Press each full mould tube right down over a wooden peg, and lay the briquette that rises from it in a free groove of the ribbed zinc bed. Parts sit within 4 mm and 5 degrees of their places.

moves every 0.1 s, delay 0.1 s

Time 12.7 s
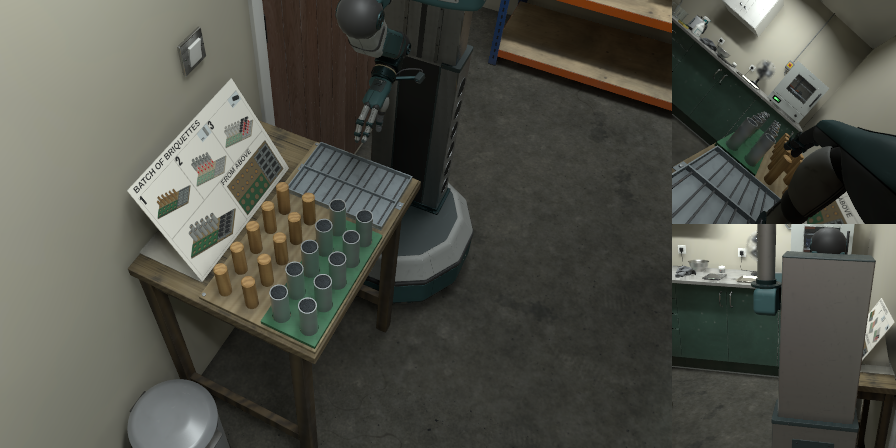C552 R523822574483588455460453422096t515488623i521606624m504606625e514726565

hold
B500500502
B500500506
B499500512
B499500518
B499500524
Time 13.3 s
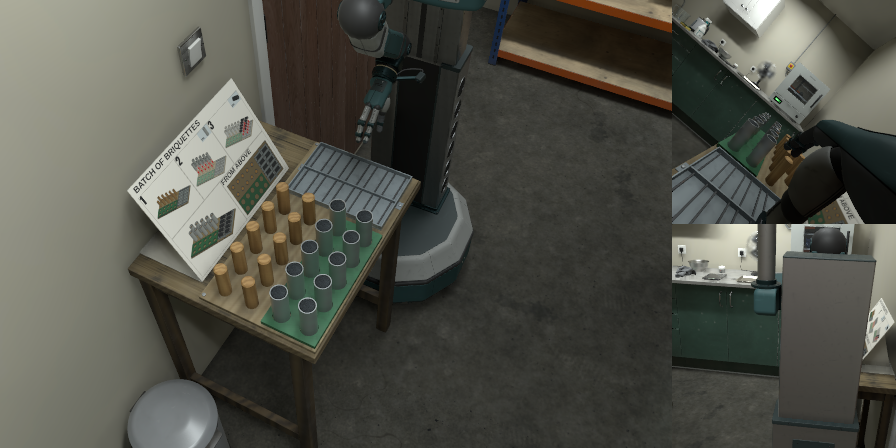C552 R524822574484588455461453421096t515488623i521606624m504606625e515726564

B499500530
B498500536
B497500542
B497500548
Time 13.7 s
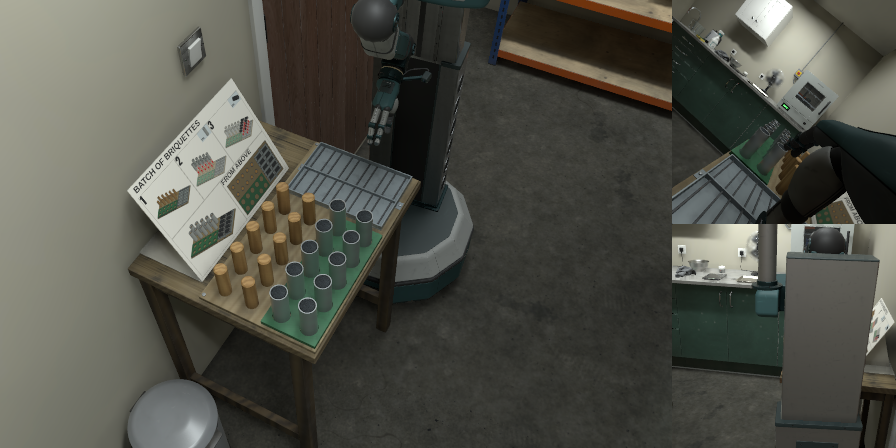C552 R531822572488588454467453418096t515488623i521606624m504606625e523726562

R501500500 B497500553
B497500557
B497500562
B497500567
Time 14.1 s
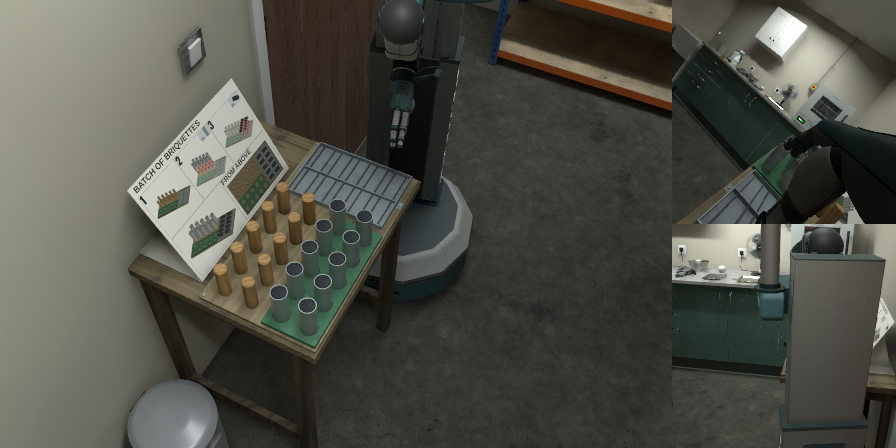C552 R544822571495588453480453414096t515488623i521606624m504606625e537726559

B496500571
B496500574
B496500578
B496500580
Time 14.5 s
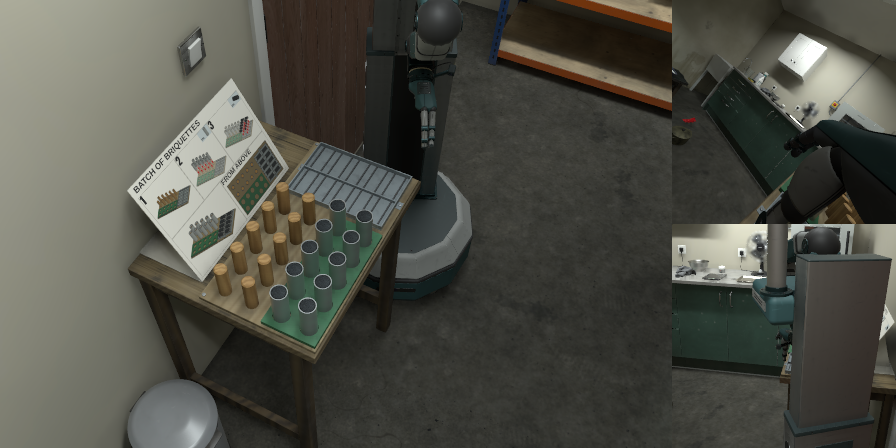C552 R561822571504588453497453412096t515488623i521606624m504606625e557726559

B495500583
B495500586
B495500588
B496500589
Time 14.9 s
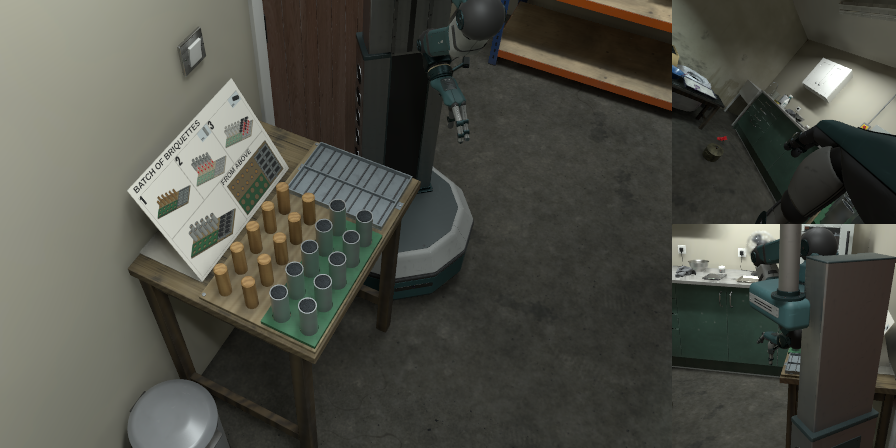C552 R581822577515588455518453414096t515488623i521606624m504606625e580726564

B495500590
B495499592
B495499592
B495499591
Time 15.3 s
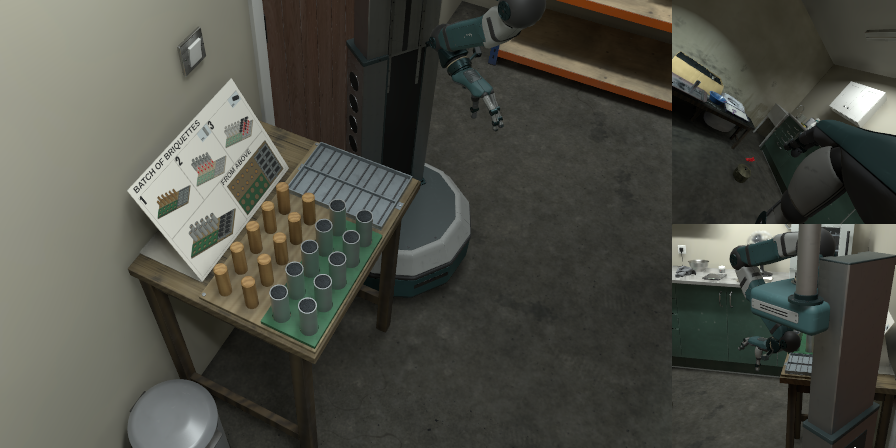C552 R600822588526588460539453421096t515488623i521606624m504606625e603726575

B495499590
B495499589
B496499588
B496499586
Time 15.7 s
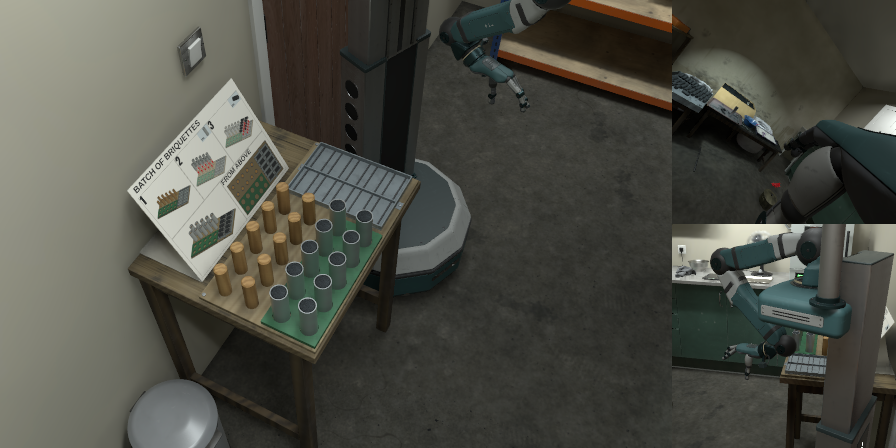C552 R616822604536588469558453434096t515488623i521606624m504606625e622726592

B496499584
B495500580
B495500577
B496500574
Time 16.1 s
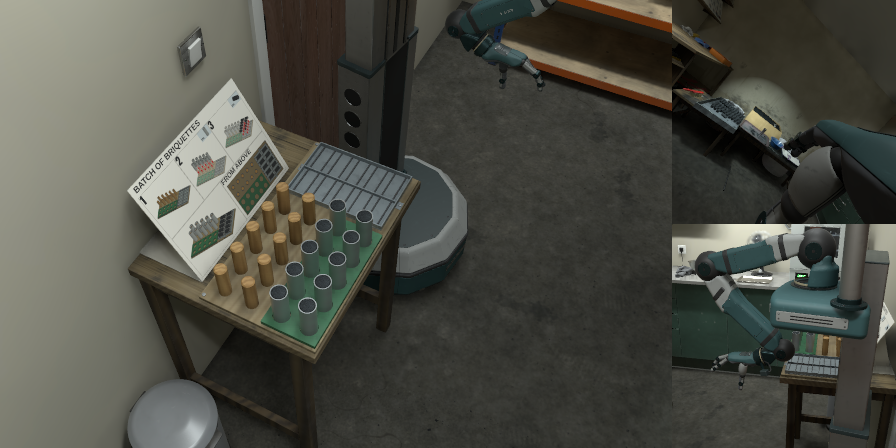C552 R627822621542588478572453450096t515488623i521606624m504606625e636726612

B497500571
B497500566
B497500561
B497500557
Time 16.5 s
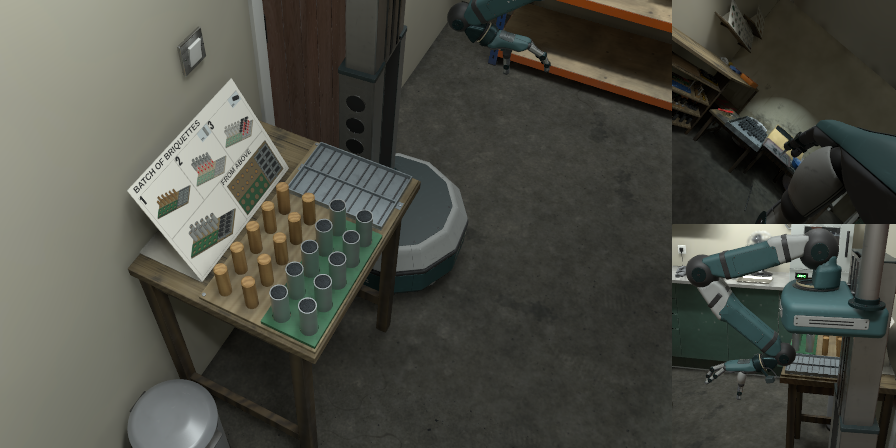C552 R633822638546588487581453466096t515488623i521606624m504606625e643726630

B497500552
B497500547
B498500541
B498500536
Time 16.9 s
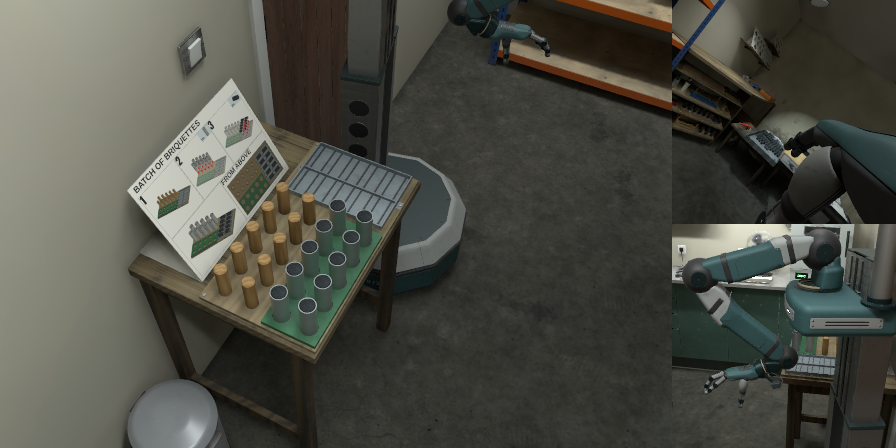C552 R635822652547588494585453478096t515488623i521606624m504606625e646726645

B498500530
B499500524
B499500518
R500500499 B499500512
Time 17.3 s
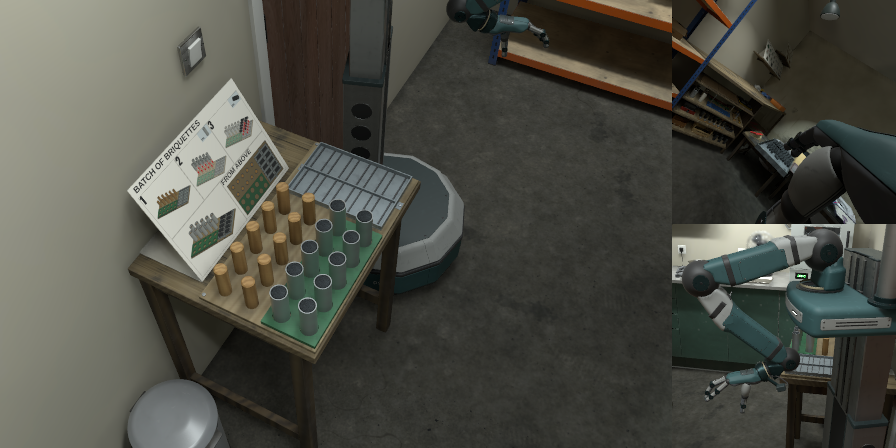C552 R635822659547588498587453486096t515488623i521606624m504606625e647726654

hold
B502500499
B505500494
B510500489
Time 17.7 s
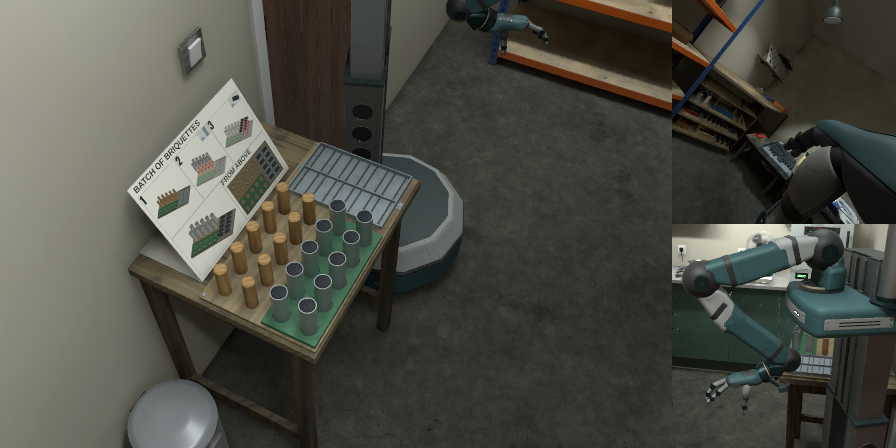C552 R635822661548588499587453488096t515488623i521606624m504606625e647726656

B514500484
B519499480
B523499476
B527499472
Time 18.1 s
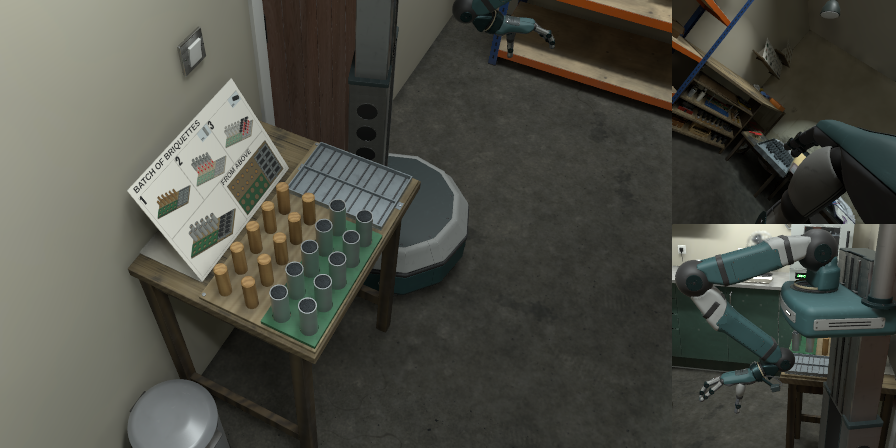C552 R640822657547588497587453484096t515488623i521606624m504606625e652726651

B531499468
B535499463
B539498459
B543498454
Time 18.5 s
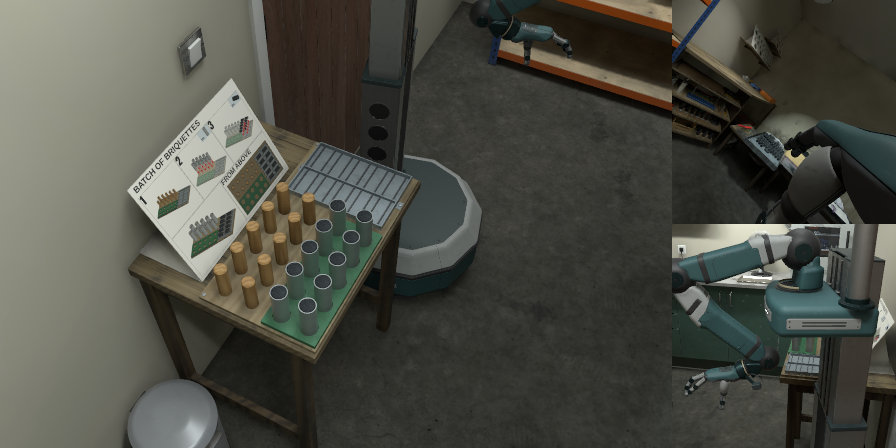C552 R651822647547588493585453477096t515488623i521606624m504606625e662726640

B547498451
R500500499 B551498448
B554497443
B557497440
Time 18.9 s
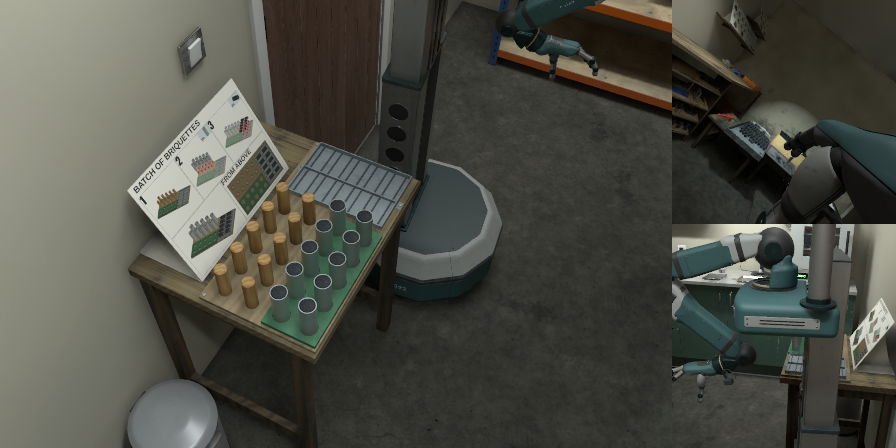C552 R666822629546588486581453465096t515488623i521606624m504606625e676726620

R500500499 B561496437
B564496434
B566496431
B568495430
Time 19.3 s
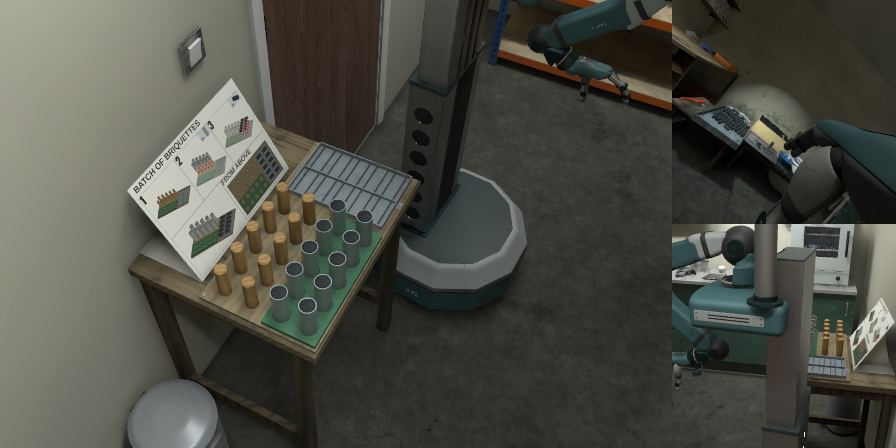C552 R682822603542588478573453451096t515488623i521606624m504606625e690726592

B570495426
B572495425
B574494423
B576494421
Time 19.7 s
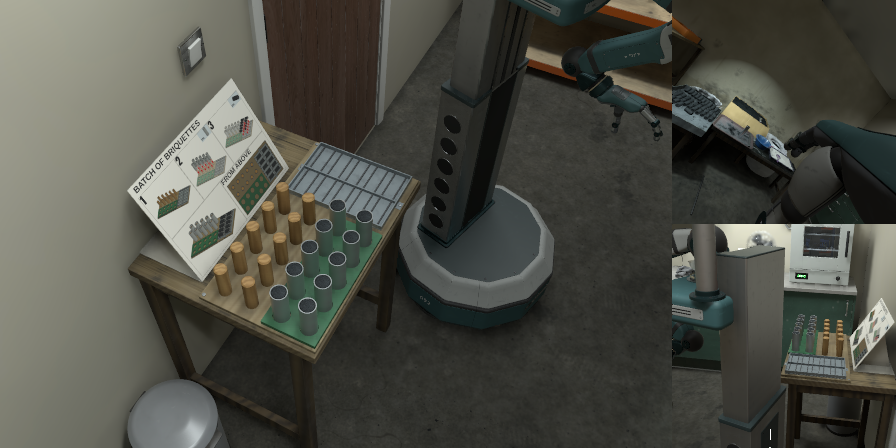C552 R694822570537588470561453436096t515488623i521606624m504606625e700726558

R499500499 B577494420
B578494420
B579494418
B579493418
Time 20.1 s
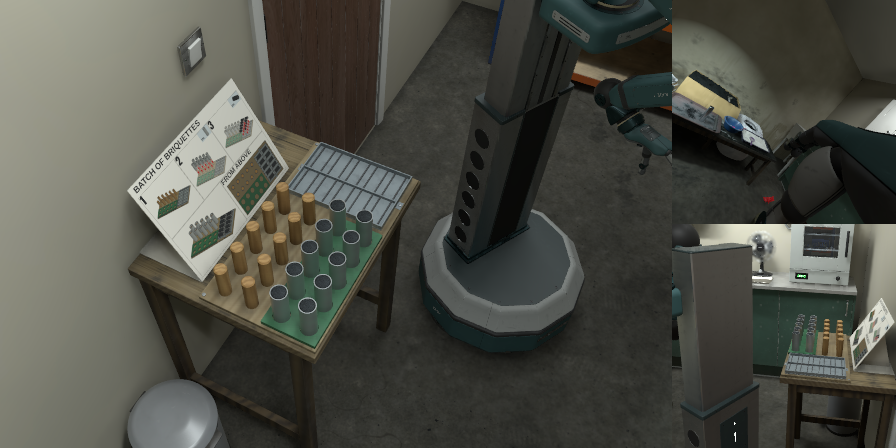C552 R698822531528588462545453424096t515488623i521606624m504606625e701726518

B580493416
B580493417
B580493419
B579493418
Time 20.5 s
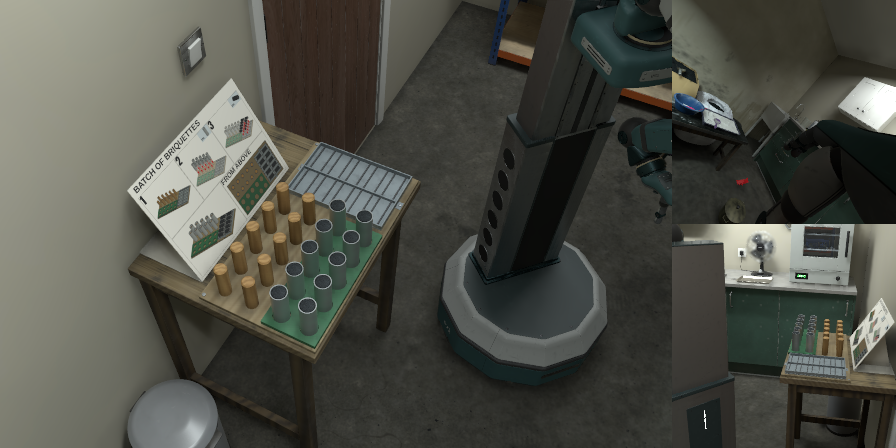C552 R693822491518588456525453415096t515488623i521606624m504606625e694726478

B578493420
B577494421
B576494423
B575494424
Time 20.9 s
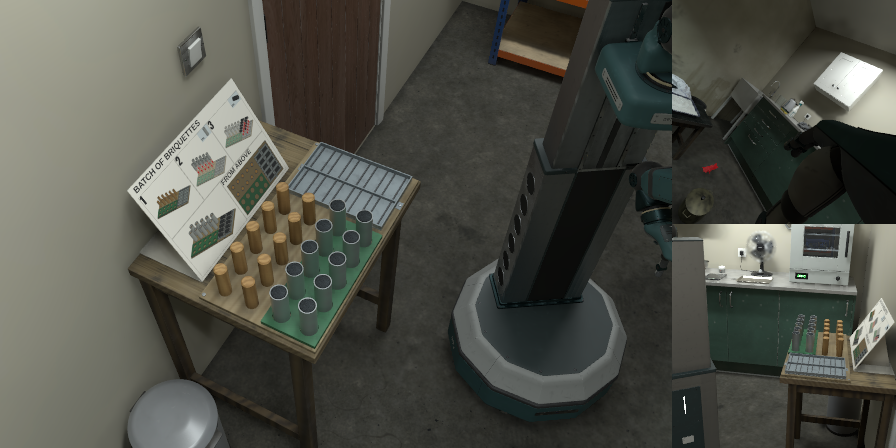C552 R679822453507588453504453412096t515488623i521606624m504606625e676726441

B573494425
B571495429
B569495431
B567495433
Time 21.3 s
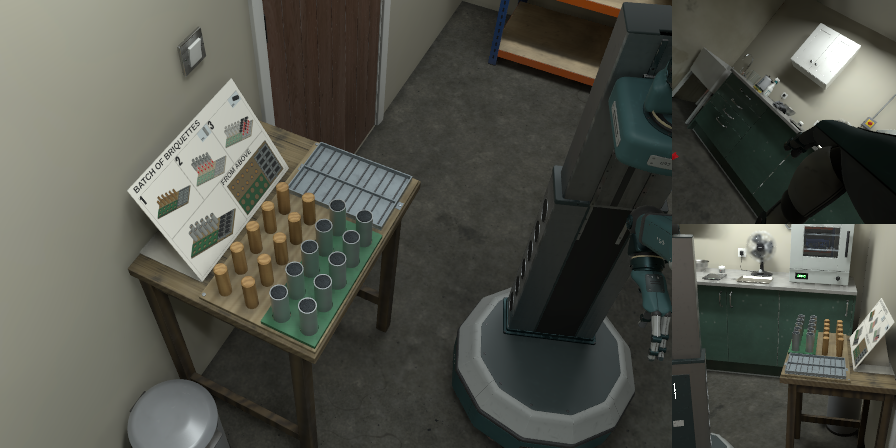C552 R658822422497588453484453413096t515488623i521606624m504606625e652726411

B564496436
B562496441
B558497443
B555497445
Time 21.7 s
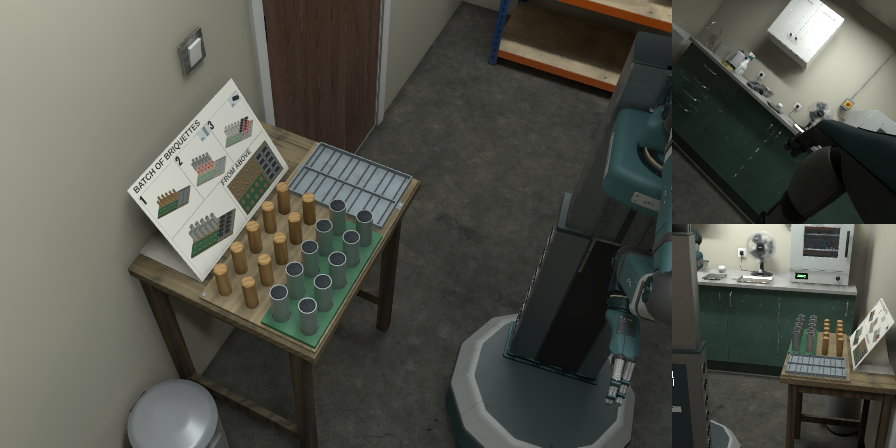C552 R634822399488588454467453418096t515488623i521606624m504606625e626726389

B552497449
B549498452
B545498457
B541499460
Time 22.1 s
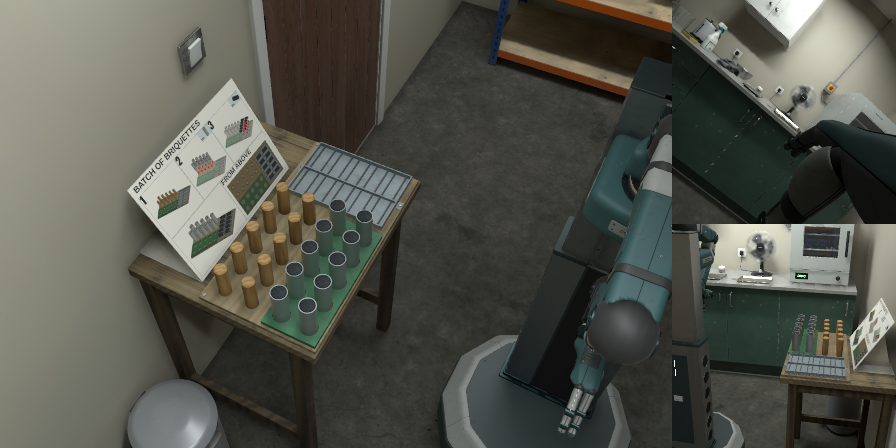C552 R612822384480588457454453425096t515488623i521606624m504606625e602726376

B538499463
B533499468
B529499471
B525500476
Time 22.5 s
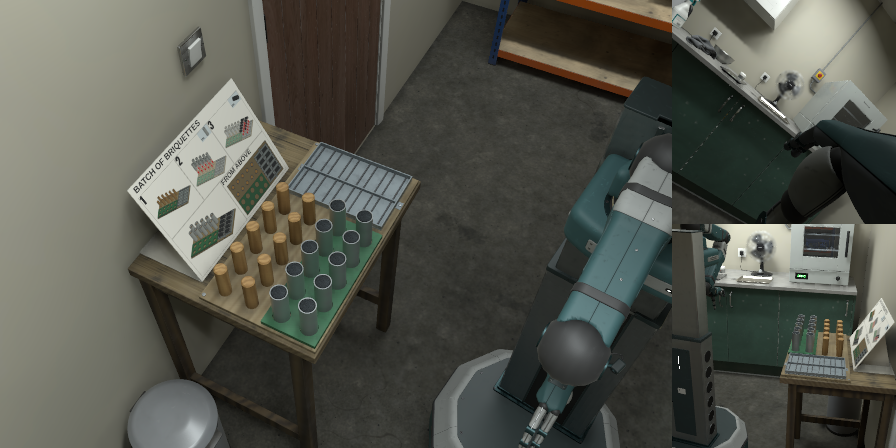C552 R594822376475588459446453430096t515488623i521606624m504606625e583726368

B521500481
R501500500 B517500484
B512500487
B508500491
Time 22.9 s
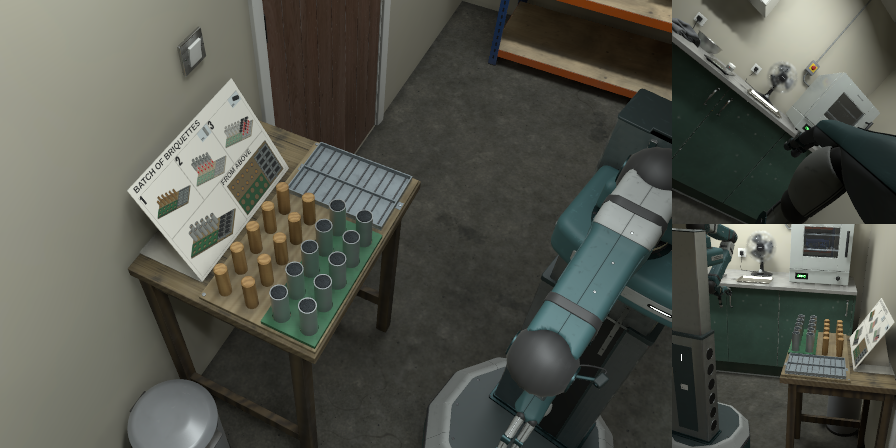C552 R584822372473588461442453434096t515488623i521606624m504606625e573726365

B503500494
B501500490
B500500478
B500500462
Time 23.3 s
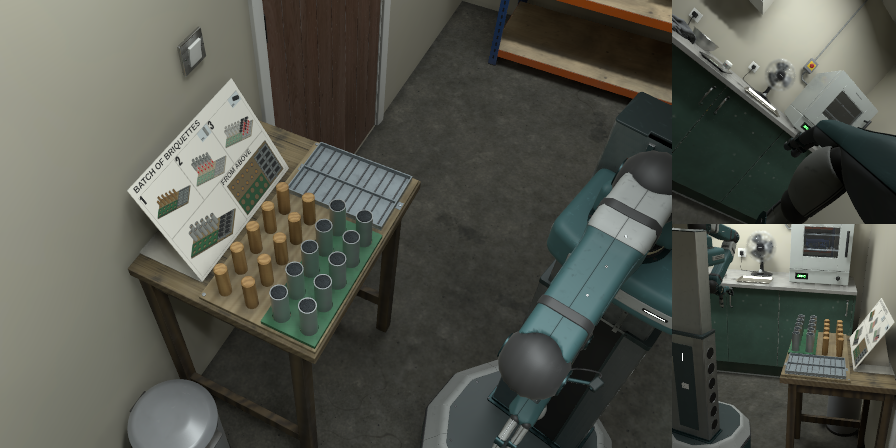C552 R582822371472588461441453435096t515488623i521606624m504606625e570726364

B500500448
R499500500 B500500437
B500500429
B499500425
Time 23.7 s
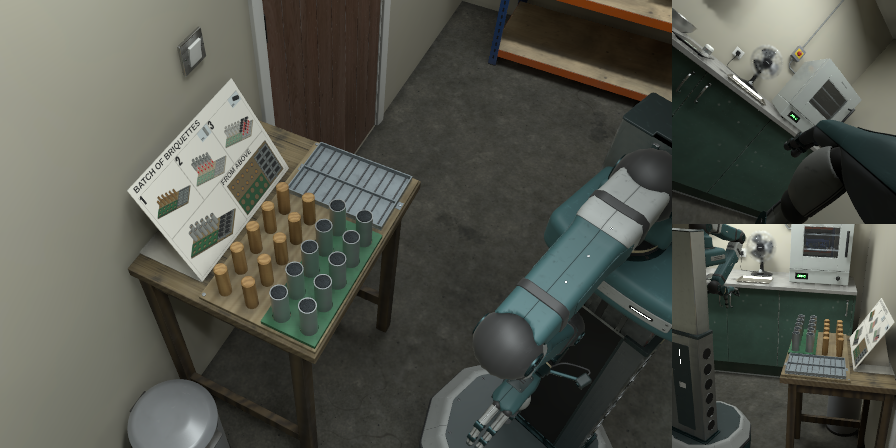C552 R573822379468588465433453443096t515488623i521606624m504606625e561726373

R500500501 B499500424
B499500427
B500500434
B500500444
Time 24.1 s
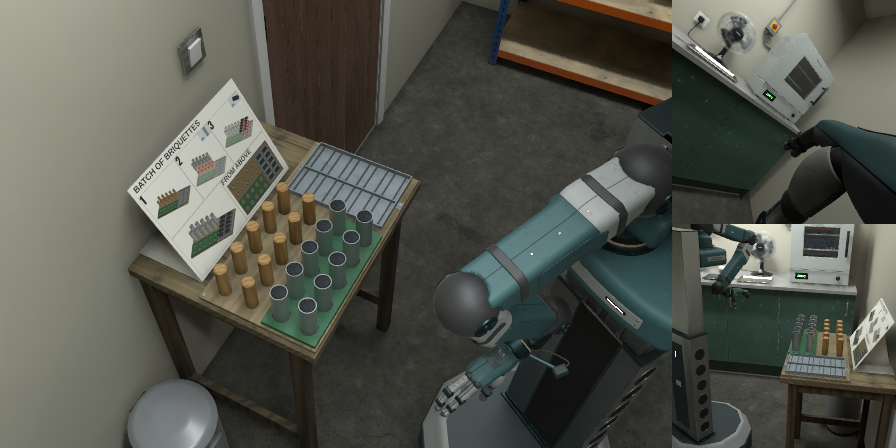C552 R561822393461588473422453459096t515488623i521606624m504606625e548726390

B500500457
B500500472
B500500488
R500500499
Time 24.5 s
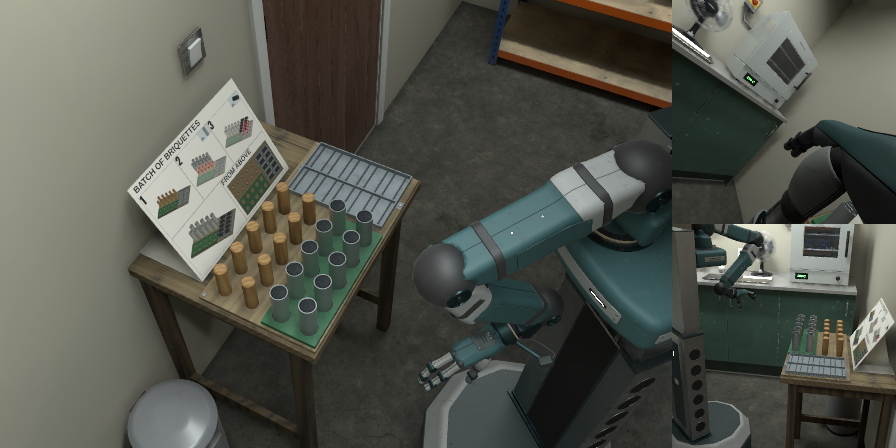C552 R556822403458588478417453470096t515488623i521606624m504606625e543726402

hold
hold
hold
R487498506498506498500t500505501i500495501m500494500
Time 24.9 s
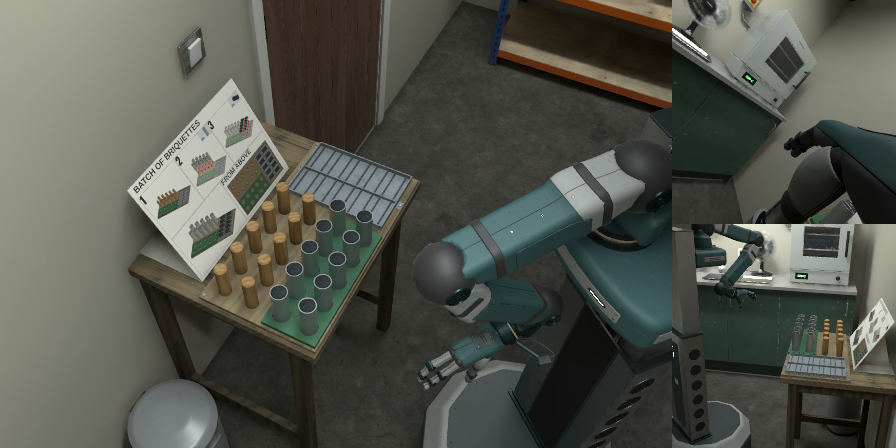C552 R555822403458588479417453470096t515488623i521606624m504606625e543726402

R475496512495511496500t500512501i500488501m500488500
R466493517494515495500t500512501i500486501m500488500
R464492522493516495500t500512500i500489500m500488500
R464490526493517496500t500508500m500493500
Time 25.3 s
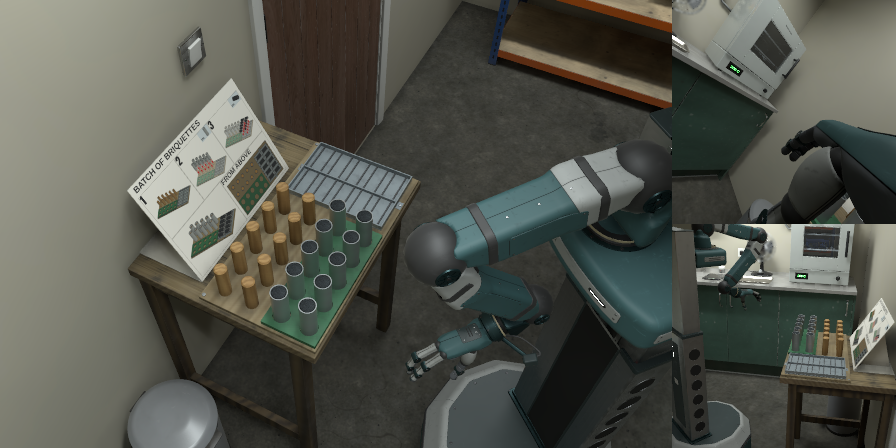C552 R547821407459589479412455483081t515499624i521594626m504596625e539719409

R466489528493517496500t500508500i500496500m500497500
R468488531493517496500t500505500i500497500m500496500
R469488534493517496500t500507500i500496500m500497500
R471487537493517497500t501518498i500488499m500492499
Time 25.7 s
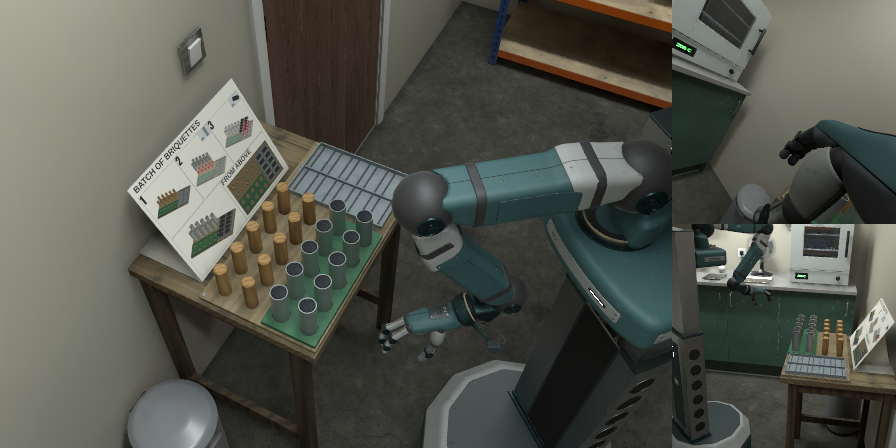C552 R533816418459589479409460509064t515508624i521587626m504589625e534706424

R473486539493517498500t500503500i500498500m500498500
R476484541492517498500t500495500i500502500m500499500
R478483544492517498500
R481483545492517498500
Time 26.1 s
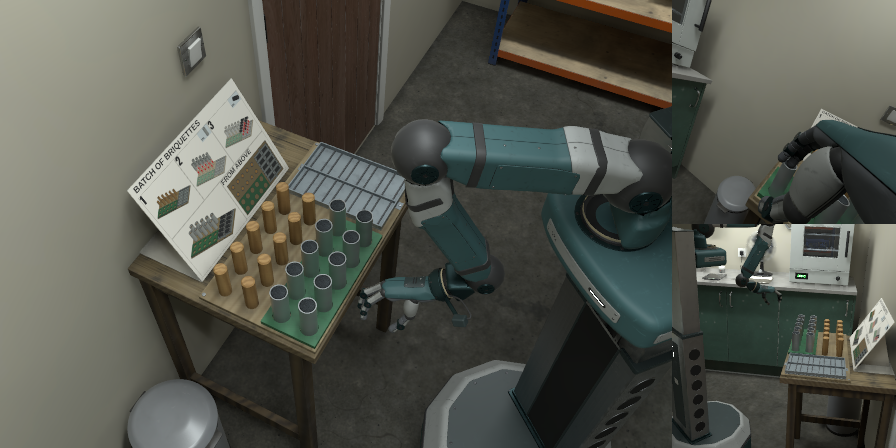C552 R522811433458588479413467535053t515515624i521582625m504584625e535694439

R484483546493517498500
R487482548493517499500t500499500
R490480550493517499500
R494480550492518500500
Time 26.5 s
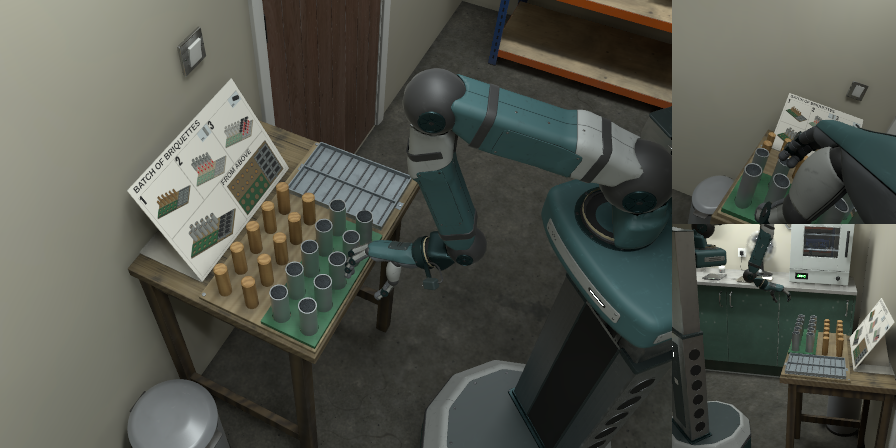C552 R515804451455587480423474559059t515510624i521584625m504584625e540681453

R497479551492518500500
R500479551493517500500
R503478552493517500500
R507478552493518501500
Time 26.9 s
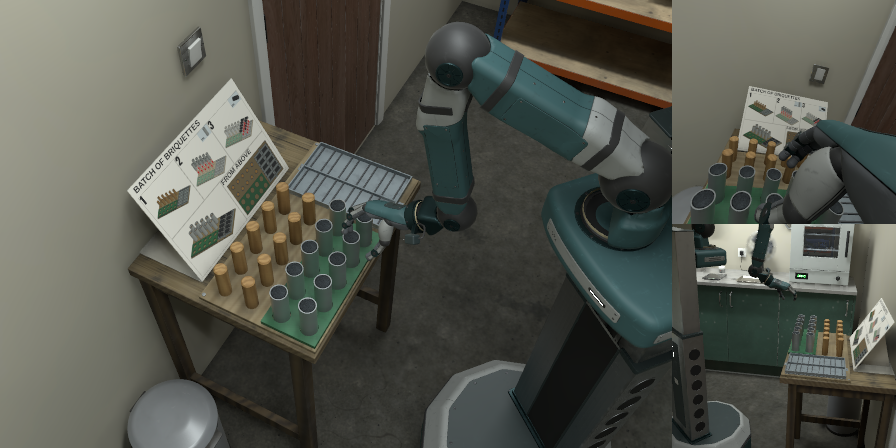C552 R513795472450585482441482578059t515510624i521584625m504584625e549670465

R510477552493518501500
R513477551493517501500
R516476550493517502500
R519476548493517502500
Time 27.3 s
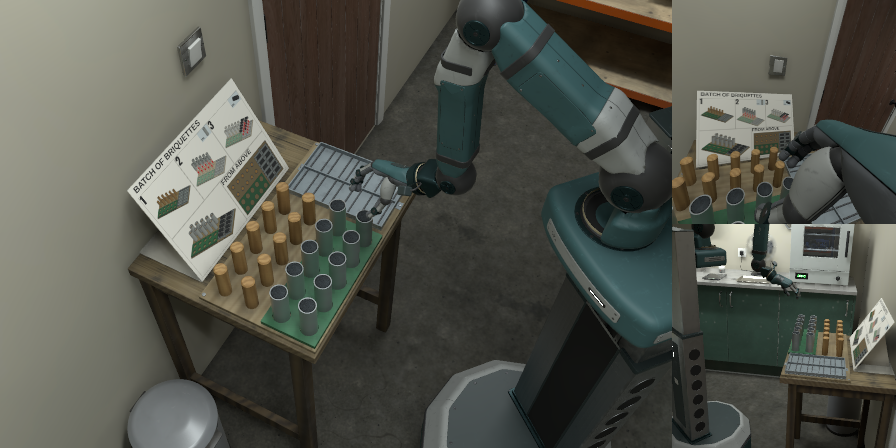C552 R516786492445582486462491592059t515510624i521584625m504584625e560659473

R521477546494517502500
R520481538495514502500
R517486528497510501500
R510492515498506500500
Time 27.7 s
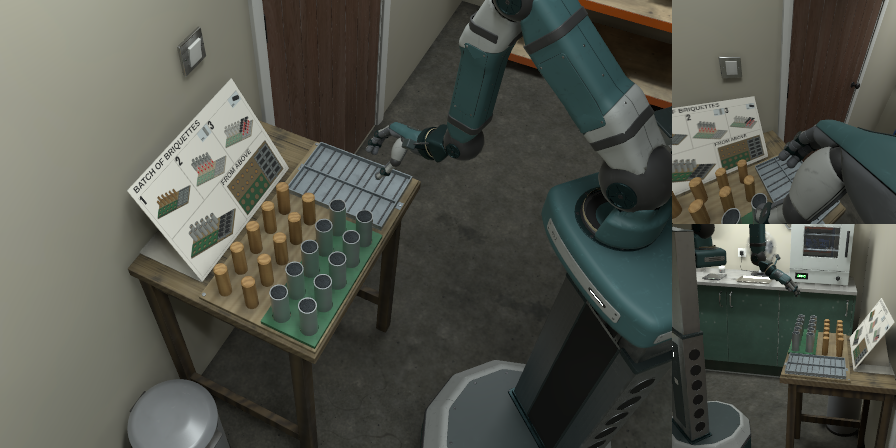C552 R523776510439579491484499599059t515510624i521584625m504584625e572650477

hold
hold
hold
hold
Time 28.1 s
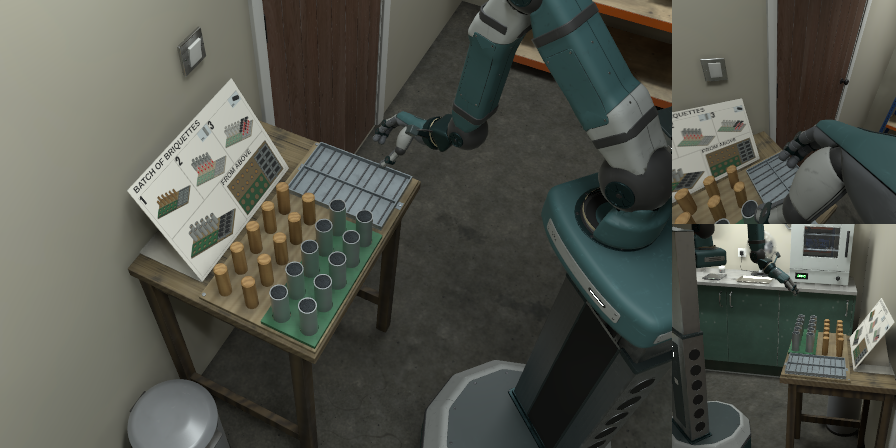C552 R526774514439579493489501599059t515510624i521584625m504584625e575648478

hold
R500503500
R500508500e500508500
R500514500e501514500
R500519500e501519499
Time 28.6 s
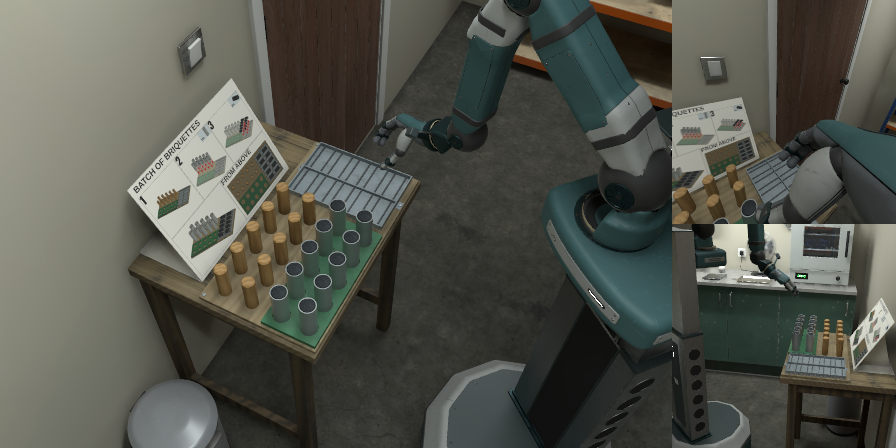C552 R526777514439579493489501599059t515510624i521584625m504584625e575650478

R500523500e499523501
R500528500e497527503
R500525500e498525502
R500522500e499522501
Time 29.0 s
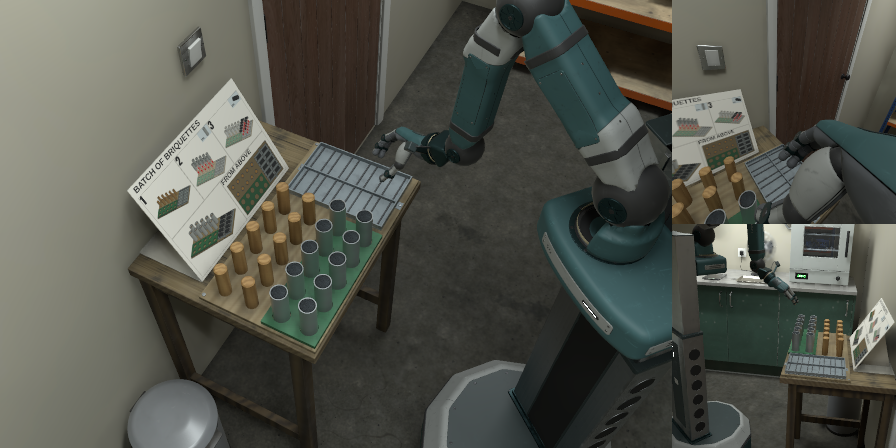C552 R526787514439579493489501599059t515510624i521584625m504584625e574659479

R500519500e500520500
R500520500e500521500
R500520500e501521499
R500521500e500522499
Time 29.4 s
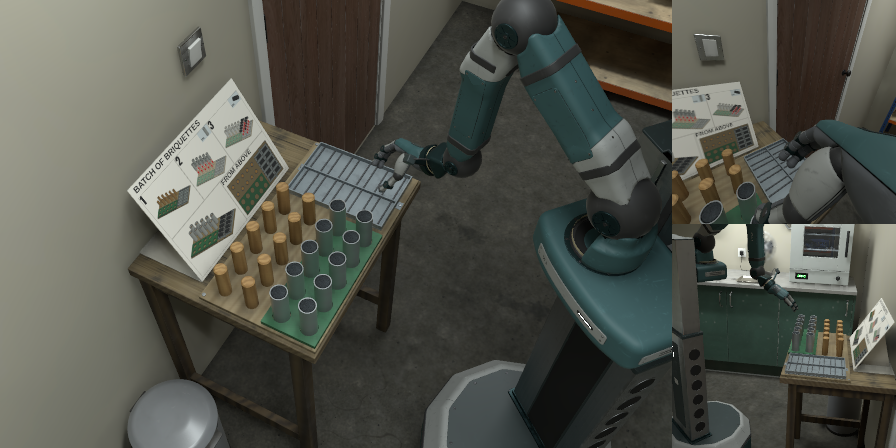C552 R526795514439579493489500599059t515510624i521584625m504584625e574668479

R500522500e500522500
R500523500e499523501
R500521500e500522500
R500520500e500521500
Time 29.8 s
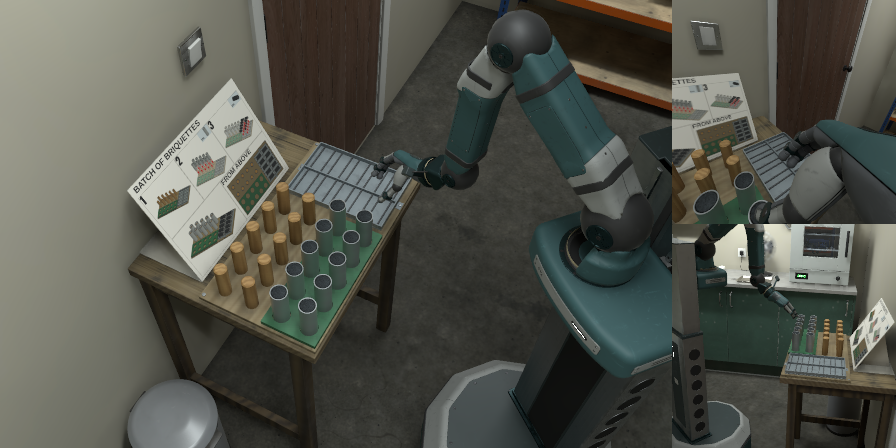C552 R526805514439579493489500599059t515510624i521584625m504584625e574677479

R500519500e501520499
R500521500e500521500
R500522500e500522500
R500522500e500523500
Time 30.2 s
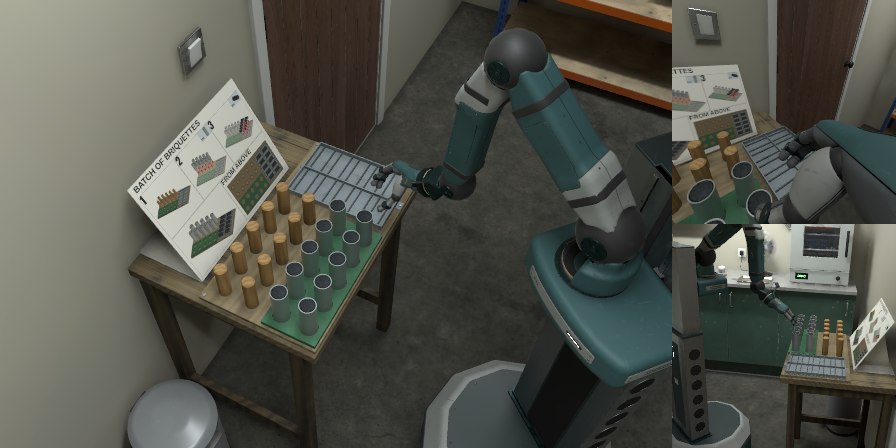C552 R526813514439579493489500599059t515510624i521584625m504584625e574686479

R500522500e500522500
R500521500e500521500
R500518500e501519498
R500512500e504514496
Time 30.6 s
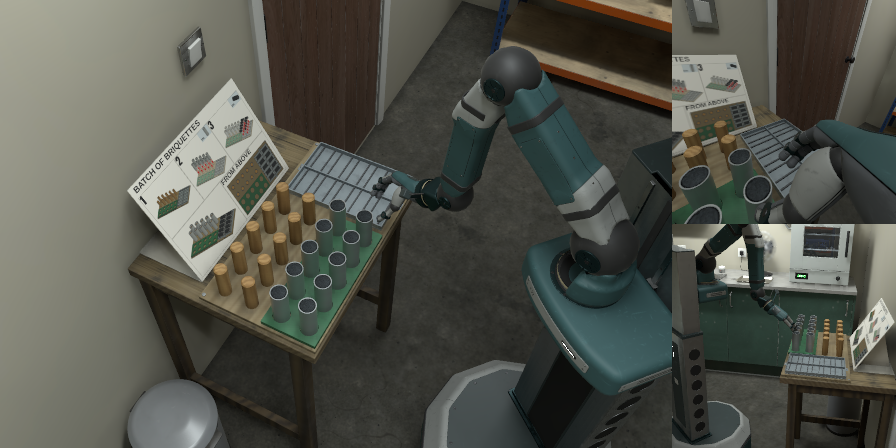C552 R526822514439579493489500599059t515510624i521584625m504584625e574695479

R500506500e503508497
hold
hold
hold
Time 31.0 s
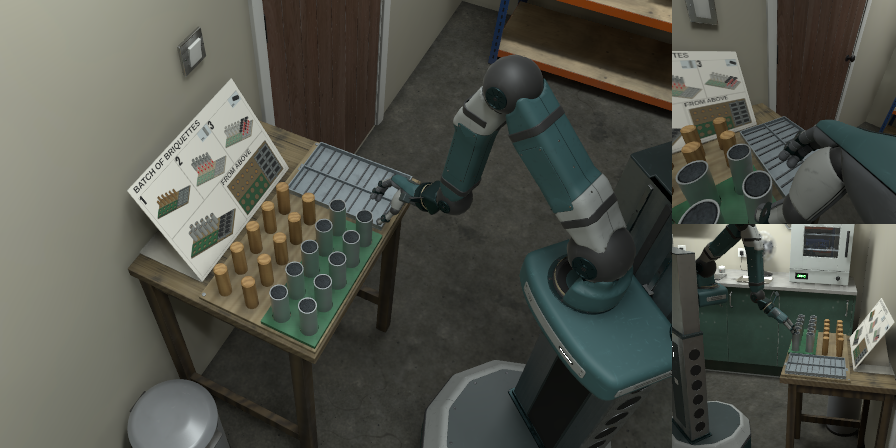C552 R526824514439579493489500599059t515510624i521584625m504584625e575698478

hold
R498502499t500502500i500499500m500499500
R490509498500498500500t500504500i500498500
R481517497501496500500t500510500i500494500m500497500
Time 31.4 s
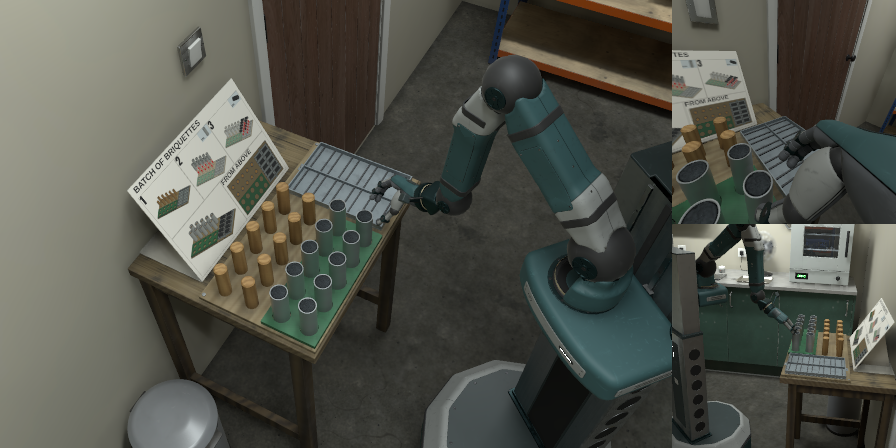C552 R525825514439579493489501599058t515511624i521584625m504584625e575698478

R481523498501496500500t500503500i500498500m500499500
R487524499t500498500m500499500
R494515499
hold
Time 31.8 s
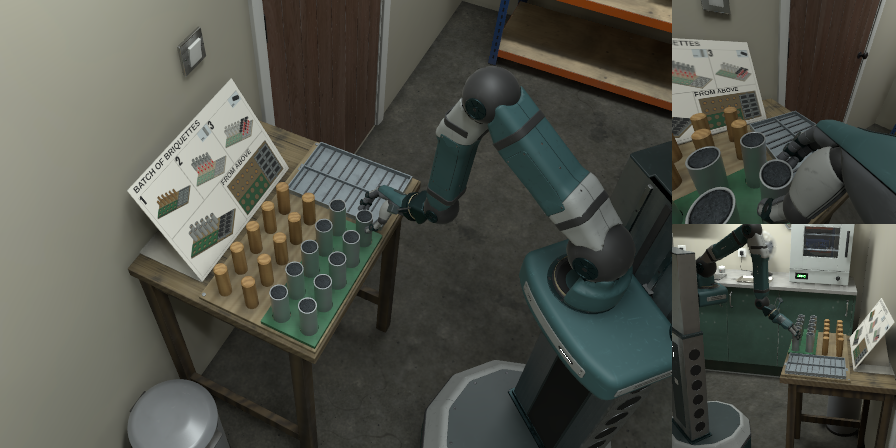C552 R519834513439579491485500599052t515514624i521581625m504582625e568706481

R500500500
hold
R500500500500500500500
R500500500
Rt500505500i500495500m500495500
hold
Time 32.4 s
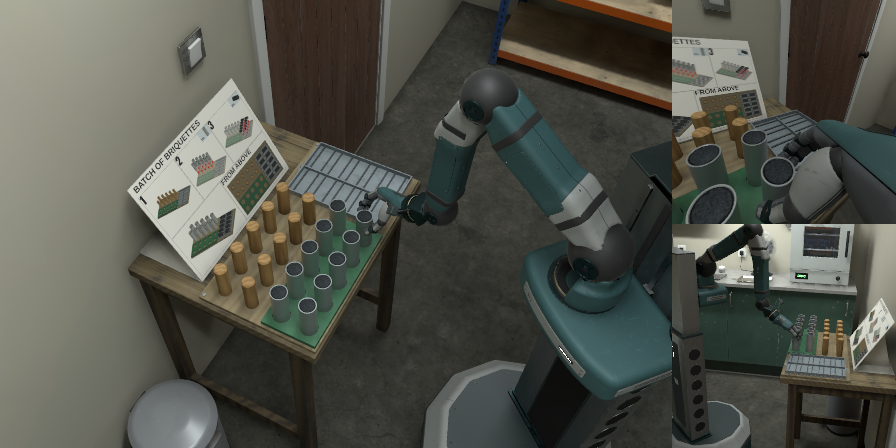C552 R518834513439579491485500599054t515512624i521581625m504582625e567708481

Rt500505500i500495500m500495500
Rt500504500i500495500m500495500
Rt500504500i500495500m500495500
Rt500504500i500495500m500495500
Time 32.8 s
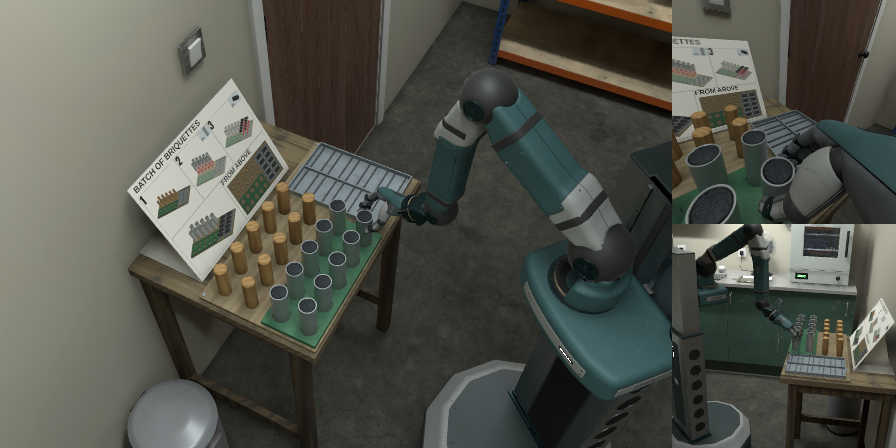C552 R518834513439579491485500599042t515518624i521575625m504576625e567708481

Rt500504500i500501500m500495500
Rt500501500i500499500m499500500
Rt500510498i500492498m500498499
Rt501519496i499486497m500494498
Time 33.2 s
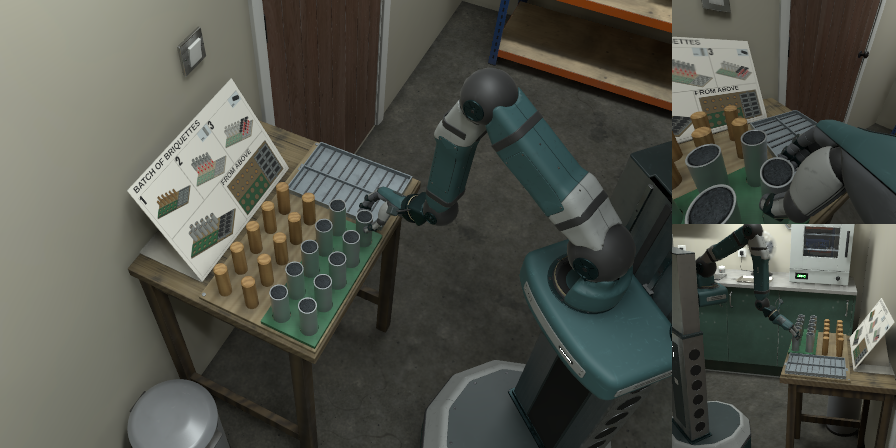C552 R518834513439579491485500599037t515520625i521573626m504573626e567708481

Rt502521494i499485496m501492497
Rt502521494i499484496m501491497
R500490500
R500472500t502522494
R498456499t502524494i500484496
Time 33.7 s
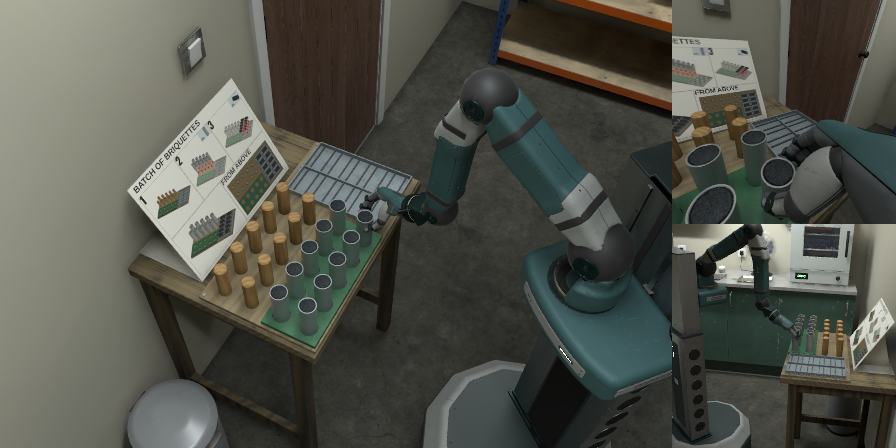C552 R518833513439579491485500599034t515522624i521571625m504571625e568707481

R496447497500499500500t502525493i500483496m500491498
R489445495500497499500
R482447493500496499500t503526493
R473455489500494500500
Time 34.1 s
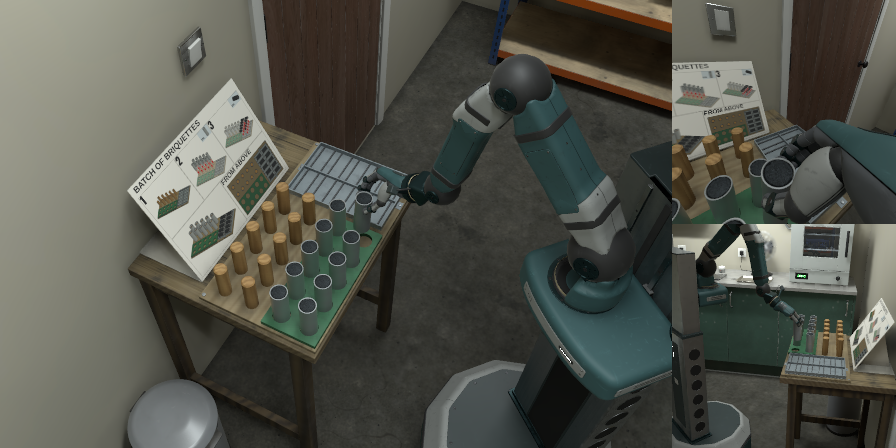C552 R517814512440579490483500599034t514522624i522570625m504571625e578691470

R463465485500492500500
R454479481500491499500
R449491479500490500500
R448501477500490500500t505525493
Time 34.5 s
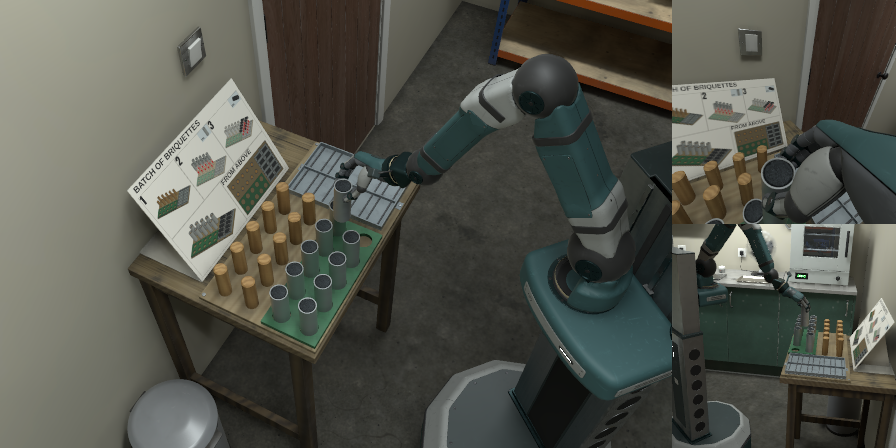C552 R503799507442580484473500596033t514522624i522570626m504571625e582685461

R448505477500491500500
R448506478500491500500
R449506478500492500500
R449506478500492500500
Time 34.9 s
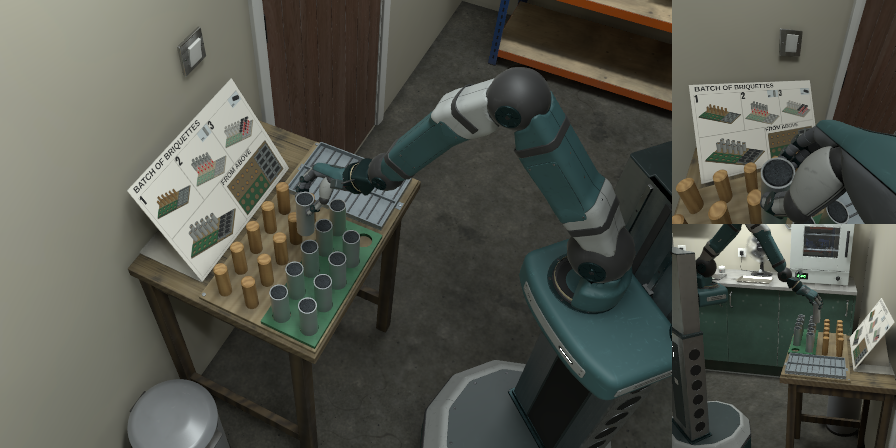C552 R481800498445580476460500592033t516522624i522570626m504571625e572691460

R449507478500492500500
R448507478500493501500
R449507478500493501500
R449506478501493500500
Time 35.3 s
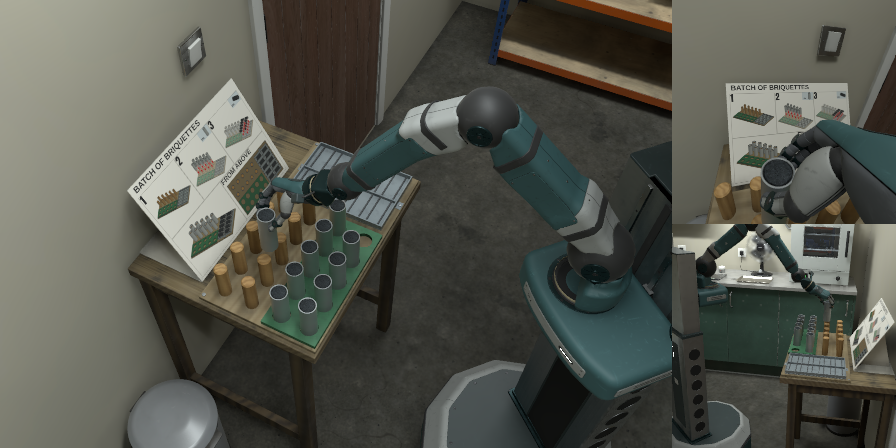C552 R460803489449581470451501587033t516522624i522570626m504571625e561699458

R451506479501494500500
R456505482500495501500
R465505486500496501500
R478503490
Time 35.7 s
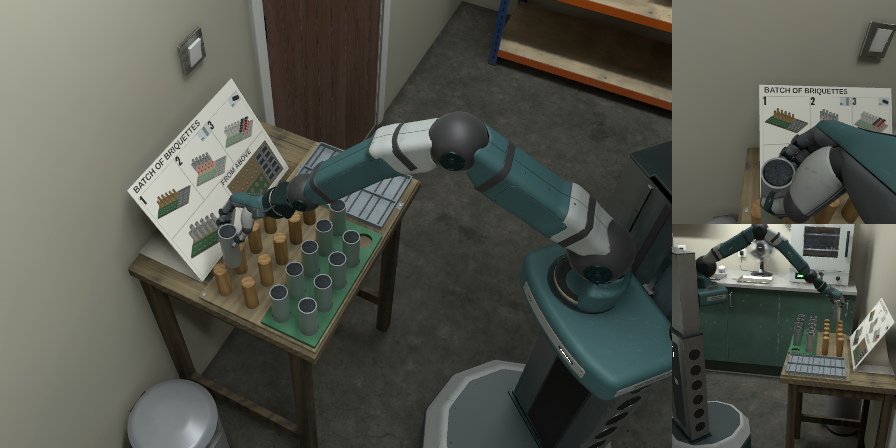C552 R441806481452581466443501582033t516522624i522570626m504571625e551711456

R491501496
hold
hold
R500499500
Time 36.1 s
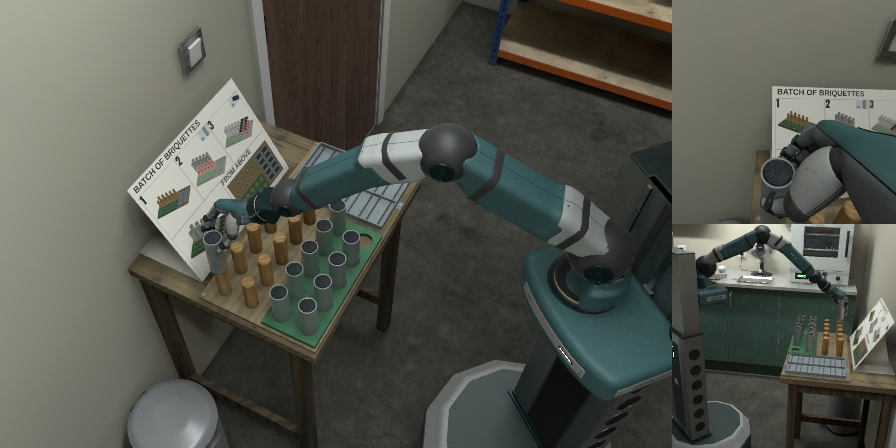C552 R435807478453581465441500581033t516522624i522570626m504571625e548715455

R500501501t503528491i498481494m501490496
R501503501501499499500t503529491
R501509502
R501515501501499499500
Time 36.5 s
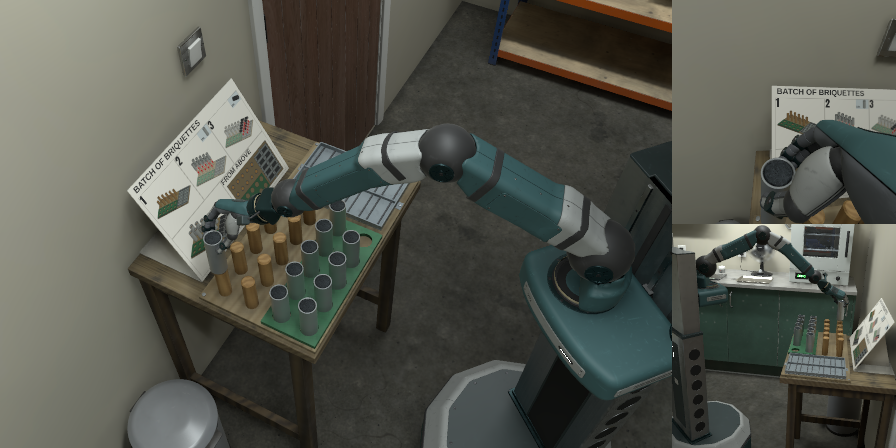C552 R435808478453581465441500581033t516522624i521570625m504570625e547715455

R500523501
R500527500
R501530500
R501531500
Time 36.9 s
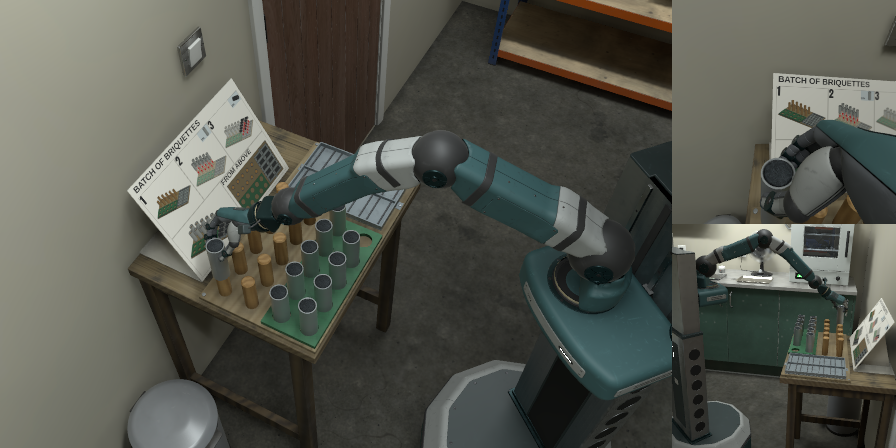C552 R435817479454582466440500580033t516522624i521570625m504570625e545721456

R500529500
R500531500
R500523500
R501516500
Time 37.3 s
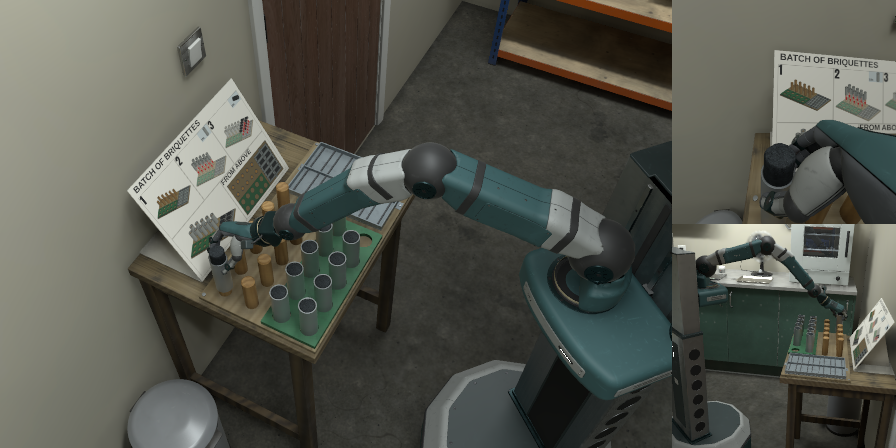C552 R435829479454582466440500580033t516522624i521570625m504570624e542729457

R501510501
hold
hold
R501499500t502530490m500491498
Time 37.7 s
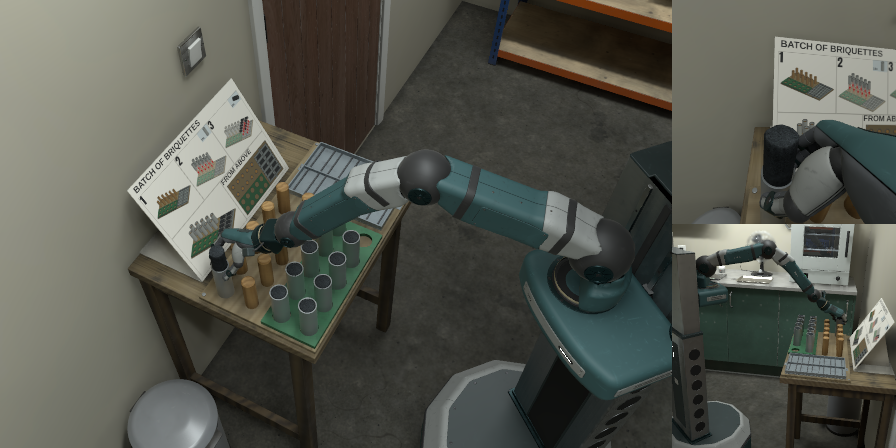C552 R435834479454582466440500580033t516522624i521570625m504570624e540733457

hold
hold
R500500500t501523494i500486497m500493498
R500501500t500508499i500495499m500497499
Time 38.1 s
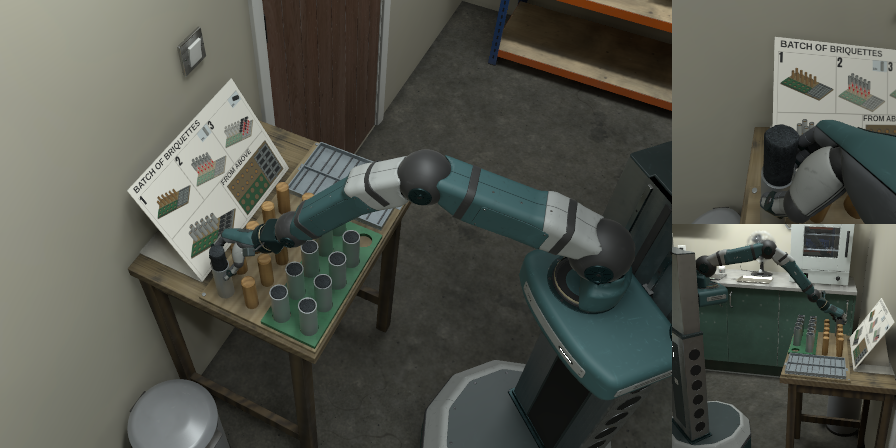C552 R435834479454582466440500580033t516522624i521570625m504570625e540733457

Rt500499500i500501500m500501500
R501500500500501501500t500497500i499503500m500503500
R501498500497504505500t500496500i499505500m500505500
R502496501493507509500t500495500i500506500m500506500
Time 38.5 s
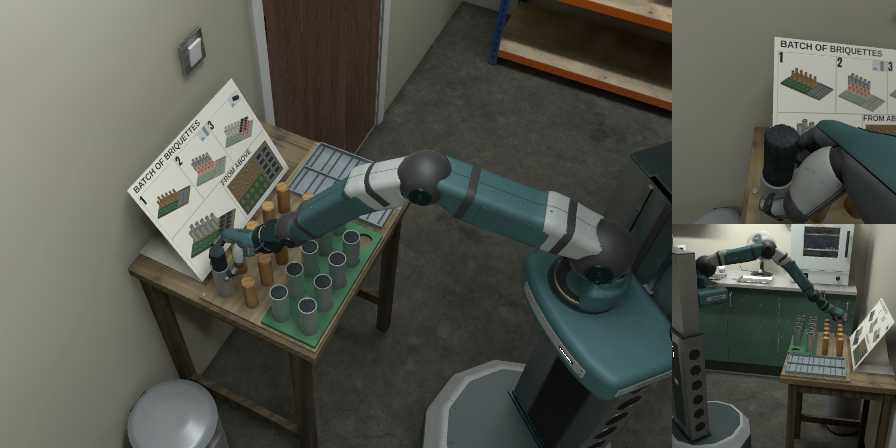C552 R435834479453582466441500580038t516519625i521572625m504572625e540733457

R503494500492509513500i500504500
R503494500491509515500t499499500
R502493499491508515500
R502494499491507516500
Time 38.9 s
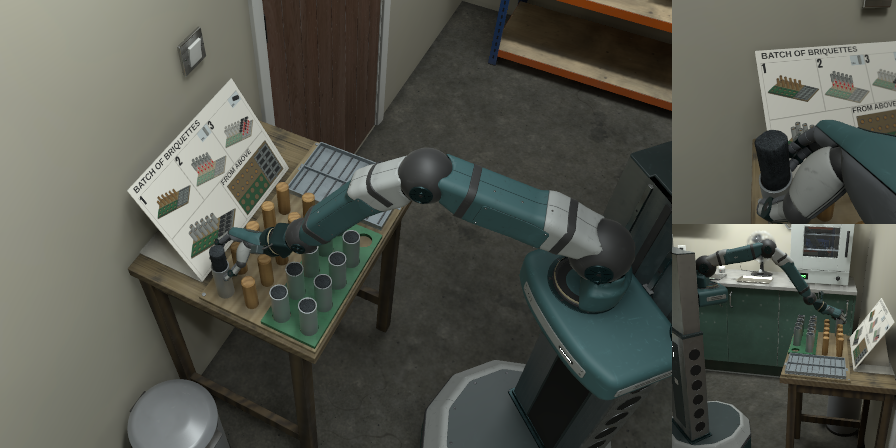C552 R435832479437569464450499587048t516515625i521578625m504578625e541732457

R501493499491506517500t500501500
R502494499492506517500
R501494499492505517500
R501494500492504517500
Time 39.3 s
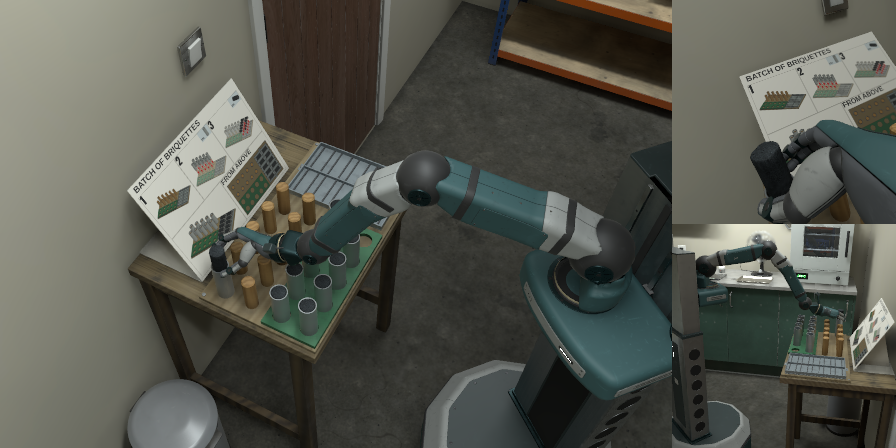C552 R435828479420548464459500591047t515516625i521578625m504578625e540734458

R501495500493503516500
R501496500495502513500
R501498499497501508500
hold
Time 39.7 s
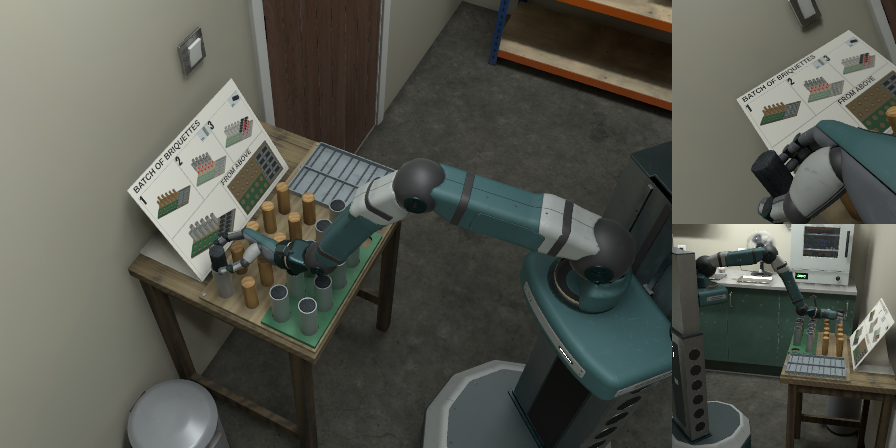C552 R435825479410526464463500593046t515516625i521578625m504578625e539740458

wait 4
R500500501
hold
hold
hold
Rt500505500i501495500m500495500
hold
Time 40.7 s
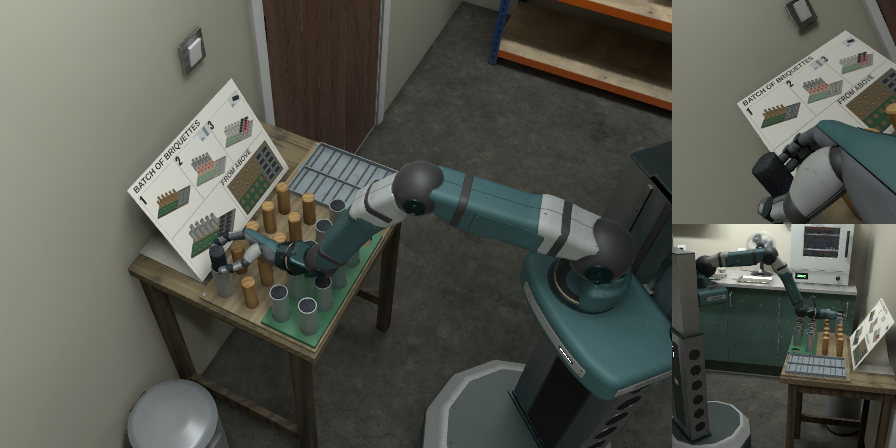C552 R435825479410523464463500593046t515516625i521578625m504578625e539741458

Rt500505500i500495500m500495500
Rt500505500i500494500m500495500
Rt500504500i500495500m500495500
Rt500505500i500494500m500495500
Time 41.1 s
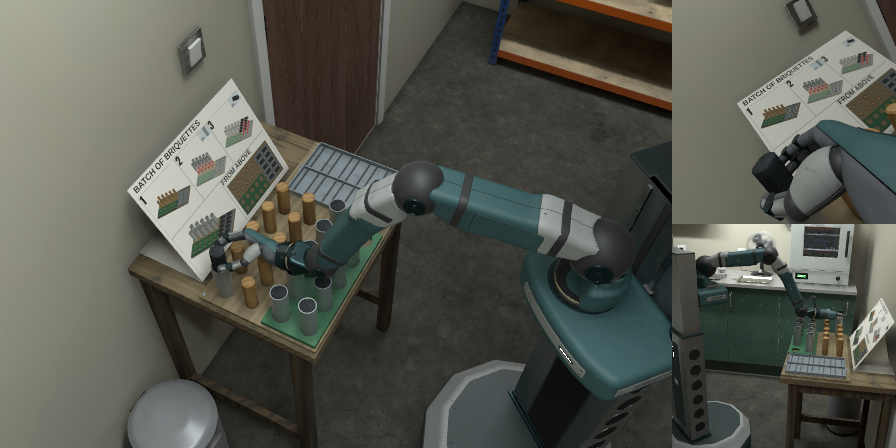C552 R435825479410523464463500593034t515522625i521571626m504572625e539741458

Rt500501500i500499500m501500500
Rt500507498i500496499m501499499
Rt501514496i499492497m500497498
Rt501518495i499489497m500494498
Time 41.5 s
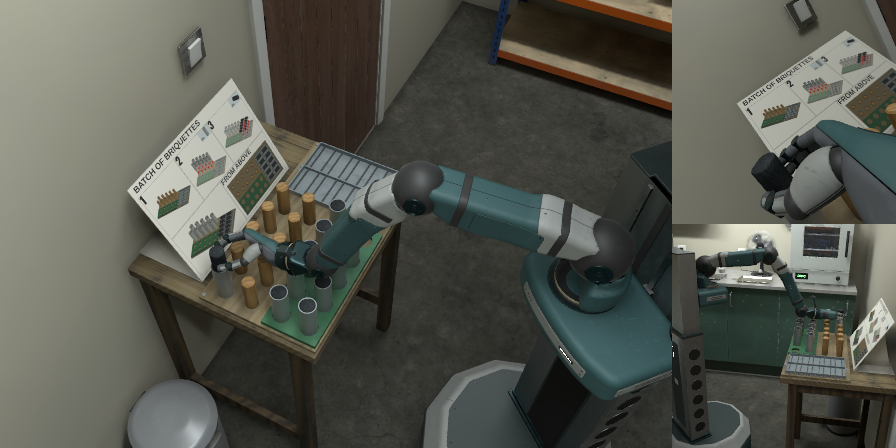C552 R435825479410523464463500593031t515523625i521568626m504570625e539741458

R500491500
R500475500i500489497
R506462504501500496500
R518458512504501489500t502516496
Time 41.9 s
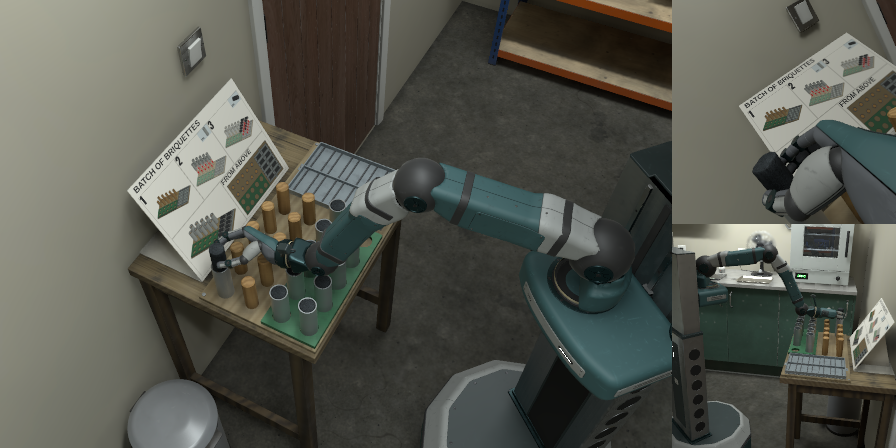C552 R435820479410523464463500593028t515525624i521568625m504569625e539737458

R531465520505502483500
R541479526506502481500
R546493529506502480500
R548502530505502480500
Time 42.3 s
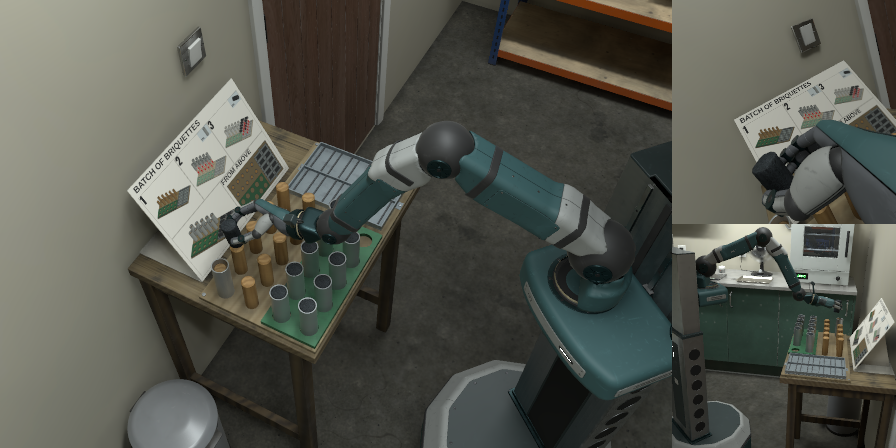C552 R447808486415542469466501594028t515525624i521568625m504569625e549715459

R548505531505502480500
R548506532505500479500
R548507532505499479500
R548507533505498479500
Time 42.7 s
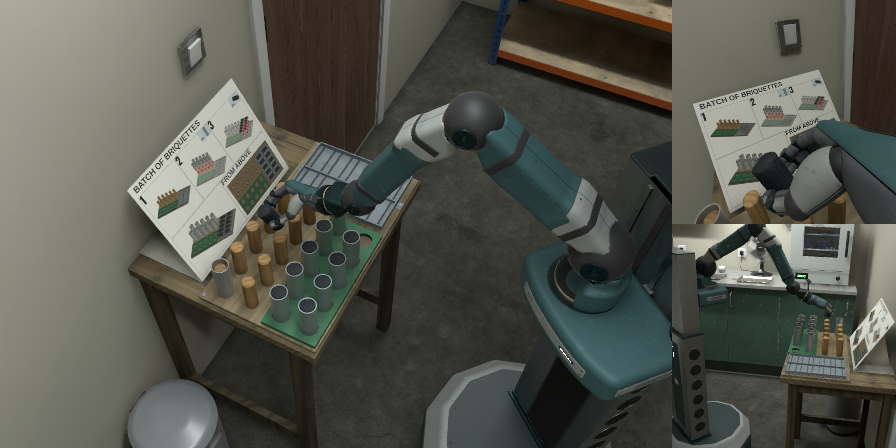C552 R467810499430566474469503595028t515525624i521568625m504569625e559704464

R547507533505497480500
R547507533506495480500
R546507532506494481500
R544507531506492481500
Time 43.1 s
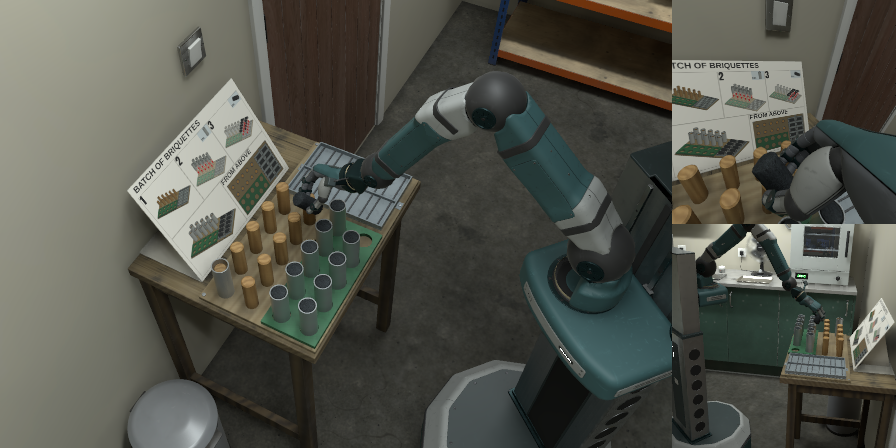C552 R487813511452585478466506594028t515525624i521568625m504569625e568698468

R542506529506491482500
R540506528506489483500
R538507526506488485500
R535509525507487486500
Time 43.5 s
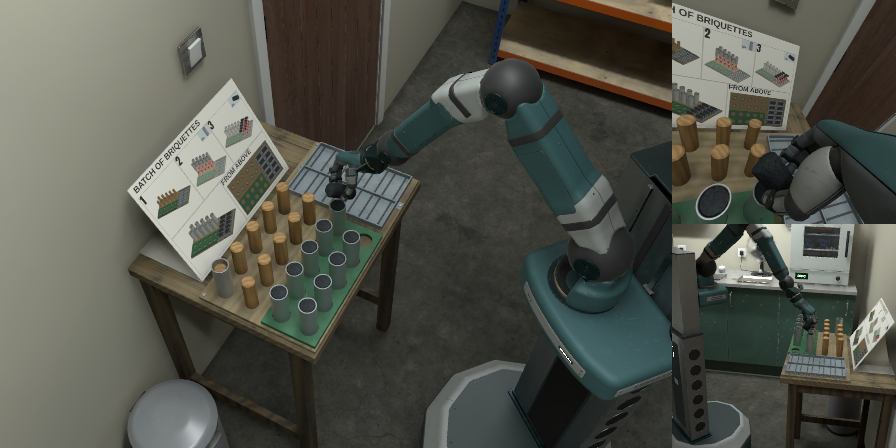C552 R505817523477595481456508589028t515525624i521568625m504569625e574696473

R532513522507486487500
R528518519507485488500
R523523516507484489500
R518526513507484490500
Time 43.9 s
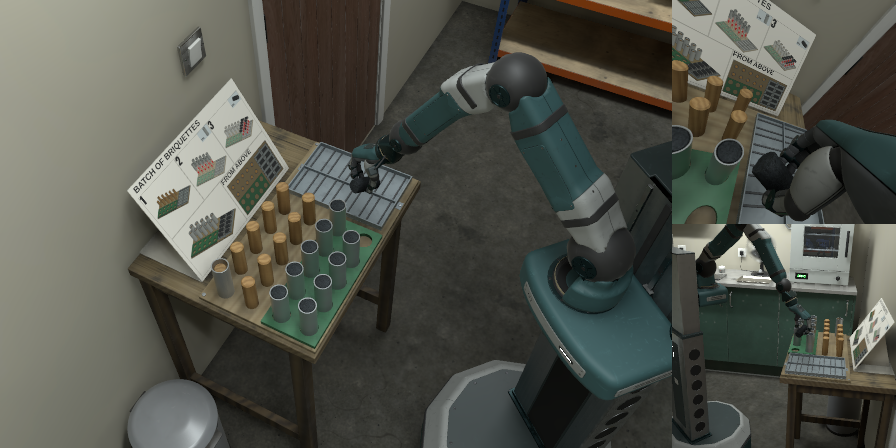C552 R519822532499599488440509580028t515525624i521568625m504569625e577698479

R513528509507483491500
R510529505508483492500
R507530503508483493500
R504530502508483493500
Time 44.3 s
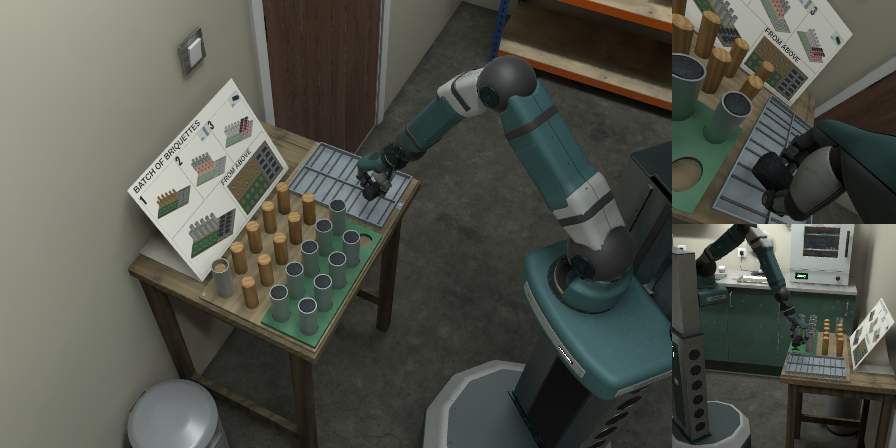C552 R525834536514599500424511565028t515525624i521568625m504569625e574704485

R502527501507485494500
R501522499506489496500
R500515499504493498500
R500507499
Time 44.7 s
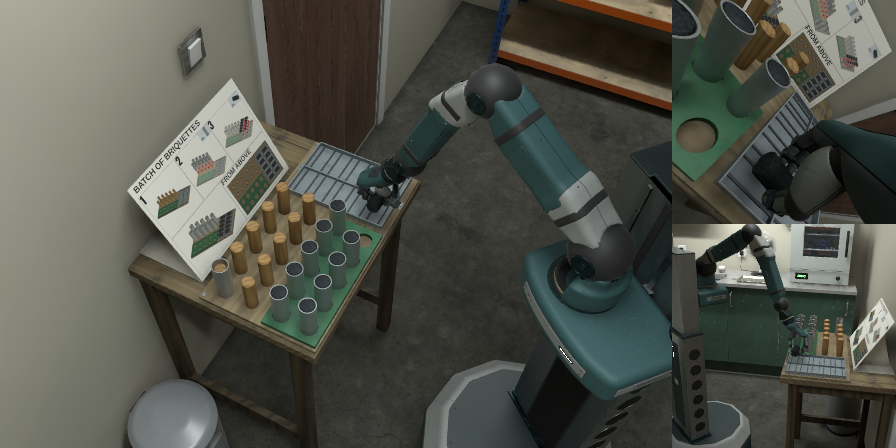C552 R527845537521597513413512549028t515525624i521568625m504569625e571712488

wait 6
R500500499
hold
hold
hold
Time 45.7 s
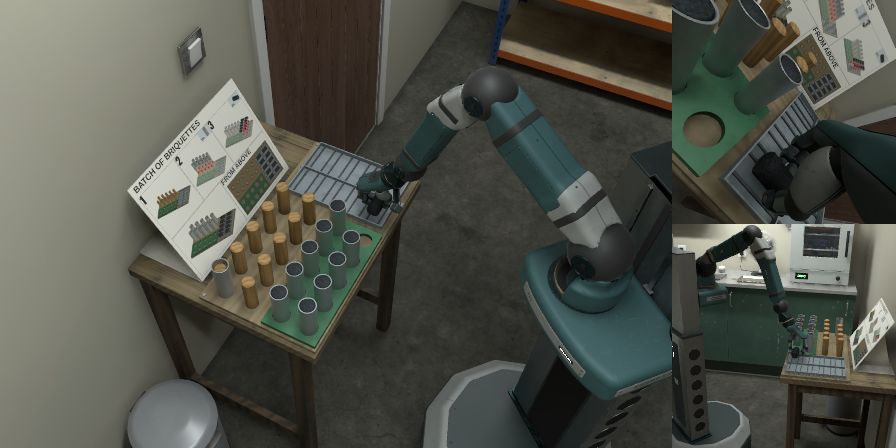C552 R527847537521597515412512546028t515525624i521568625m504569625e570713489

R501506500
R502512500
R501514500
R500510500
hold
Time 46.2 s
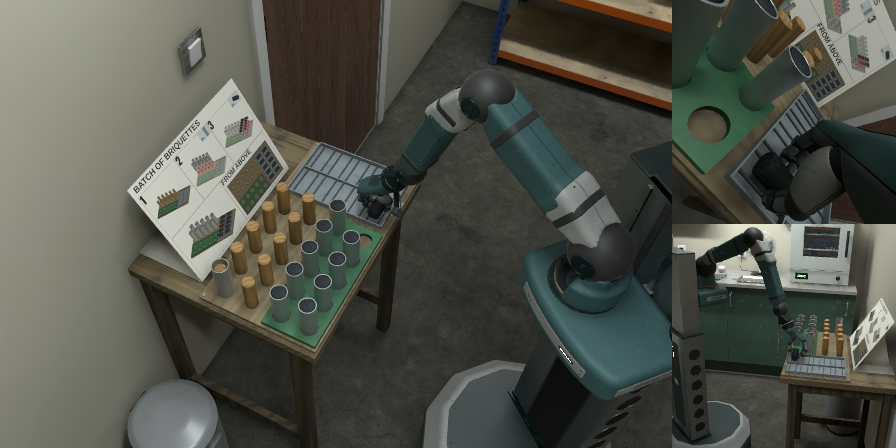C552 R527850537521597515412512546028t515525624i521568625m504569625e569716490

hold
hold
R500501500t501508498i500495499m500497499
Rt501500500i500499500m500499500
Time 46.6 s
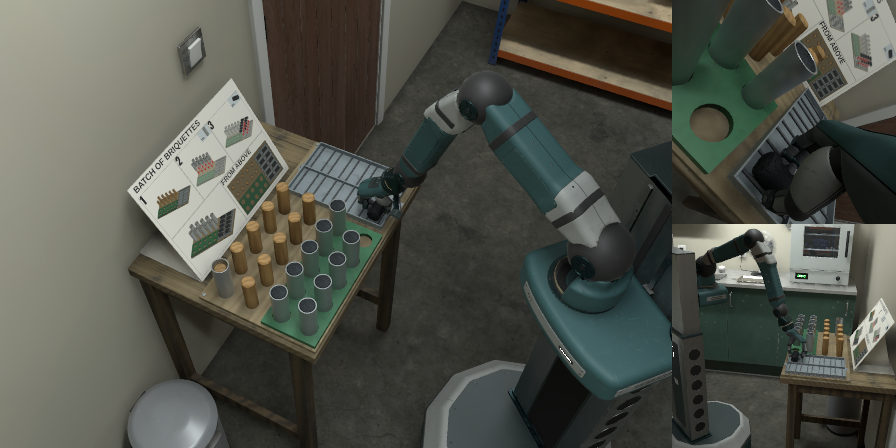C552 R527852537521597515412512546028t515525624i521568625m504569625e568717491

Rt500498500i500502500m500502500
R501498499t500496500i500504500m500504500
R501487499499502501500
R500477499497505502500m500502500
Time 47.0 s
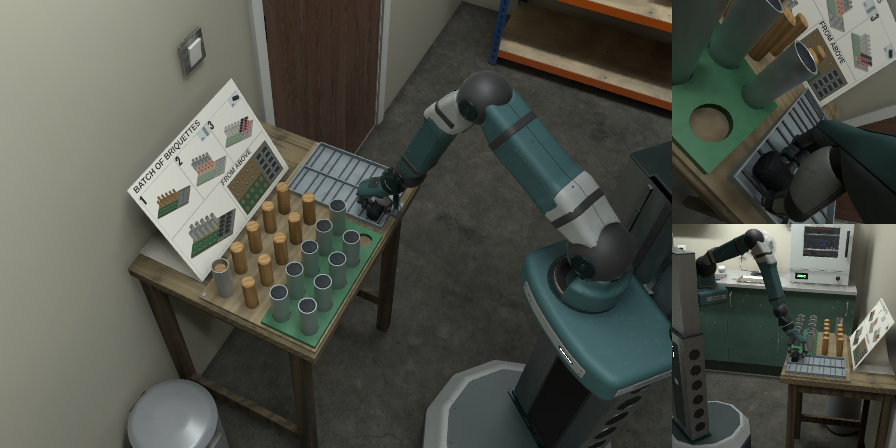C552 R527851537521597515412512547033t516523624i522571625m504572625e568717491

R498477500495510504500i500501500
R497484499493514506500i500501500
R496488498493516507500
R495489497493517507500i500501500
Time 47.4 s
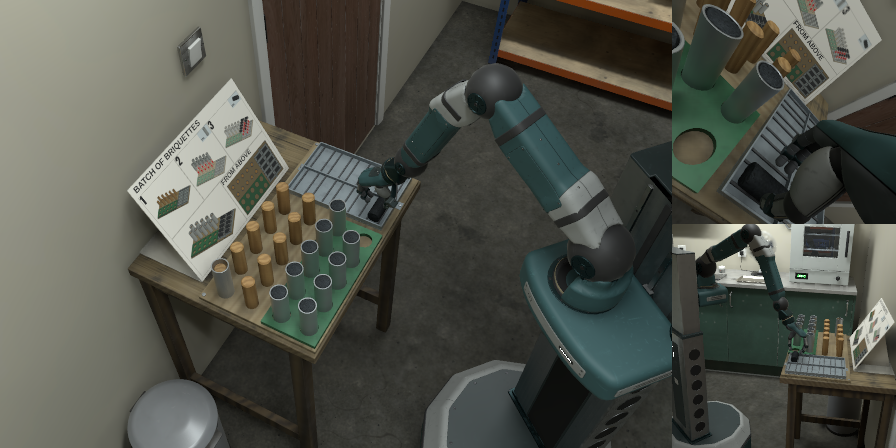C552 R526843536516599505420510559038t515520624i522573625m504573625e571711488

R495490496493517508500m500501500
R494490496493516508500
R494491496494516509500
R494490495495516509500
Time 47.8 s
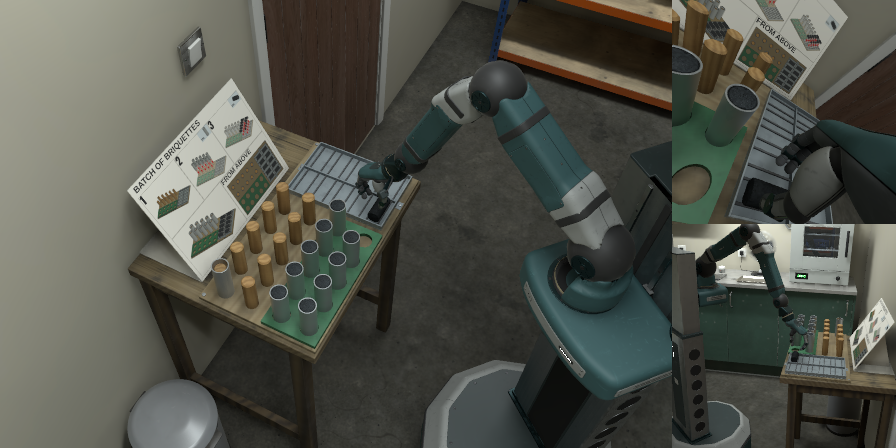C552 R523839534505600492435509575038t515520624i522573625m504574625e572708486

R494490494495516510500
R494491494495515510500
R493491494495515511500
R493490493496515512500
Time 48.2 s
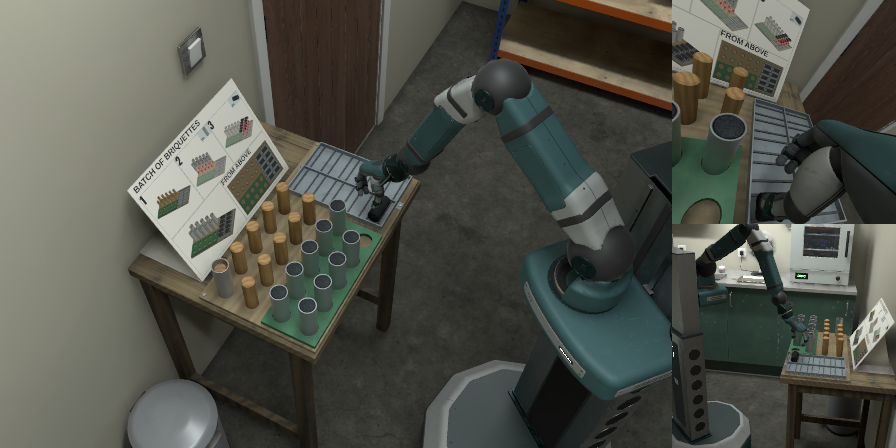C552 R520835531488598486452506587038t515520624i522573625m504574625e573705484

R492489492497514513500
R492490491497513514500
R491489491497513514500
R490489491497512515500
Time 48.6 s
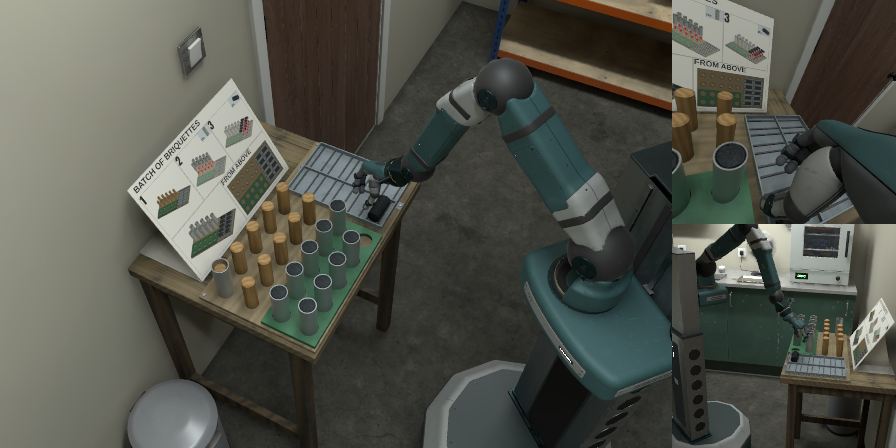C552 R516831528466593486469503595038t515520624i522573625m504574625e573703482

R490489490498510516500
R491490489499509516500
R492491491499507514500
R493493494499505510500
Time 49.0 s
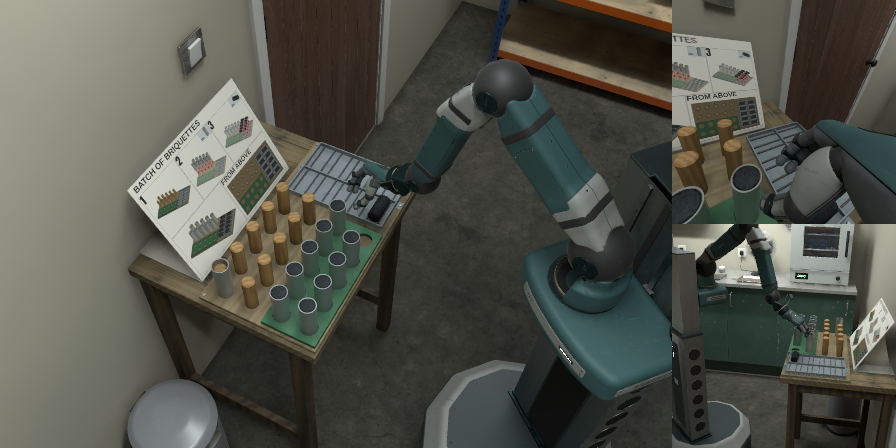C552 R512826524445583490483501599038t515520624i522574625m504574625e572702480

R496496496500502506500
hold
hold
hold
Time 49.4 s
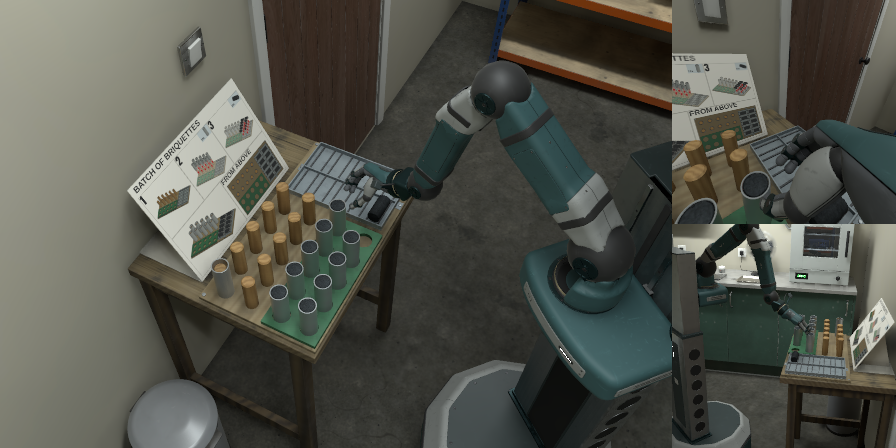C552 R510824523439579492486500599038t515520624i522574625m504574625e571702479

R489509498500498500500t500492500i500508500m500507500
R479518497500497500500
R479524497500497500500
R486523498500498500500m500502500
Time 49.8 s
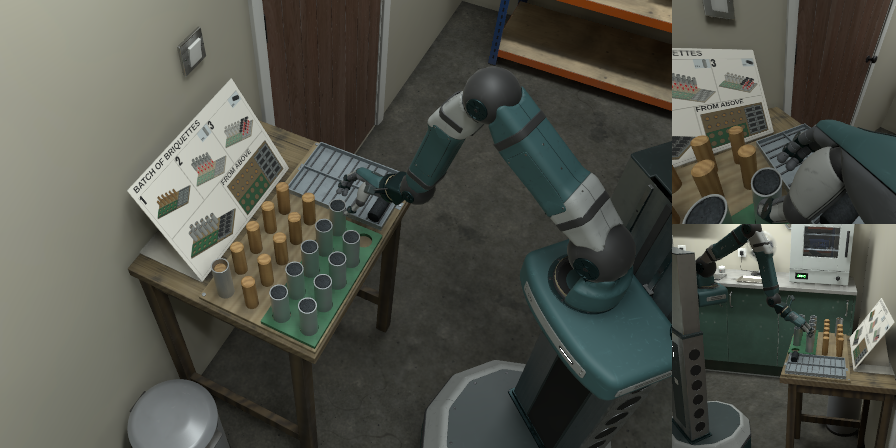C552 R505829522439579490483500599051t515514624i522580625m504580625e568706480

R494515498
hold
hold
hold
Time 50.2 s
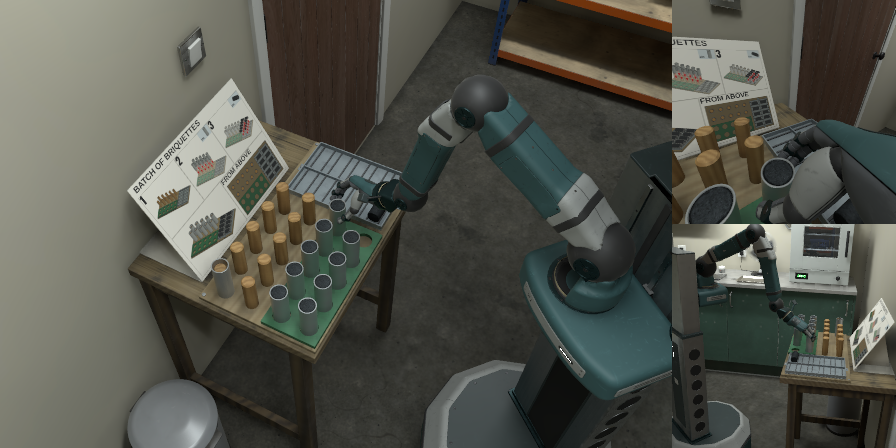C552 R502834522439579489482500598054t515512624i522581625m504581625e564712481

Rt500506500i499495500m500495500
hold
Ri500495500m500495500
Rt500504500i500495500m500495500
Rt500503500i500495500m500495500
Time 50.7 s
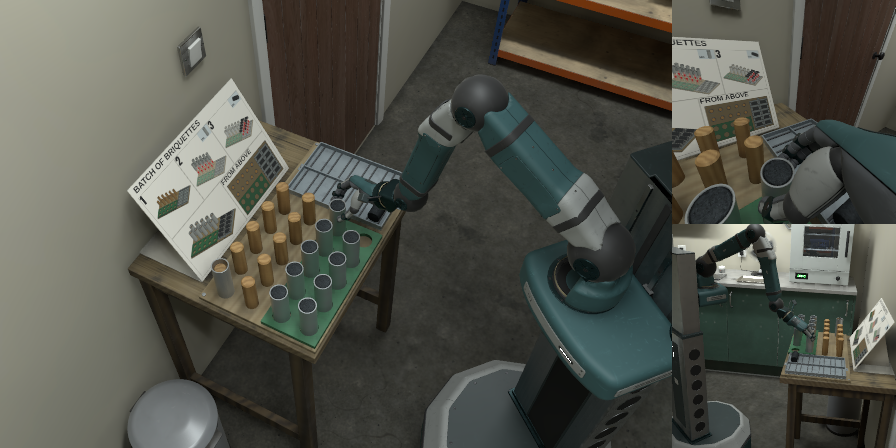C552 R502834522439579489482500598044t515518624i521577625m504576625e564711481

Rt500503500i500495500m500495500
Rt500503500i500499500m500495500
Ri500497500m500499500
Rt501514497i500491498m500497498
Rt501523494i499485496m500493497
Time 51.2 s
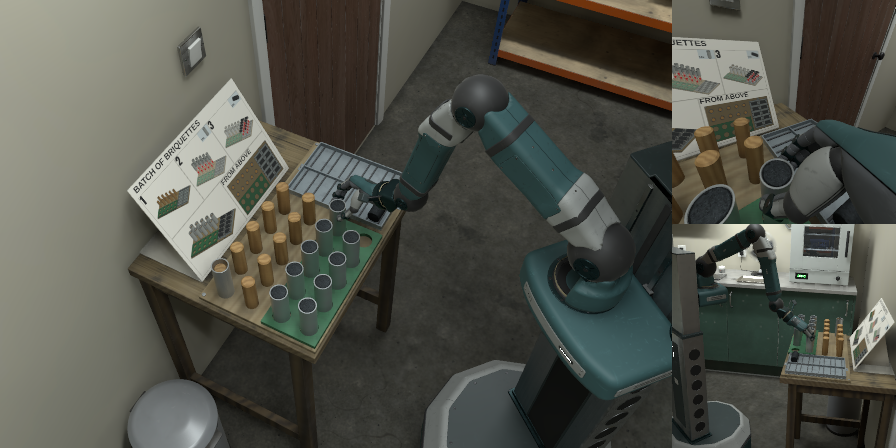C552 R502834522439579489482500598037t516520624i521572626m504572626e564711481

R500490500t502525493i499484495m500492497
R500471500t502525493i499482495m500490498
R499452499500499500500
R498441497
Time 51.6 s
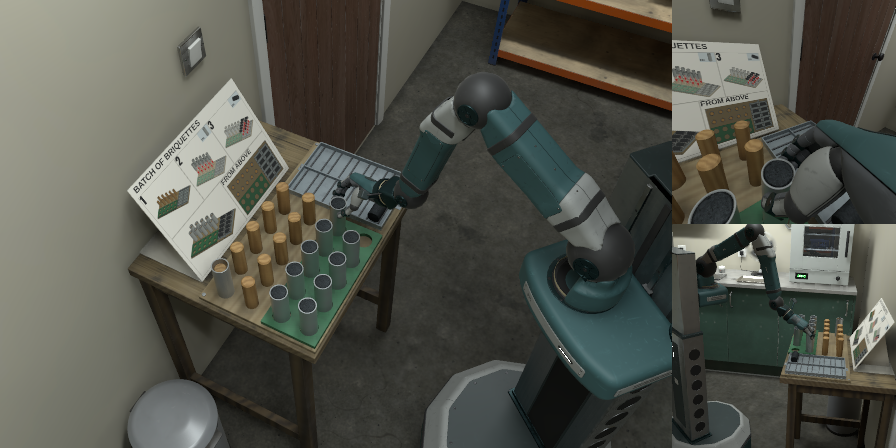C552 R502829522439579489482500598034t515522624i521571625m504571625e566708480

R494441493500497499500t503526493i500483496
R488443487500496499500
R478457478500493499500
R468478468500491499500
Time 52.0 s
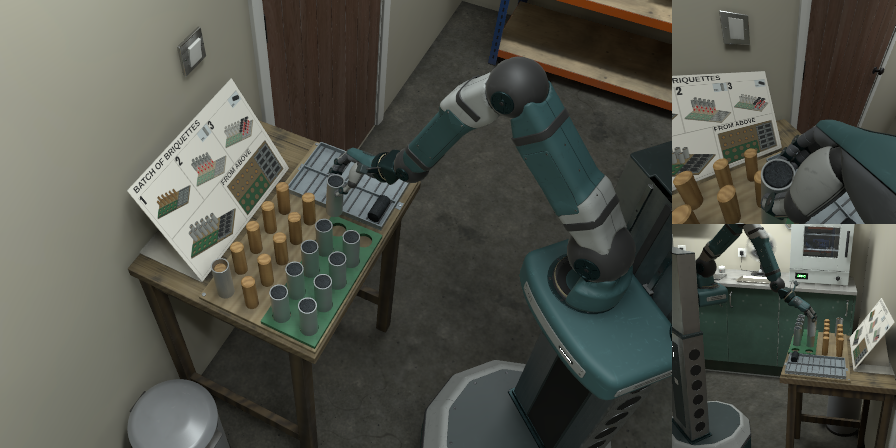C552 R500806519441579487479500598034t515522624i521570625m503570625e576692469

R460496461500489499500
R457504457500488500500
R457505457500489500500
R458505456500489500500
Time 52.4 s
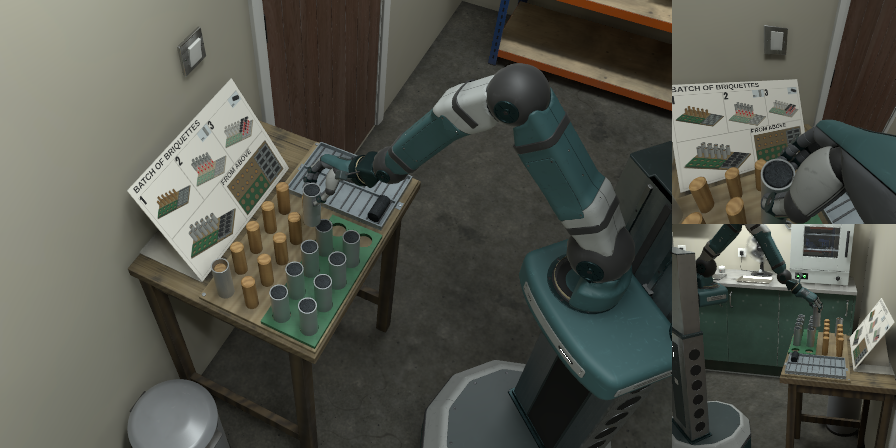C552 R486802505444580479465500594033t515522624i522570626m503570625e573691463

R458505456500489500500
R457506456500489500500
R458505457500490500500
R459505457500490500500
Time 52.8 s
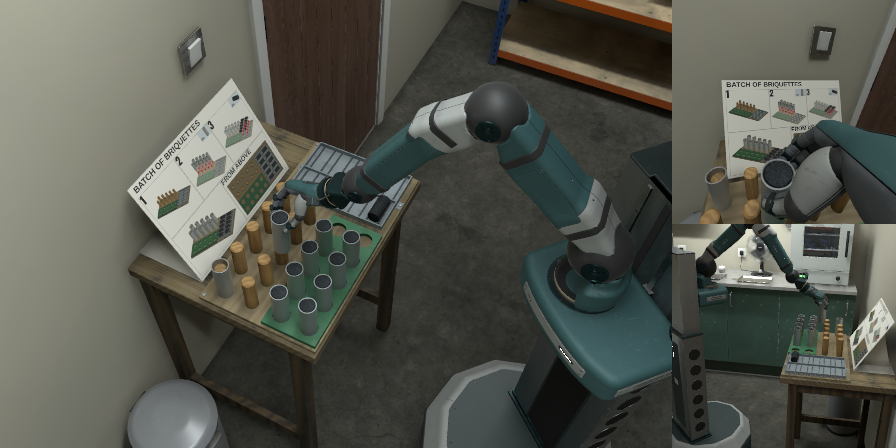C552 R468804487449581471451500587033t515522624i522570626m503570625e564696457

R463504462501491500500
R470503469501493500500
R481502479500496500500
R492500490
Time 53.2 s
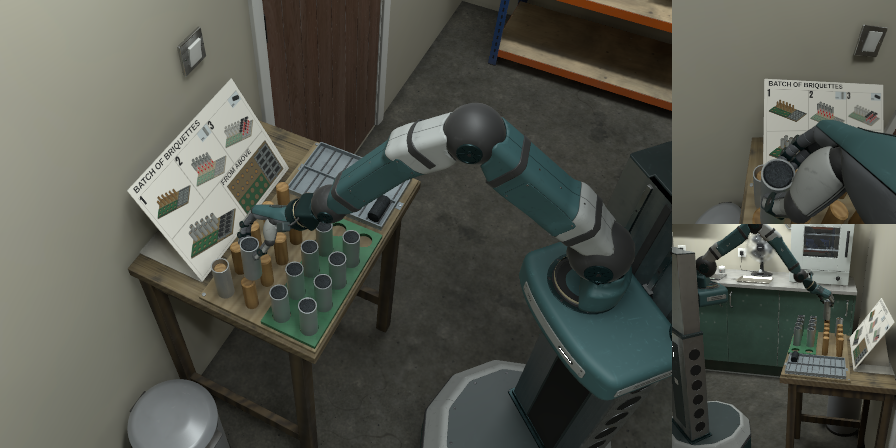C552 R453807472454582465440500580033t515522624i522570626m503570625e556702452

hold
Rt504526493m501491497
R500499500
R500500500501499500500t505529491i499482494m501490496
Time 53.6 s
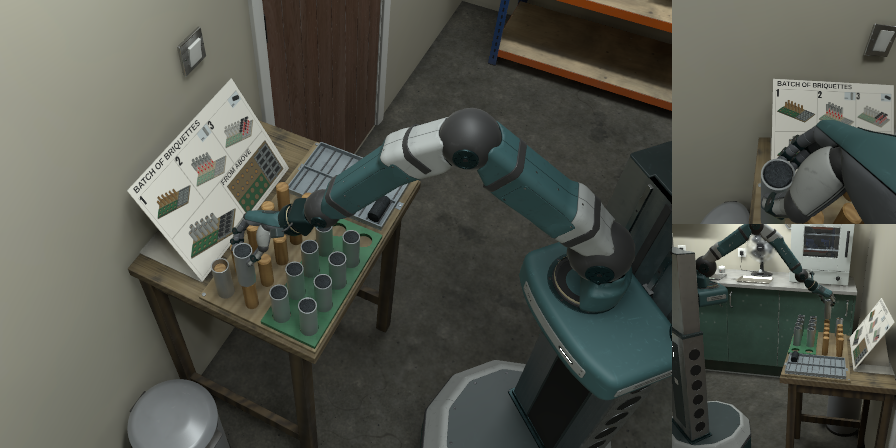C552 R451807470454581464439500579033t515522624i522570626m504570625e555703451

R500502501502498498500i498481494
R500507501
R500514501t503530490i499481494
R500522500
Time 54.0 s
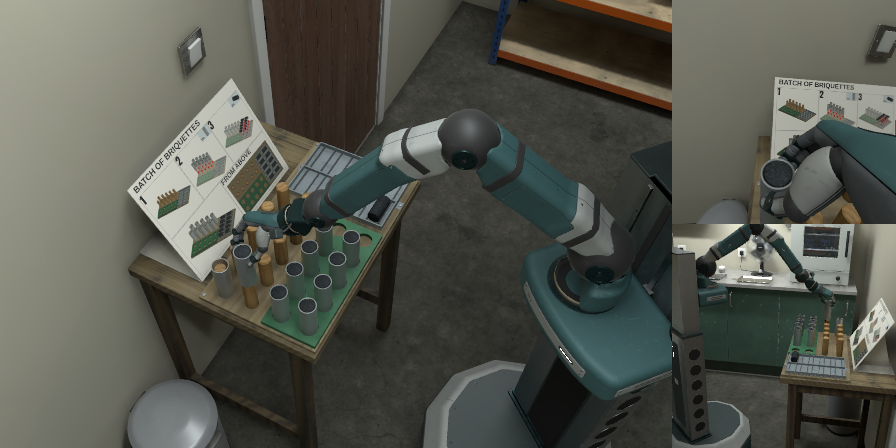C552 R451808470456583465438500578033t517522624i520570625m504570625e554704452

R500528500
R500530500
R500531500
R501529500500500500500
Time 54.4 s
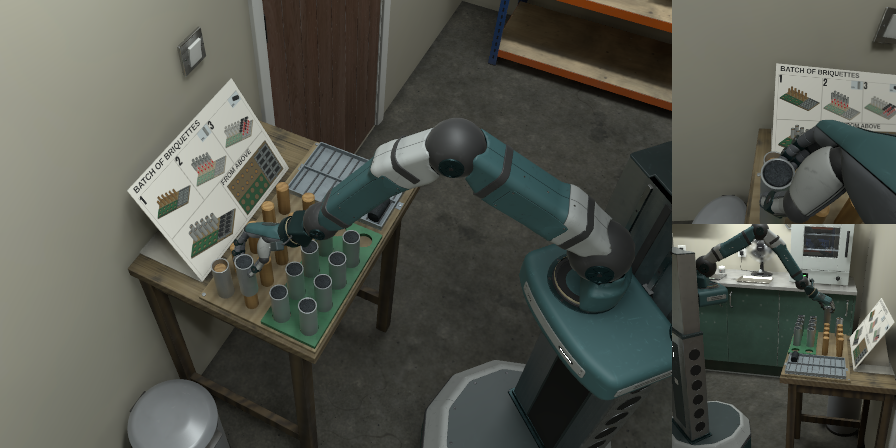C552 R451819470456583465438500578033t517522624i521570625m504570625e550711453

R501531500
R500523501
R501516500
R501510500
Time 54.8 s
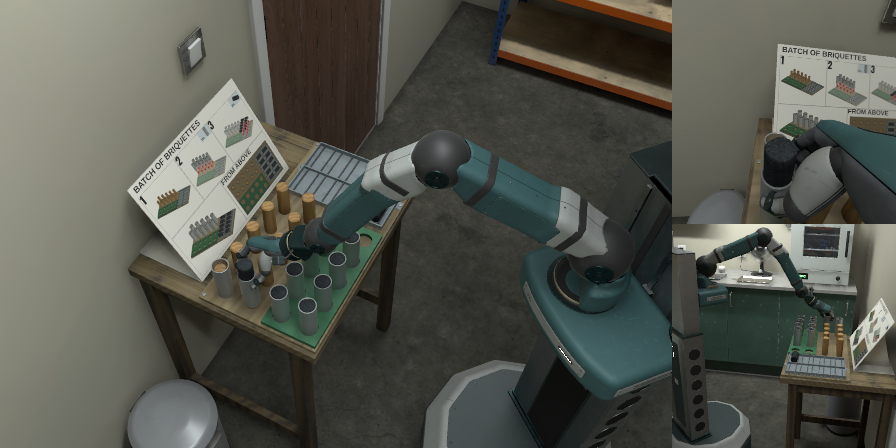C552 R451831470456583465438500578033t516522624i521570625m504570625e545719454

hold
hold
hold
Rt501530490
hold
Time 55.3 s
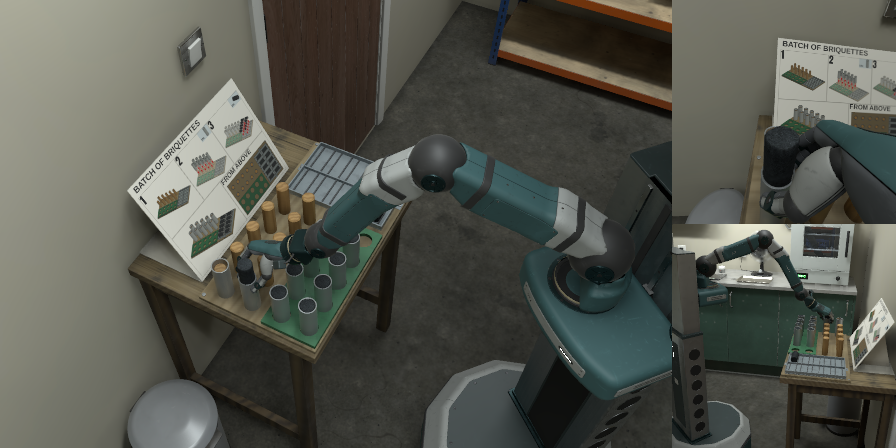C552 R451834470456583465438500578033t516522624i521570625m504570625e544721454

R500500500t501515497i499490498m500495499
Rt501500500i500499500m500499500
R500500500t501498500i500502500m500502500
Rt501497500i500504500m500504500
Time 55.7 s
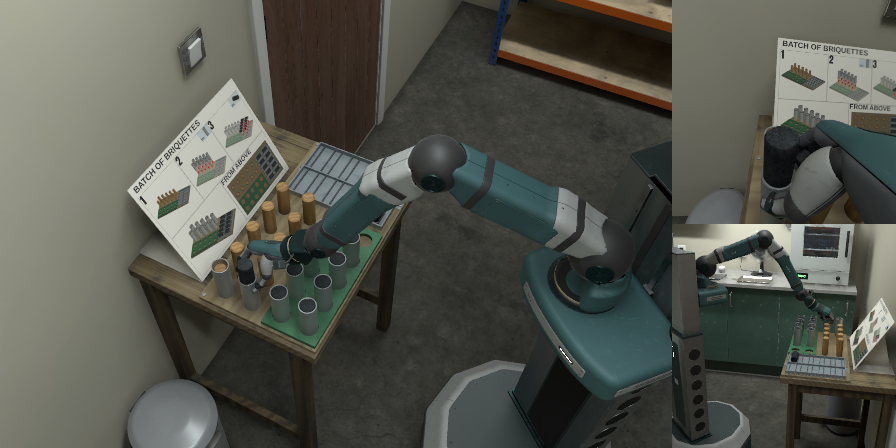C552 R451834470456583465438500578035t515520624i521570625m504570625e544721454

R501499500498502502500t501495500i500507500m500507500
R502497500495506507500t500496500i500505500
R503495500492508511500t499498500m500503500
R503494500491509513500t499500500
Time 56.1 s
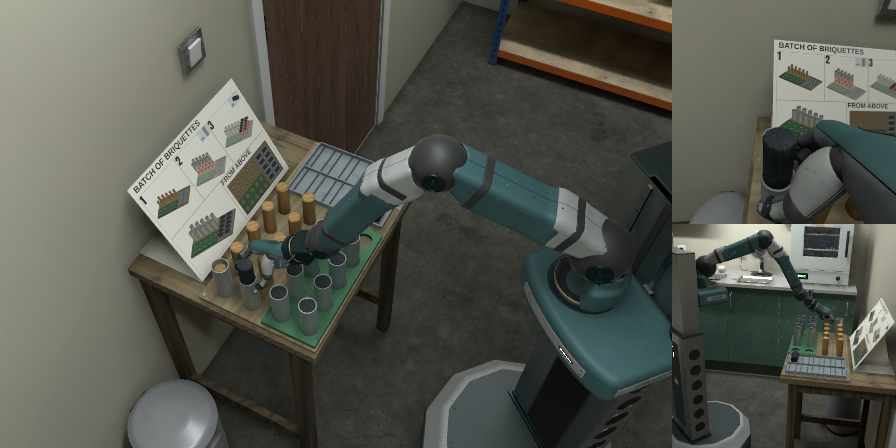C552 R451833470452580464441500580046t516516624i521577626m504577625e544721454

R502494500491509515500t499501500
R502495500491508516500
R502494499491507516500
R502494499491506517500
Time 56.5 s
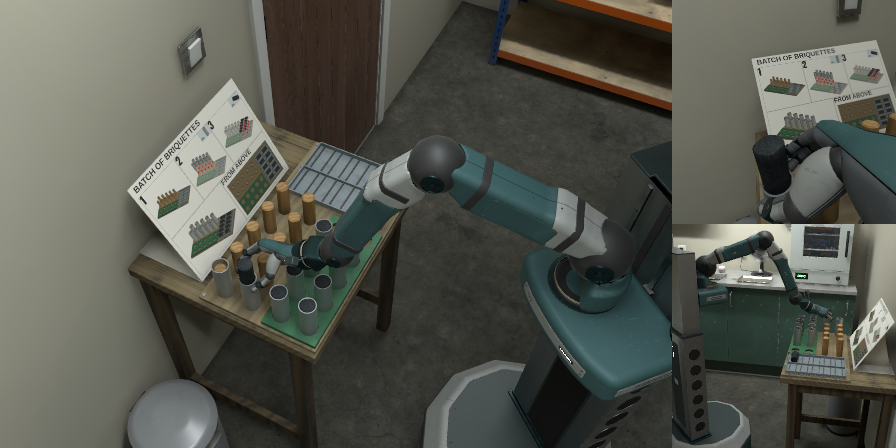C552 R451830470432563462451500587047t515516624i521577625m504578625e544722455

R502494499491506517500
R502494500491505517500
R502495500492504517500
R501496500494503515500
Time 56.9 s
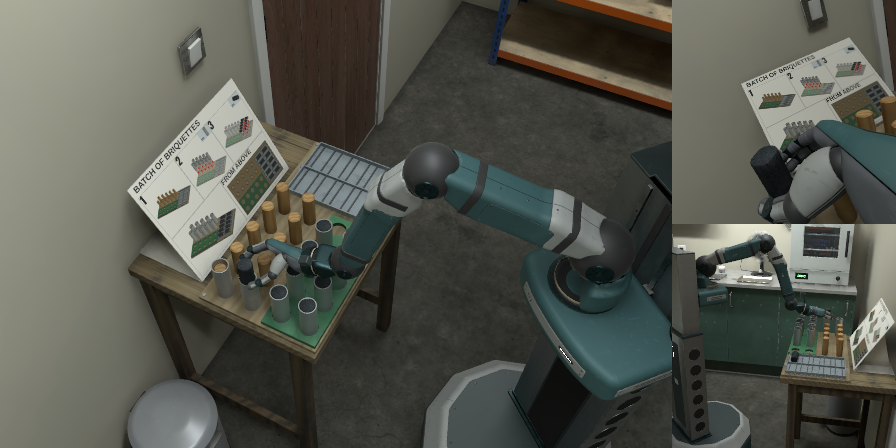C552 R452826470417541462458500591046t515516624i521577625m504578625e542727455

R501497500496501511500
hold
hold
R500500500500500500500
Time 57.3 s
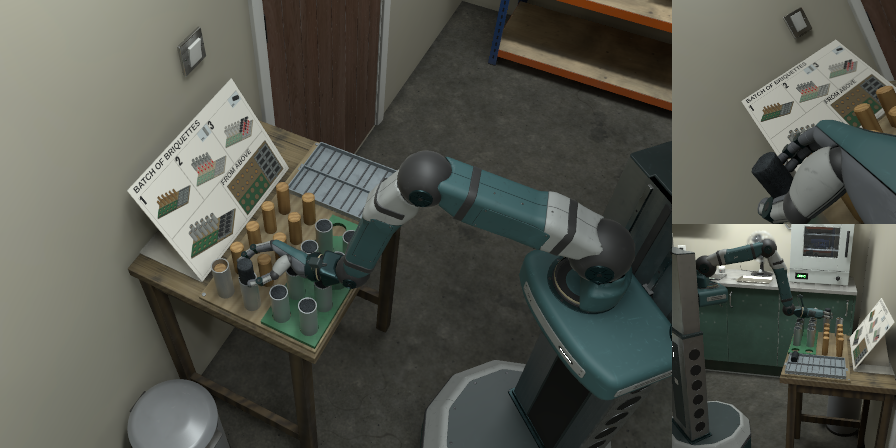C552 R452824470411525462461500592046t515516624i521577625m504578625e540732455

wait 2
Rt500505500i500495500m500495500
hold
Rt500505500i500495500m500495500
Rt500504500i500495500m500495500
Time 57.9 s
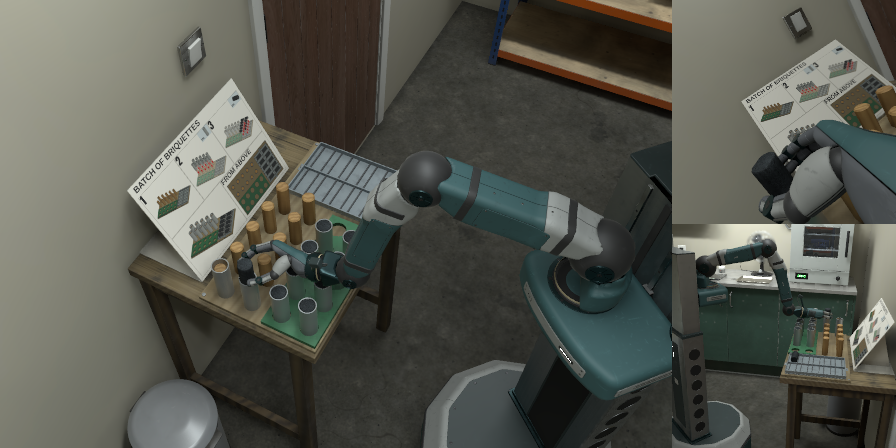C552 R452824470411525462461500592039t515519624i521574625m504574625e540732455

Rt500504500i500495500m500495500
Rt500504500i500495500m500495500
Rt500501500i500494500m501500500
Rt500506499i500496499m500499499
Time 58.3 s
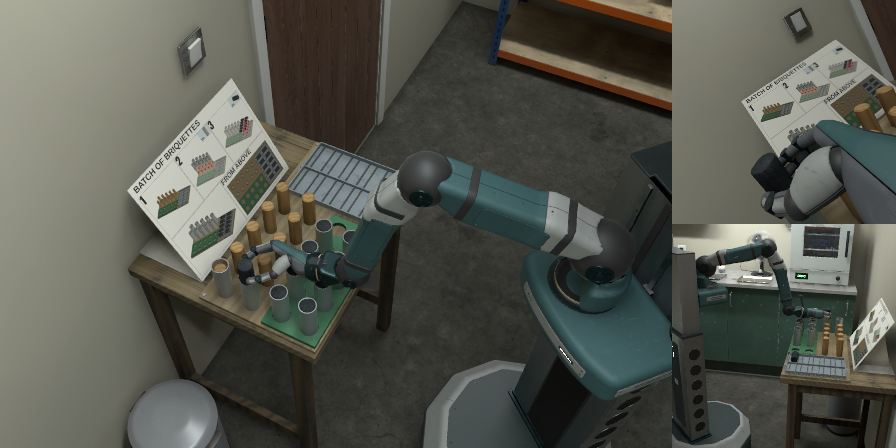C552 R452824470411525462461500592031t515523625i521569626m504569625e540732455

Rt501513497i500493498m500497499
Rt502519495i499491497m500495498
R500497500t502517496i499490497
R499483500t501517496i499488497m500493499
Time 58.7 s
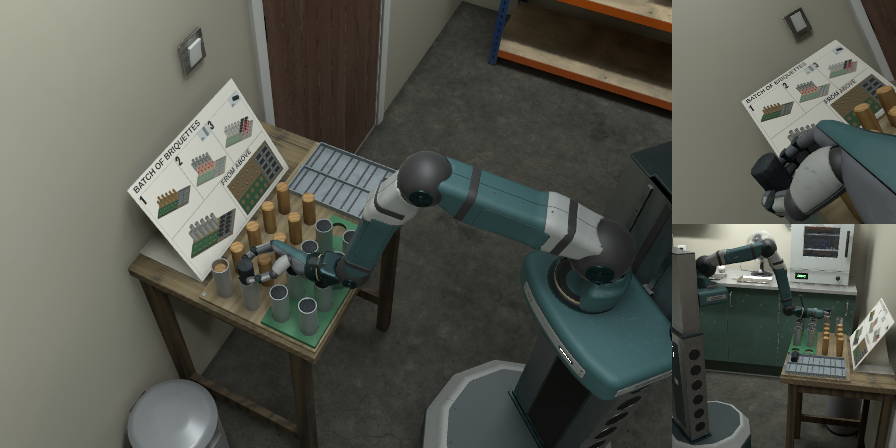C552 R452824470411525462461500592029t515524624i521568626m504569625e540732455

R500466500500500499500
R502453502503499493500
R504446506506499486500
R512449515508499482500
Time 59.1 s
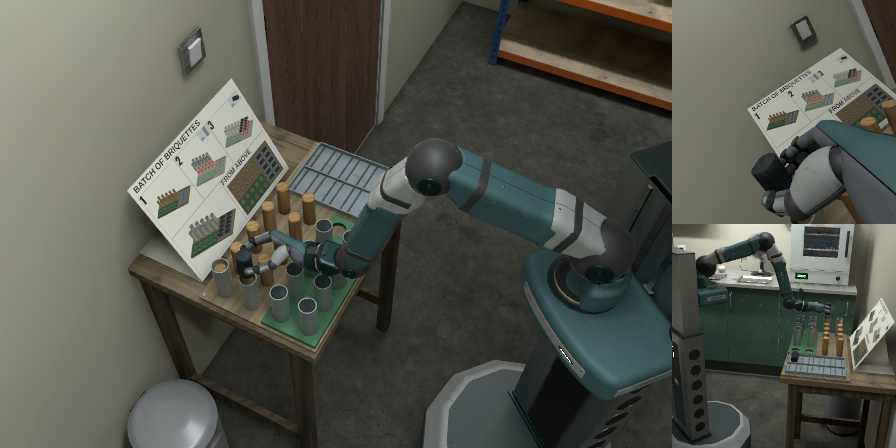C552 R452813470412529462461500592028t515524624i521567625m504568626e545720455

R522459525508500481500
R529480533508501481500
R531499538508501481500
R532514540508501481500
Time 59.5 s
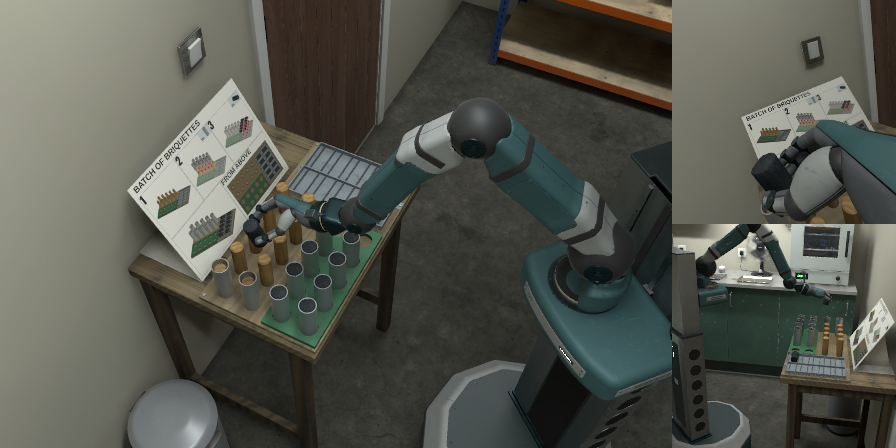C552 R460798479422554467461500592028t515524624i521567625m504568626e560699455

R532520540508499481500
R532522540509498481500
R531521540509497481500
R530521539508495482500
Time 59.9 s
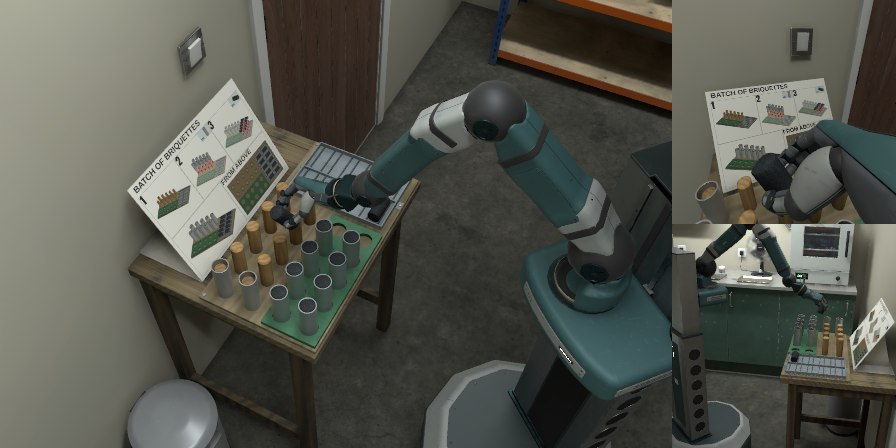C552 R474806495440576475460499592028t515524624i521567625m504568626e565696461

R530521538509494482500
R529521537509492483500
R528520536509491484500
R527520535509490485500
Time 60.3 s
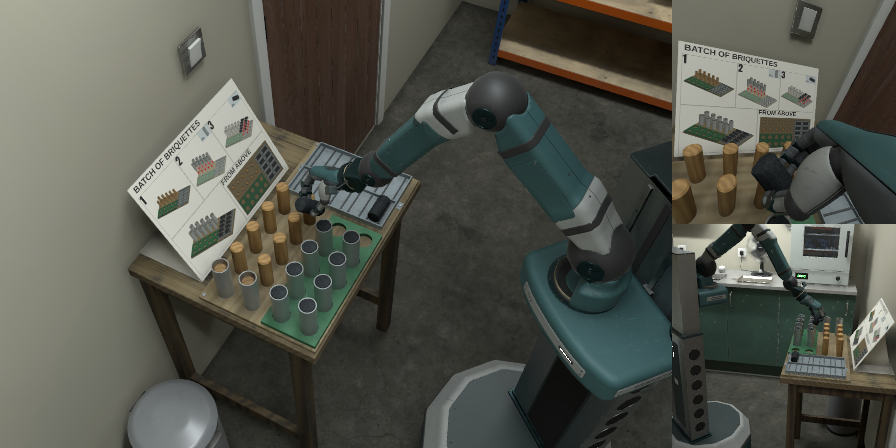C552 R487815511463591481452500588028t515524624i521567625m504568626e567698468

R527519533509489486500
R526518531510488487500
R525518530510487488500
R524518529510486488500
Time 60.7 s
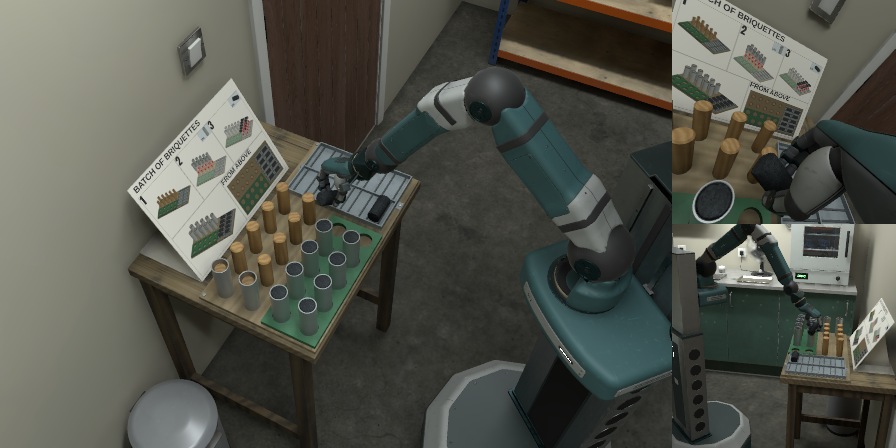C552 R498824524485598489439500579028t515524624i521567625m504568626e568702476

R523519528511486489500
R522521526511486490500
R521524524511486491500
R518527520511486491500
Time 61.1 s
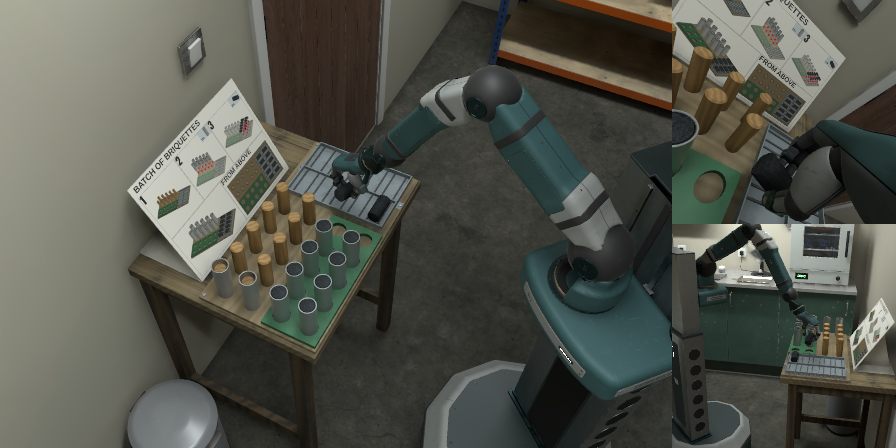C552 R508832536502600503425500566028t515524624i521567625m504568626e569708483

R514529515511486493500
R509527509509488495500
R504522504507491496500
R501512501
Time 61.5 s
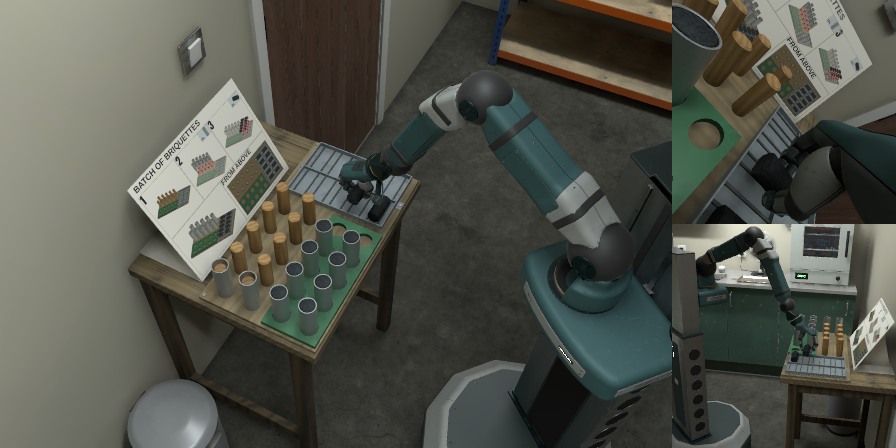C552 R515843543511598519414500550028t515524624i521567625m504568626e567716488

R501505500
hold
hold
R500505499
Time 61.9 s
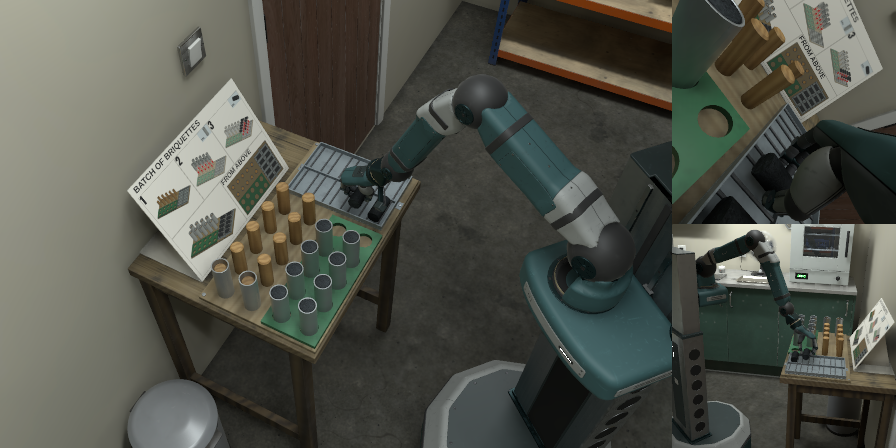C552 R515847543512597522412500547028t515524624i521567625m504568626e566718489

R501511499
R501513499
R500509500
R500505500
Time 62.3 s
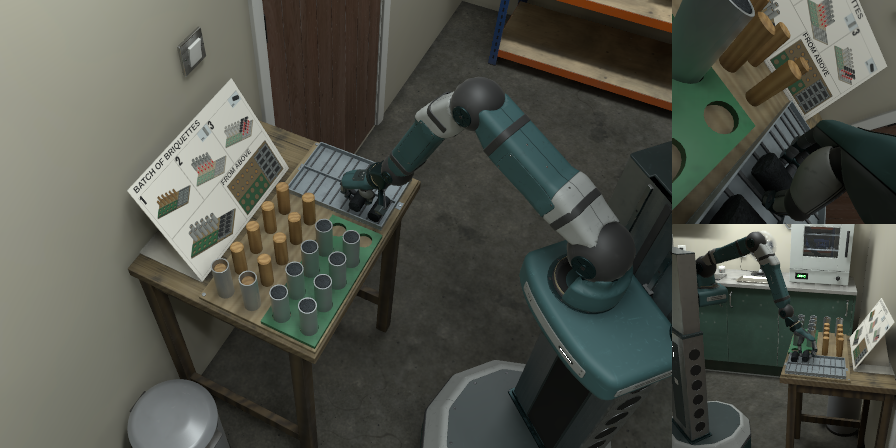C552 R515850543512597522412500547028t515524624i521567625m504568626e566721490

hold
Rt500517496i500489497m501494497
hold
Rt500513497i500492498m500495498
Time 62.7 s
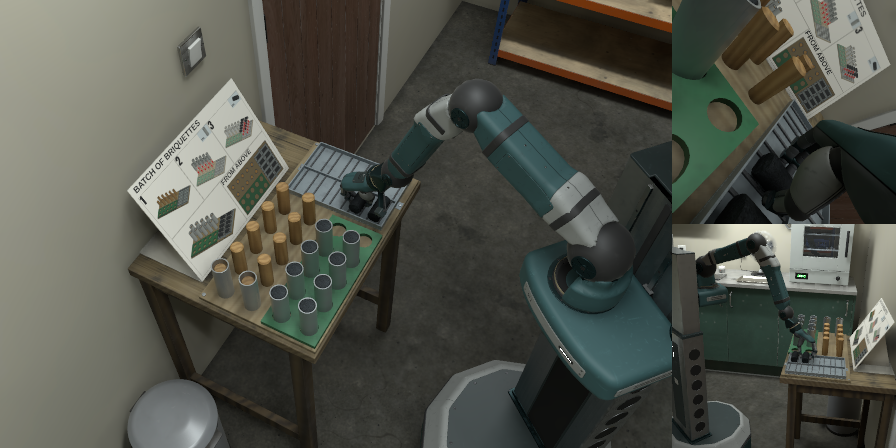C552 R515851543512597522412500547028t515524624i521567625m504568625e565722491

R500500500t500505499i500497499m500498500
Rt501499500i500501500m499501501
Rt501497500i499503500m500503500
R500498500t500495500i499505500m500505500
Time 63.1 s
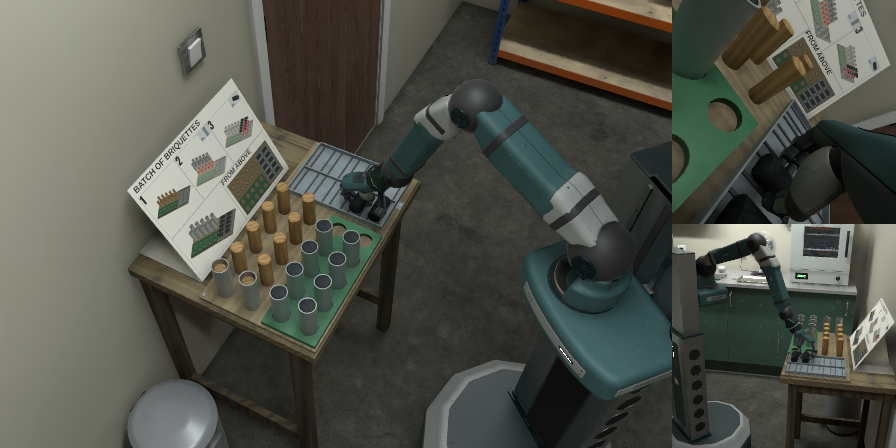C552 R515851543512597522412500547030t515523624i521568626m504569626e565722491

R500486498499502501500t500496500i500506500m500505500
R501474496496505502500t500498500i501504500m500503500
R501473491493510504500t500501500
R502480486491513506500t500501500
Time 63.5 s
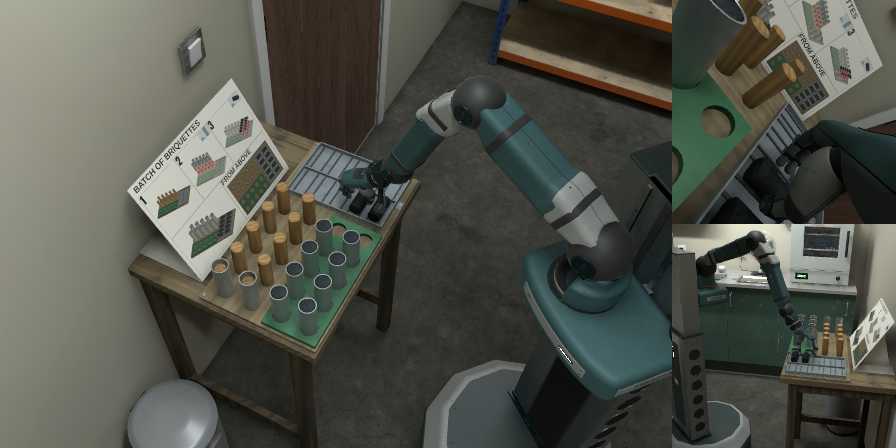C552 R515846542511597519413500550040t515519624i521574626m504574626e567718489

R502486483490515507500
R502488482490515508500
R502489481490515508500
R502489480490515509500
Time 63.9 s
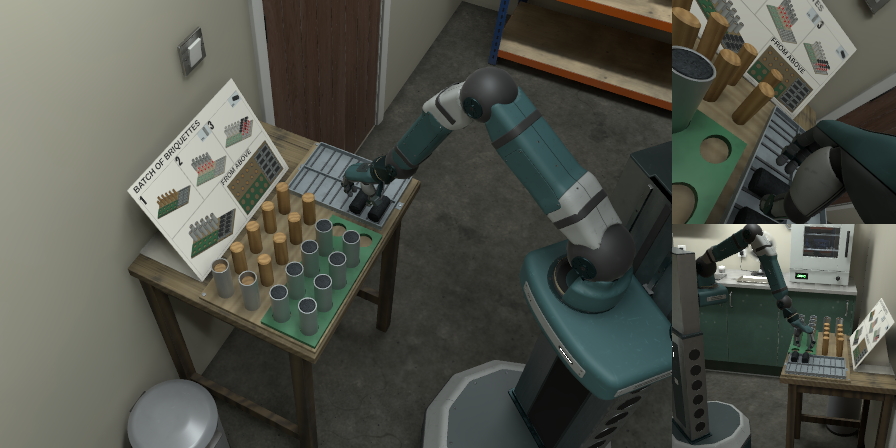C552 R516839535503600505425499566040t515520624i521574626m504574626e569710485

R502490480491515510500
R503490479492515510500
R503491478492514510500
R503490477492514511500
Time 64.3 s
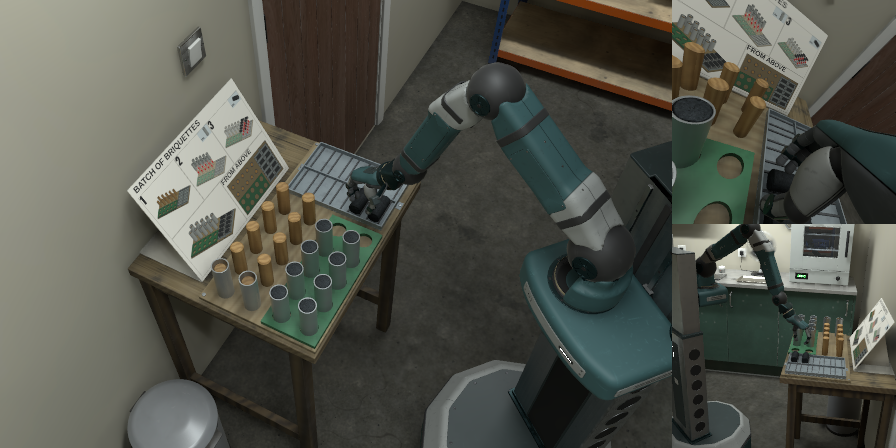C552 R516835526489599493441499581040t515520624i521574626m504574626e570705482

R503490476493514512500
R503490475493513513500
R503490474493513514500
R504490473494512515500
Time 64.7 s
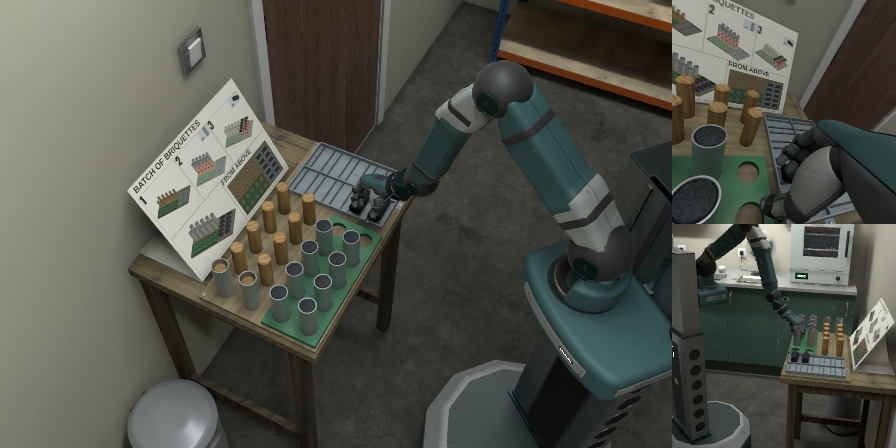C552 R517831517470595487458499591040t515520624i521574626m504574626e572700477

R503490471494510515500
R503490471495508515500
R502491475496507513500
R502493481497505511500
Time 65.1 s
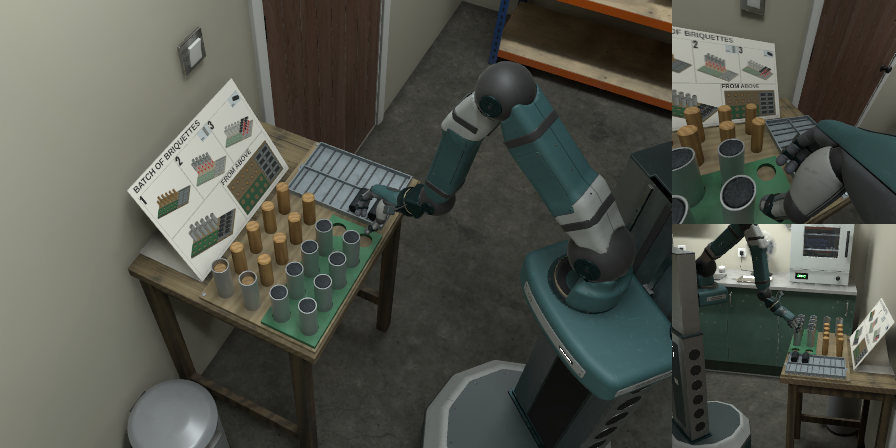C552 R518826505449585486472499596040t515520624i521574626m504574626e571698473

R500497489498502506500
hold
hold
R500500500500500500500
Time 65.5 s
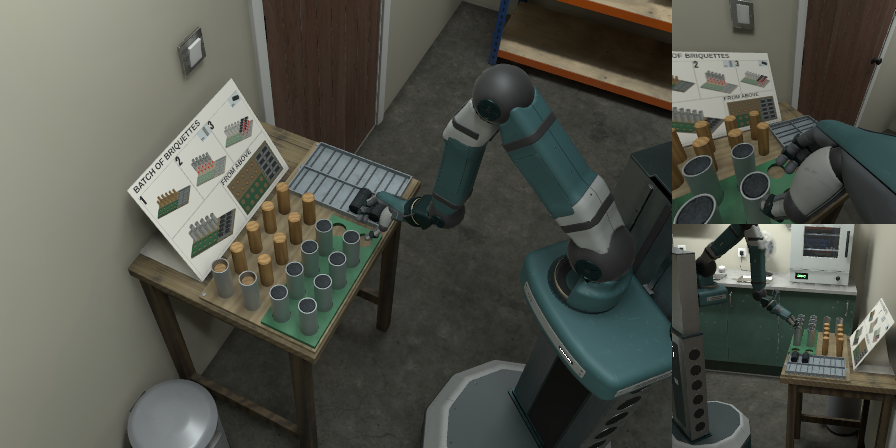C552 R518824500440579486476500597040t515520624i521574626m504574626e570698472

R498501499t500495500i500505500m500505500
R489508497500498500500t500493500i500507500m500507500
R480517494500496500500
R481524494500496500500
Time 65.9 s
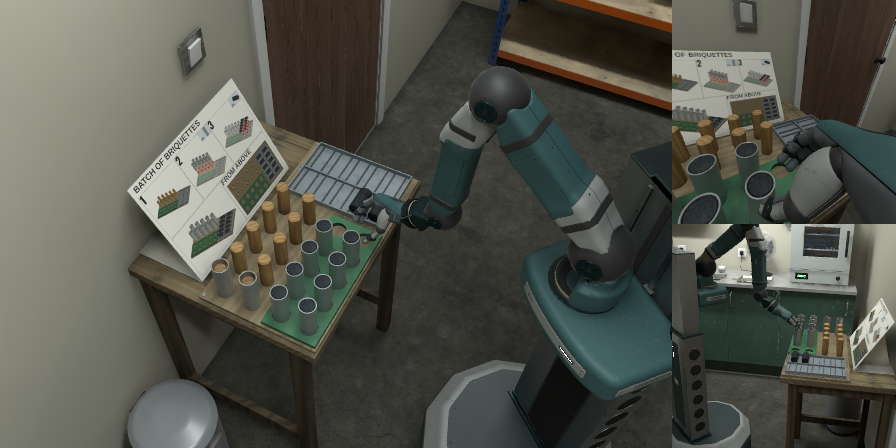C552 R515826499440579484475500597050t515515625i521579626m504580626e569699472

R487524496
R495515498500499500500
hold
hold
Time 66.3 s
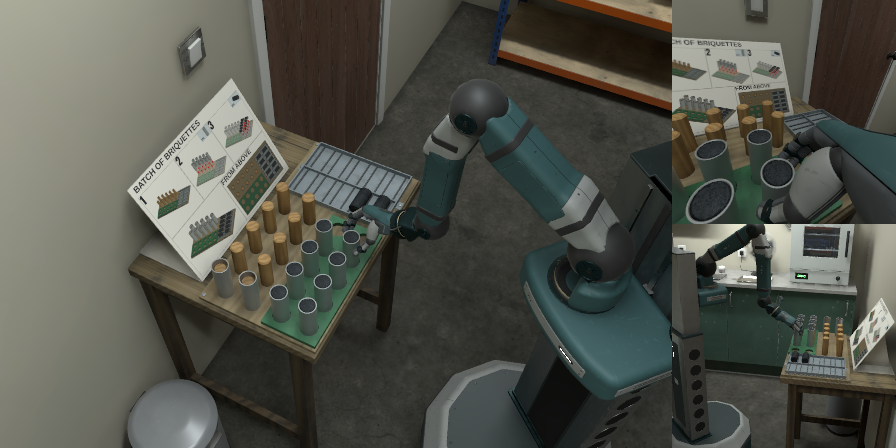C552 R510834498441579483472500596053t515513624i521581626m504581626e562707474

R500500500
Rt500507500i500495500m500495500
hold
Ri500495500m500494500
Rt500504500i500495500m500494500
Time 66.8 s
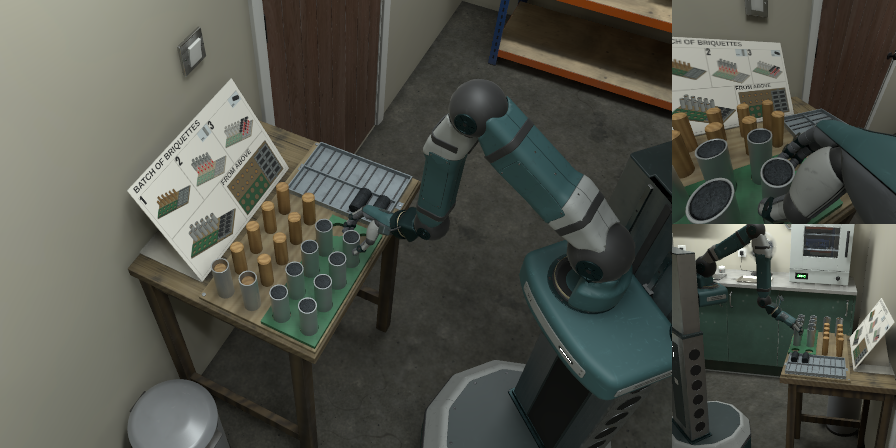C552 R510834498441579483472500596045t515517625i521577626m504577626e562707474

Rt500504500i500494500m500494500
Rt500504500i500494500m500494500
Rt500504499i500497499m500498499
Rt501514497i499492498m501496498
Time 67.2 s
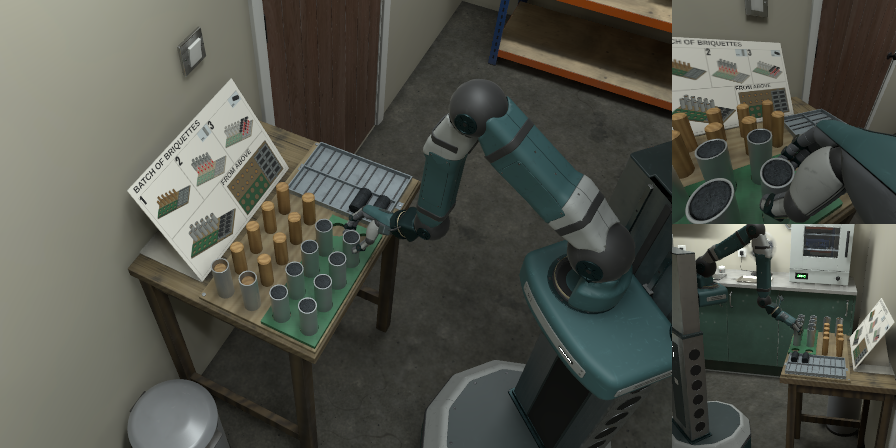C552 R510834498441579483472500596037t515520625i521572626m504572626e562707474

Rt502524493i499486496m501493497
Rt503526493i499484496m500491497
R500496500t502526493i500483496m500490497
R500481500
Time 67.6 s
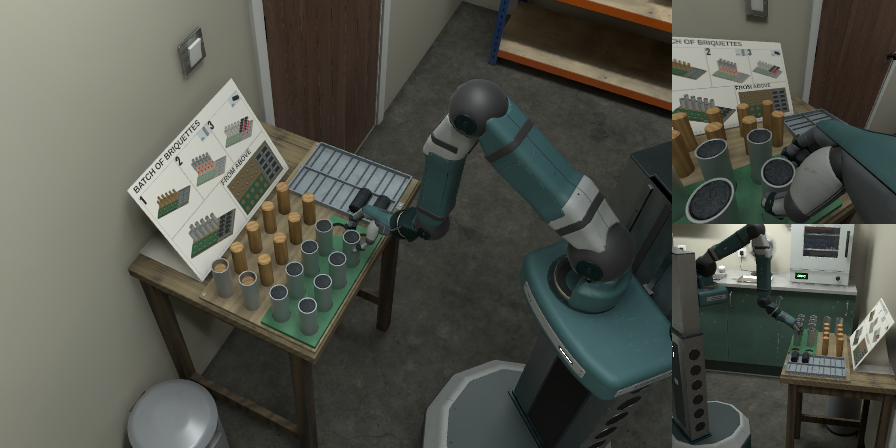C552 R510834498441579483472500596034t515523624i521572625m504572625e562707474

R499463500
R498448500501499500500
R496444499
R489444499500498499500
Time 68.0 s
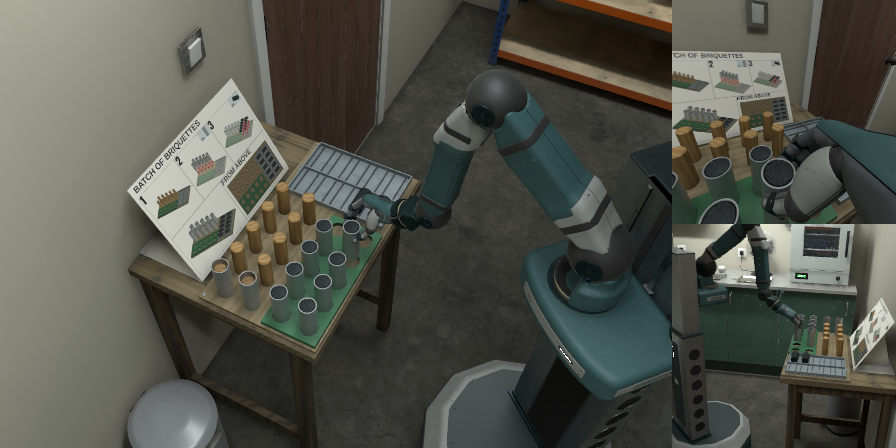C552 R510822498441579483471500596034t514522624i522571625m504572625e569697469

R481449499500497499500
R467465498500495499500
R454483497500494499500t504526492
R445497497500493499500
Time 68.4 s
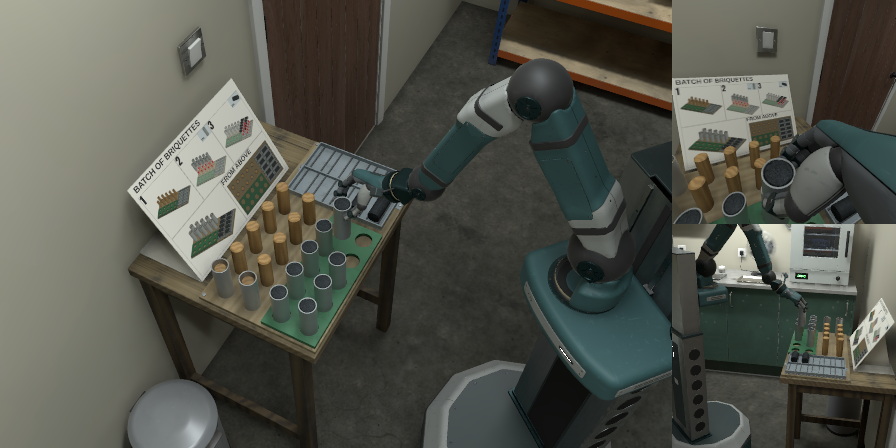C552 R503802498443580480467500594034t514522624i522571625m504572625e580685459

R443503496501493499500
R444505496501493500500
R444505496501494500500
R444506496500495500500
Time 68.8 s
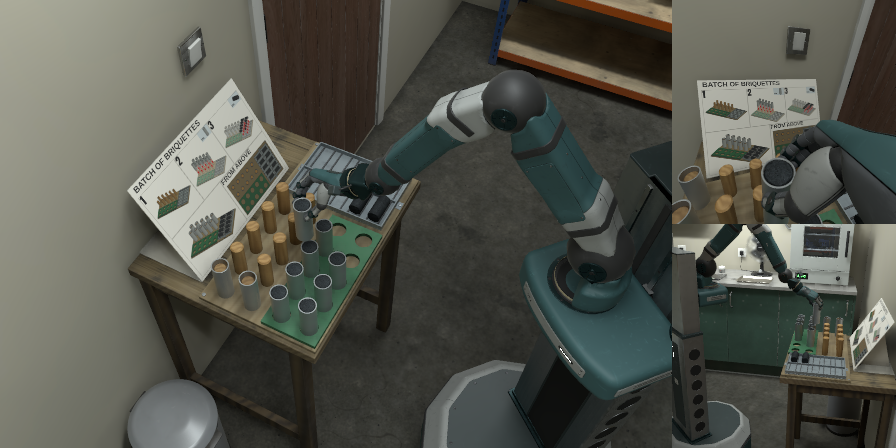C552 R480802496447581475458500591034t514523624i522571625m504572625e570692460

R444506496500495500500
R445505497501495500500
R448505497501495500500
R457504498
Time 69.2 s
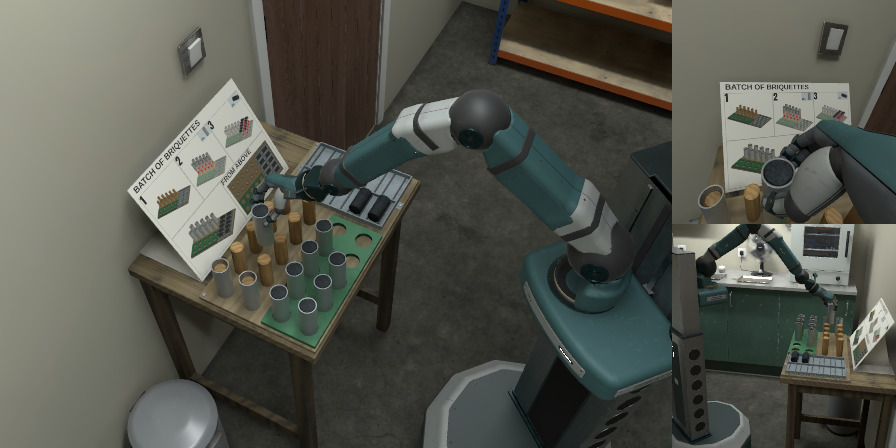C552 R457805495450582472451500587034t514523624i522571625m504572625e558703461

R468503498500498500500t505525492i498483495
R483501500
hold
hold
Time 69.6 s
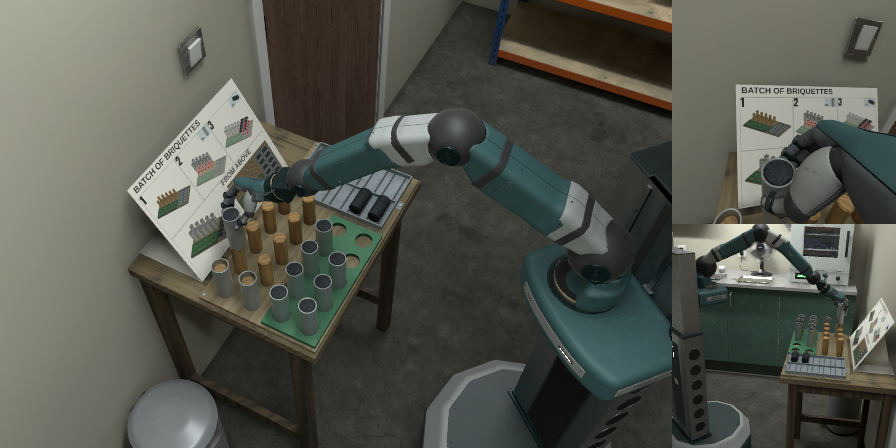C552 R443807494452582470448501585034t516523624i521571625m504571625e551712461

hold
R501502500502499502500t502527492i500482495m501490497
R501506500502499503500t502529491i500481494
R501513500
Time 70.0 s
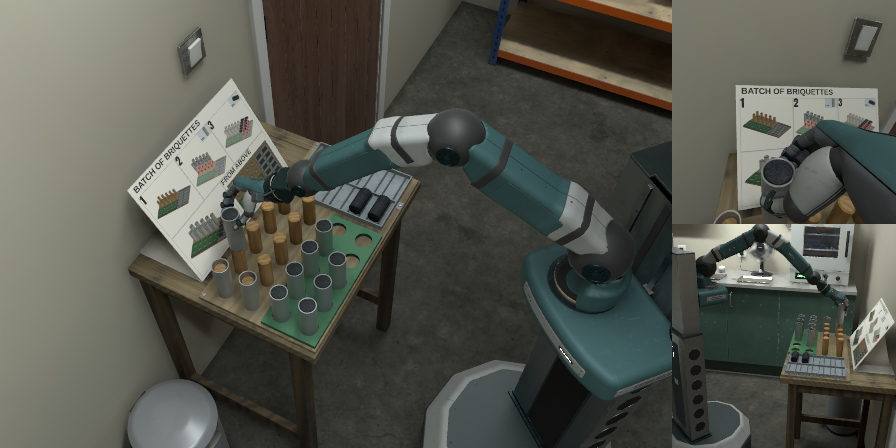C552 R443807494451582470448499585034t517523624i521571625m504571625e551712461

R500518500501500501500m500489497
R500525500
R500529500
R501532500
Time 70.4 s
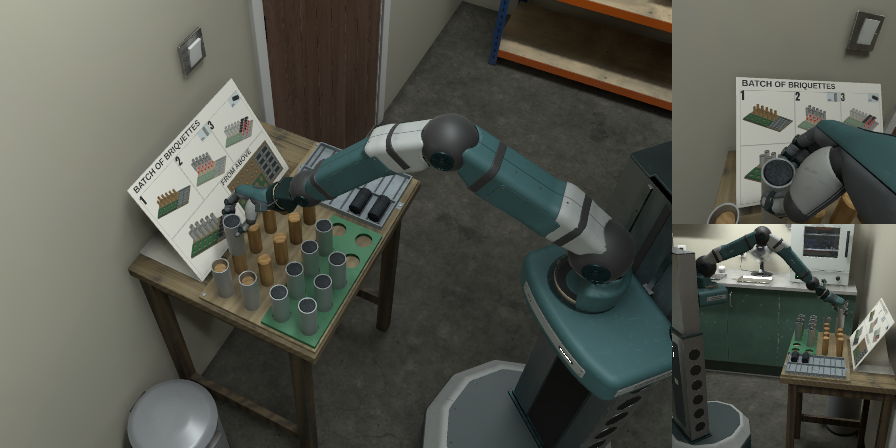C552 R443814494450581471447497585033t516523624i521571625m504571626e549717462

R501531500
R502531500
R499526500
R501519500
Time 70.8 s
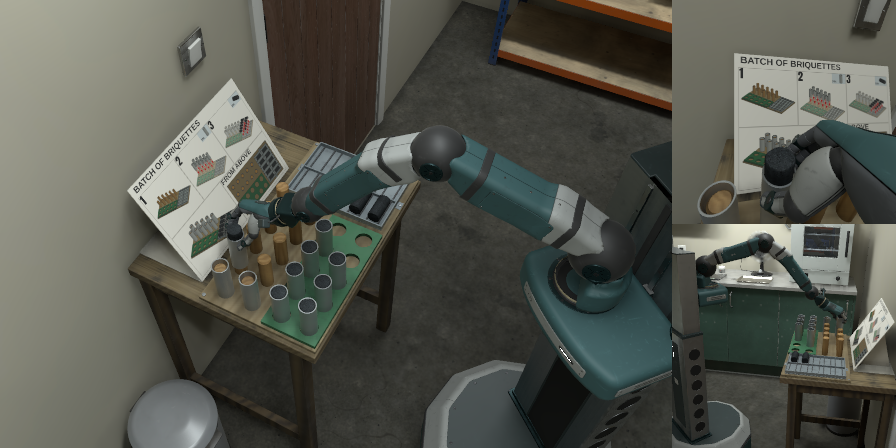C552 R443828494450582471447497585033t516522624i521570625m504571625e545725463

R501513500t501530491
R501507500
hold
hold
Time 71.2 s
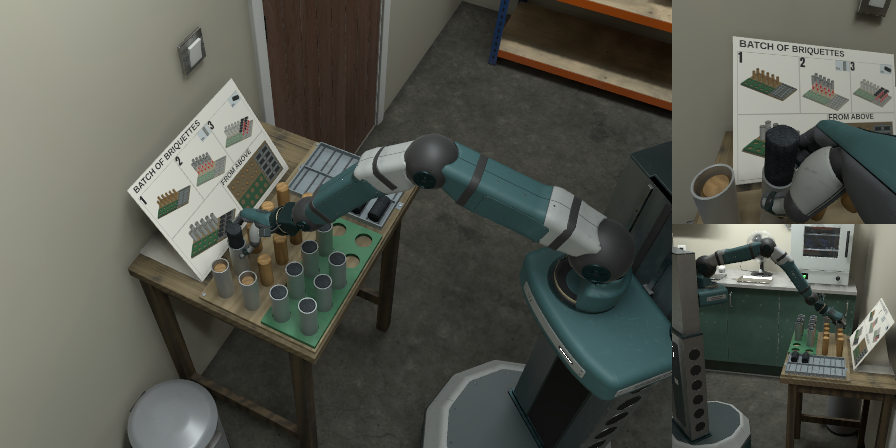C552 R443834494450581471447497585033t515522624i521570625m503571626e544730464

R500500500t502523494i500486497m501492498
R500501500t501508498i500495499m500497499
Rt500499500i500501500m500501500
R501500500499501501500t500497500i499503500m500503500
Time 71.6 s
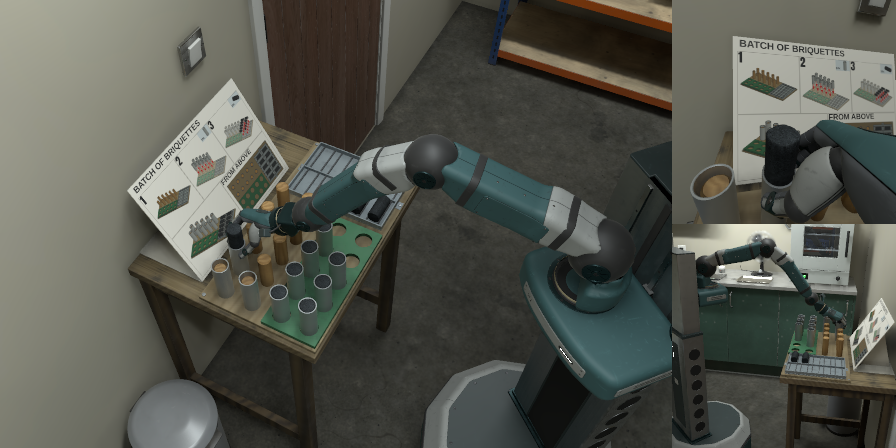C552 R443834494449581471447497585034t515522624i522571625m504571626e544730464

R501498500497504505500t500495500i500505500m500505500
R502496500494507510500t500494500i500507500m500506500
R503494500492509513500t500496500i500505500m500503499
R503493500492509515500t500499500i500501500
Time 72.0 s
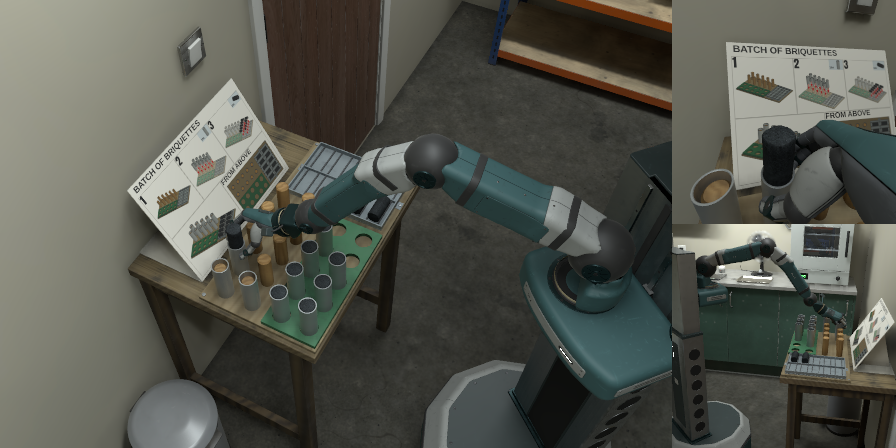C552 R443833494442576471452497588045t515517624i521577625m504577626e544730464

R502493500492508516500
R502494500492507516500
R502494500492506516500t500501500i500499500
R502494500493506517500
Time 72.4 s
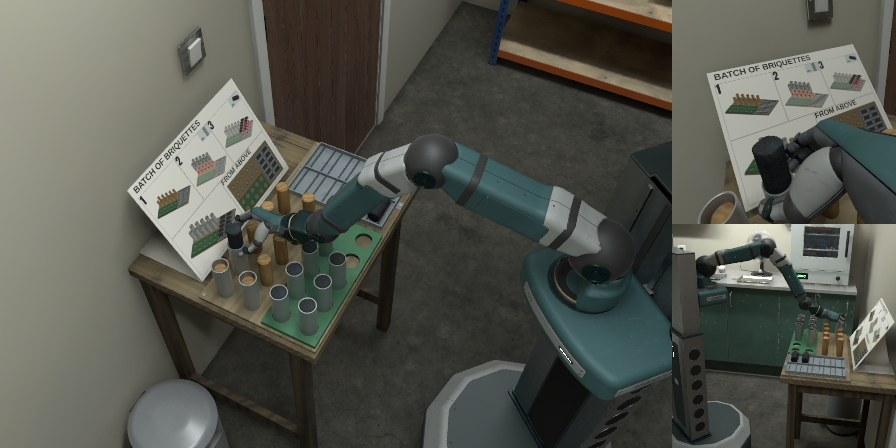C552 R443829494424558471463498593047t515516624i521578625m504577625e544731464

R502494500493505518500
R501494500493504518500
R501495499494503516500
R501495499496502513500
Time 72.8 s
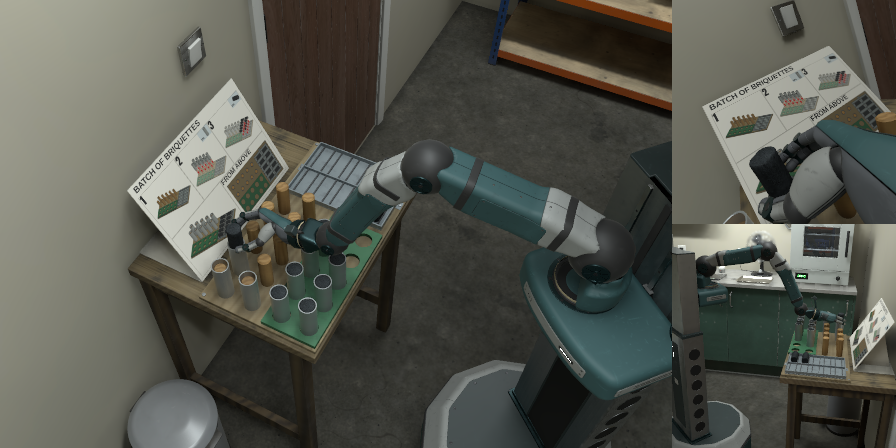C552 R444826494411535472470499595046t515516624i521577625m504577625e542735465

R501497500498501508500
hold
hold
hold
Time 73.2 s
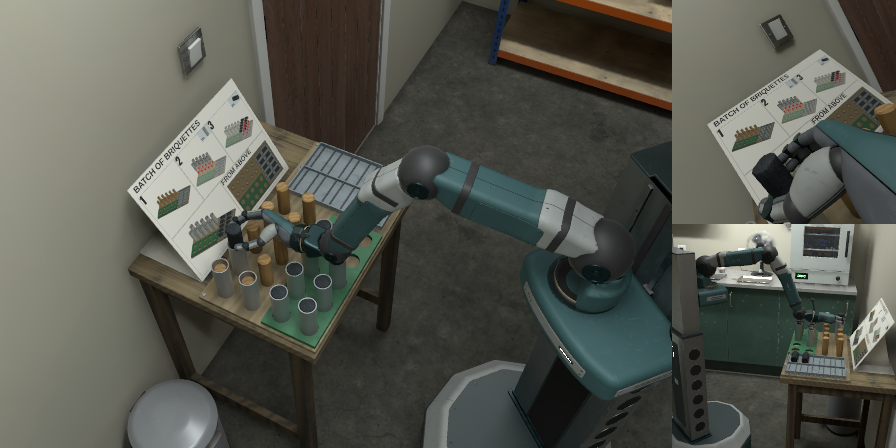C552 R444824494407523473472499596046t515516624i521577625m504577625e542739465

hold
Rt500505500i500495500m500496500
hold
Rt500505500i500495500m500496500
Rt500504500i500495500m500496500
Rt500504500i500495500m500496500
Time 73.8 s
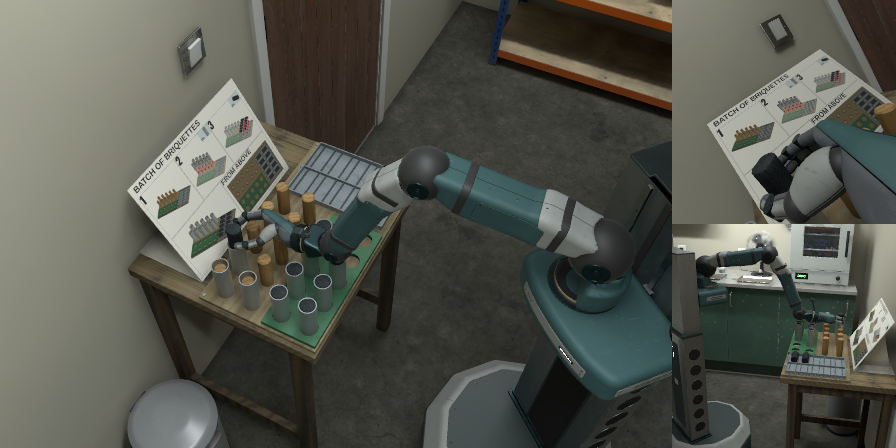C552 R444824494407523473472499596037t515521624i521572625m504574625e542739465

Rt500504500i500495500m500496500
Rt500501500i500501500m500496500
Rt500499500i500501500m500499500
Rt500507499i500495499
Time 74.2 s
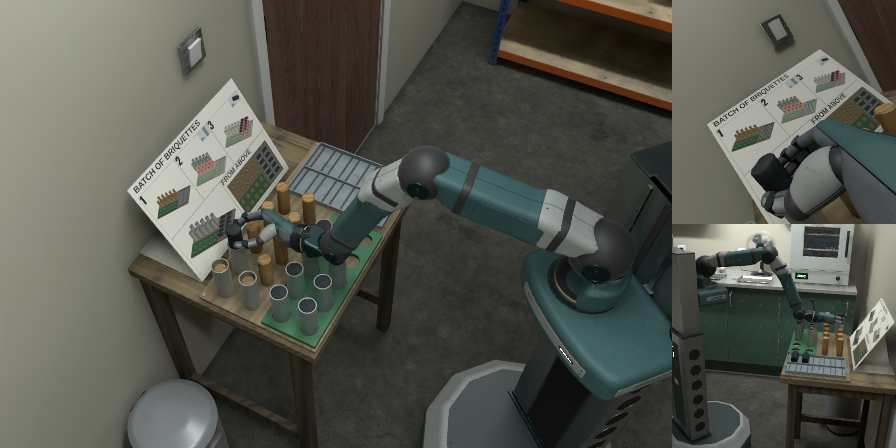C552 R444824494407523473472499596031t515523625i521569626m504569625e542739465

Rt501514497i500490498m501497499
R500497500t502518495i499488497m501495498
R500483500
R500468500500500499500i499488497m500494498
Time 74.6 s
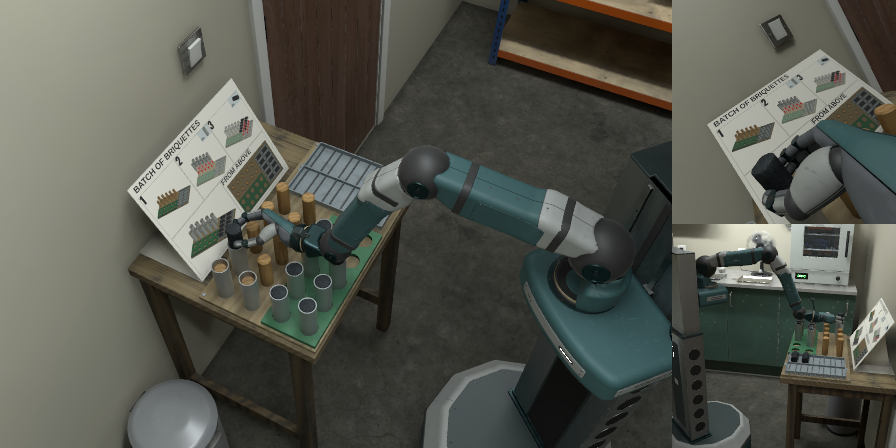C552 R444823494407523473472500596028t515525624i521568625m504569625e542738465

R502457503502500493500
R506455507504499486500
R515463515506500482500
R524475522506501481500
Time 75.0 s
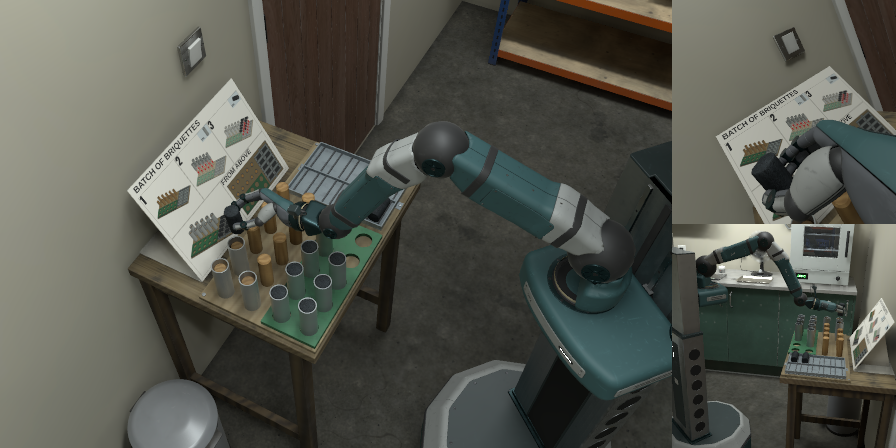C552 R445807496410536473472500596028t515525624i521568625m504569625e547722464

R529490527506501481500
R530501529505500481500
R530509529505499481500
R529513529506498481500
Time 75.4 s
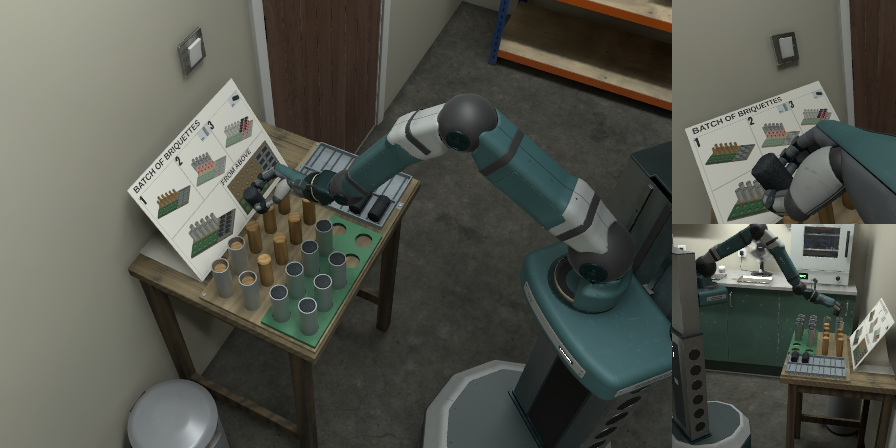C552 R458805507423560478472500596028t515525624i521568625m504569625e556708466

R529514530506497481500
R529515530506496481500
R528514529506495482500
R527514528506493483500
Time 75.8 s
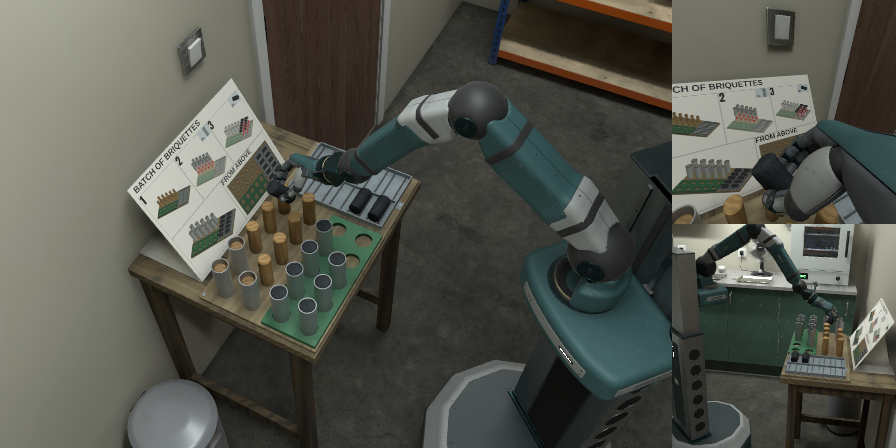C552 R471812519443580481468500595028t515525624i521568625m504569625e561706471

R527514527507492483500
R526514527507491484500
R525514525507490485500
R524514525508489486500
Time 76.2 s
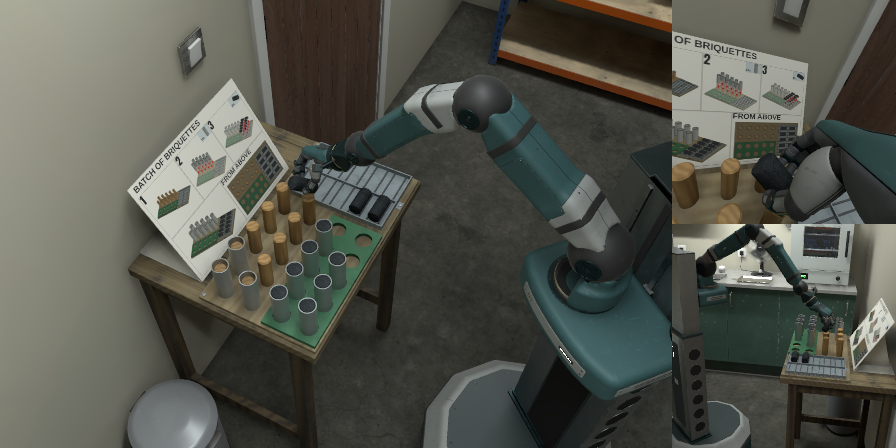C552 R482819530465592484457500590028t515525624i521568625m504569625e564707476

R523513523508488486500
R522513522508487487500
R521514521508487488500
R519515519509487489500
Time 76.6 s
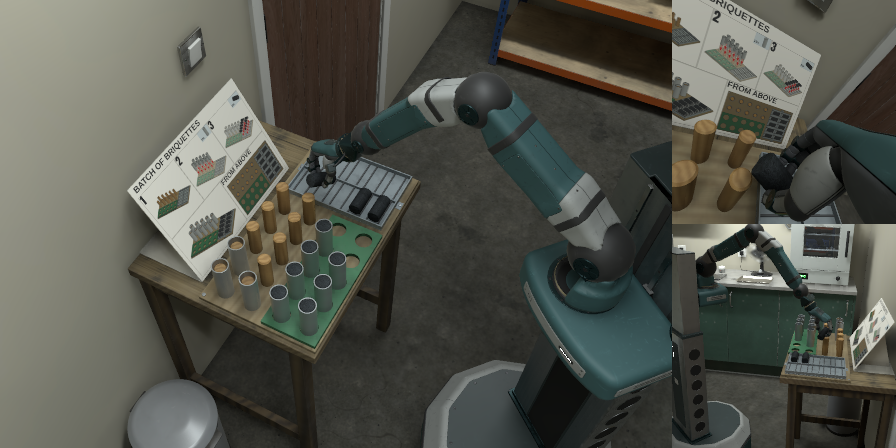C552 R492825539486599490442500581028t515525624i521568625m504569625e565710481

R518518517509486490500
R516520515509486491500
R513522513510486491500
R511524510510485492500
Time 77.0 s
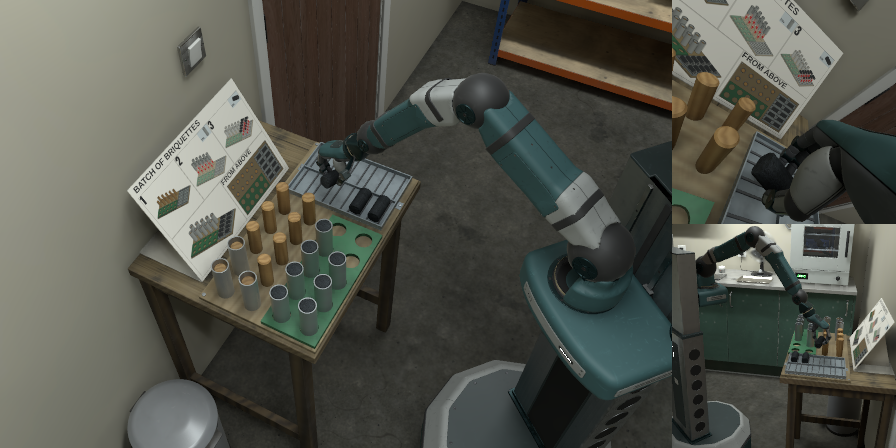C552 R499832546501600502427500568028t515525624i521568625m504569625e566715486

R508526506510485492500
R506526504510486493500
R503522502508489495500
R502518500506492497500
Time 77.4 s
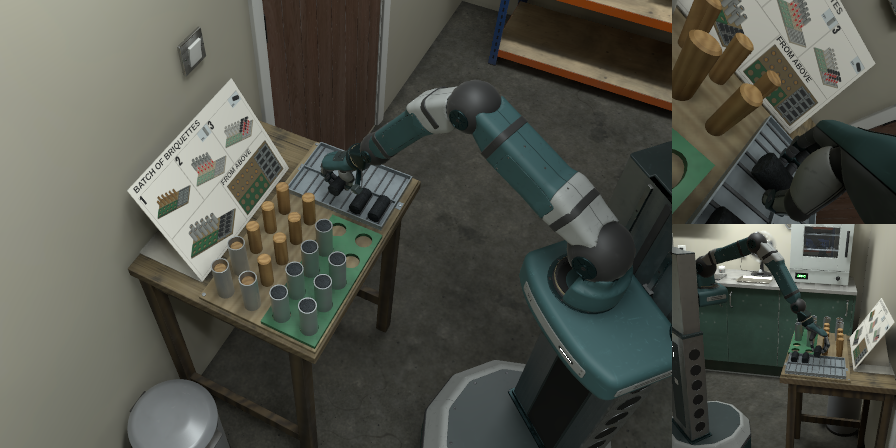C552 R503843549510598516414500551028t515525624i521568625m504569625e564721489

R500510499
hold
R500500500
hold
R500501500
R501506499
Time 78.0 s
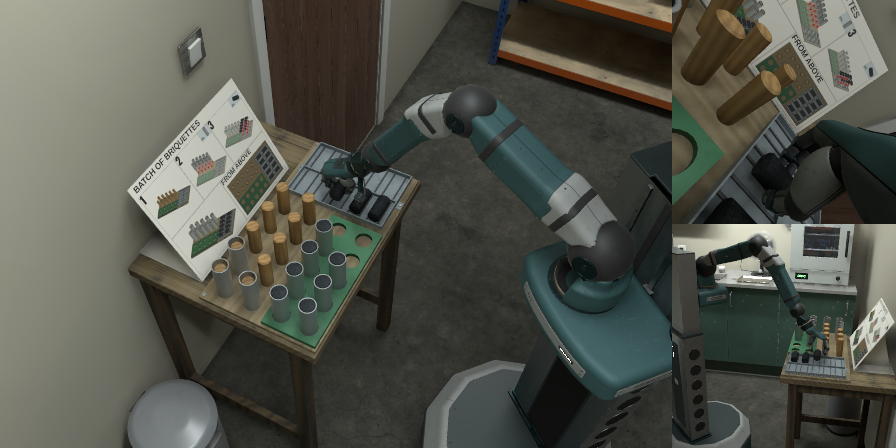C552 R503846549510597520412500547028t515525624i521568625m504569625e563725490

R502511499
R502512499t500516496i500488497
R500509500
R500505500
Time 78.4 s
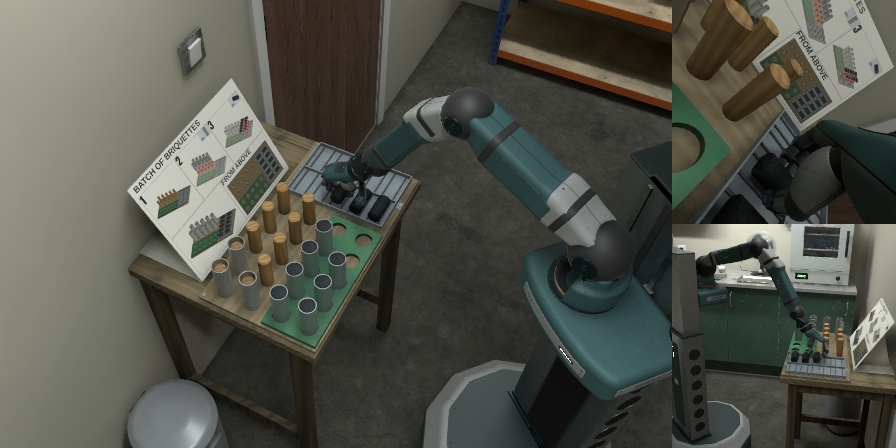C552 R504850549511597520412500547028t515525624i521568625m504569625e562727491

hold
R500500500
hold
Rt501513497i500491498m500496499
R500500500t500504499i500497499m500499499
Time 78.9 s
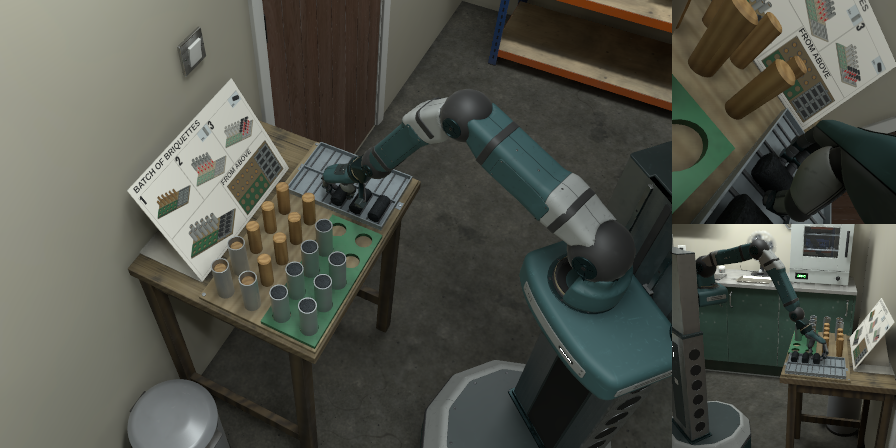C552 R503852549510597520412500547028t514525624i521567625m504569625e562729491

R500501500t500499500i500501500m500501500
Rt500497500i500503500m500503500
R500497500t500496500i500504500m500504500
R500486499498502501500
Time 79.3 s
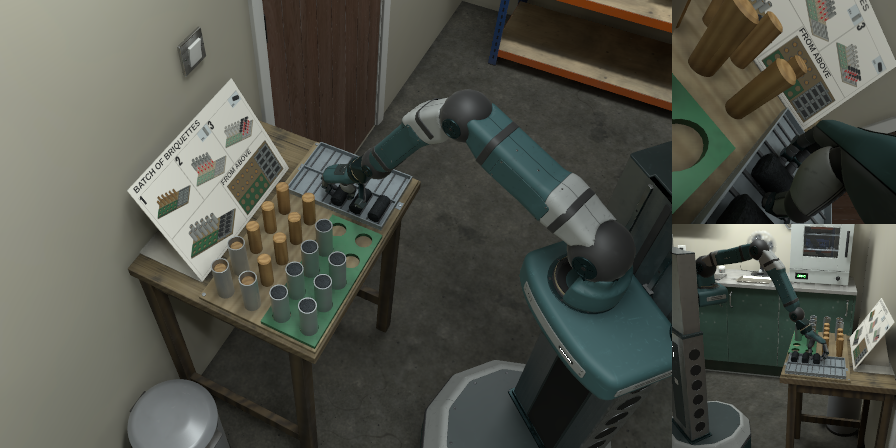C552 R503852549510597520412500547033t514522624i522570625m504571625e562729491

R500474497496505502500i500503500m500501500
R500474492493509504500
R501480486491512506500t501500500i499501500
R500486484490514507500m500501500
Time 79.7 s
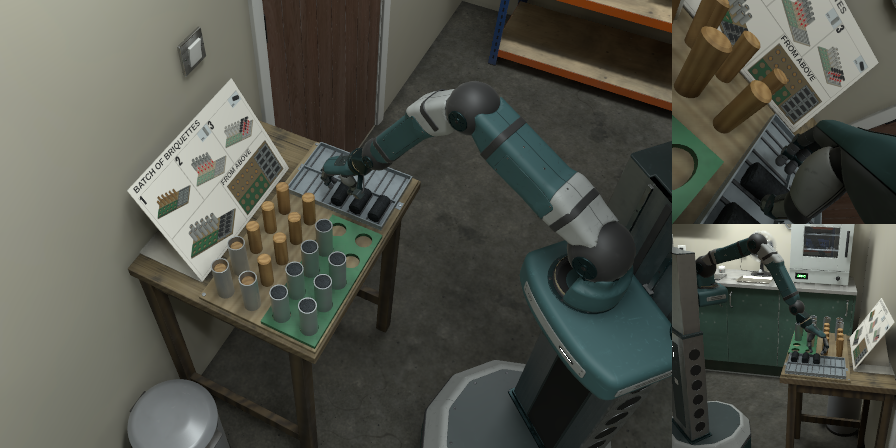C552 R503843547508599513416500555038t514520624i522573625m504573625e564722489

R500487483490515508500
R500489482490515508500
R500489481491515508500
R500490481491515509500
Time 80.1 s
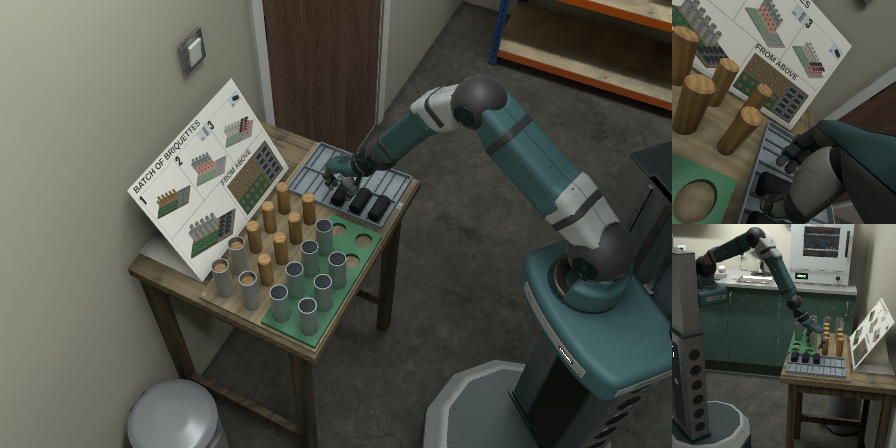C552 R503838539498600499430499571039t515520624i521573625m504574625e565716486

R501490480492514510500
R501490478492514510500
R501490478492514511500
R500490477492513512500
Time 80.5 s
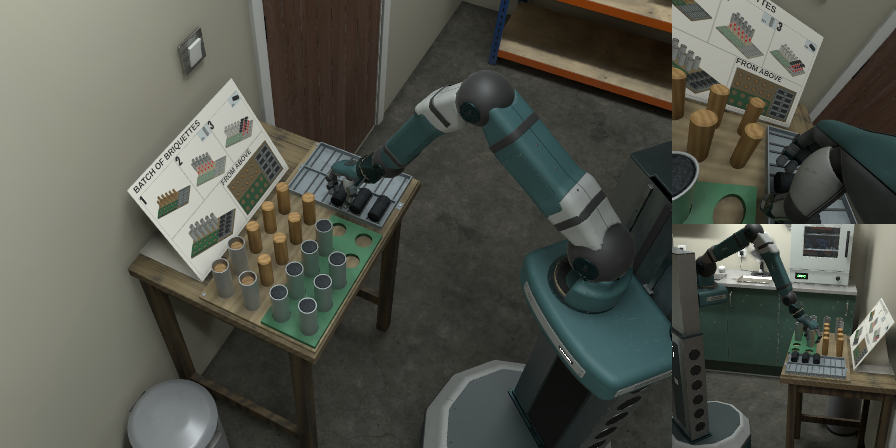C552 R503834530482598489446499584039t515520624i521573625m504574625e566710482

R501491476493513512500
R500490475493512513500
R501489474494511514500
R500489473494510515500
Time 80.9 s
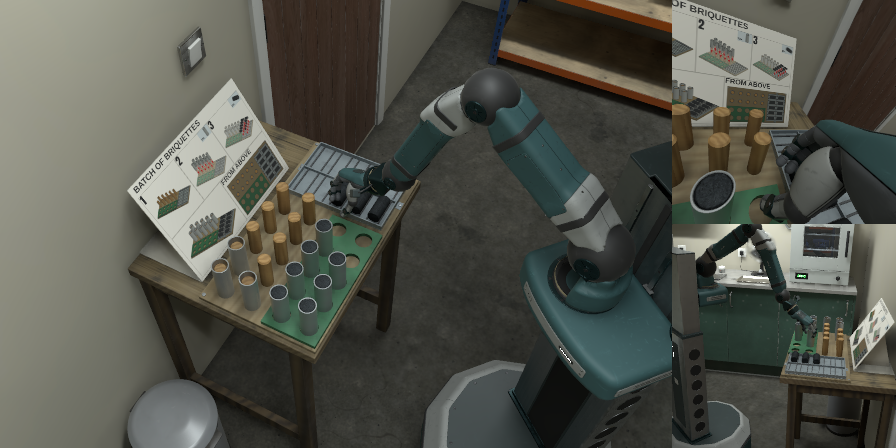C552 R502829520462591485462500593039t515520624i521573625m504574625e567705478

R500490473495509515500
R500492477496507513500
R500494482497504510500
R499496489498502505500
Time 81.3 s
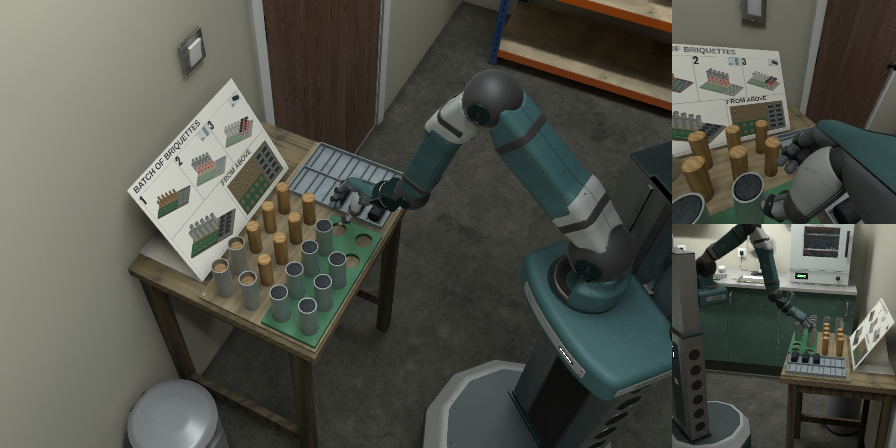C552 R502825511443581485473499596039t515520624i521573625m504574625e567702474

hold
hold
hold
hold
R490509497500498500500t500494500i500507500m500506500
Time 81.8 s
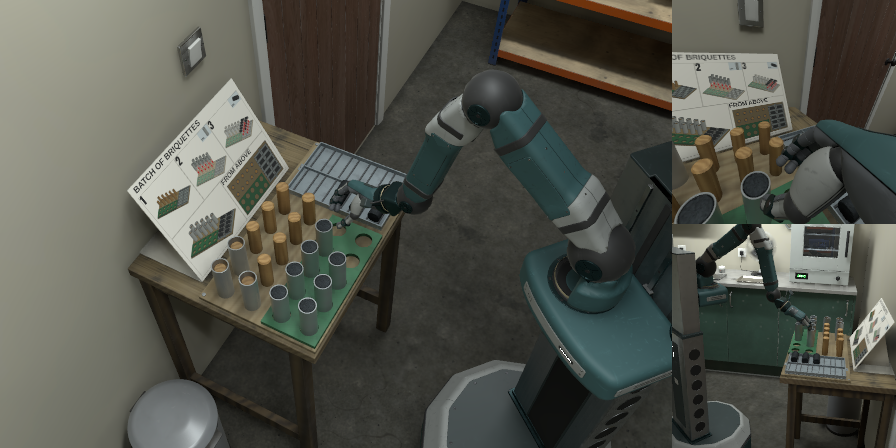C552 R502824509441579484474500597039t515520624i521573625m504574625e567702473

R480518494500497500500t500492500i500508500m500507500
R480525494500497500500
R487524496500498500500
R495515497
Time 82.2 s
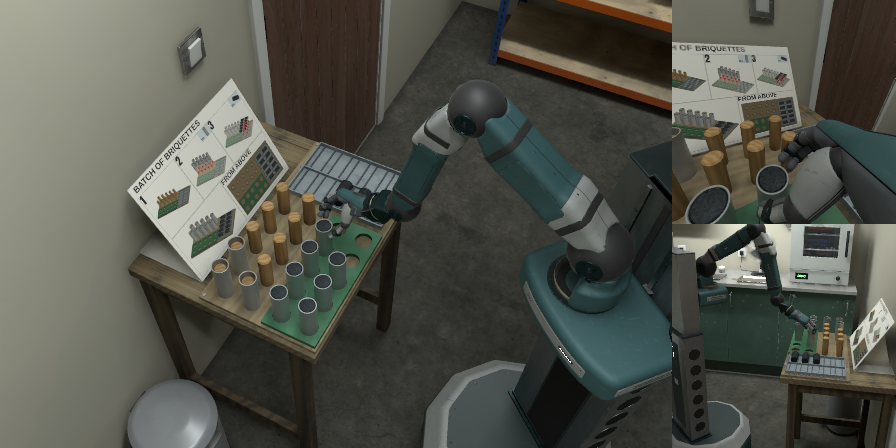C552 R495832507441579482471500596053t515513624i521581625m504581625e561707473

hold
hold
R500500500
Rt500506500i500495500m500496500
hold
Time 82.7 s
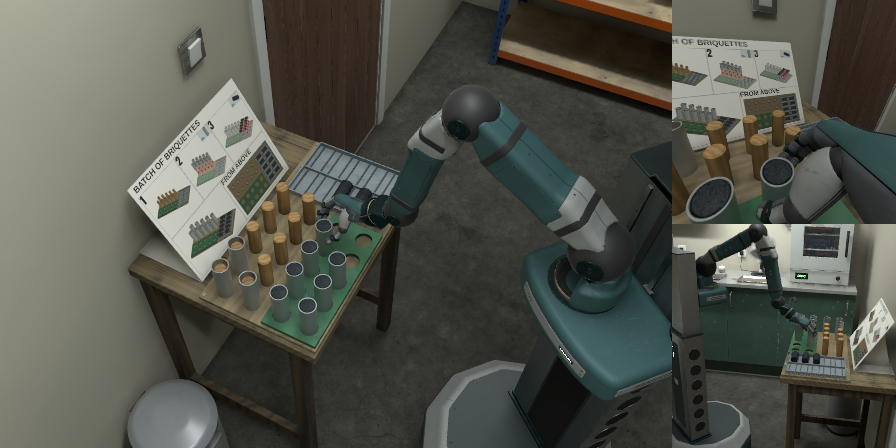C552 R494834506441579482470500595054t515512624i521581625m504581625e559711474

Ri500495500m500496500
Rt500504500i500495500m500496500
Rt500503500i500495500m500496500
Rt500503500i500495500m500496500
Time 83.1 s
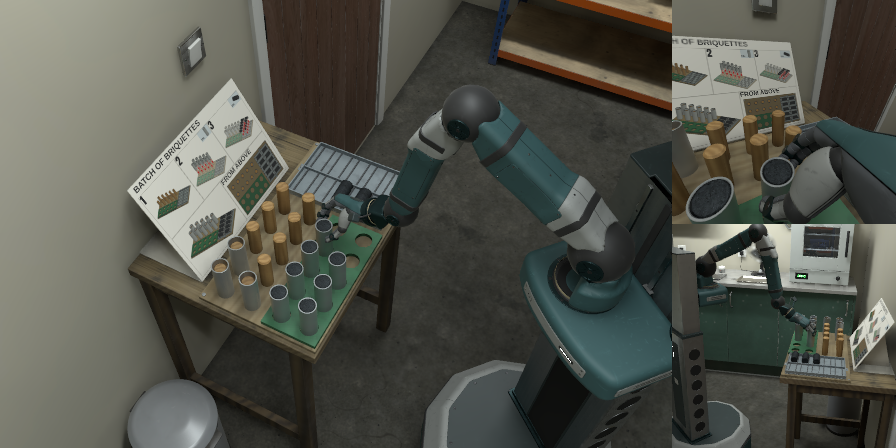C552 R494834506441579482470500595041t515519624i521574625m504575625e559711474

Rt500503500i501500500m500496500
Rt500499500m500496500
Rt501500500i500498500m500501500
Rt501510498i499491498m500498499
Rt501520496i499486497m500495498
Rt502526493i499482495m500492498
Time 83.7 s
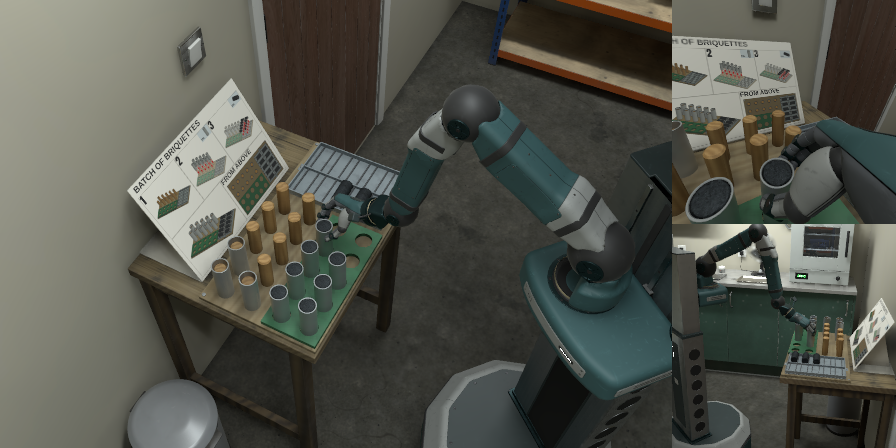C552 R494834506441579482470500595036t515521624i521572625m504572625e559711474

R500497500m500492498
R500482500i499482495m500491498
R499465500
R499451499501499500500t503525493
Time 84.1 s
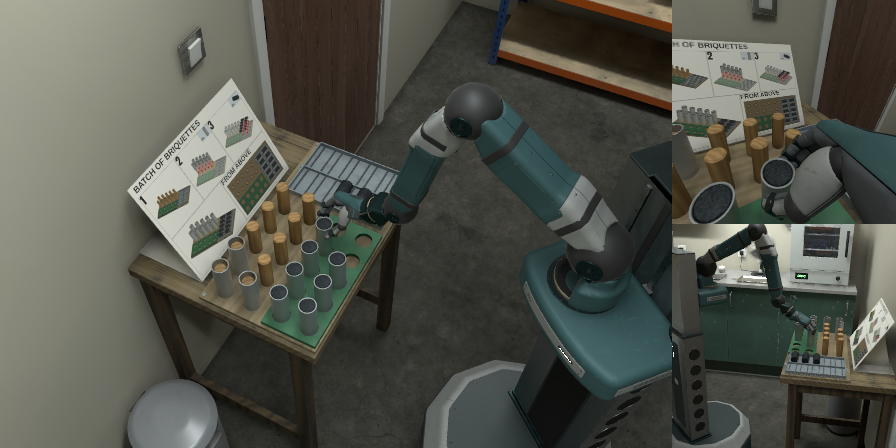C552 R494830507441579482470500595034t515522624i521571625m504571625e560709474

R497446498501498499500
R492446495501497499500
R486450492500497499500
R476465485500494499500
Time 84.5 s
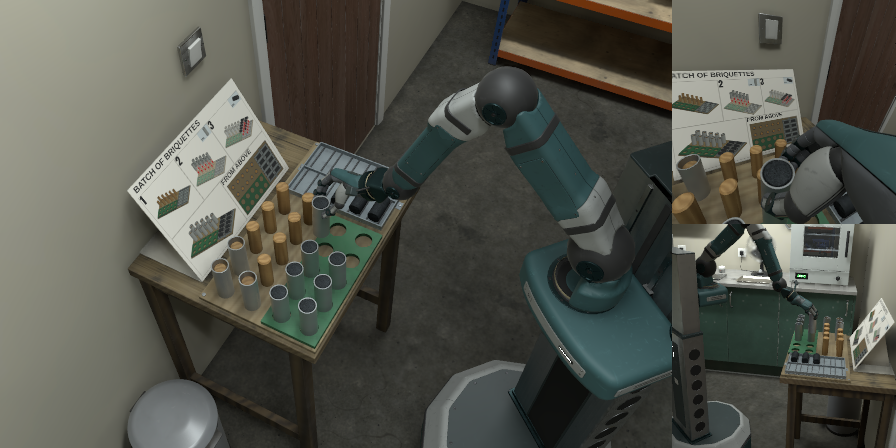C552 R492809505443580481467499595034t515522624i520571625m503571625e570695466

R464481479501492499500
R456497473501491499500
R454506472501491499500
R456509472501491499500
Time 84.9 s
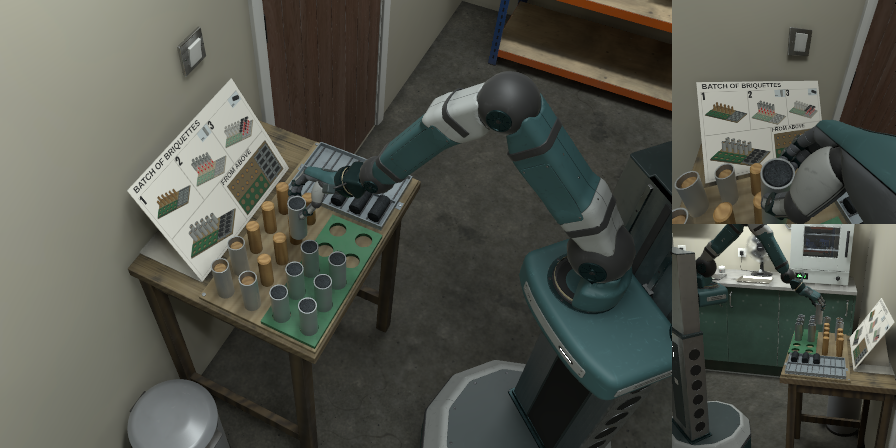C552 R477803497447581475457499590034t515522624i520571625m503571625e570692461

R458508473501492500500
R465506477500494500500
R474505483500495500500
R487502491
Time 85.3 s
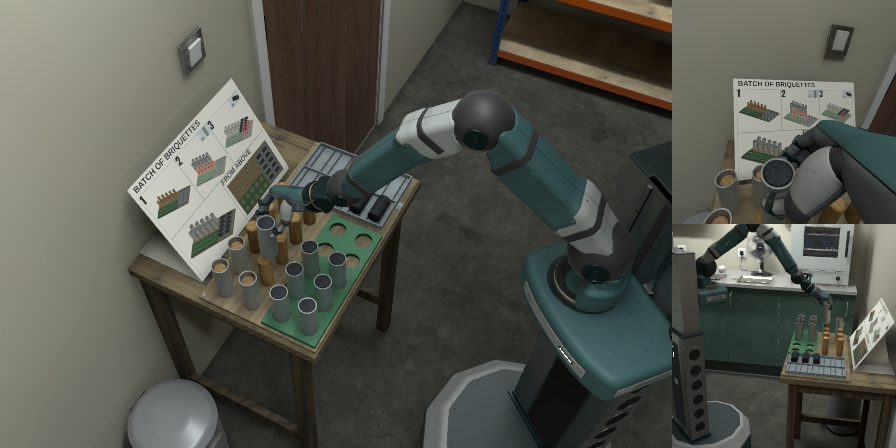C552 R462806487451582470448500585034t515522624i520571625m503571625e561699458

R496500497
R500499499
hold
Rt503527492i500481495
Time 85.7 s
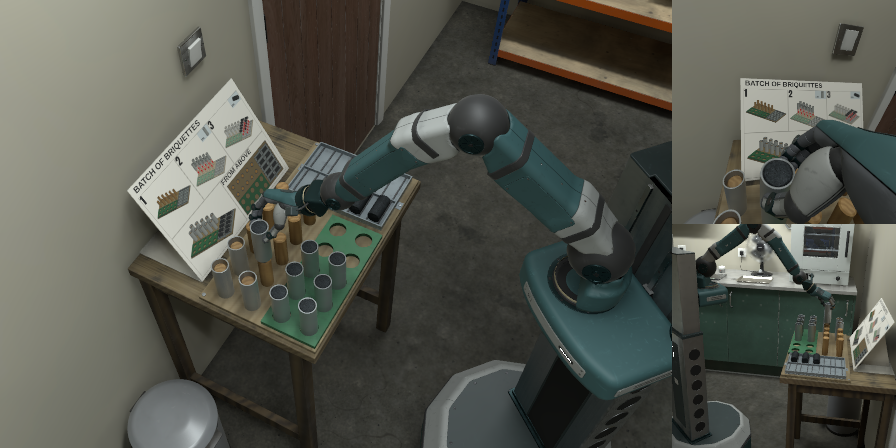C552 R459807485451582470447499585034t515522624i520571625m503571625e559701457

R501502500500500499500t503528491i500480494m501491497
R501505501t503529491
R501512501500500499500
R500518501
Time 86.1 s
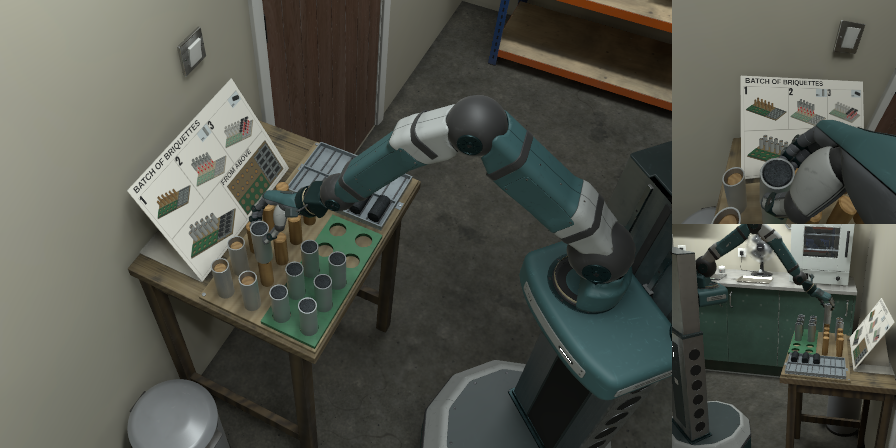C552 R460809485452582470447500584034t515522624i521571625m504571625e558702457

R500525500
R500529500
R501531500
R501531500
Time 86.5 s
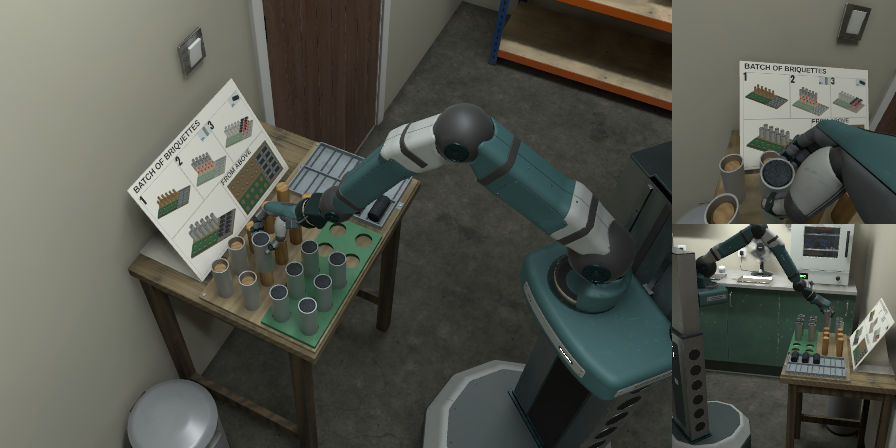C552 R459820485452582470446500584034t514522624i521571625m504571625e554708459

R502531500
R500526500
R501519500
R501513500
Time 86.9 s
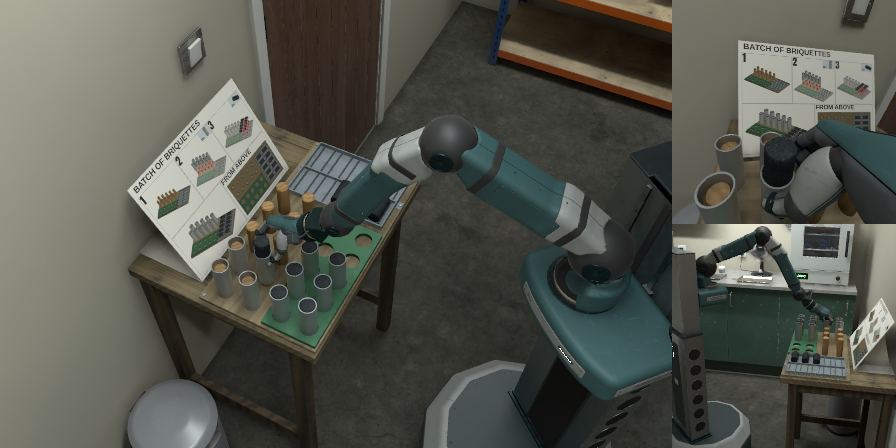C552 R459831485452582470446500584034t515522624i521571625m504571625e549716461

R500507501
hold
hold
hold
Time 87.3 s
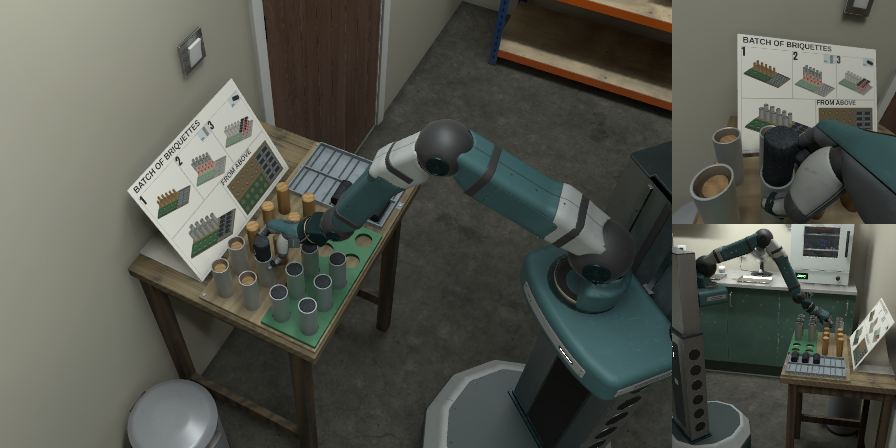C552 R459834486452582470446500584034t515522624i521571625m504571625e548719462

R500501500t503522494i499485496m500493498
Rt501508498i500495499m500498499
Rt500499500i500501500m500501500
R501500500499501500500t499497500i500503500m500503500
R501498499497504505500t500495500i500505500m500505500
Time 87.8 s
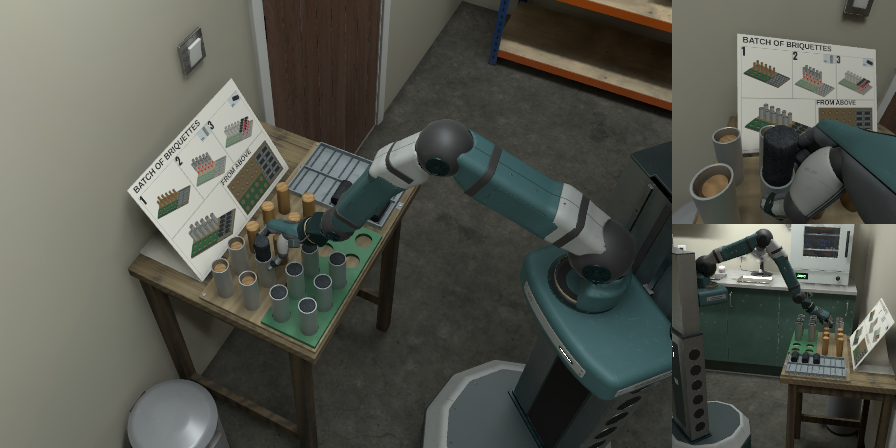C552 R459834486452582470447500584036t515521624i521572625m504572625e548719462

R502496499494508510500t500495500i500506500m500506500
R502494500492509514500t500497500i500504500
R502494500492509516500t500499500i500501500m500501500
R502494500492509517500
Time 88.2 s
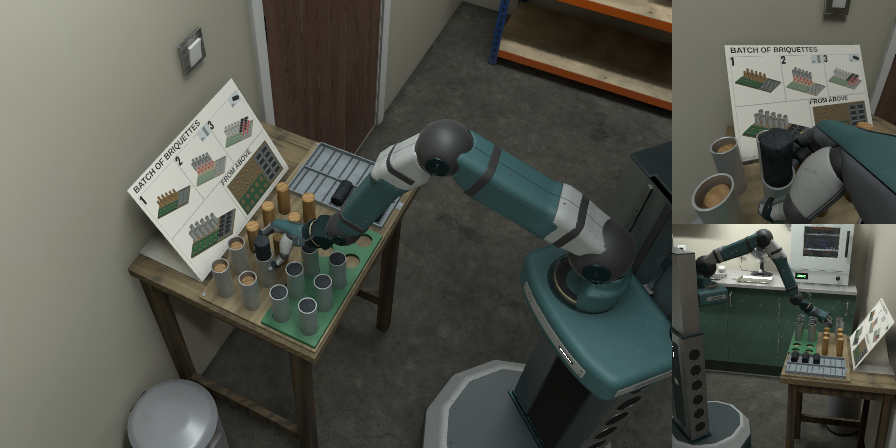C552 R460832485440574469454500589047t515516624i521578625m504578625e548719462

R503494500492508517500t500501500
R503494500493507518500
R502494499494506519500
R501494499494505519500
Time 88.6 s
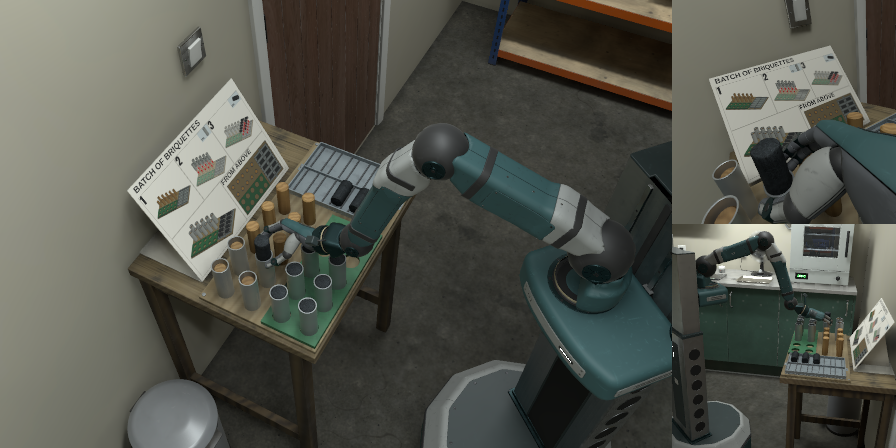C552 R460829485421553470465500594046t515516624i521578625m504577625e546723462

R501494500494504519500
R501495500494503517500
R501496500495502514500
R500498499497501509500
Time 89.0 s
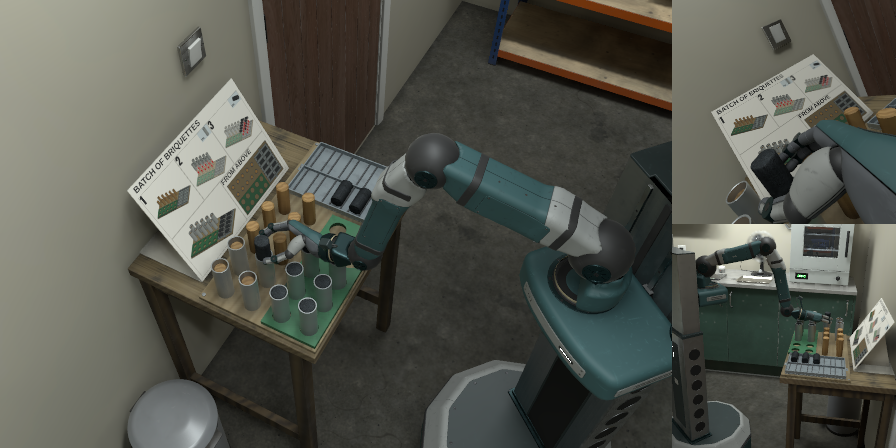C552 R460825485409529471470500595046t515516624i521578625m504577625e544730463

hold
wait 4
R500500501
hold
hold
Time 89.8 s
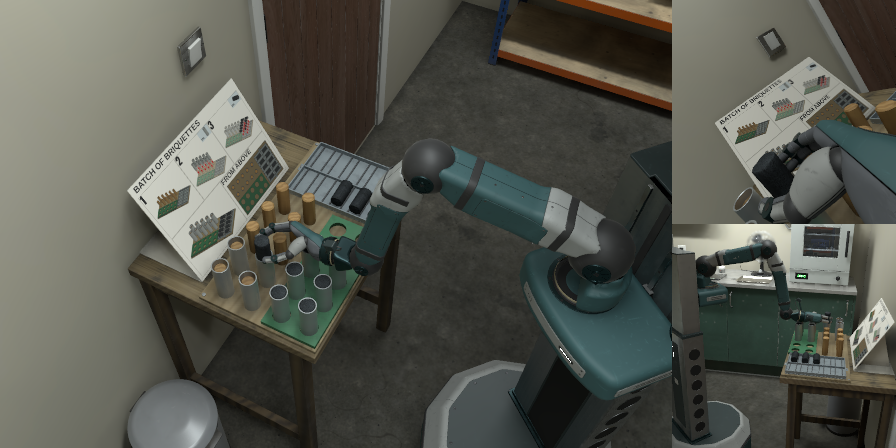C552 R460824485406521472471500596046t515516624i521578625m504577625e543732463

hold
Rt500505500i500495500m500496500
hold
Ri500495500m500496500
Rt500504500i500495500m500496500
Ri500495500m500496500
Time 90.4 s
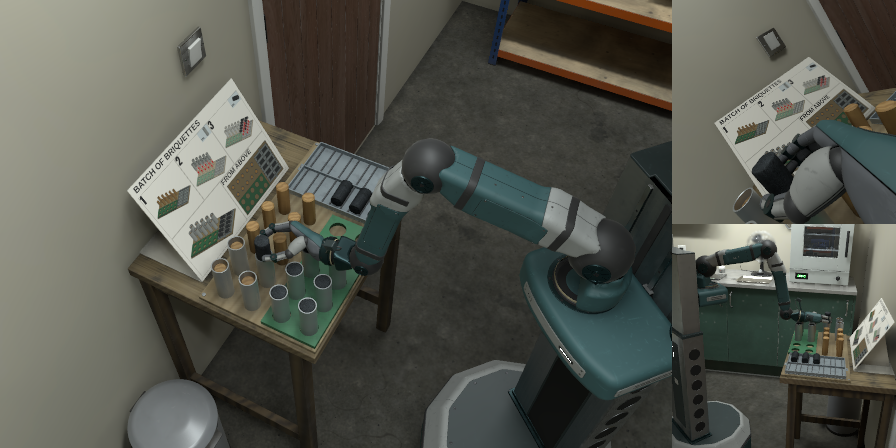C552 R460824485406521472471500596037t515521624i521573625m504574625e543732463

Rt500503500i500495500m500496500
Rt500504500i499500500m500496500
Rt500499500i500501500m500496500
Rt500503499i500496499m500499500
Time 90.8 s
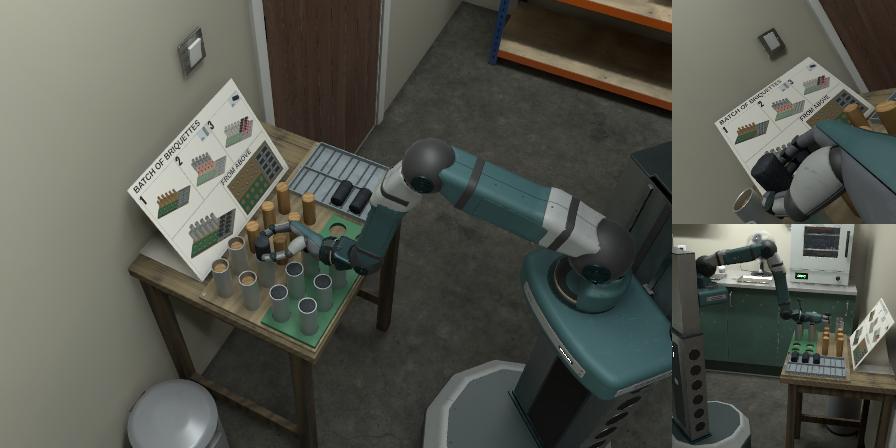C552 R460824486406521472471500596031t515523624i521569626m504569625e543732464

Rt501510498i500491498m500498499
Rt501517496i499488497m500496498
Rt501517496
R500491500i499489497m500495498
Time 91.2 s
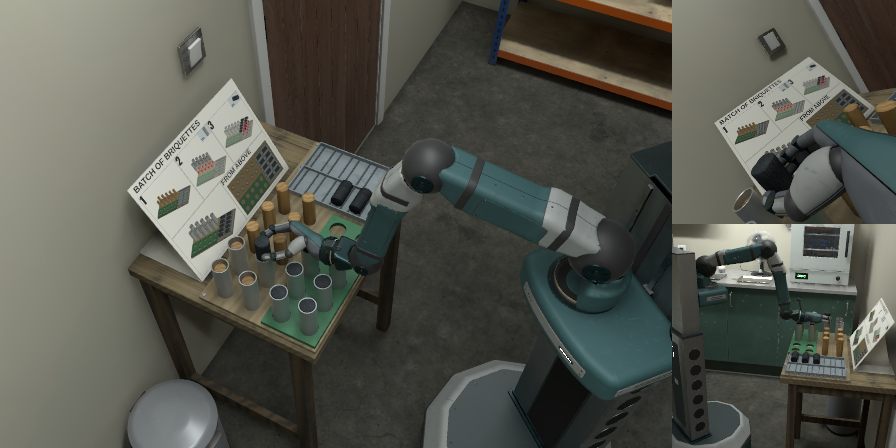C552 R460824485406521472471500596029t515524624i521568625m504569625e543732464

R500476500
R502464504502500496500t502516496
R505462512504501489500
R509470522505502483500
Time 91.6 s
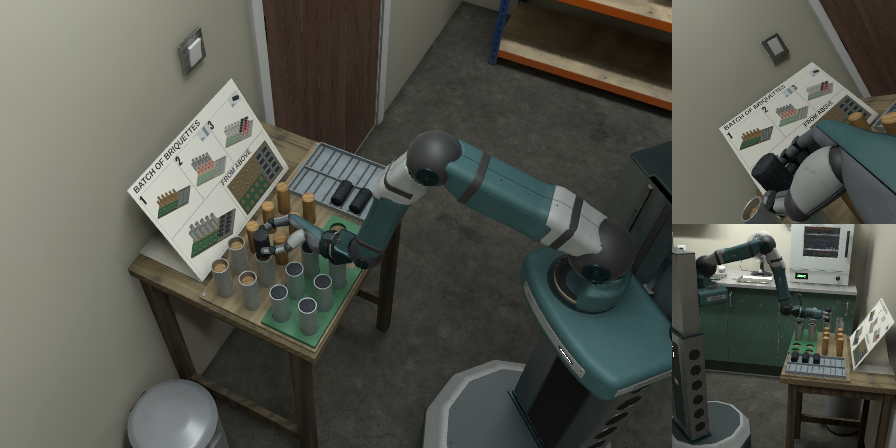C552 R460817486407523472471500596028t514525624i520568625m504568625e545725463

R513482531505502481500
R516494536505502481500
R516501538506502481500
R515504538506501481500
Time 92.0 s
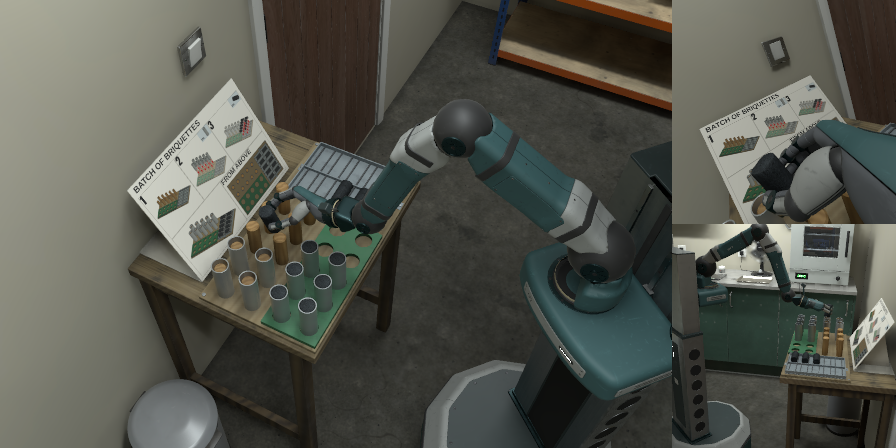C552 R465809497415547477474500597028t515525624i520568625m504568625e555709465

R515506539505500481500
R516508539505499480500
R516509539506497480500
R515508538506495481500
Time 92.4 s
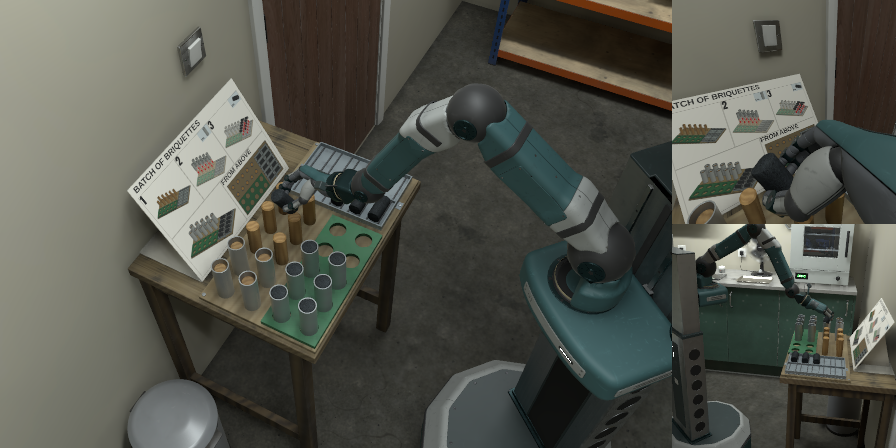C552 R472813513431570481474500596028t515525624i520568625m504568625e561706470

R514508538506494482500
R514508537506493483500
R514509536507492483500
R513509534507490484500
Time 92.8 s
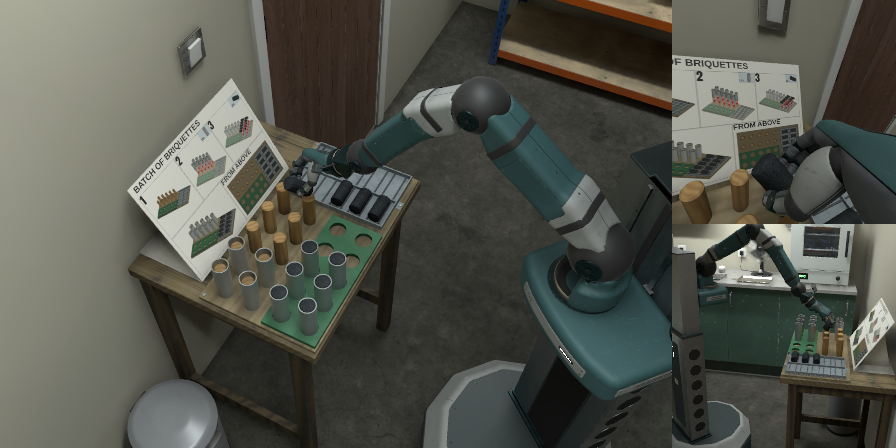C552 R479817528453587483466500594028t515525624i520568625m504568625e563708476

R512508532507489485500
R512509530507488486500
R511511528508487487500
R510514525508487488500
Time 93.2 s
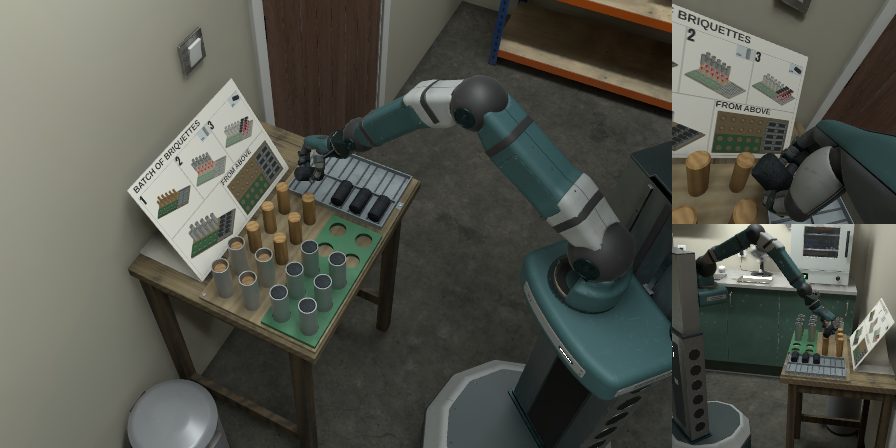C552 R485821541476596486452500587028t515525624i520568625m504568625e564713482

R509517522508486489500
R507519519509486490500
R505520515509485491500
R505522512509485491500
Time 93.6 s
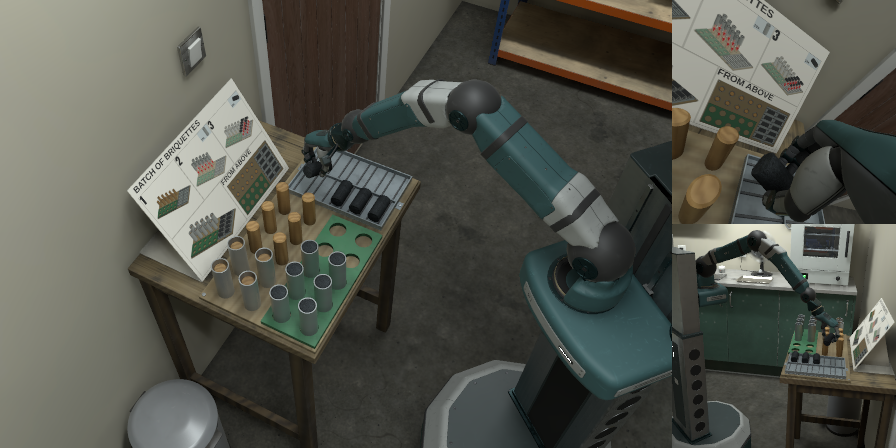C552 R489828550494600495435500576028t515525624i520568625m504568625e563720487

R504524509509485492500
R503525506510485493500
R502525503510485493500
R501522501509487494500
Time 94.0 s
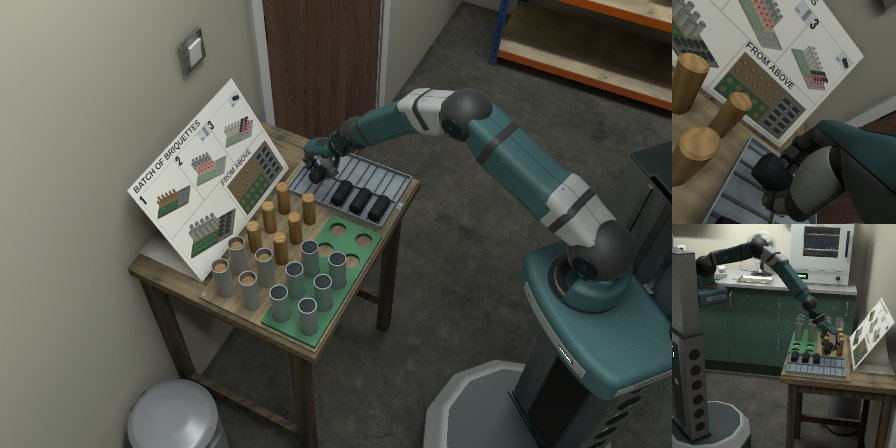C552 R491838555505600507420500560028t515525624i520568625m504568625e561728490

R500519500507490496500
R500513500504494498500
R500506500502497499500
hold
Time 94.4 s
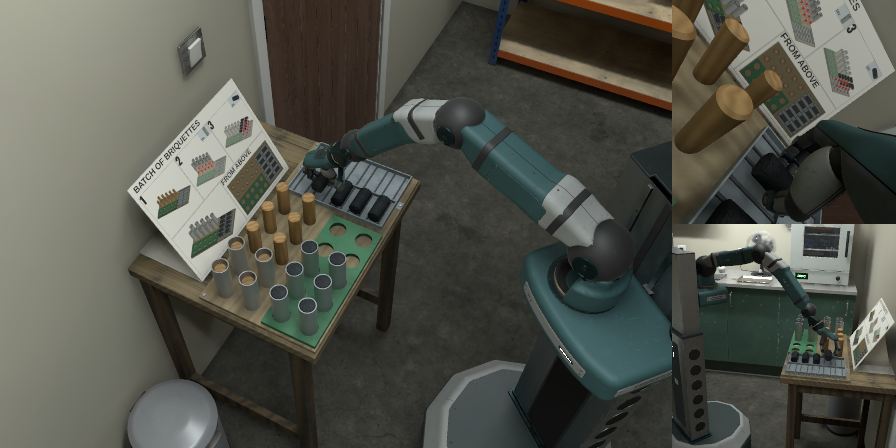C552 R491846556510598518412500547028t515525624i520568625m504568625e560734491

hold
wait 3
R500499499
hold
hold
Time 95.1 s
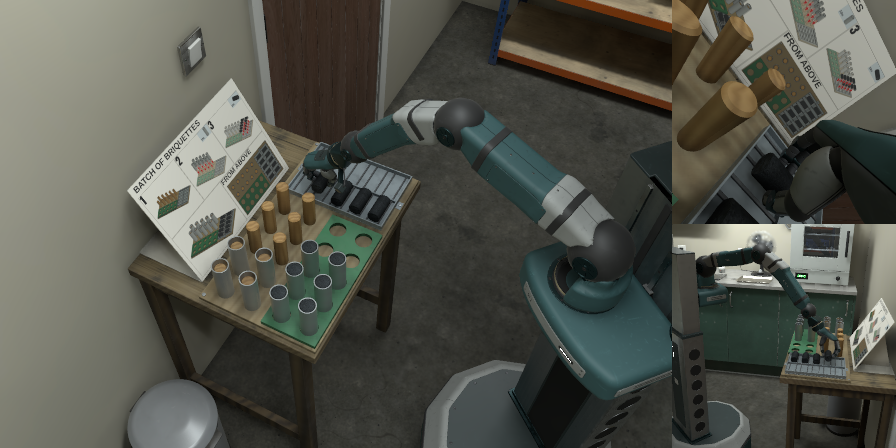C552 R491846556510598519412500547028t515525624i520568625m504568625e560734491

hold
R501507500
R501513500
R501514500
R500510500
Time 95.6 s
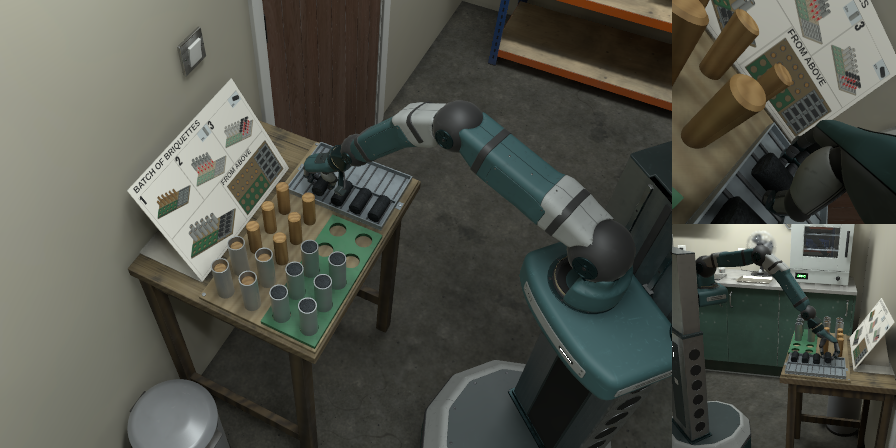C552 R491850556510598519412500547028t515525624i520568625m504568625e559736492

R501505500
hold
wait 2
R500500500t500508499i500494499m500497500
R500501500t500499500i500499500m500499500
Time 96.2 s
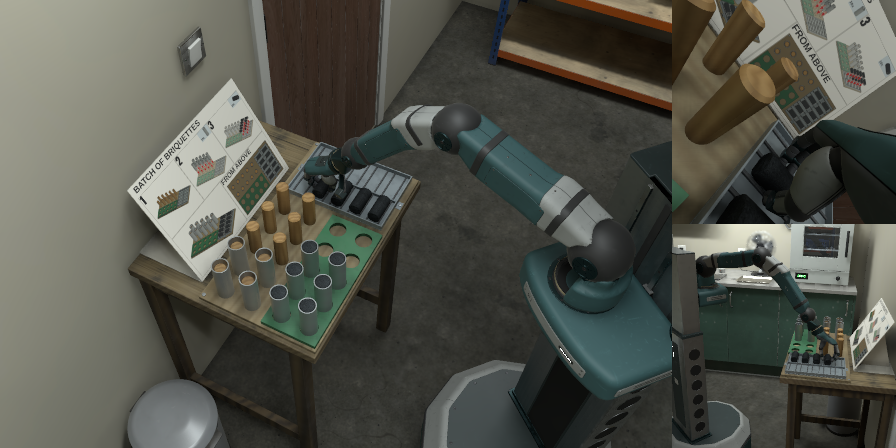C552 R492852556510598519412500547028t515525624i520568625m504568625e559738492

Rt500498500i500502500m500502500
R500497500t500497500i500504500m500504500
R500483498498503501500
R502469494496506503500m500502500
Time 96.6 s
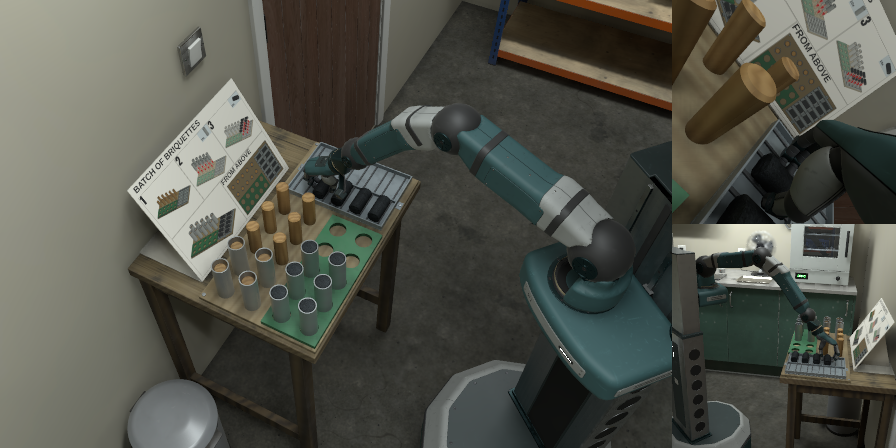C552 R492852556510598519412500547033t514522624i521570625m503570625e559738492

R505465485493510505500i500502500m500501500
R508472475490513506500
R510480468489515507500t501499500m501501500
R510485464489515508500
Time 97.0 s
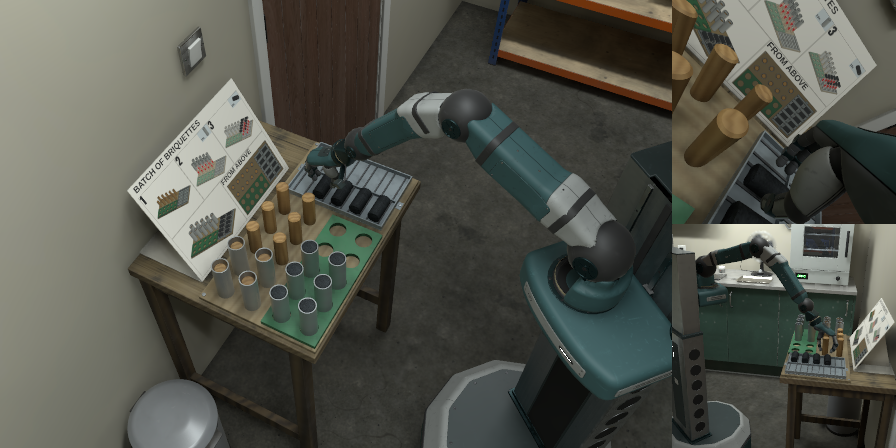C552 R493840550505599509418499558037t514521624i521573625m503573625e561725489

R511488462489515509500
R512490461490515509500
R512491460490515510500
R512492458490514511500
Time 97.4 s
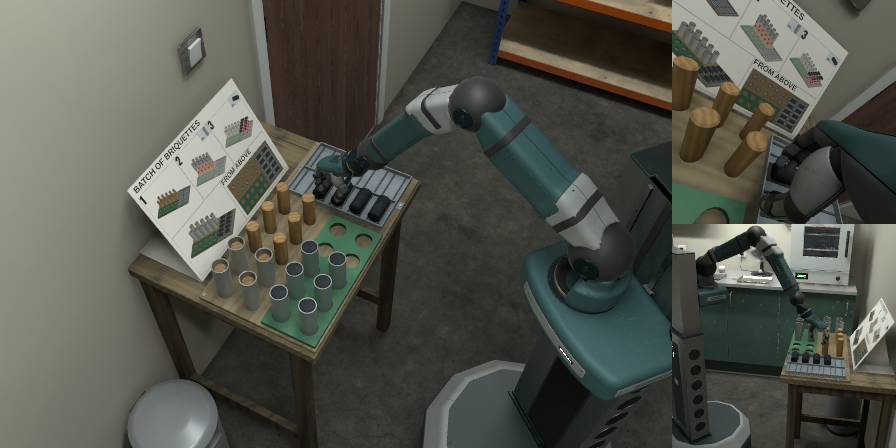C552 R497834534493600495433499574038t515520624i521573625m504573625e564713482

R513491456491513512500
R514491454491513512500
R514491452491512513500
R514492450491511515500
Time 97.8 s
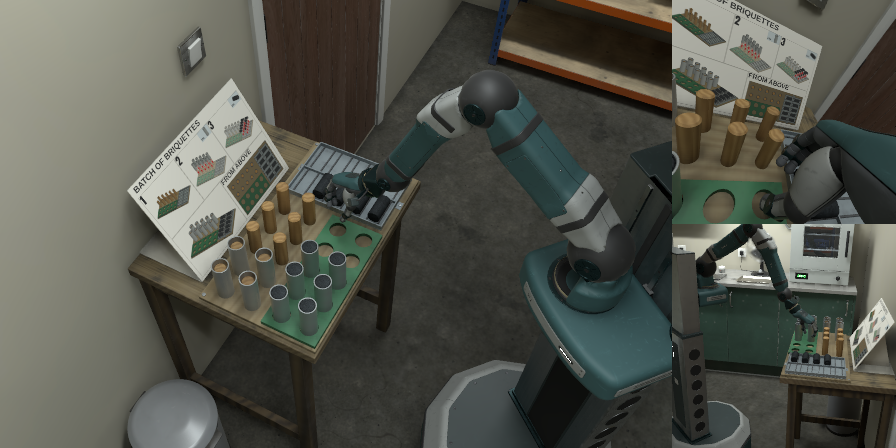C552 R502830516474595485449499586038t515520624i521573625m504573625e566704475

R514491447492509516500
R514491447492507516500
R512492455494504513500
R509495466495502510500
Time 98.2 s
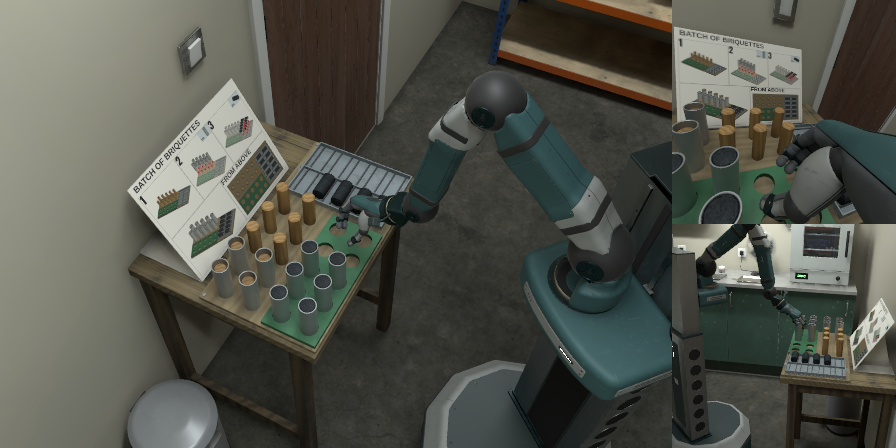C552 R507826495451585480461499592038t515520624i521573625m504573625e567698468

R504498480497501506500
hold
hold
R499500499
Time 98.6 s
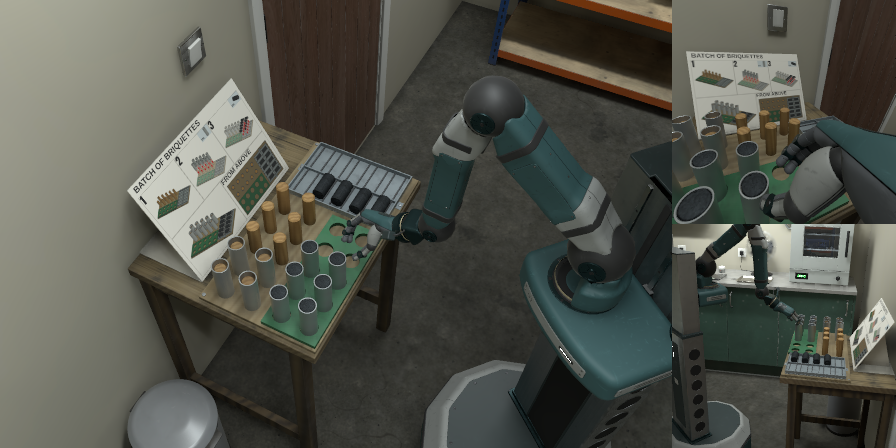C552 R510824486443579478463500593038t515520624i521573625m504573625e565698465

hold
hold
R499500500
hold
hold
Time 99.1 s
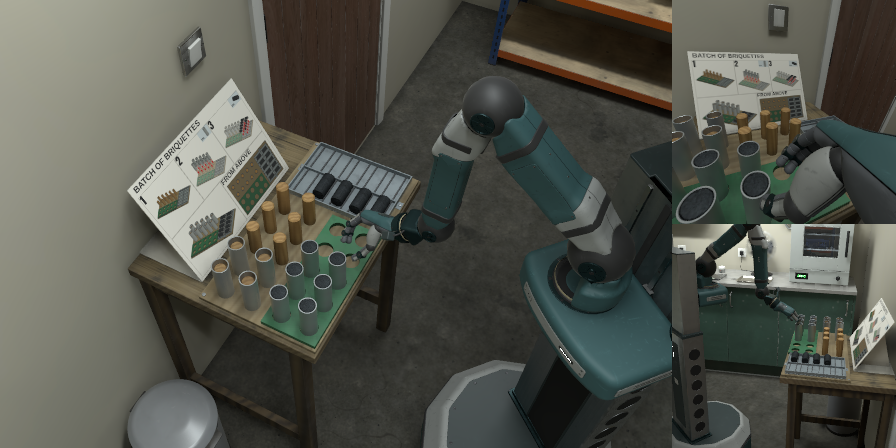C552 R509824486443579478463500593038t515520624i521573625m504573625e565698465

hold
R490509495500498500500t500492500i500508500m500508500
R481518491500496500500
R481524491500496500500
R487523495
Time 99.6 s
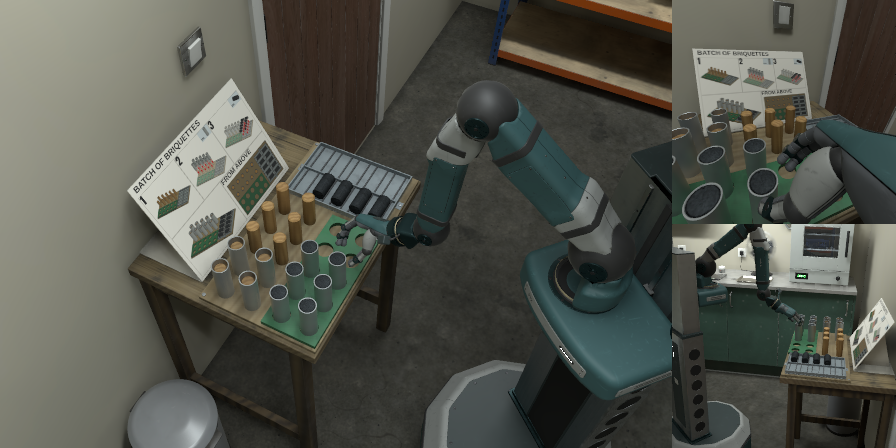C552 R505828484443579476461500592050t515515624i521579625m504579625e562702465

R495515498
hold
hold
hold
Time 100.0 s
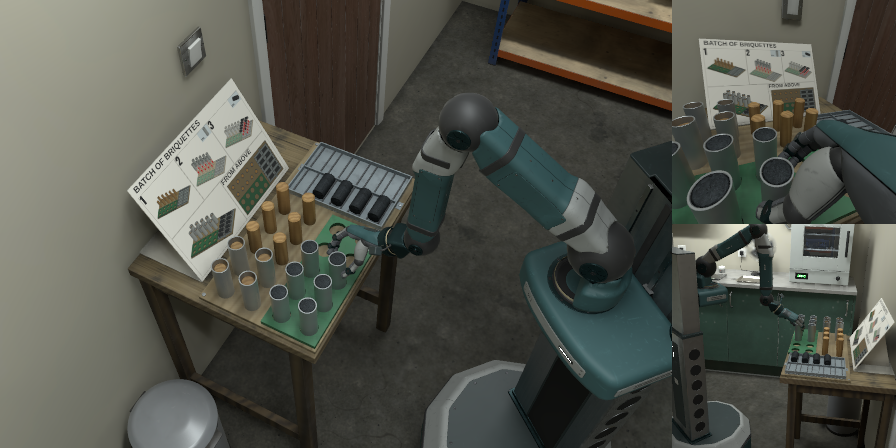C552 R502834483444579475459500591054t515512624i521581625m504581625e557708466

hold
Rt500506500i500495500m500495500
hold
Ri500495500m500495500
Rt500504500i500495500m500495500
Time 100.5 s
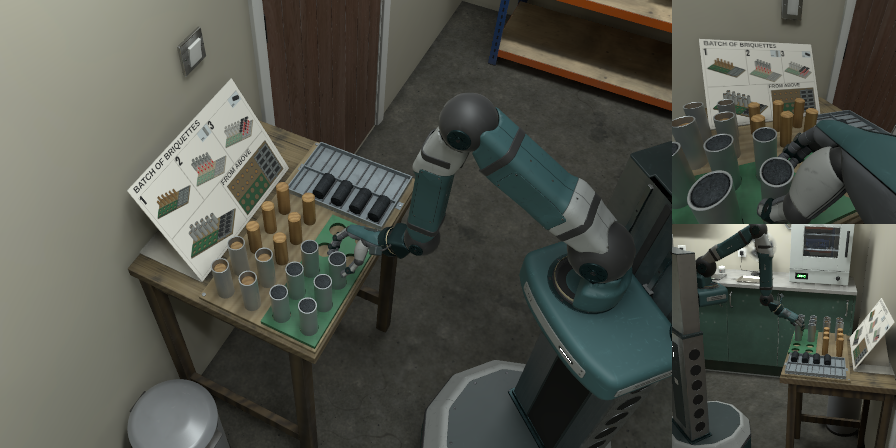C552 R502834483444579475459500591046t515516624i521577625m504578625e557708466

Rt500504500i500495500m500495500
Rt500504500i500495500m500495500
Rt500504500i501500500m500495500
R500500499t499500500i500499500m499500500
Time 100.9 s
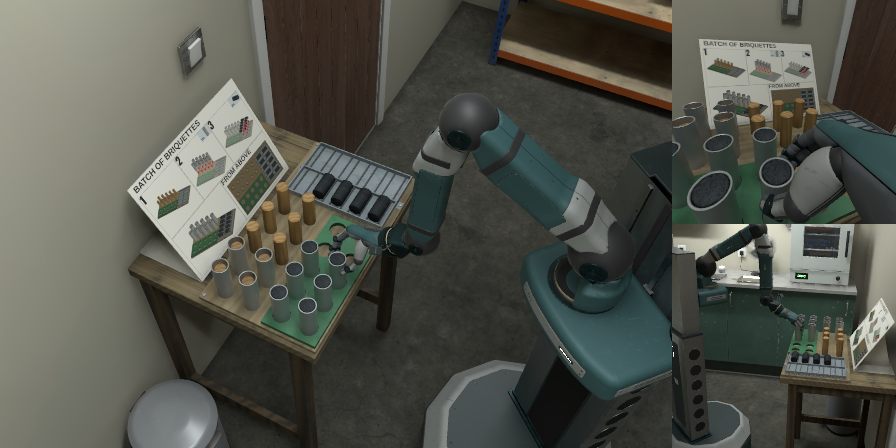C552 R502834483444579475459500591037t515520624i521572626m504572625e557708466

Rt500510498i500493498m500498499
Rt501519496i499486497m500494498
R500497500
R499481500t502518496i500486497m500493498
R499462500500499500500t503520495i500486497
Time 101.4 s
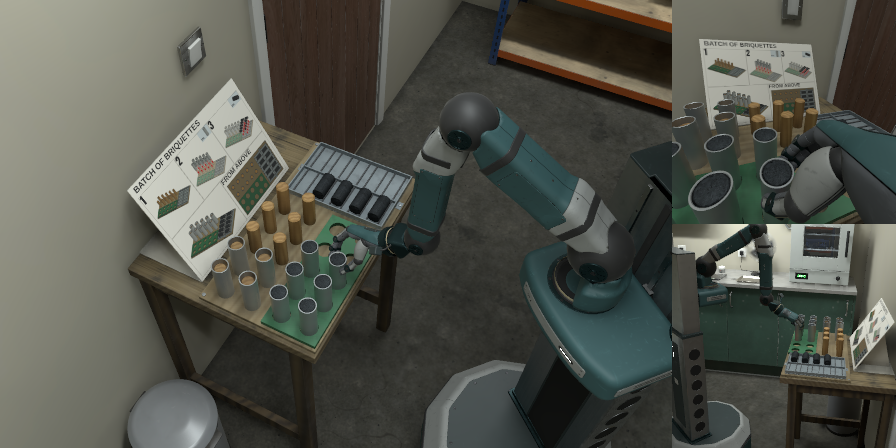C552 R502833483444579475459500591034t514522624i521571625m504571625e557707465

R498448500501499499500t503523494i500484496m500492498
R496443502t504525493i499483496
R489443505t504526492i499483495m501491497
R482448509500499499500
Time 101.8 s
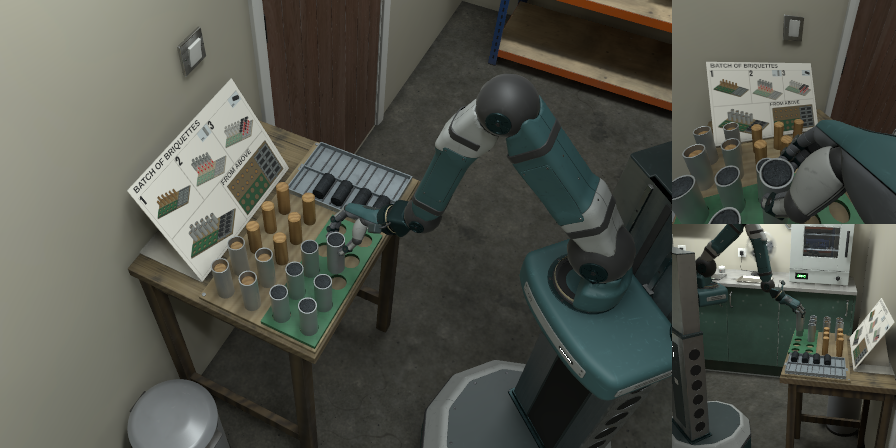C552 R501813483445579475458500591034t515522624i521571625m504570625e569692459

R469466516
R457485522501499499500
R450500526
R449505527
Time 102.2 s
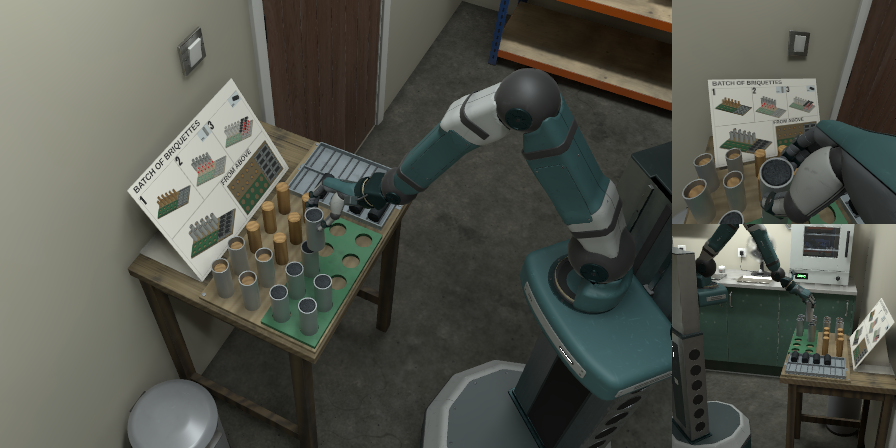C552 R487801490447581475457500590033t515522624i521571625m504570625e575687456

R450507526501500500500
R451507526501499499500
R451507527
R453506526
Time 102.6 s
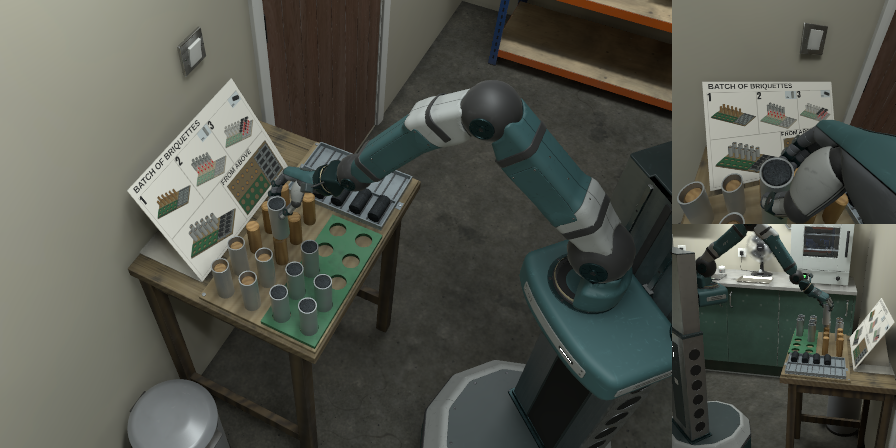C552 R466804501448582475456500590033t515522624i521571625m504570625e564698462

R462505522
R472503517501500500500
R485501510
hold
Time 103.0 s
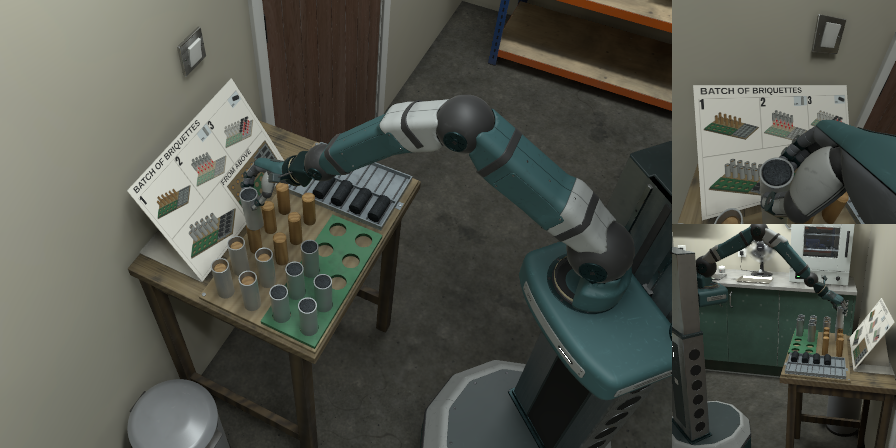C552 R451807509449582475456500590033t515522624i521571625m504570625e556709466

hold
hold
hold
hold
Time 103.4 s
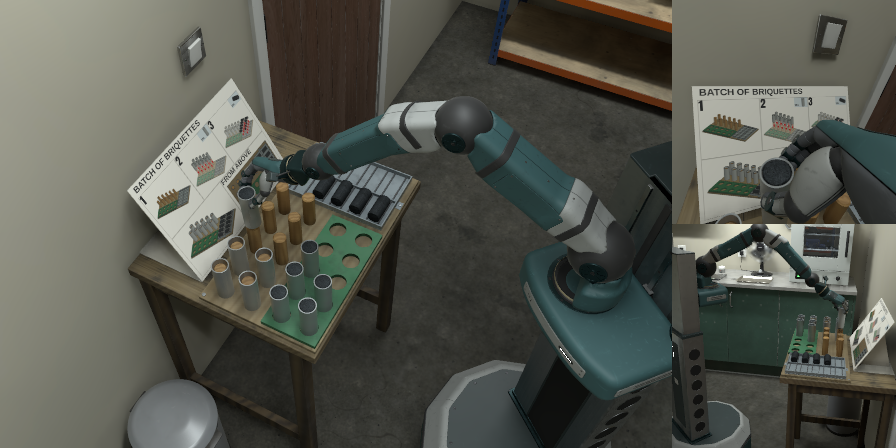C552 R451807509449582475456500590033t515522624i521571625m504570625e555711467

R501501500500501501500t503528491i499480494m500491497
R501503501499502502500t503529491
R501504501499502502500
R501505501499502502500i500480494
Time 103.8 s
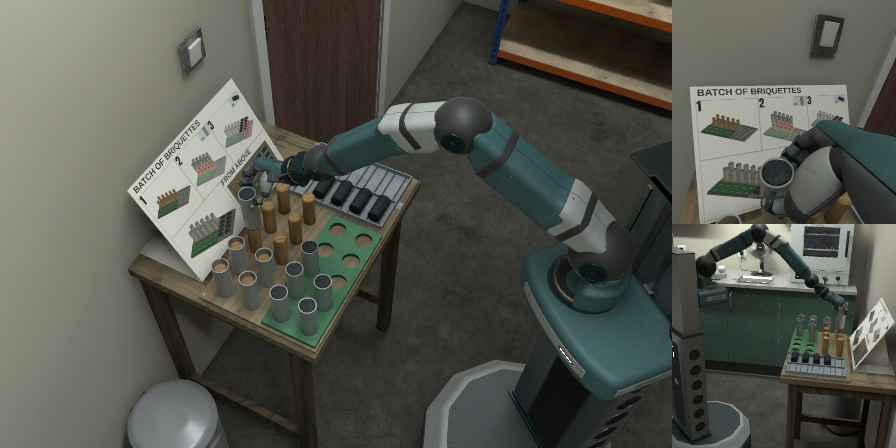C552 R451808510447581475457500590033t515522624i520571625m504570625e555711467

R502511500
R501518500
R500525500
R500529500
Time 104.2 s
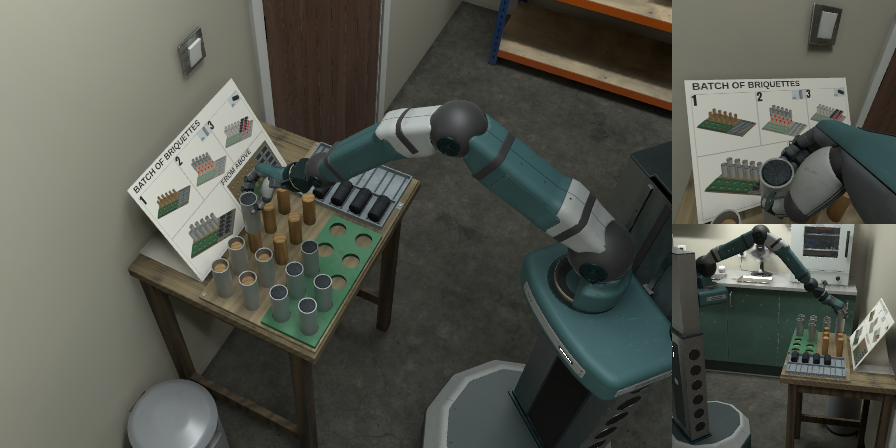C552 R451813510446580475458500591033t515522624i521571625m504570625e553714468

R501530500
R501530500
R502531500
R499526501
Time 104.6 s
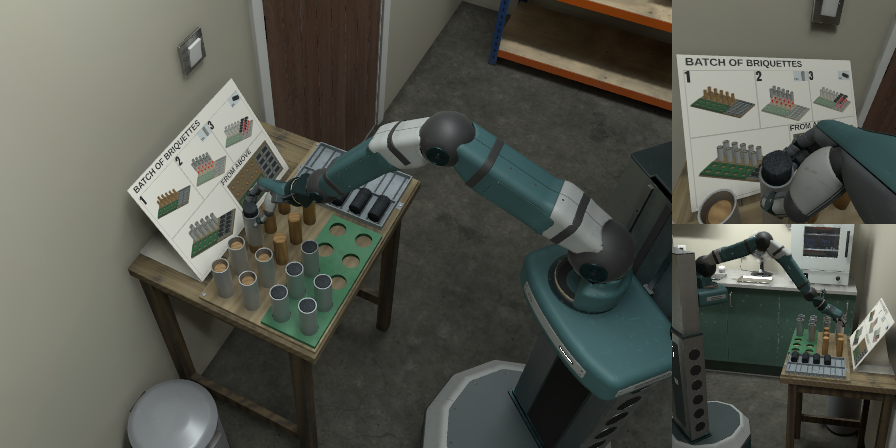C552 R452826510446580475458500591033t515522624i521571625m504570625e550722470

R501519500
R501514500
R500506500
hold
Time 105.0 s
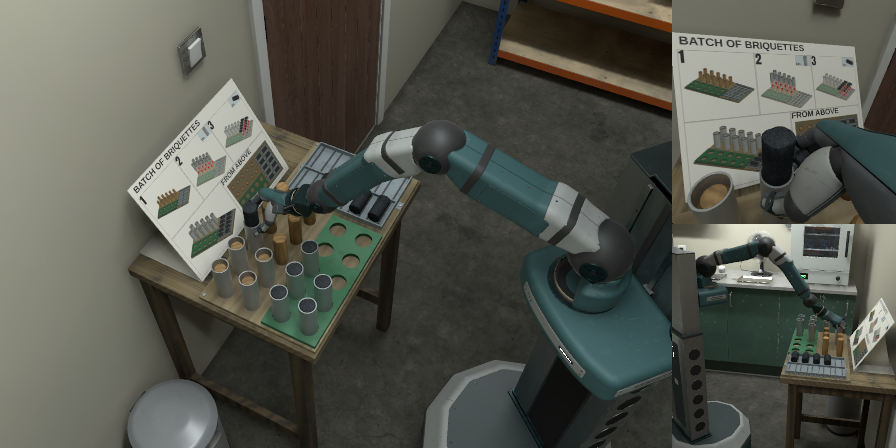C552 R451834510446580475458500591033t515522624i521571625m504570625e547728471

hold
R501500500
hold
hold
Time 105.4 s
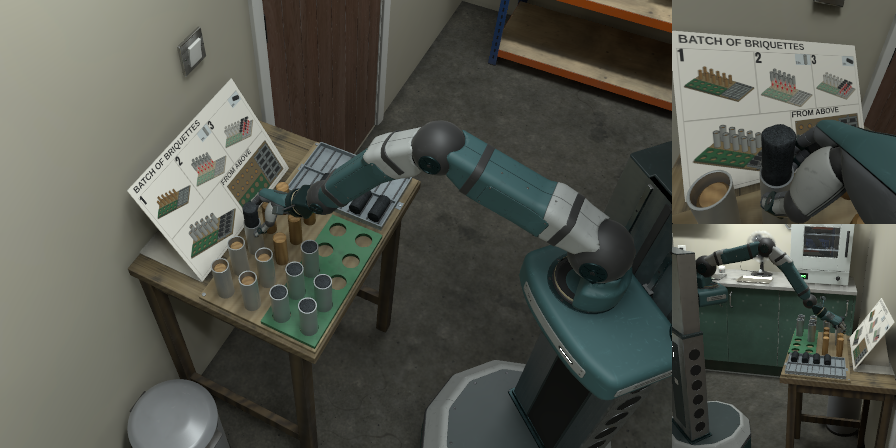C552 R451834510445580475458500591033t515522624i521571625m504570625e547729471

R500501500t501515497i500490498m500495499
Rt500499500i500499500m500499500
Rt500498500i500502500m500502500
R500501500500501501500t500497500i500504500m500504500
R501498499498504506500t500495500i500506500m500507500
R502495499496507510500i500505500
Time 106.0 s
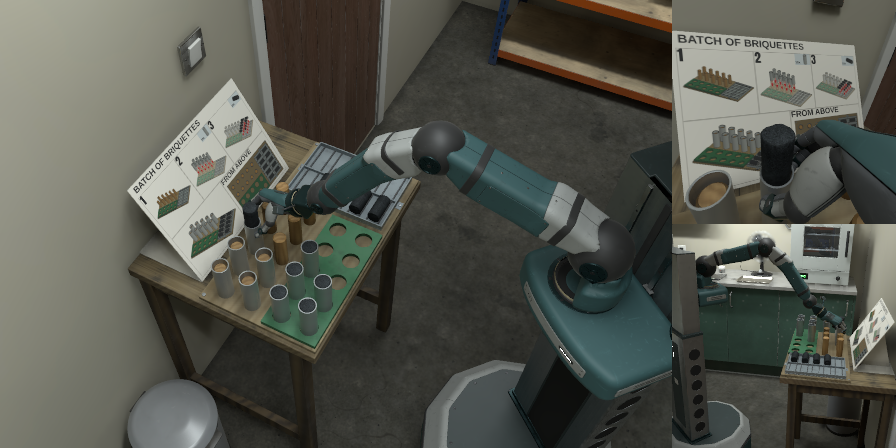C552 R451834510445580475459500591039t515519624i521573625m504572625e547729471

R502493499494508514500t500498500i500502500m500503500
R502494500494508516500
R502494499495508516500
R501493500495507517500
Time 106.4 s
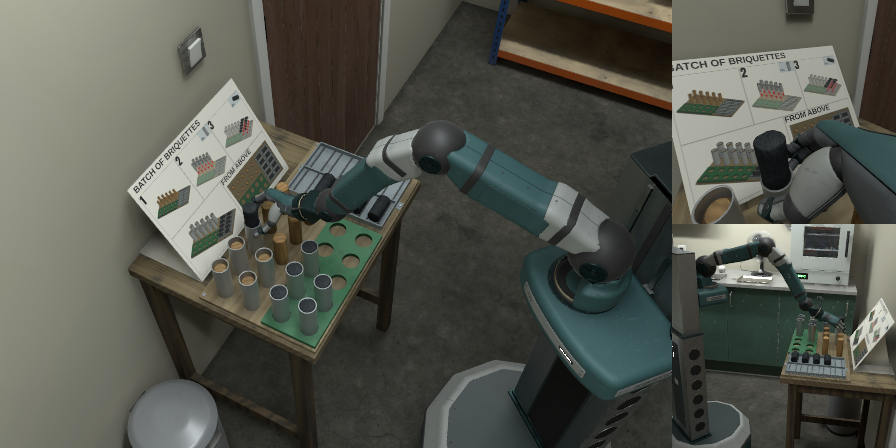C552 R452831510429567477468500595047t515516624i521577625m504577625e547729471

R501493499495506518500
R502494500495505518500
R501495500495505518500
R501494500496504518500
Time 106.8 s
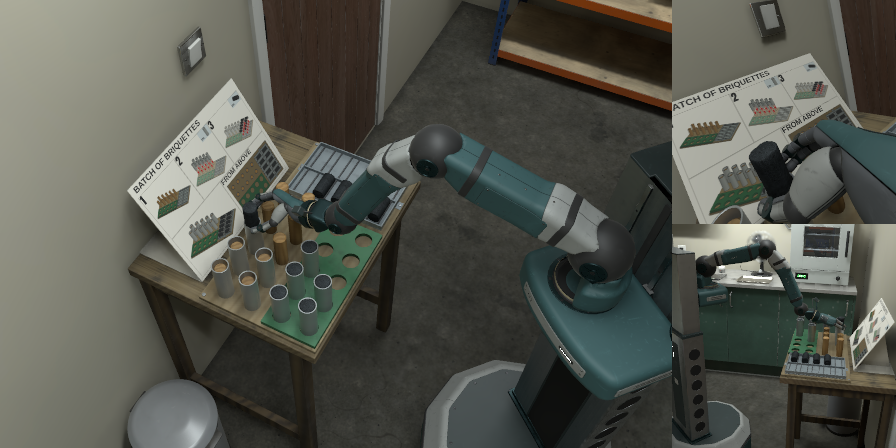C552 R452828510413546480477500597047t515516624i521577625m504577625e546732472

R501494499497503516500
R501495499498502513500t500501500
R500498499498501508500
hold
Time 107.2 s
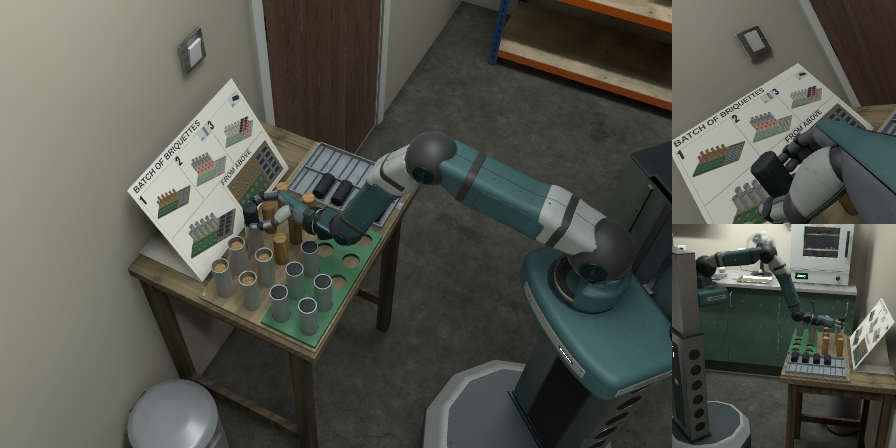C552 R452825510405525482481500598046t515516624i521577625m504577625e545737472

hold
R500500500
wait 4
R500500501
hold
hold
hold
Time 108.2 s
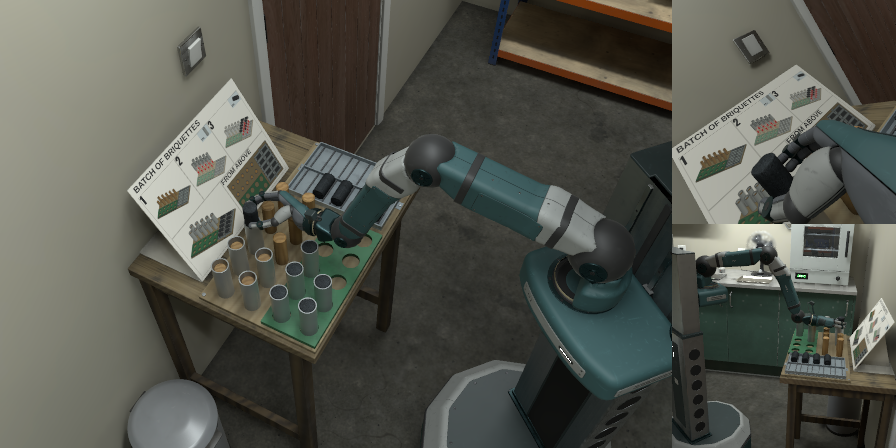C552 R451824510404522482481500598046t515517624i521577625m504577625e545738472

Rt500505500i500495500m500495500
hold
Rt500505500i500495500m500495500
Rt500504500i500495500m500495500
Rt500504500i500495500m500495500
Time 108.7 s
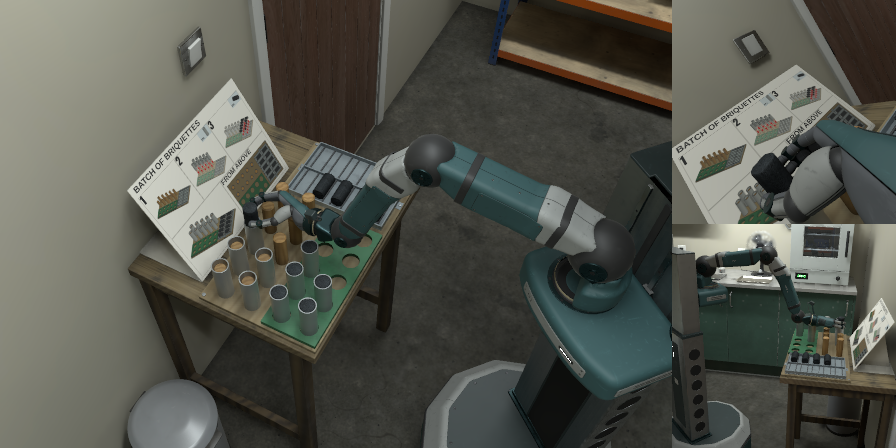C552 R451824510404522482481500598035t515521624i521572625m504572625e545738472

Rt500504500i500495500m500495500
Rt499500500i500499500m501500500
Rt500507498i500496499m500499499
Rt501514497i500492498m500497499
Rt501518495i500489497m500494498
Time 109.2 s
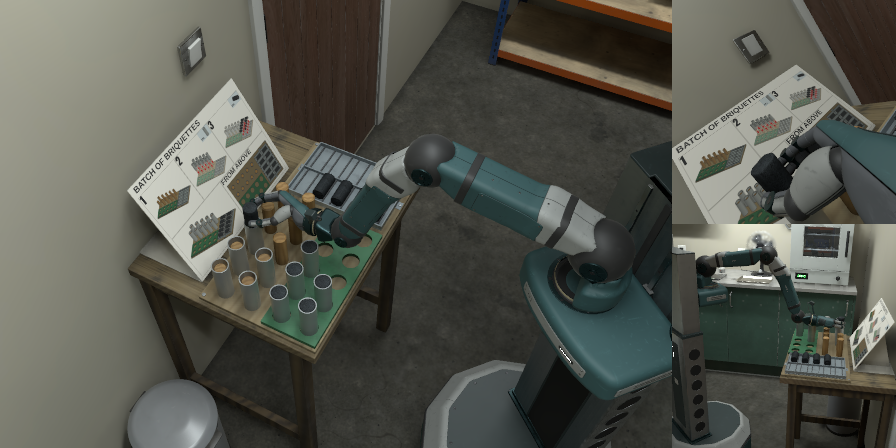C552 R451824510404522482481500598031t515523625i521569626m504569625e545738472

R500491500t501516496
R500475500t501516496i499488497m500493498
R502466504501500496500
R506469511503501489500
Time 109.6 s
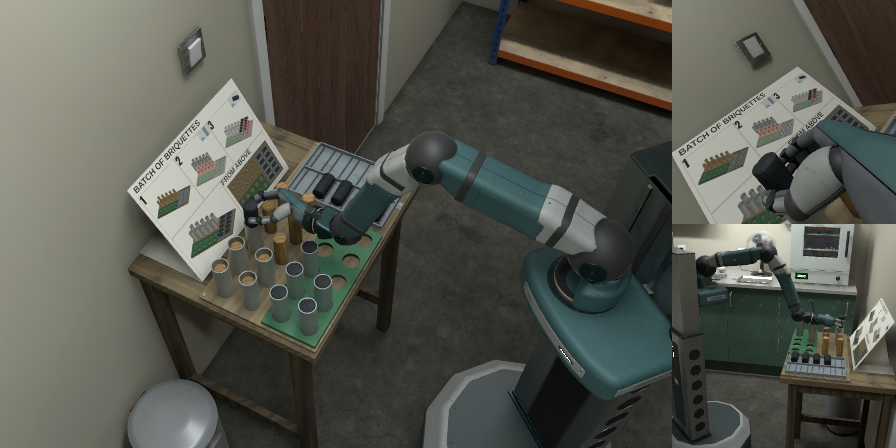C552 R451820510404522482481500598028t515525624i521568625m504569625e546735472

R510480519505501484500
R513490526505501482500
R514498528505500481500
R514501530505500480500
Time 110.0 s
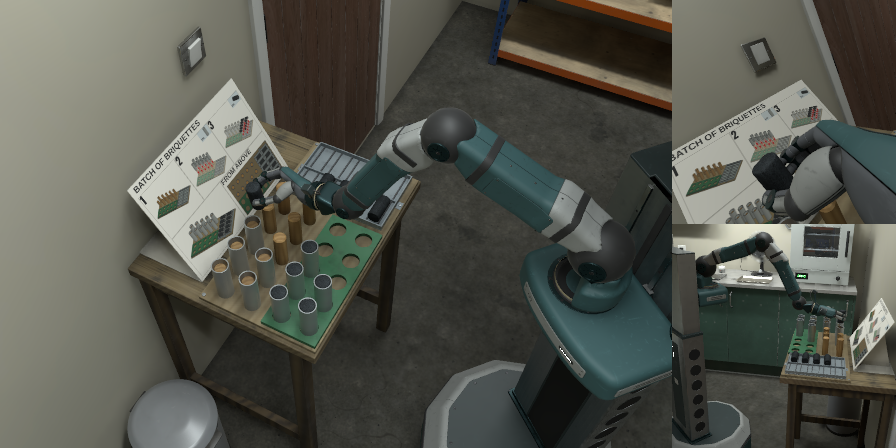C552 R455812517410541484482498598028t515525624i521568625m504568625e552721473

R514504529505499480500
R514505529505498481500
R514506529505496481500
R513506529506495482500
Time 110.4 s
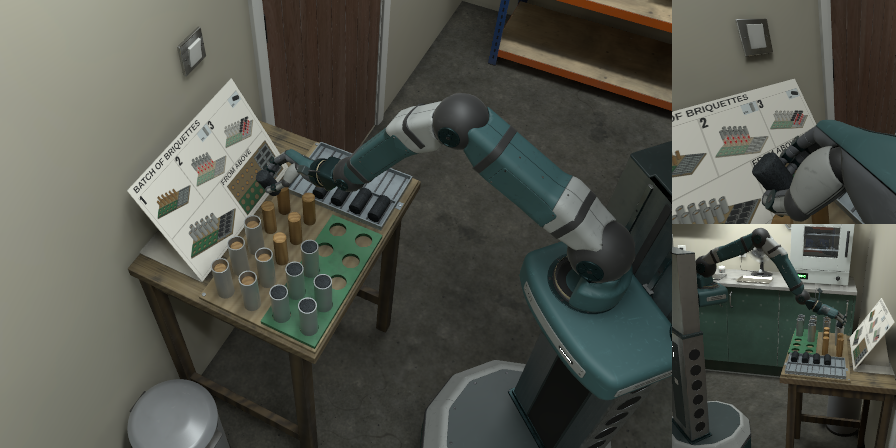C552 R462815529425564487480497598028t515525624i521568625m504568625e556717476

R513506529506494482500
R513507528506493483500
R513506527506492483500
R512507525507491484500
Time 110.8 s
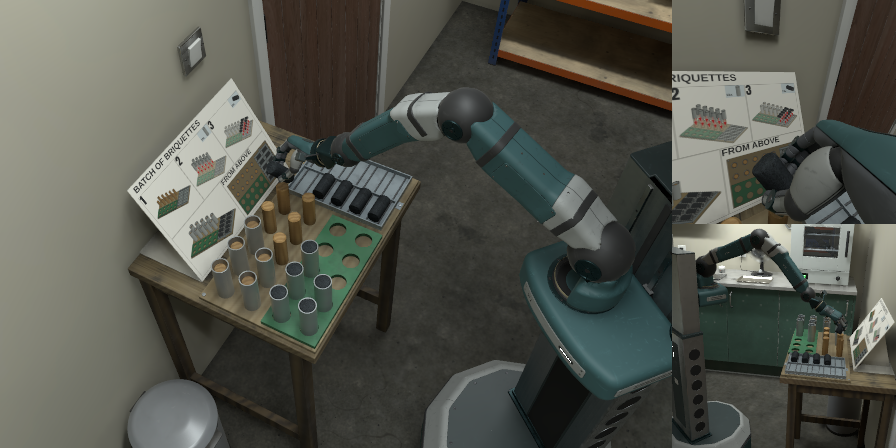C552 R468818540445582487471495596028t515525624i521568625m504568625e559718481

R511508525507490485500
R510509523508489486500
R510511521508488487500
R509513519508488487500
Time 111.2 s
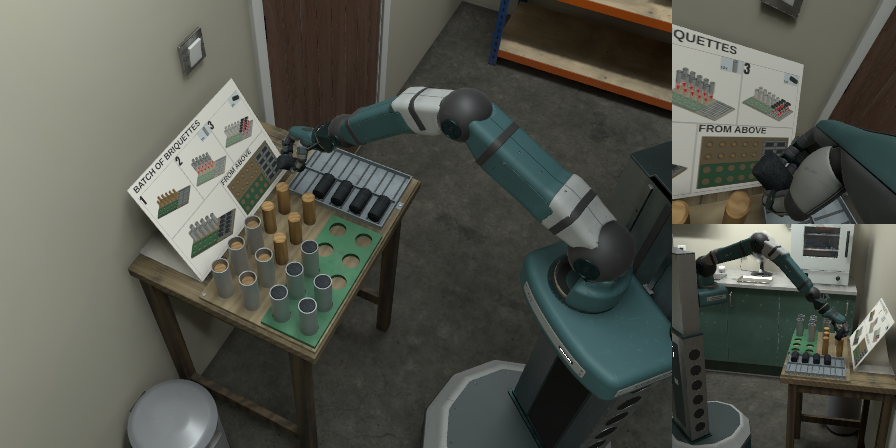C552 R473822550466593490456494590028t515525624i521568625m504568625e560723485

R508515517508487488500
R507516515509487489500
R506517512510486490500
R504519509510486491500
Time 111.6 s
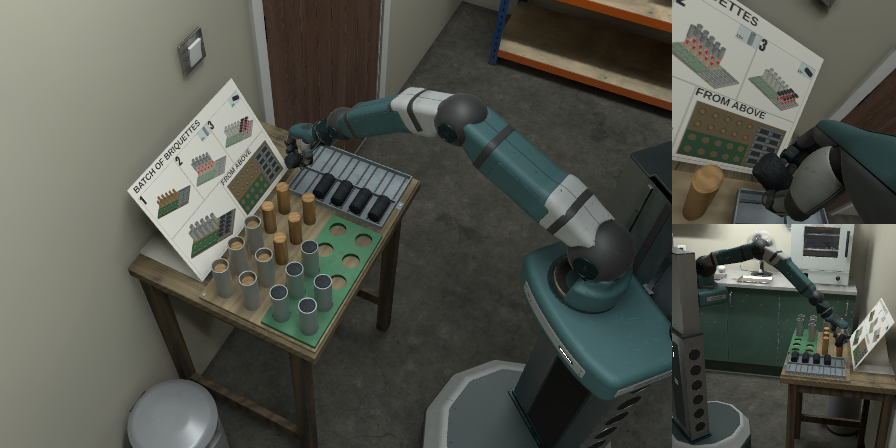C552 R477828557484599496440493579028t515525624i521568625m504568625e559730489

R503521507510486491500
R503521506510486492500
R502521504511486493500
R501521502511486494500
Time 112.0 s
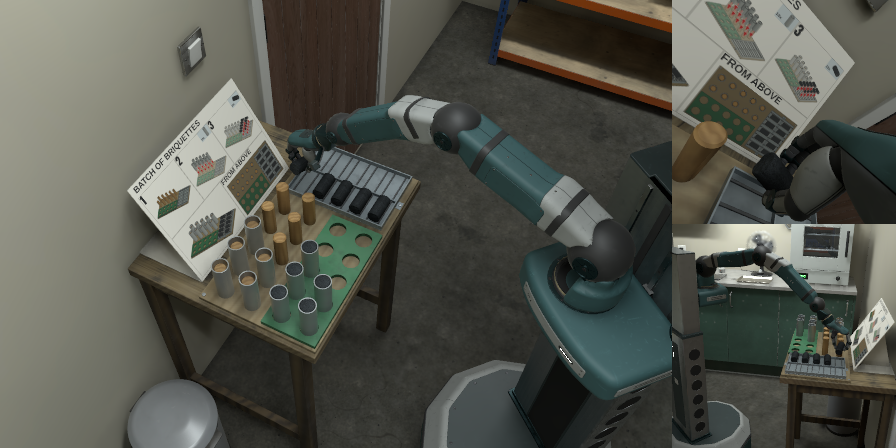C552 R479837561497600508424492564028t515525624i521568625m504568625e558737491

R501521500510488494500
R500517499508491496500
R500512499505494498500
hold
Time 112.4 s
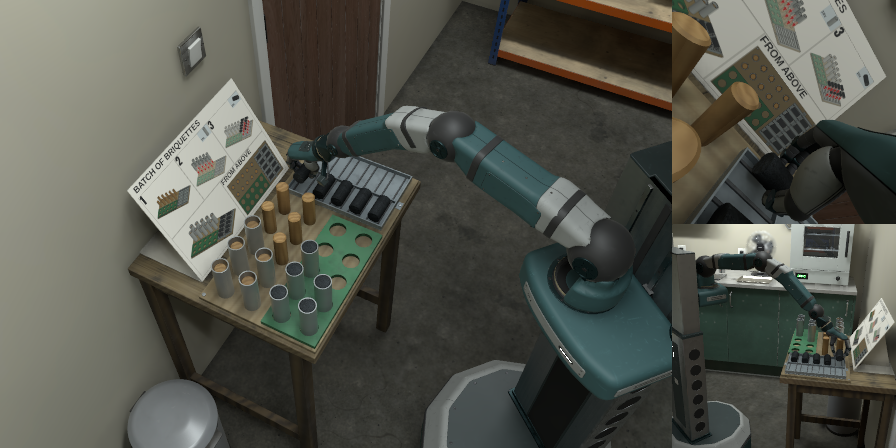C552 R479845562502598522413491549028t515525624i521568625m504568625e557743492

hold
hold
hold
R500507499
R501513499
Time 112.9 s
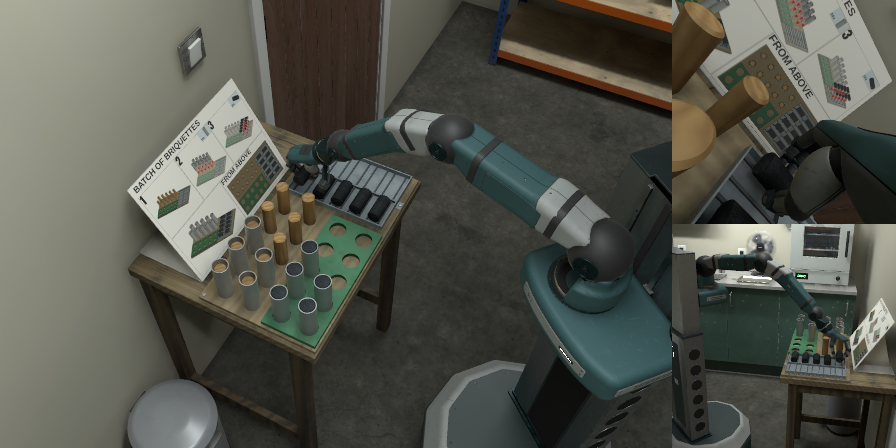C552 R479846562502597524412491547028t515525624i521568625m504568625e557744492

R501515499
R500510500
R500505500
hold
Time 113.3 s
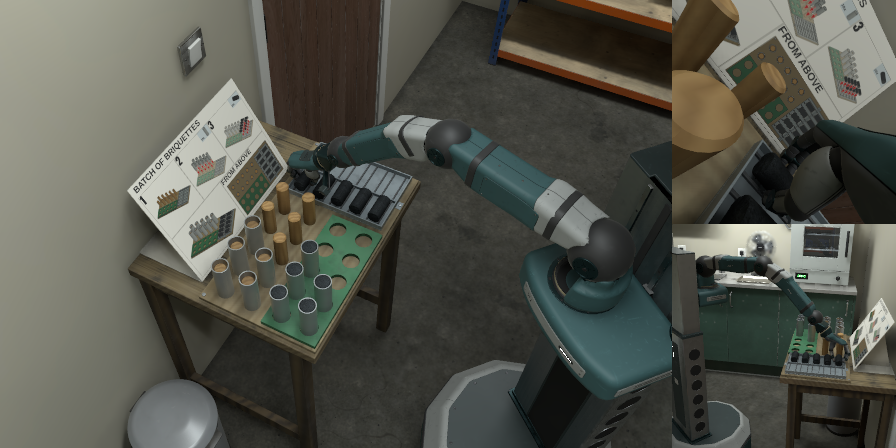C552 R479852562502597524412491547028t515525624i521568625m504568625e557748492

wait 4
R501500500
hold
hold
hold
Rt501508498i500494498m500497499
R500501499t500501500i500499500m500499500
Rt500498500i500502500m500502500
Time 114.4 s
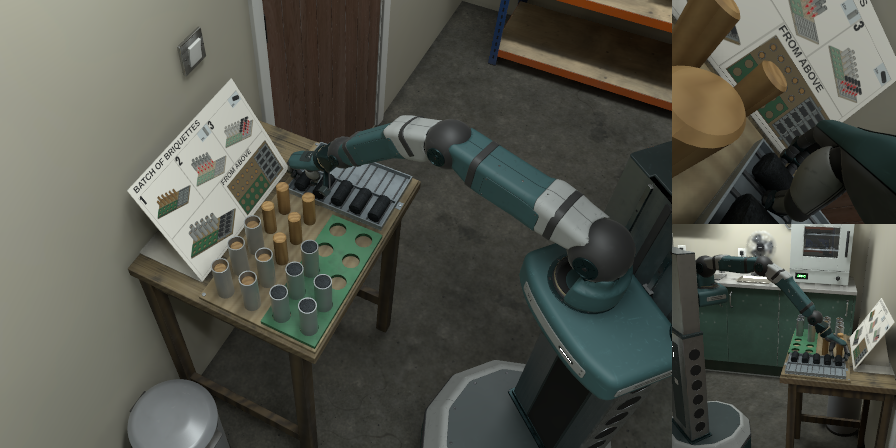C552 R480852562502597524412491547029t515524624i521568625m504568625e557748492

R500497500t500497500i500504500m500505500
R500482500498502500500t500497500i500504500
R500466499495505502500
R502457494492509504500i500503500
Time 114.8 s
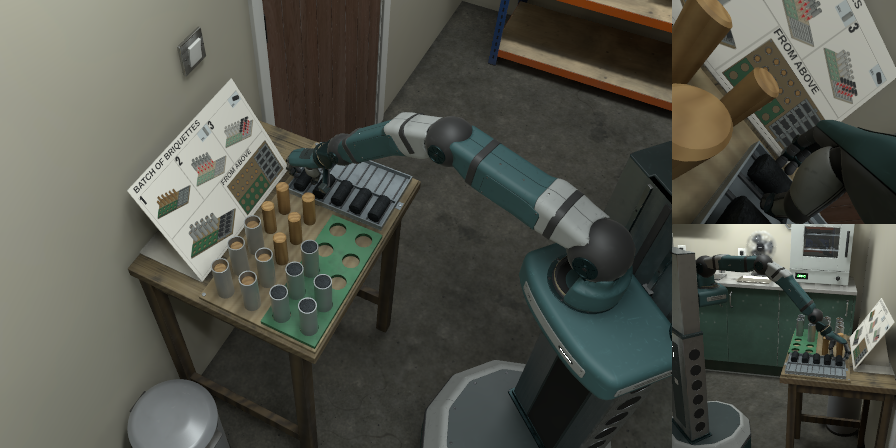C552 R480847562502598522413491548037t515521624i521572625m504573625e557746492

R504459487489512505500
R506465479488514507500i500501500
R507472471488514507500
R509479464488514508500
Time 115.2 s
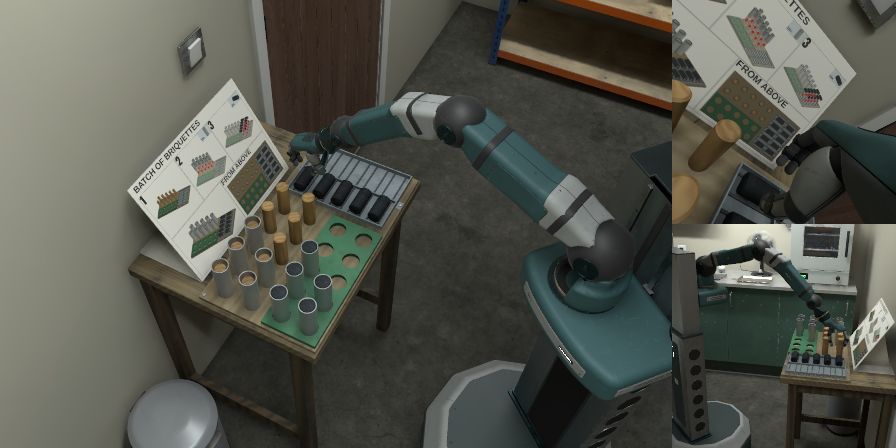C552 R481832555496600507424492564039t515520624i521574625m504573625e559730489

R510485459488514509500
R511491456488513509500
R510495455489513510500m501501500
R510498454489513511500
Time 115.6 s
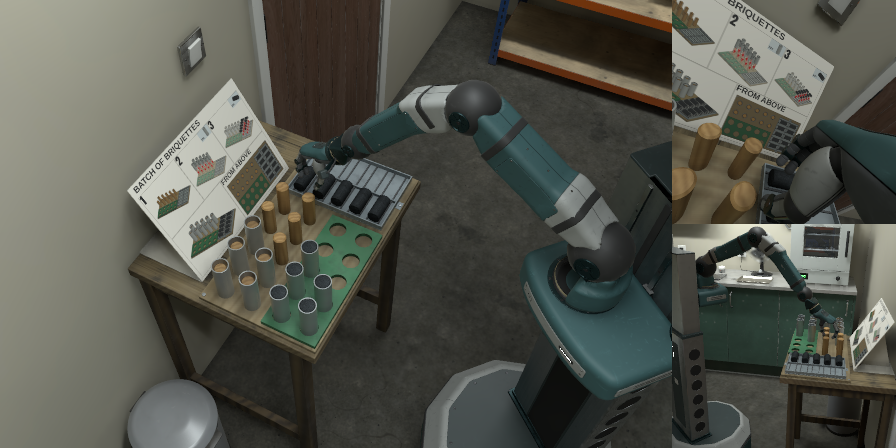C552 R485826537483598493438495578039t515520624i521574625m504573625e562715482

R511499451490512512500
R512498449490511512500
R512498447490510513500
R512499446490509514500
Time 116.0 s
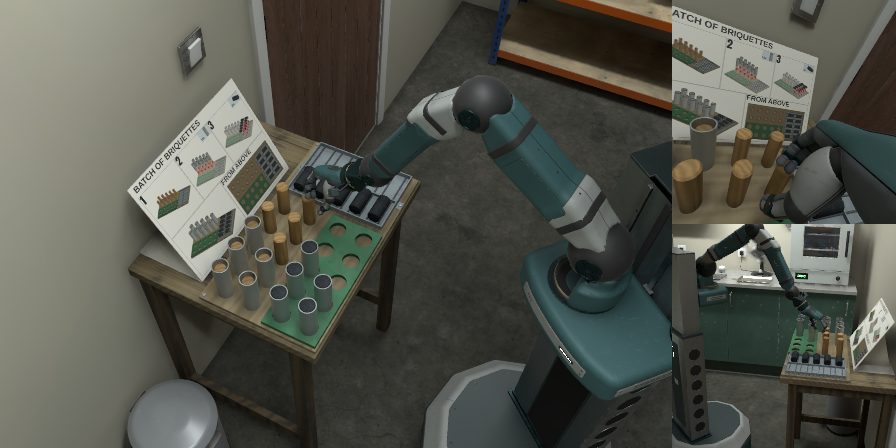C552 R489825517464592484453497588039t515520624i521574625m505574625e563706475

R511499447491507514500
R509499455492505512500
R507500465494503510500
R504500480
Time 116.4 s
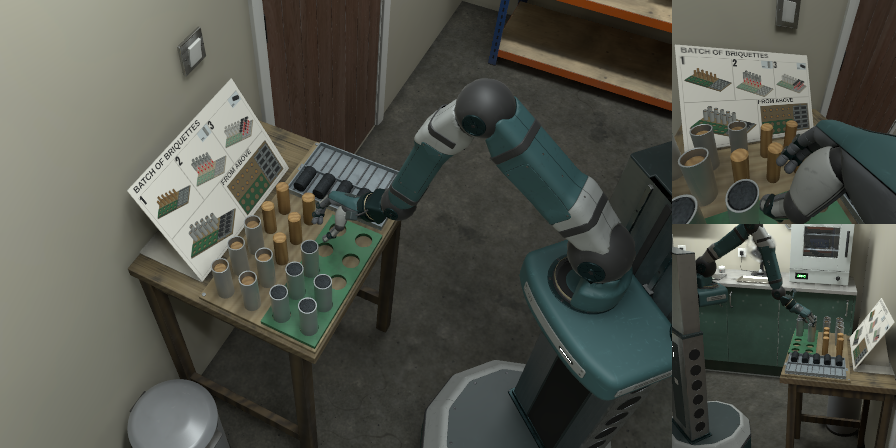C552 R493824498446581478462499593039t515520624i521574625m505574625e563702468

hold
R499500498
hold
hold
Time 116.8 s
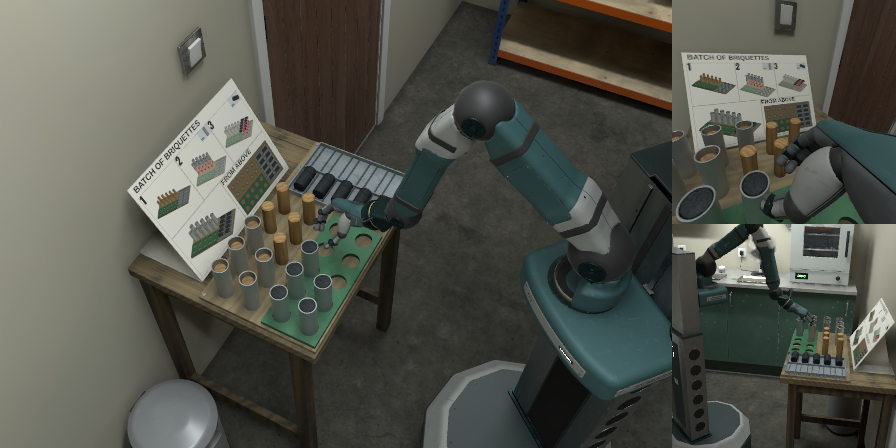C552 R493824494443579477463500593039t515520624i521574625m505574625e562702466

hold
R499500500
hold
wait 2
R490509496500499500500t500492500i500507500m500507500
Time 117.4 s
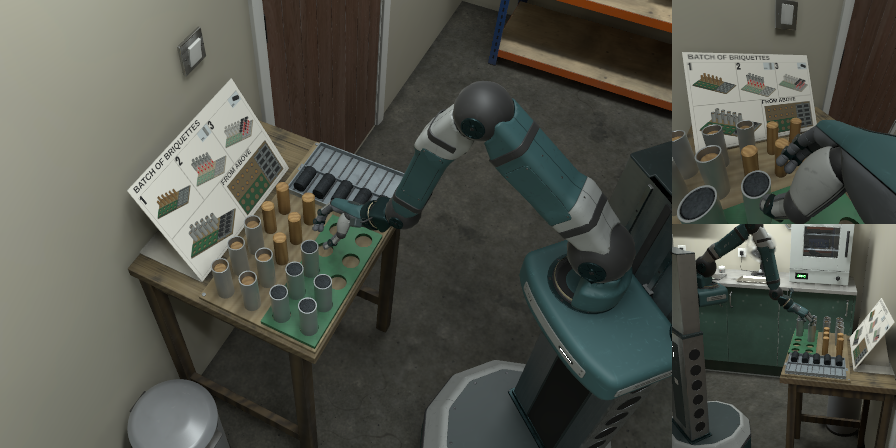C552 R493824494443579477463500593039t515520624i521574625m505574625e562702466

R480518492500497500500
R480525491500497500500t500494500i500506500
R487524494500498500500
R495515498
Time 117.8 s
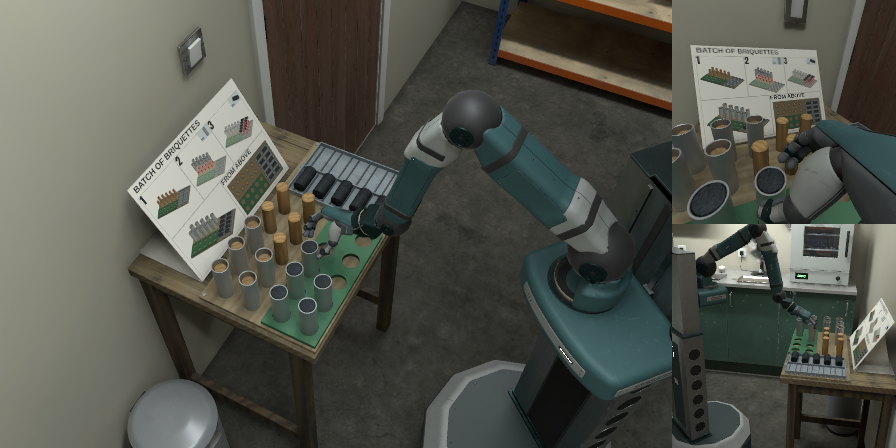C552 R487830492444579475460500591052t515513624i521580625m505581625e557708466

hold
hold
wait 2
Rt500507500i500495500m500495500
hold
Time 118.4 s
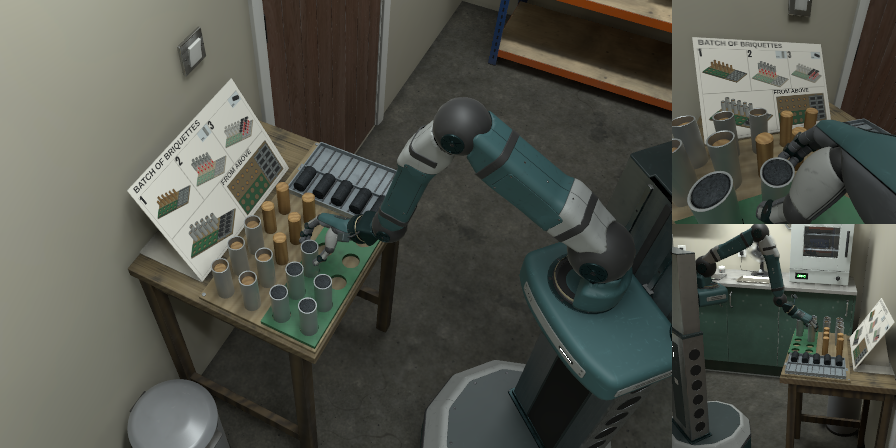C552 R486834491444579475459500591053t515513624i521581625m505581625e555711467

Rt500506500i500495500m500495500
Rt500504500i500495500m500495500
Rt500504500i500495500m500495500
Rt500504500i500495500m500495500
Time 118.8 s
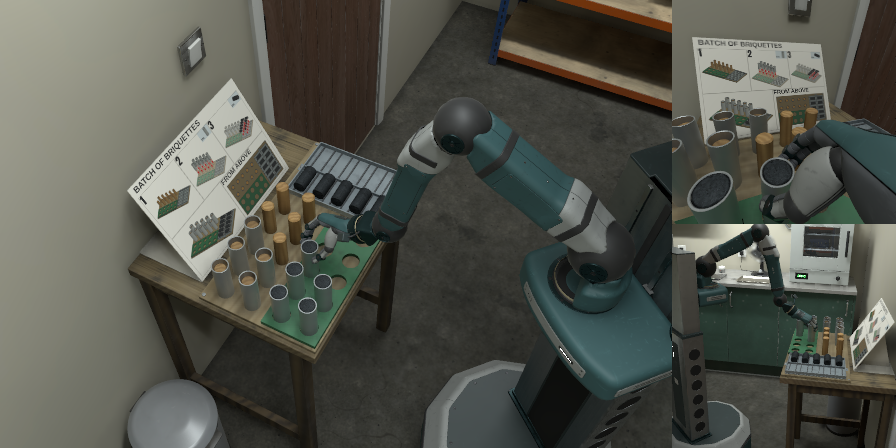C552 R486834491444579475459500591040t515519624i521575626m505575625e555711467

Rt500499500i500499500m500495500
Rt501509498i500494499m500498499
Rt502519495i500488497m500496498
Rt502524494i500486497m500494498
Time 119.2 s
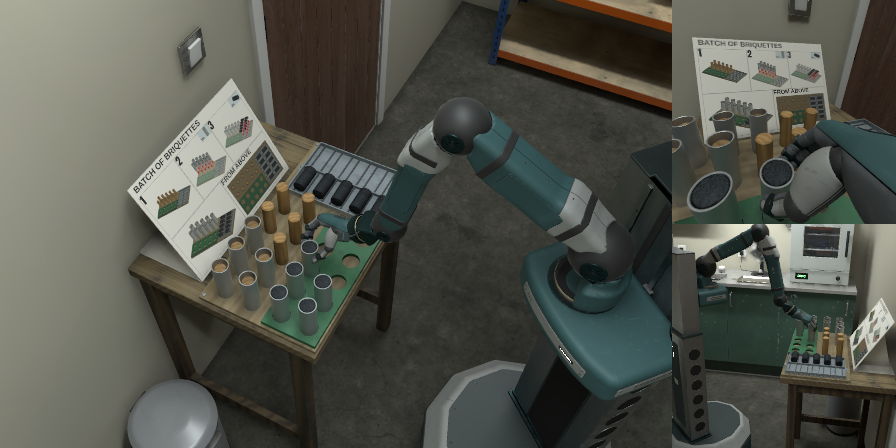C552 R486834491444579475459500591036t515521624i521572626m505572625e555711467

R500497499t502521494i499486496
R500483500t502522494i499484496m500492498
R499467500t502524494i499483496
R497454502501499500500t503525493i500482495m500491497
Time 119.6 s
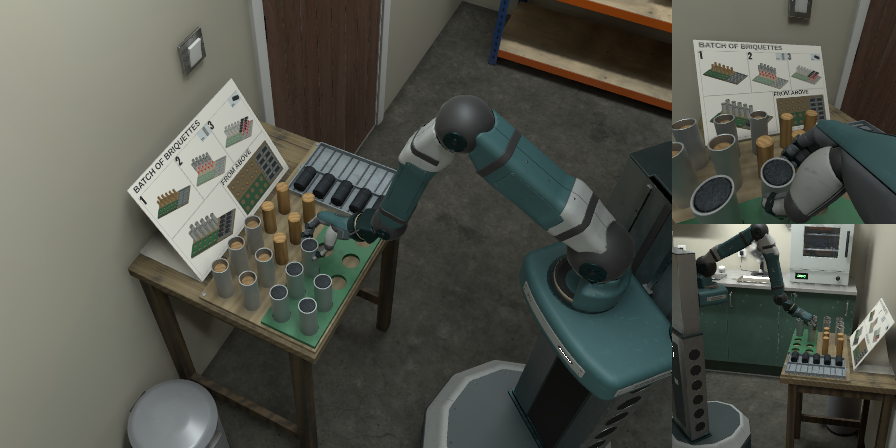C552 R486830491444579475459500591034t515522624i521572625m504571625e556709466

R493450503501499499500
R484452508501499499500
R476458511500499499500
R468469515501499498500
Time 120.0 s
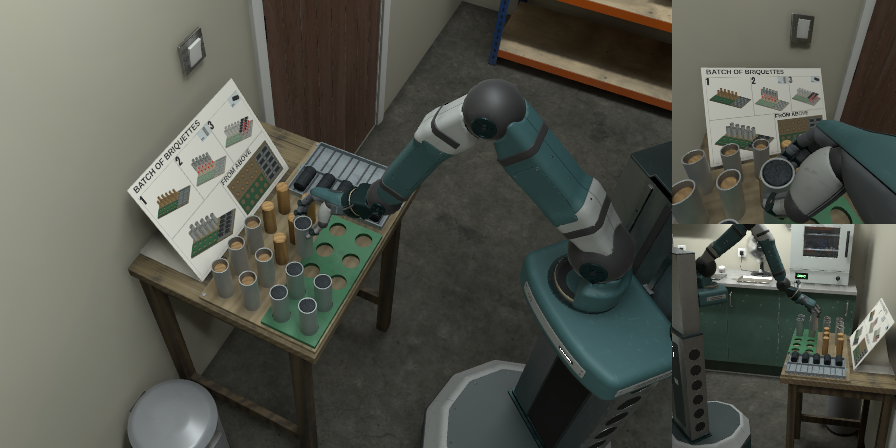C552 R482811494445580475458499591034t514522624i521571625m504571625e565697462

R465480518
R471494515
R481504510501500500500
R491506505
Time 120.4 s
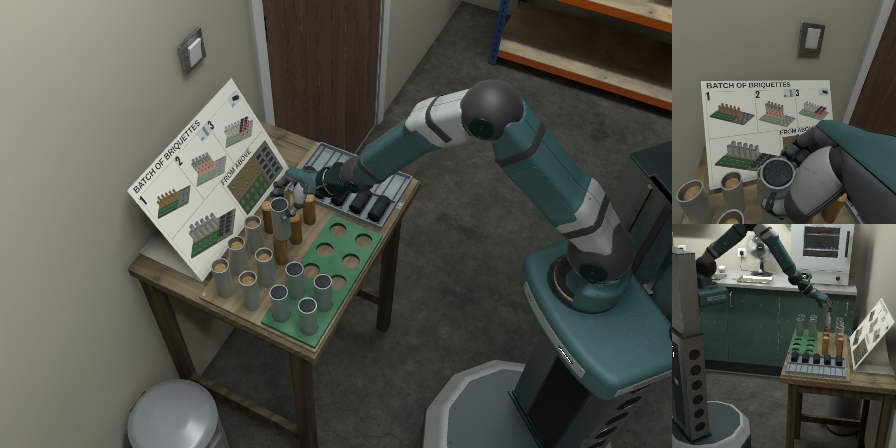C552 R469805500447581475457500590034t514522624i522571625m504571625e564698462

R498503502500500500500
hold
hold
Rt504526492
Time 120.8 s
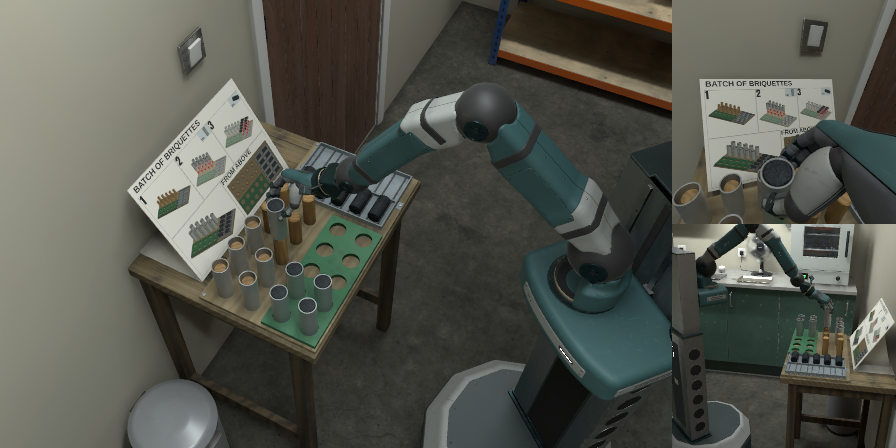C552 R468807501447581475457500590034t514522624i522571625m504571625e562700463

hold
R501500500t505529491i499481495m500491497
R501503501498502501500i499481494m500490497
R501509501i499480494
R501516500
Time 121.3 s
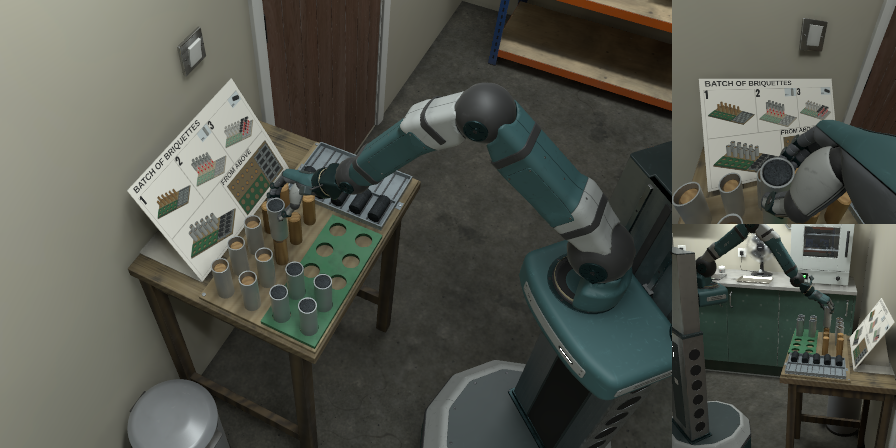C552 R468807501447581475458500591033t515522624i521571625m504571625e562700463

R501522500
R500527500
R500530500
R500531500
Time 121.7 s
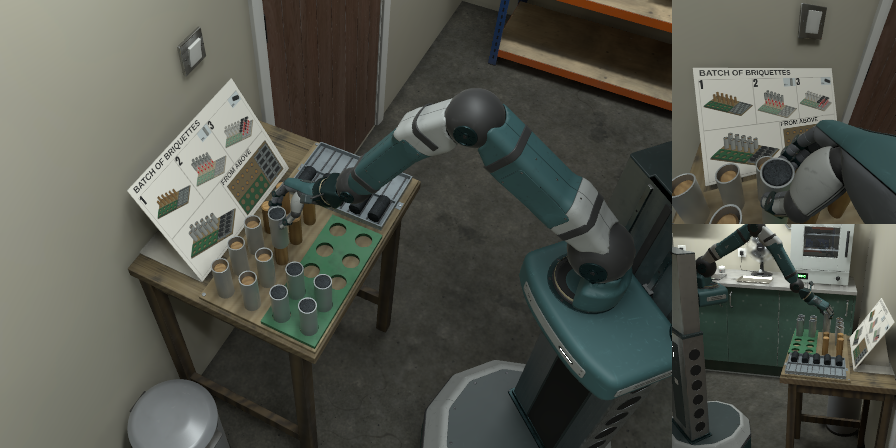C552 R468816501446580474458501591033t515522624i521571625m504570625e558706465

R501529500
R501529500
R501523501
R501517500
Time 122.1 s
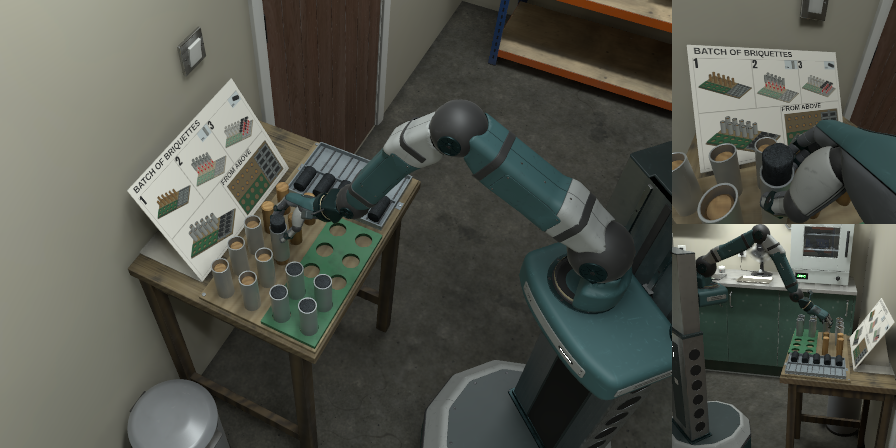C552 R468829501446580474458501591033t516522624i521571625m504570625e553714468

R501510500t502530490
R500504500
hold
hold
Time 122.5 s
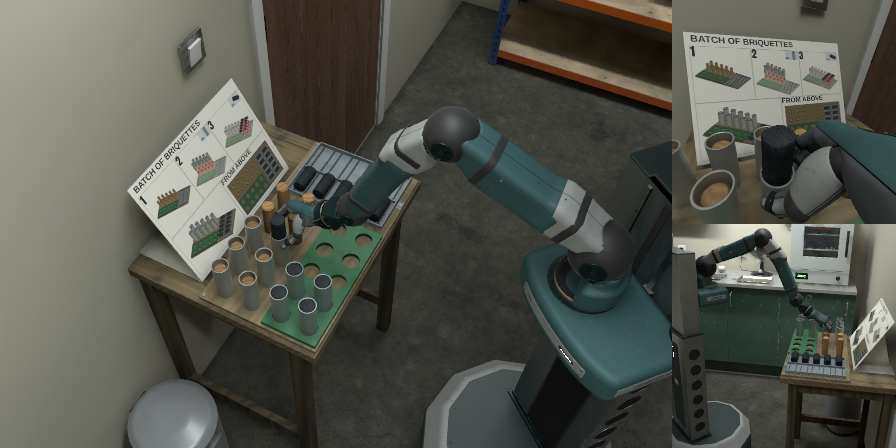C552 R468834501446580474458501591033t515522624i521571625m504570625e551718469

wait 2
R500500500t502515497i499490498m501495499
R500501500t500499500i500499500m500499500
Rt500498500i500502500m500502500
R501500500499501501500t500497500i500504500m500504500
R501497499497504506500t500495500i500506500m500507500
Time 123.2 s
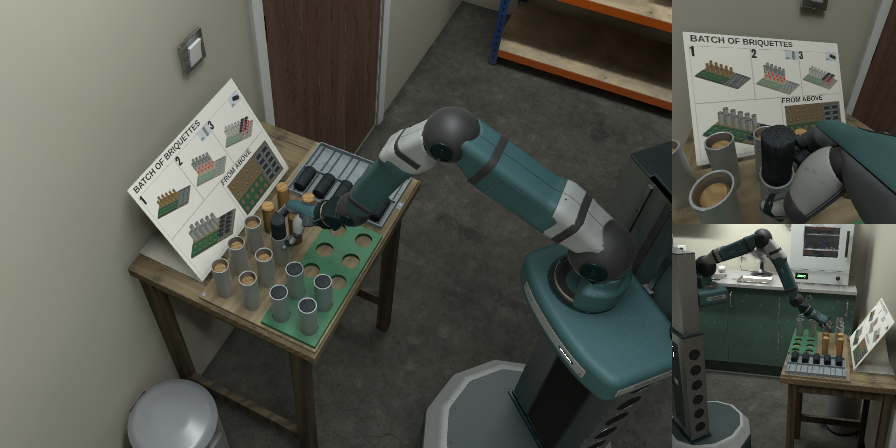C552 R468834501446580475458501591038t515519624i521573625m504572625e551718469

R502494499496507511500i500506500
R502492499495508515500t500498500i500502500m500503500
R502492500494508516500
R502492500494508517500
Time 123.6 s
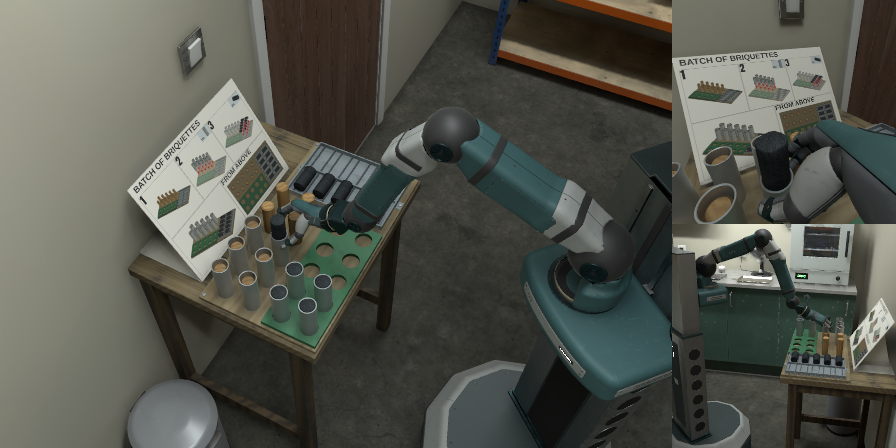C552 R468831501431569476467500594047t515516624i521578625m504578625e551719469

R502492500495507518500
R502492499496506519500
R502492499496505518500
R501493499496504516500
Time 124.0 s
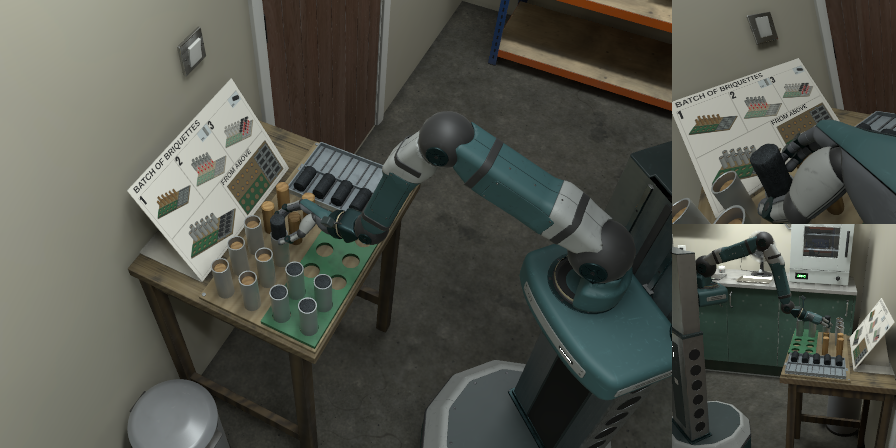C552 R468827501415548479476500597047t515516624i521577625m504578625e550722470

R501494499497503514500
hold
hold
R500499500500500501500
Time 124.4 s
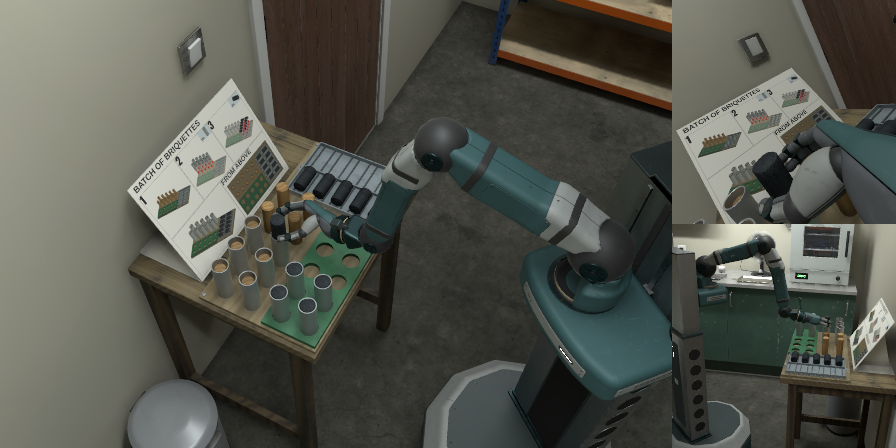C552 R468824501408533481479500598047t515516624i521577625m504578625e548726470

hold
R500500500
Rt500506500i500495500m500495500
hold
Rt500506500i500495500m500495500
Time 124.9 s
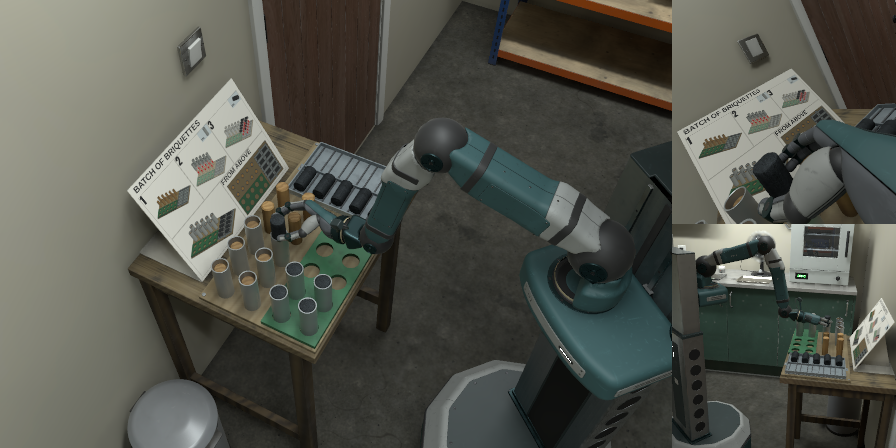C552 R468824501407533481479500598044t515517624i521576625m504577625e548726470

Rt500505500i500495500m500495500
Rt500504500i500495500m500495500
Rt500504500i500495500m500495500
Rt500501500i500499500m500499500
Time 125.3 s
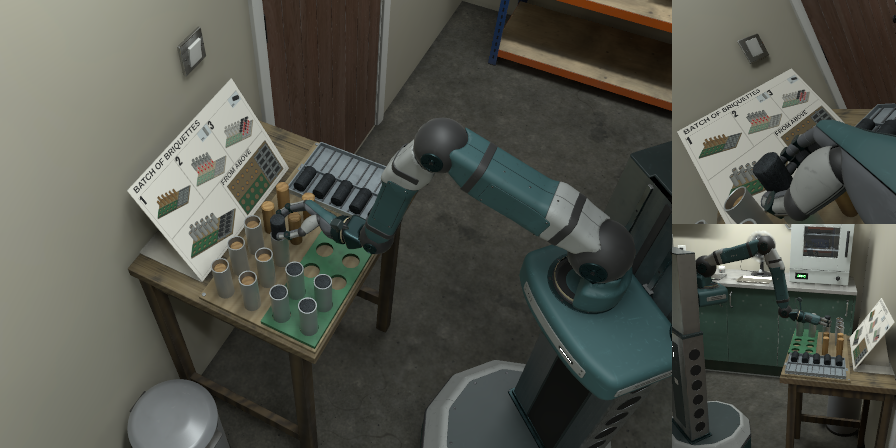C552 R468824501407533481479500598032t515523625i521570626m504570625e548726470

Rt500507498i500496499m500498499
Rt501514496i499492497m500497498
Rt501518495i499489497m500495498
R500497500
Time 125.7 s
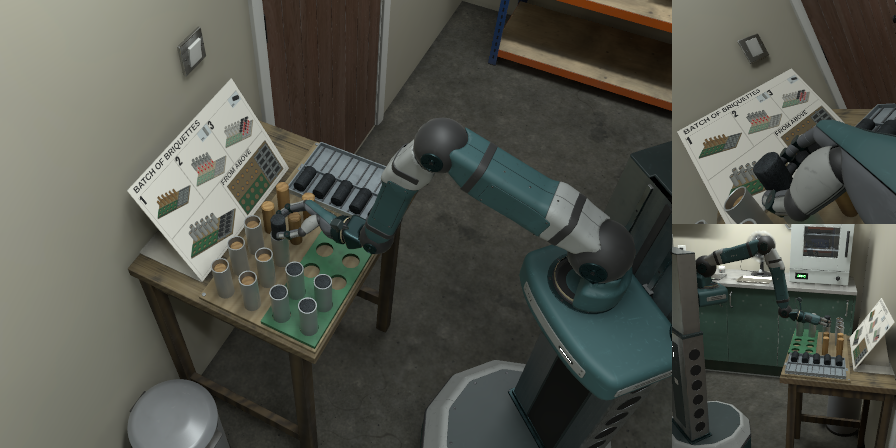C552 R468824500407533481479500598029t515525624i521568625m504569625e548726470

R500484500m501494498
R502470502500500499500i500489497
R511472509501501493500
R522485518502502486500
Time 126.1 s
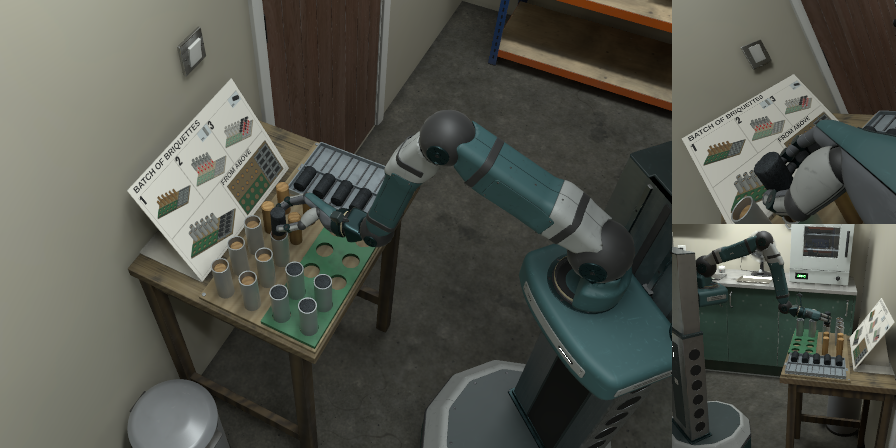C552 R469817501408534481480500598028t515525624i521568625m504569625e550721469

R529497524502502481500
R530503526502502480500
R531506526502501480500
R531507527502500480500
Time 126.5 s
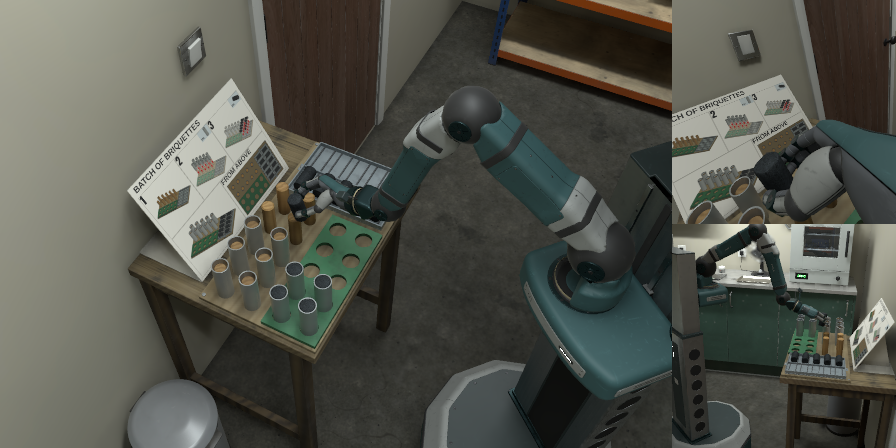C552 R481816511419557485483502598028t515525624i522568625m505569625e559709471

R531507527502499480500
R530508527502498481500
R529508527502496481500
R529509527503495481500
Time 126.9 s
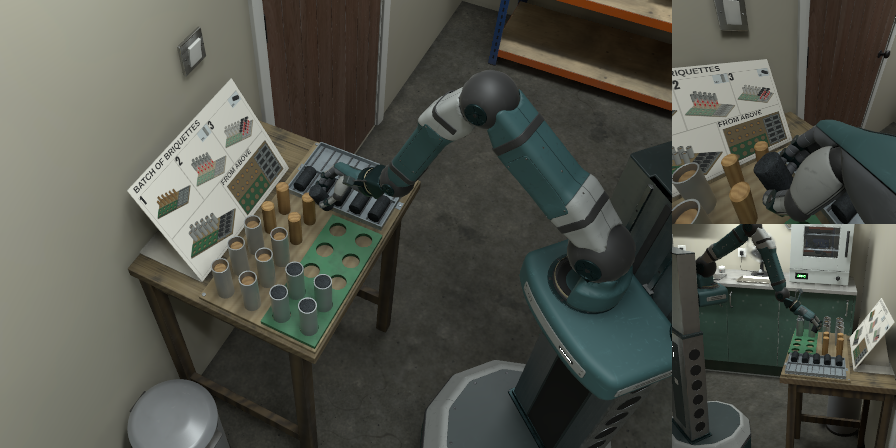C552 R494821521438577485482504598028t515525624i522568625m505569625e566704475

R529508527503493481500t503516496
R528508526503492482500
R526507524503491483500
R525508523504489484500
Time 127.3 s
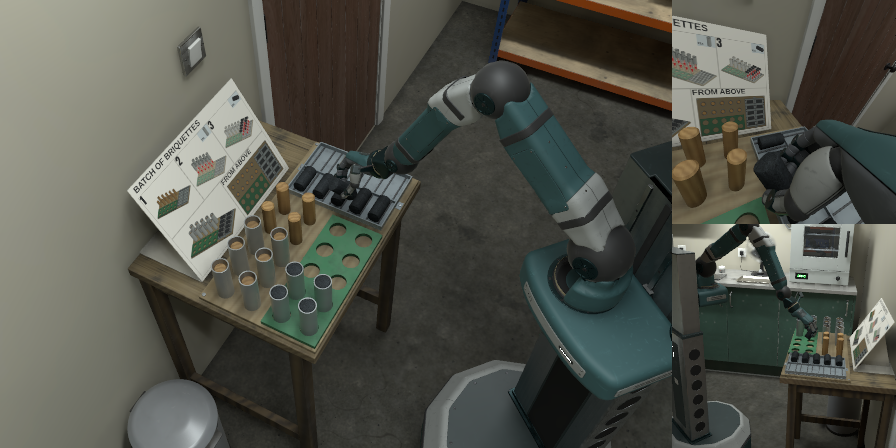C552 R506825531462591484473506596028t516525624i522568625m505569625e571703479

R524508522504488485500
R523507521504487486500
R521507519505487487500
R520507518505486488500
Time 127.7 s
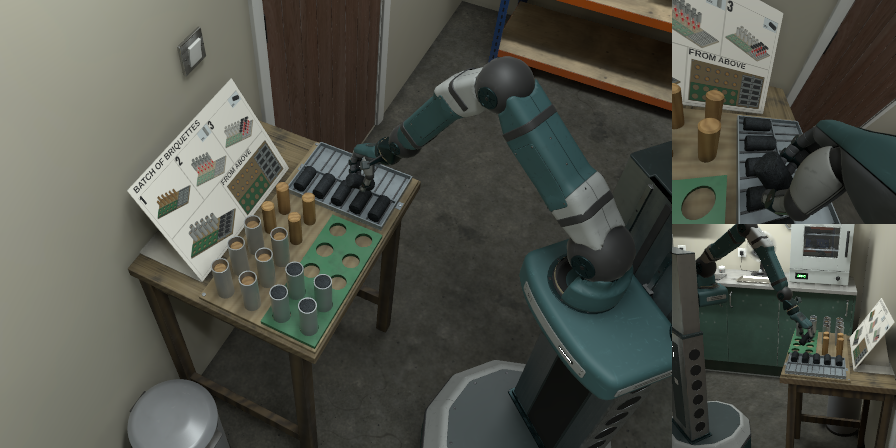C552 R516828540484598484458508591028t516525624i522568625m505569625e574704484

R520507517506485488500
R519506517506485489500
R518507516507485490500
R518508515507485490500
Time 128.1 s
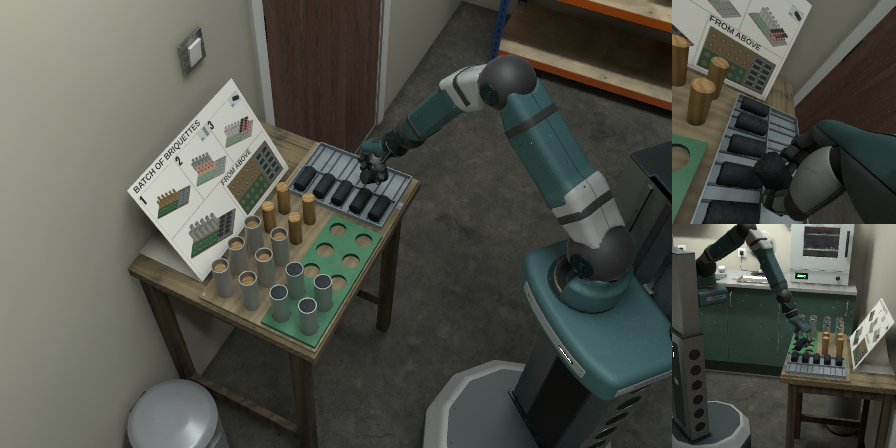C552 R525831547503600491441509581028t516525624i522568625m505569625e576706488

R518510513507484490500
R517511513507485491500
R515513512508485492500
R514516511509485492500
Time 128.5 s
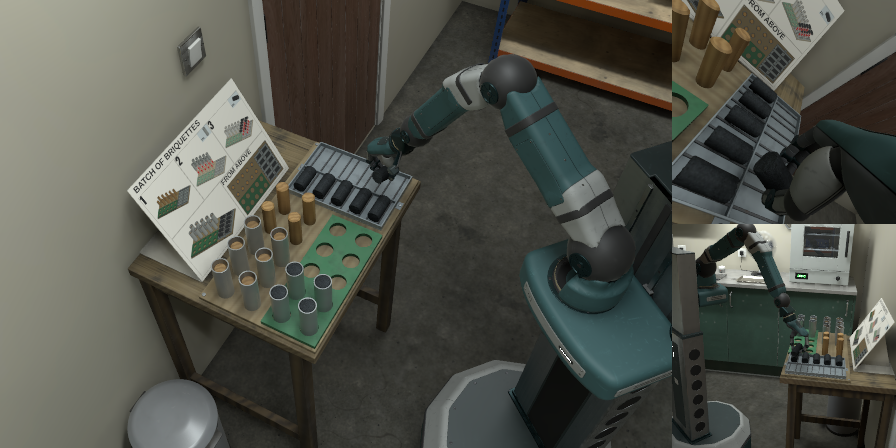C552 R532836553517598503426511567028t516525624i522568625m505569625e578709492

R513519509509484492500
R510520506509485493500
R506519503507488495500
R503516501505492497500
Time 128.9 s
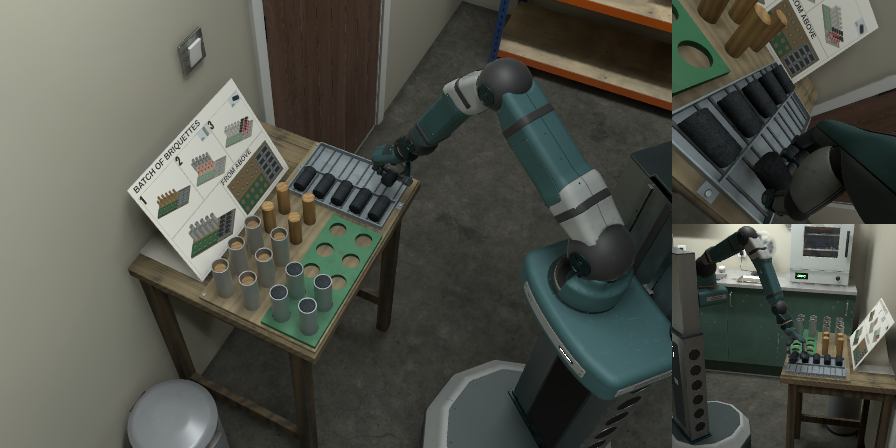C552 R537843557525595520415512551028t516525624i522568625m505569625e577714495

R501509501503496498500
hold
hold
hold
hold
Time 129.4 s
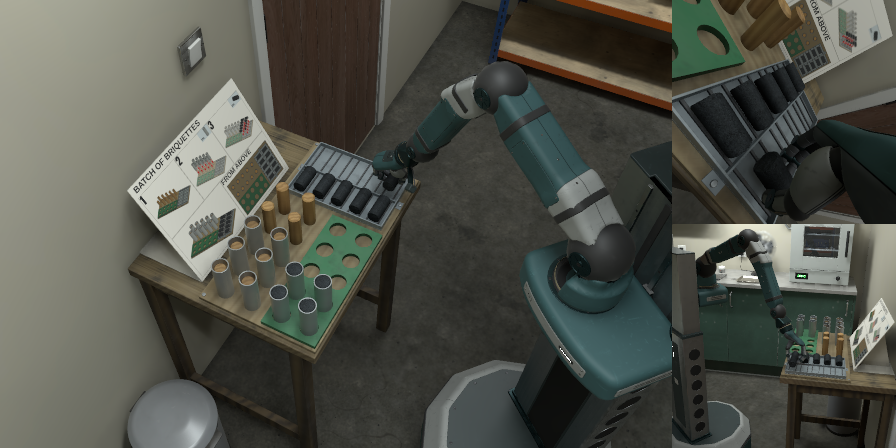C552 R538847557526594524412512546028t516525624i522568625m505569625e577717497

R500507499500500500500t500516496
R501513499
R501514499
R500510500
R500505500
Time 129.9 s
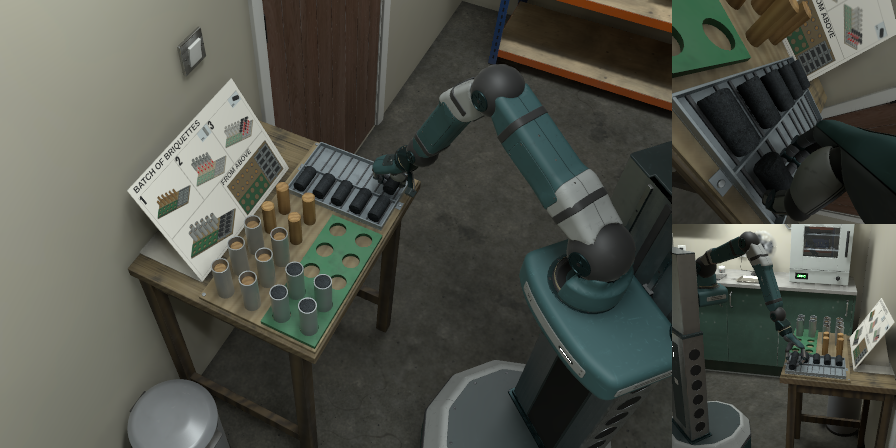C552 R538851557526594524412512546028t515525624i522568625m505569625e576720498

hold
hold
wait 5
R501500500t501508498i500495499m500497499
Rt500499500i500499500m500499500
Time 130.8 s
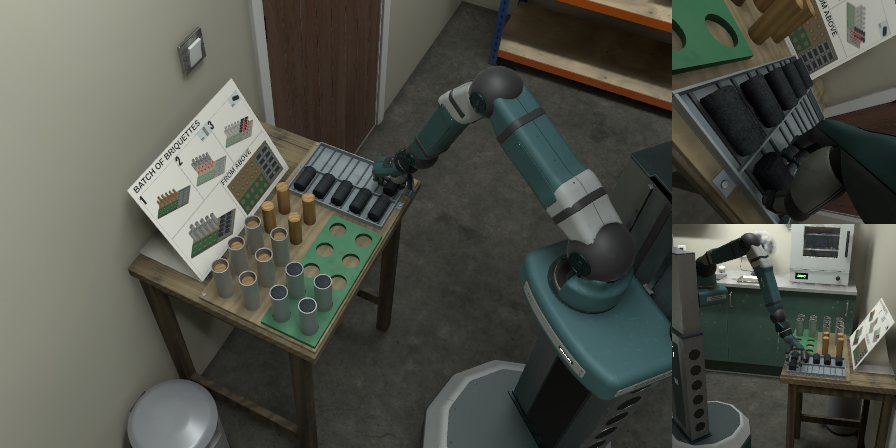C552 R538852557526594524412512546028t515525624i522568625m505569625e575721499

Rt500498500i500502500m500502500
R500498499t500496500i500504500m500504500
R499485495498503501500
R496471489496506503500
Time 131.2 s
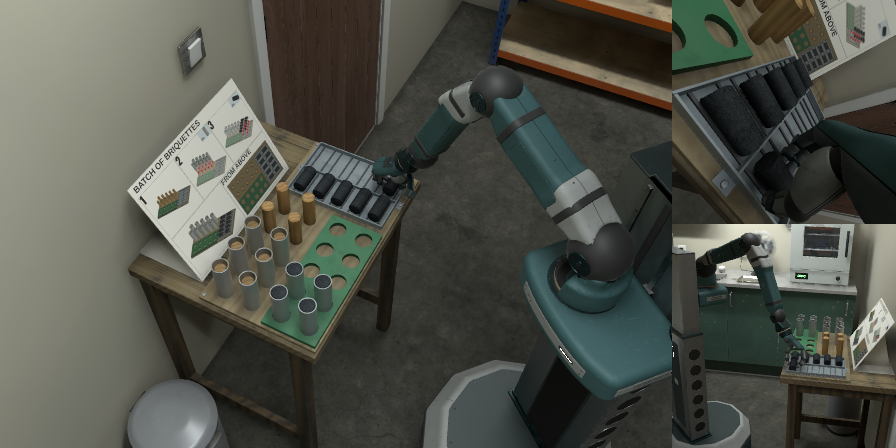C552 R538851557526594524412512547033t515523624i522572625m505572625e575721498

R491470478493509506500t500498500
R486478467491512508500
R483486461489514509500i499501500
R482488460489515509500m500501500
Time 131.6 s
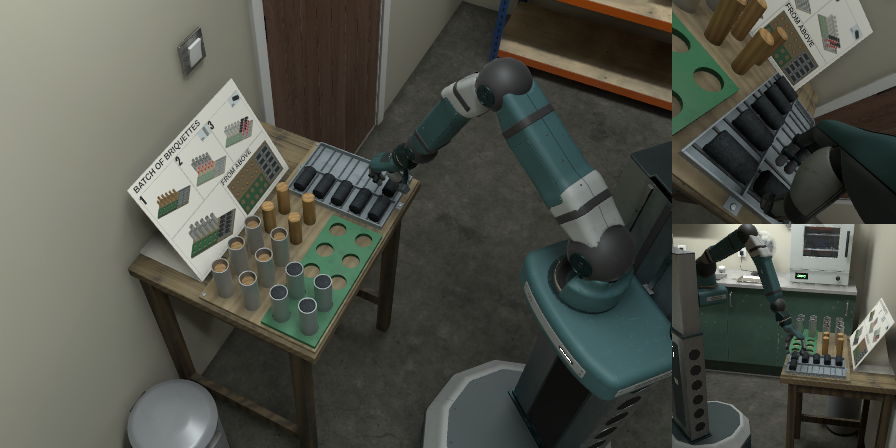C552 R533841546519597511419510558037t515521624i522573625m505573625e576711492

R483489460490515510500
R482490459491515511500
R482491457491515511500
R481491456491514512500
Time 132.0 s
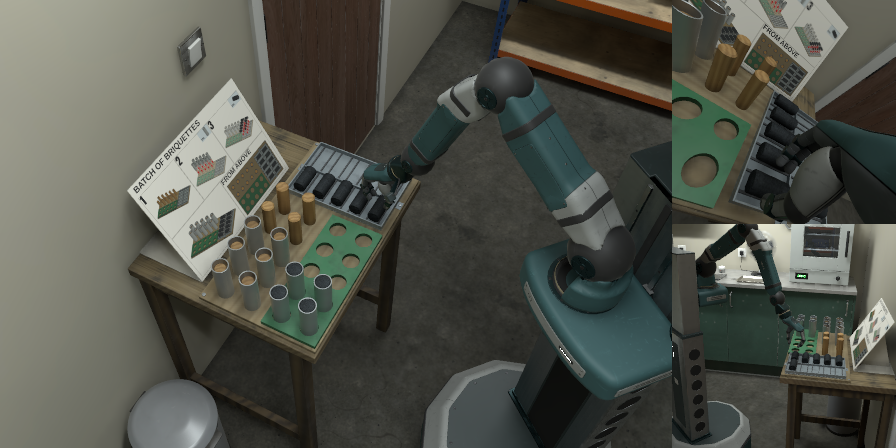C552 R526837529505600495432507573038t515521624i521573625m505574625e574705484

R481490454492513513500
R480490451492512514500
R479490449492511515500
R479490447492509516500
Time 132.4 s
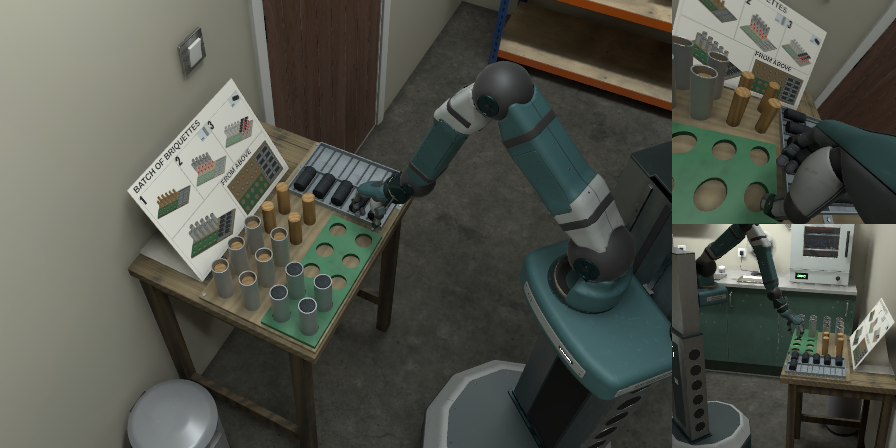C552 R518832510484598484445505583038t515521624i521573625m505574625e571700476

R478490445492507516500
R478490445492504516500
R478490446493502516500
R479490448493500516500
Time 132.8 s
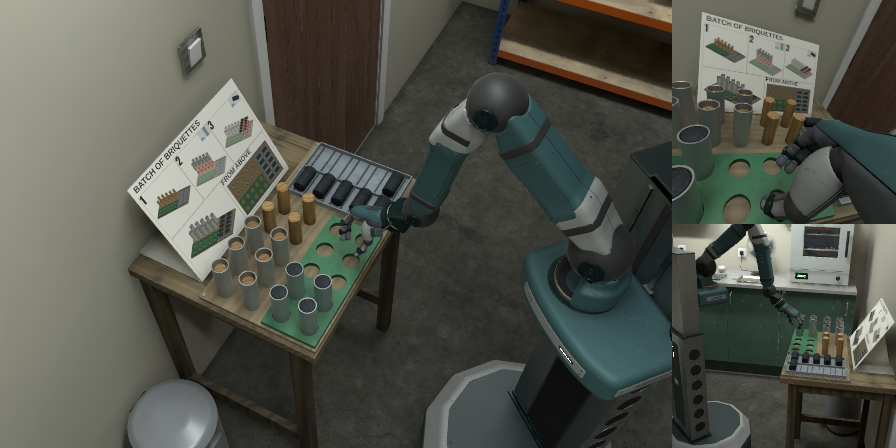C552 R508828488461589477452502588038t515521624i521573625m505574625e567697466

R482492456494499513500
R486494466495499510500
R492497480497499506500
hold
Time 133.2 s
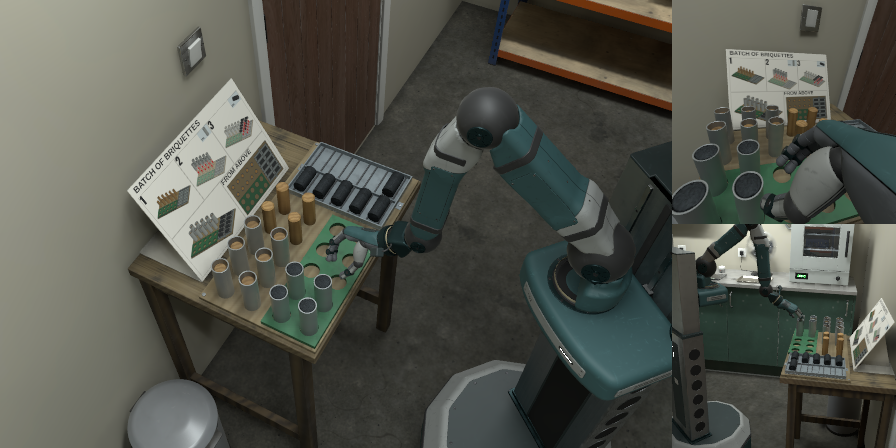C552 R501824472447580470451500587038t515521624i521573625m505574625e562698458

hold
hold
hold
hold
R490509494500498500500t500492500i500508500m500507500
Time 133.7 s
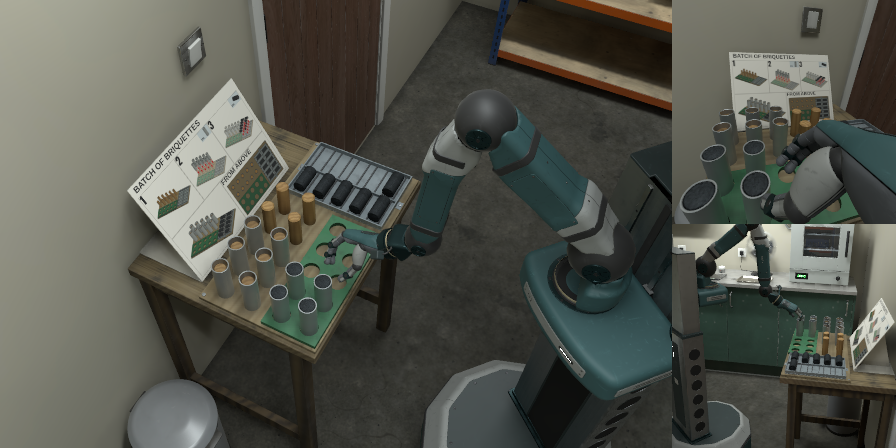C552 R501824471446579470451500587038t515521624i521573625m505574625e561698457

R481518489500496500500
R481524489500496500500
R488523493
R496515497
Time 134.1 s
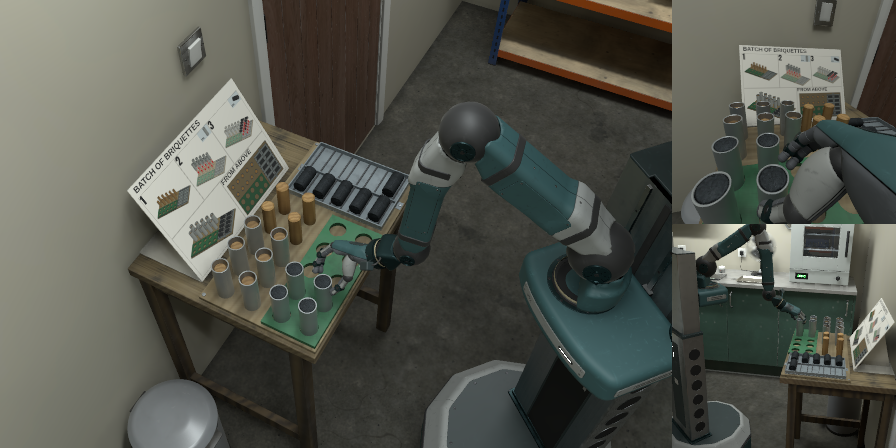C552 R494832468448579468447500585053t515513624i521581625m504581625e556704457

R499506499
hold
hold
Rt500506500i500495500m500495500
hold
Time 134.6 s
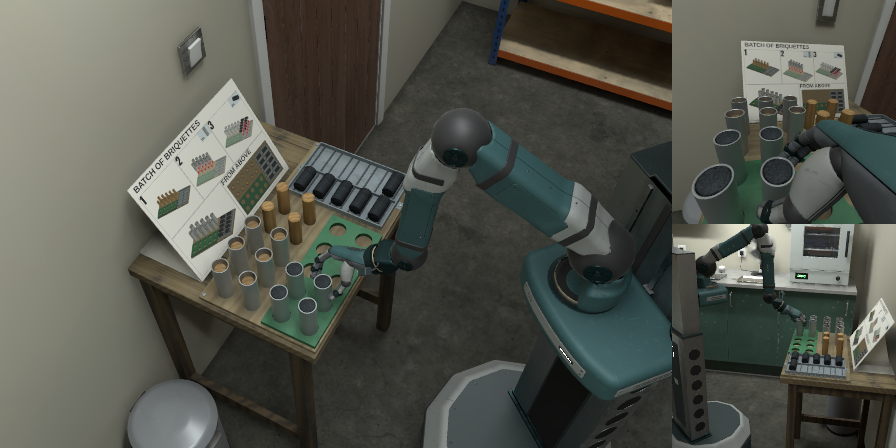C552 R494834467448579467447500585053t515513624i521581625m504581625e553708457

Ri500495500m500495500
Rt500504500i500495500m500495500
Ri500495500m500495500
Rt500503500i500495500m500495500
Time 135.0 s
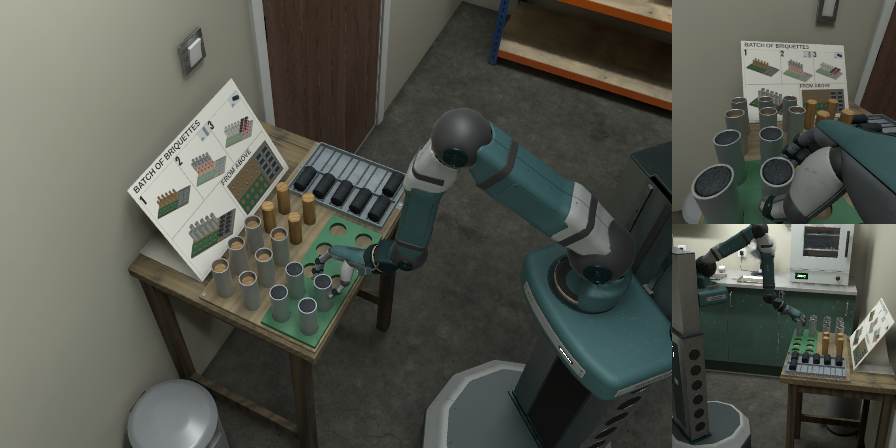C552 R494834467448579467447500585040t515519624i521574625m505574625e553708457

Rt500503500i500501500m499500500
Rt500504500i500498500m500499500
Rt501514498i500491498m500496499
Rt502522494i500483496m500491497
R500497499t502523493i499483495m500491497
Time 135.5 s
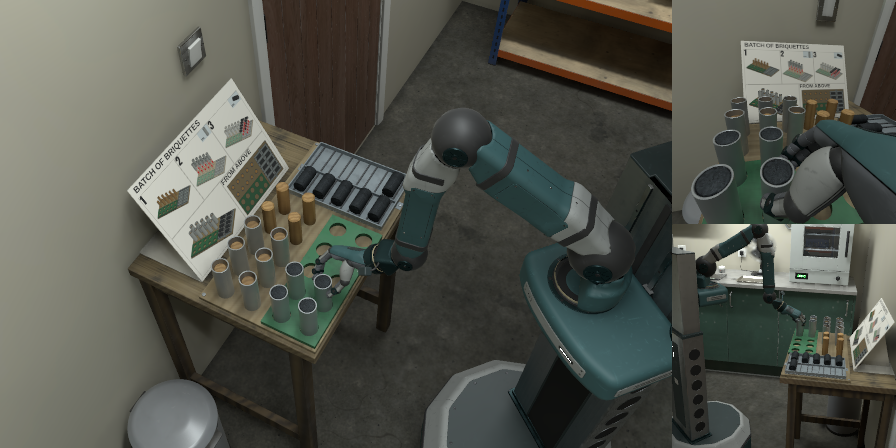C552 R494834467448579467447500585036t515522624i521573625m504572625e553708457

R500480500t502525493i499482495m500489497
R499462501
R498449503
R496444506
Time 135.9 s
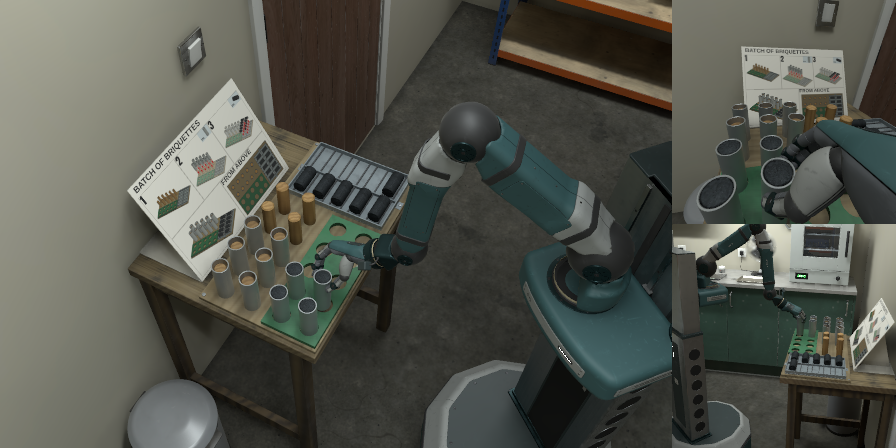C552 R494827467448579467447500585034t515522624i521571625m504571625e557702455

R492445513501501499500
R488449521500503499500
R482459530500504499500
R477470538500505500500
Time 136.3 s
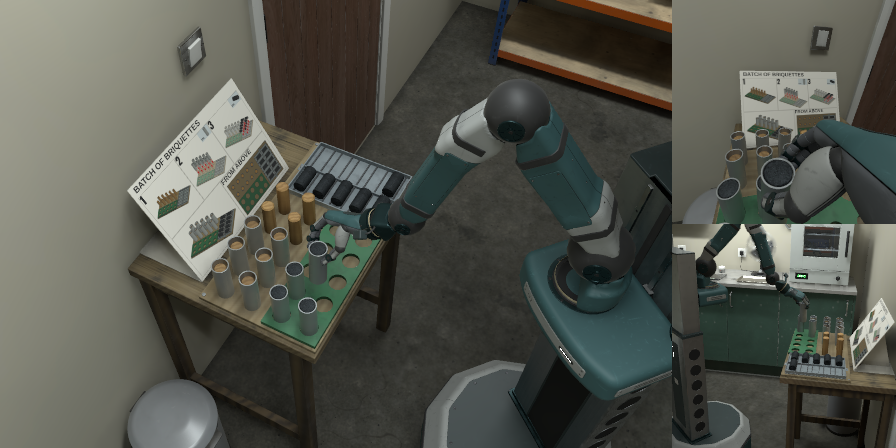C552 R491805473448579469449500586034t515522624i521571625m503571625e573687452

R473485544500506500500
R471495547500506500500
R471502549501506500500
R472504549501505500500
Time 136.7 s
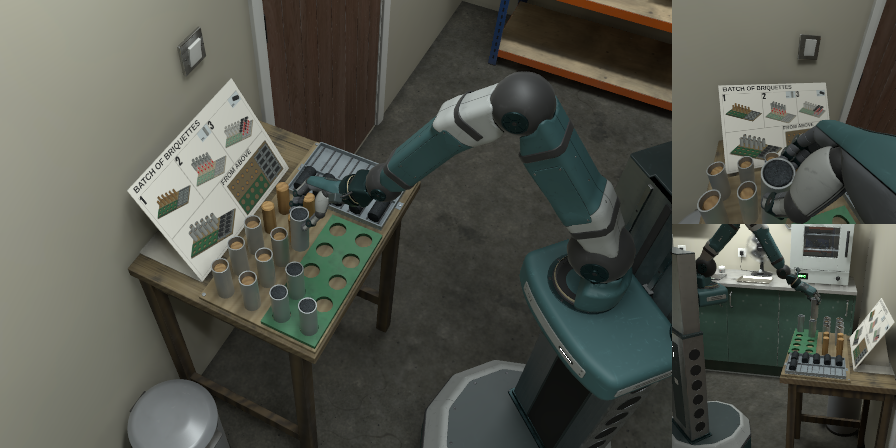C552 R480798489446580473456501590034t515522624i521571625m503571625e573688456

R473505550501505500500
R473505550500505500500
R473508548500505500500
R475511545501504500500
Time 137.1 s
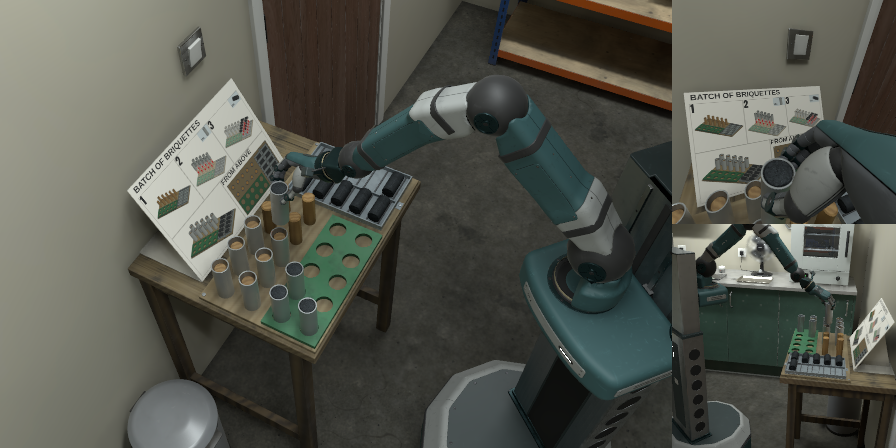C552 R468800509445580477462500593034t515522624i521571625m503571625e565698465

R481514535501503500500
R488515524
R495511512
R499504505
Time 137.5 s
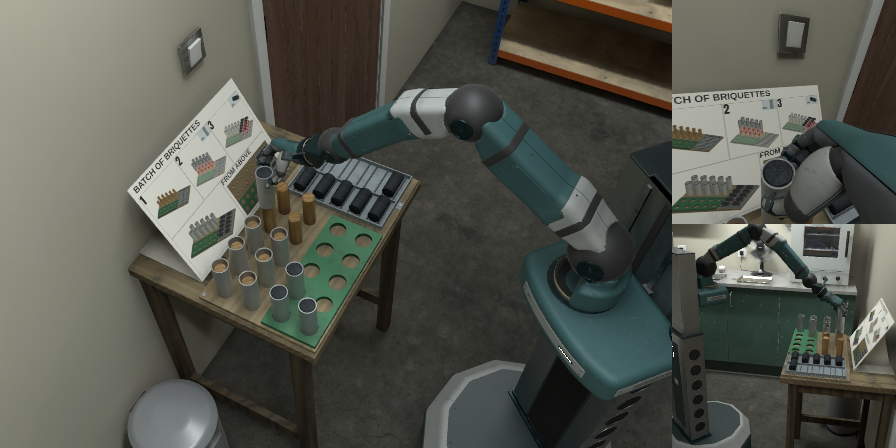C552 R459805523445581479466501594034t515522624i521571625m503571625e559709472

hold
hold
R501502500500500499500t503528491i499482495
R501506501500499498500t503529491m501490497
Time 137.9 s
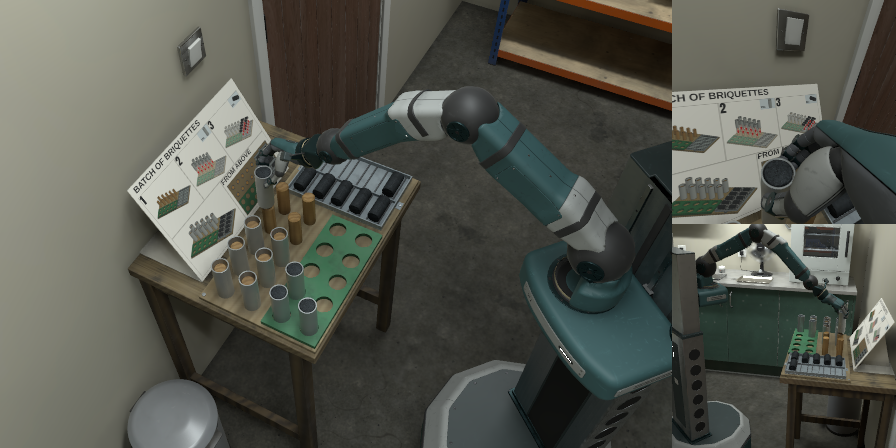C552 R459807525445581480466500594034t515522624i521571625m503570625e559710473

R501513501i499481495
R501519500
R501525500
R501529500
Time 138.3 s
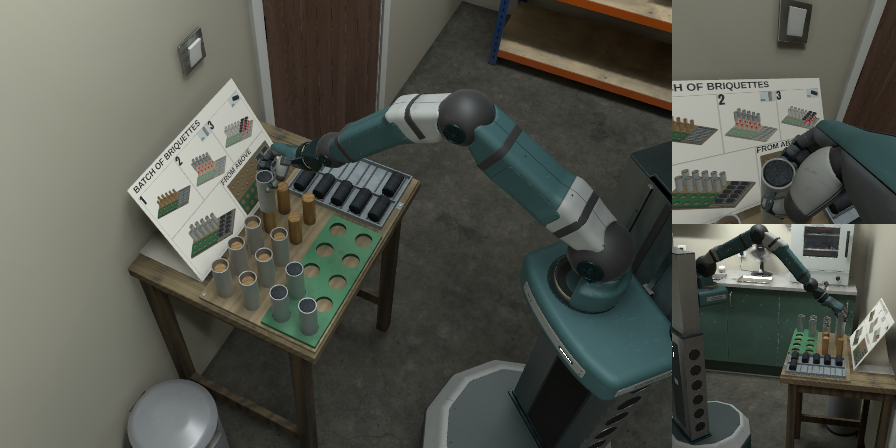C552 R459812525446582480465501594033t515522624i521571625m504571625e557713474

R501531500
R501531500
R501531500
R500526500
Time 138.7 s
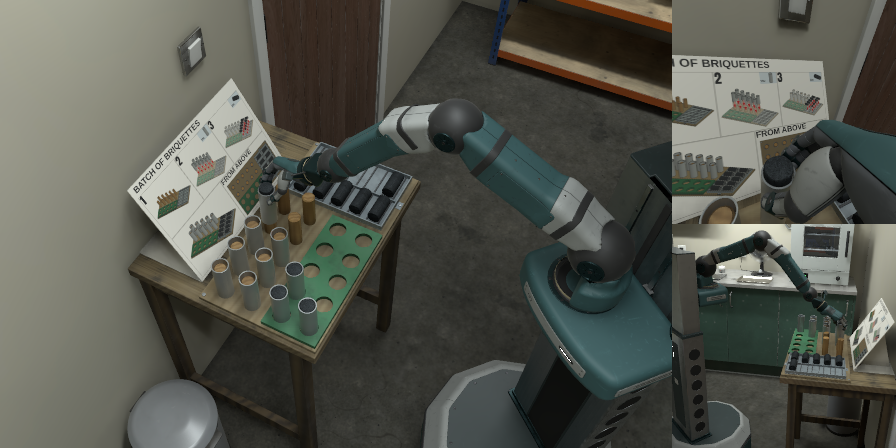C552 R460824525446582480465501594033t515522624i521570625m504570625e554721476

R501519500
R501513500
R500507500
hold
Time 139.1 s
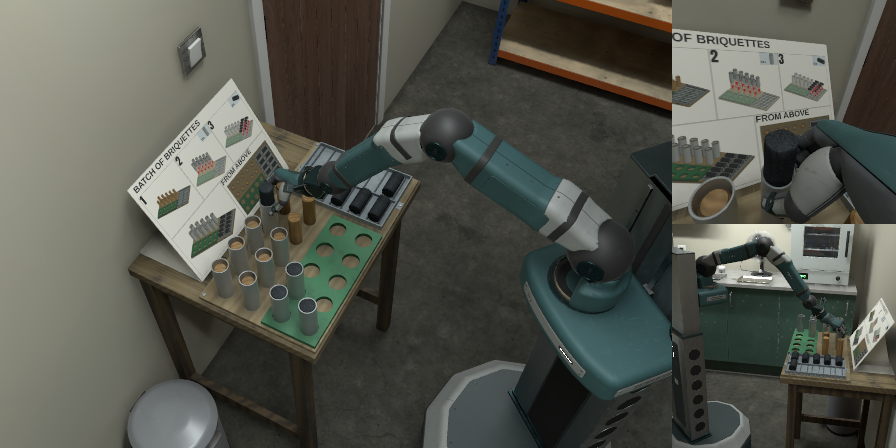C552 R459833525446582480465501594033t515522624i521570625m504570625e551728477

hold
R501499500
Rt502523494i500486497m501492498
R500500500t501508498i500495499m500497499
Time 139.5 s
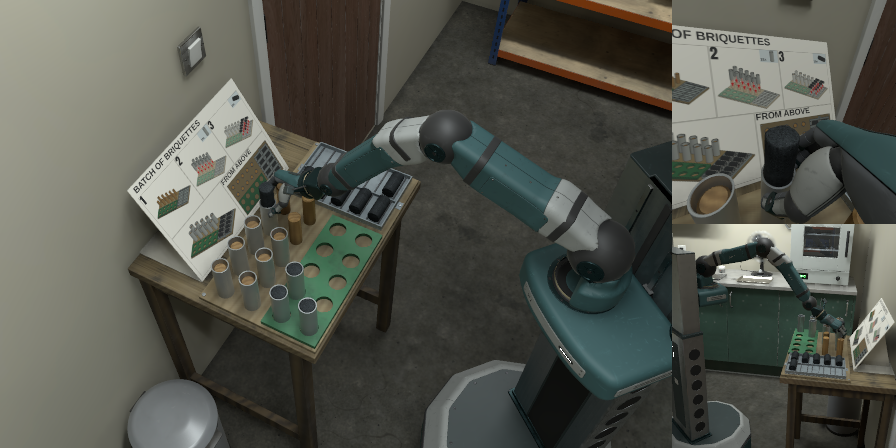C552 R459834525446582480465501594033t515522624i521570625m504570625e551728477

Rt500499500i500501500m500501500
Rt500497500i499503500m500503500
R501500500500501501500t500496500i499505500m500505500
R502497500498504506500t500495500i500506500m500506500
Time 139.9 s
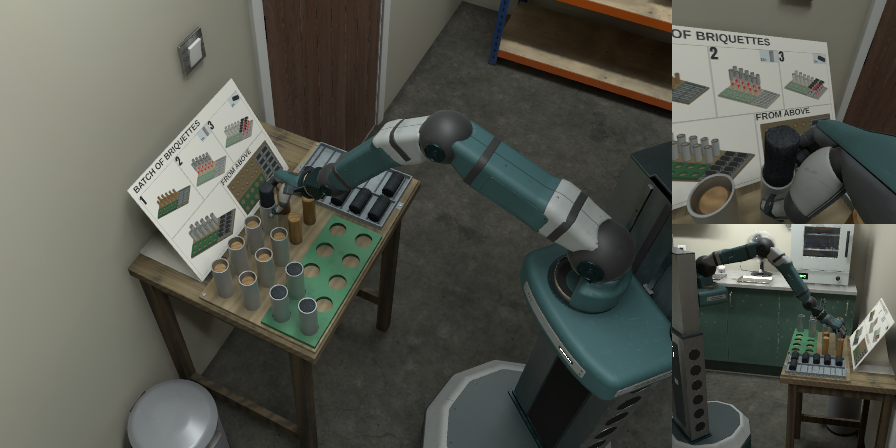C552 R459834525446582480465501594038t514519624i521573626m504572625e551728477

R502494500496507511500t501497500i501503500m500504500
R502492499496509515500
R503492499496509516500
R503492499496508517500t500501500
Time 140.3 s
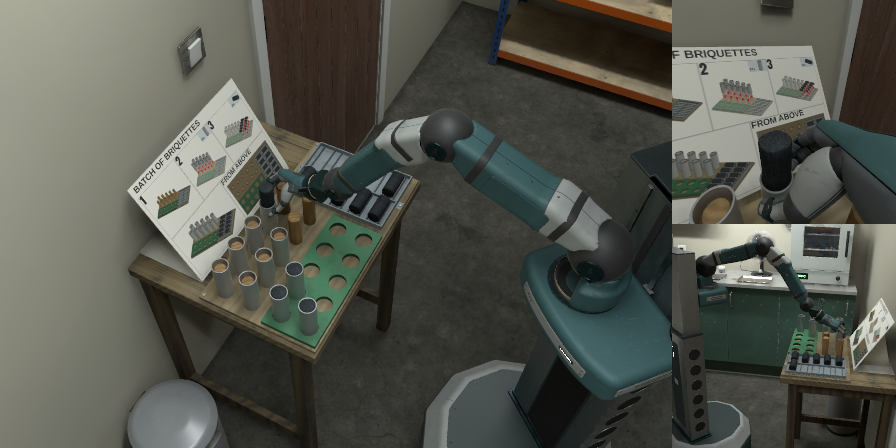C552 R460832525434573482473500596047t515516624i521577626m504578626e551727477

R502492499496507518500
R502492499497507519500
R502492499497506519500
R502493499498504517500
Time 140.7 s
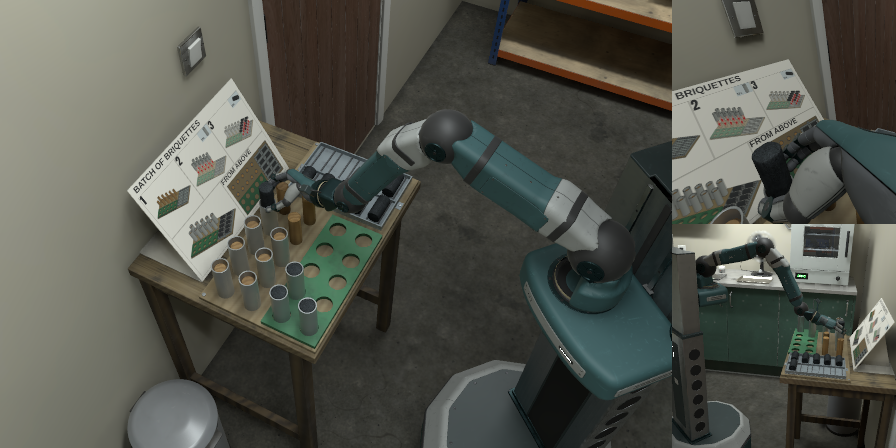C552 R460827525416553486484500599046t515516624i521577626m504578626e551729478

R501494499498503514500
R500497500499502508500
R500498500
R500499500500500501500
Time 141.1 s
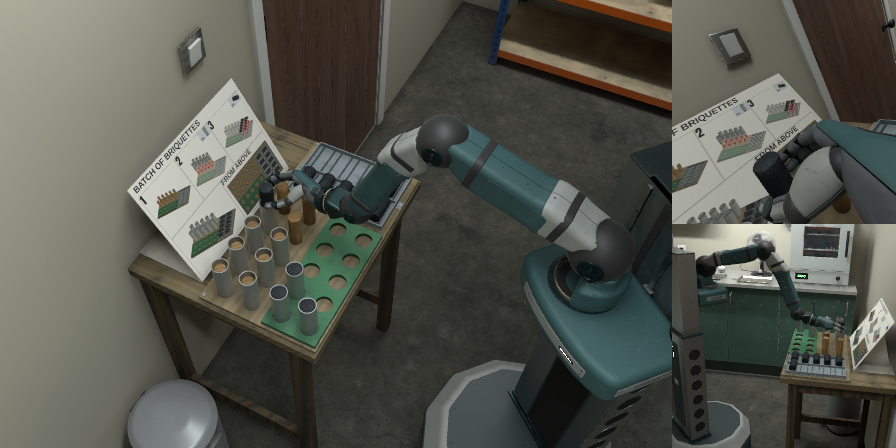C552 R460824525407536489489500599046t515516624i521577626m504578626e550732478

hold
Rt500505500i500495500m500495500
hold
Ri500494500m500495500
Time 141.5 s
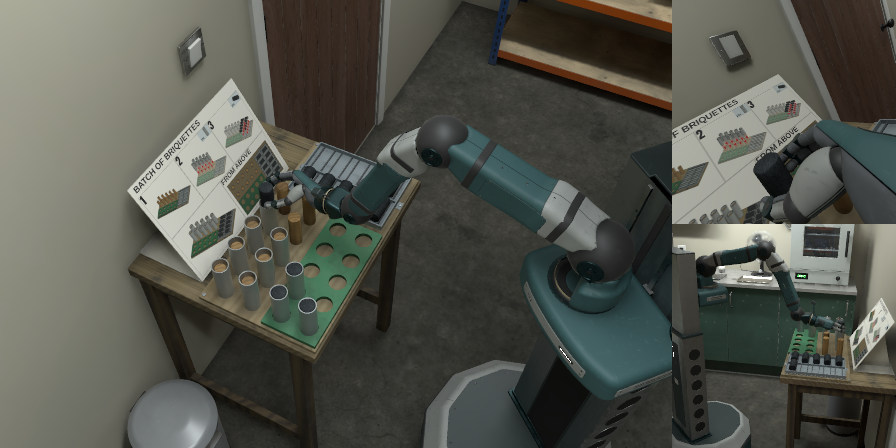C552 R460824525407535489489500599041t515519624i521575626m504575626e550732478

Rt500504500i500494500m500495500
Ri500494500m500495500
Rt500504500i500494500m500495500
Rt500499500i500499500m500494500
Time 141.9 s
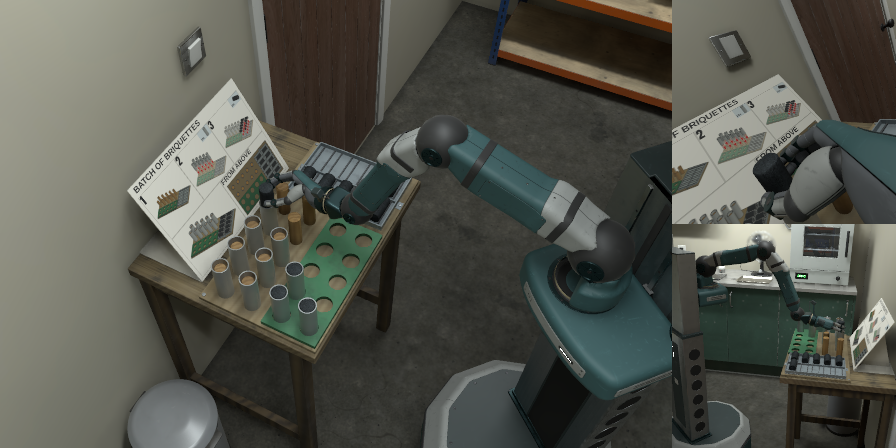C552 R460824525407535489489500599032t515522624i521568626m504569626e550732478

Rt500504499i500497499m500499499
Rt501511498i499493498m500498499
Rt501518496i499489497m500496498
R500497500t501518496
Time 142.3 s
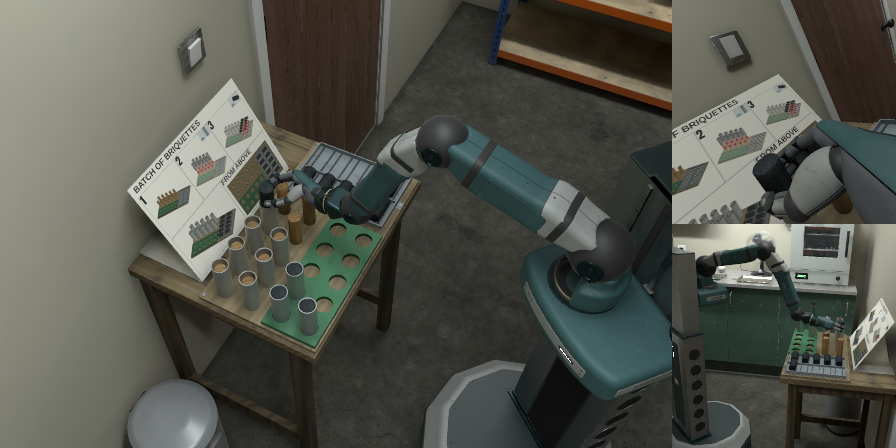C552 R460824525407535489489500599030t516523624i521567625m504568625e550732478

R500484500t501518496i500488497m500494498
R502469501500500499500
R510467506501500492500
R519476511502500485500
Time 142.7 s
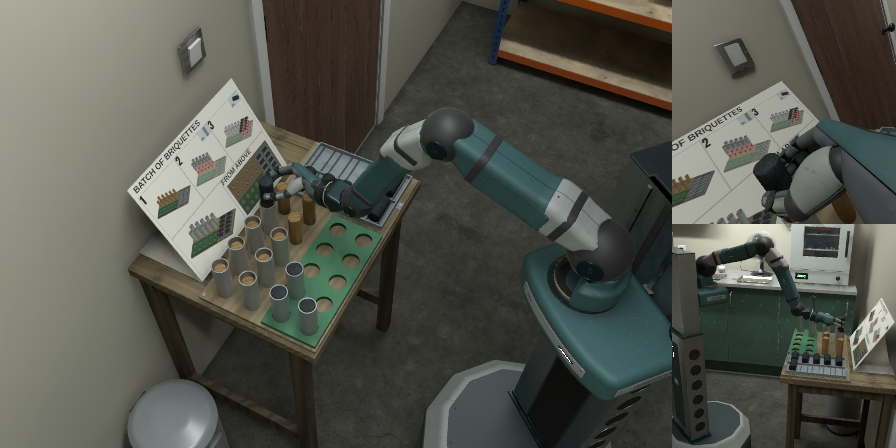C552 R461816525407537490489500599029t515524624i522567626m504568625e552727477

R526489516503500481500
R530499518503499480500
R531505520503498479500
R530508520502497479500
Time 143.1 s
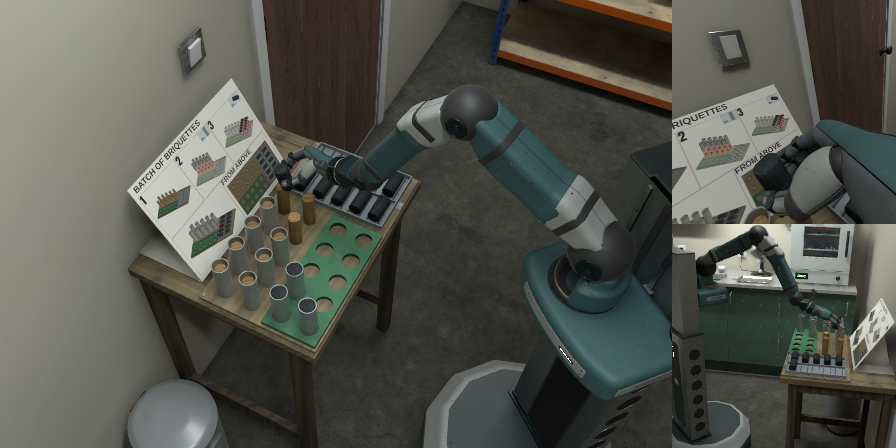C552 R472814532420560491488499599029t515524624i522567626m504568625e559714478

R530509520503496480500
R529510519503495481500
R528510519503493481500
R528510519504492481500
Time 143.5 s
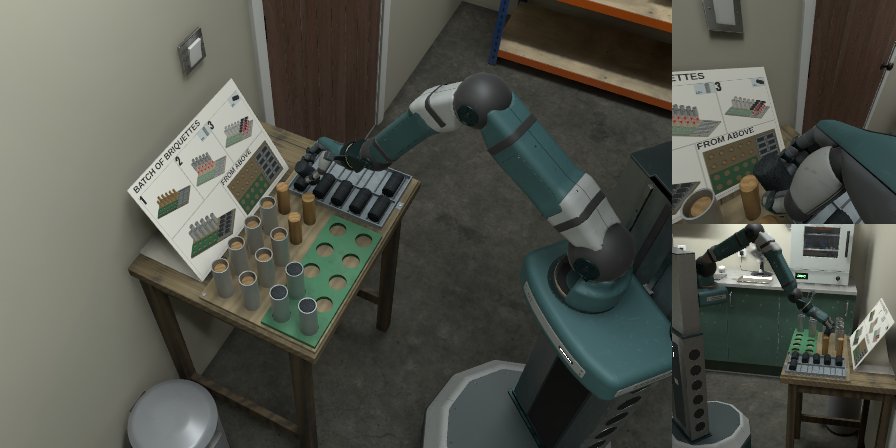C552 R485818539441580489482500598029t515524624i522567626m504568625e565710481

R527510518505491482500
R526510517505490483500
R525510516505489484500
R524509516506488485500
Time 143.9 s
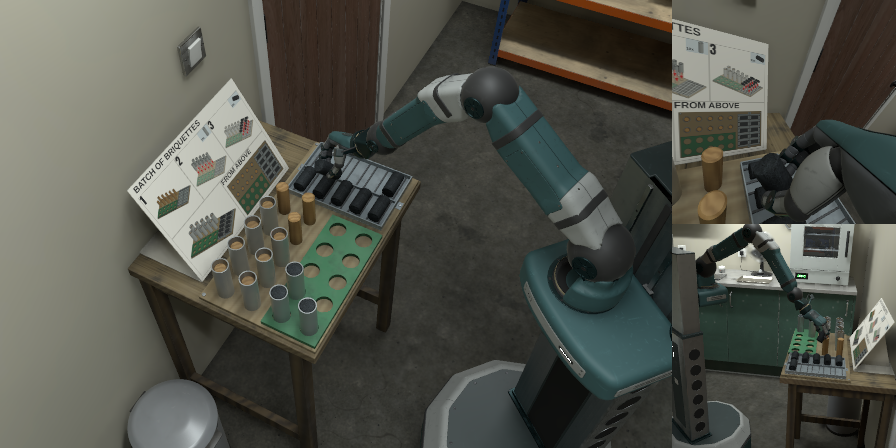C552 R497823546464593488468500595029t515524624i522567626m504568625e568710484

R523509515506487486500
R522509514506487486500
R521509514507486487500
R521509513508486488500
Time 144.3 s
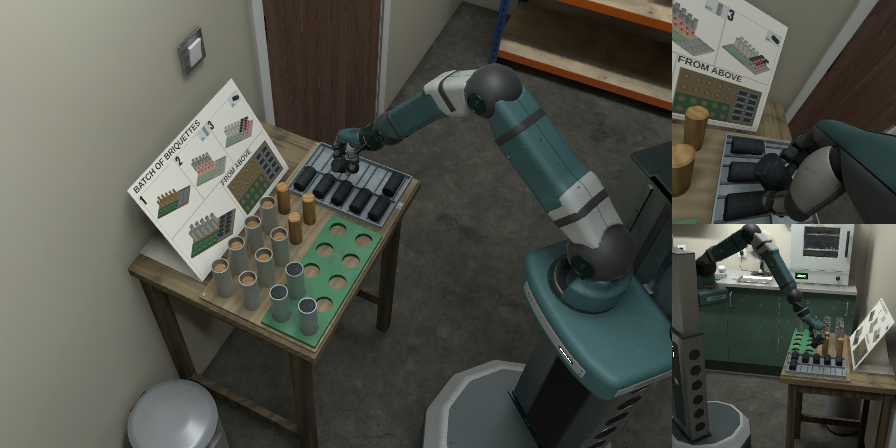C552 R507827552485599492451500587029t515524624i522567626m504568625e571711488

R521510512508485489500
R520510511508485489500
R519511511509485490500
R519513511510485490500
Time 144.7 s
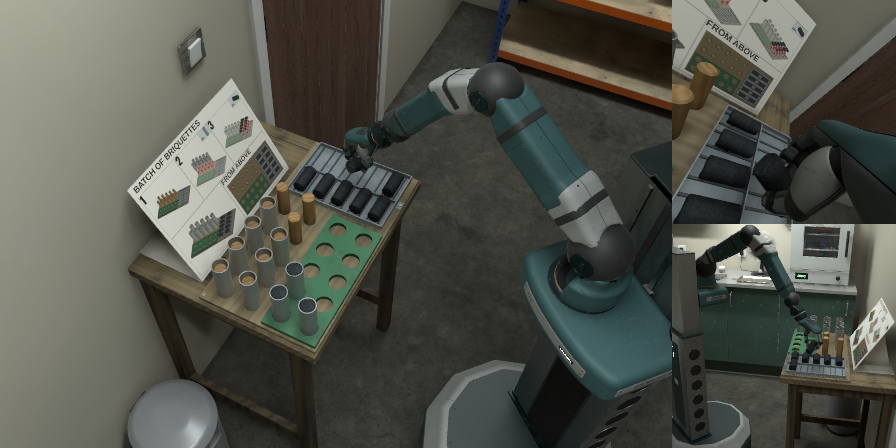C552 R516832557502600502434500575029t515524624i522567626m504568625e573713491

R519516510510485490500
R517518509510486491500
R514520507511486492500
R511522504511487493500
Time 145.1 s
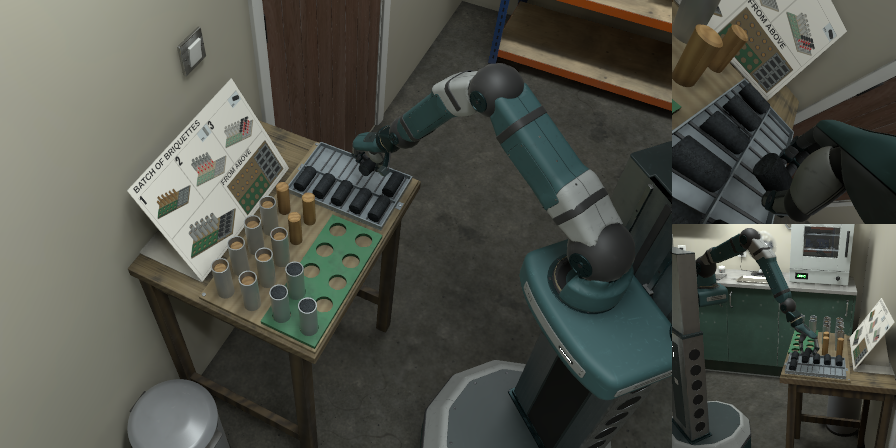C552 R523838562513597518420500559029t515524624i522567626m504568625e574716494

R507520502509489494500
R504517501507492496500
R501510501
R500504500
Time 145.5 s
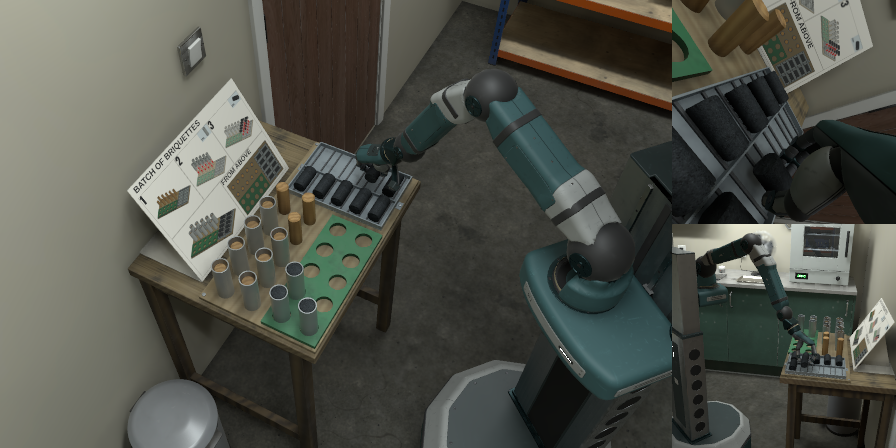C552 R526846563517593532412500547029t515524624i522567626m504568625e573722497

R500500500500500500500
hold
R500501499
R500506499
R500512499t503517496
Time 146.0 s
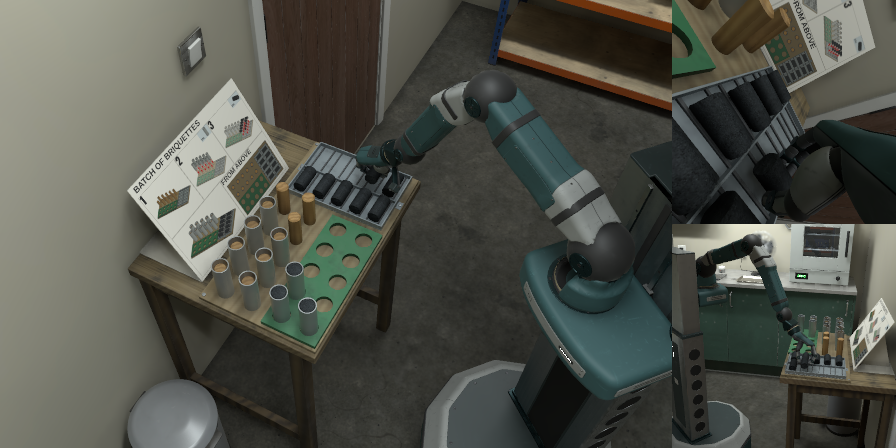C552 R526847563517593532412500547029t515524624i522567626m504568625e573722497

R500513499
R500509499
R500505499
hold
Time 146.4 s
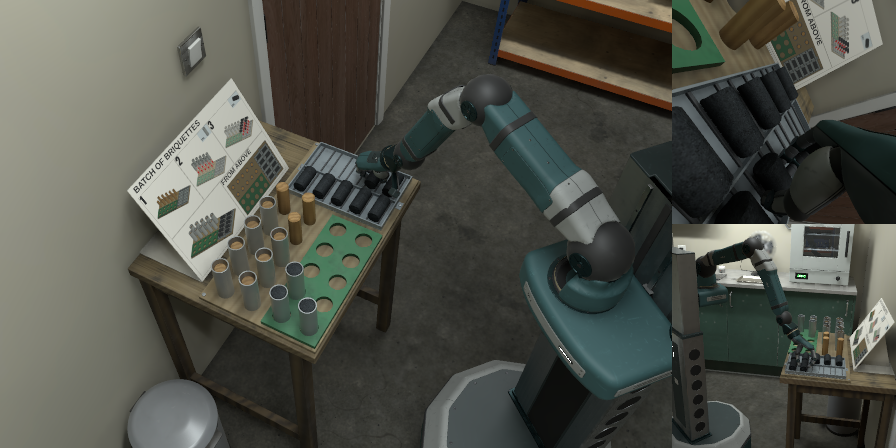C552 R526851563517593532412500547029t516524624i522567626m504568625e572726498

hold
R500499500
Rt501513497i499491498m501496499
R500500500t500505499i500497499m500499499
R500501500t500499500i500501500m500501500
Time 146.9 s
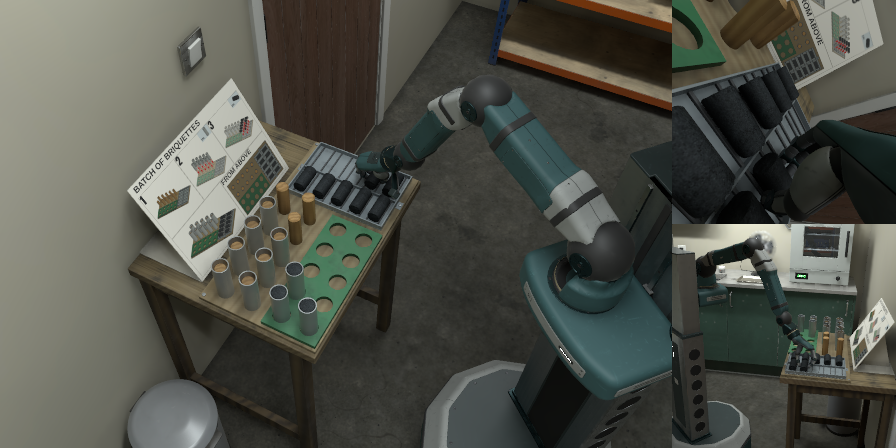C552 R526852563517593532412500547029t516524624i521567626m504568625e572726499

Rt500497500i500503500m500503500
R500497499t500495500i500505500m500505500
R498484496498502501500
R495471490495504503500t500498500i500504500
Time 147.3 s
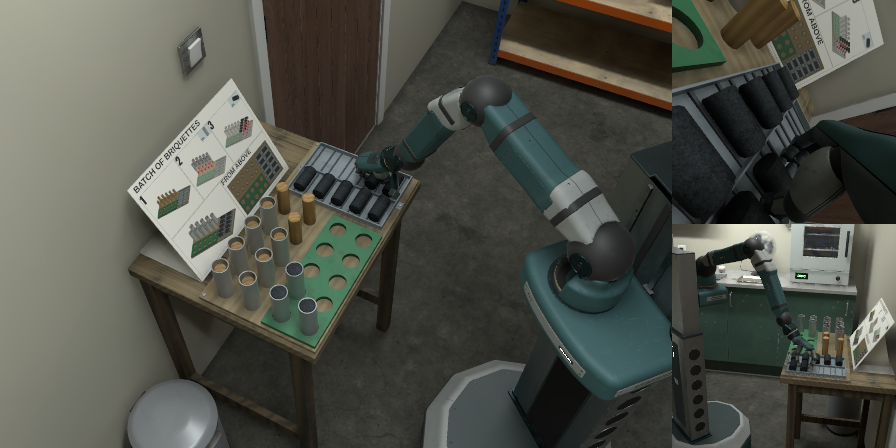C552 R526852563517593532412500547035t516520624i522570626m504571625e572726499

R488470477492507505500t500501500
R483477464488509507500
R480485459487511508500t499501500
R479488458487512509500
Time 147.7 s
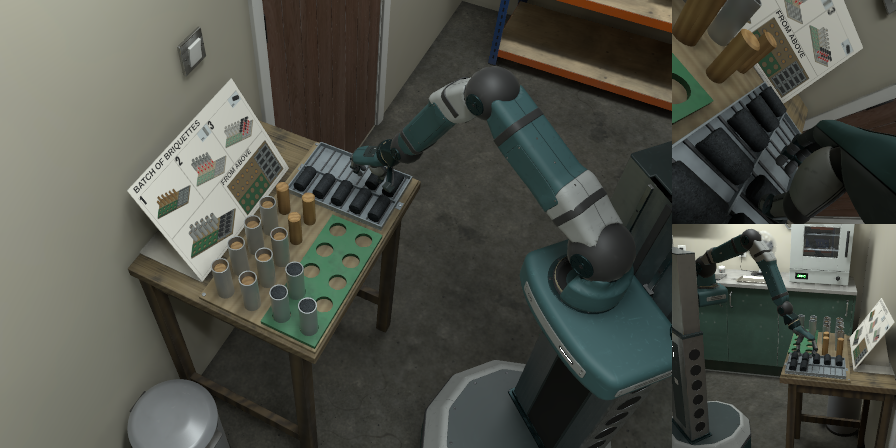C552 R521841554513597521416499555039t516519624i522574626m504574625e572716493

R479489458488512509500
R479489458488513510500
R479490457488513510500
R479491456489512511500
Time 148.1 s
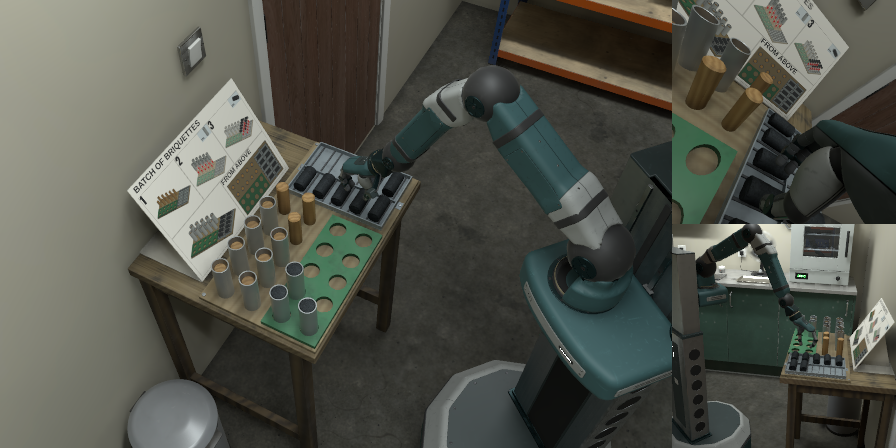C552 R513836536501600502427499568039t515519624i522574626m504574625e569710485

R479491455490511512500
R478490454490511512500
R477490452489510513500
R477490450490509514500
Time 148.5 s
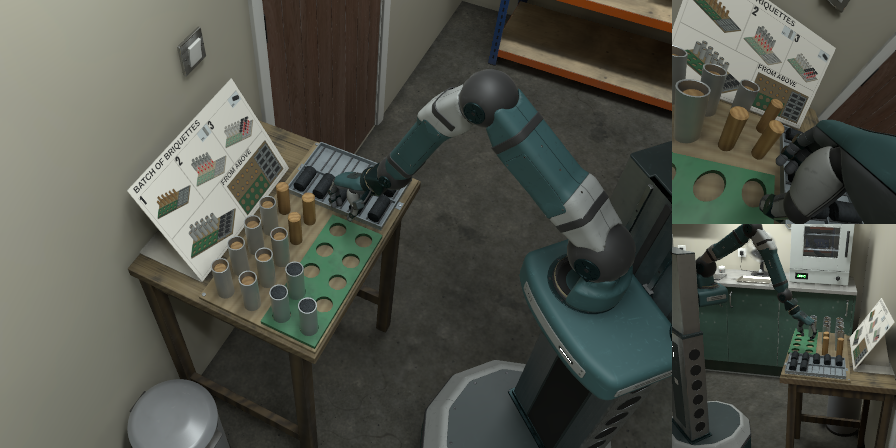C552 R504832518484598489440499580039t515519624i522574626m504574625e566705476

R477491449490508515500
R477490450490506515500
R477491450491504514500
R478491452492503514500
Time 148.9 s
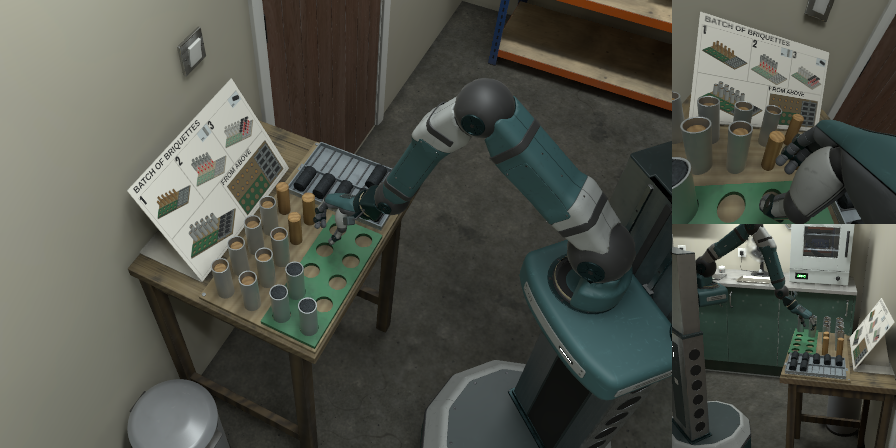C552 R493828498462590479450499586039t515519624i522574626m504574625e562702467

R481493459493502512500
R486495469494501509500
R492497482497500505500
hold
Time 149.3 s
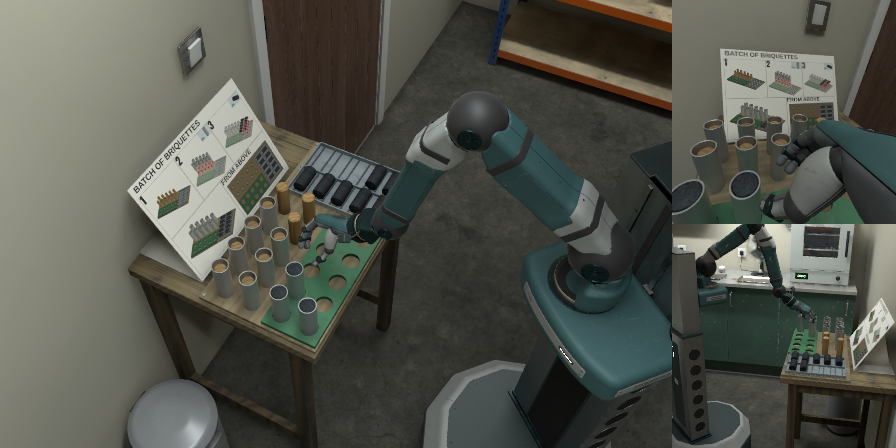C552 R485824482447580471452500588039t515519624i522574626m504574625e559702460

R499500498
hold
hold
hold
R490509494500498500500t500493500i500507500m500508500
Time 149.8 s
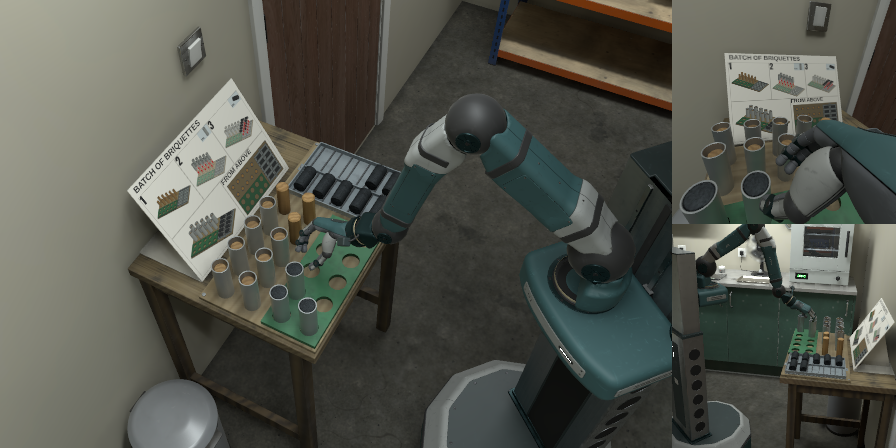C552 R484824480446579471452500588039t515519624i522574626m504574625e558703459

R482517489500497500500
R481524490500497500500
R488523493
R495515498
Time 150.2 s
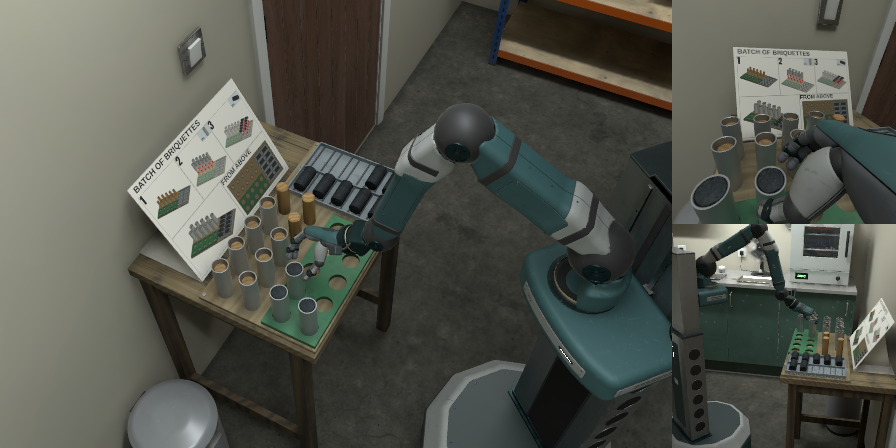C552 R479830476447579469449500586052t515513624i522581626m504581625e553708459

hold
R500500500
hold
R500500499500500500500t500507500i500495500m500495500
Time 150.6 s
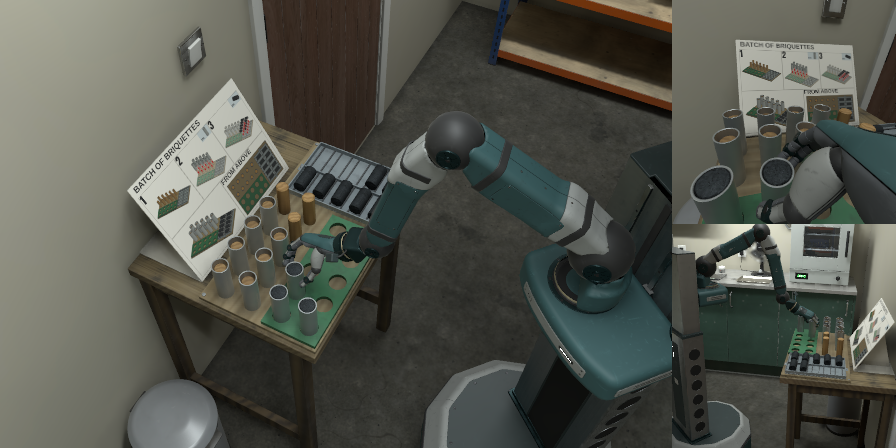C552 R478834476447579468449500586053t515513624i522581626m504582625e551712459

hold
Ri500494500m500495500
Rt500504500i500494500m500495500
Rt500504500i500494500m500495500
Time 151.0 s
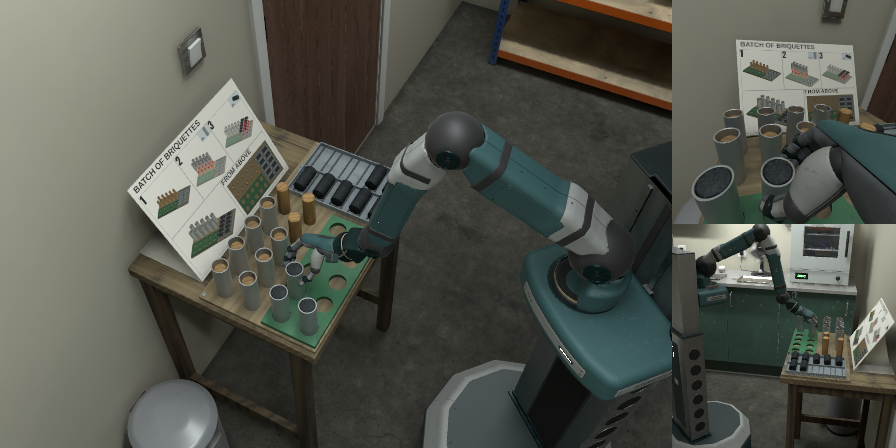C552 R478834476447579468448500586041t515519624i522575626m504576625e551712459

Rt500504500i500497500m500495500
Rt500499500i499499500m500495500
Rt500505499i499494499m500498500
Rt501516496i499488497m500496498
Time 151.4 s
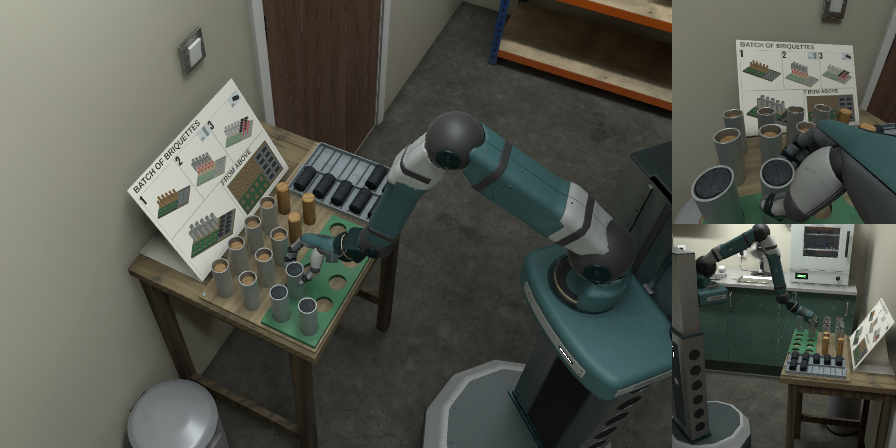C552 R478834476447579468448500586037t515520625i521572626m504572626e551712459

Rt502526493i500483495m500493497
R500497500t502527492i500482495m501492497
R500480500i499482495m501492498
R500460501
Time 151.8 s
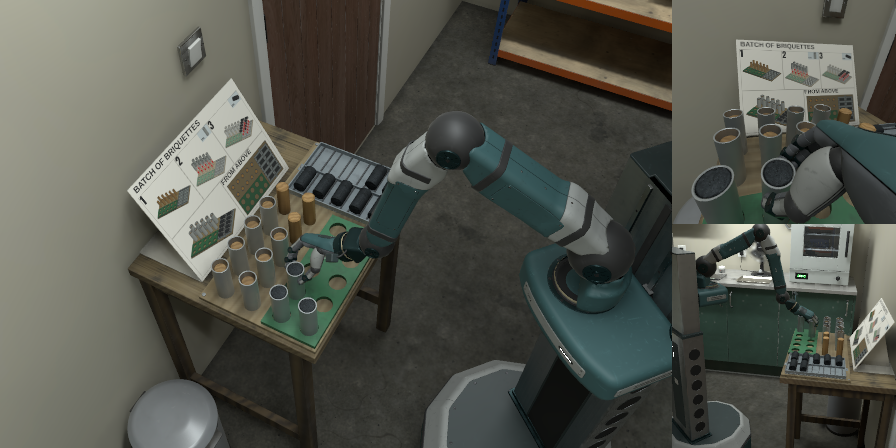C552 R478833476448579468448500586034t514522624i522570625m504571625e551712459

R500446506501500500500t504526493
R500443513501501499500i499482495m500491497
R499448525500504499500
R498457537500506499500
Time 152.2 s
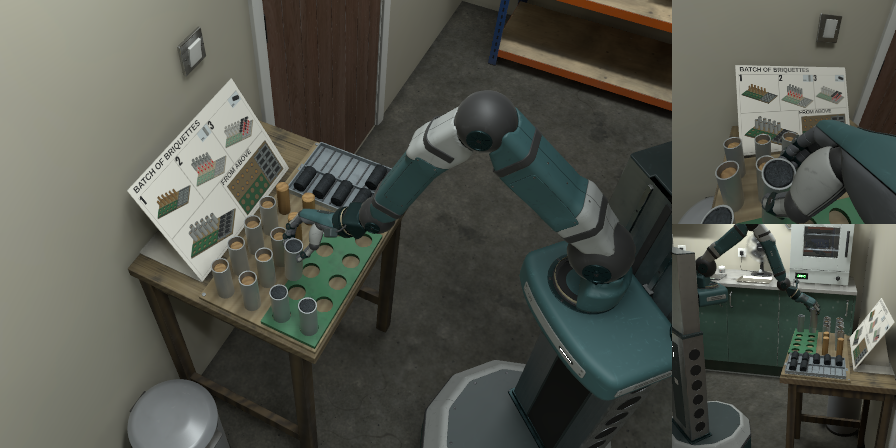C552 R478812479447580470450500586034t514522624i521570625m504571625e561698456

R498471548500507499500
R497484555501508499500
R497496557500508499500
R498502555500508499500
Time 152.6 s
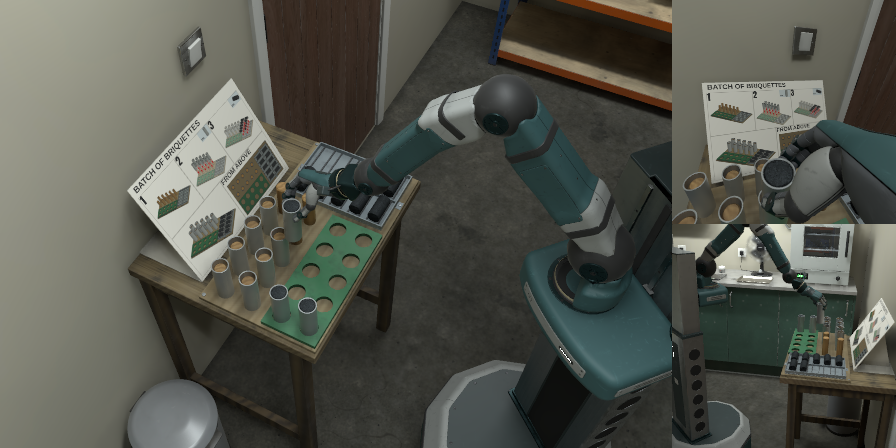C552 R476802499446580476459500591033t514522624i521570625m504571625e568693460

R499508544500506499500
R501512531501504500500
R501510516501502500500
R501504506
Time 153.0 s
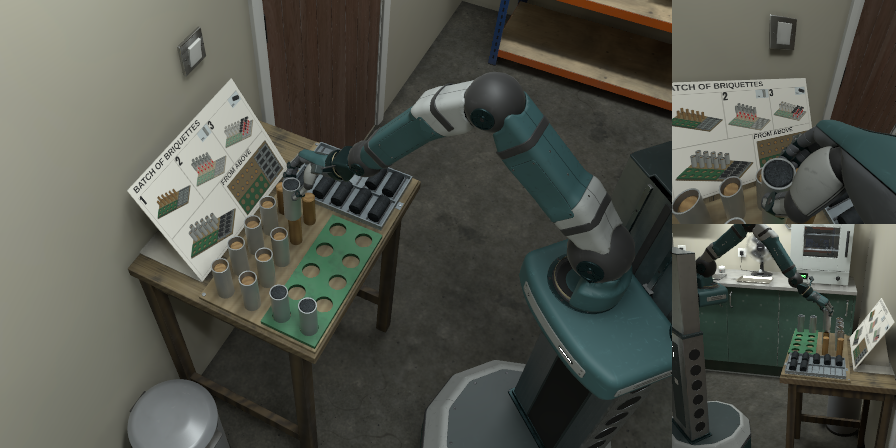C552 R476806515445581480466501594033t514522624i521570625m504571625e566699468

hold
hold
hold
hold
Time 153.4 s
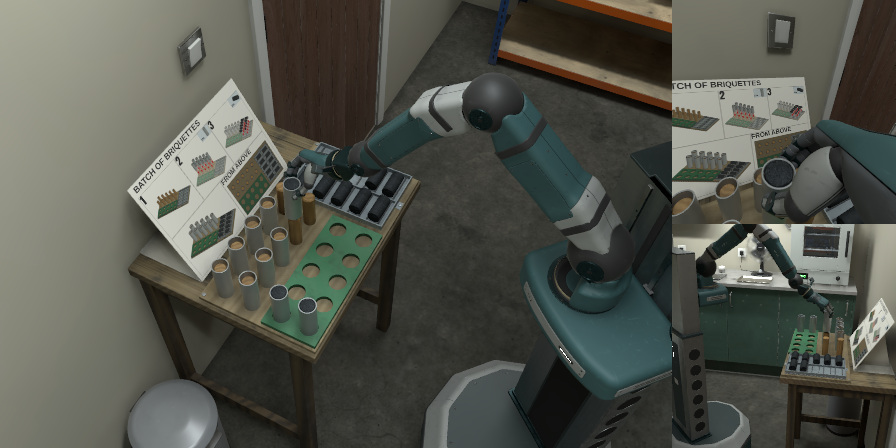C552 R476807516445581480467500594033t514522624i521570625m504571625e566700469

R501508500499501500500t505529491i499480494m501491497
R501518501t505530490
R500528501
R500531501
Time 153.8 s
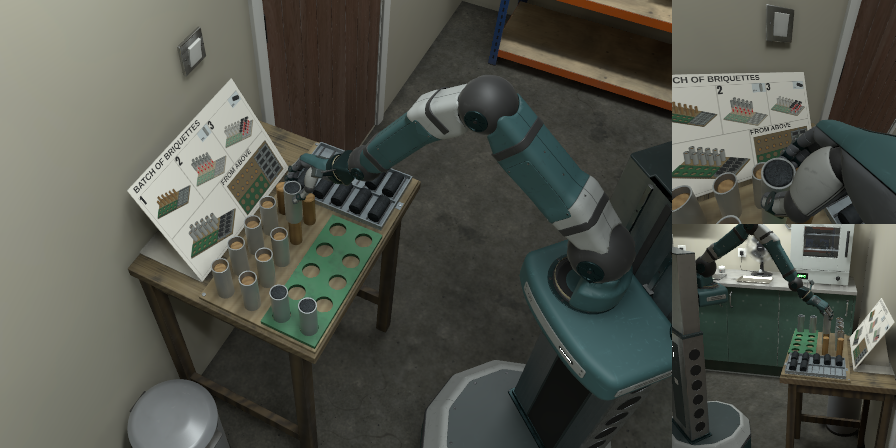C552 R476812516445581480467501595033t515523624i521571625m504571625e564702470

R501533500
R501532500500500500500
R501530500
R500527500
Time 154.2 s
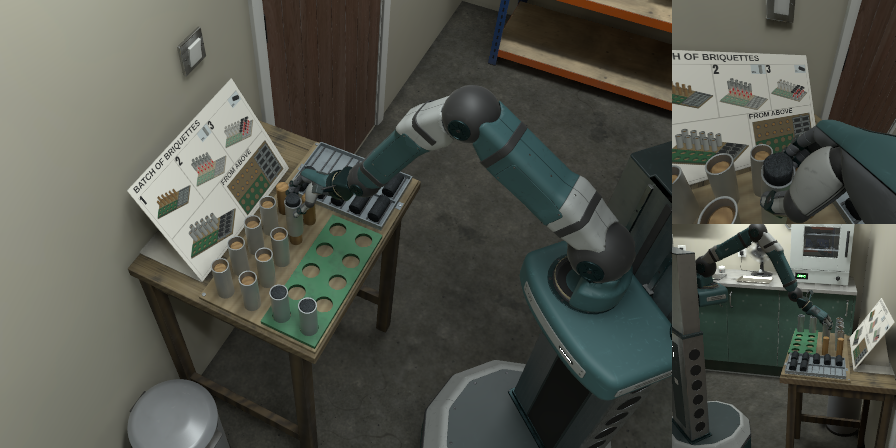C552 R476825516445581480467502595033t516523624i521571625m504571625e559710473

R500520500
R501515500
R501508500
hold
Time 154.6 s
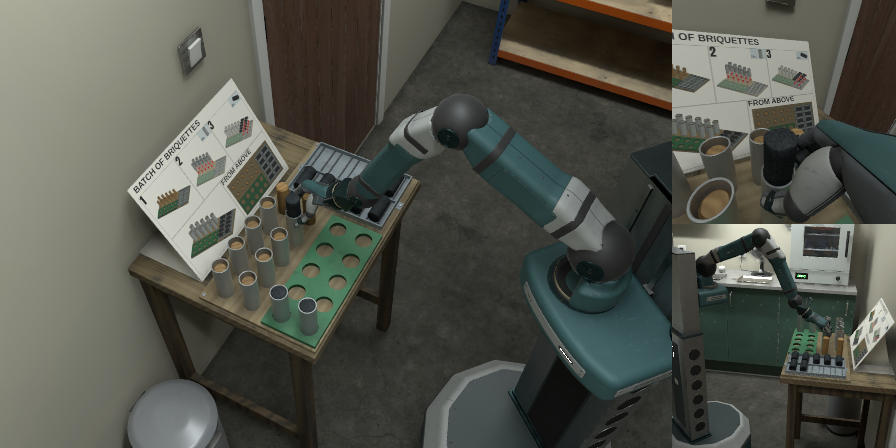C552 R476834516445581480467502595033t516523624i521571625m504571625e556717475

hold
hold
R500500500t501515497i499489498m500495499
R500501500t500501500i500499500m500499500
Rt500498500i500502500m500502500
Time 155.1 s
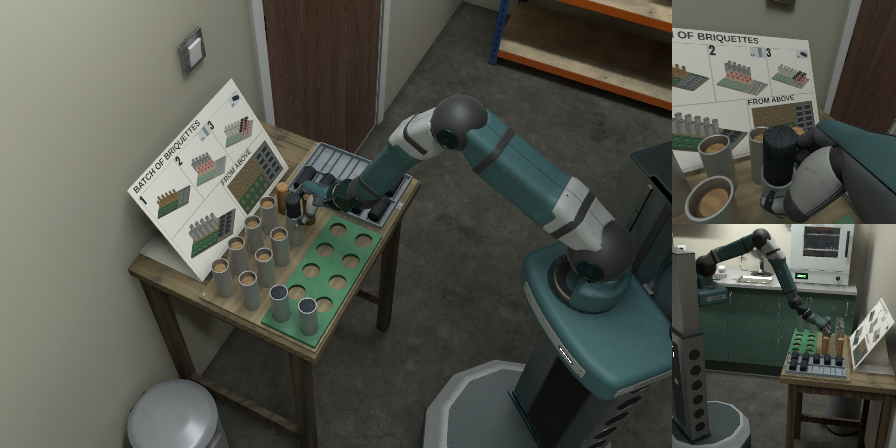C552 R476834516445581480467501595034t516522624i521571626m504571625e555718476

R501500500500501501500t500497500i500504500m500504500
R501497500498504506500t500495500i500506500m500507500
R502494499497507511500t500495500m500505500
R503492500496509515500t499497500m500502500
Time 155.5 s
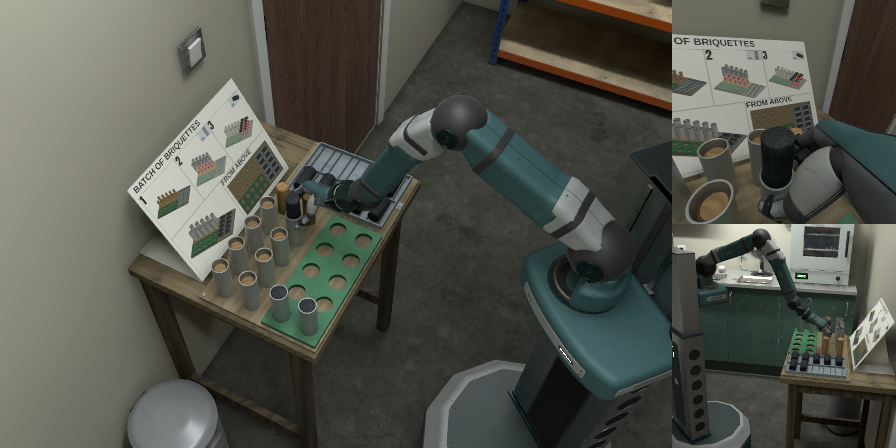C552 R476833516440578481471501596044t516517625i521576626m504577625e555718476

R503492500496509517500t499500500
R503492499496508519500
R502492498497507519500
R502492498497506519500
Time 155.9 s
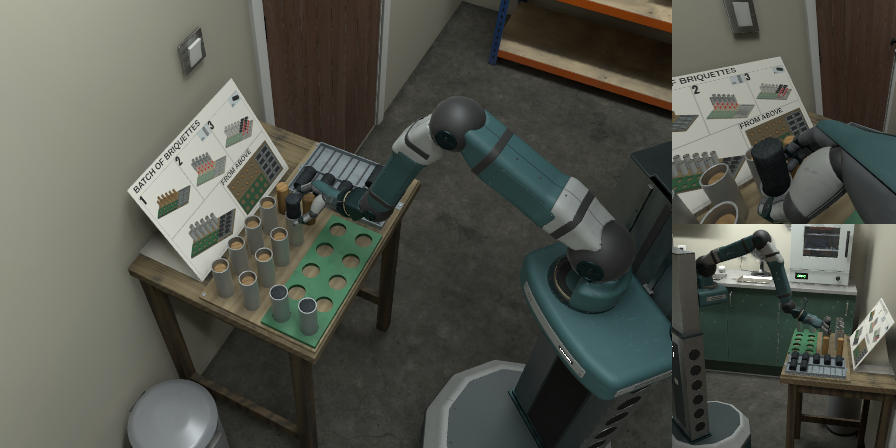C552 R476829516421560486482501598047t515516625i521578626m504578625e555719476

R502492499498505519500i500499500
R501493499498504518500
R501494500499503515500
R500497500499502509500
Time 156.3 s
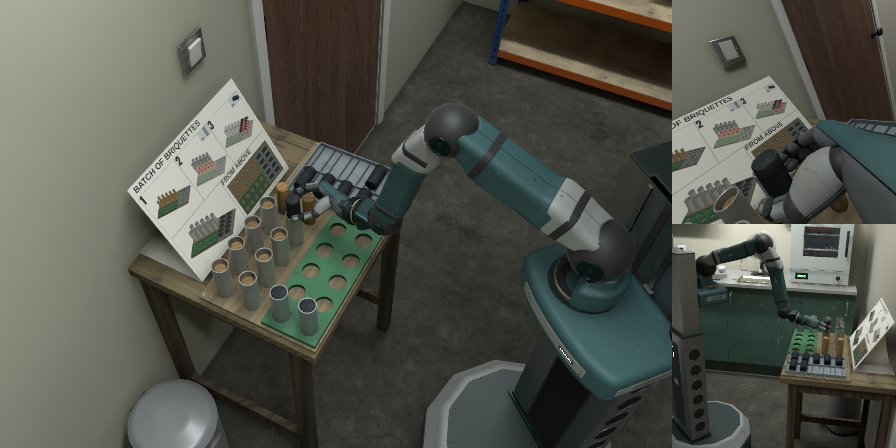C552 R476825516408538490489500599046t515516625i521577626m504578625e553724477

R500499500
R500499500500500501500
hold
R500500500t500505500i500494500m500495500
hold
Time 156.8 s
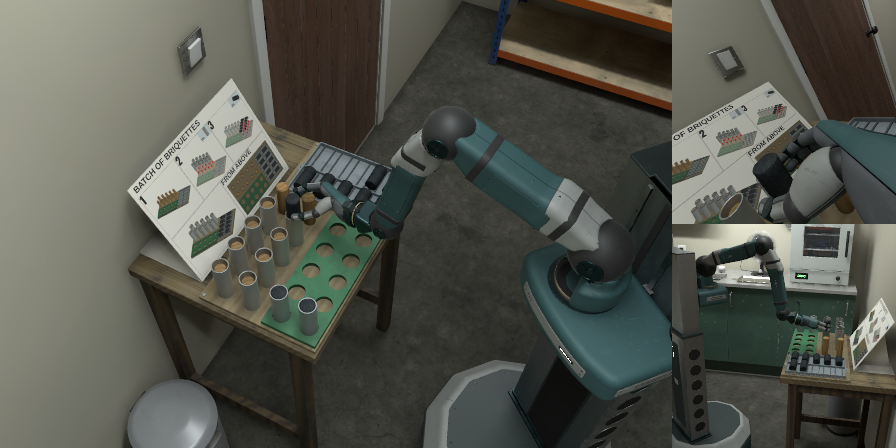C552 R476824516406532491490500599046t515516625i521577626m504578625e552726478

Rt500505500i500493500m500495500
Rt500505500i500493500m500495500
Rt500505500i500493500m500495500
Rt500505500i500498500m500495500
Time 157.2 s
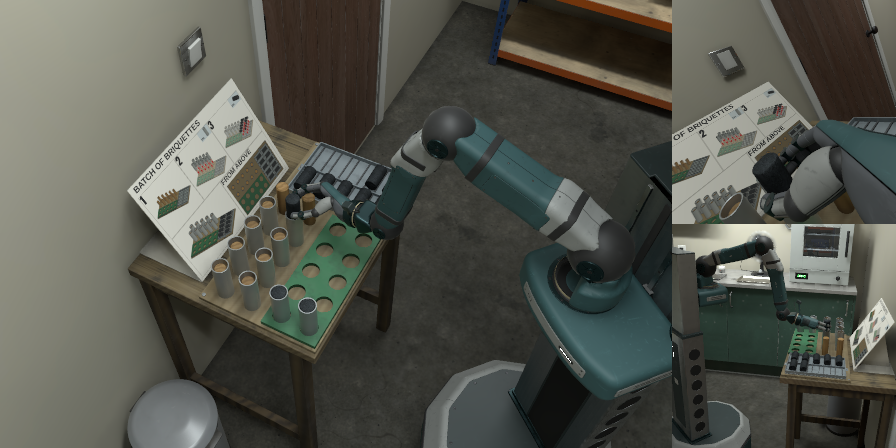C552 R476824516406532491490500599033t515522625i521569626m504571625e552726478

Rt500500499m500495500
Rt500505499i499494499m500499500
Rt501512497i499489497m500498498
Rt501519496i499486496m500497498
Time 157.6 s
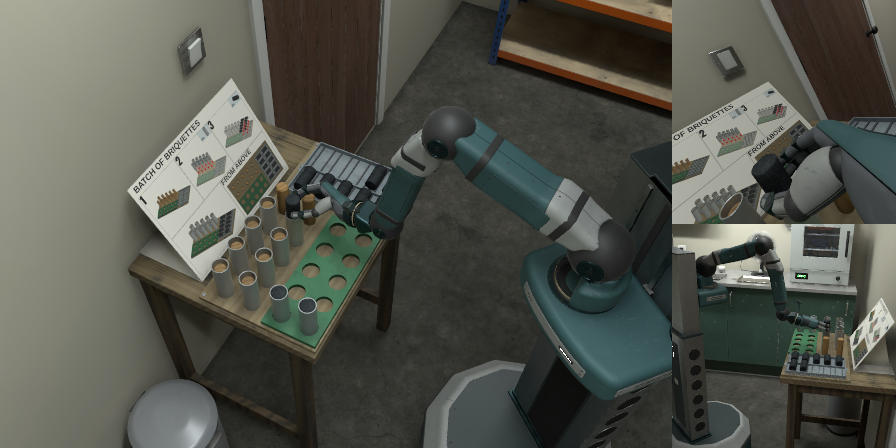C552 R476824516406532491490500599031t515522625i521567626m504568626e552726478

R500497500t502520495m500496498
R500484500
R501470501500500499500
R505468508501500492500
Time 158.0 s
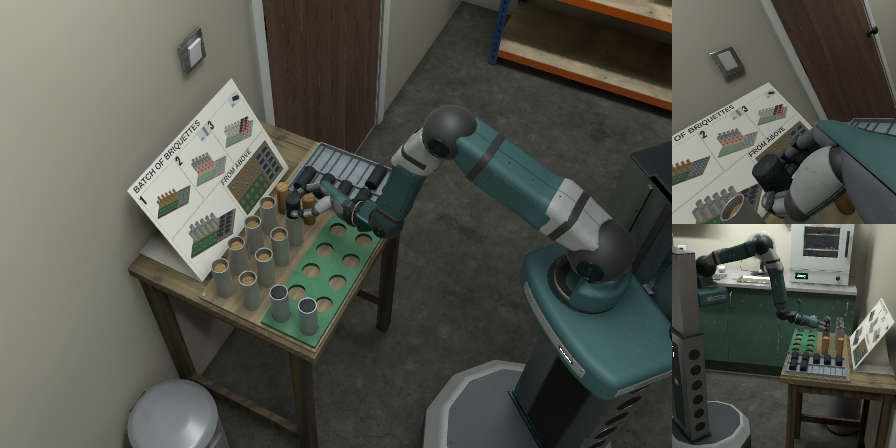C552 R476822516406532491490500599029t515523624i521566626m504568625e553724477

R511476516502500485500
R515489523502500481500
R517499527502500479500
R518505528502499479500
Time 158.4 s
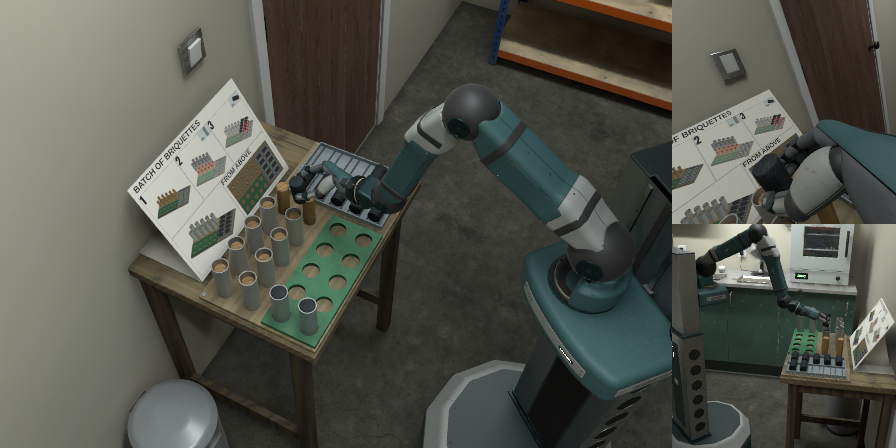C552 R480813522413548492490499600028t515523624i521566626m504568625e561711476

R518508529502498479500
R517509528503496480500
R517510528503495480500
R517510527503494481500
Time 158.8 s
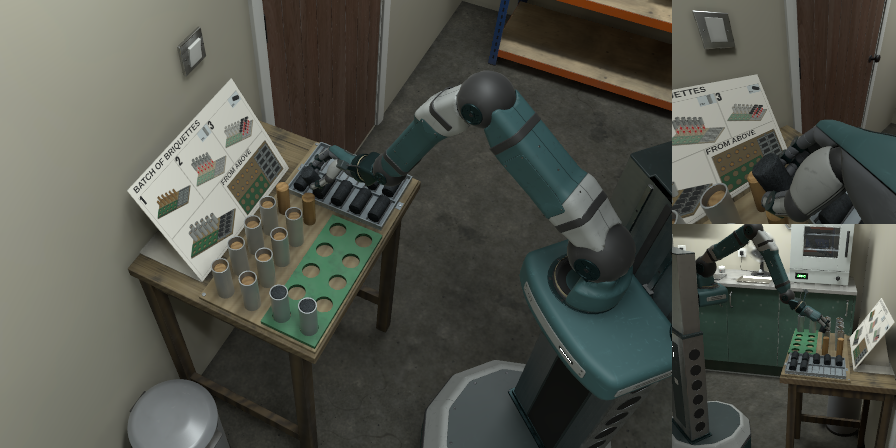C552 R488817533431572491487500599028t515523624i521566626m504568625e566707479

R516510526503492481500
R516510526504491482500
R515510525505490483500
R514510523505488484500
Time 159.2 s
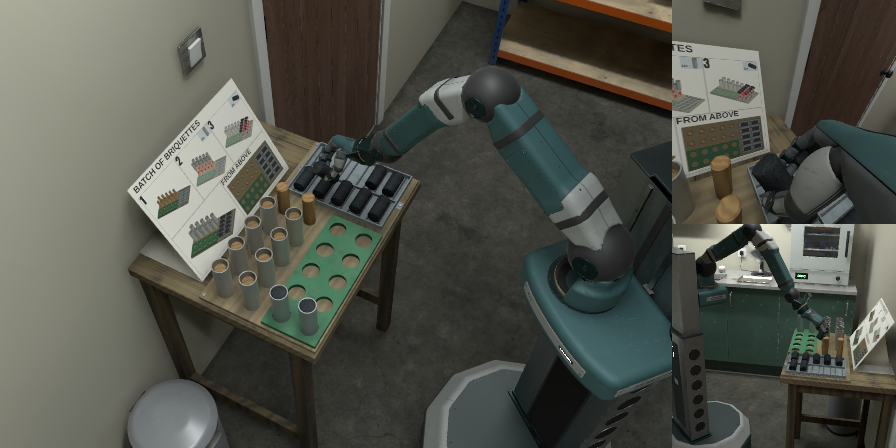C552 R495822543454588489477500597028t515523624i521566626m504568625e569708483

R513510522505487485500
R513509521506487486500
R513509520506486487500
R512509519507486487500
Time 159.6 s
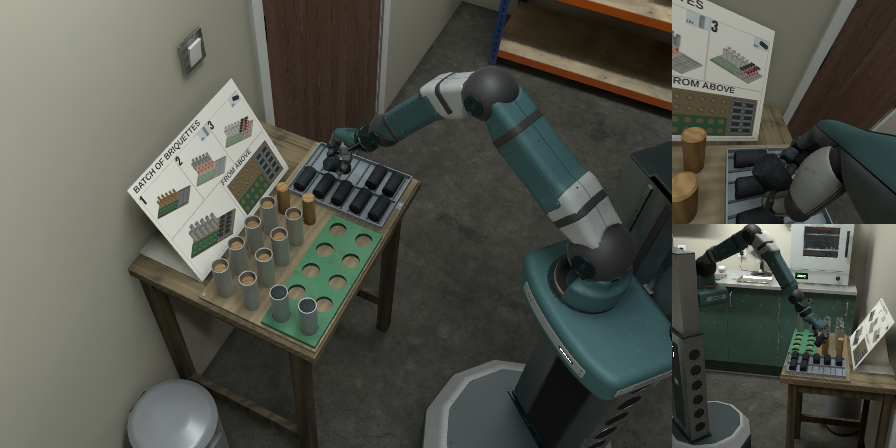C552 R502827552476597490460500592028t515523624i521566626m504568625e570712488

R511510518507485488500
R511510517508485489500
R511511516508485489500
R510512515509485490500
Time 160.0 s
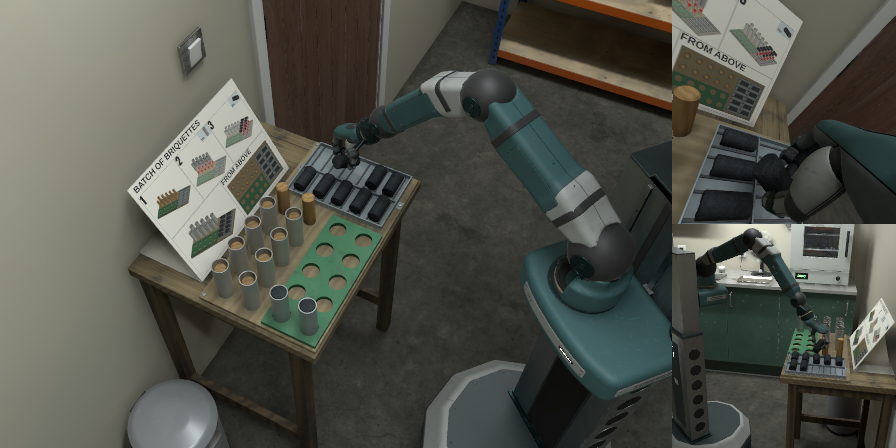C552 R507831560495600497442500581028t515523624i521566626m504568625e570717492

R509513514510484490500
R509515513510485491500
R508517511510485492500
R507519509511485492500
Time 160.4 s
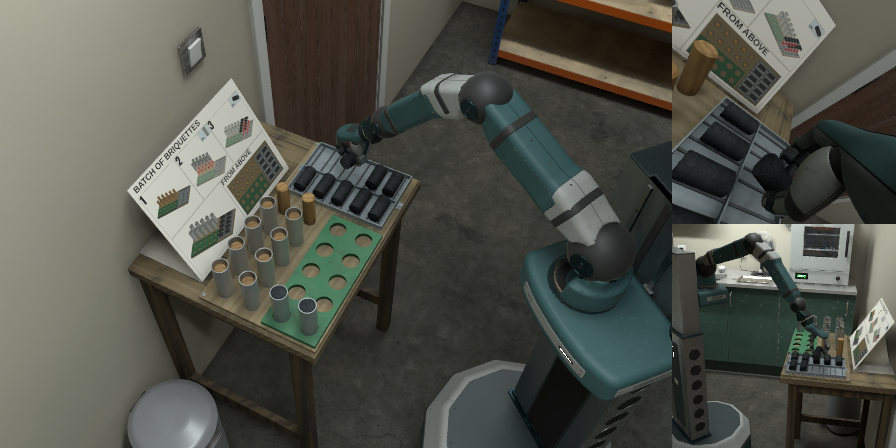C552 R511836566509599510425500566028t515523624i521566626m504568625e570722495

R505520506511485493500
R503518503509489495500
R502515501506492496500
R501509500503496498500
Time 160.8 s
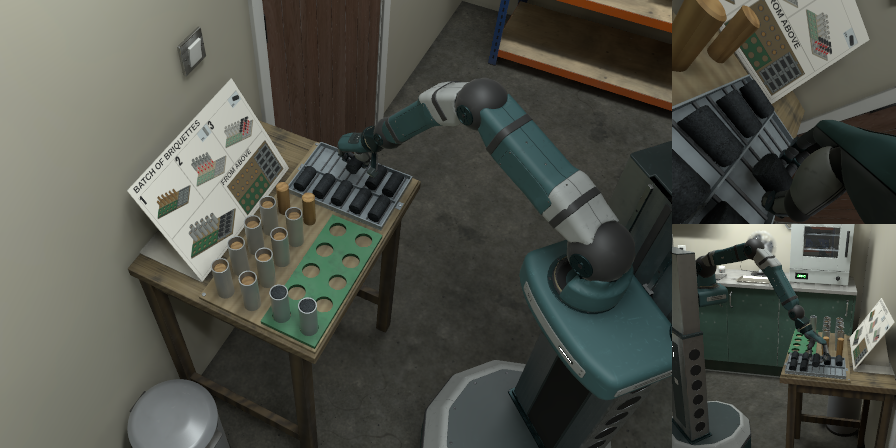C552 R514844570515595526414499550028t515523624i521566626m504568625e569728498

hold
hold
hold
R500506499
R500513499
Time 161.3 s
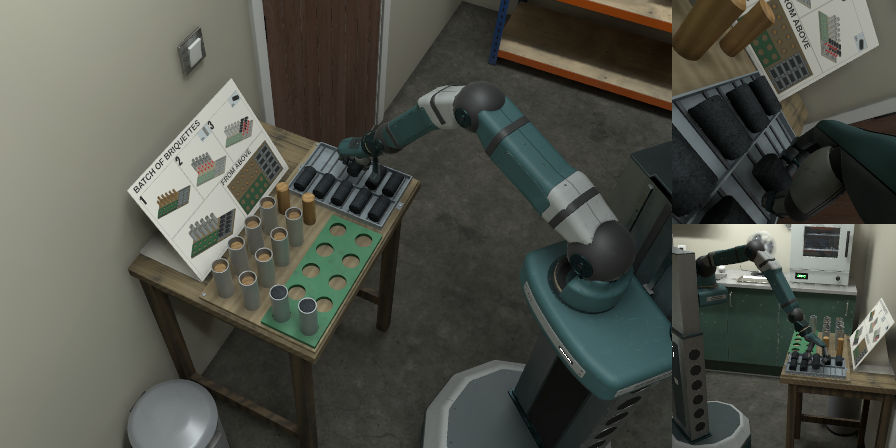C552 R514846570515594529412500547028t515523624i521566626m504568625e569729498

R500514499
R499510500
hold
hold
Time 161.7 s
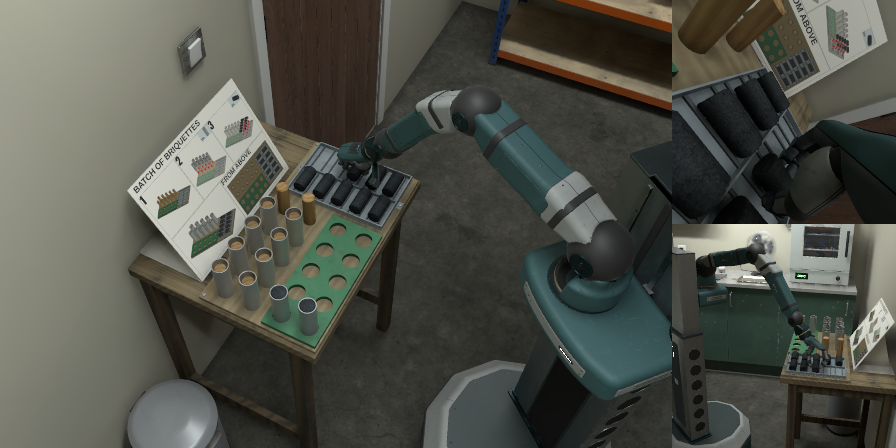C552 R514851570515594529412500547028t515523624i521566626m504568625e568733499

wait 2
R500501500t501509498i500493498m500498499
Rt500501500i500499500m500499500
Rt500498500i500502500m500502500
R500497499t500496500i500504500m500504500
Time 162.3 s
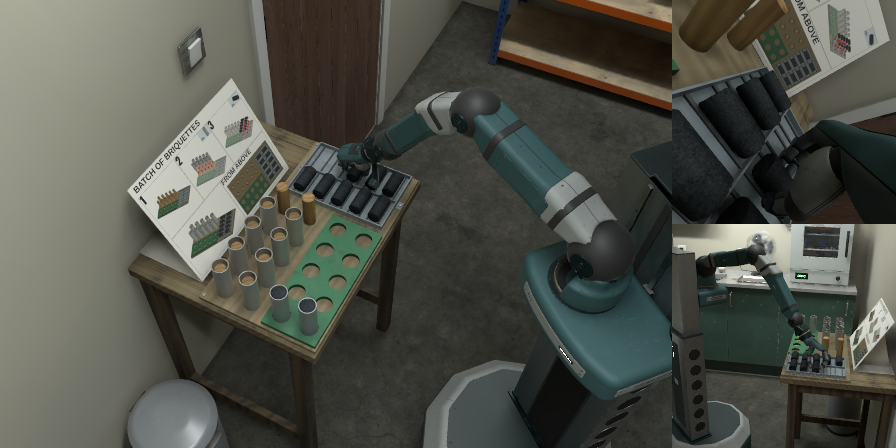C552 R514852570515594529412500547030t515522624i521567626m504568625e568734499

R500484494498501501500t500496500i500504500m500505500
R498470486496503502500m500503500
R494469470493506504500t501500500i500505499
R492478455490509506500i500503499m500501500
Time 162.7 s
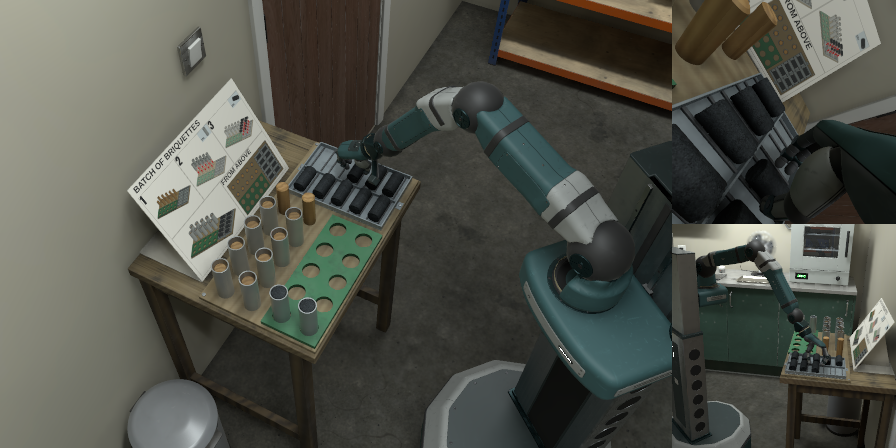C552 R513846567515595527413500549039t514518624i521571626m504573625e569728497

R491486447488510507500
R490489446488511508500t500501500
R490490446488511508500
R490491445488511509500
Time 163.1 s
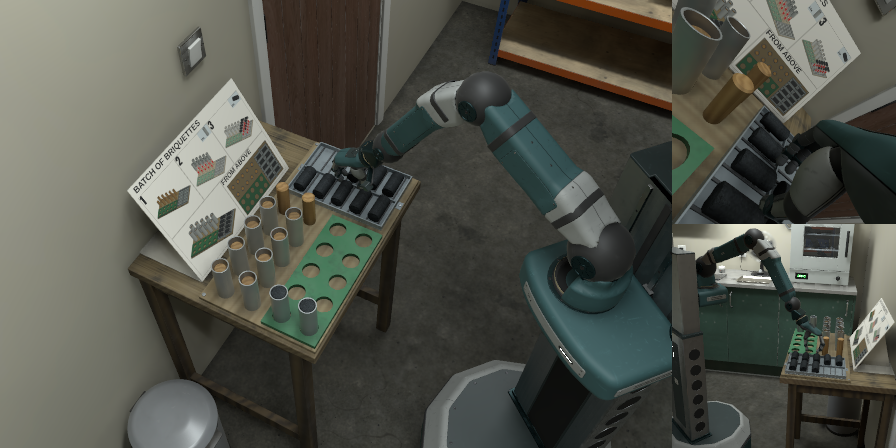C552 R509839547507599511420499560040t515519624i521574625m504574625e567716489

R489491444489511509500
R489492443489510510500
R489491443489509510500
R490491443490508510500
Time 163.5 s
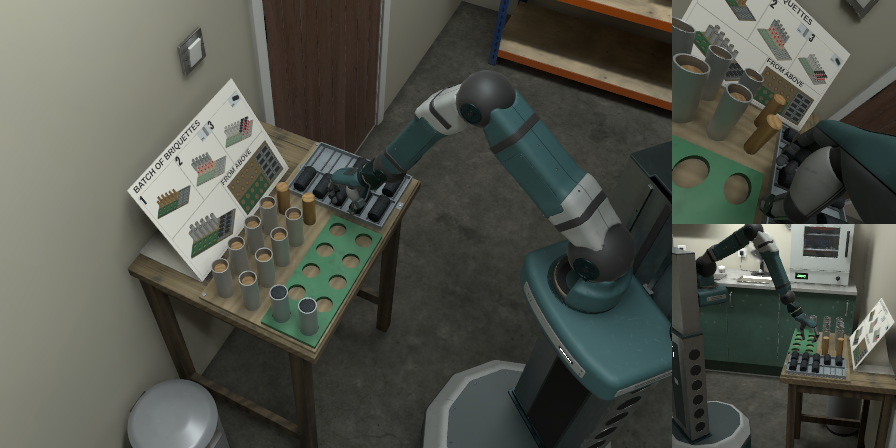C552 R505835524494600495430499572039t515519624i521574625m504574625e566707479

R490491443490507510500
R490492443490506511500
R489492443491505511500
R490492443491504511500
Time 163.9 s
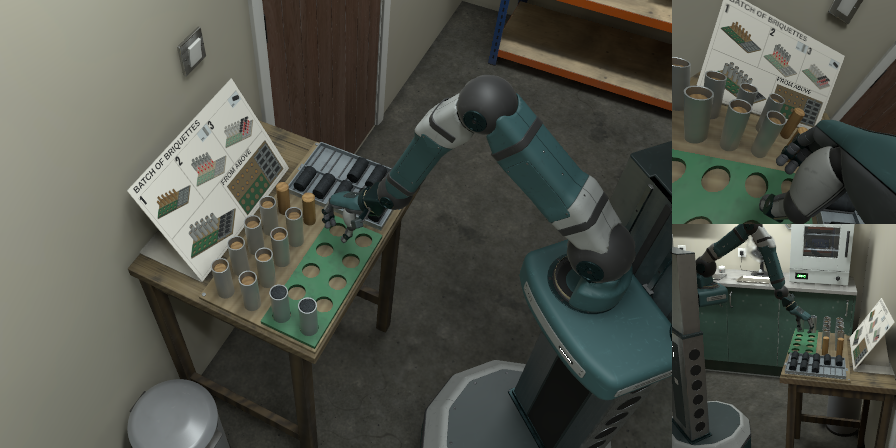C552 R500831500478596483438499579039t515520624i521574625m504574625e564702469

R490492442491502511500
R489492442491501511500
R489492443491500511500
R490493446492499511500
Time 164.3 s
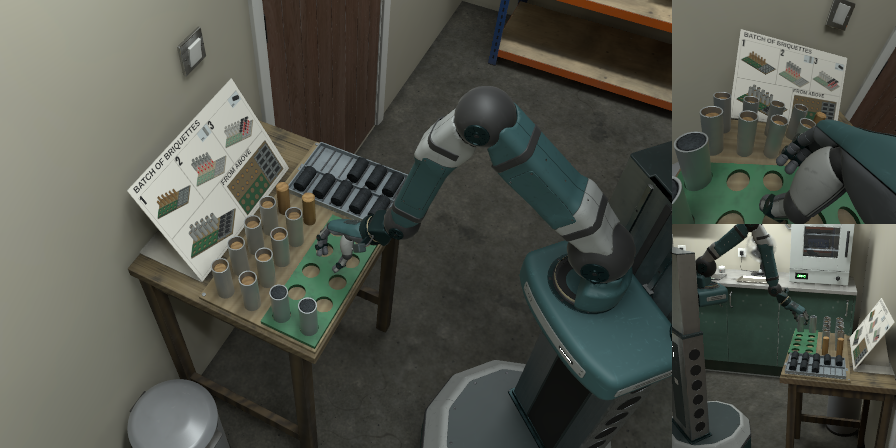C552 R496827477462589473442500581039t515520624i521574625m504574625e561699459

R492494454493498509500
R494496465495498507500
R496498479497499504500
hold
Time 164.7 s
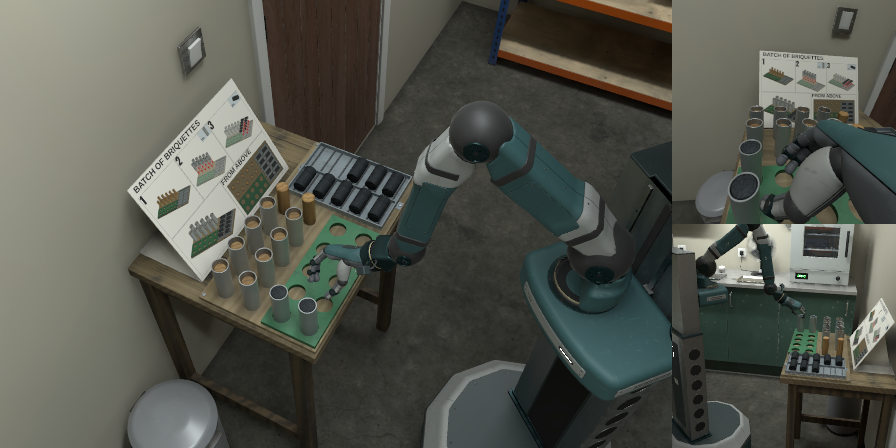C552 R492824459452580464440500580039t515520624i521574625m504574625e558699451

hold
hold
R500500499500500500500
hold
R495504496500499500500t500493500i500507500m500508500
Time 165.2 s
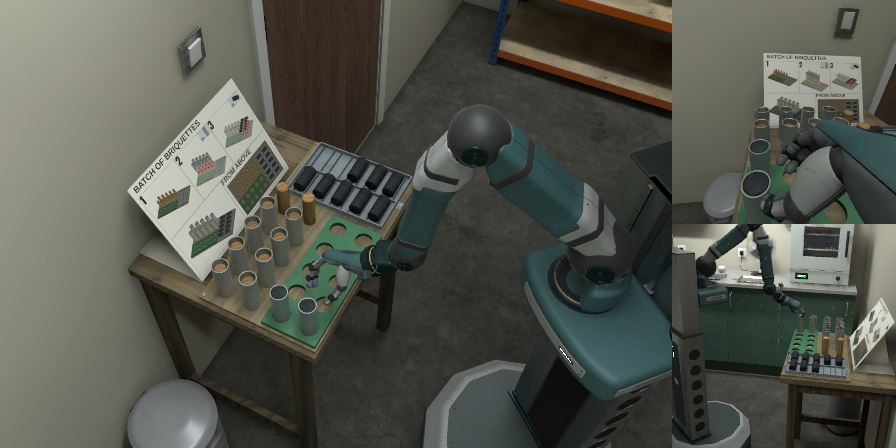C552 R492824457451579463440500580039t515520624i521574625m504574625e558700450

R486512490500497500500
R483520487500496500500
R486524489
R493520494
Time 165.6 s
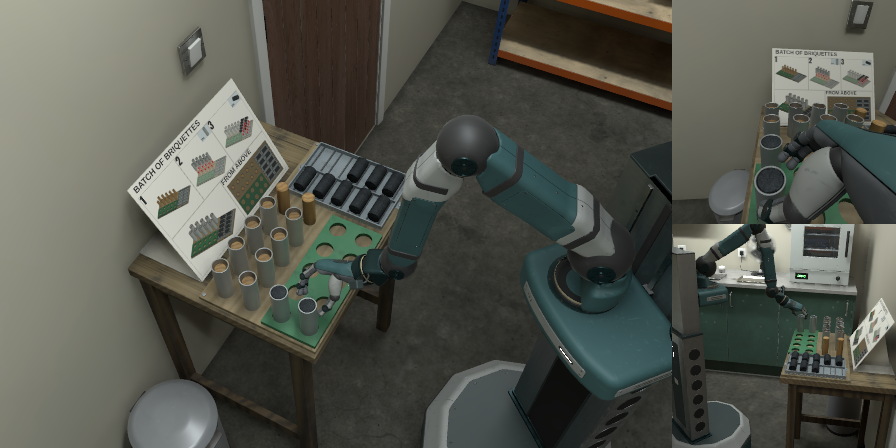C552 R487830453452579461437500577053t515513624i521580625m504581625e554704448

R498510498500499500500
hold
R500500500
hold
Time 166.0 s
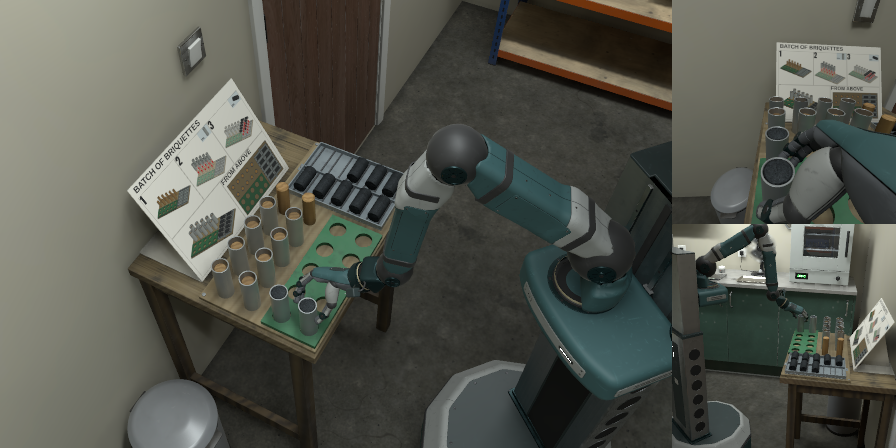C552 R486834452453579461436500577053t515513624i521581625m504582625e550709448

Rt500507500i500495500m500496500
hold
Ri500495500m500496500
Rt500504500i500496500m500496500
Rt500504500i500496500m500496500
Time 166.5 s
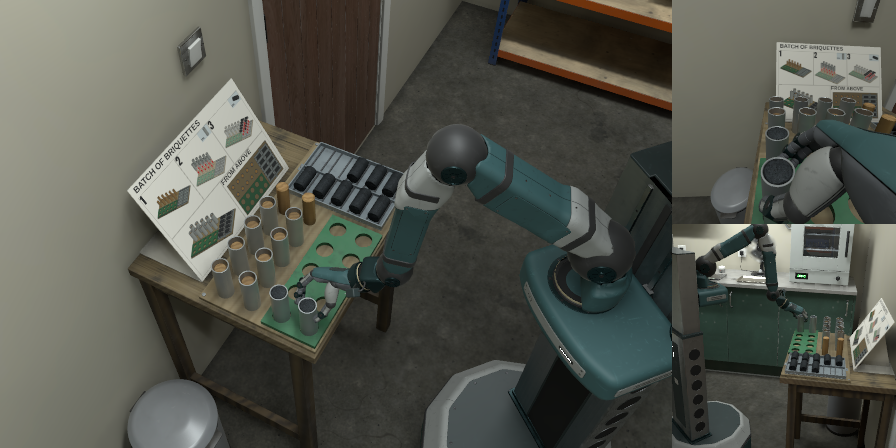C552 R486834452453579461436500577043t515519624i521576625m504578625e550709448

Ri500496500m500496500
Rt500499500i500501500m500496500
Rm500496501
Rt500505499i500497500m501500500
Rt501516497i499490499m501497499
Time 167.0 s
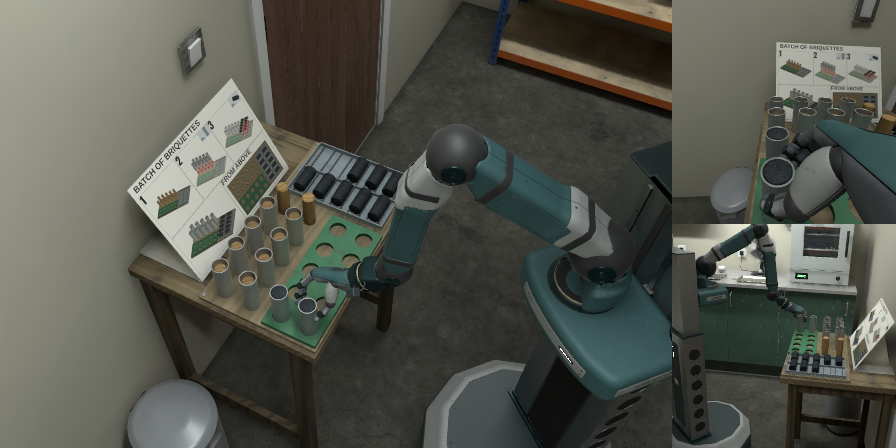C552 R486834452453579461436500577039t515520625i521574625m504573625e550709448

Rt502524494i499485497m500493498
hold
R500489500t502523494i500484496m500491498
R499471501
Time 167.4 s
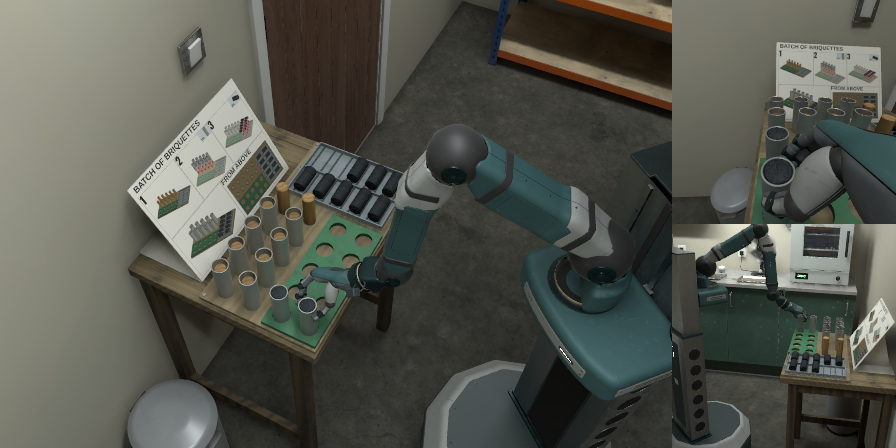C552 R486834452453579461436500577034t515523624i521572625m504573625e550709448

R498454506500501500500t502525493i499483496m501491497
R498446514500503500500t503526492
R496450525500505500500
R492459536500507500500
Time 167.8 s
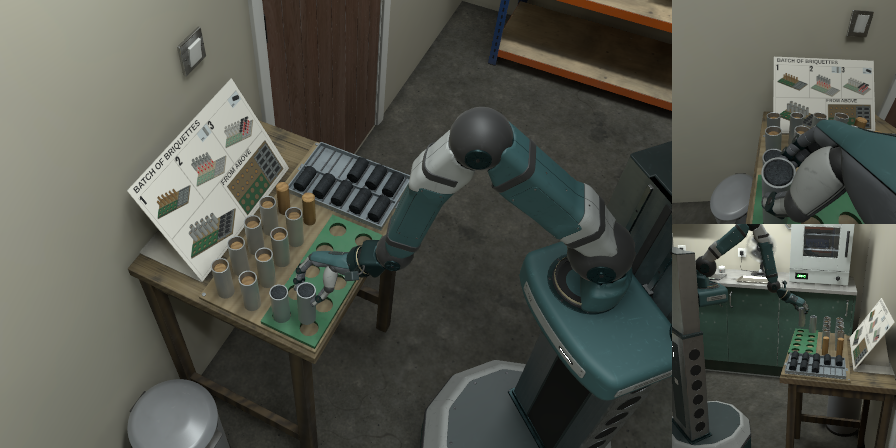C552 R485819455452579462438500578034t514523624i521572625m504572625e560697447

R490471546500508499500
R489481552501509499500
R489489555501509499500
R489494557500509500500
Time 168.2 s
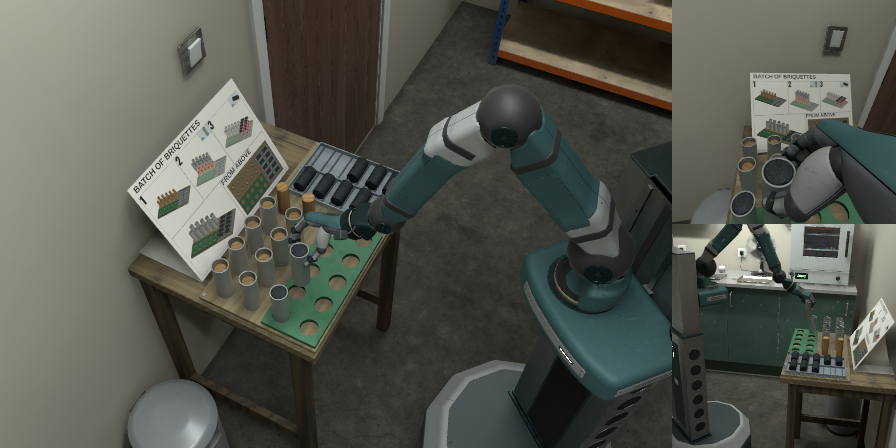C552 R481806472449580467446500584034t515523624i521572626m504572625e568690452

R489496558500509500500
R490496559500509500500
R490495559501508500500
R490496558501508500500
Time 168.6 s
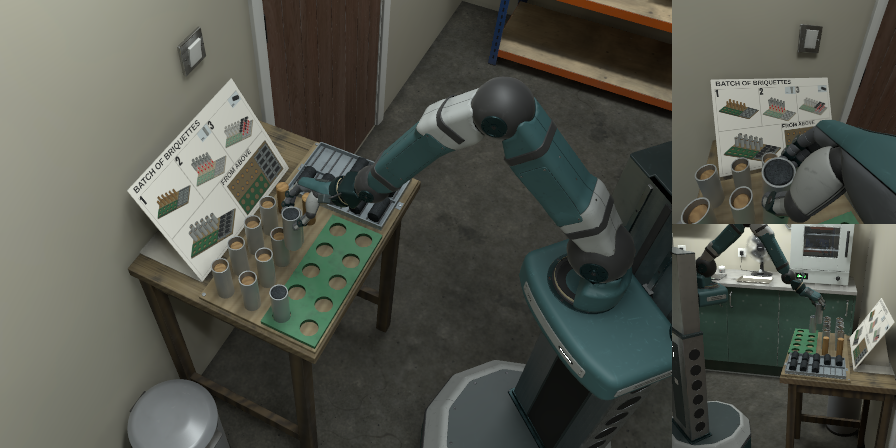C552 R476804495446580474458501591034t515523624i521572626m504572625e567694460

R490496558500508499500
R490496558500507499500
R490497558501507500500
R490500557501506500500
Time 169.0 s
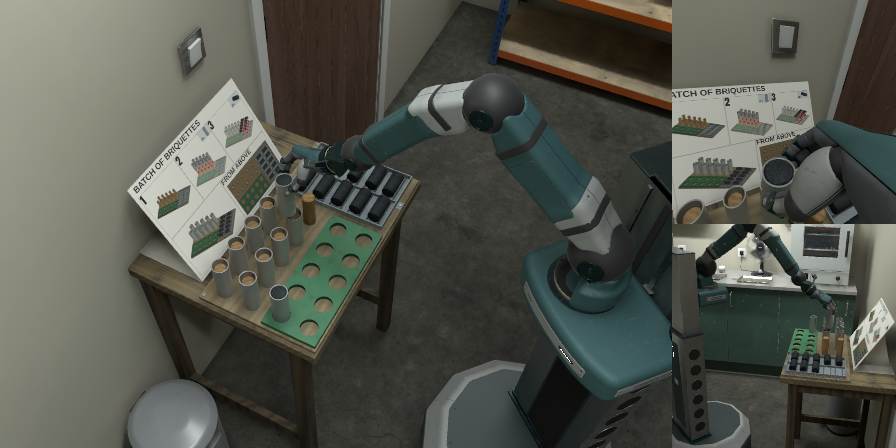C552 R471803518445581480467502595034t515523624i521572626m504572625e565700469

R492504549501505500500
R495510536501504500500
R498511521
R500506510
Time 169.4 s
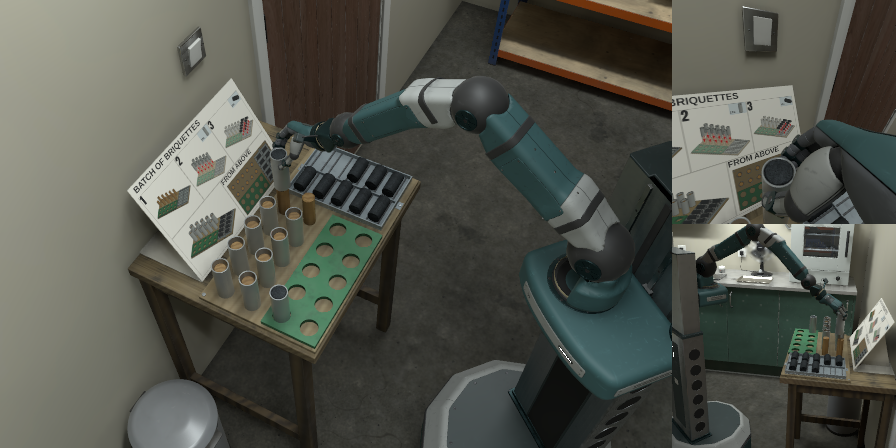C552 R468805538444581484474501597034t515523624i521572626m504572625e563709477

R500500503
hold
hold
R502502499500500501500t504528491i500481494m500490497
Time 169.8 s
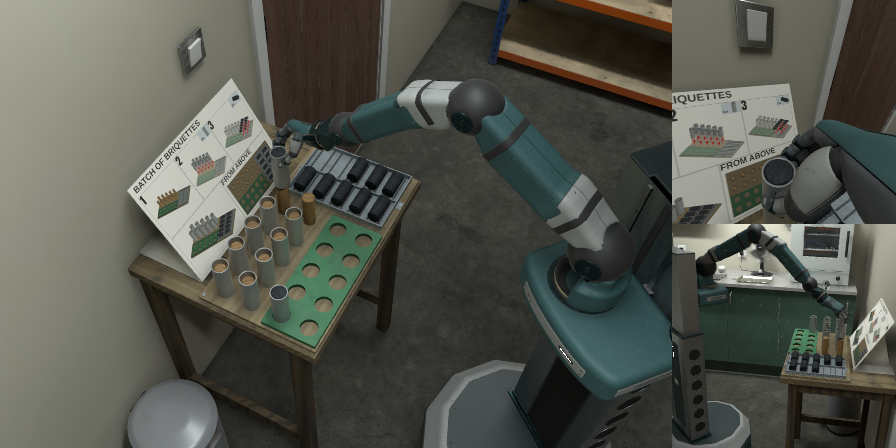C552 R467807540444581485475501597034t515523624i521572626m504572625e562711479

R502506499501500502500t504529491i500480494m500489497
R502513499
R500519500
R500525500
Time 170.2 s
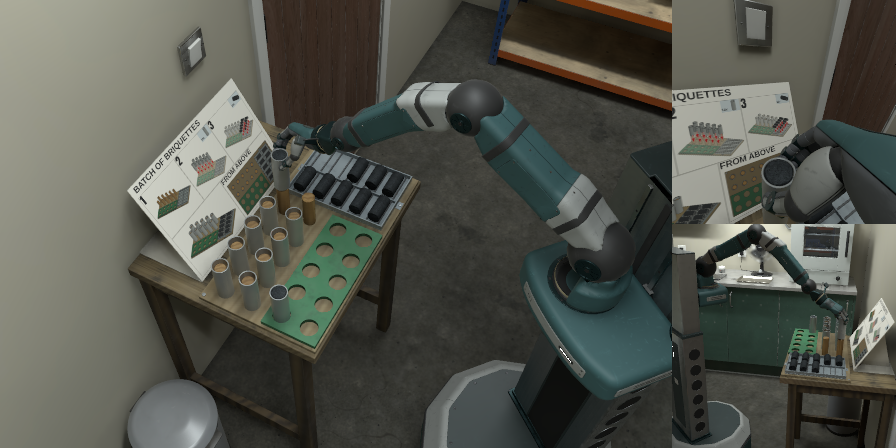C552 R468809540442581486475499597034t515523624i522571625m504572625e561713479

R500529500
R501530500
R501530500
R502531499
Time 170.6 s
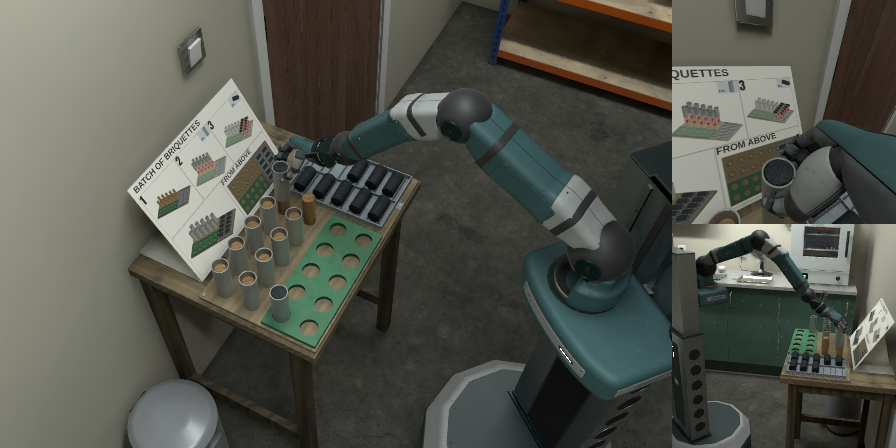C552 R467820540442580486475499597033t516523624i522571625m504572625e558720481

R500527500
R500519500
R501513500
R501507500
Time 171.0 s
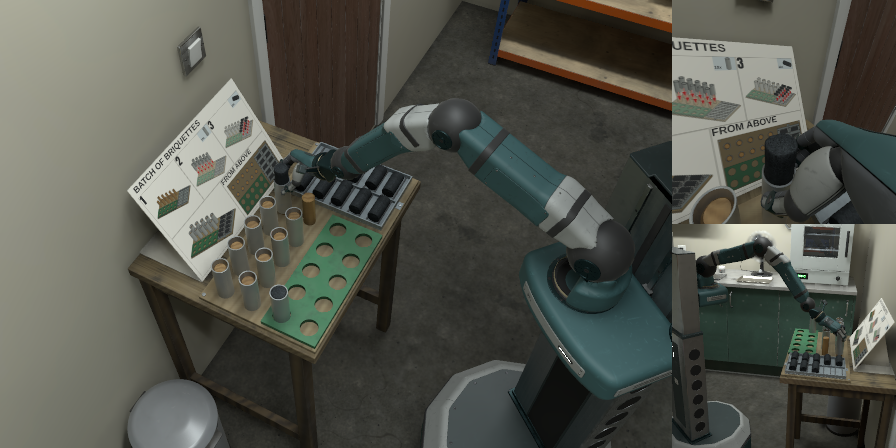C552 R468832540442581486475499597033t515523624i522571625m504572625e556727483

hold
hold
hold
hold
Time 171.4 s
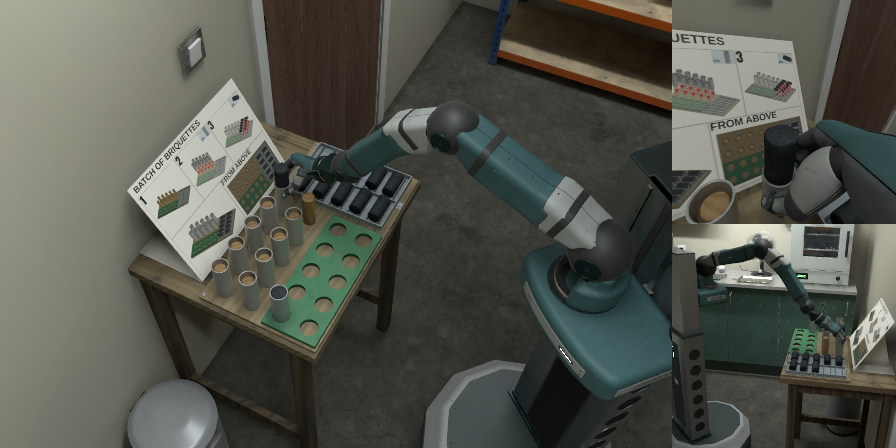C552 R468834540442580486475499597033t515523624i522571625m504572625e555729484

R500500500t503523494i499486497m500493498
R500501500t501508498i500495499m500498499
R500500500t500499500i500501500m500501500
R500499500500501501500t500497500i500503500m500503500
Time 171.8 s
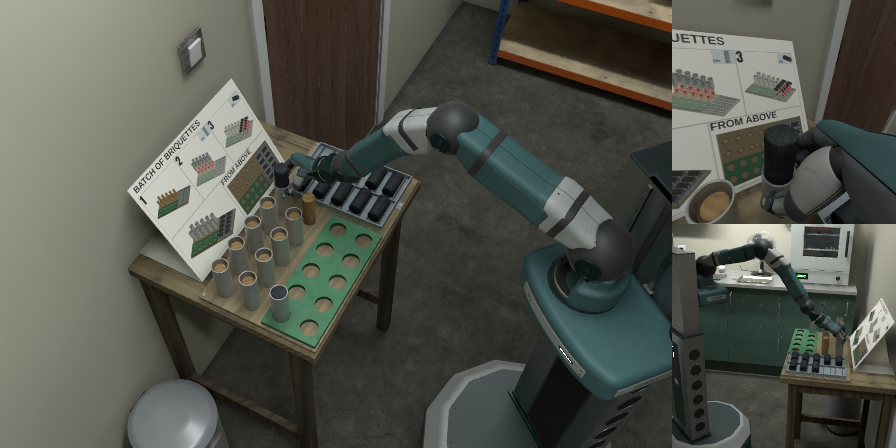C552 R468834540442580486475499597035t515522624i522572625m504572625e555729484

R501497500499503505500t500496500i500505500m500505500
R502495499498506509500t500494500i500506500m500506500
R503494500497508513500i500503500m500502500
R503494500497508515500t500498500
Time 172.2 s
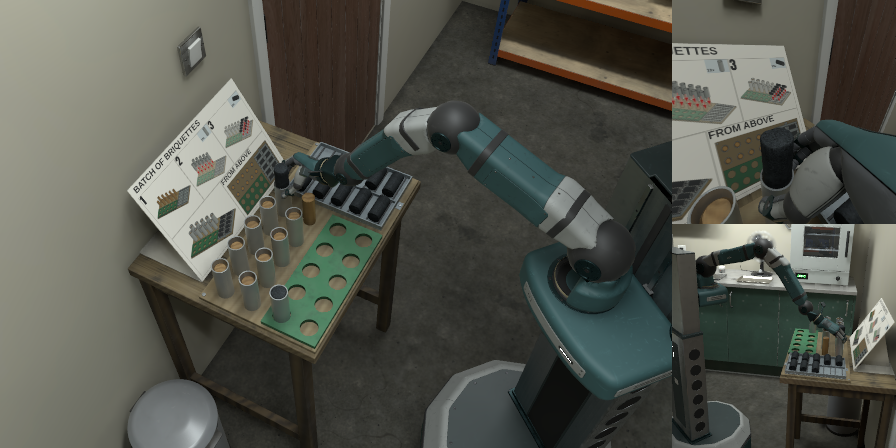C552 R468832540435575488480499598046t515516624i522578625m503578625e555729484

R502494499497507515500
R502493499498507515500t500501500i499499500
R501493499498506516500m501500500
R502494499498505517500
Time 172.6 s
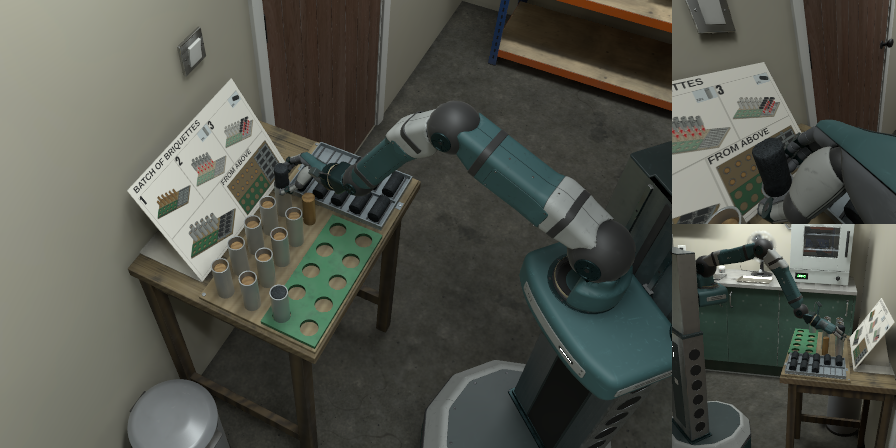C552 R468829540419558493491499600047t515516624i521577625m504577625e555729484

R501494499499505517500
R502494499499504516500
R501494500499503514500
R501495500500502512500
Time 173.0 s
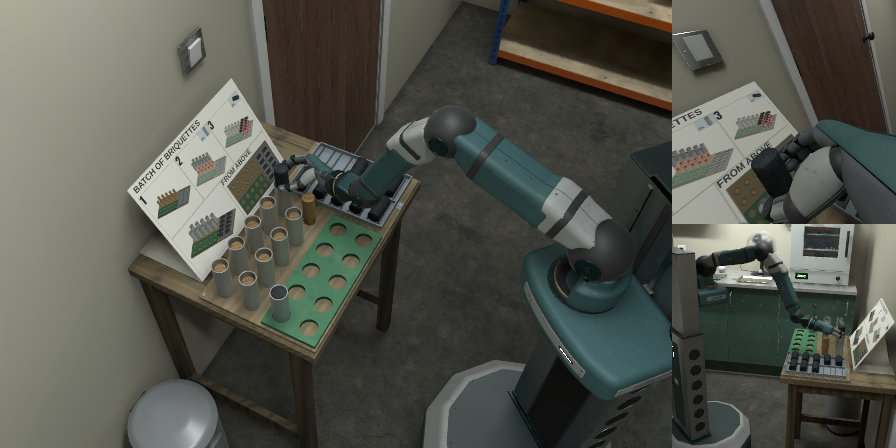C552 R468825540408538498497500600046t515516624i521577625m504577625e554732485

R500498500500501507500
R500499500
R500499500500500501500
hold
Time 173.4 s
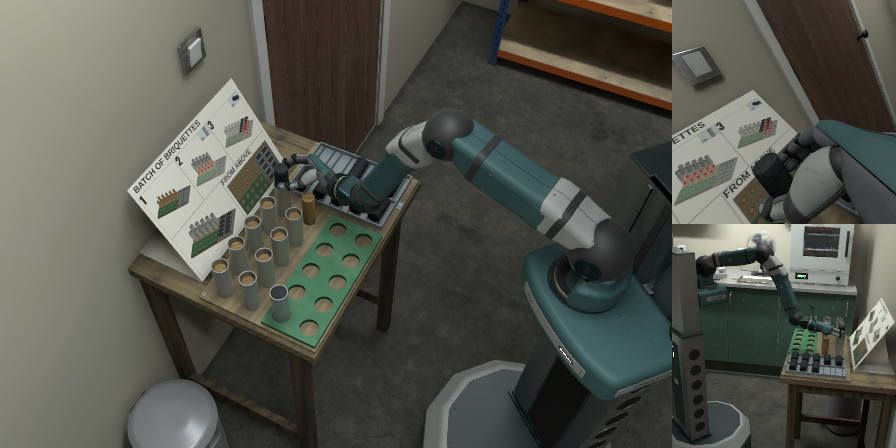C552 R468824540405531499499500600046t515516624i521577625m504577625e554735485

hold
Rt500505500i500495500m500495500
hold
Rt500505500i500495500m500495500
Rt500504500i500495500m500495500
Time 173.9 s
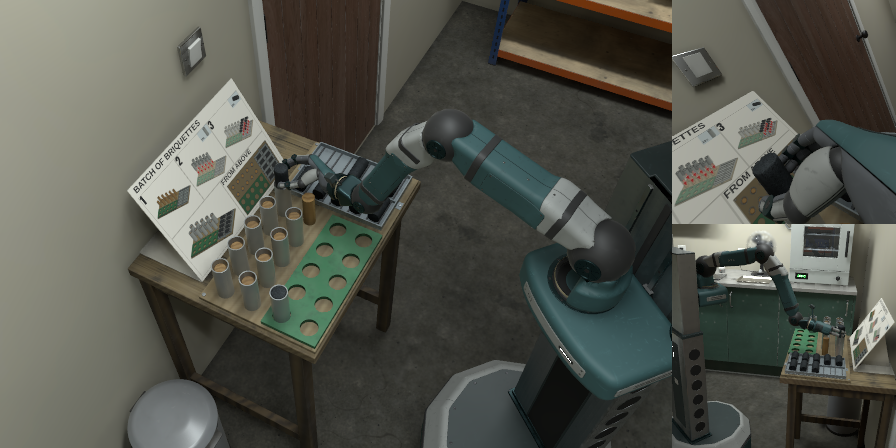C552 R468824540405530499499500600039t515519625i521573625m505574625e554735485

Rt500504500i500495500m500495500
Rt500504500i500495500m500495500
Rt500500499i500497500m499500500
Rt500507499i500496499m500498499
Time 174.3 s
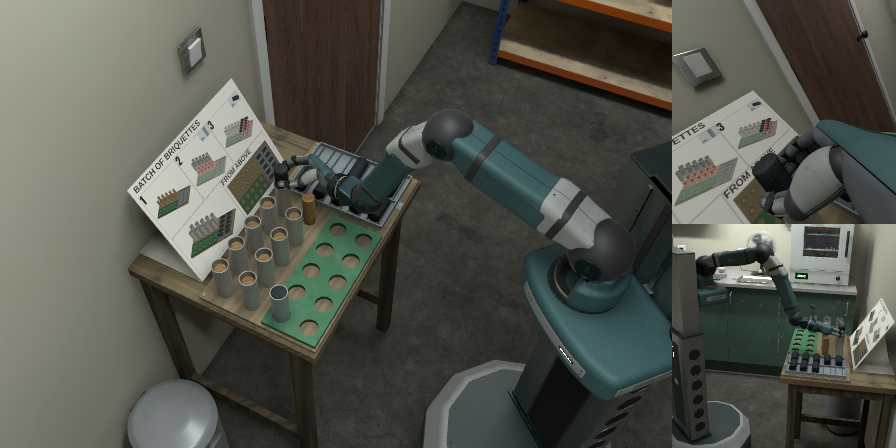C552 R468824540405530499499500600031t515522625i521568626m505569626e554735485

Rt501514497i500493498m500496498
Rt501519496i500490497m500494498
R500497500
R500483500i500489497m500494498
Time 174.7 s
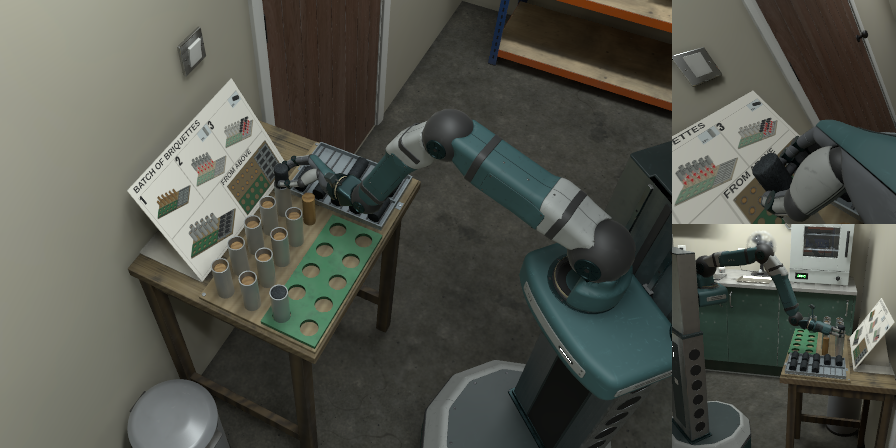C552 R468824540405530499499500600029t515524624i521567625m504568625e554735485

R500470501500500499500
R504470505500500492500
R509479510500499485500
R513491515501499482500
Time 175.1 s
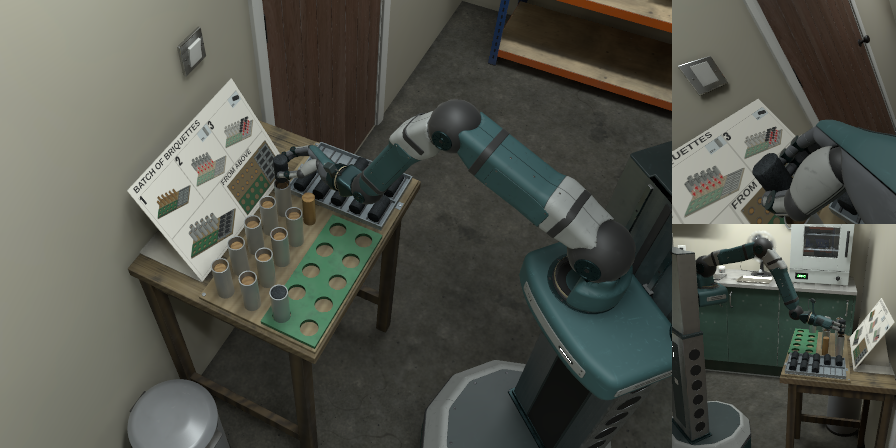C552 R469815541406534499499500600029t515524624i521567625m504568625e556726484

R515501518501499481500
R515507518501498480500
R515509518501497480500
R514509517501496481500
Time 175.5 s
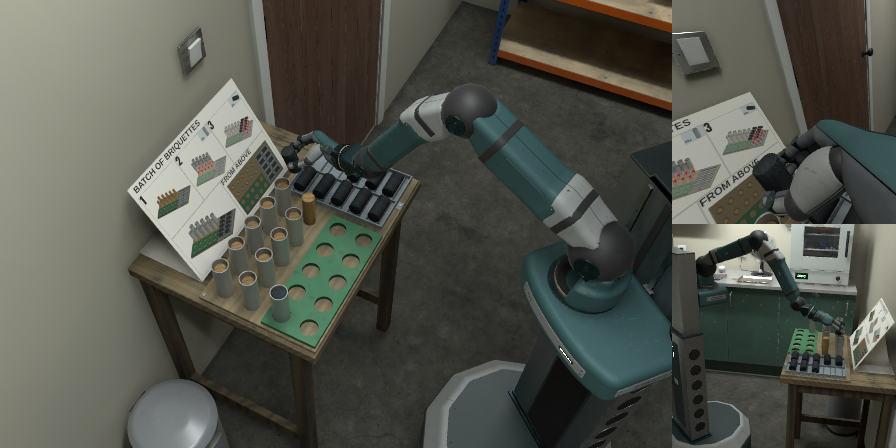C552 R475816547418557498497499600029t515524624i522567625m504568625e561719484

R514510517501495481500
R513511517502493481500
R513511516502492482500t502518495
R513511516503491483500
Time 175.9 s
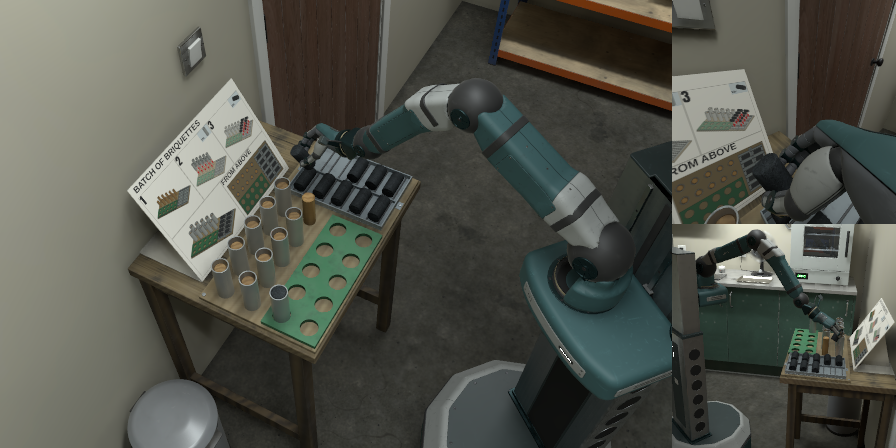C552 R481821554437577493489500599029t515524624i522567625m504568625e564718487

R512510515503490484500
R511510514504489484500
R511510514504489485500
R510510514504488486500
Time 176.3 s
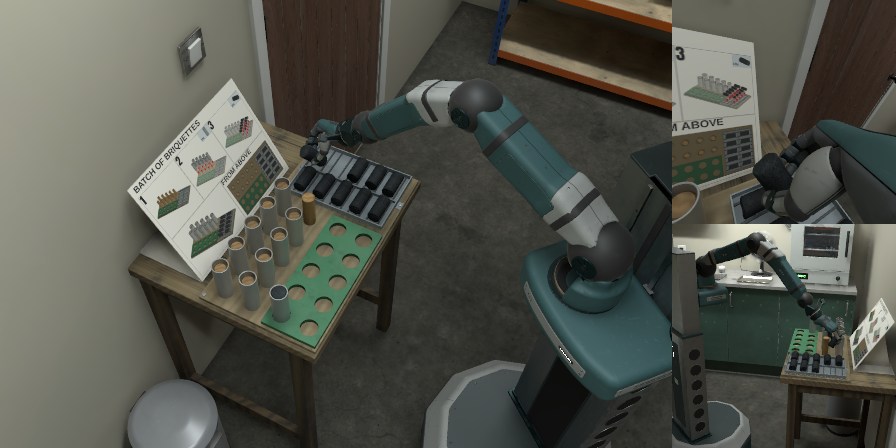C552 R487826560458590490475500597029t515524624i522567625m504568625e565722490

R509510513505487487500
R509510512506486487500
R509510511506486488500
R509509510506486489500
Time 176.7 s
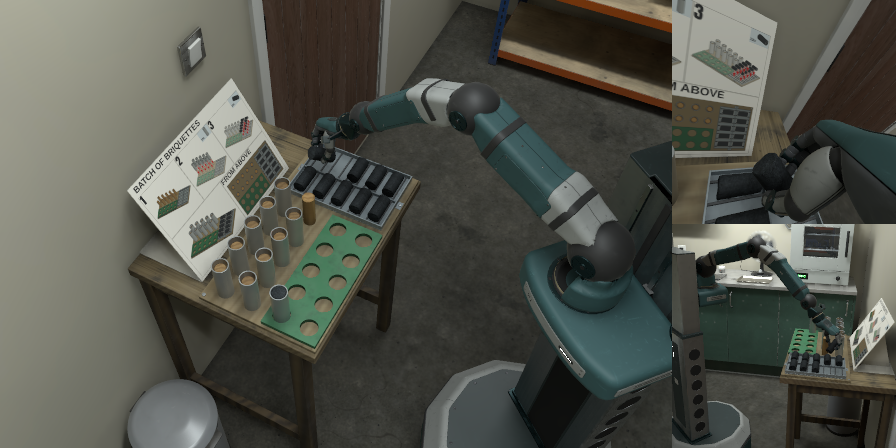C552 R491830565479597490458500591029t515524624i522567625m504568625e565727494

R508509509507486490500
R508509509508485490500
R508510509508485490500
R508511509508485491500
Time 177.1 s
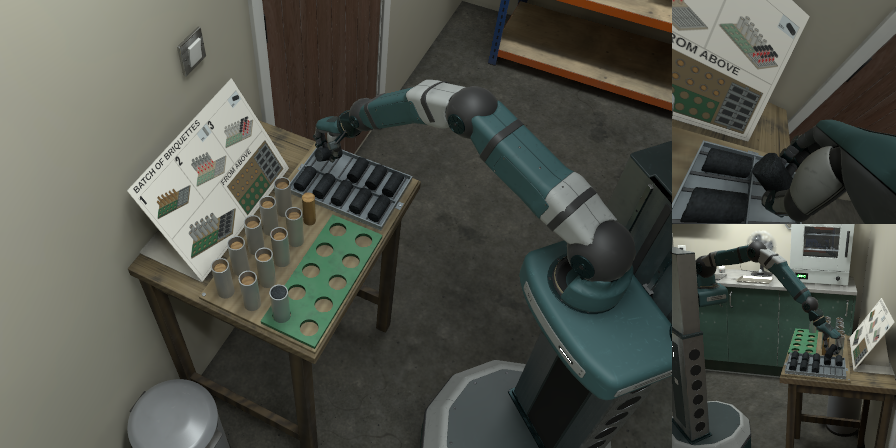C552 R495834569495600497440499580029t515524624i522567625m504568625e566731496

R508511508508485491500
R508511508509485492500
R507511507510485492500
R507513506510486493500
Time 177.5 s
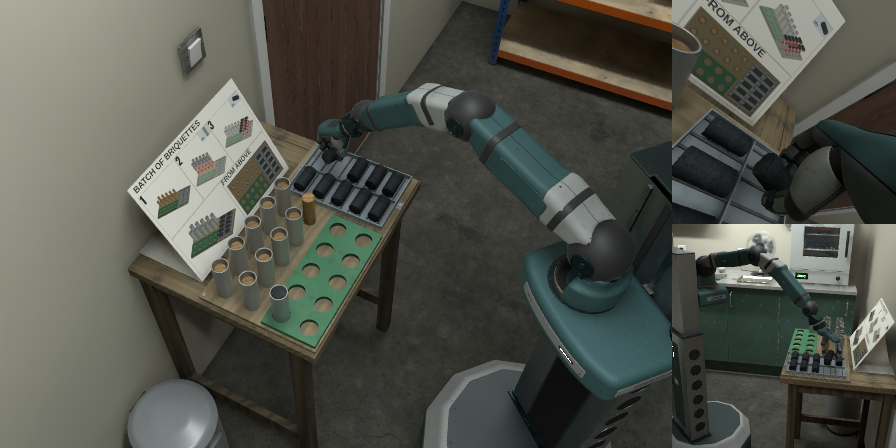C552 R499839573508599509424500565029t515524624i522567625m504568625e566735498

R506514505510487494500
R504514503508490495500
R502512501506492496500
R501507500
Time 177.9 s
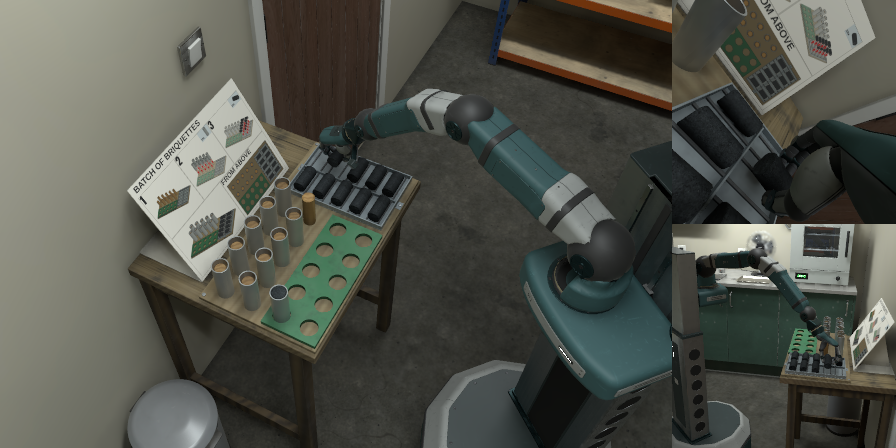C552 R502844576514596524413499550029t515524624i522567625m504568625e566739499

hold
hold
R500506499
R500513499
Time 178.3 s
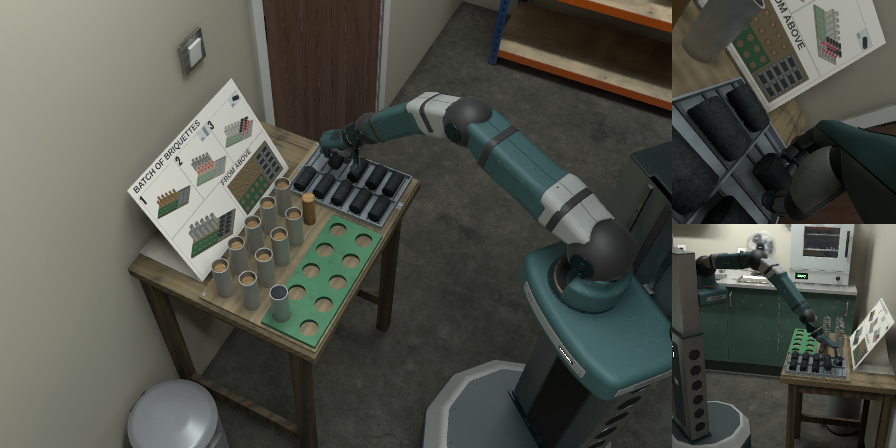C552 R502846576514595527412500547029t515524624i522567625m504568625e566740499

R500514499
R500510500
hold
R501502499
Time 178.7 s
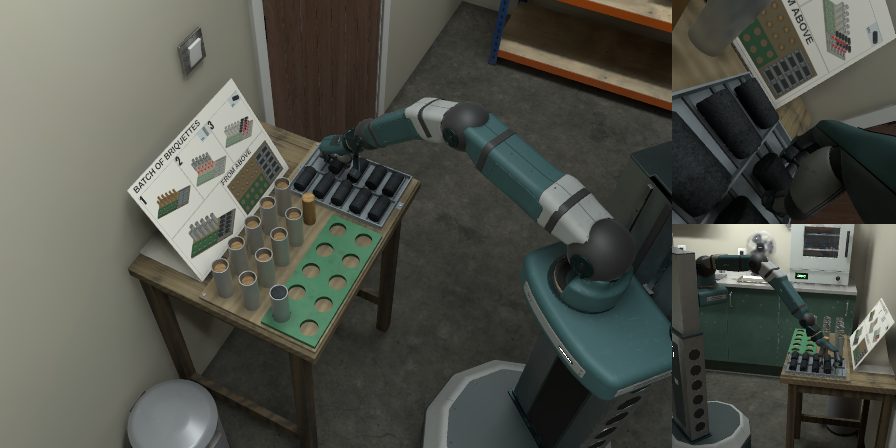C552 R502851576514595527412500547029t515524624i522567625m504568625e565743499

hold
hold
R500500500t502513497i499491498m501495499
R500501500t501504499i500497499m500498499
Rt500499500i500501500m500501500
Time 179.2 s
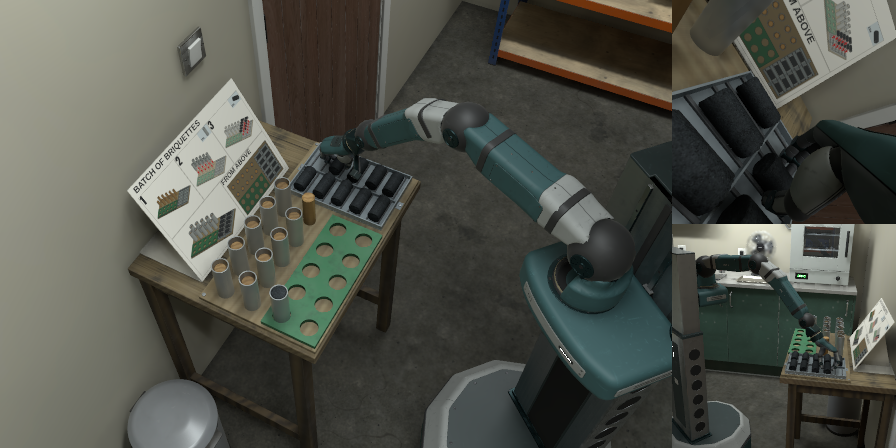C552 R502852576514595527412500547029t515524624i521567625m504568625e565744499

R500497500t499497500i500503500m500503500
R500482499499502501500t499496500i500504500m500505500
R499464497497504502500t500497500
R497455486493507504500t500499500i500503500
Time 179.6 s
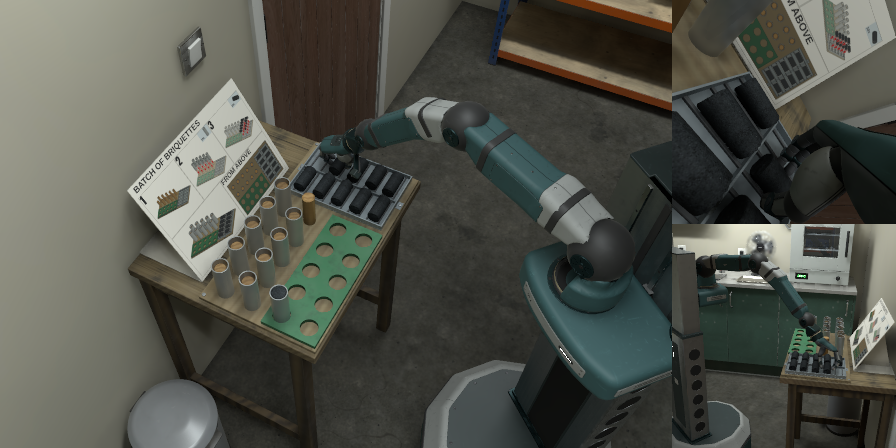C552 R502850576514595527412500548035t515521624i521570625m504571625e565742499

R494457474490510505500
R491466462489511507500i500502500
R490476455489510507500
R489485449490510507500
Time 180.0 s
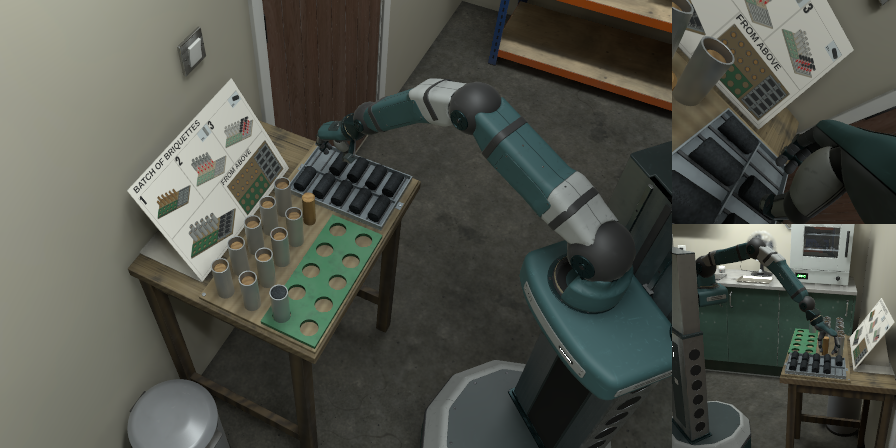C552 R500833566509599514419499558039t515519624i521573625m504574625e566725494

R488490447490510508500
R487493446490509508500
R488494446490509508500
R488494446490509509500
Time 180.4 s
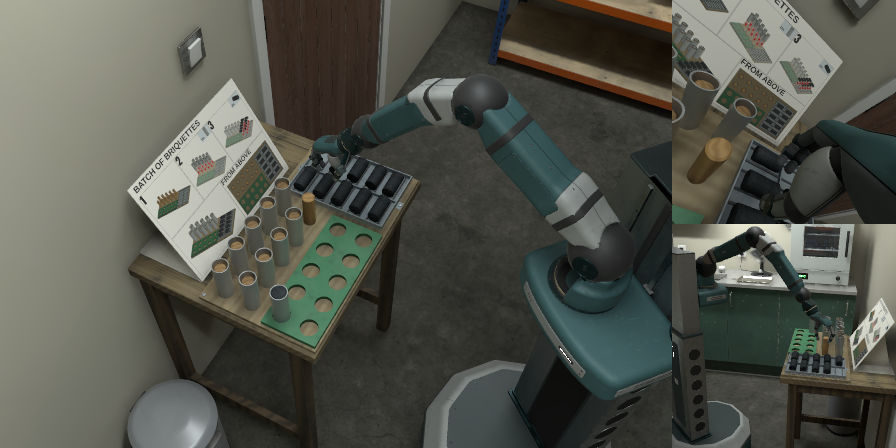C552 R495828544499600500427499569039t515520624i521574625m504574625e565714485

R488494446491508509500
R488494446491507509500
R488495445492506509500
R487495445492505510500
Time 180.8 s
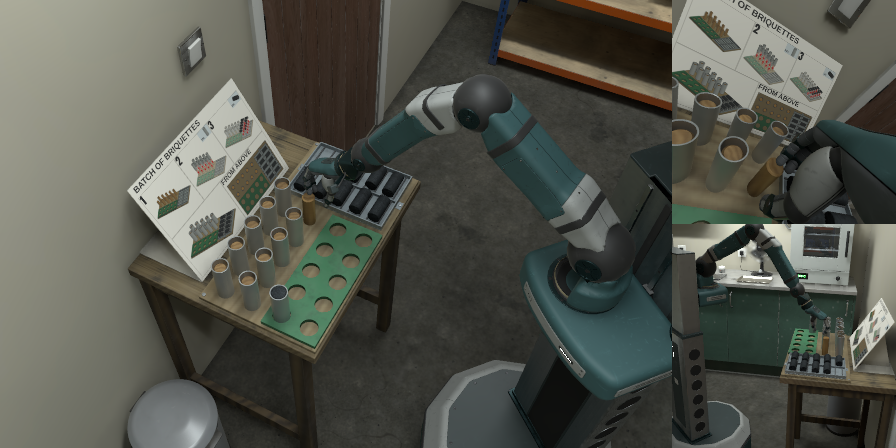C552 R490825522485598488436499577039t515520624i521574625m504574625e564706475

R487495445492505510500
R488495445492504510500
R488495445492503510500
R488495444492501510500
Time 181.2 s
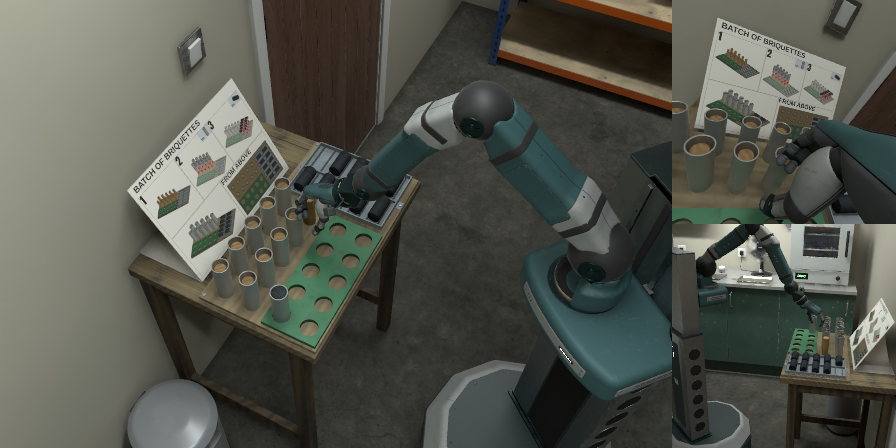C552 R484823500470593479442499581039t515520624i521574625m504574625e562702466

R487495444492500510500
R488498445493499510500
R489502449493499510500
R491508459494499508500
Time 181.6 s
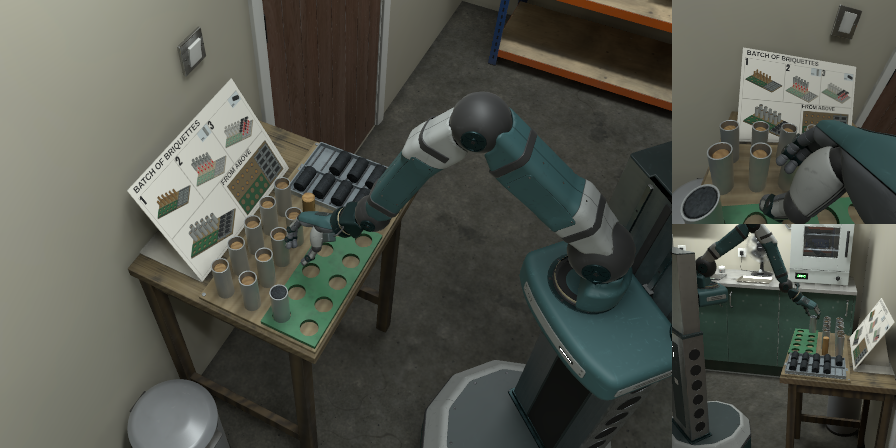C552 R479821478457585471443499582039t515520624i521574625m504574625e559700457

R493512471495500506500
R497509484
R499504494
hold
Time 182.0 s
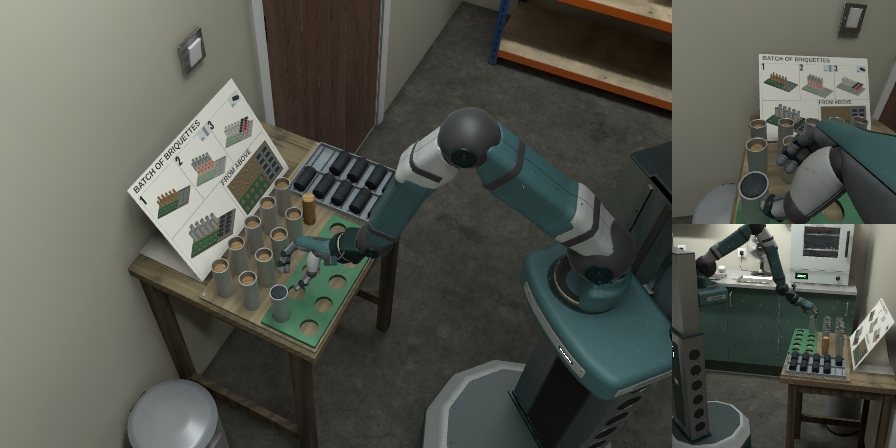C552 R476824465450579465442500582039t515520624i521574625m504574625e555704453

R500500499500500500500
hold
hold
R491508494500498500500t500493500i500507500m500508500
R483517488500497500500
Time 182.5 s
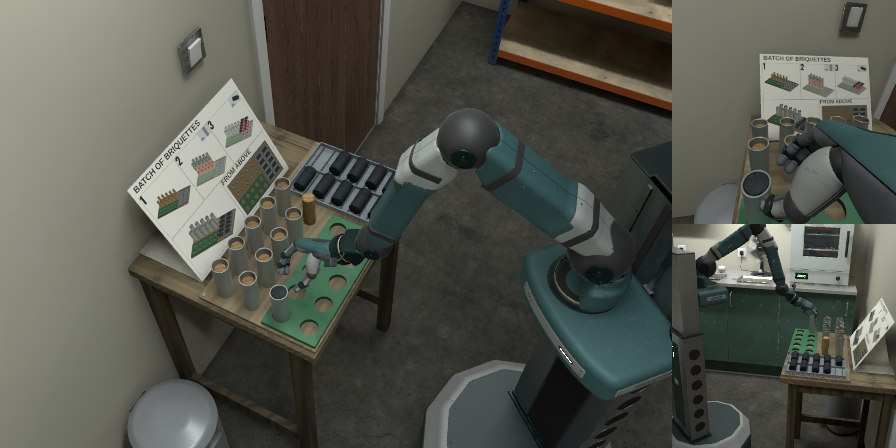C552 R476824465450579464442500582039t515520624i521574625m504574625e554704452

R482524487500497500500
R489524492500498500500
R496515497
hold
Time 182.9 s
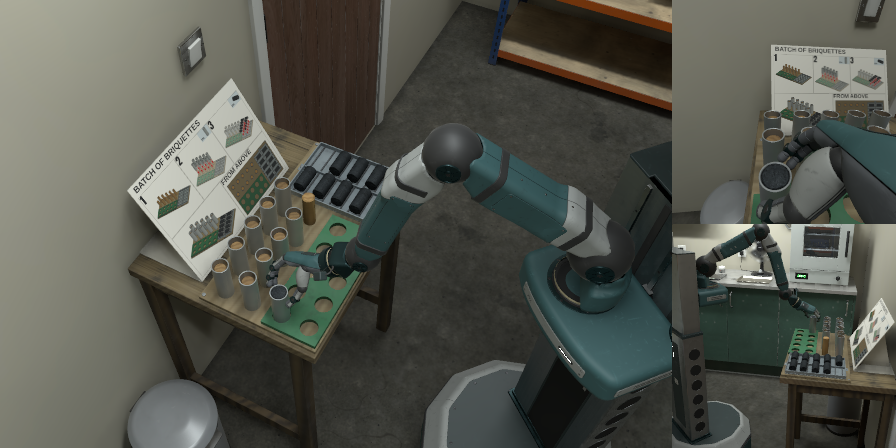C552 R470833461451579463439500579053t515513624i522581625m504582625e548712451

R500500500
hold
Rt500507500i500495500m500495500
R500500500
Ri500495500m500495500
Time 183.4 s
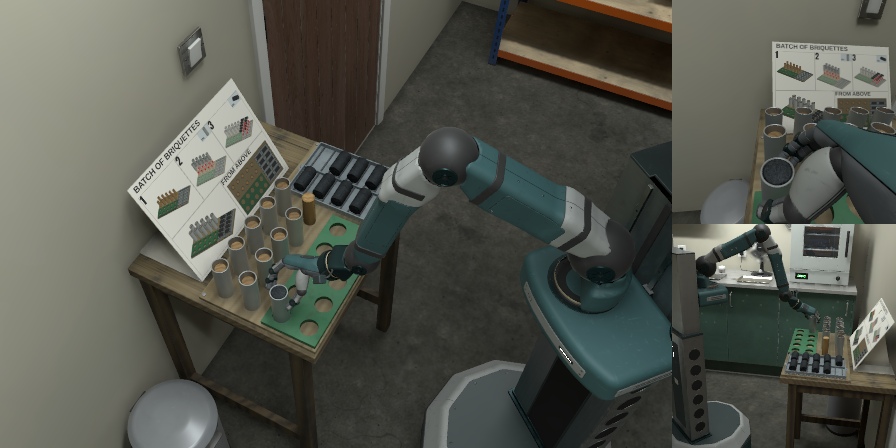C552 R469834460451579463439500579051t515514624i522580625m504581625e548713451

Rt500504500i500495500m500495500
Rt500504500i500495500m500495500
Ri500495500m500495500
Rt500499500i499500500m500495500
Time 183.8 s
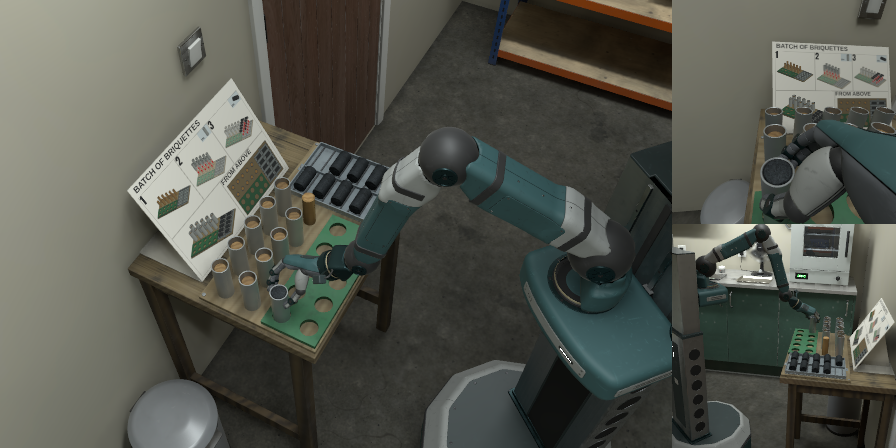C552 R469834460451579462439500579038t515520624i522573626m504574625e548713451

Rt500505499i499496499m500499499
Rt501516497i499490498m500497499
Rt502526493i500484496m500494498
R500497500t502526493i500483496m500492498
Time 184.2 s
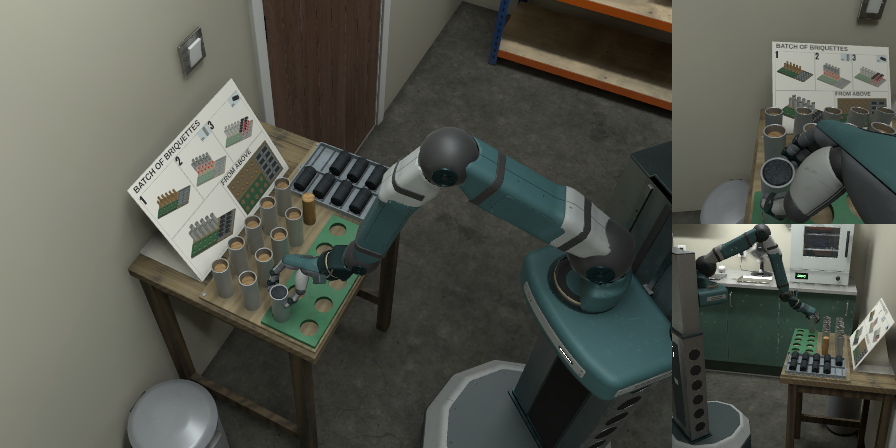C552 R469834460451579463439500579035t515522624i521572625m504572625e548713451

R500482500t502526492i499482495m500491497
R500464502i499482495m500490497
R501451508500501500500
R504449515500503500500
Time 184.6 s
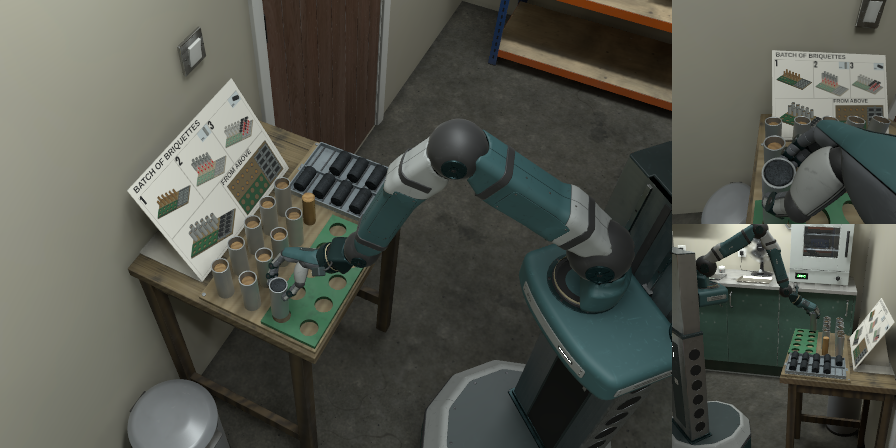C552 R470825461451579463439500579034t514523624i521571625m504572625e551708451

R505454527500505500500
R508462537501507499500
R510474546501508499500
R511483550500509499500
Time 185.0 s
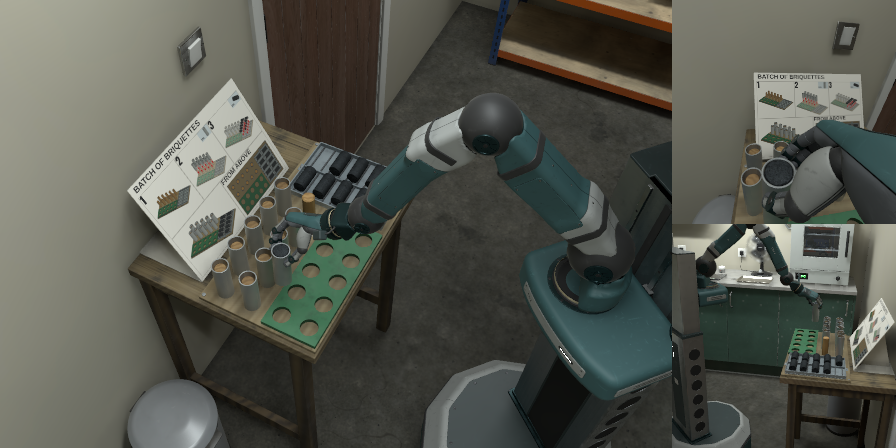C552 R472808473449580467445500584034t514523624i521571625m504572625e562696452

R511490552500510500500
R510493553501510500500
R511495555501509500500
R512496555501509499500
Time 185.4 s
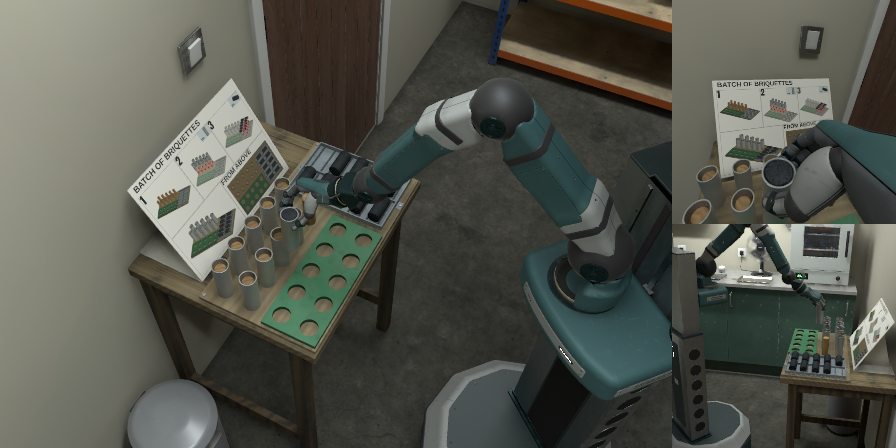C552 R476804494446580474457500590034t514523624i521571625m504572625e567694459

R512495555500509499500
R513496554500509499500
R513499554500509500500
R512502551501508500500
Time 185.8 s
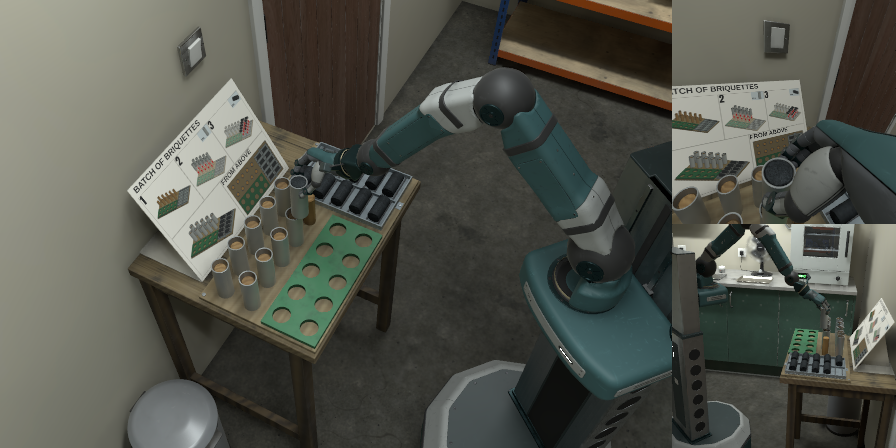C552 R481803516444581481469501595034t514523624i521571625m504572625e569695467

R509507540501506500500
R506510527500504500500
R504508513500502500500
R503503505t504525492
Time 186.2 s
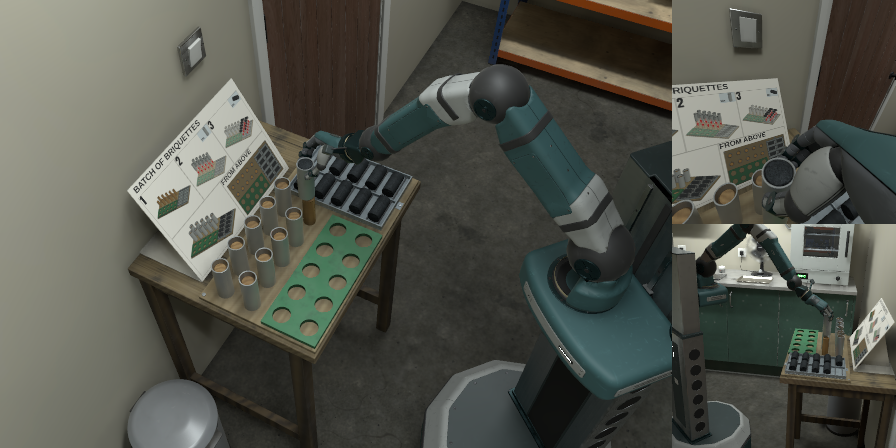C552 R483806531443581486477501597034t514523624i521571625m504572625e569700474

hold
hold
R501508500t504527492i499481495
R501518500t504528491i499480494m501490497
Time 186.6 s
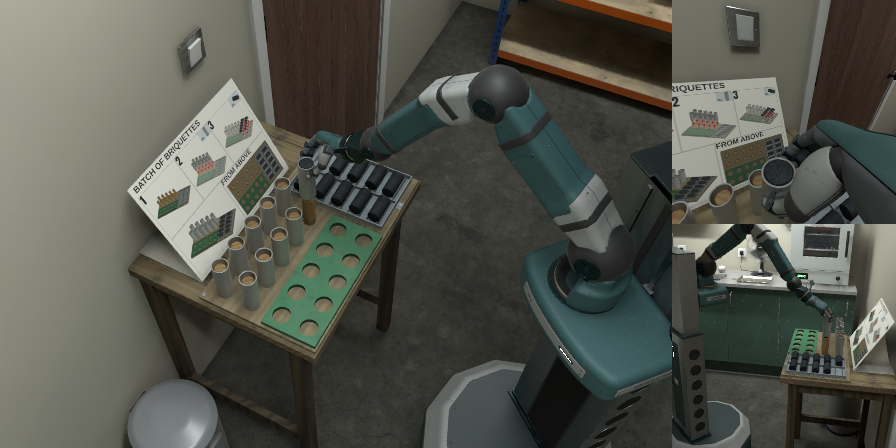C552 R484807531443581486477500597034t515523624i521571625m504572625e569700475

R501527500500501500500t504529491
R500530500
R501532500
R501532499500500500500
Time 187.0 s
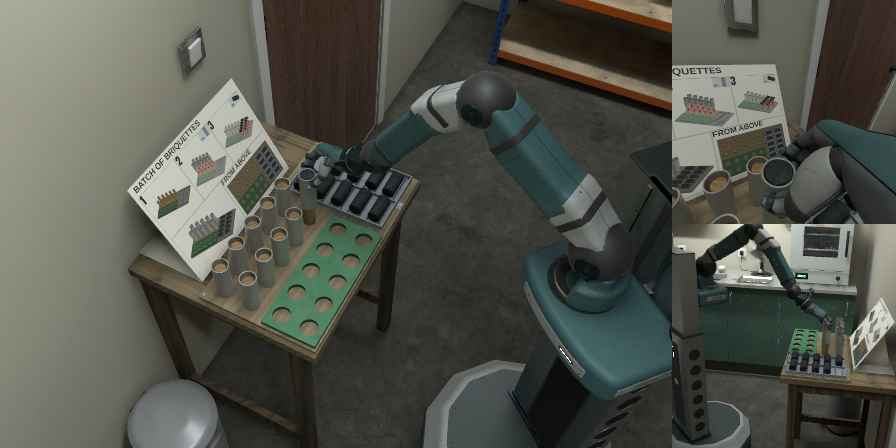C552 R484818531443581486477500597034t515523624i521571625m504572625e565706478

R501530500
R500528500
R500521500
R500515500
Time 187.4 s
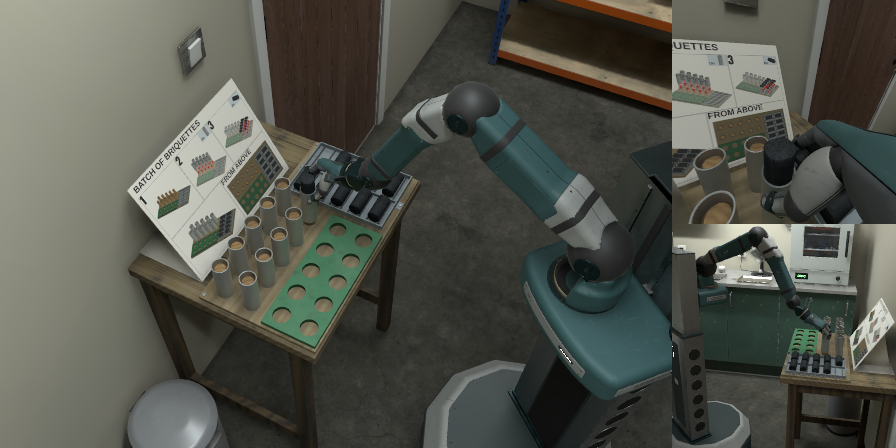C552 R484831531443581486477501597033t516523624i521571625m504572625e561715481

R501508500
hold
R501499500
hold
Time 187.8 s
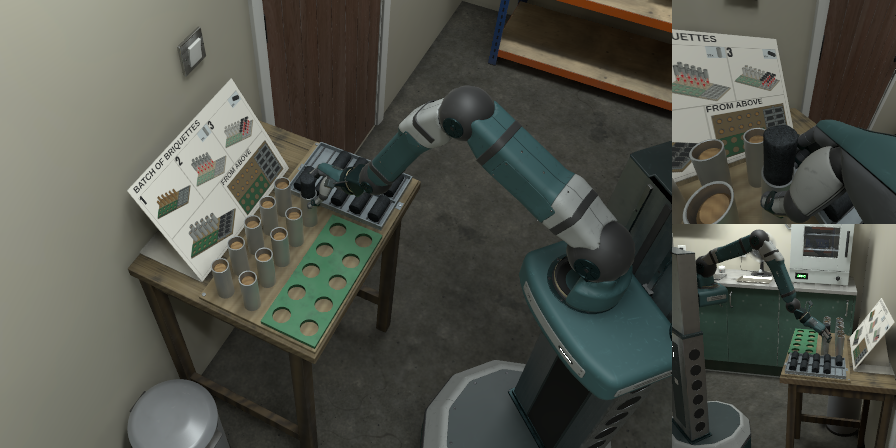C552 R484834531443581486477500597033t516523624i521571625m504572625e560718482

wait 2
R500500500t501515497i500490498m500495499
Rt501500500i500499500m500499500
Rt500498500i500502500m500502500
R501499499500501501500t500497500i500504500m500504500
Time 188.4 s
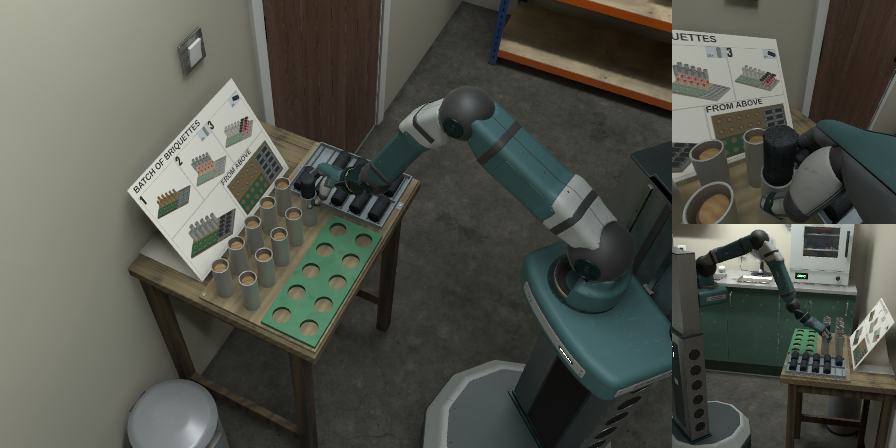C552 R484834531443581486477500597036t516520625i521572625m504572625e560719482

R501497499499504506500t500495500i500506500m500506500
R502494499498507512500t500495500
R502493499497509516500t500497500i500502500m500502500
R503493499497509518500t499500500
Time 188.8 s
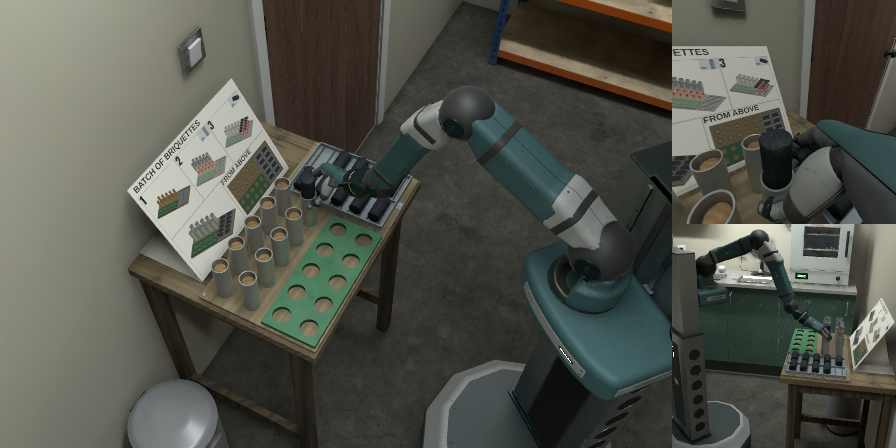C552 R484832531433574489484500599047t515516624i521577625m504578625e560718482

R502492500498508519500t500501500
R502492500499507519500
R502492499499506520500
R502493499499505520500
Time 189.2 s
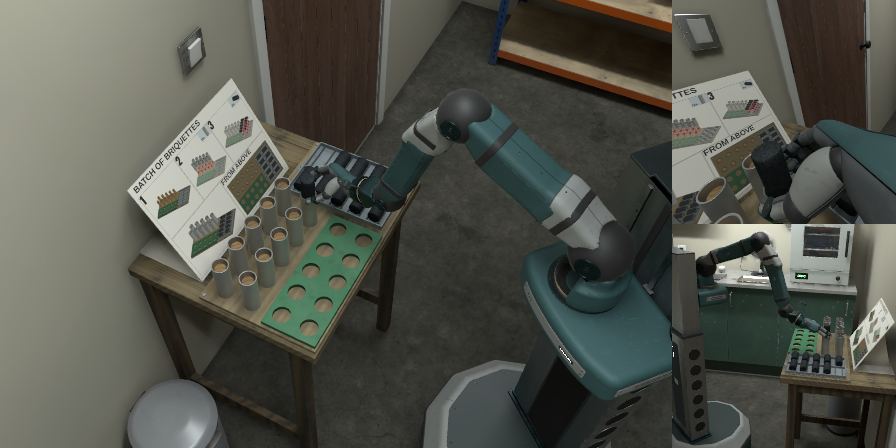C552 R485828531415553496495500600046t515516624i521578625m504578625e559721483

R501493499500504518500
R501494499500503515500
hold
hold
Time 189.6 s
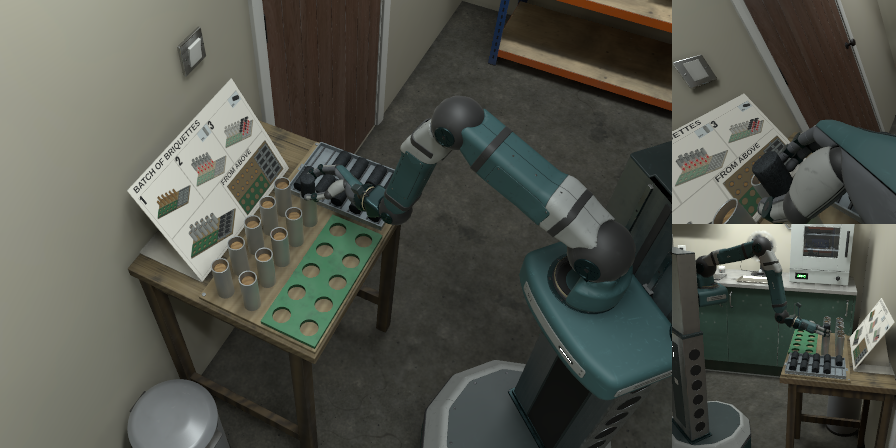C552 R485824531405532501500500600046t515516624i521578625m504578625e557726485

R500499500500500501500
R500500500
hold
hold
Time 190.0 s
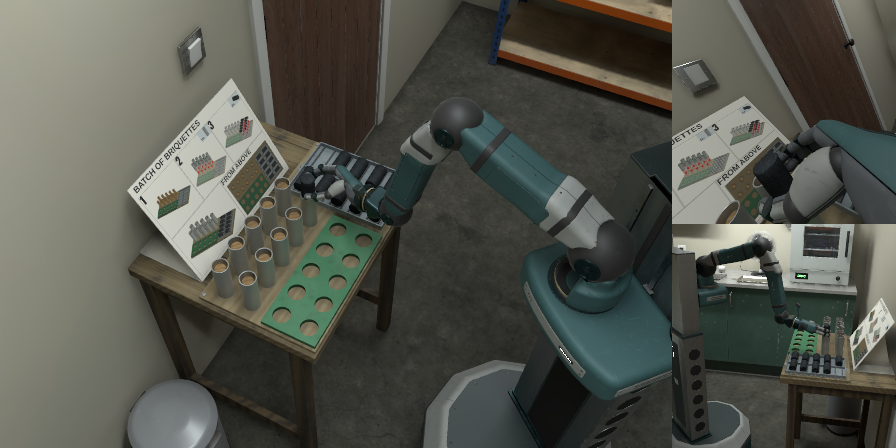C552 R485824531405531501501500600046t515516624i521578625m504578625e557727485

hold
Rt500505500i500495500m500495500
hold
Rt500505500i500495500m500495500
Rt500504500i500495500m500495500
Rt500504500i500495500m500495500
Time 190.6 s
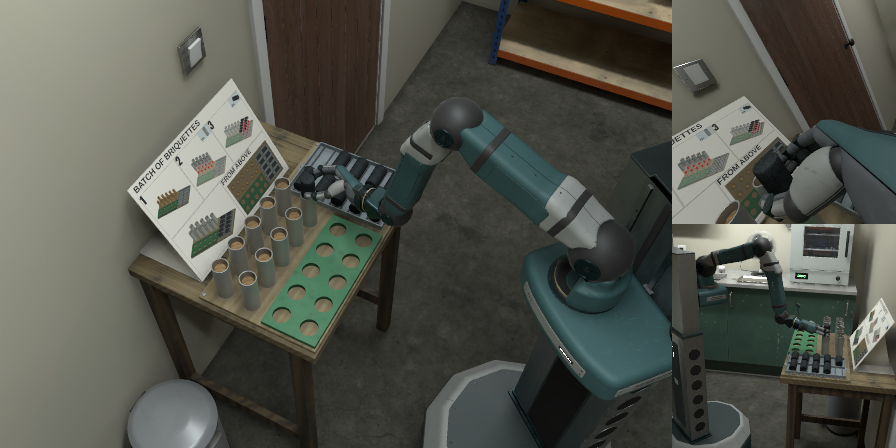C552 R485824531405531501501500600037t515521624i521573625m504573625e557727485

Rt500504500i500495500m500495500
Rt499500500i500495500m499500500
Rt500504499i500498499m500499499
Rt501512497i499495498m500497499
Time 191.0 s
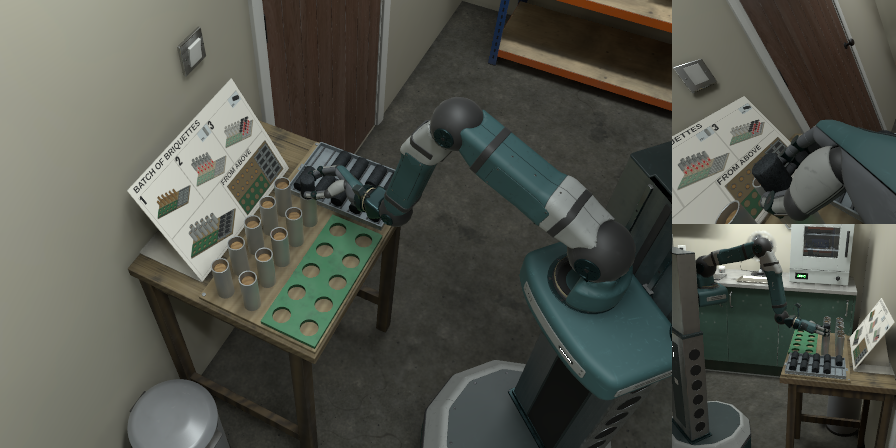C552 R485824531405531501501500600031t515522625i521568626m504569626e557727485

Rt501518495i499491497m501495498
R500491500t501517496
R500475500i500489497m500494498
R500468504500500496500
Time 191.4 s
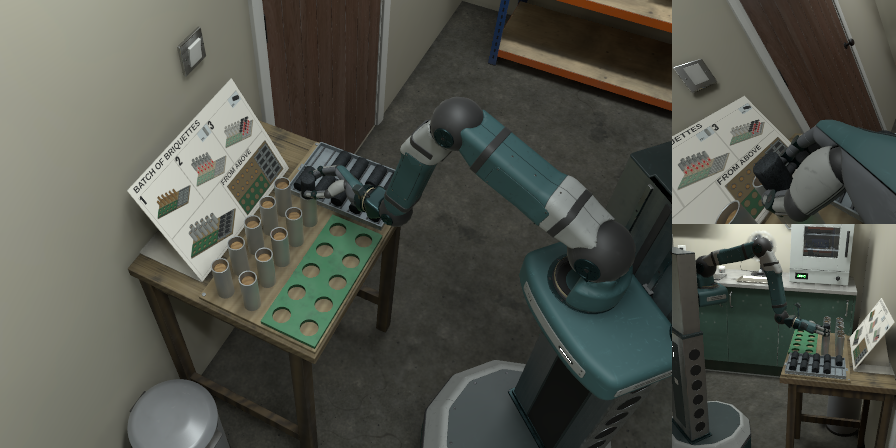C552 R485823531405531501501500600029t515525624i521568625m504569625e557726484

R501473512501499488500
R501486519501499482500
R501497524501498480500
R502505526502497480500
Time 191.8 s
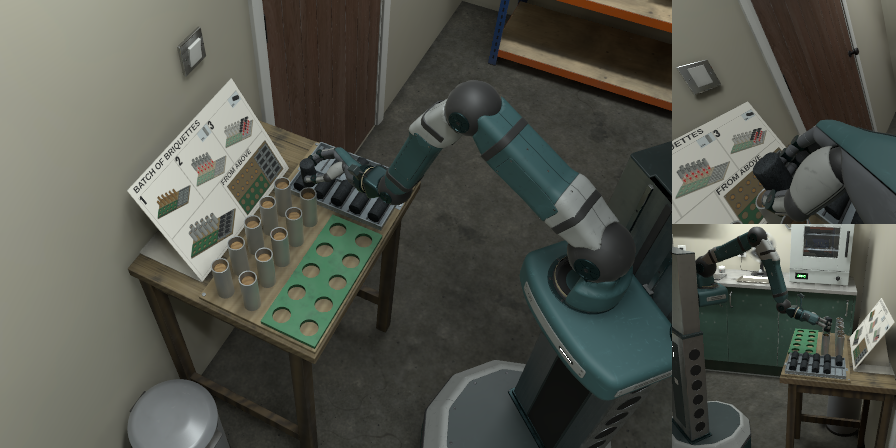C552 R485814536410544500500499600029t515525624i521568625m504569625e562714482

R502508527502496480500
R502509526502495480500
R502510525502494481500
R501511524503493481500
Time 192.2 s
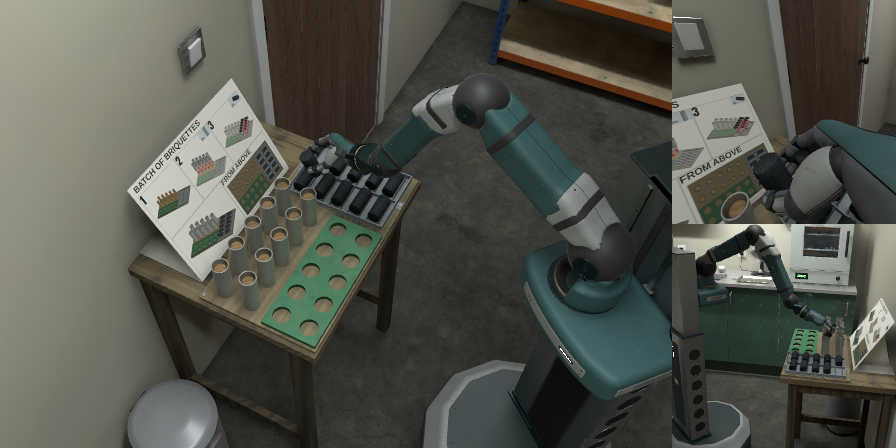C552 R486818546426567497494497600029t515525624i521567625m504569625e565713484

R501511524504491482500
R501511523504490482500
R502511521505490483500
R501510521505489484500
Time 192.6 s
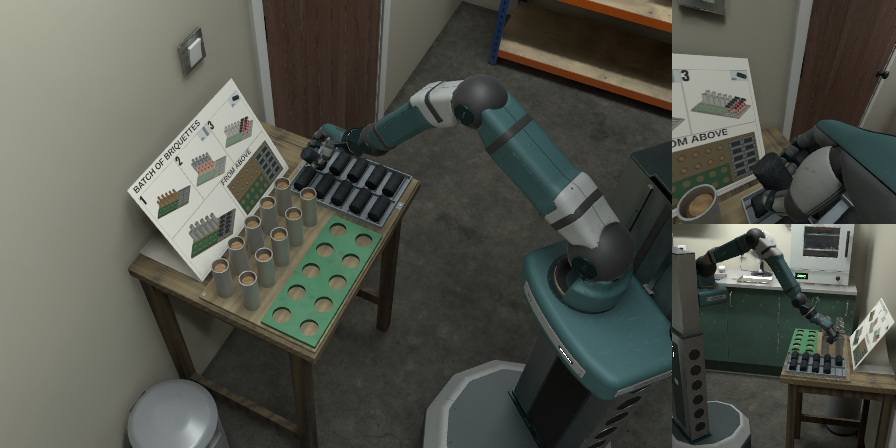C552 R487823555447585493481496598029t515524624i521567625m504569625e566717488

R501511520506488485500
R501510519506487486500
R501510518507487487500
R500510517507486487500
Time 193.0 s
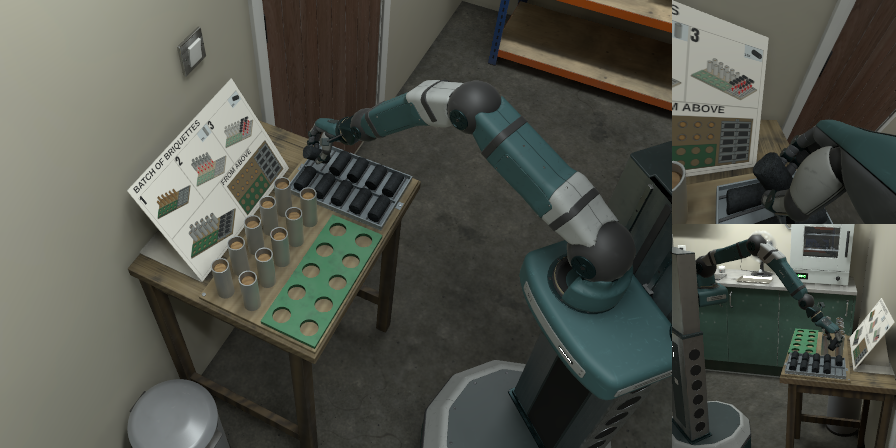C552 R488828563468594493464495593029t515524624i521567625m504569625e565725492

R500511517508486488500
R500510516508485489500
R501510515509485489500
R501510515509485490500
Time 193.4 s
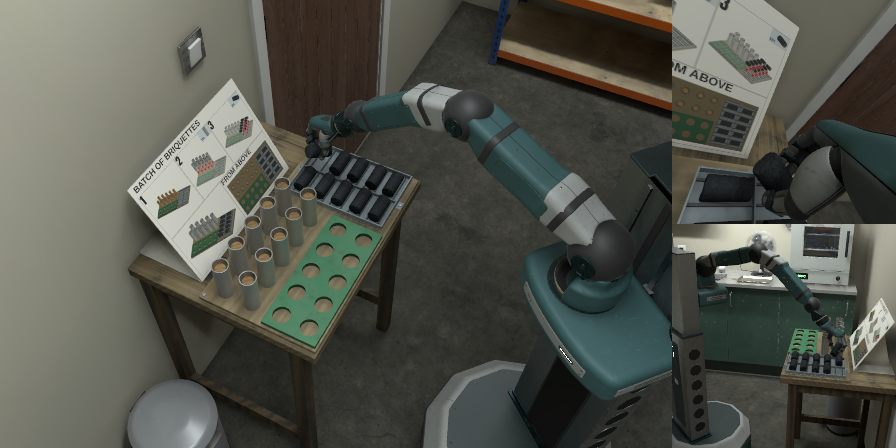C552 R489833570486599498445494583029t515524624i521567625m504569625e564733495

R501511514510486491500
R500512513510485491500
R500513513511485492500
R501514512512486492500
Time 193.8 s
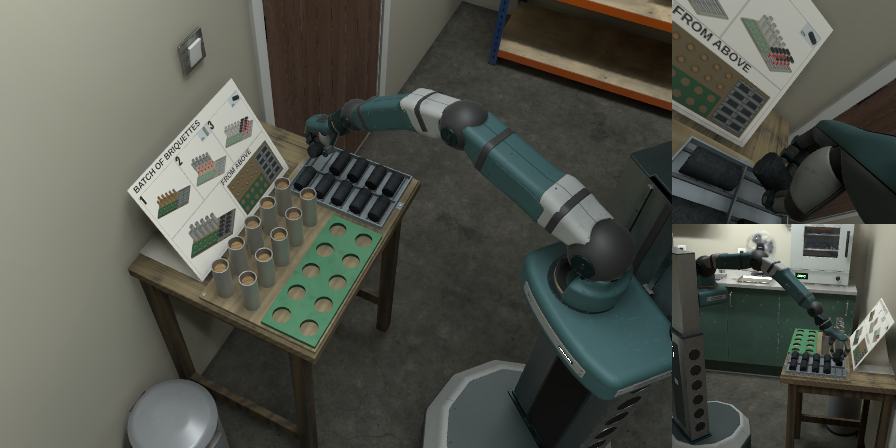C552 R489837576500599510427493568029t515524624i521567625m504569625e563742497

R501515511512486493500
R501515508511488494500
R501515505509491496500
R501511502506494498500
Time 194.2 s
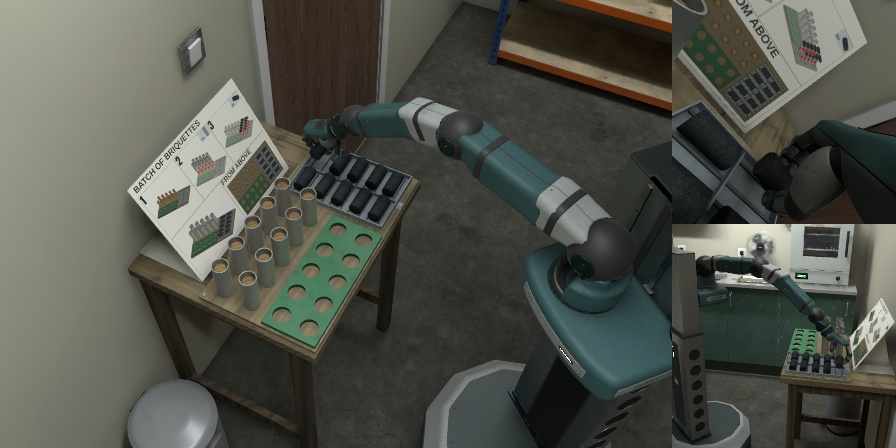C552 R490843582507596527415492551029t515524624i521567625m504569625e563749498

R500505501
hold
hold
hold
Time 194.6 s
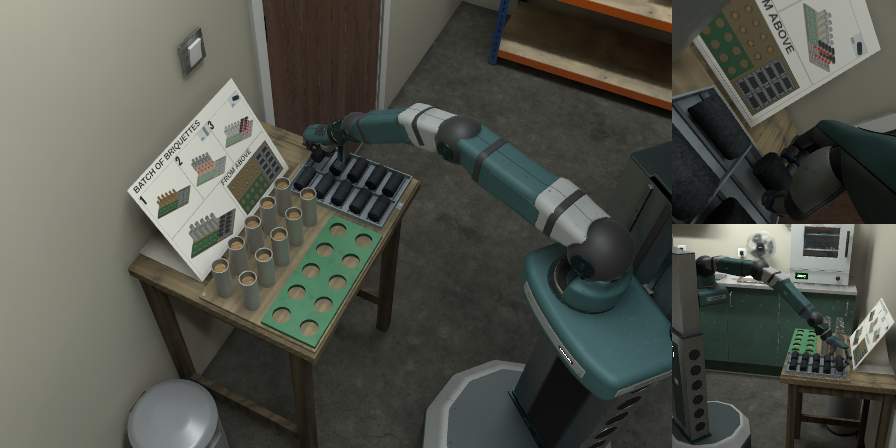C552 R490846582507594532412491546029t515524624i521567625m504569625e563752499

R501506499t502517496
R501513499
R501514499
R500510500500500500500
hold
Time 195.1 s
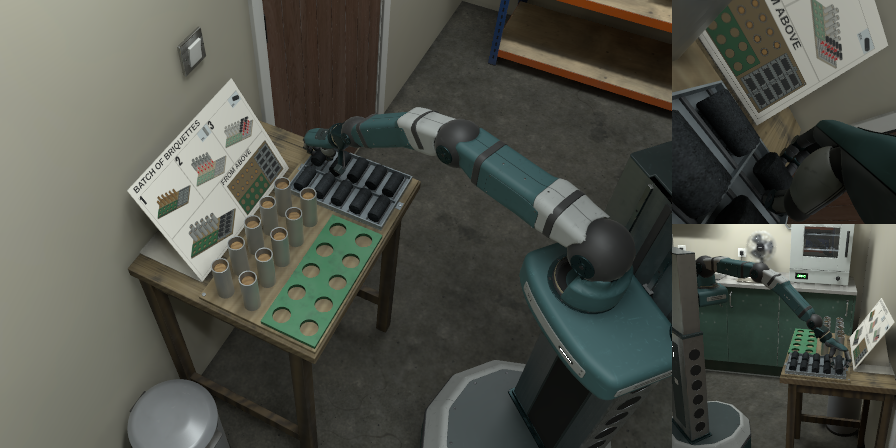C552 R490850582507594532412491547028t516525624i521568625m504569625e563755499

hold
hold
R500501499t501508498i500495499m500497499
Rt500499500i500499500m500499500
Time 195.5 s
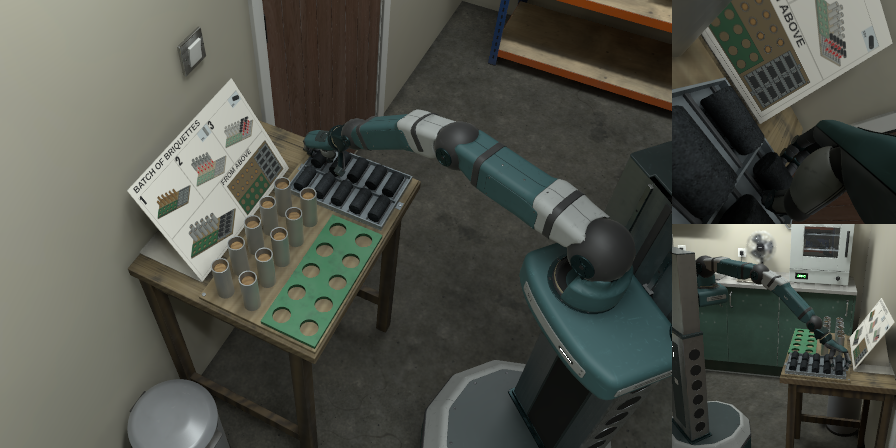C552 R490852582507594532412491547029t516525624i521568625m504569625e563756499

R500501500t500498500i500502500m500502500
R500497500t500497500i500504500m500505500
R501482499i500504500m500504500
R501467496499501500500m500502500
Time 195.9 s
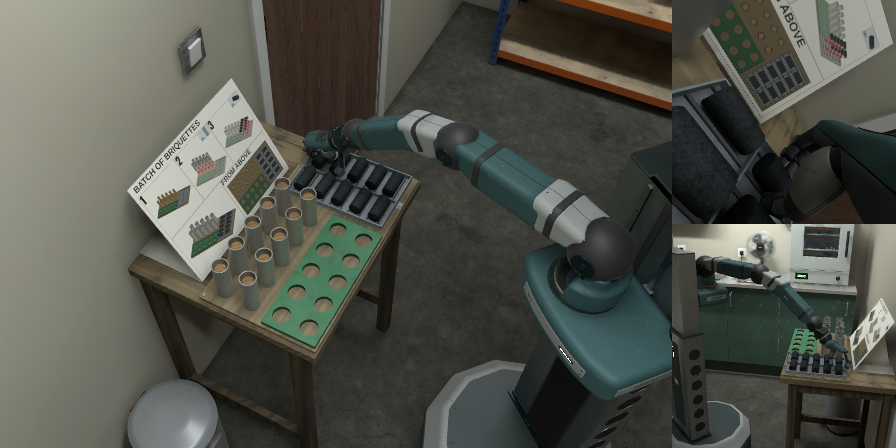C552 R490851582507594532412491547035t516521624i522570625m504572625e563756499

R505463482497501500500t500499500i500502500
R510470469496501501500t499499500m500501500
R508482474497501500500i500501500
R504493489498501500500
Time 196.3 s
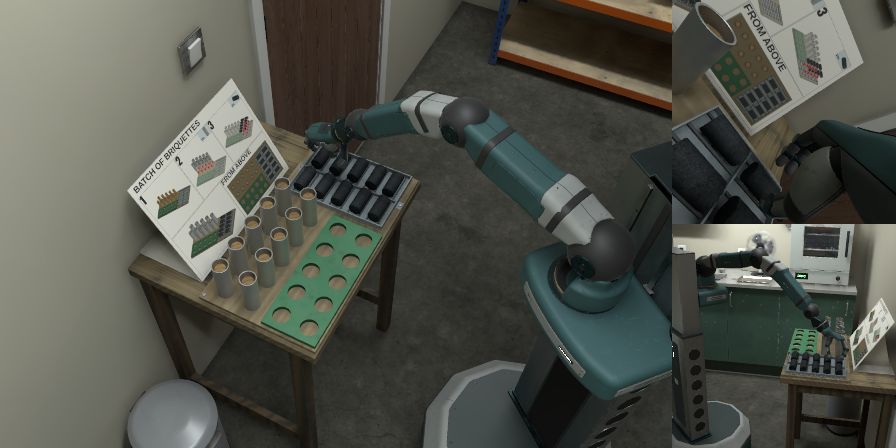C552 R493838574506595529413491548038t516520624i522573625m504573625e563738496

hold
hold
R505493480498500500500t500494500i499507500m500506500
R511486461496501501500t500482500i499519500m500518500
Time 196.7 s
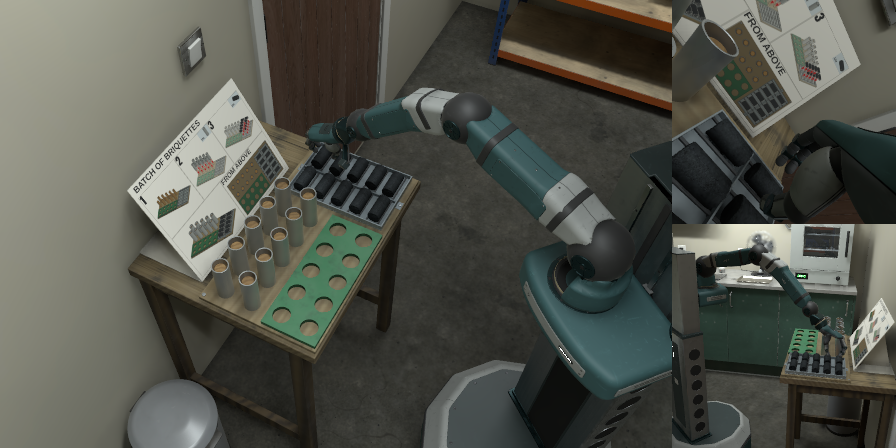C552 R493837572507596528413492549039t515520624i522573625m504574625e564734495

R515482451495502501500t500481500i500520500m500519500
R516482451494502501500t500486500
R515483451494502501500
R515483452494502501500i500501500
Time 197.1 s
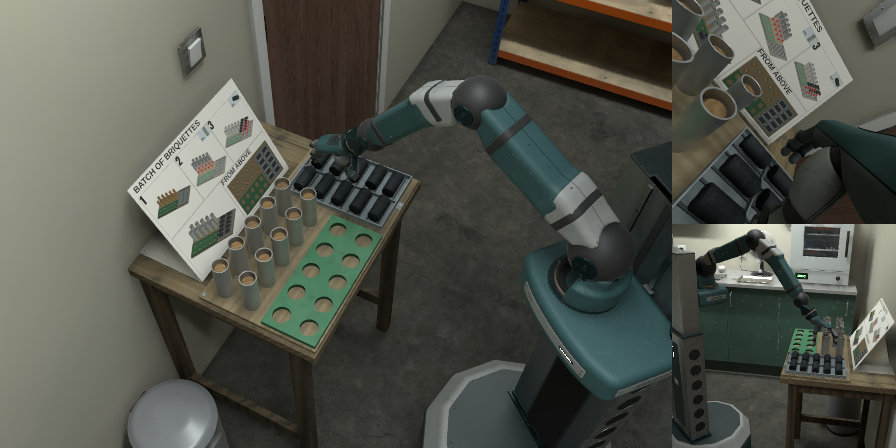C552 R499830553505598521414493551078t515500624i521594625m504593625e566718488

R514482451494501501500
R514482451494501501500
R515483450494501501500
R515483450494501501500
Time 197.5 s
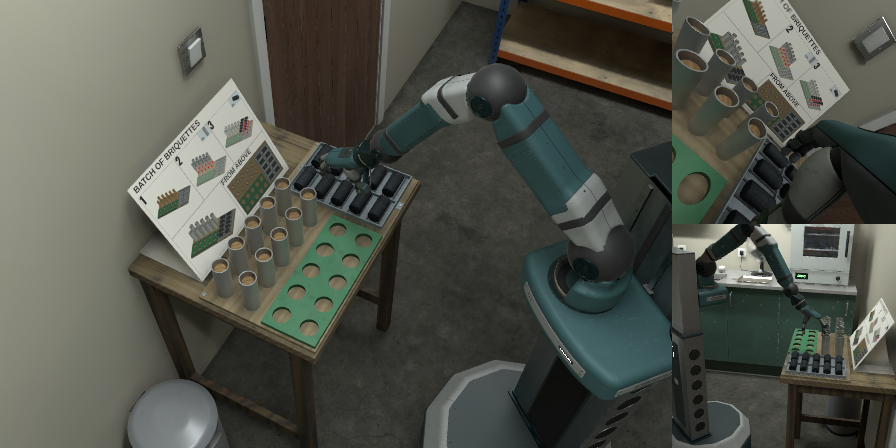C552 R505823533503599514415495553080t515499624i521594625m504594625e570703479

R514482450494501501500
R514482451494501501500
R514483451494501501500
R513484454494500501500
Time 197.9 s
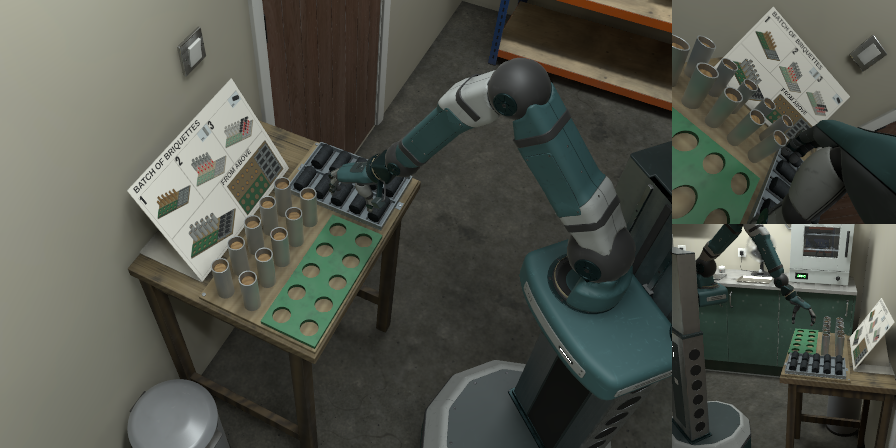C552 R511816513501600507416497554080t515499624i521594625m504594625e575692468

R511487461495500500500
R508490471496500500500
R504495484
R500498493
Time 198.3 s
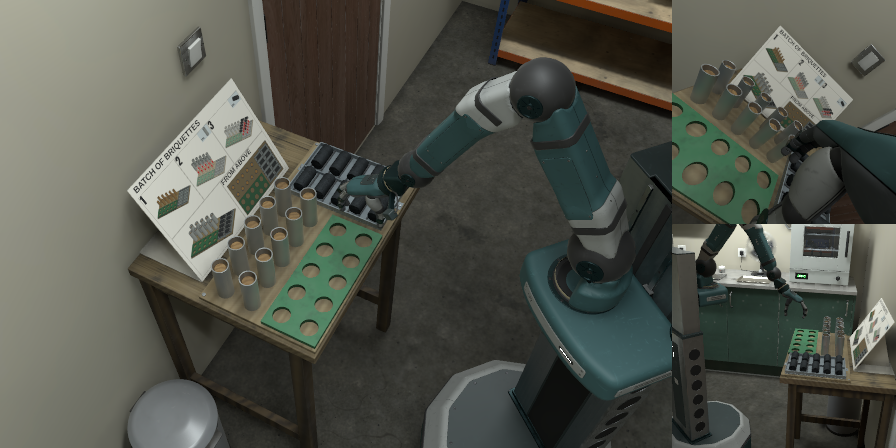C552 R515811498500600501416499554080t515499624i521594625m504594625e581685460

R499500498
hold
hold
hold
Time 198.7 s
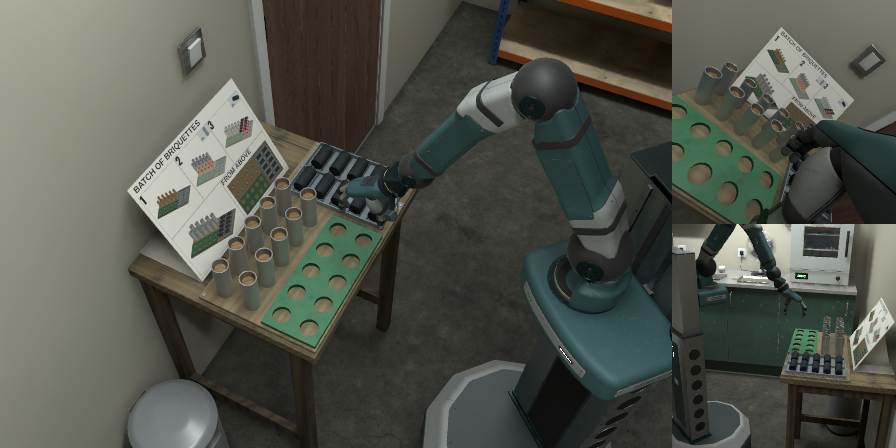C552 R515811498500600500416500554080t515499624i521594625m504594625e582684459

hold
hold
hold
hold
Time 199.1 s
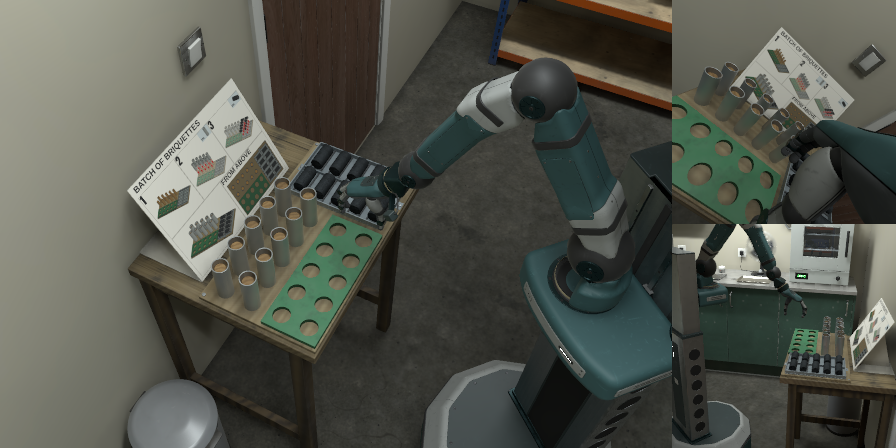C552 R515811498500600500416500554080t515499624i521594625m504594625e582684459

hold
hold
hold
hold
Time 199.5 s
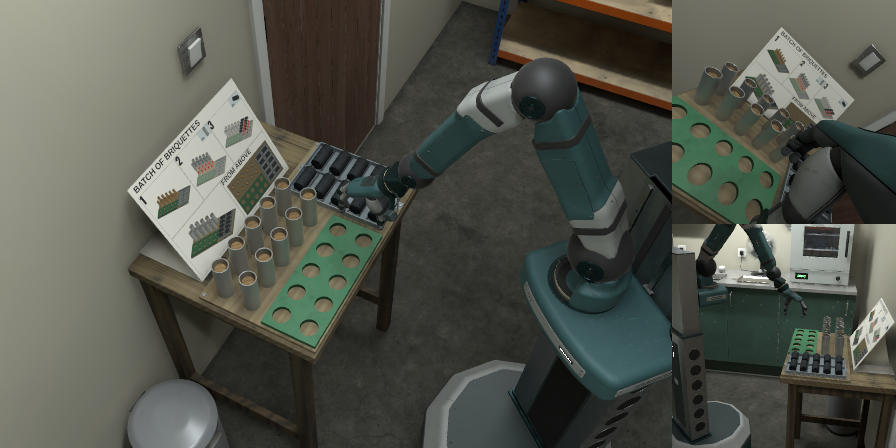C552 R515811498500600500416500554080t515499624i521594625m504594625e582684459

done
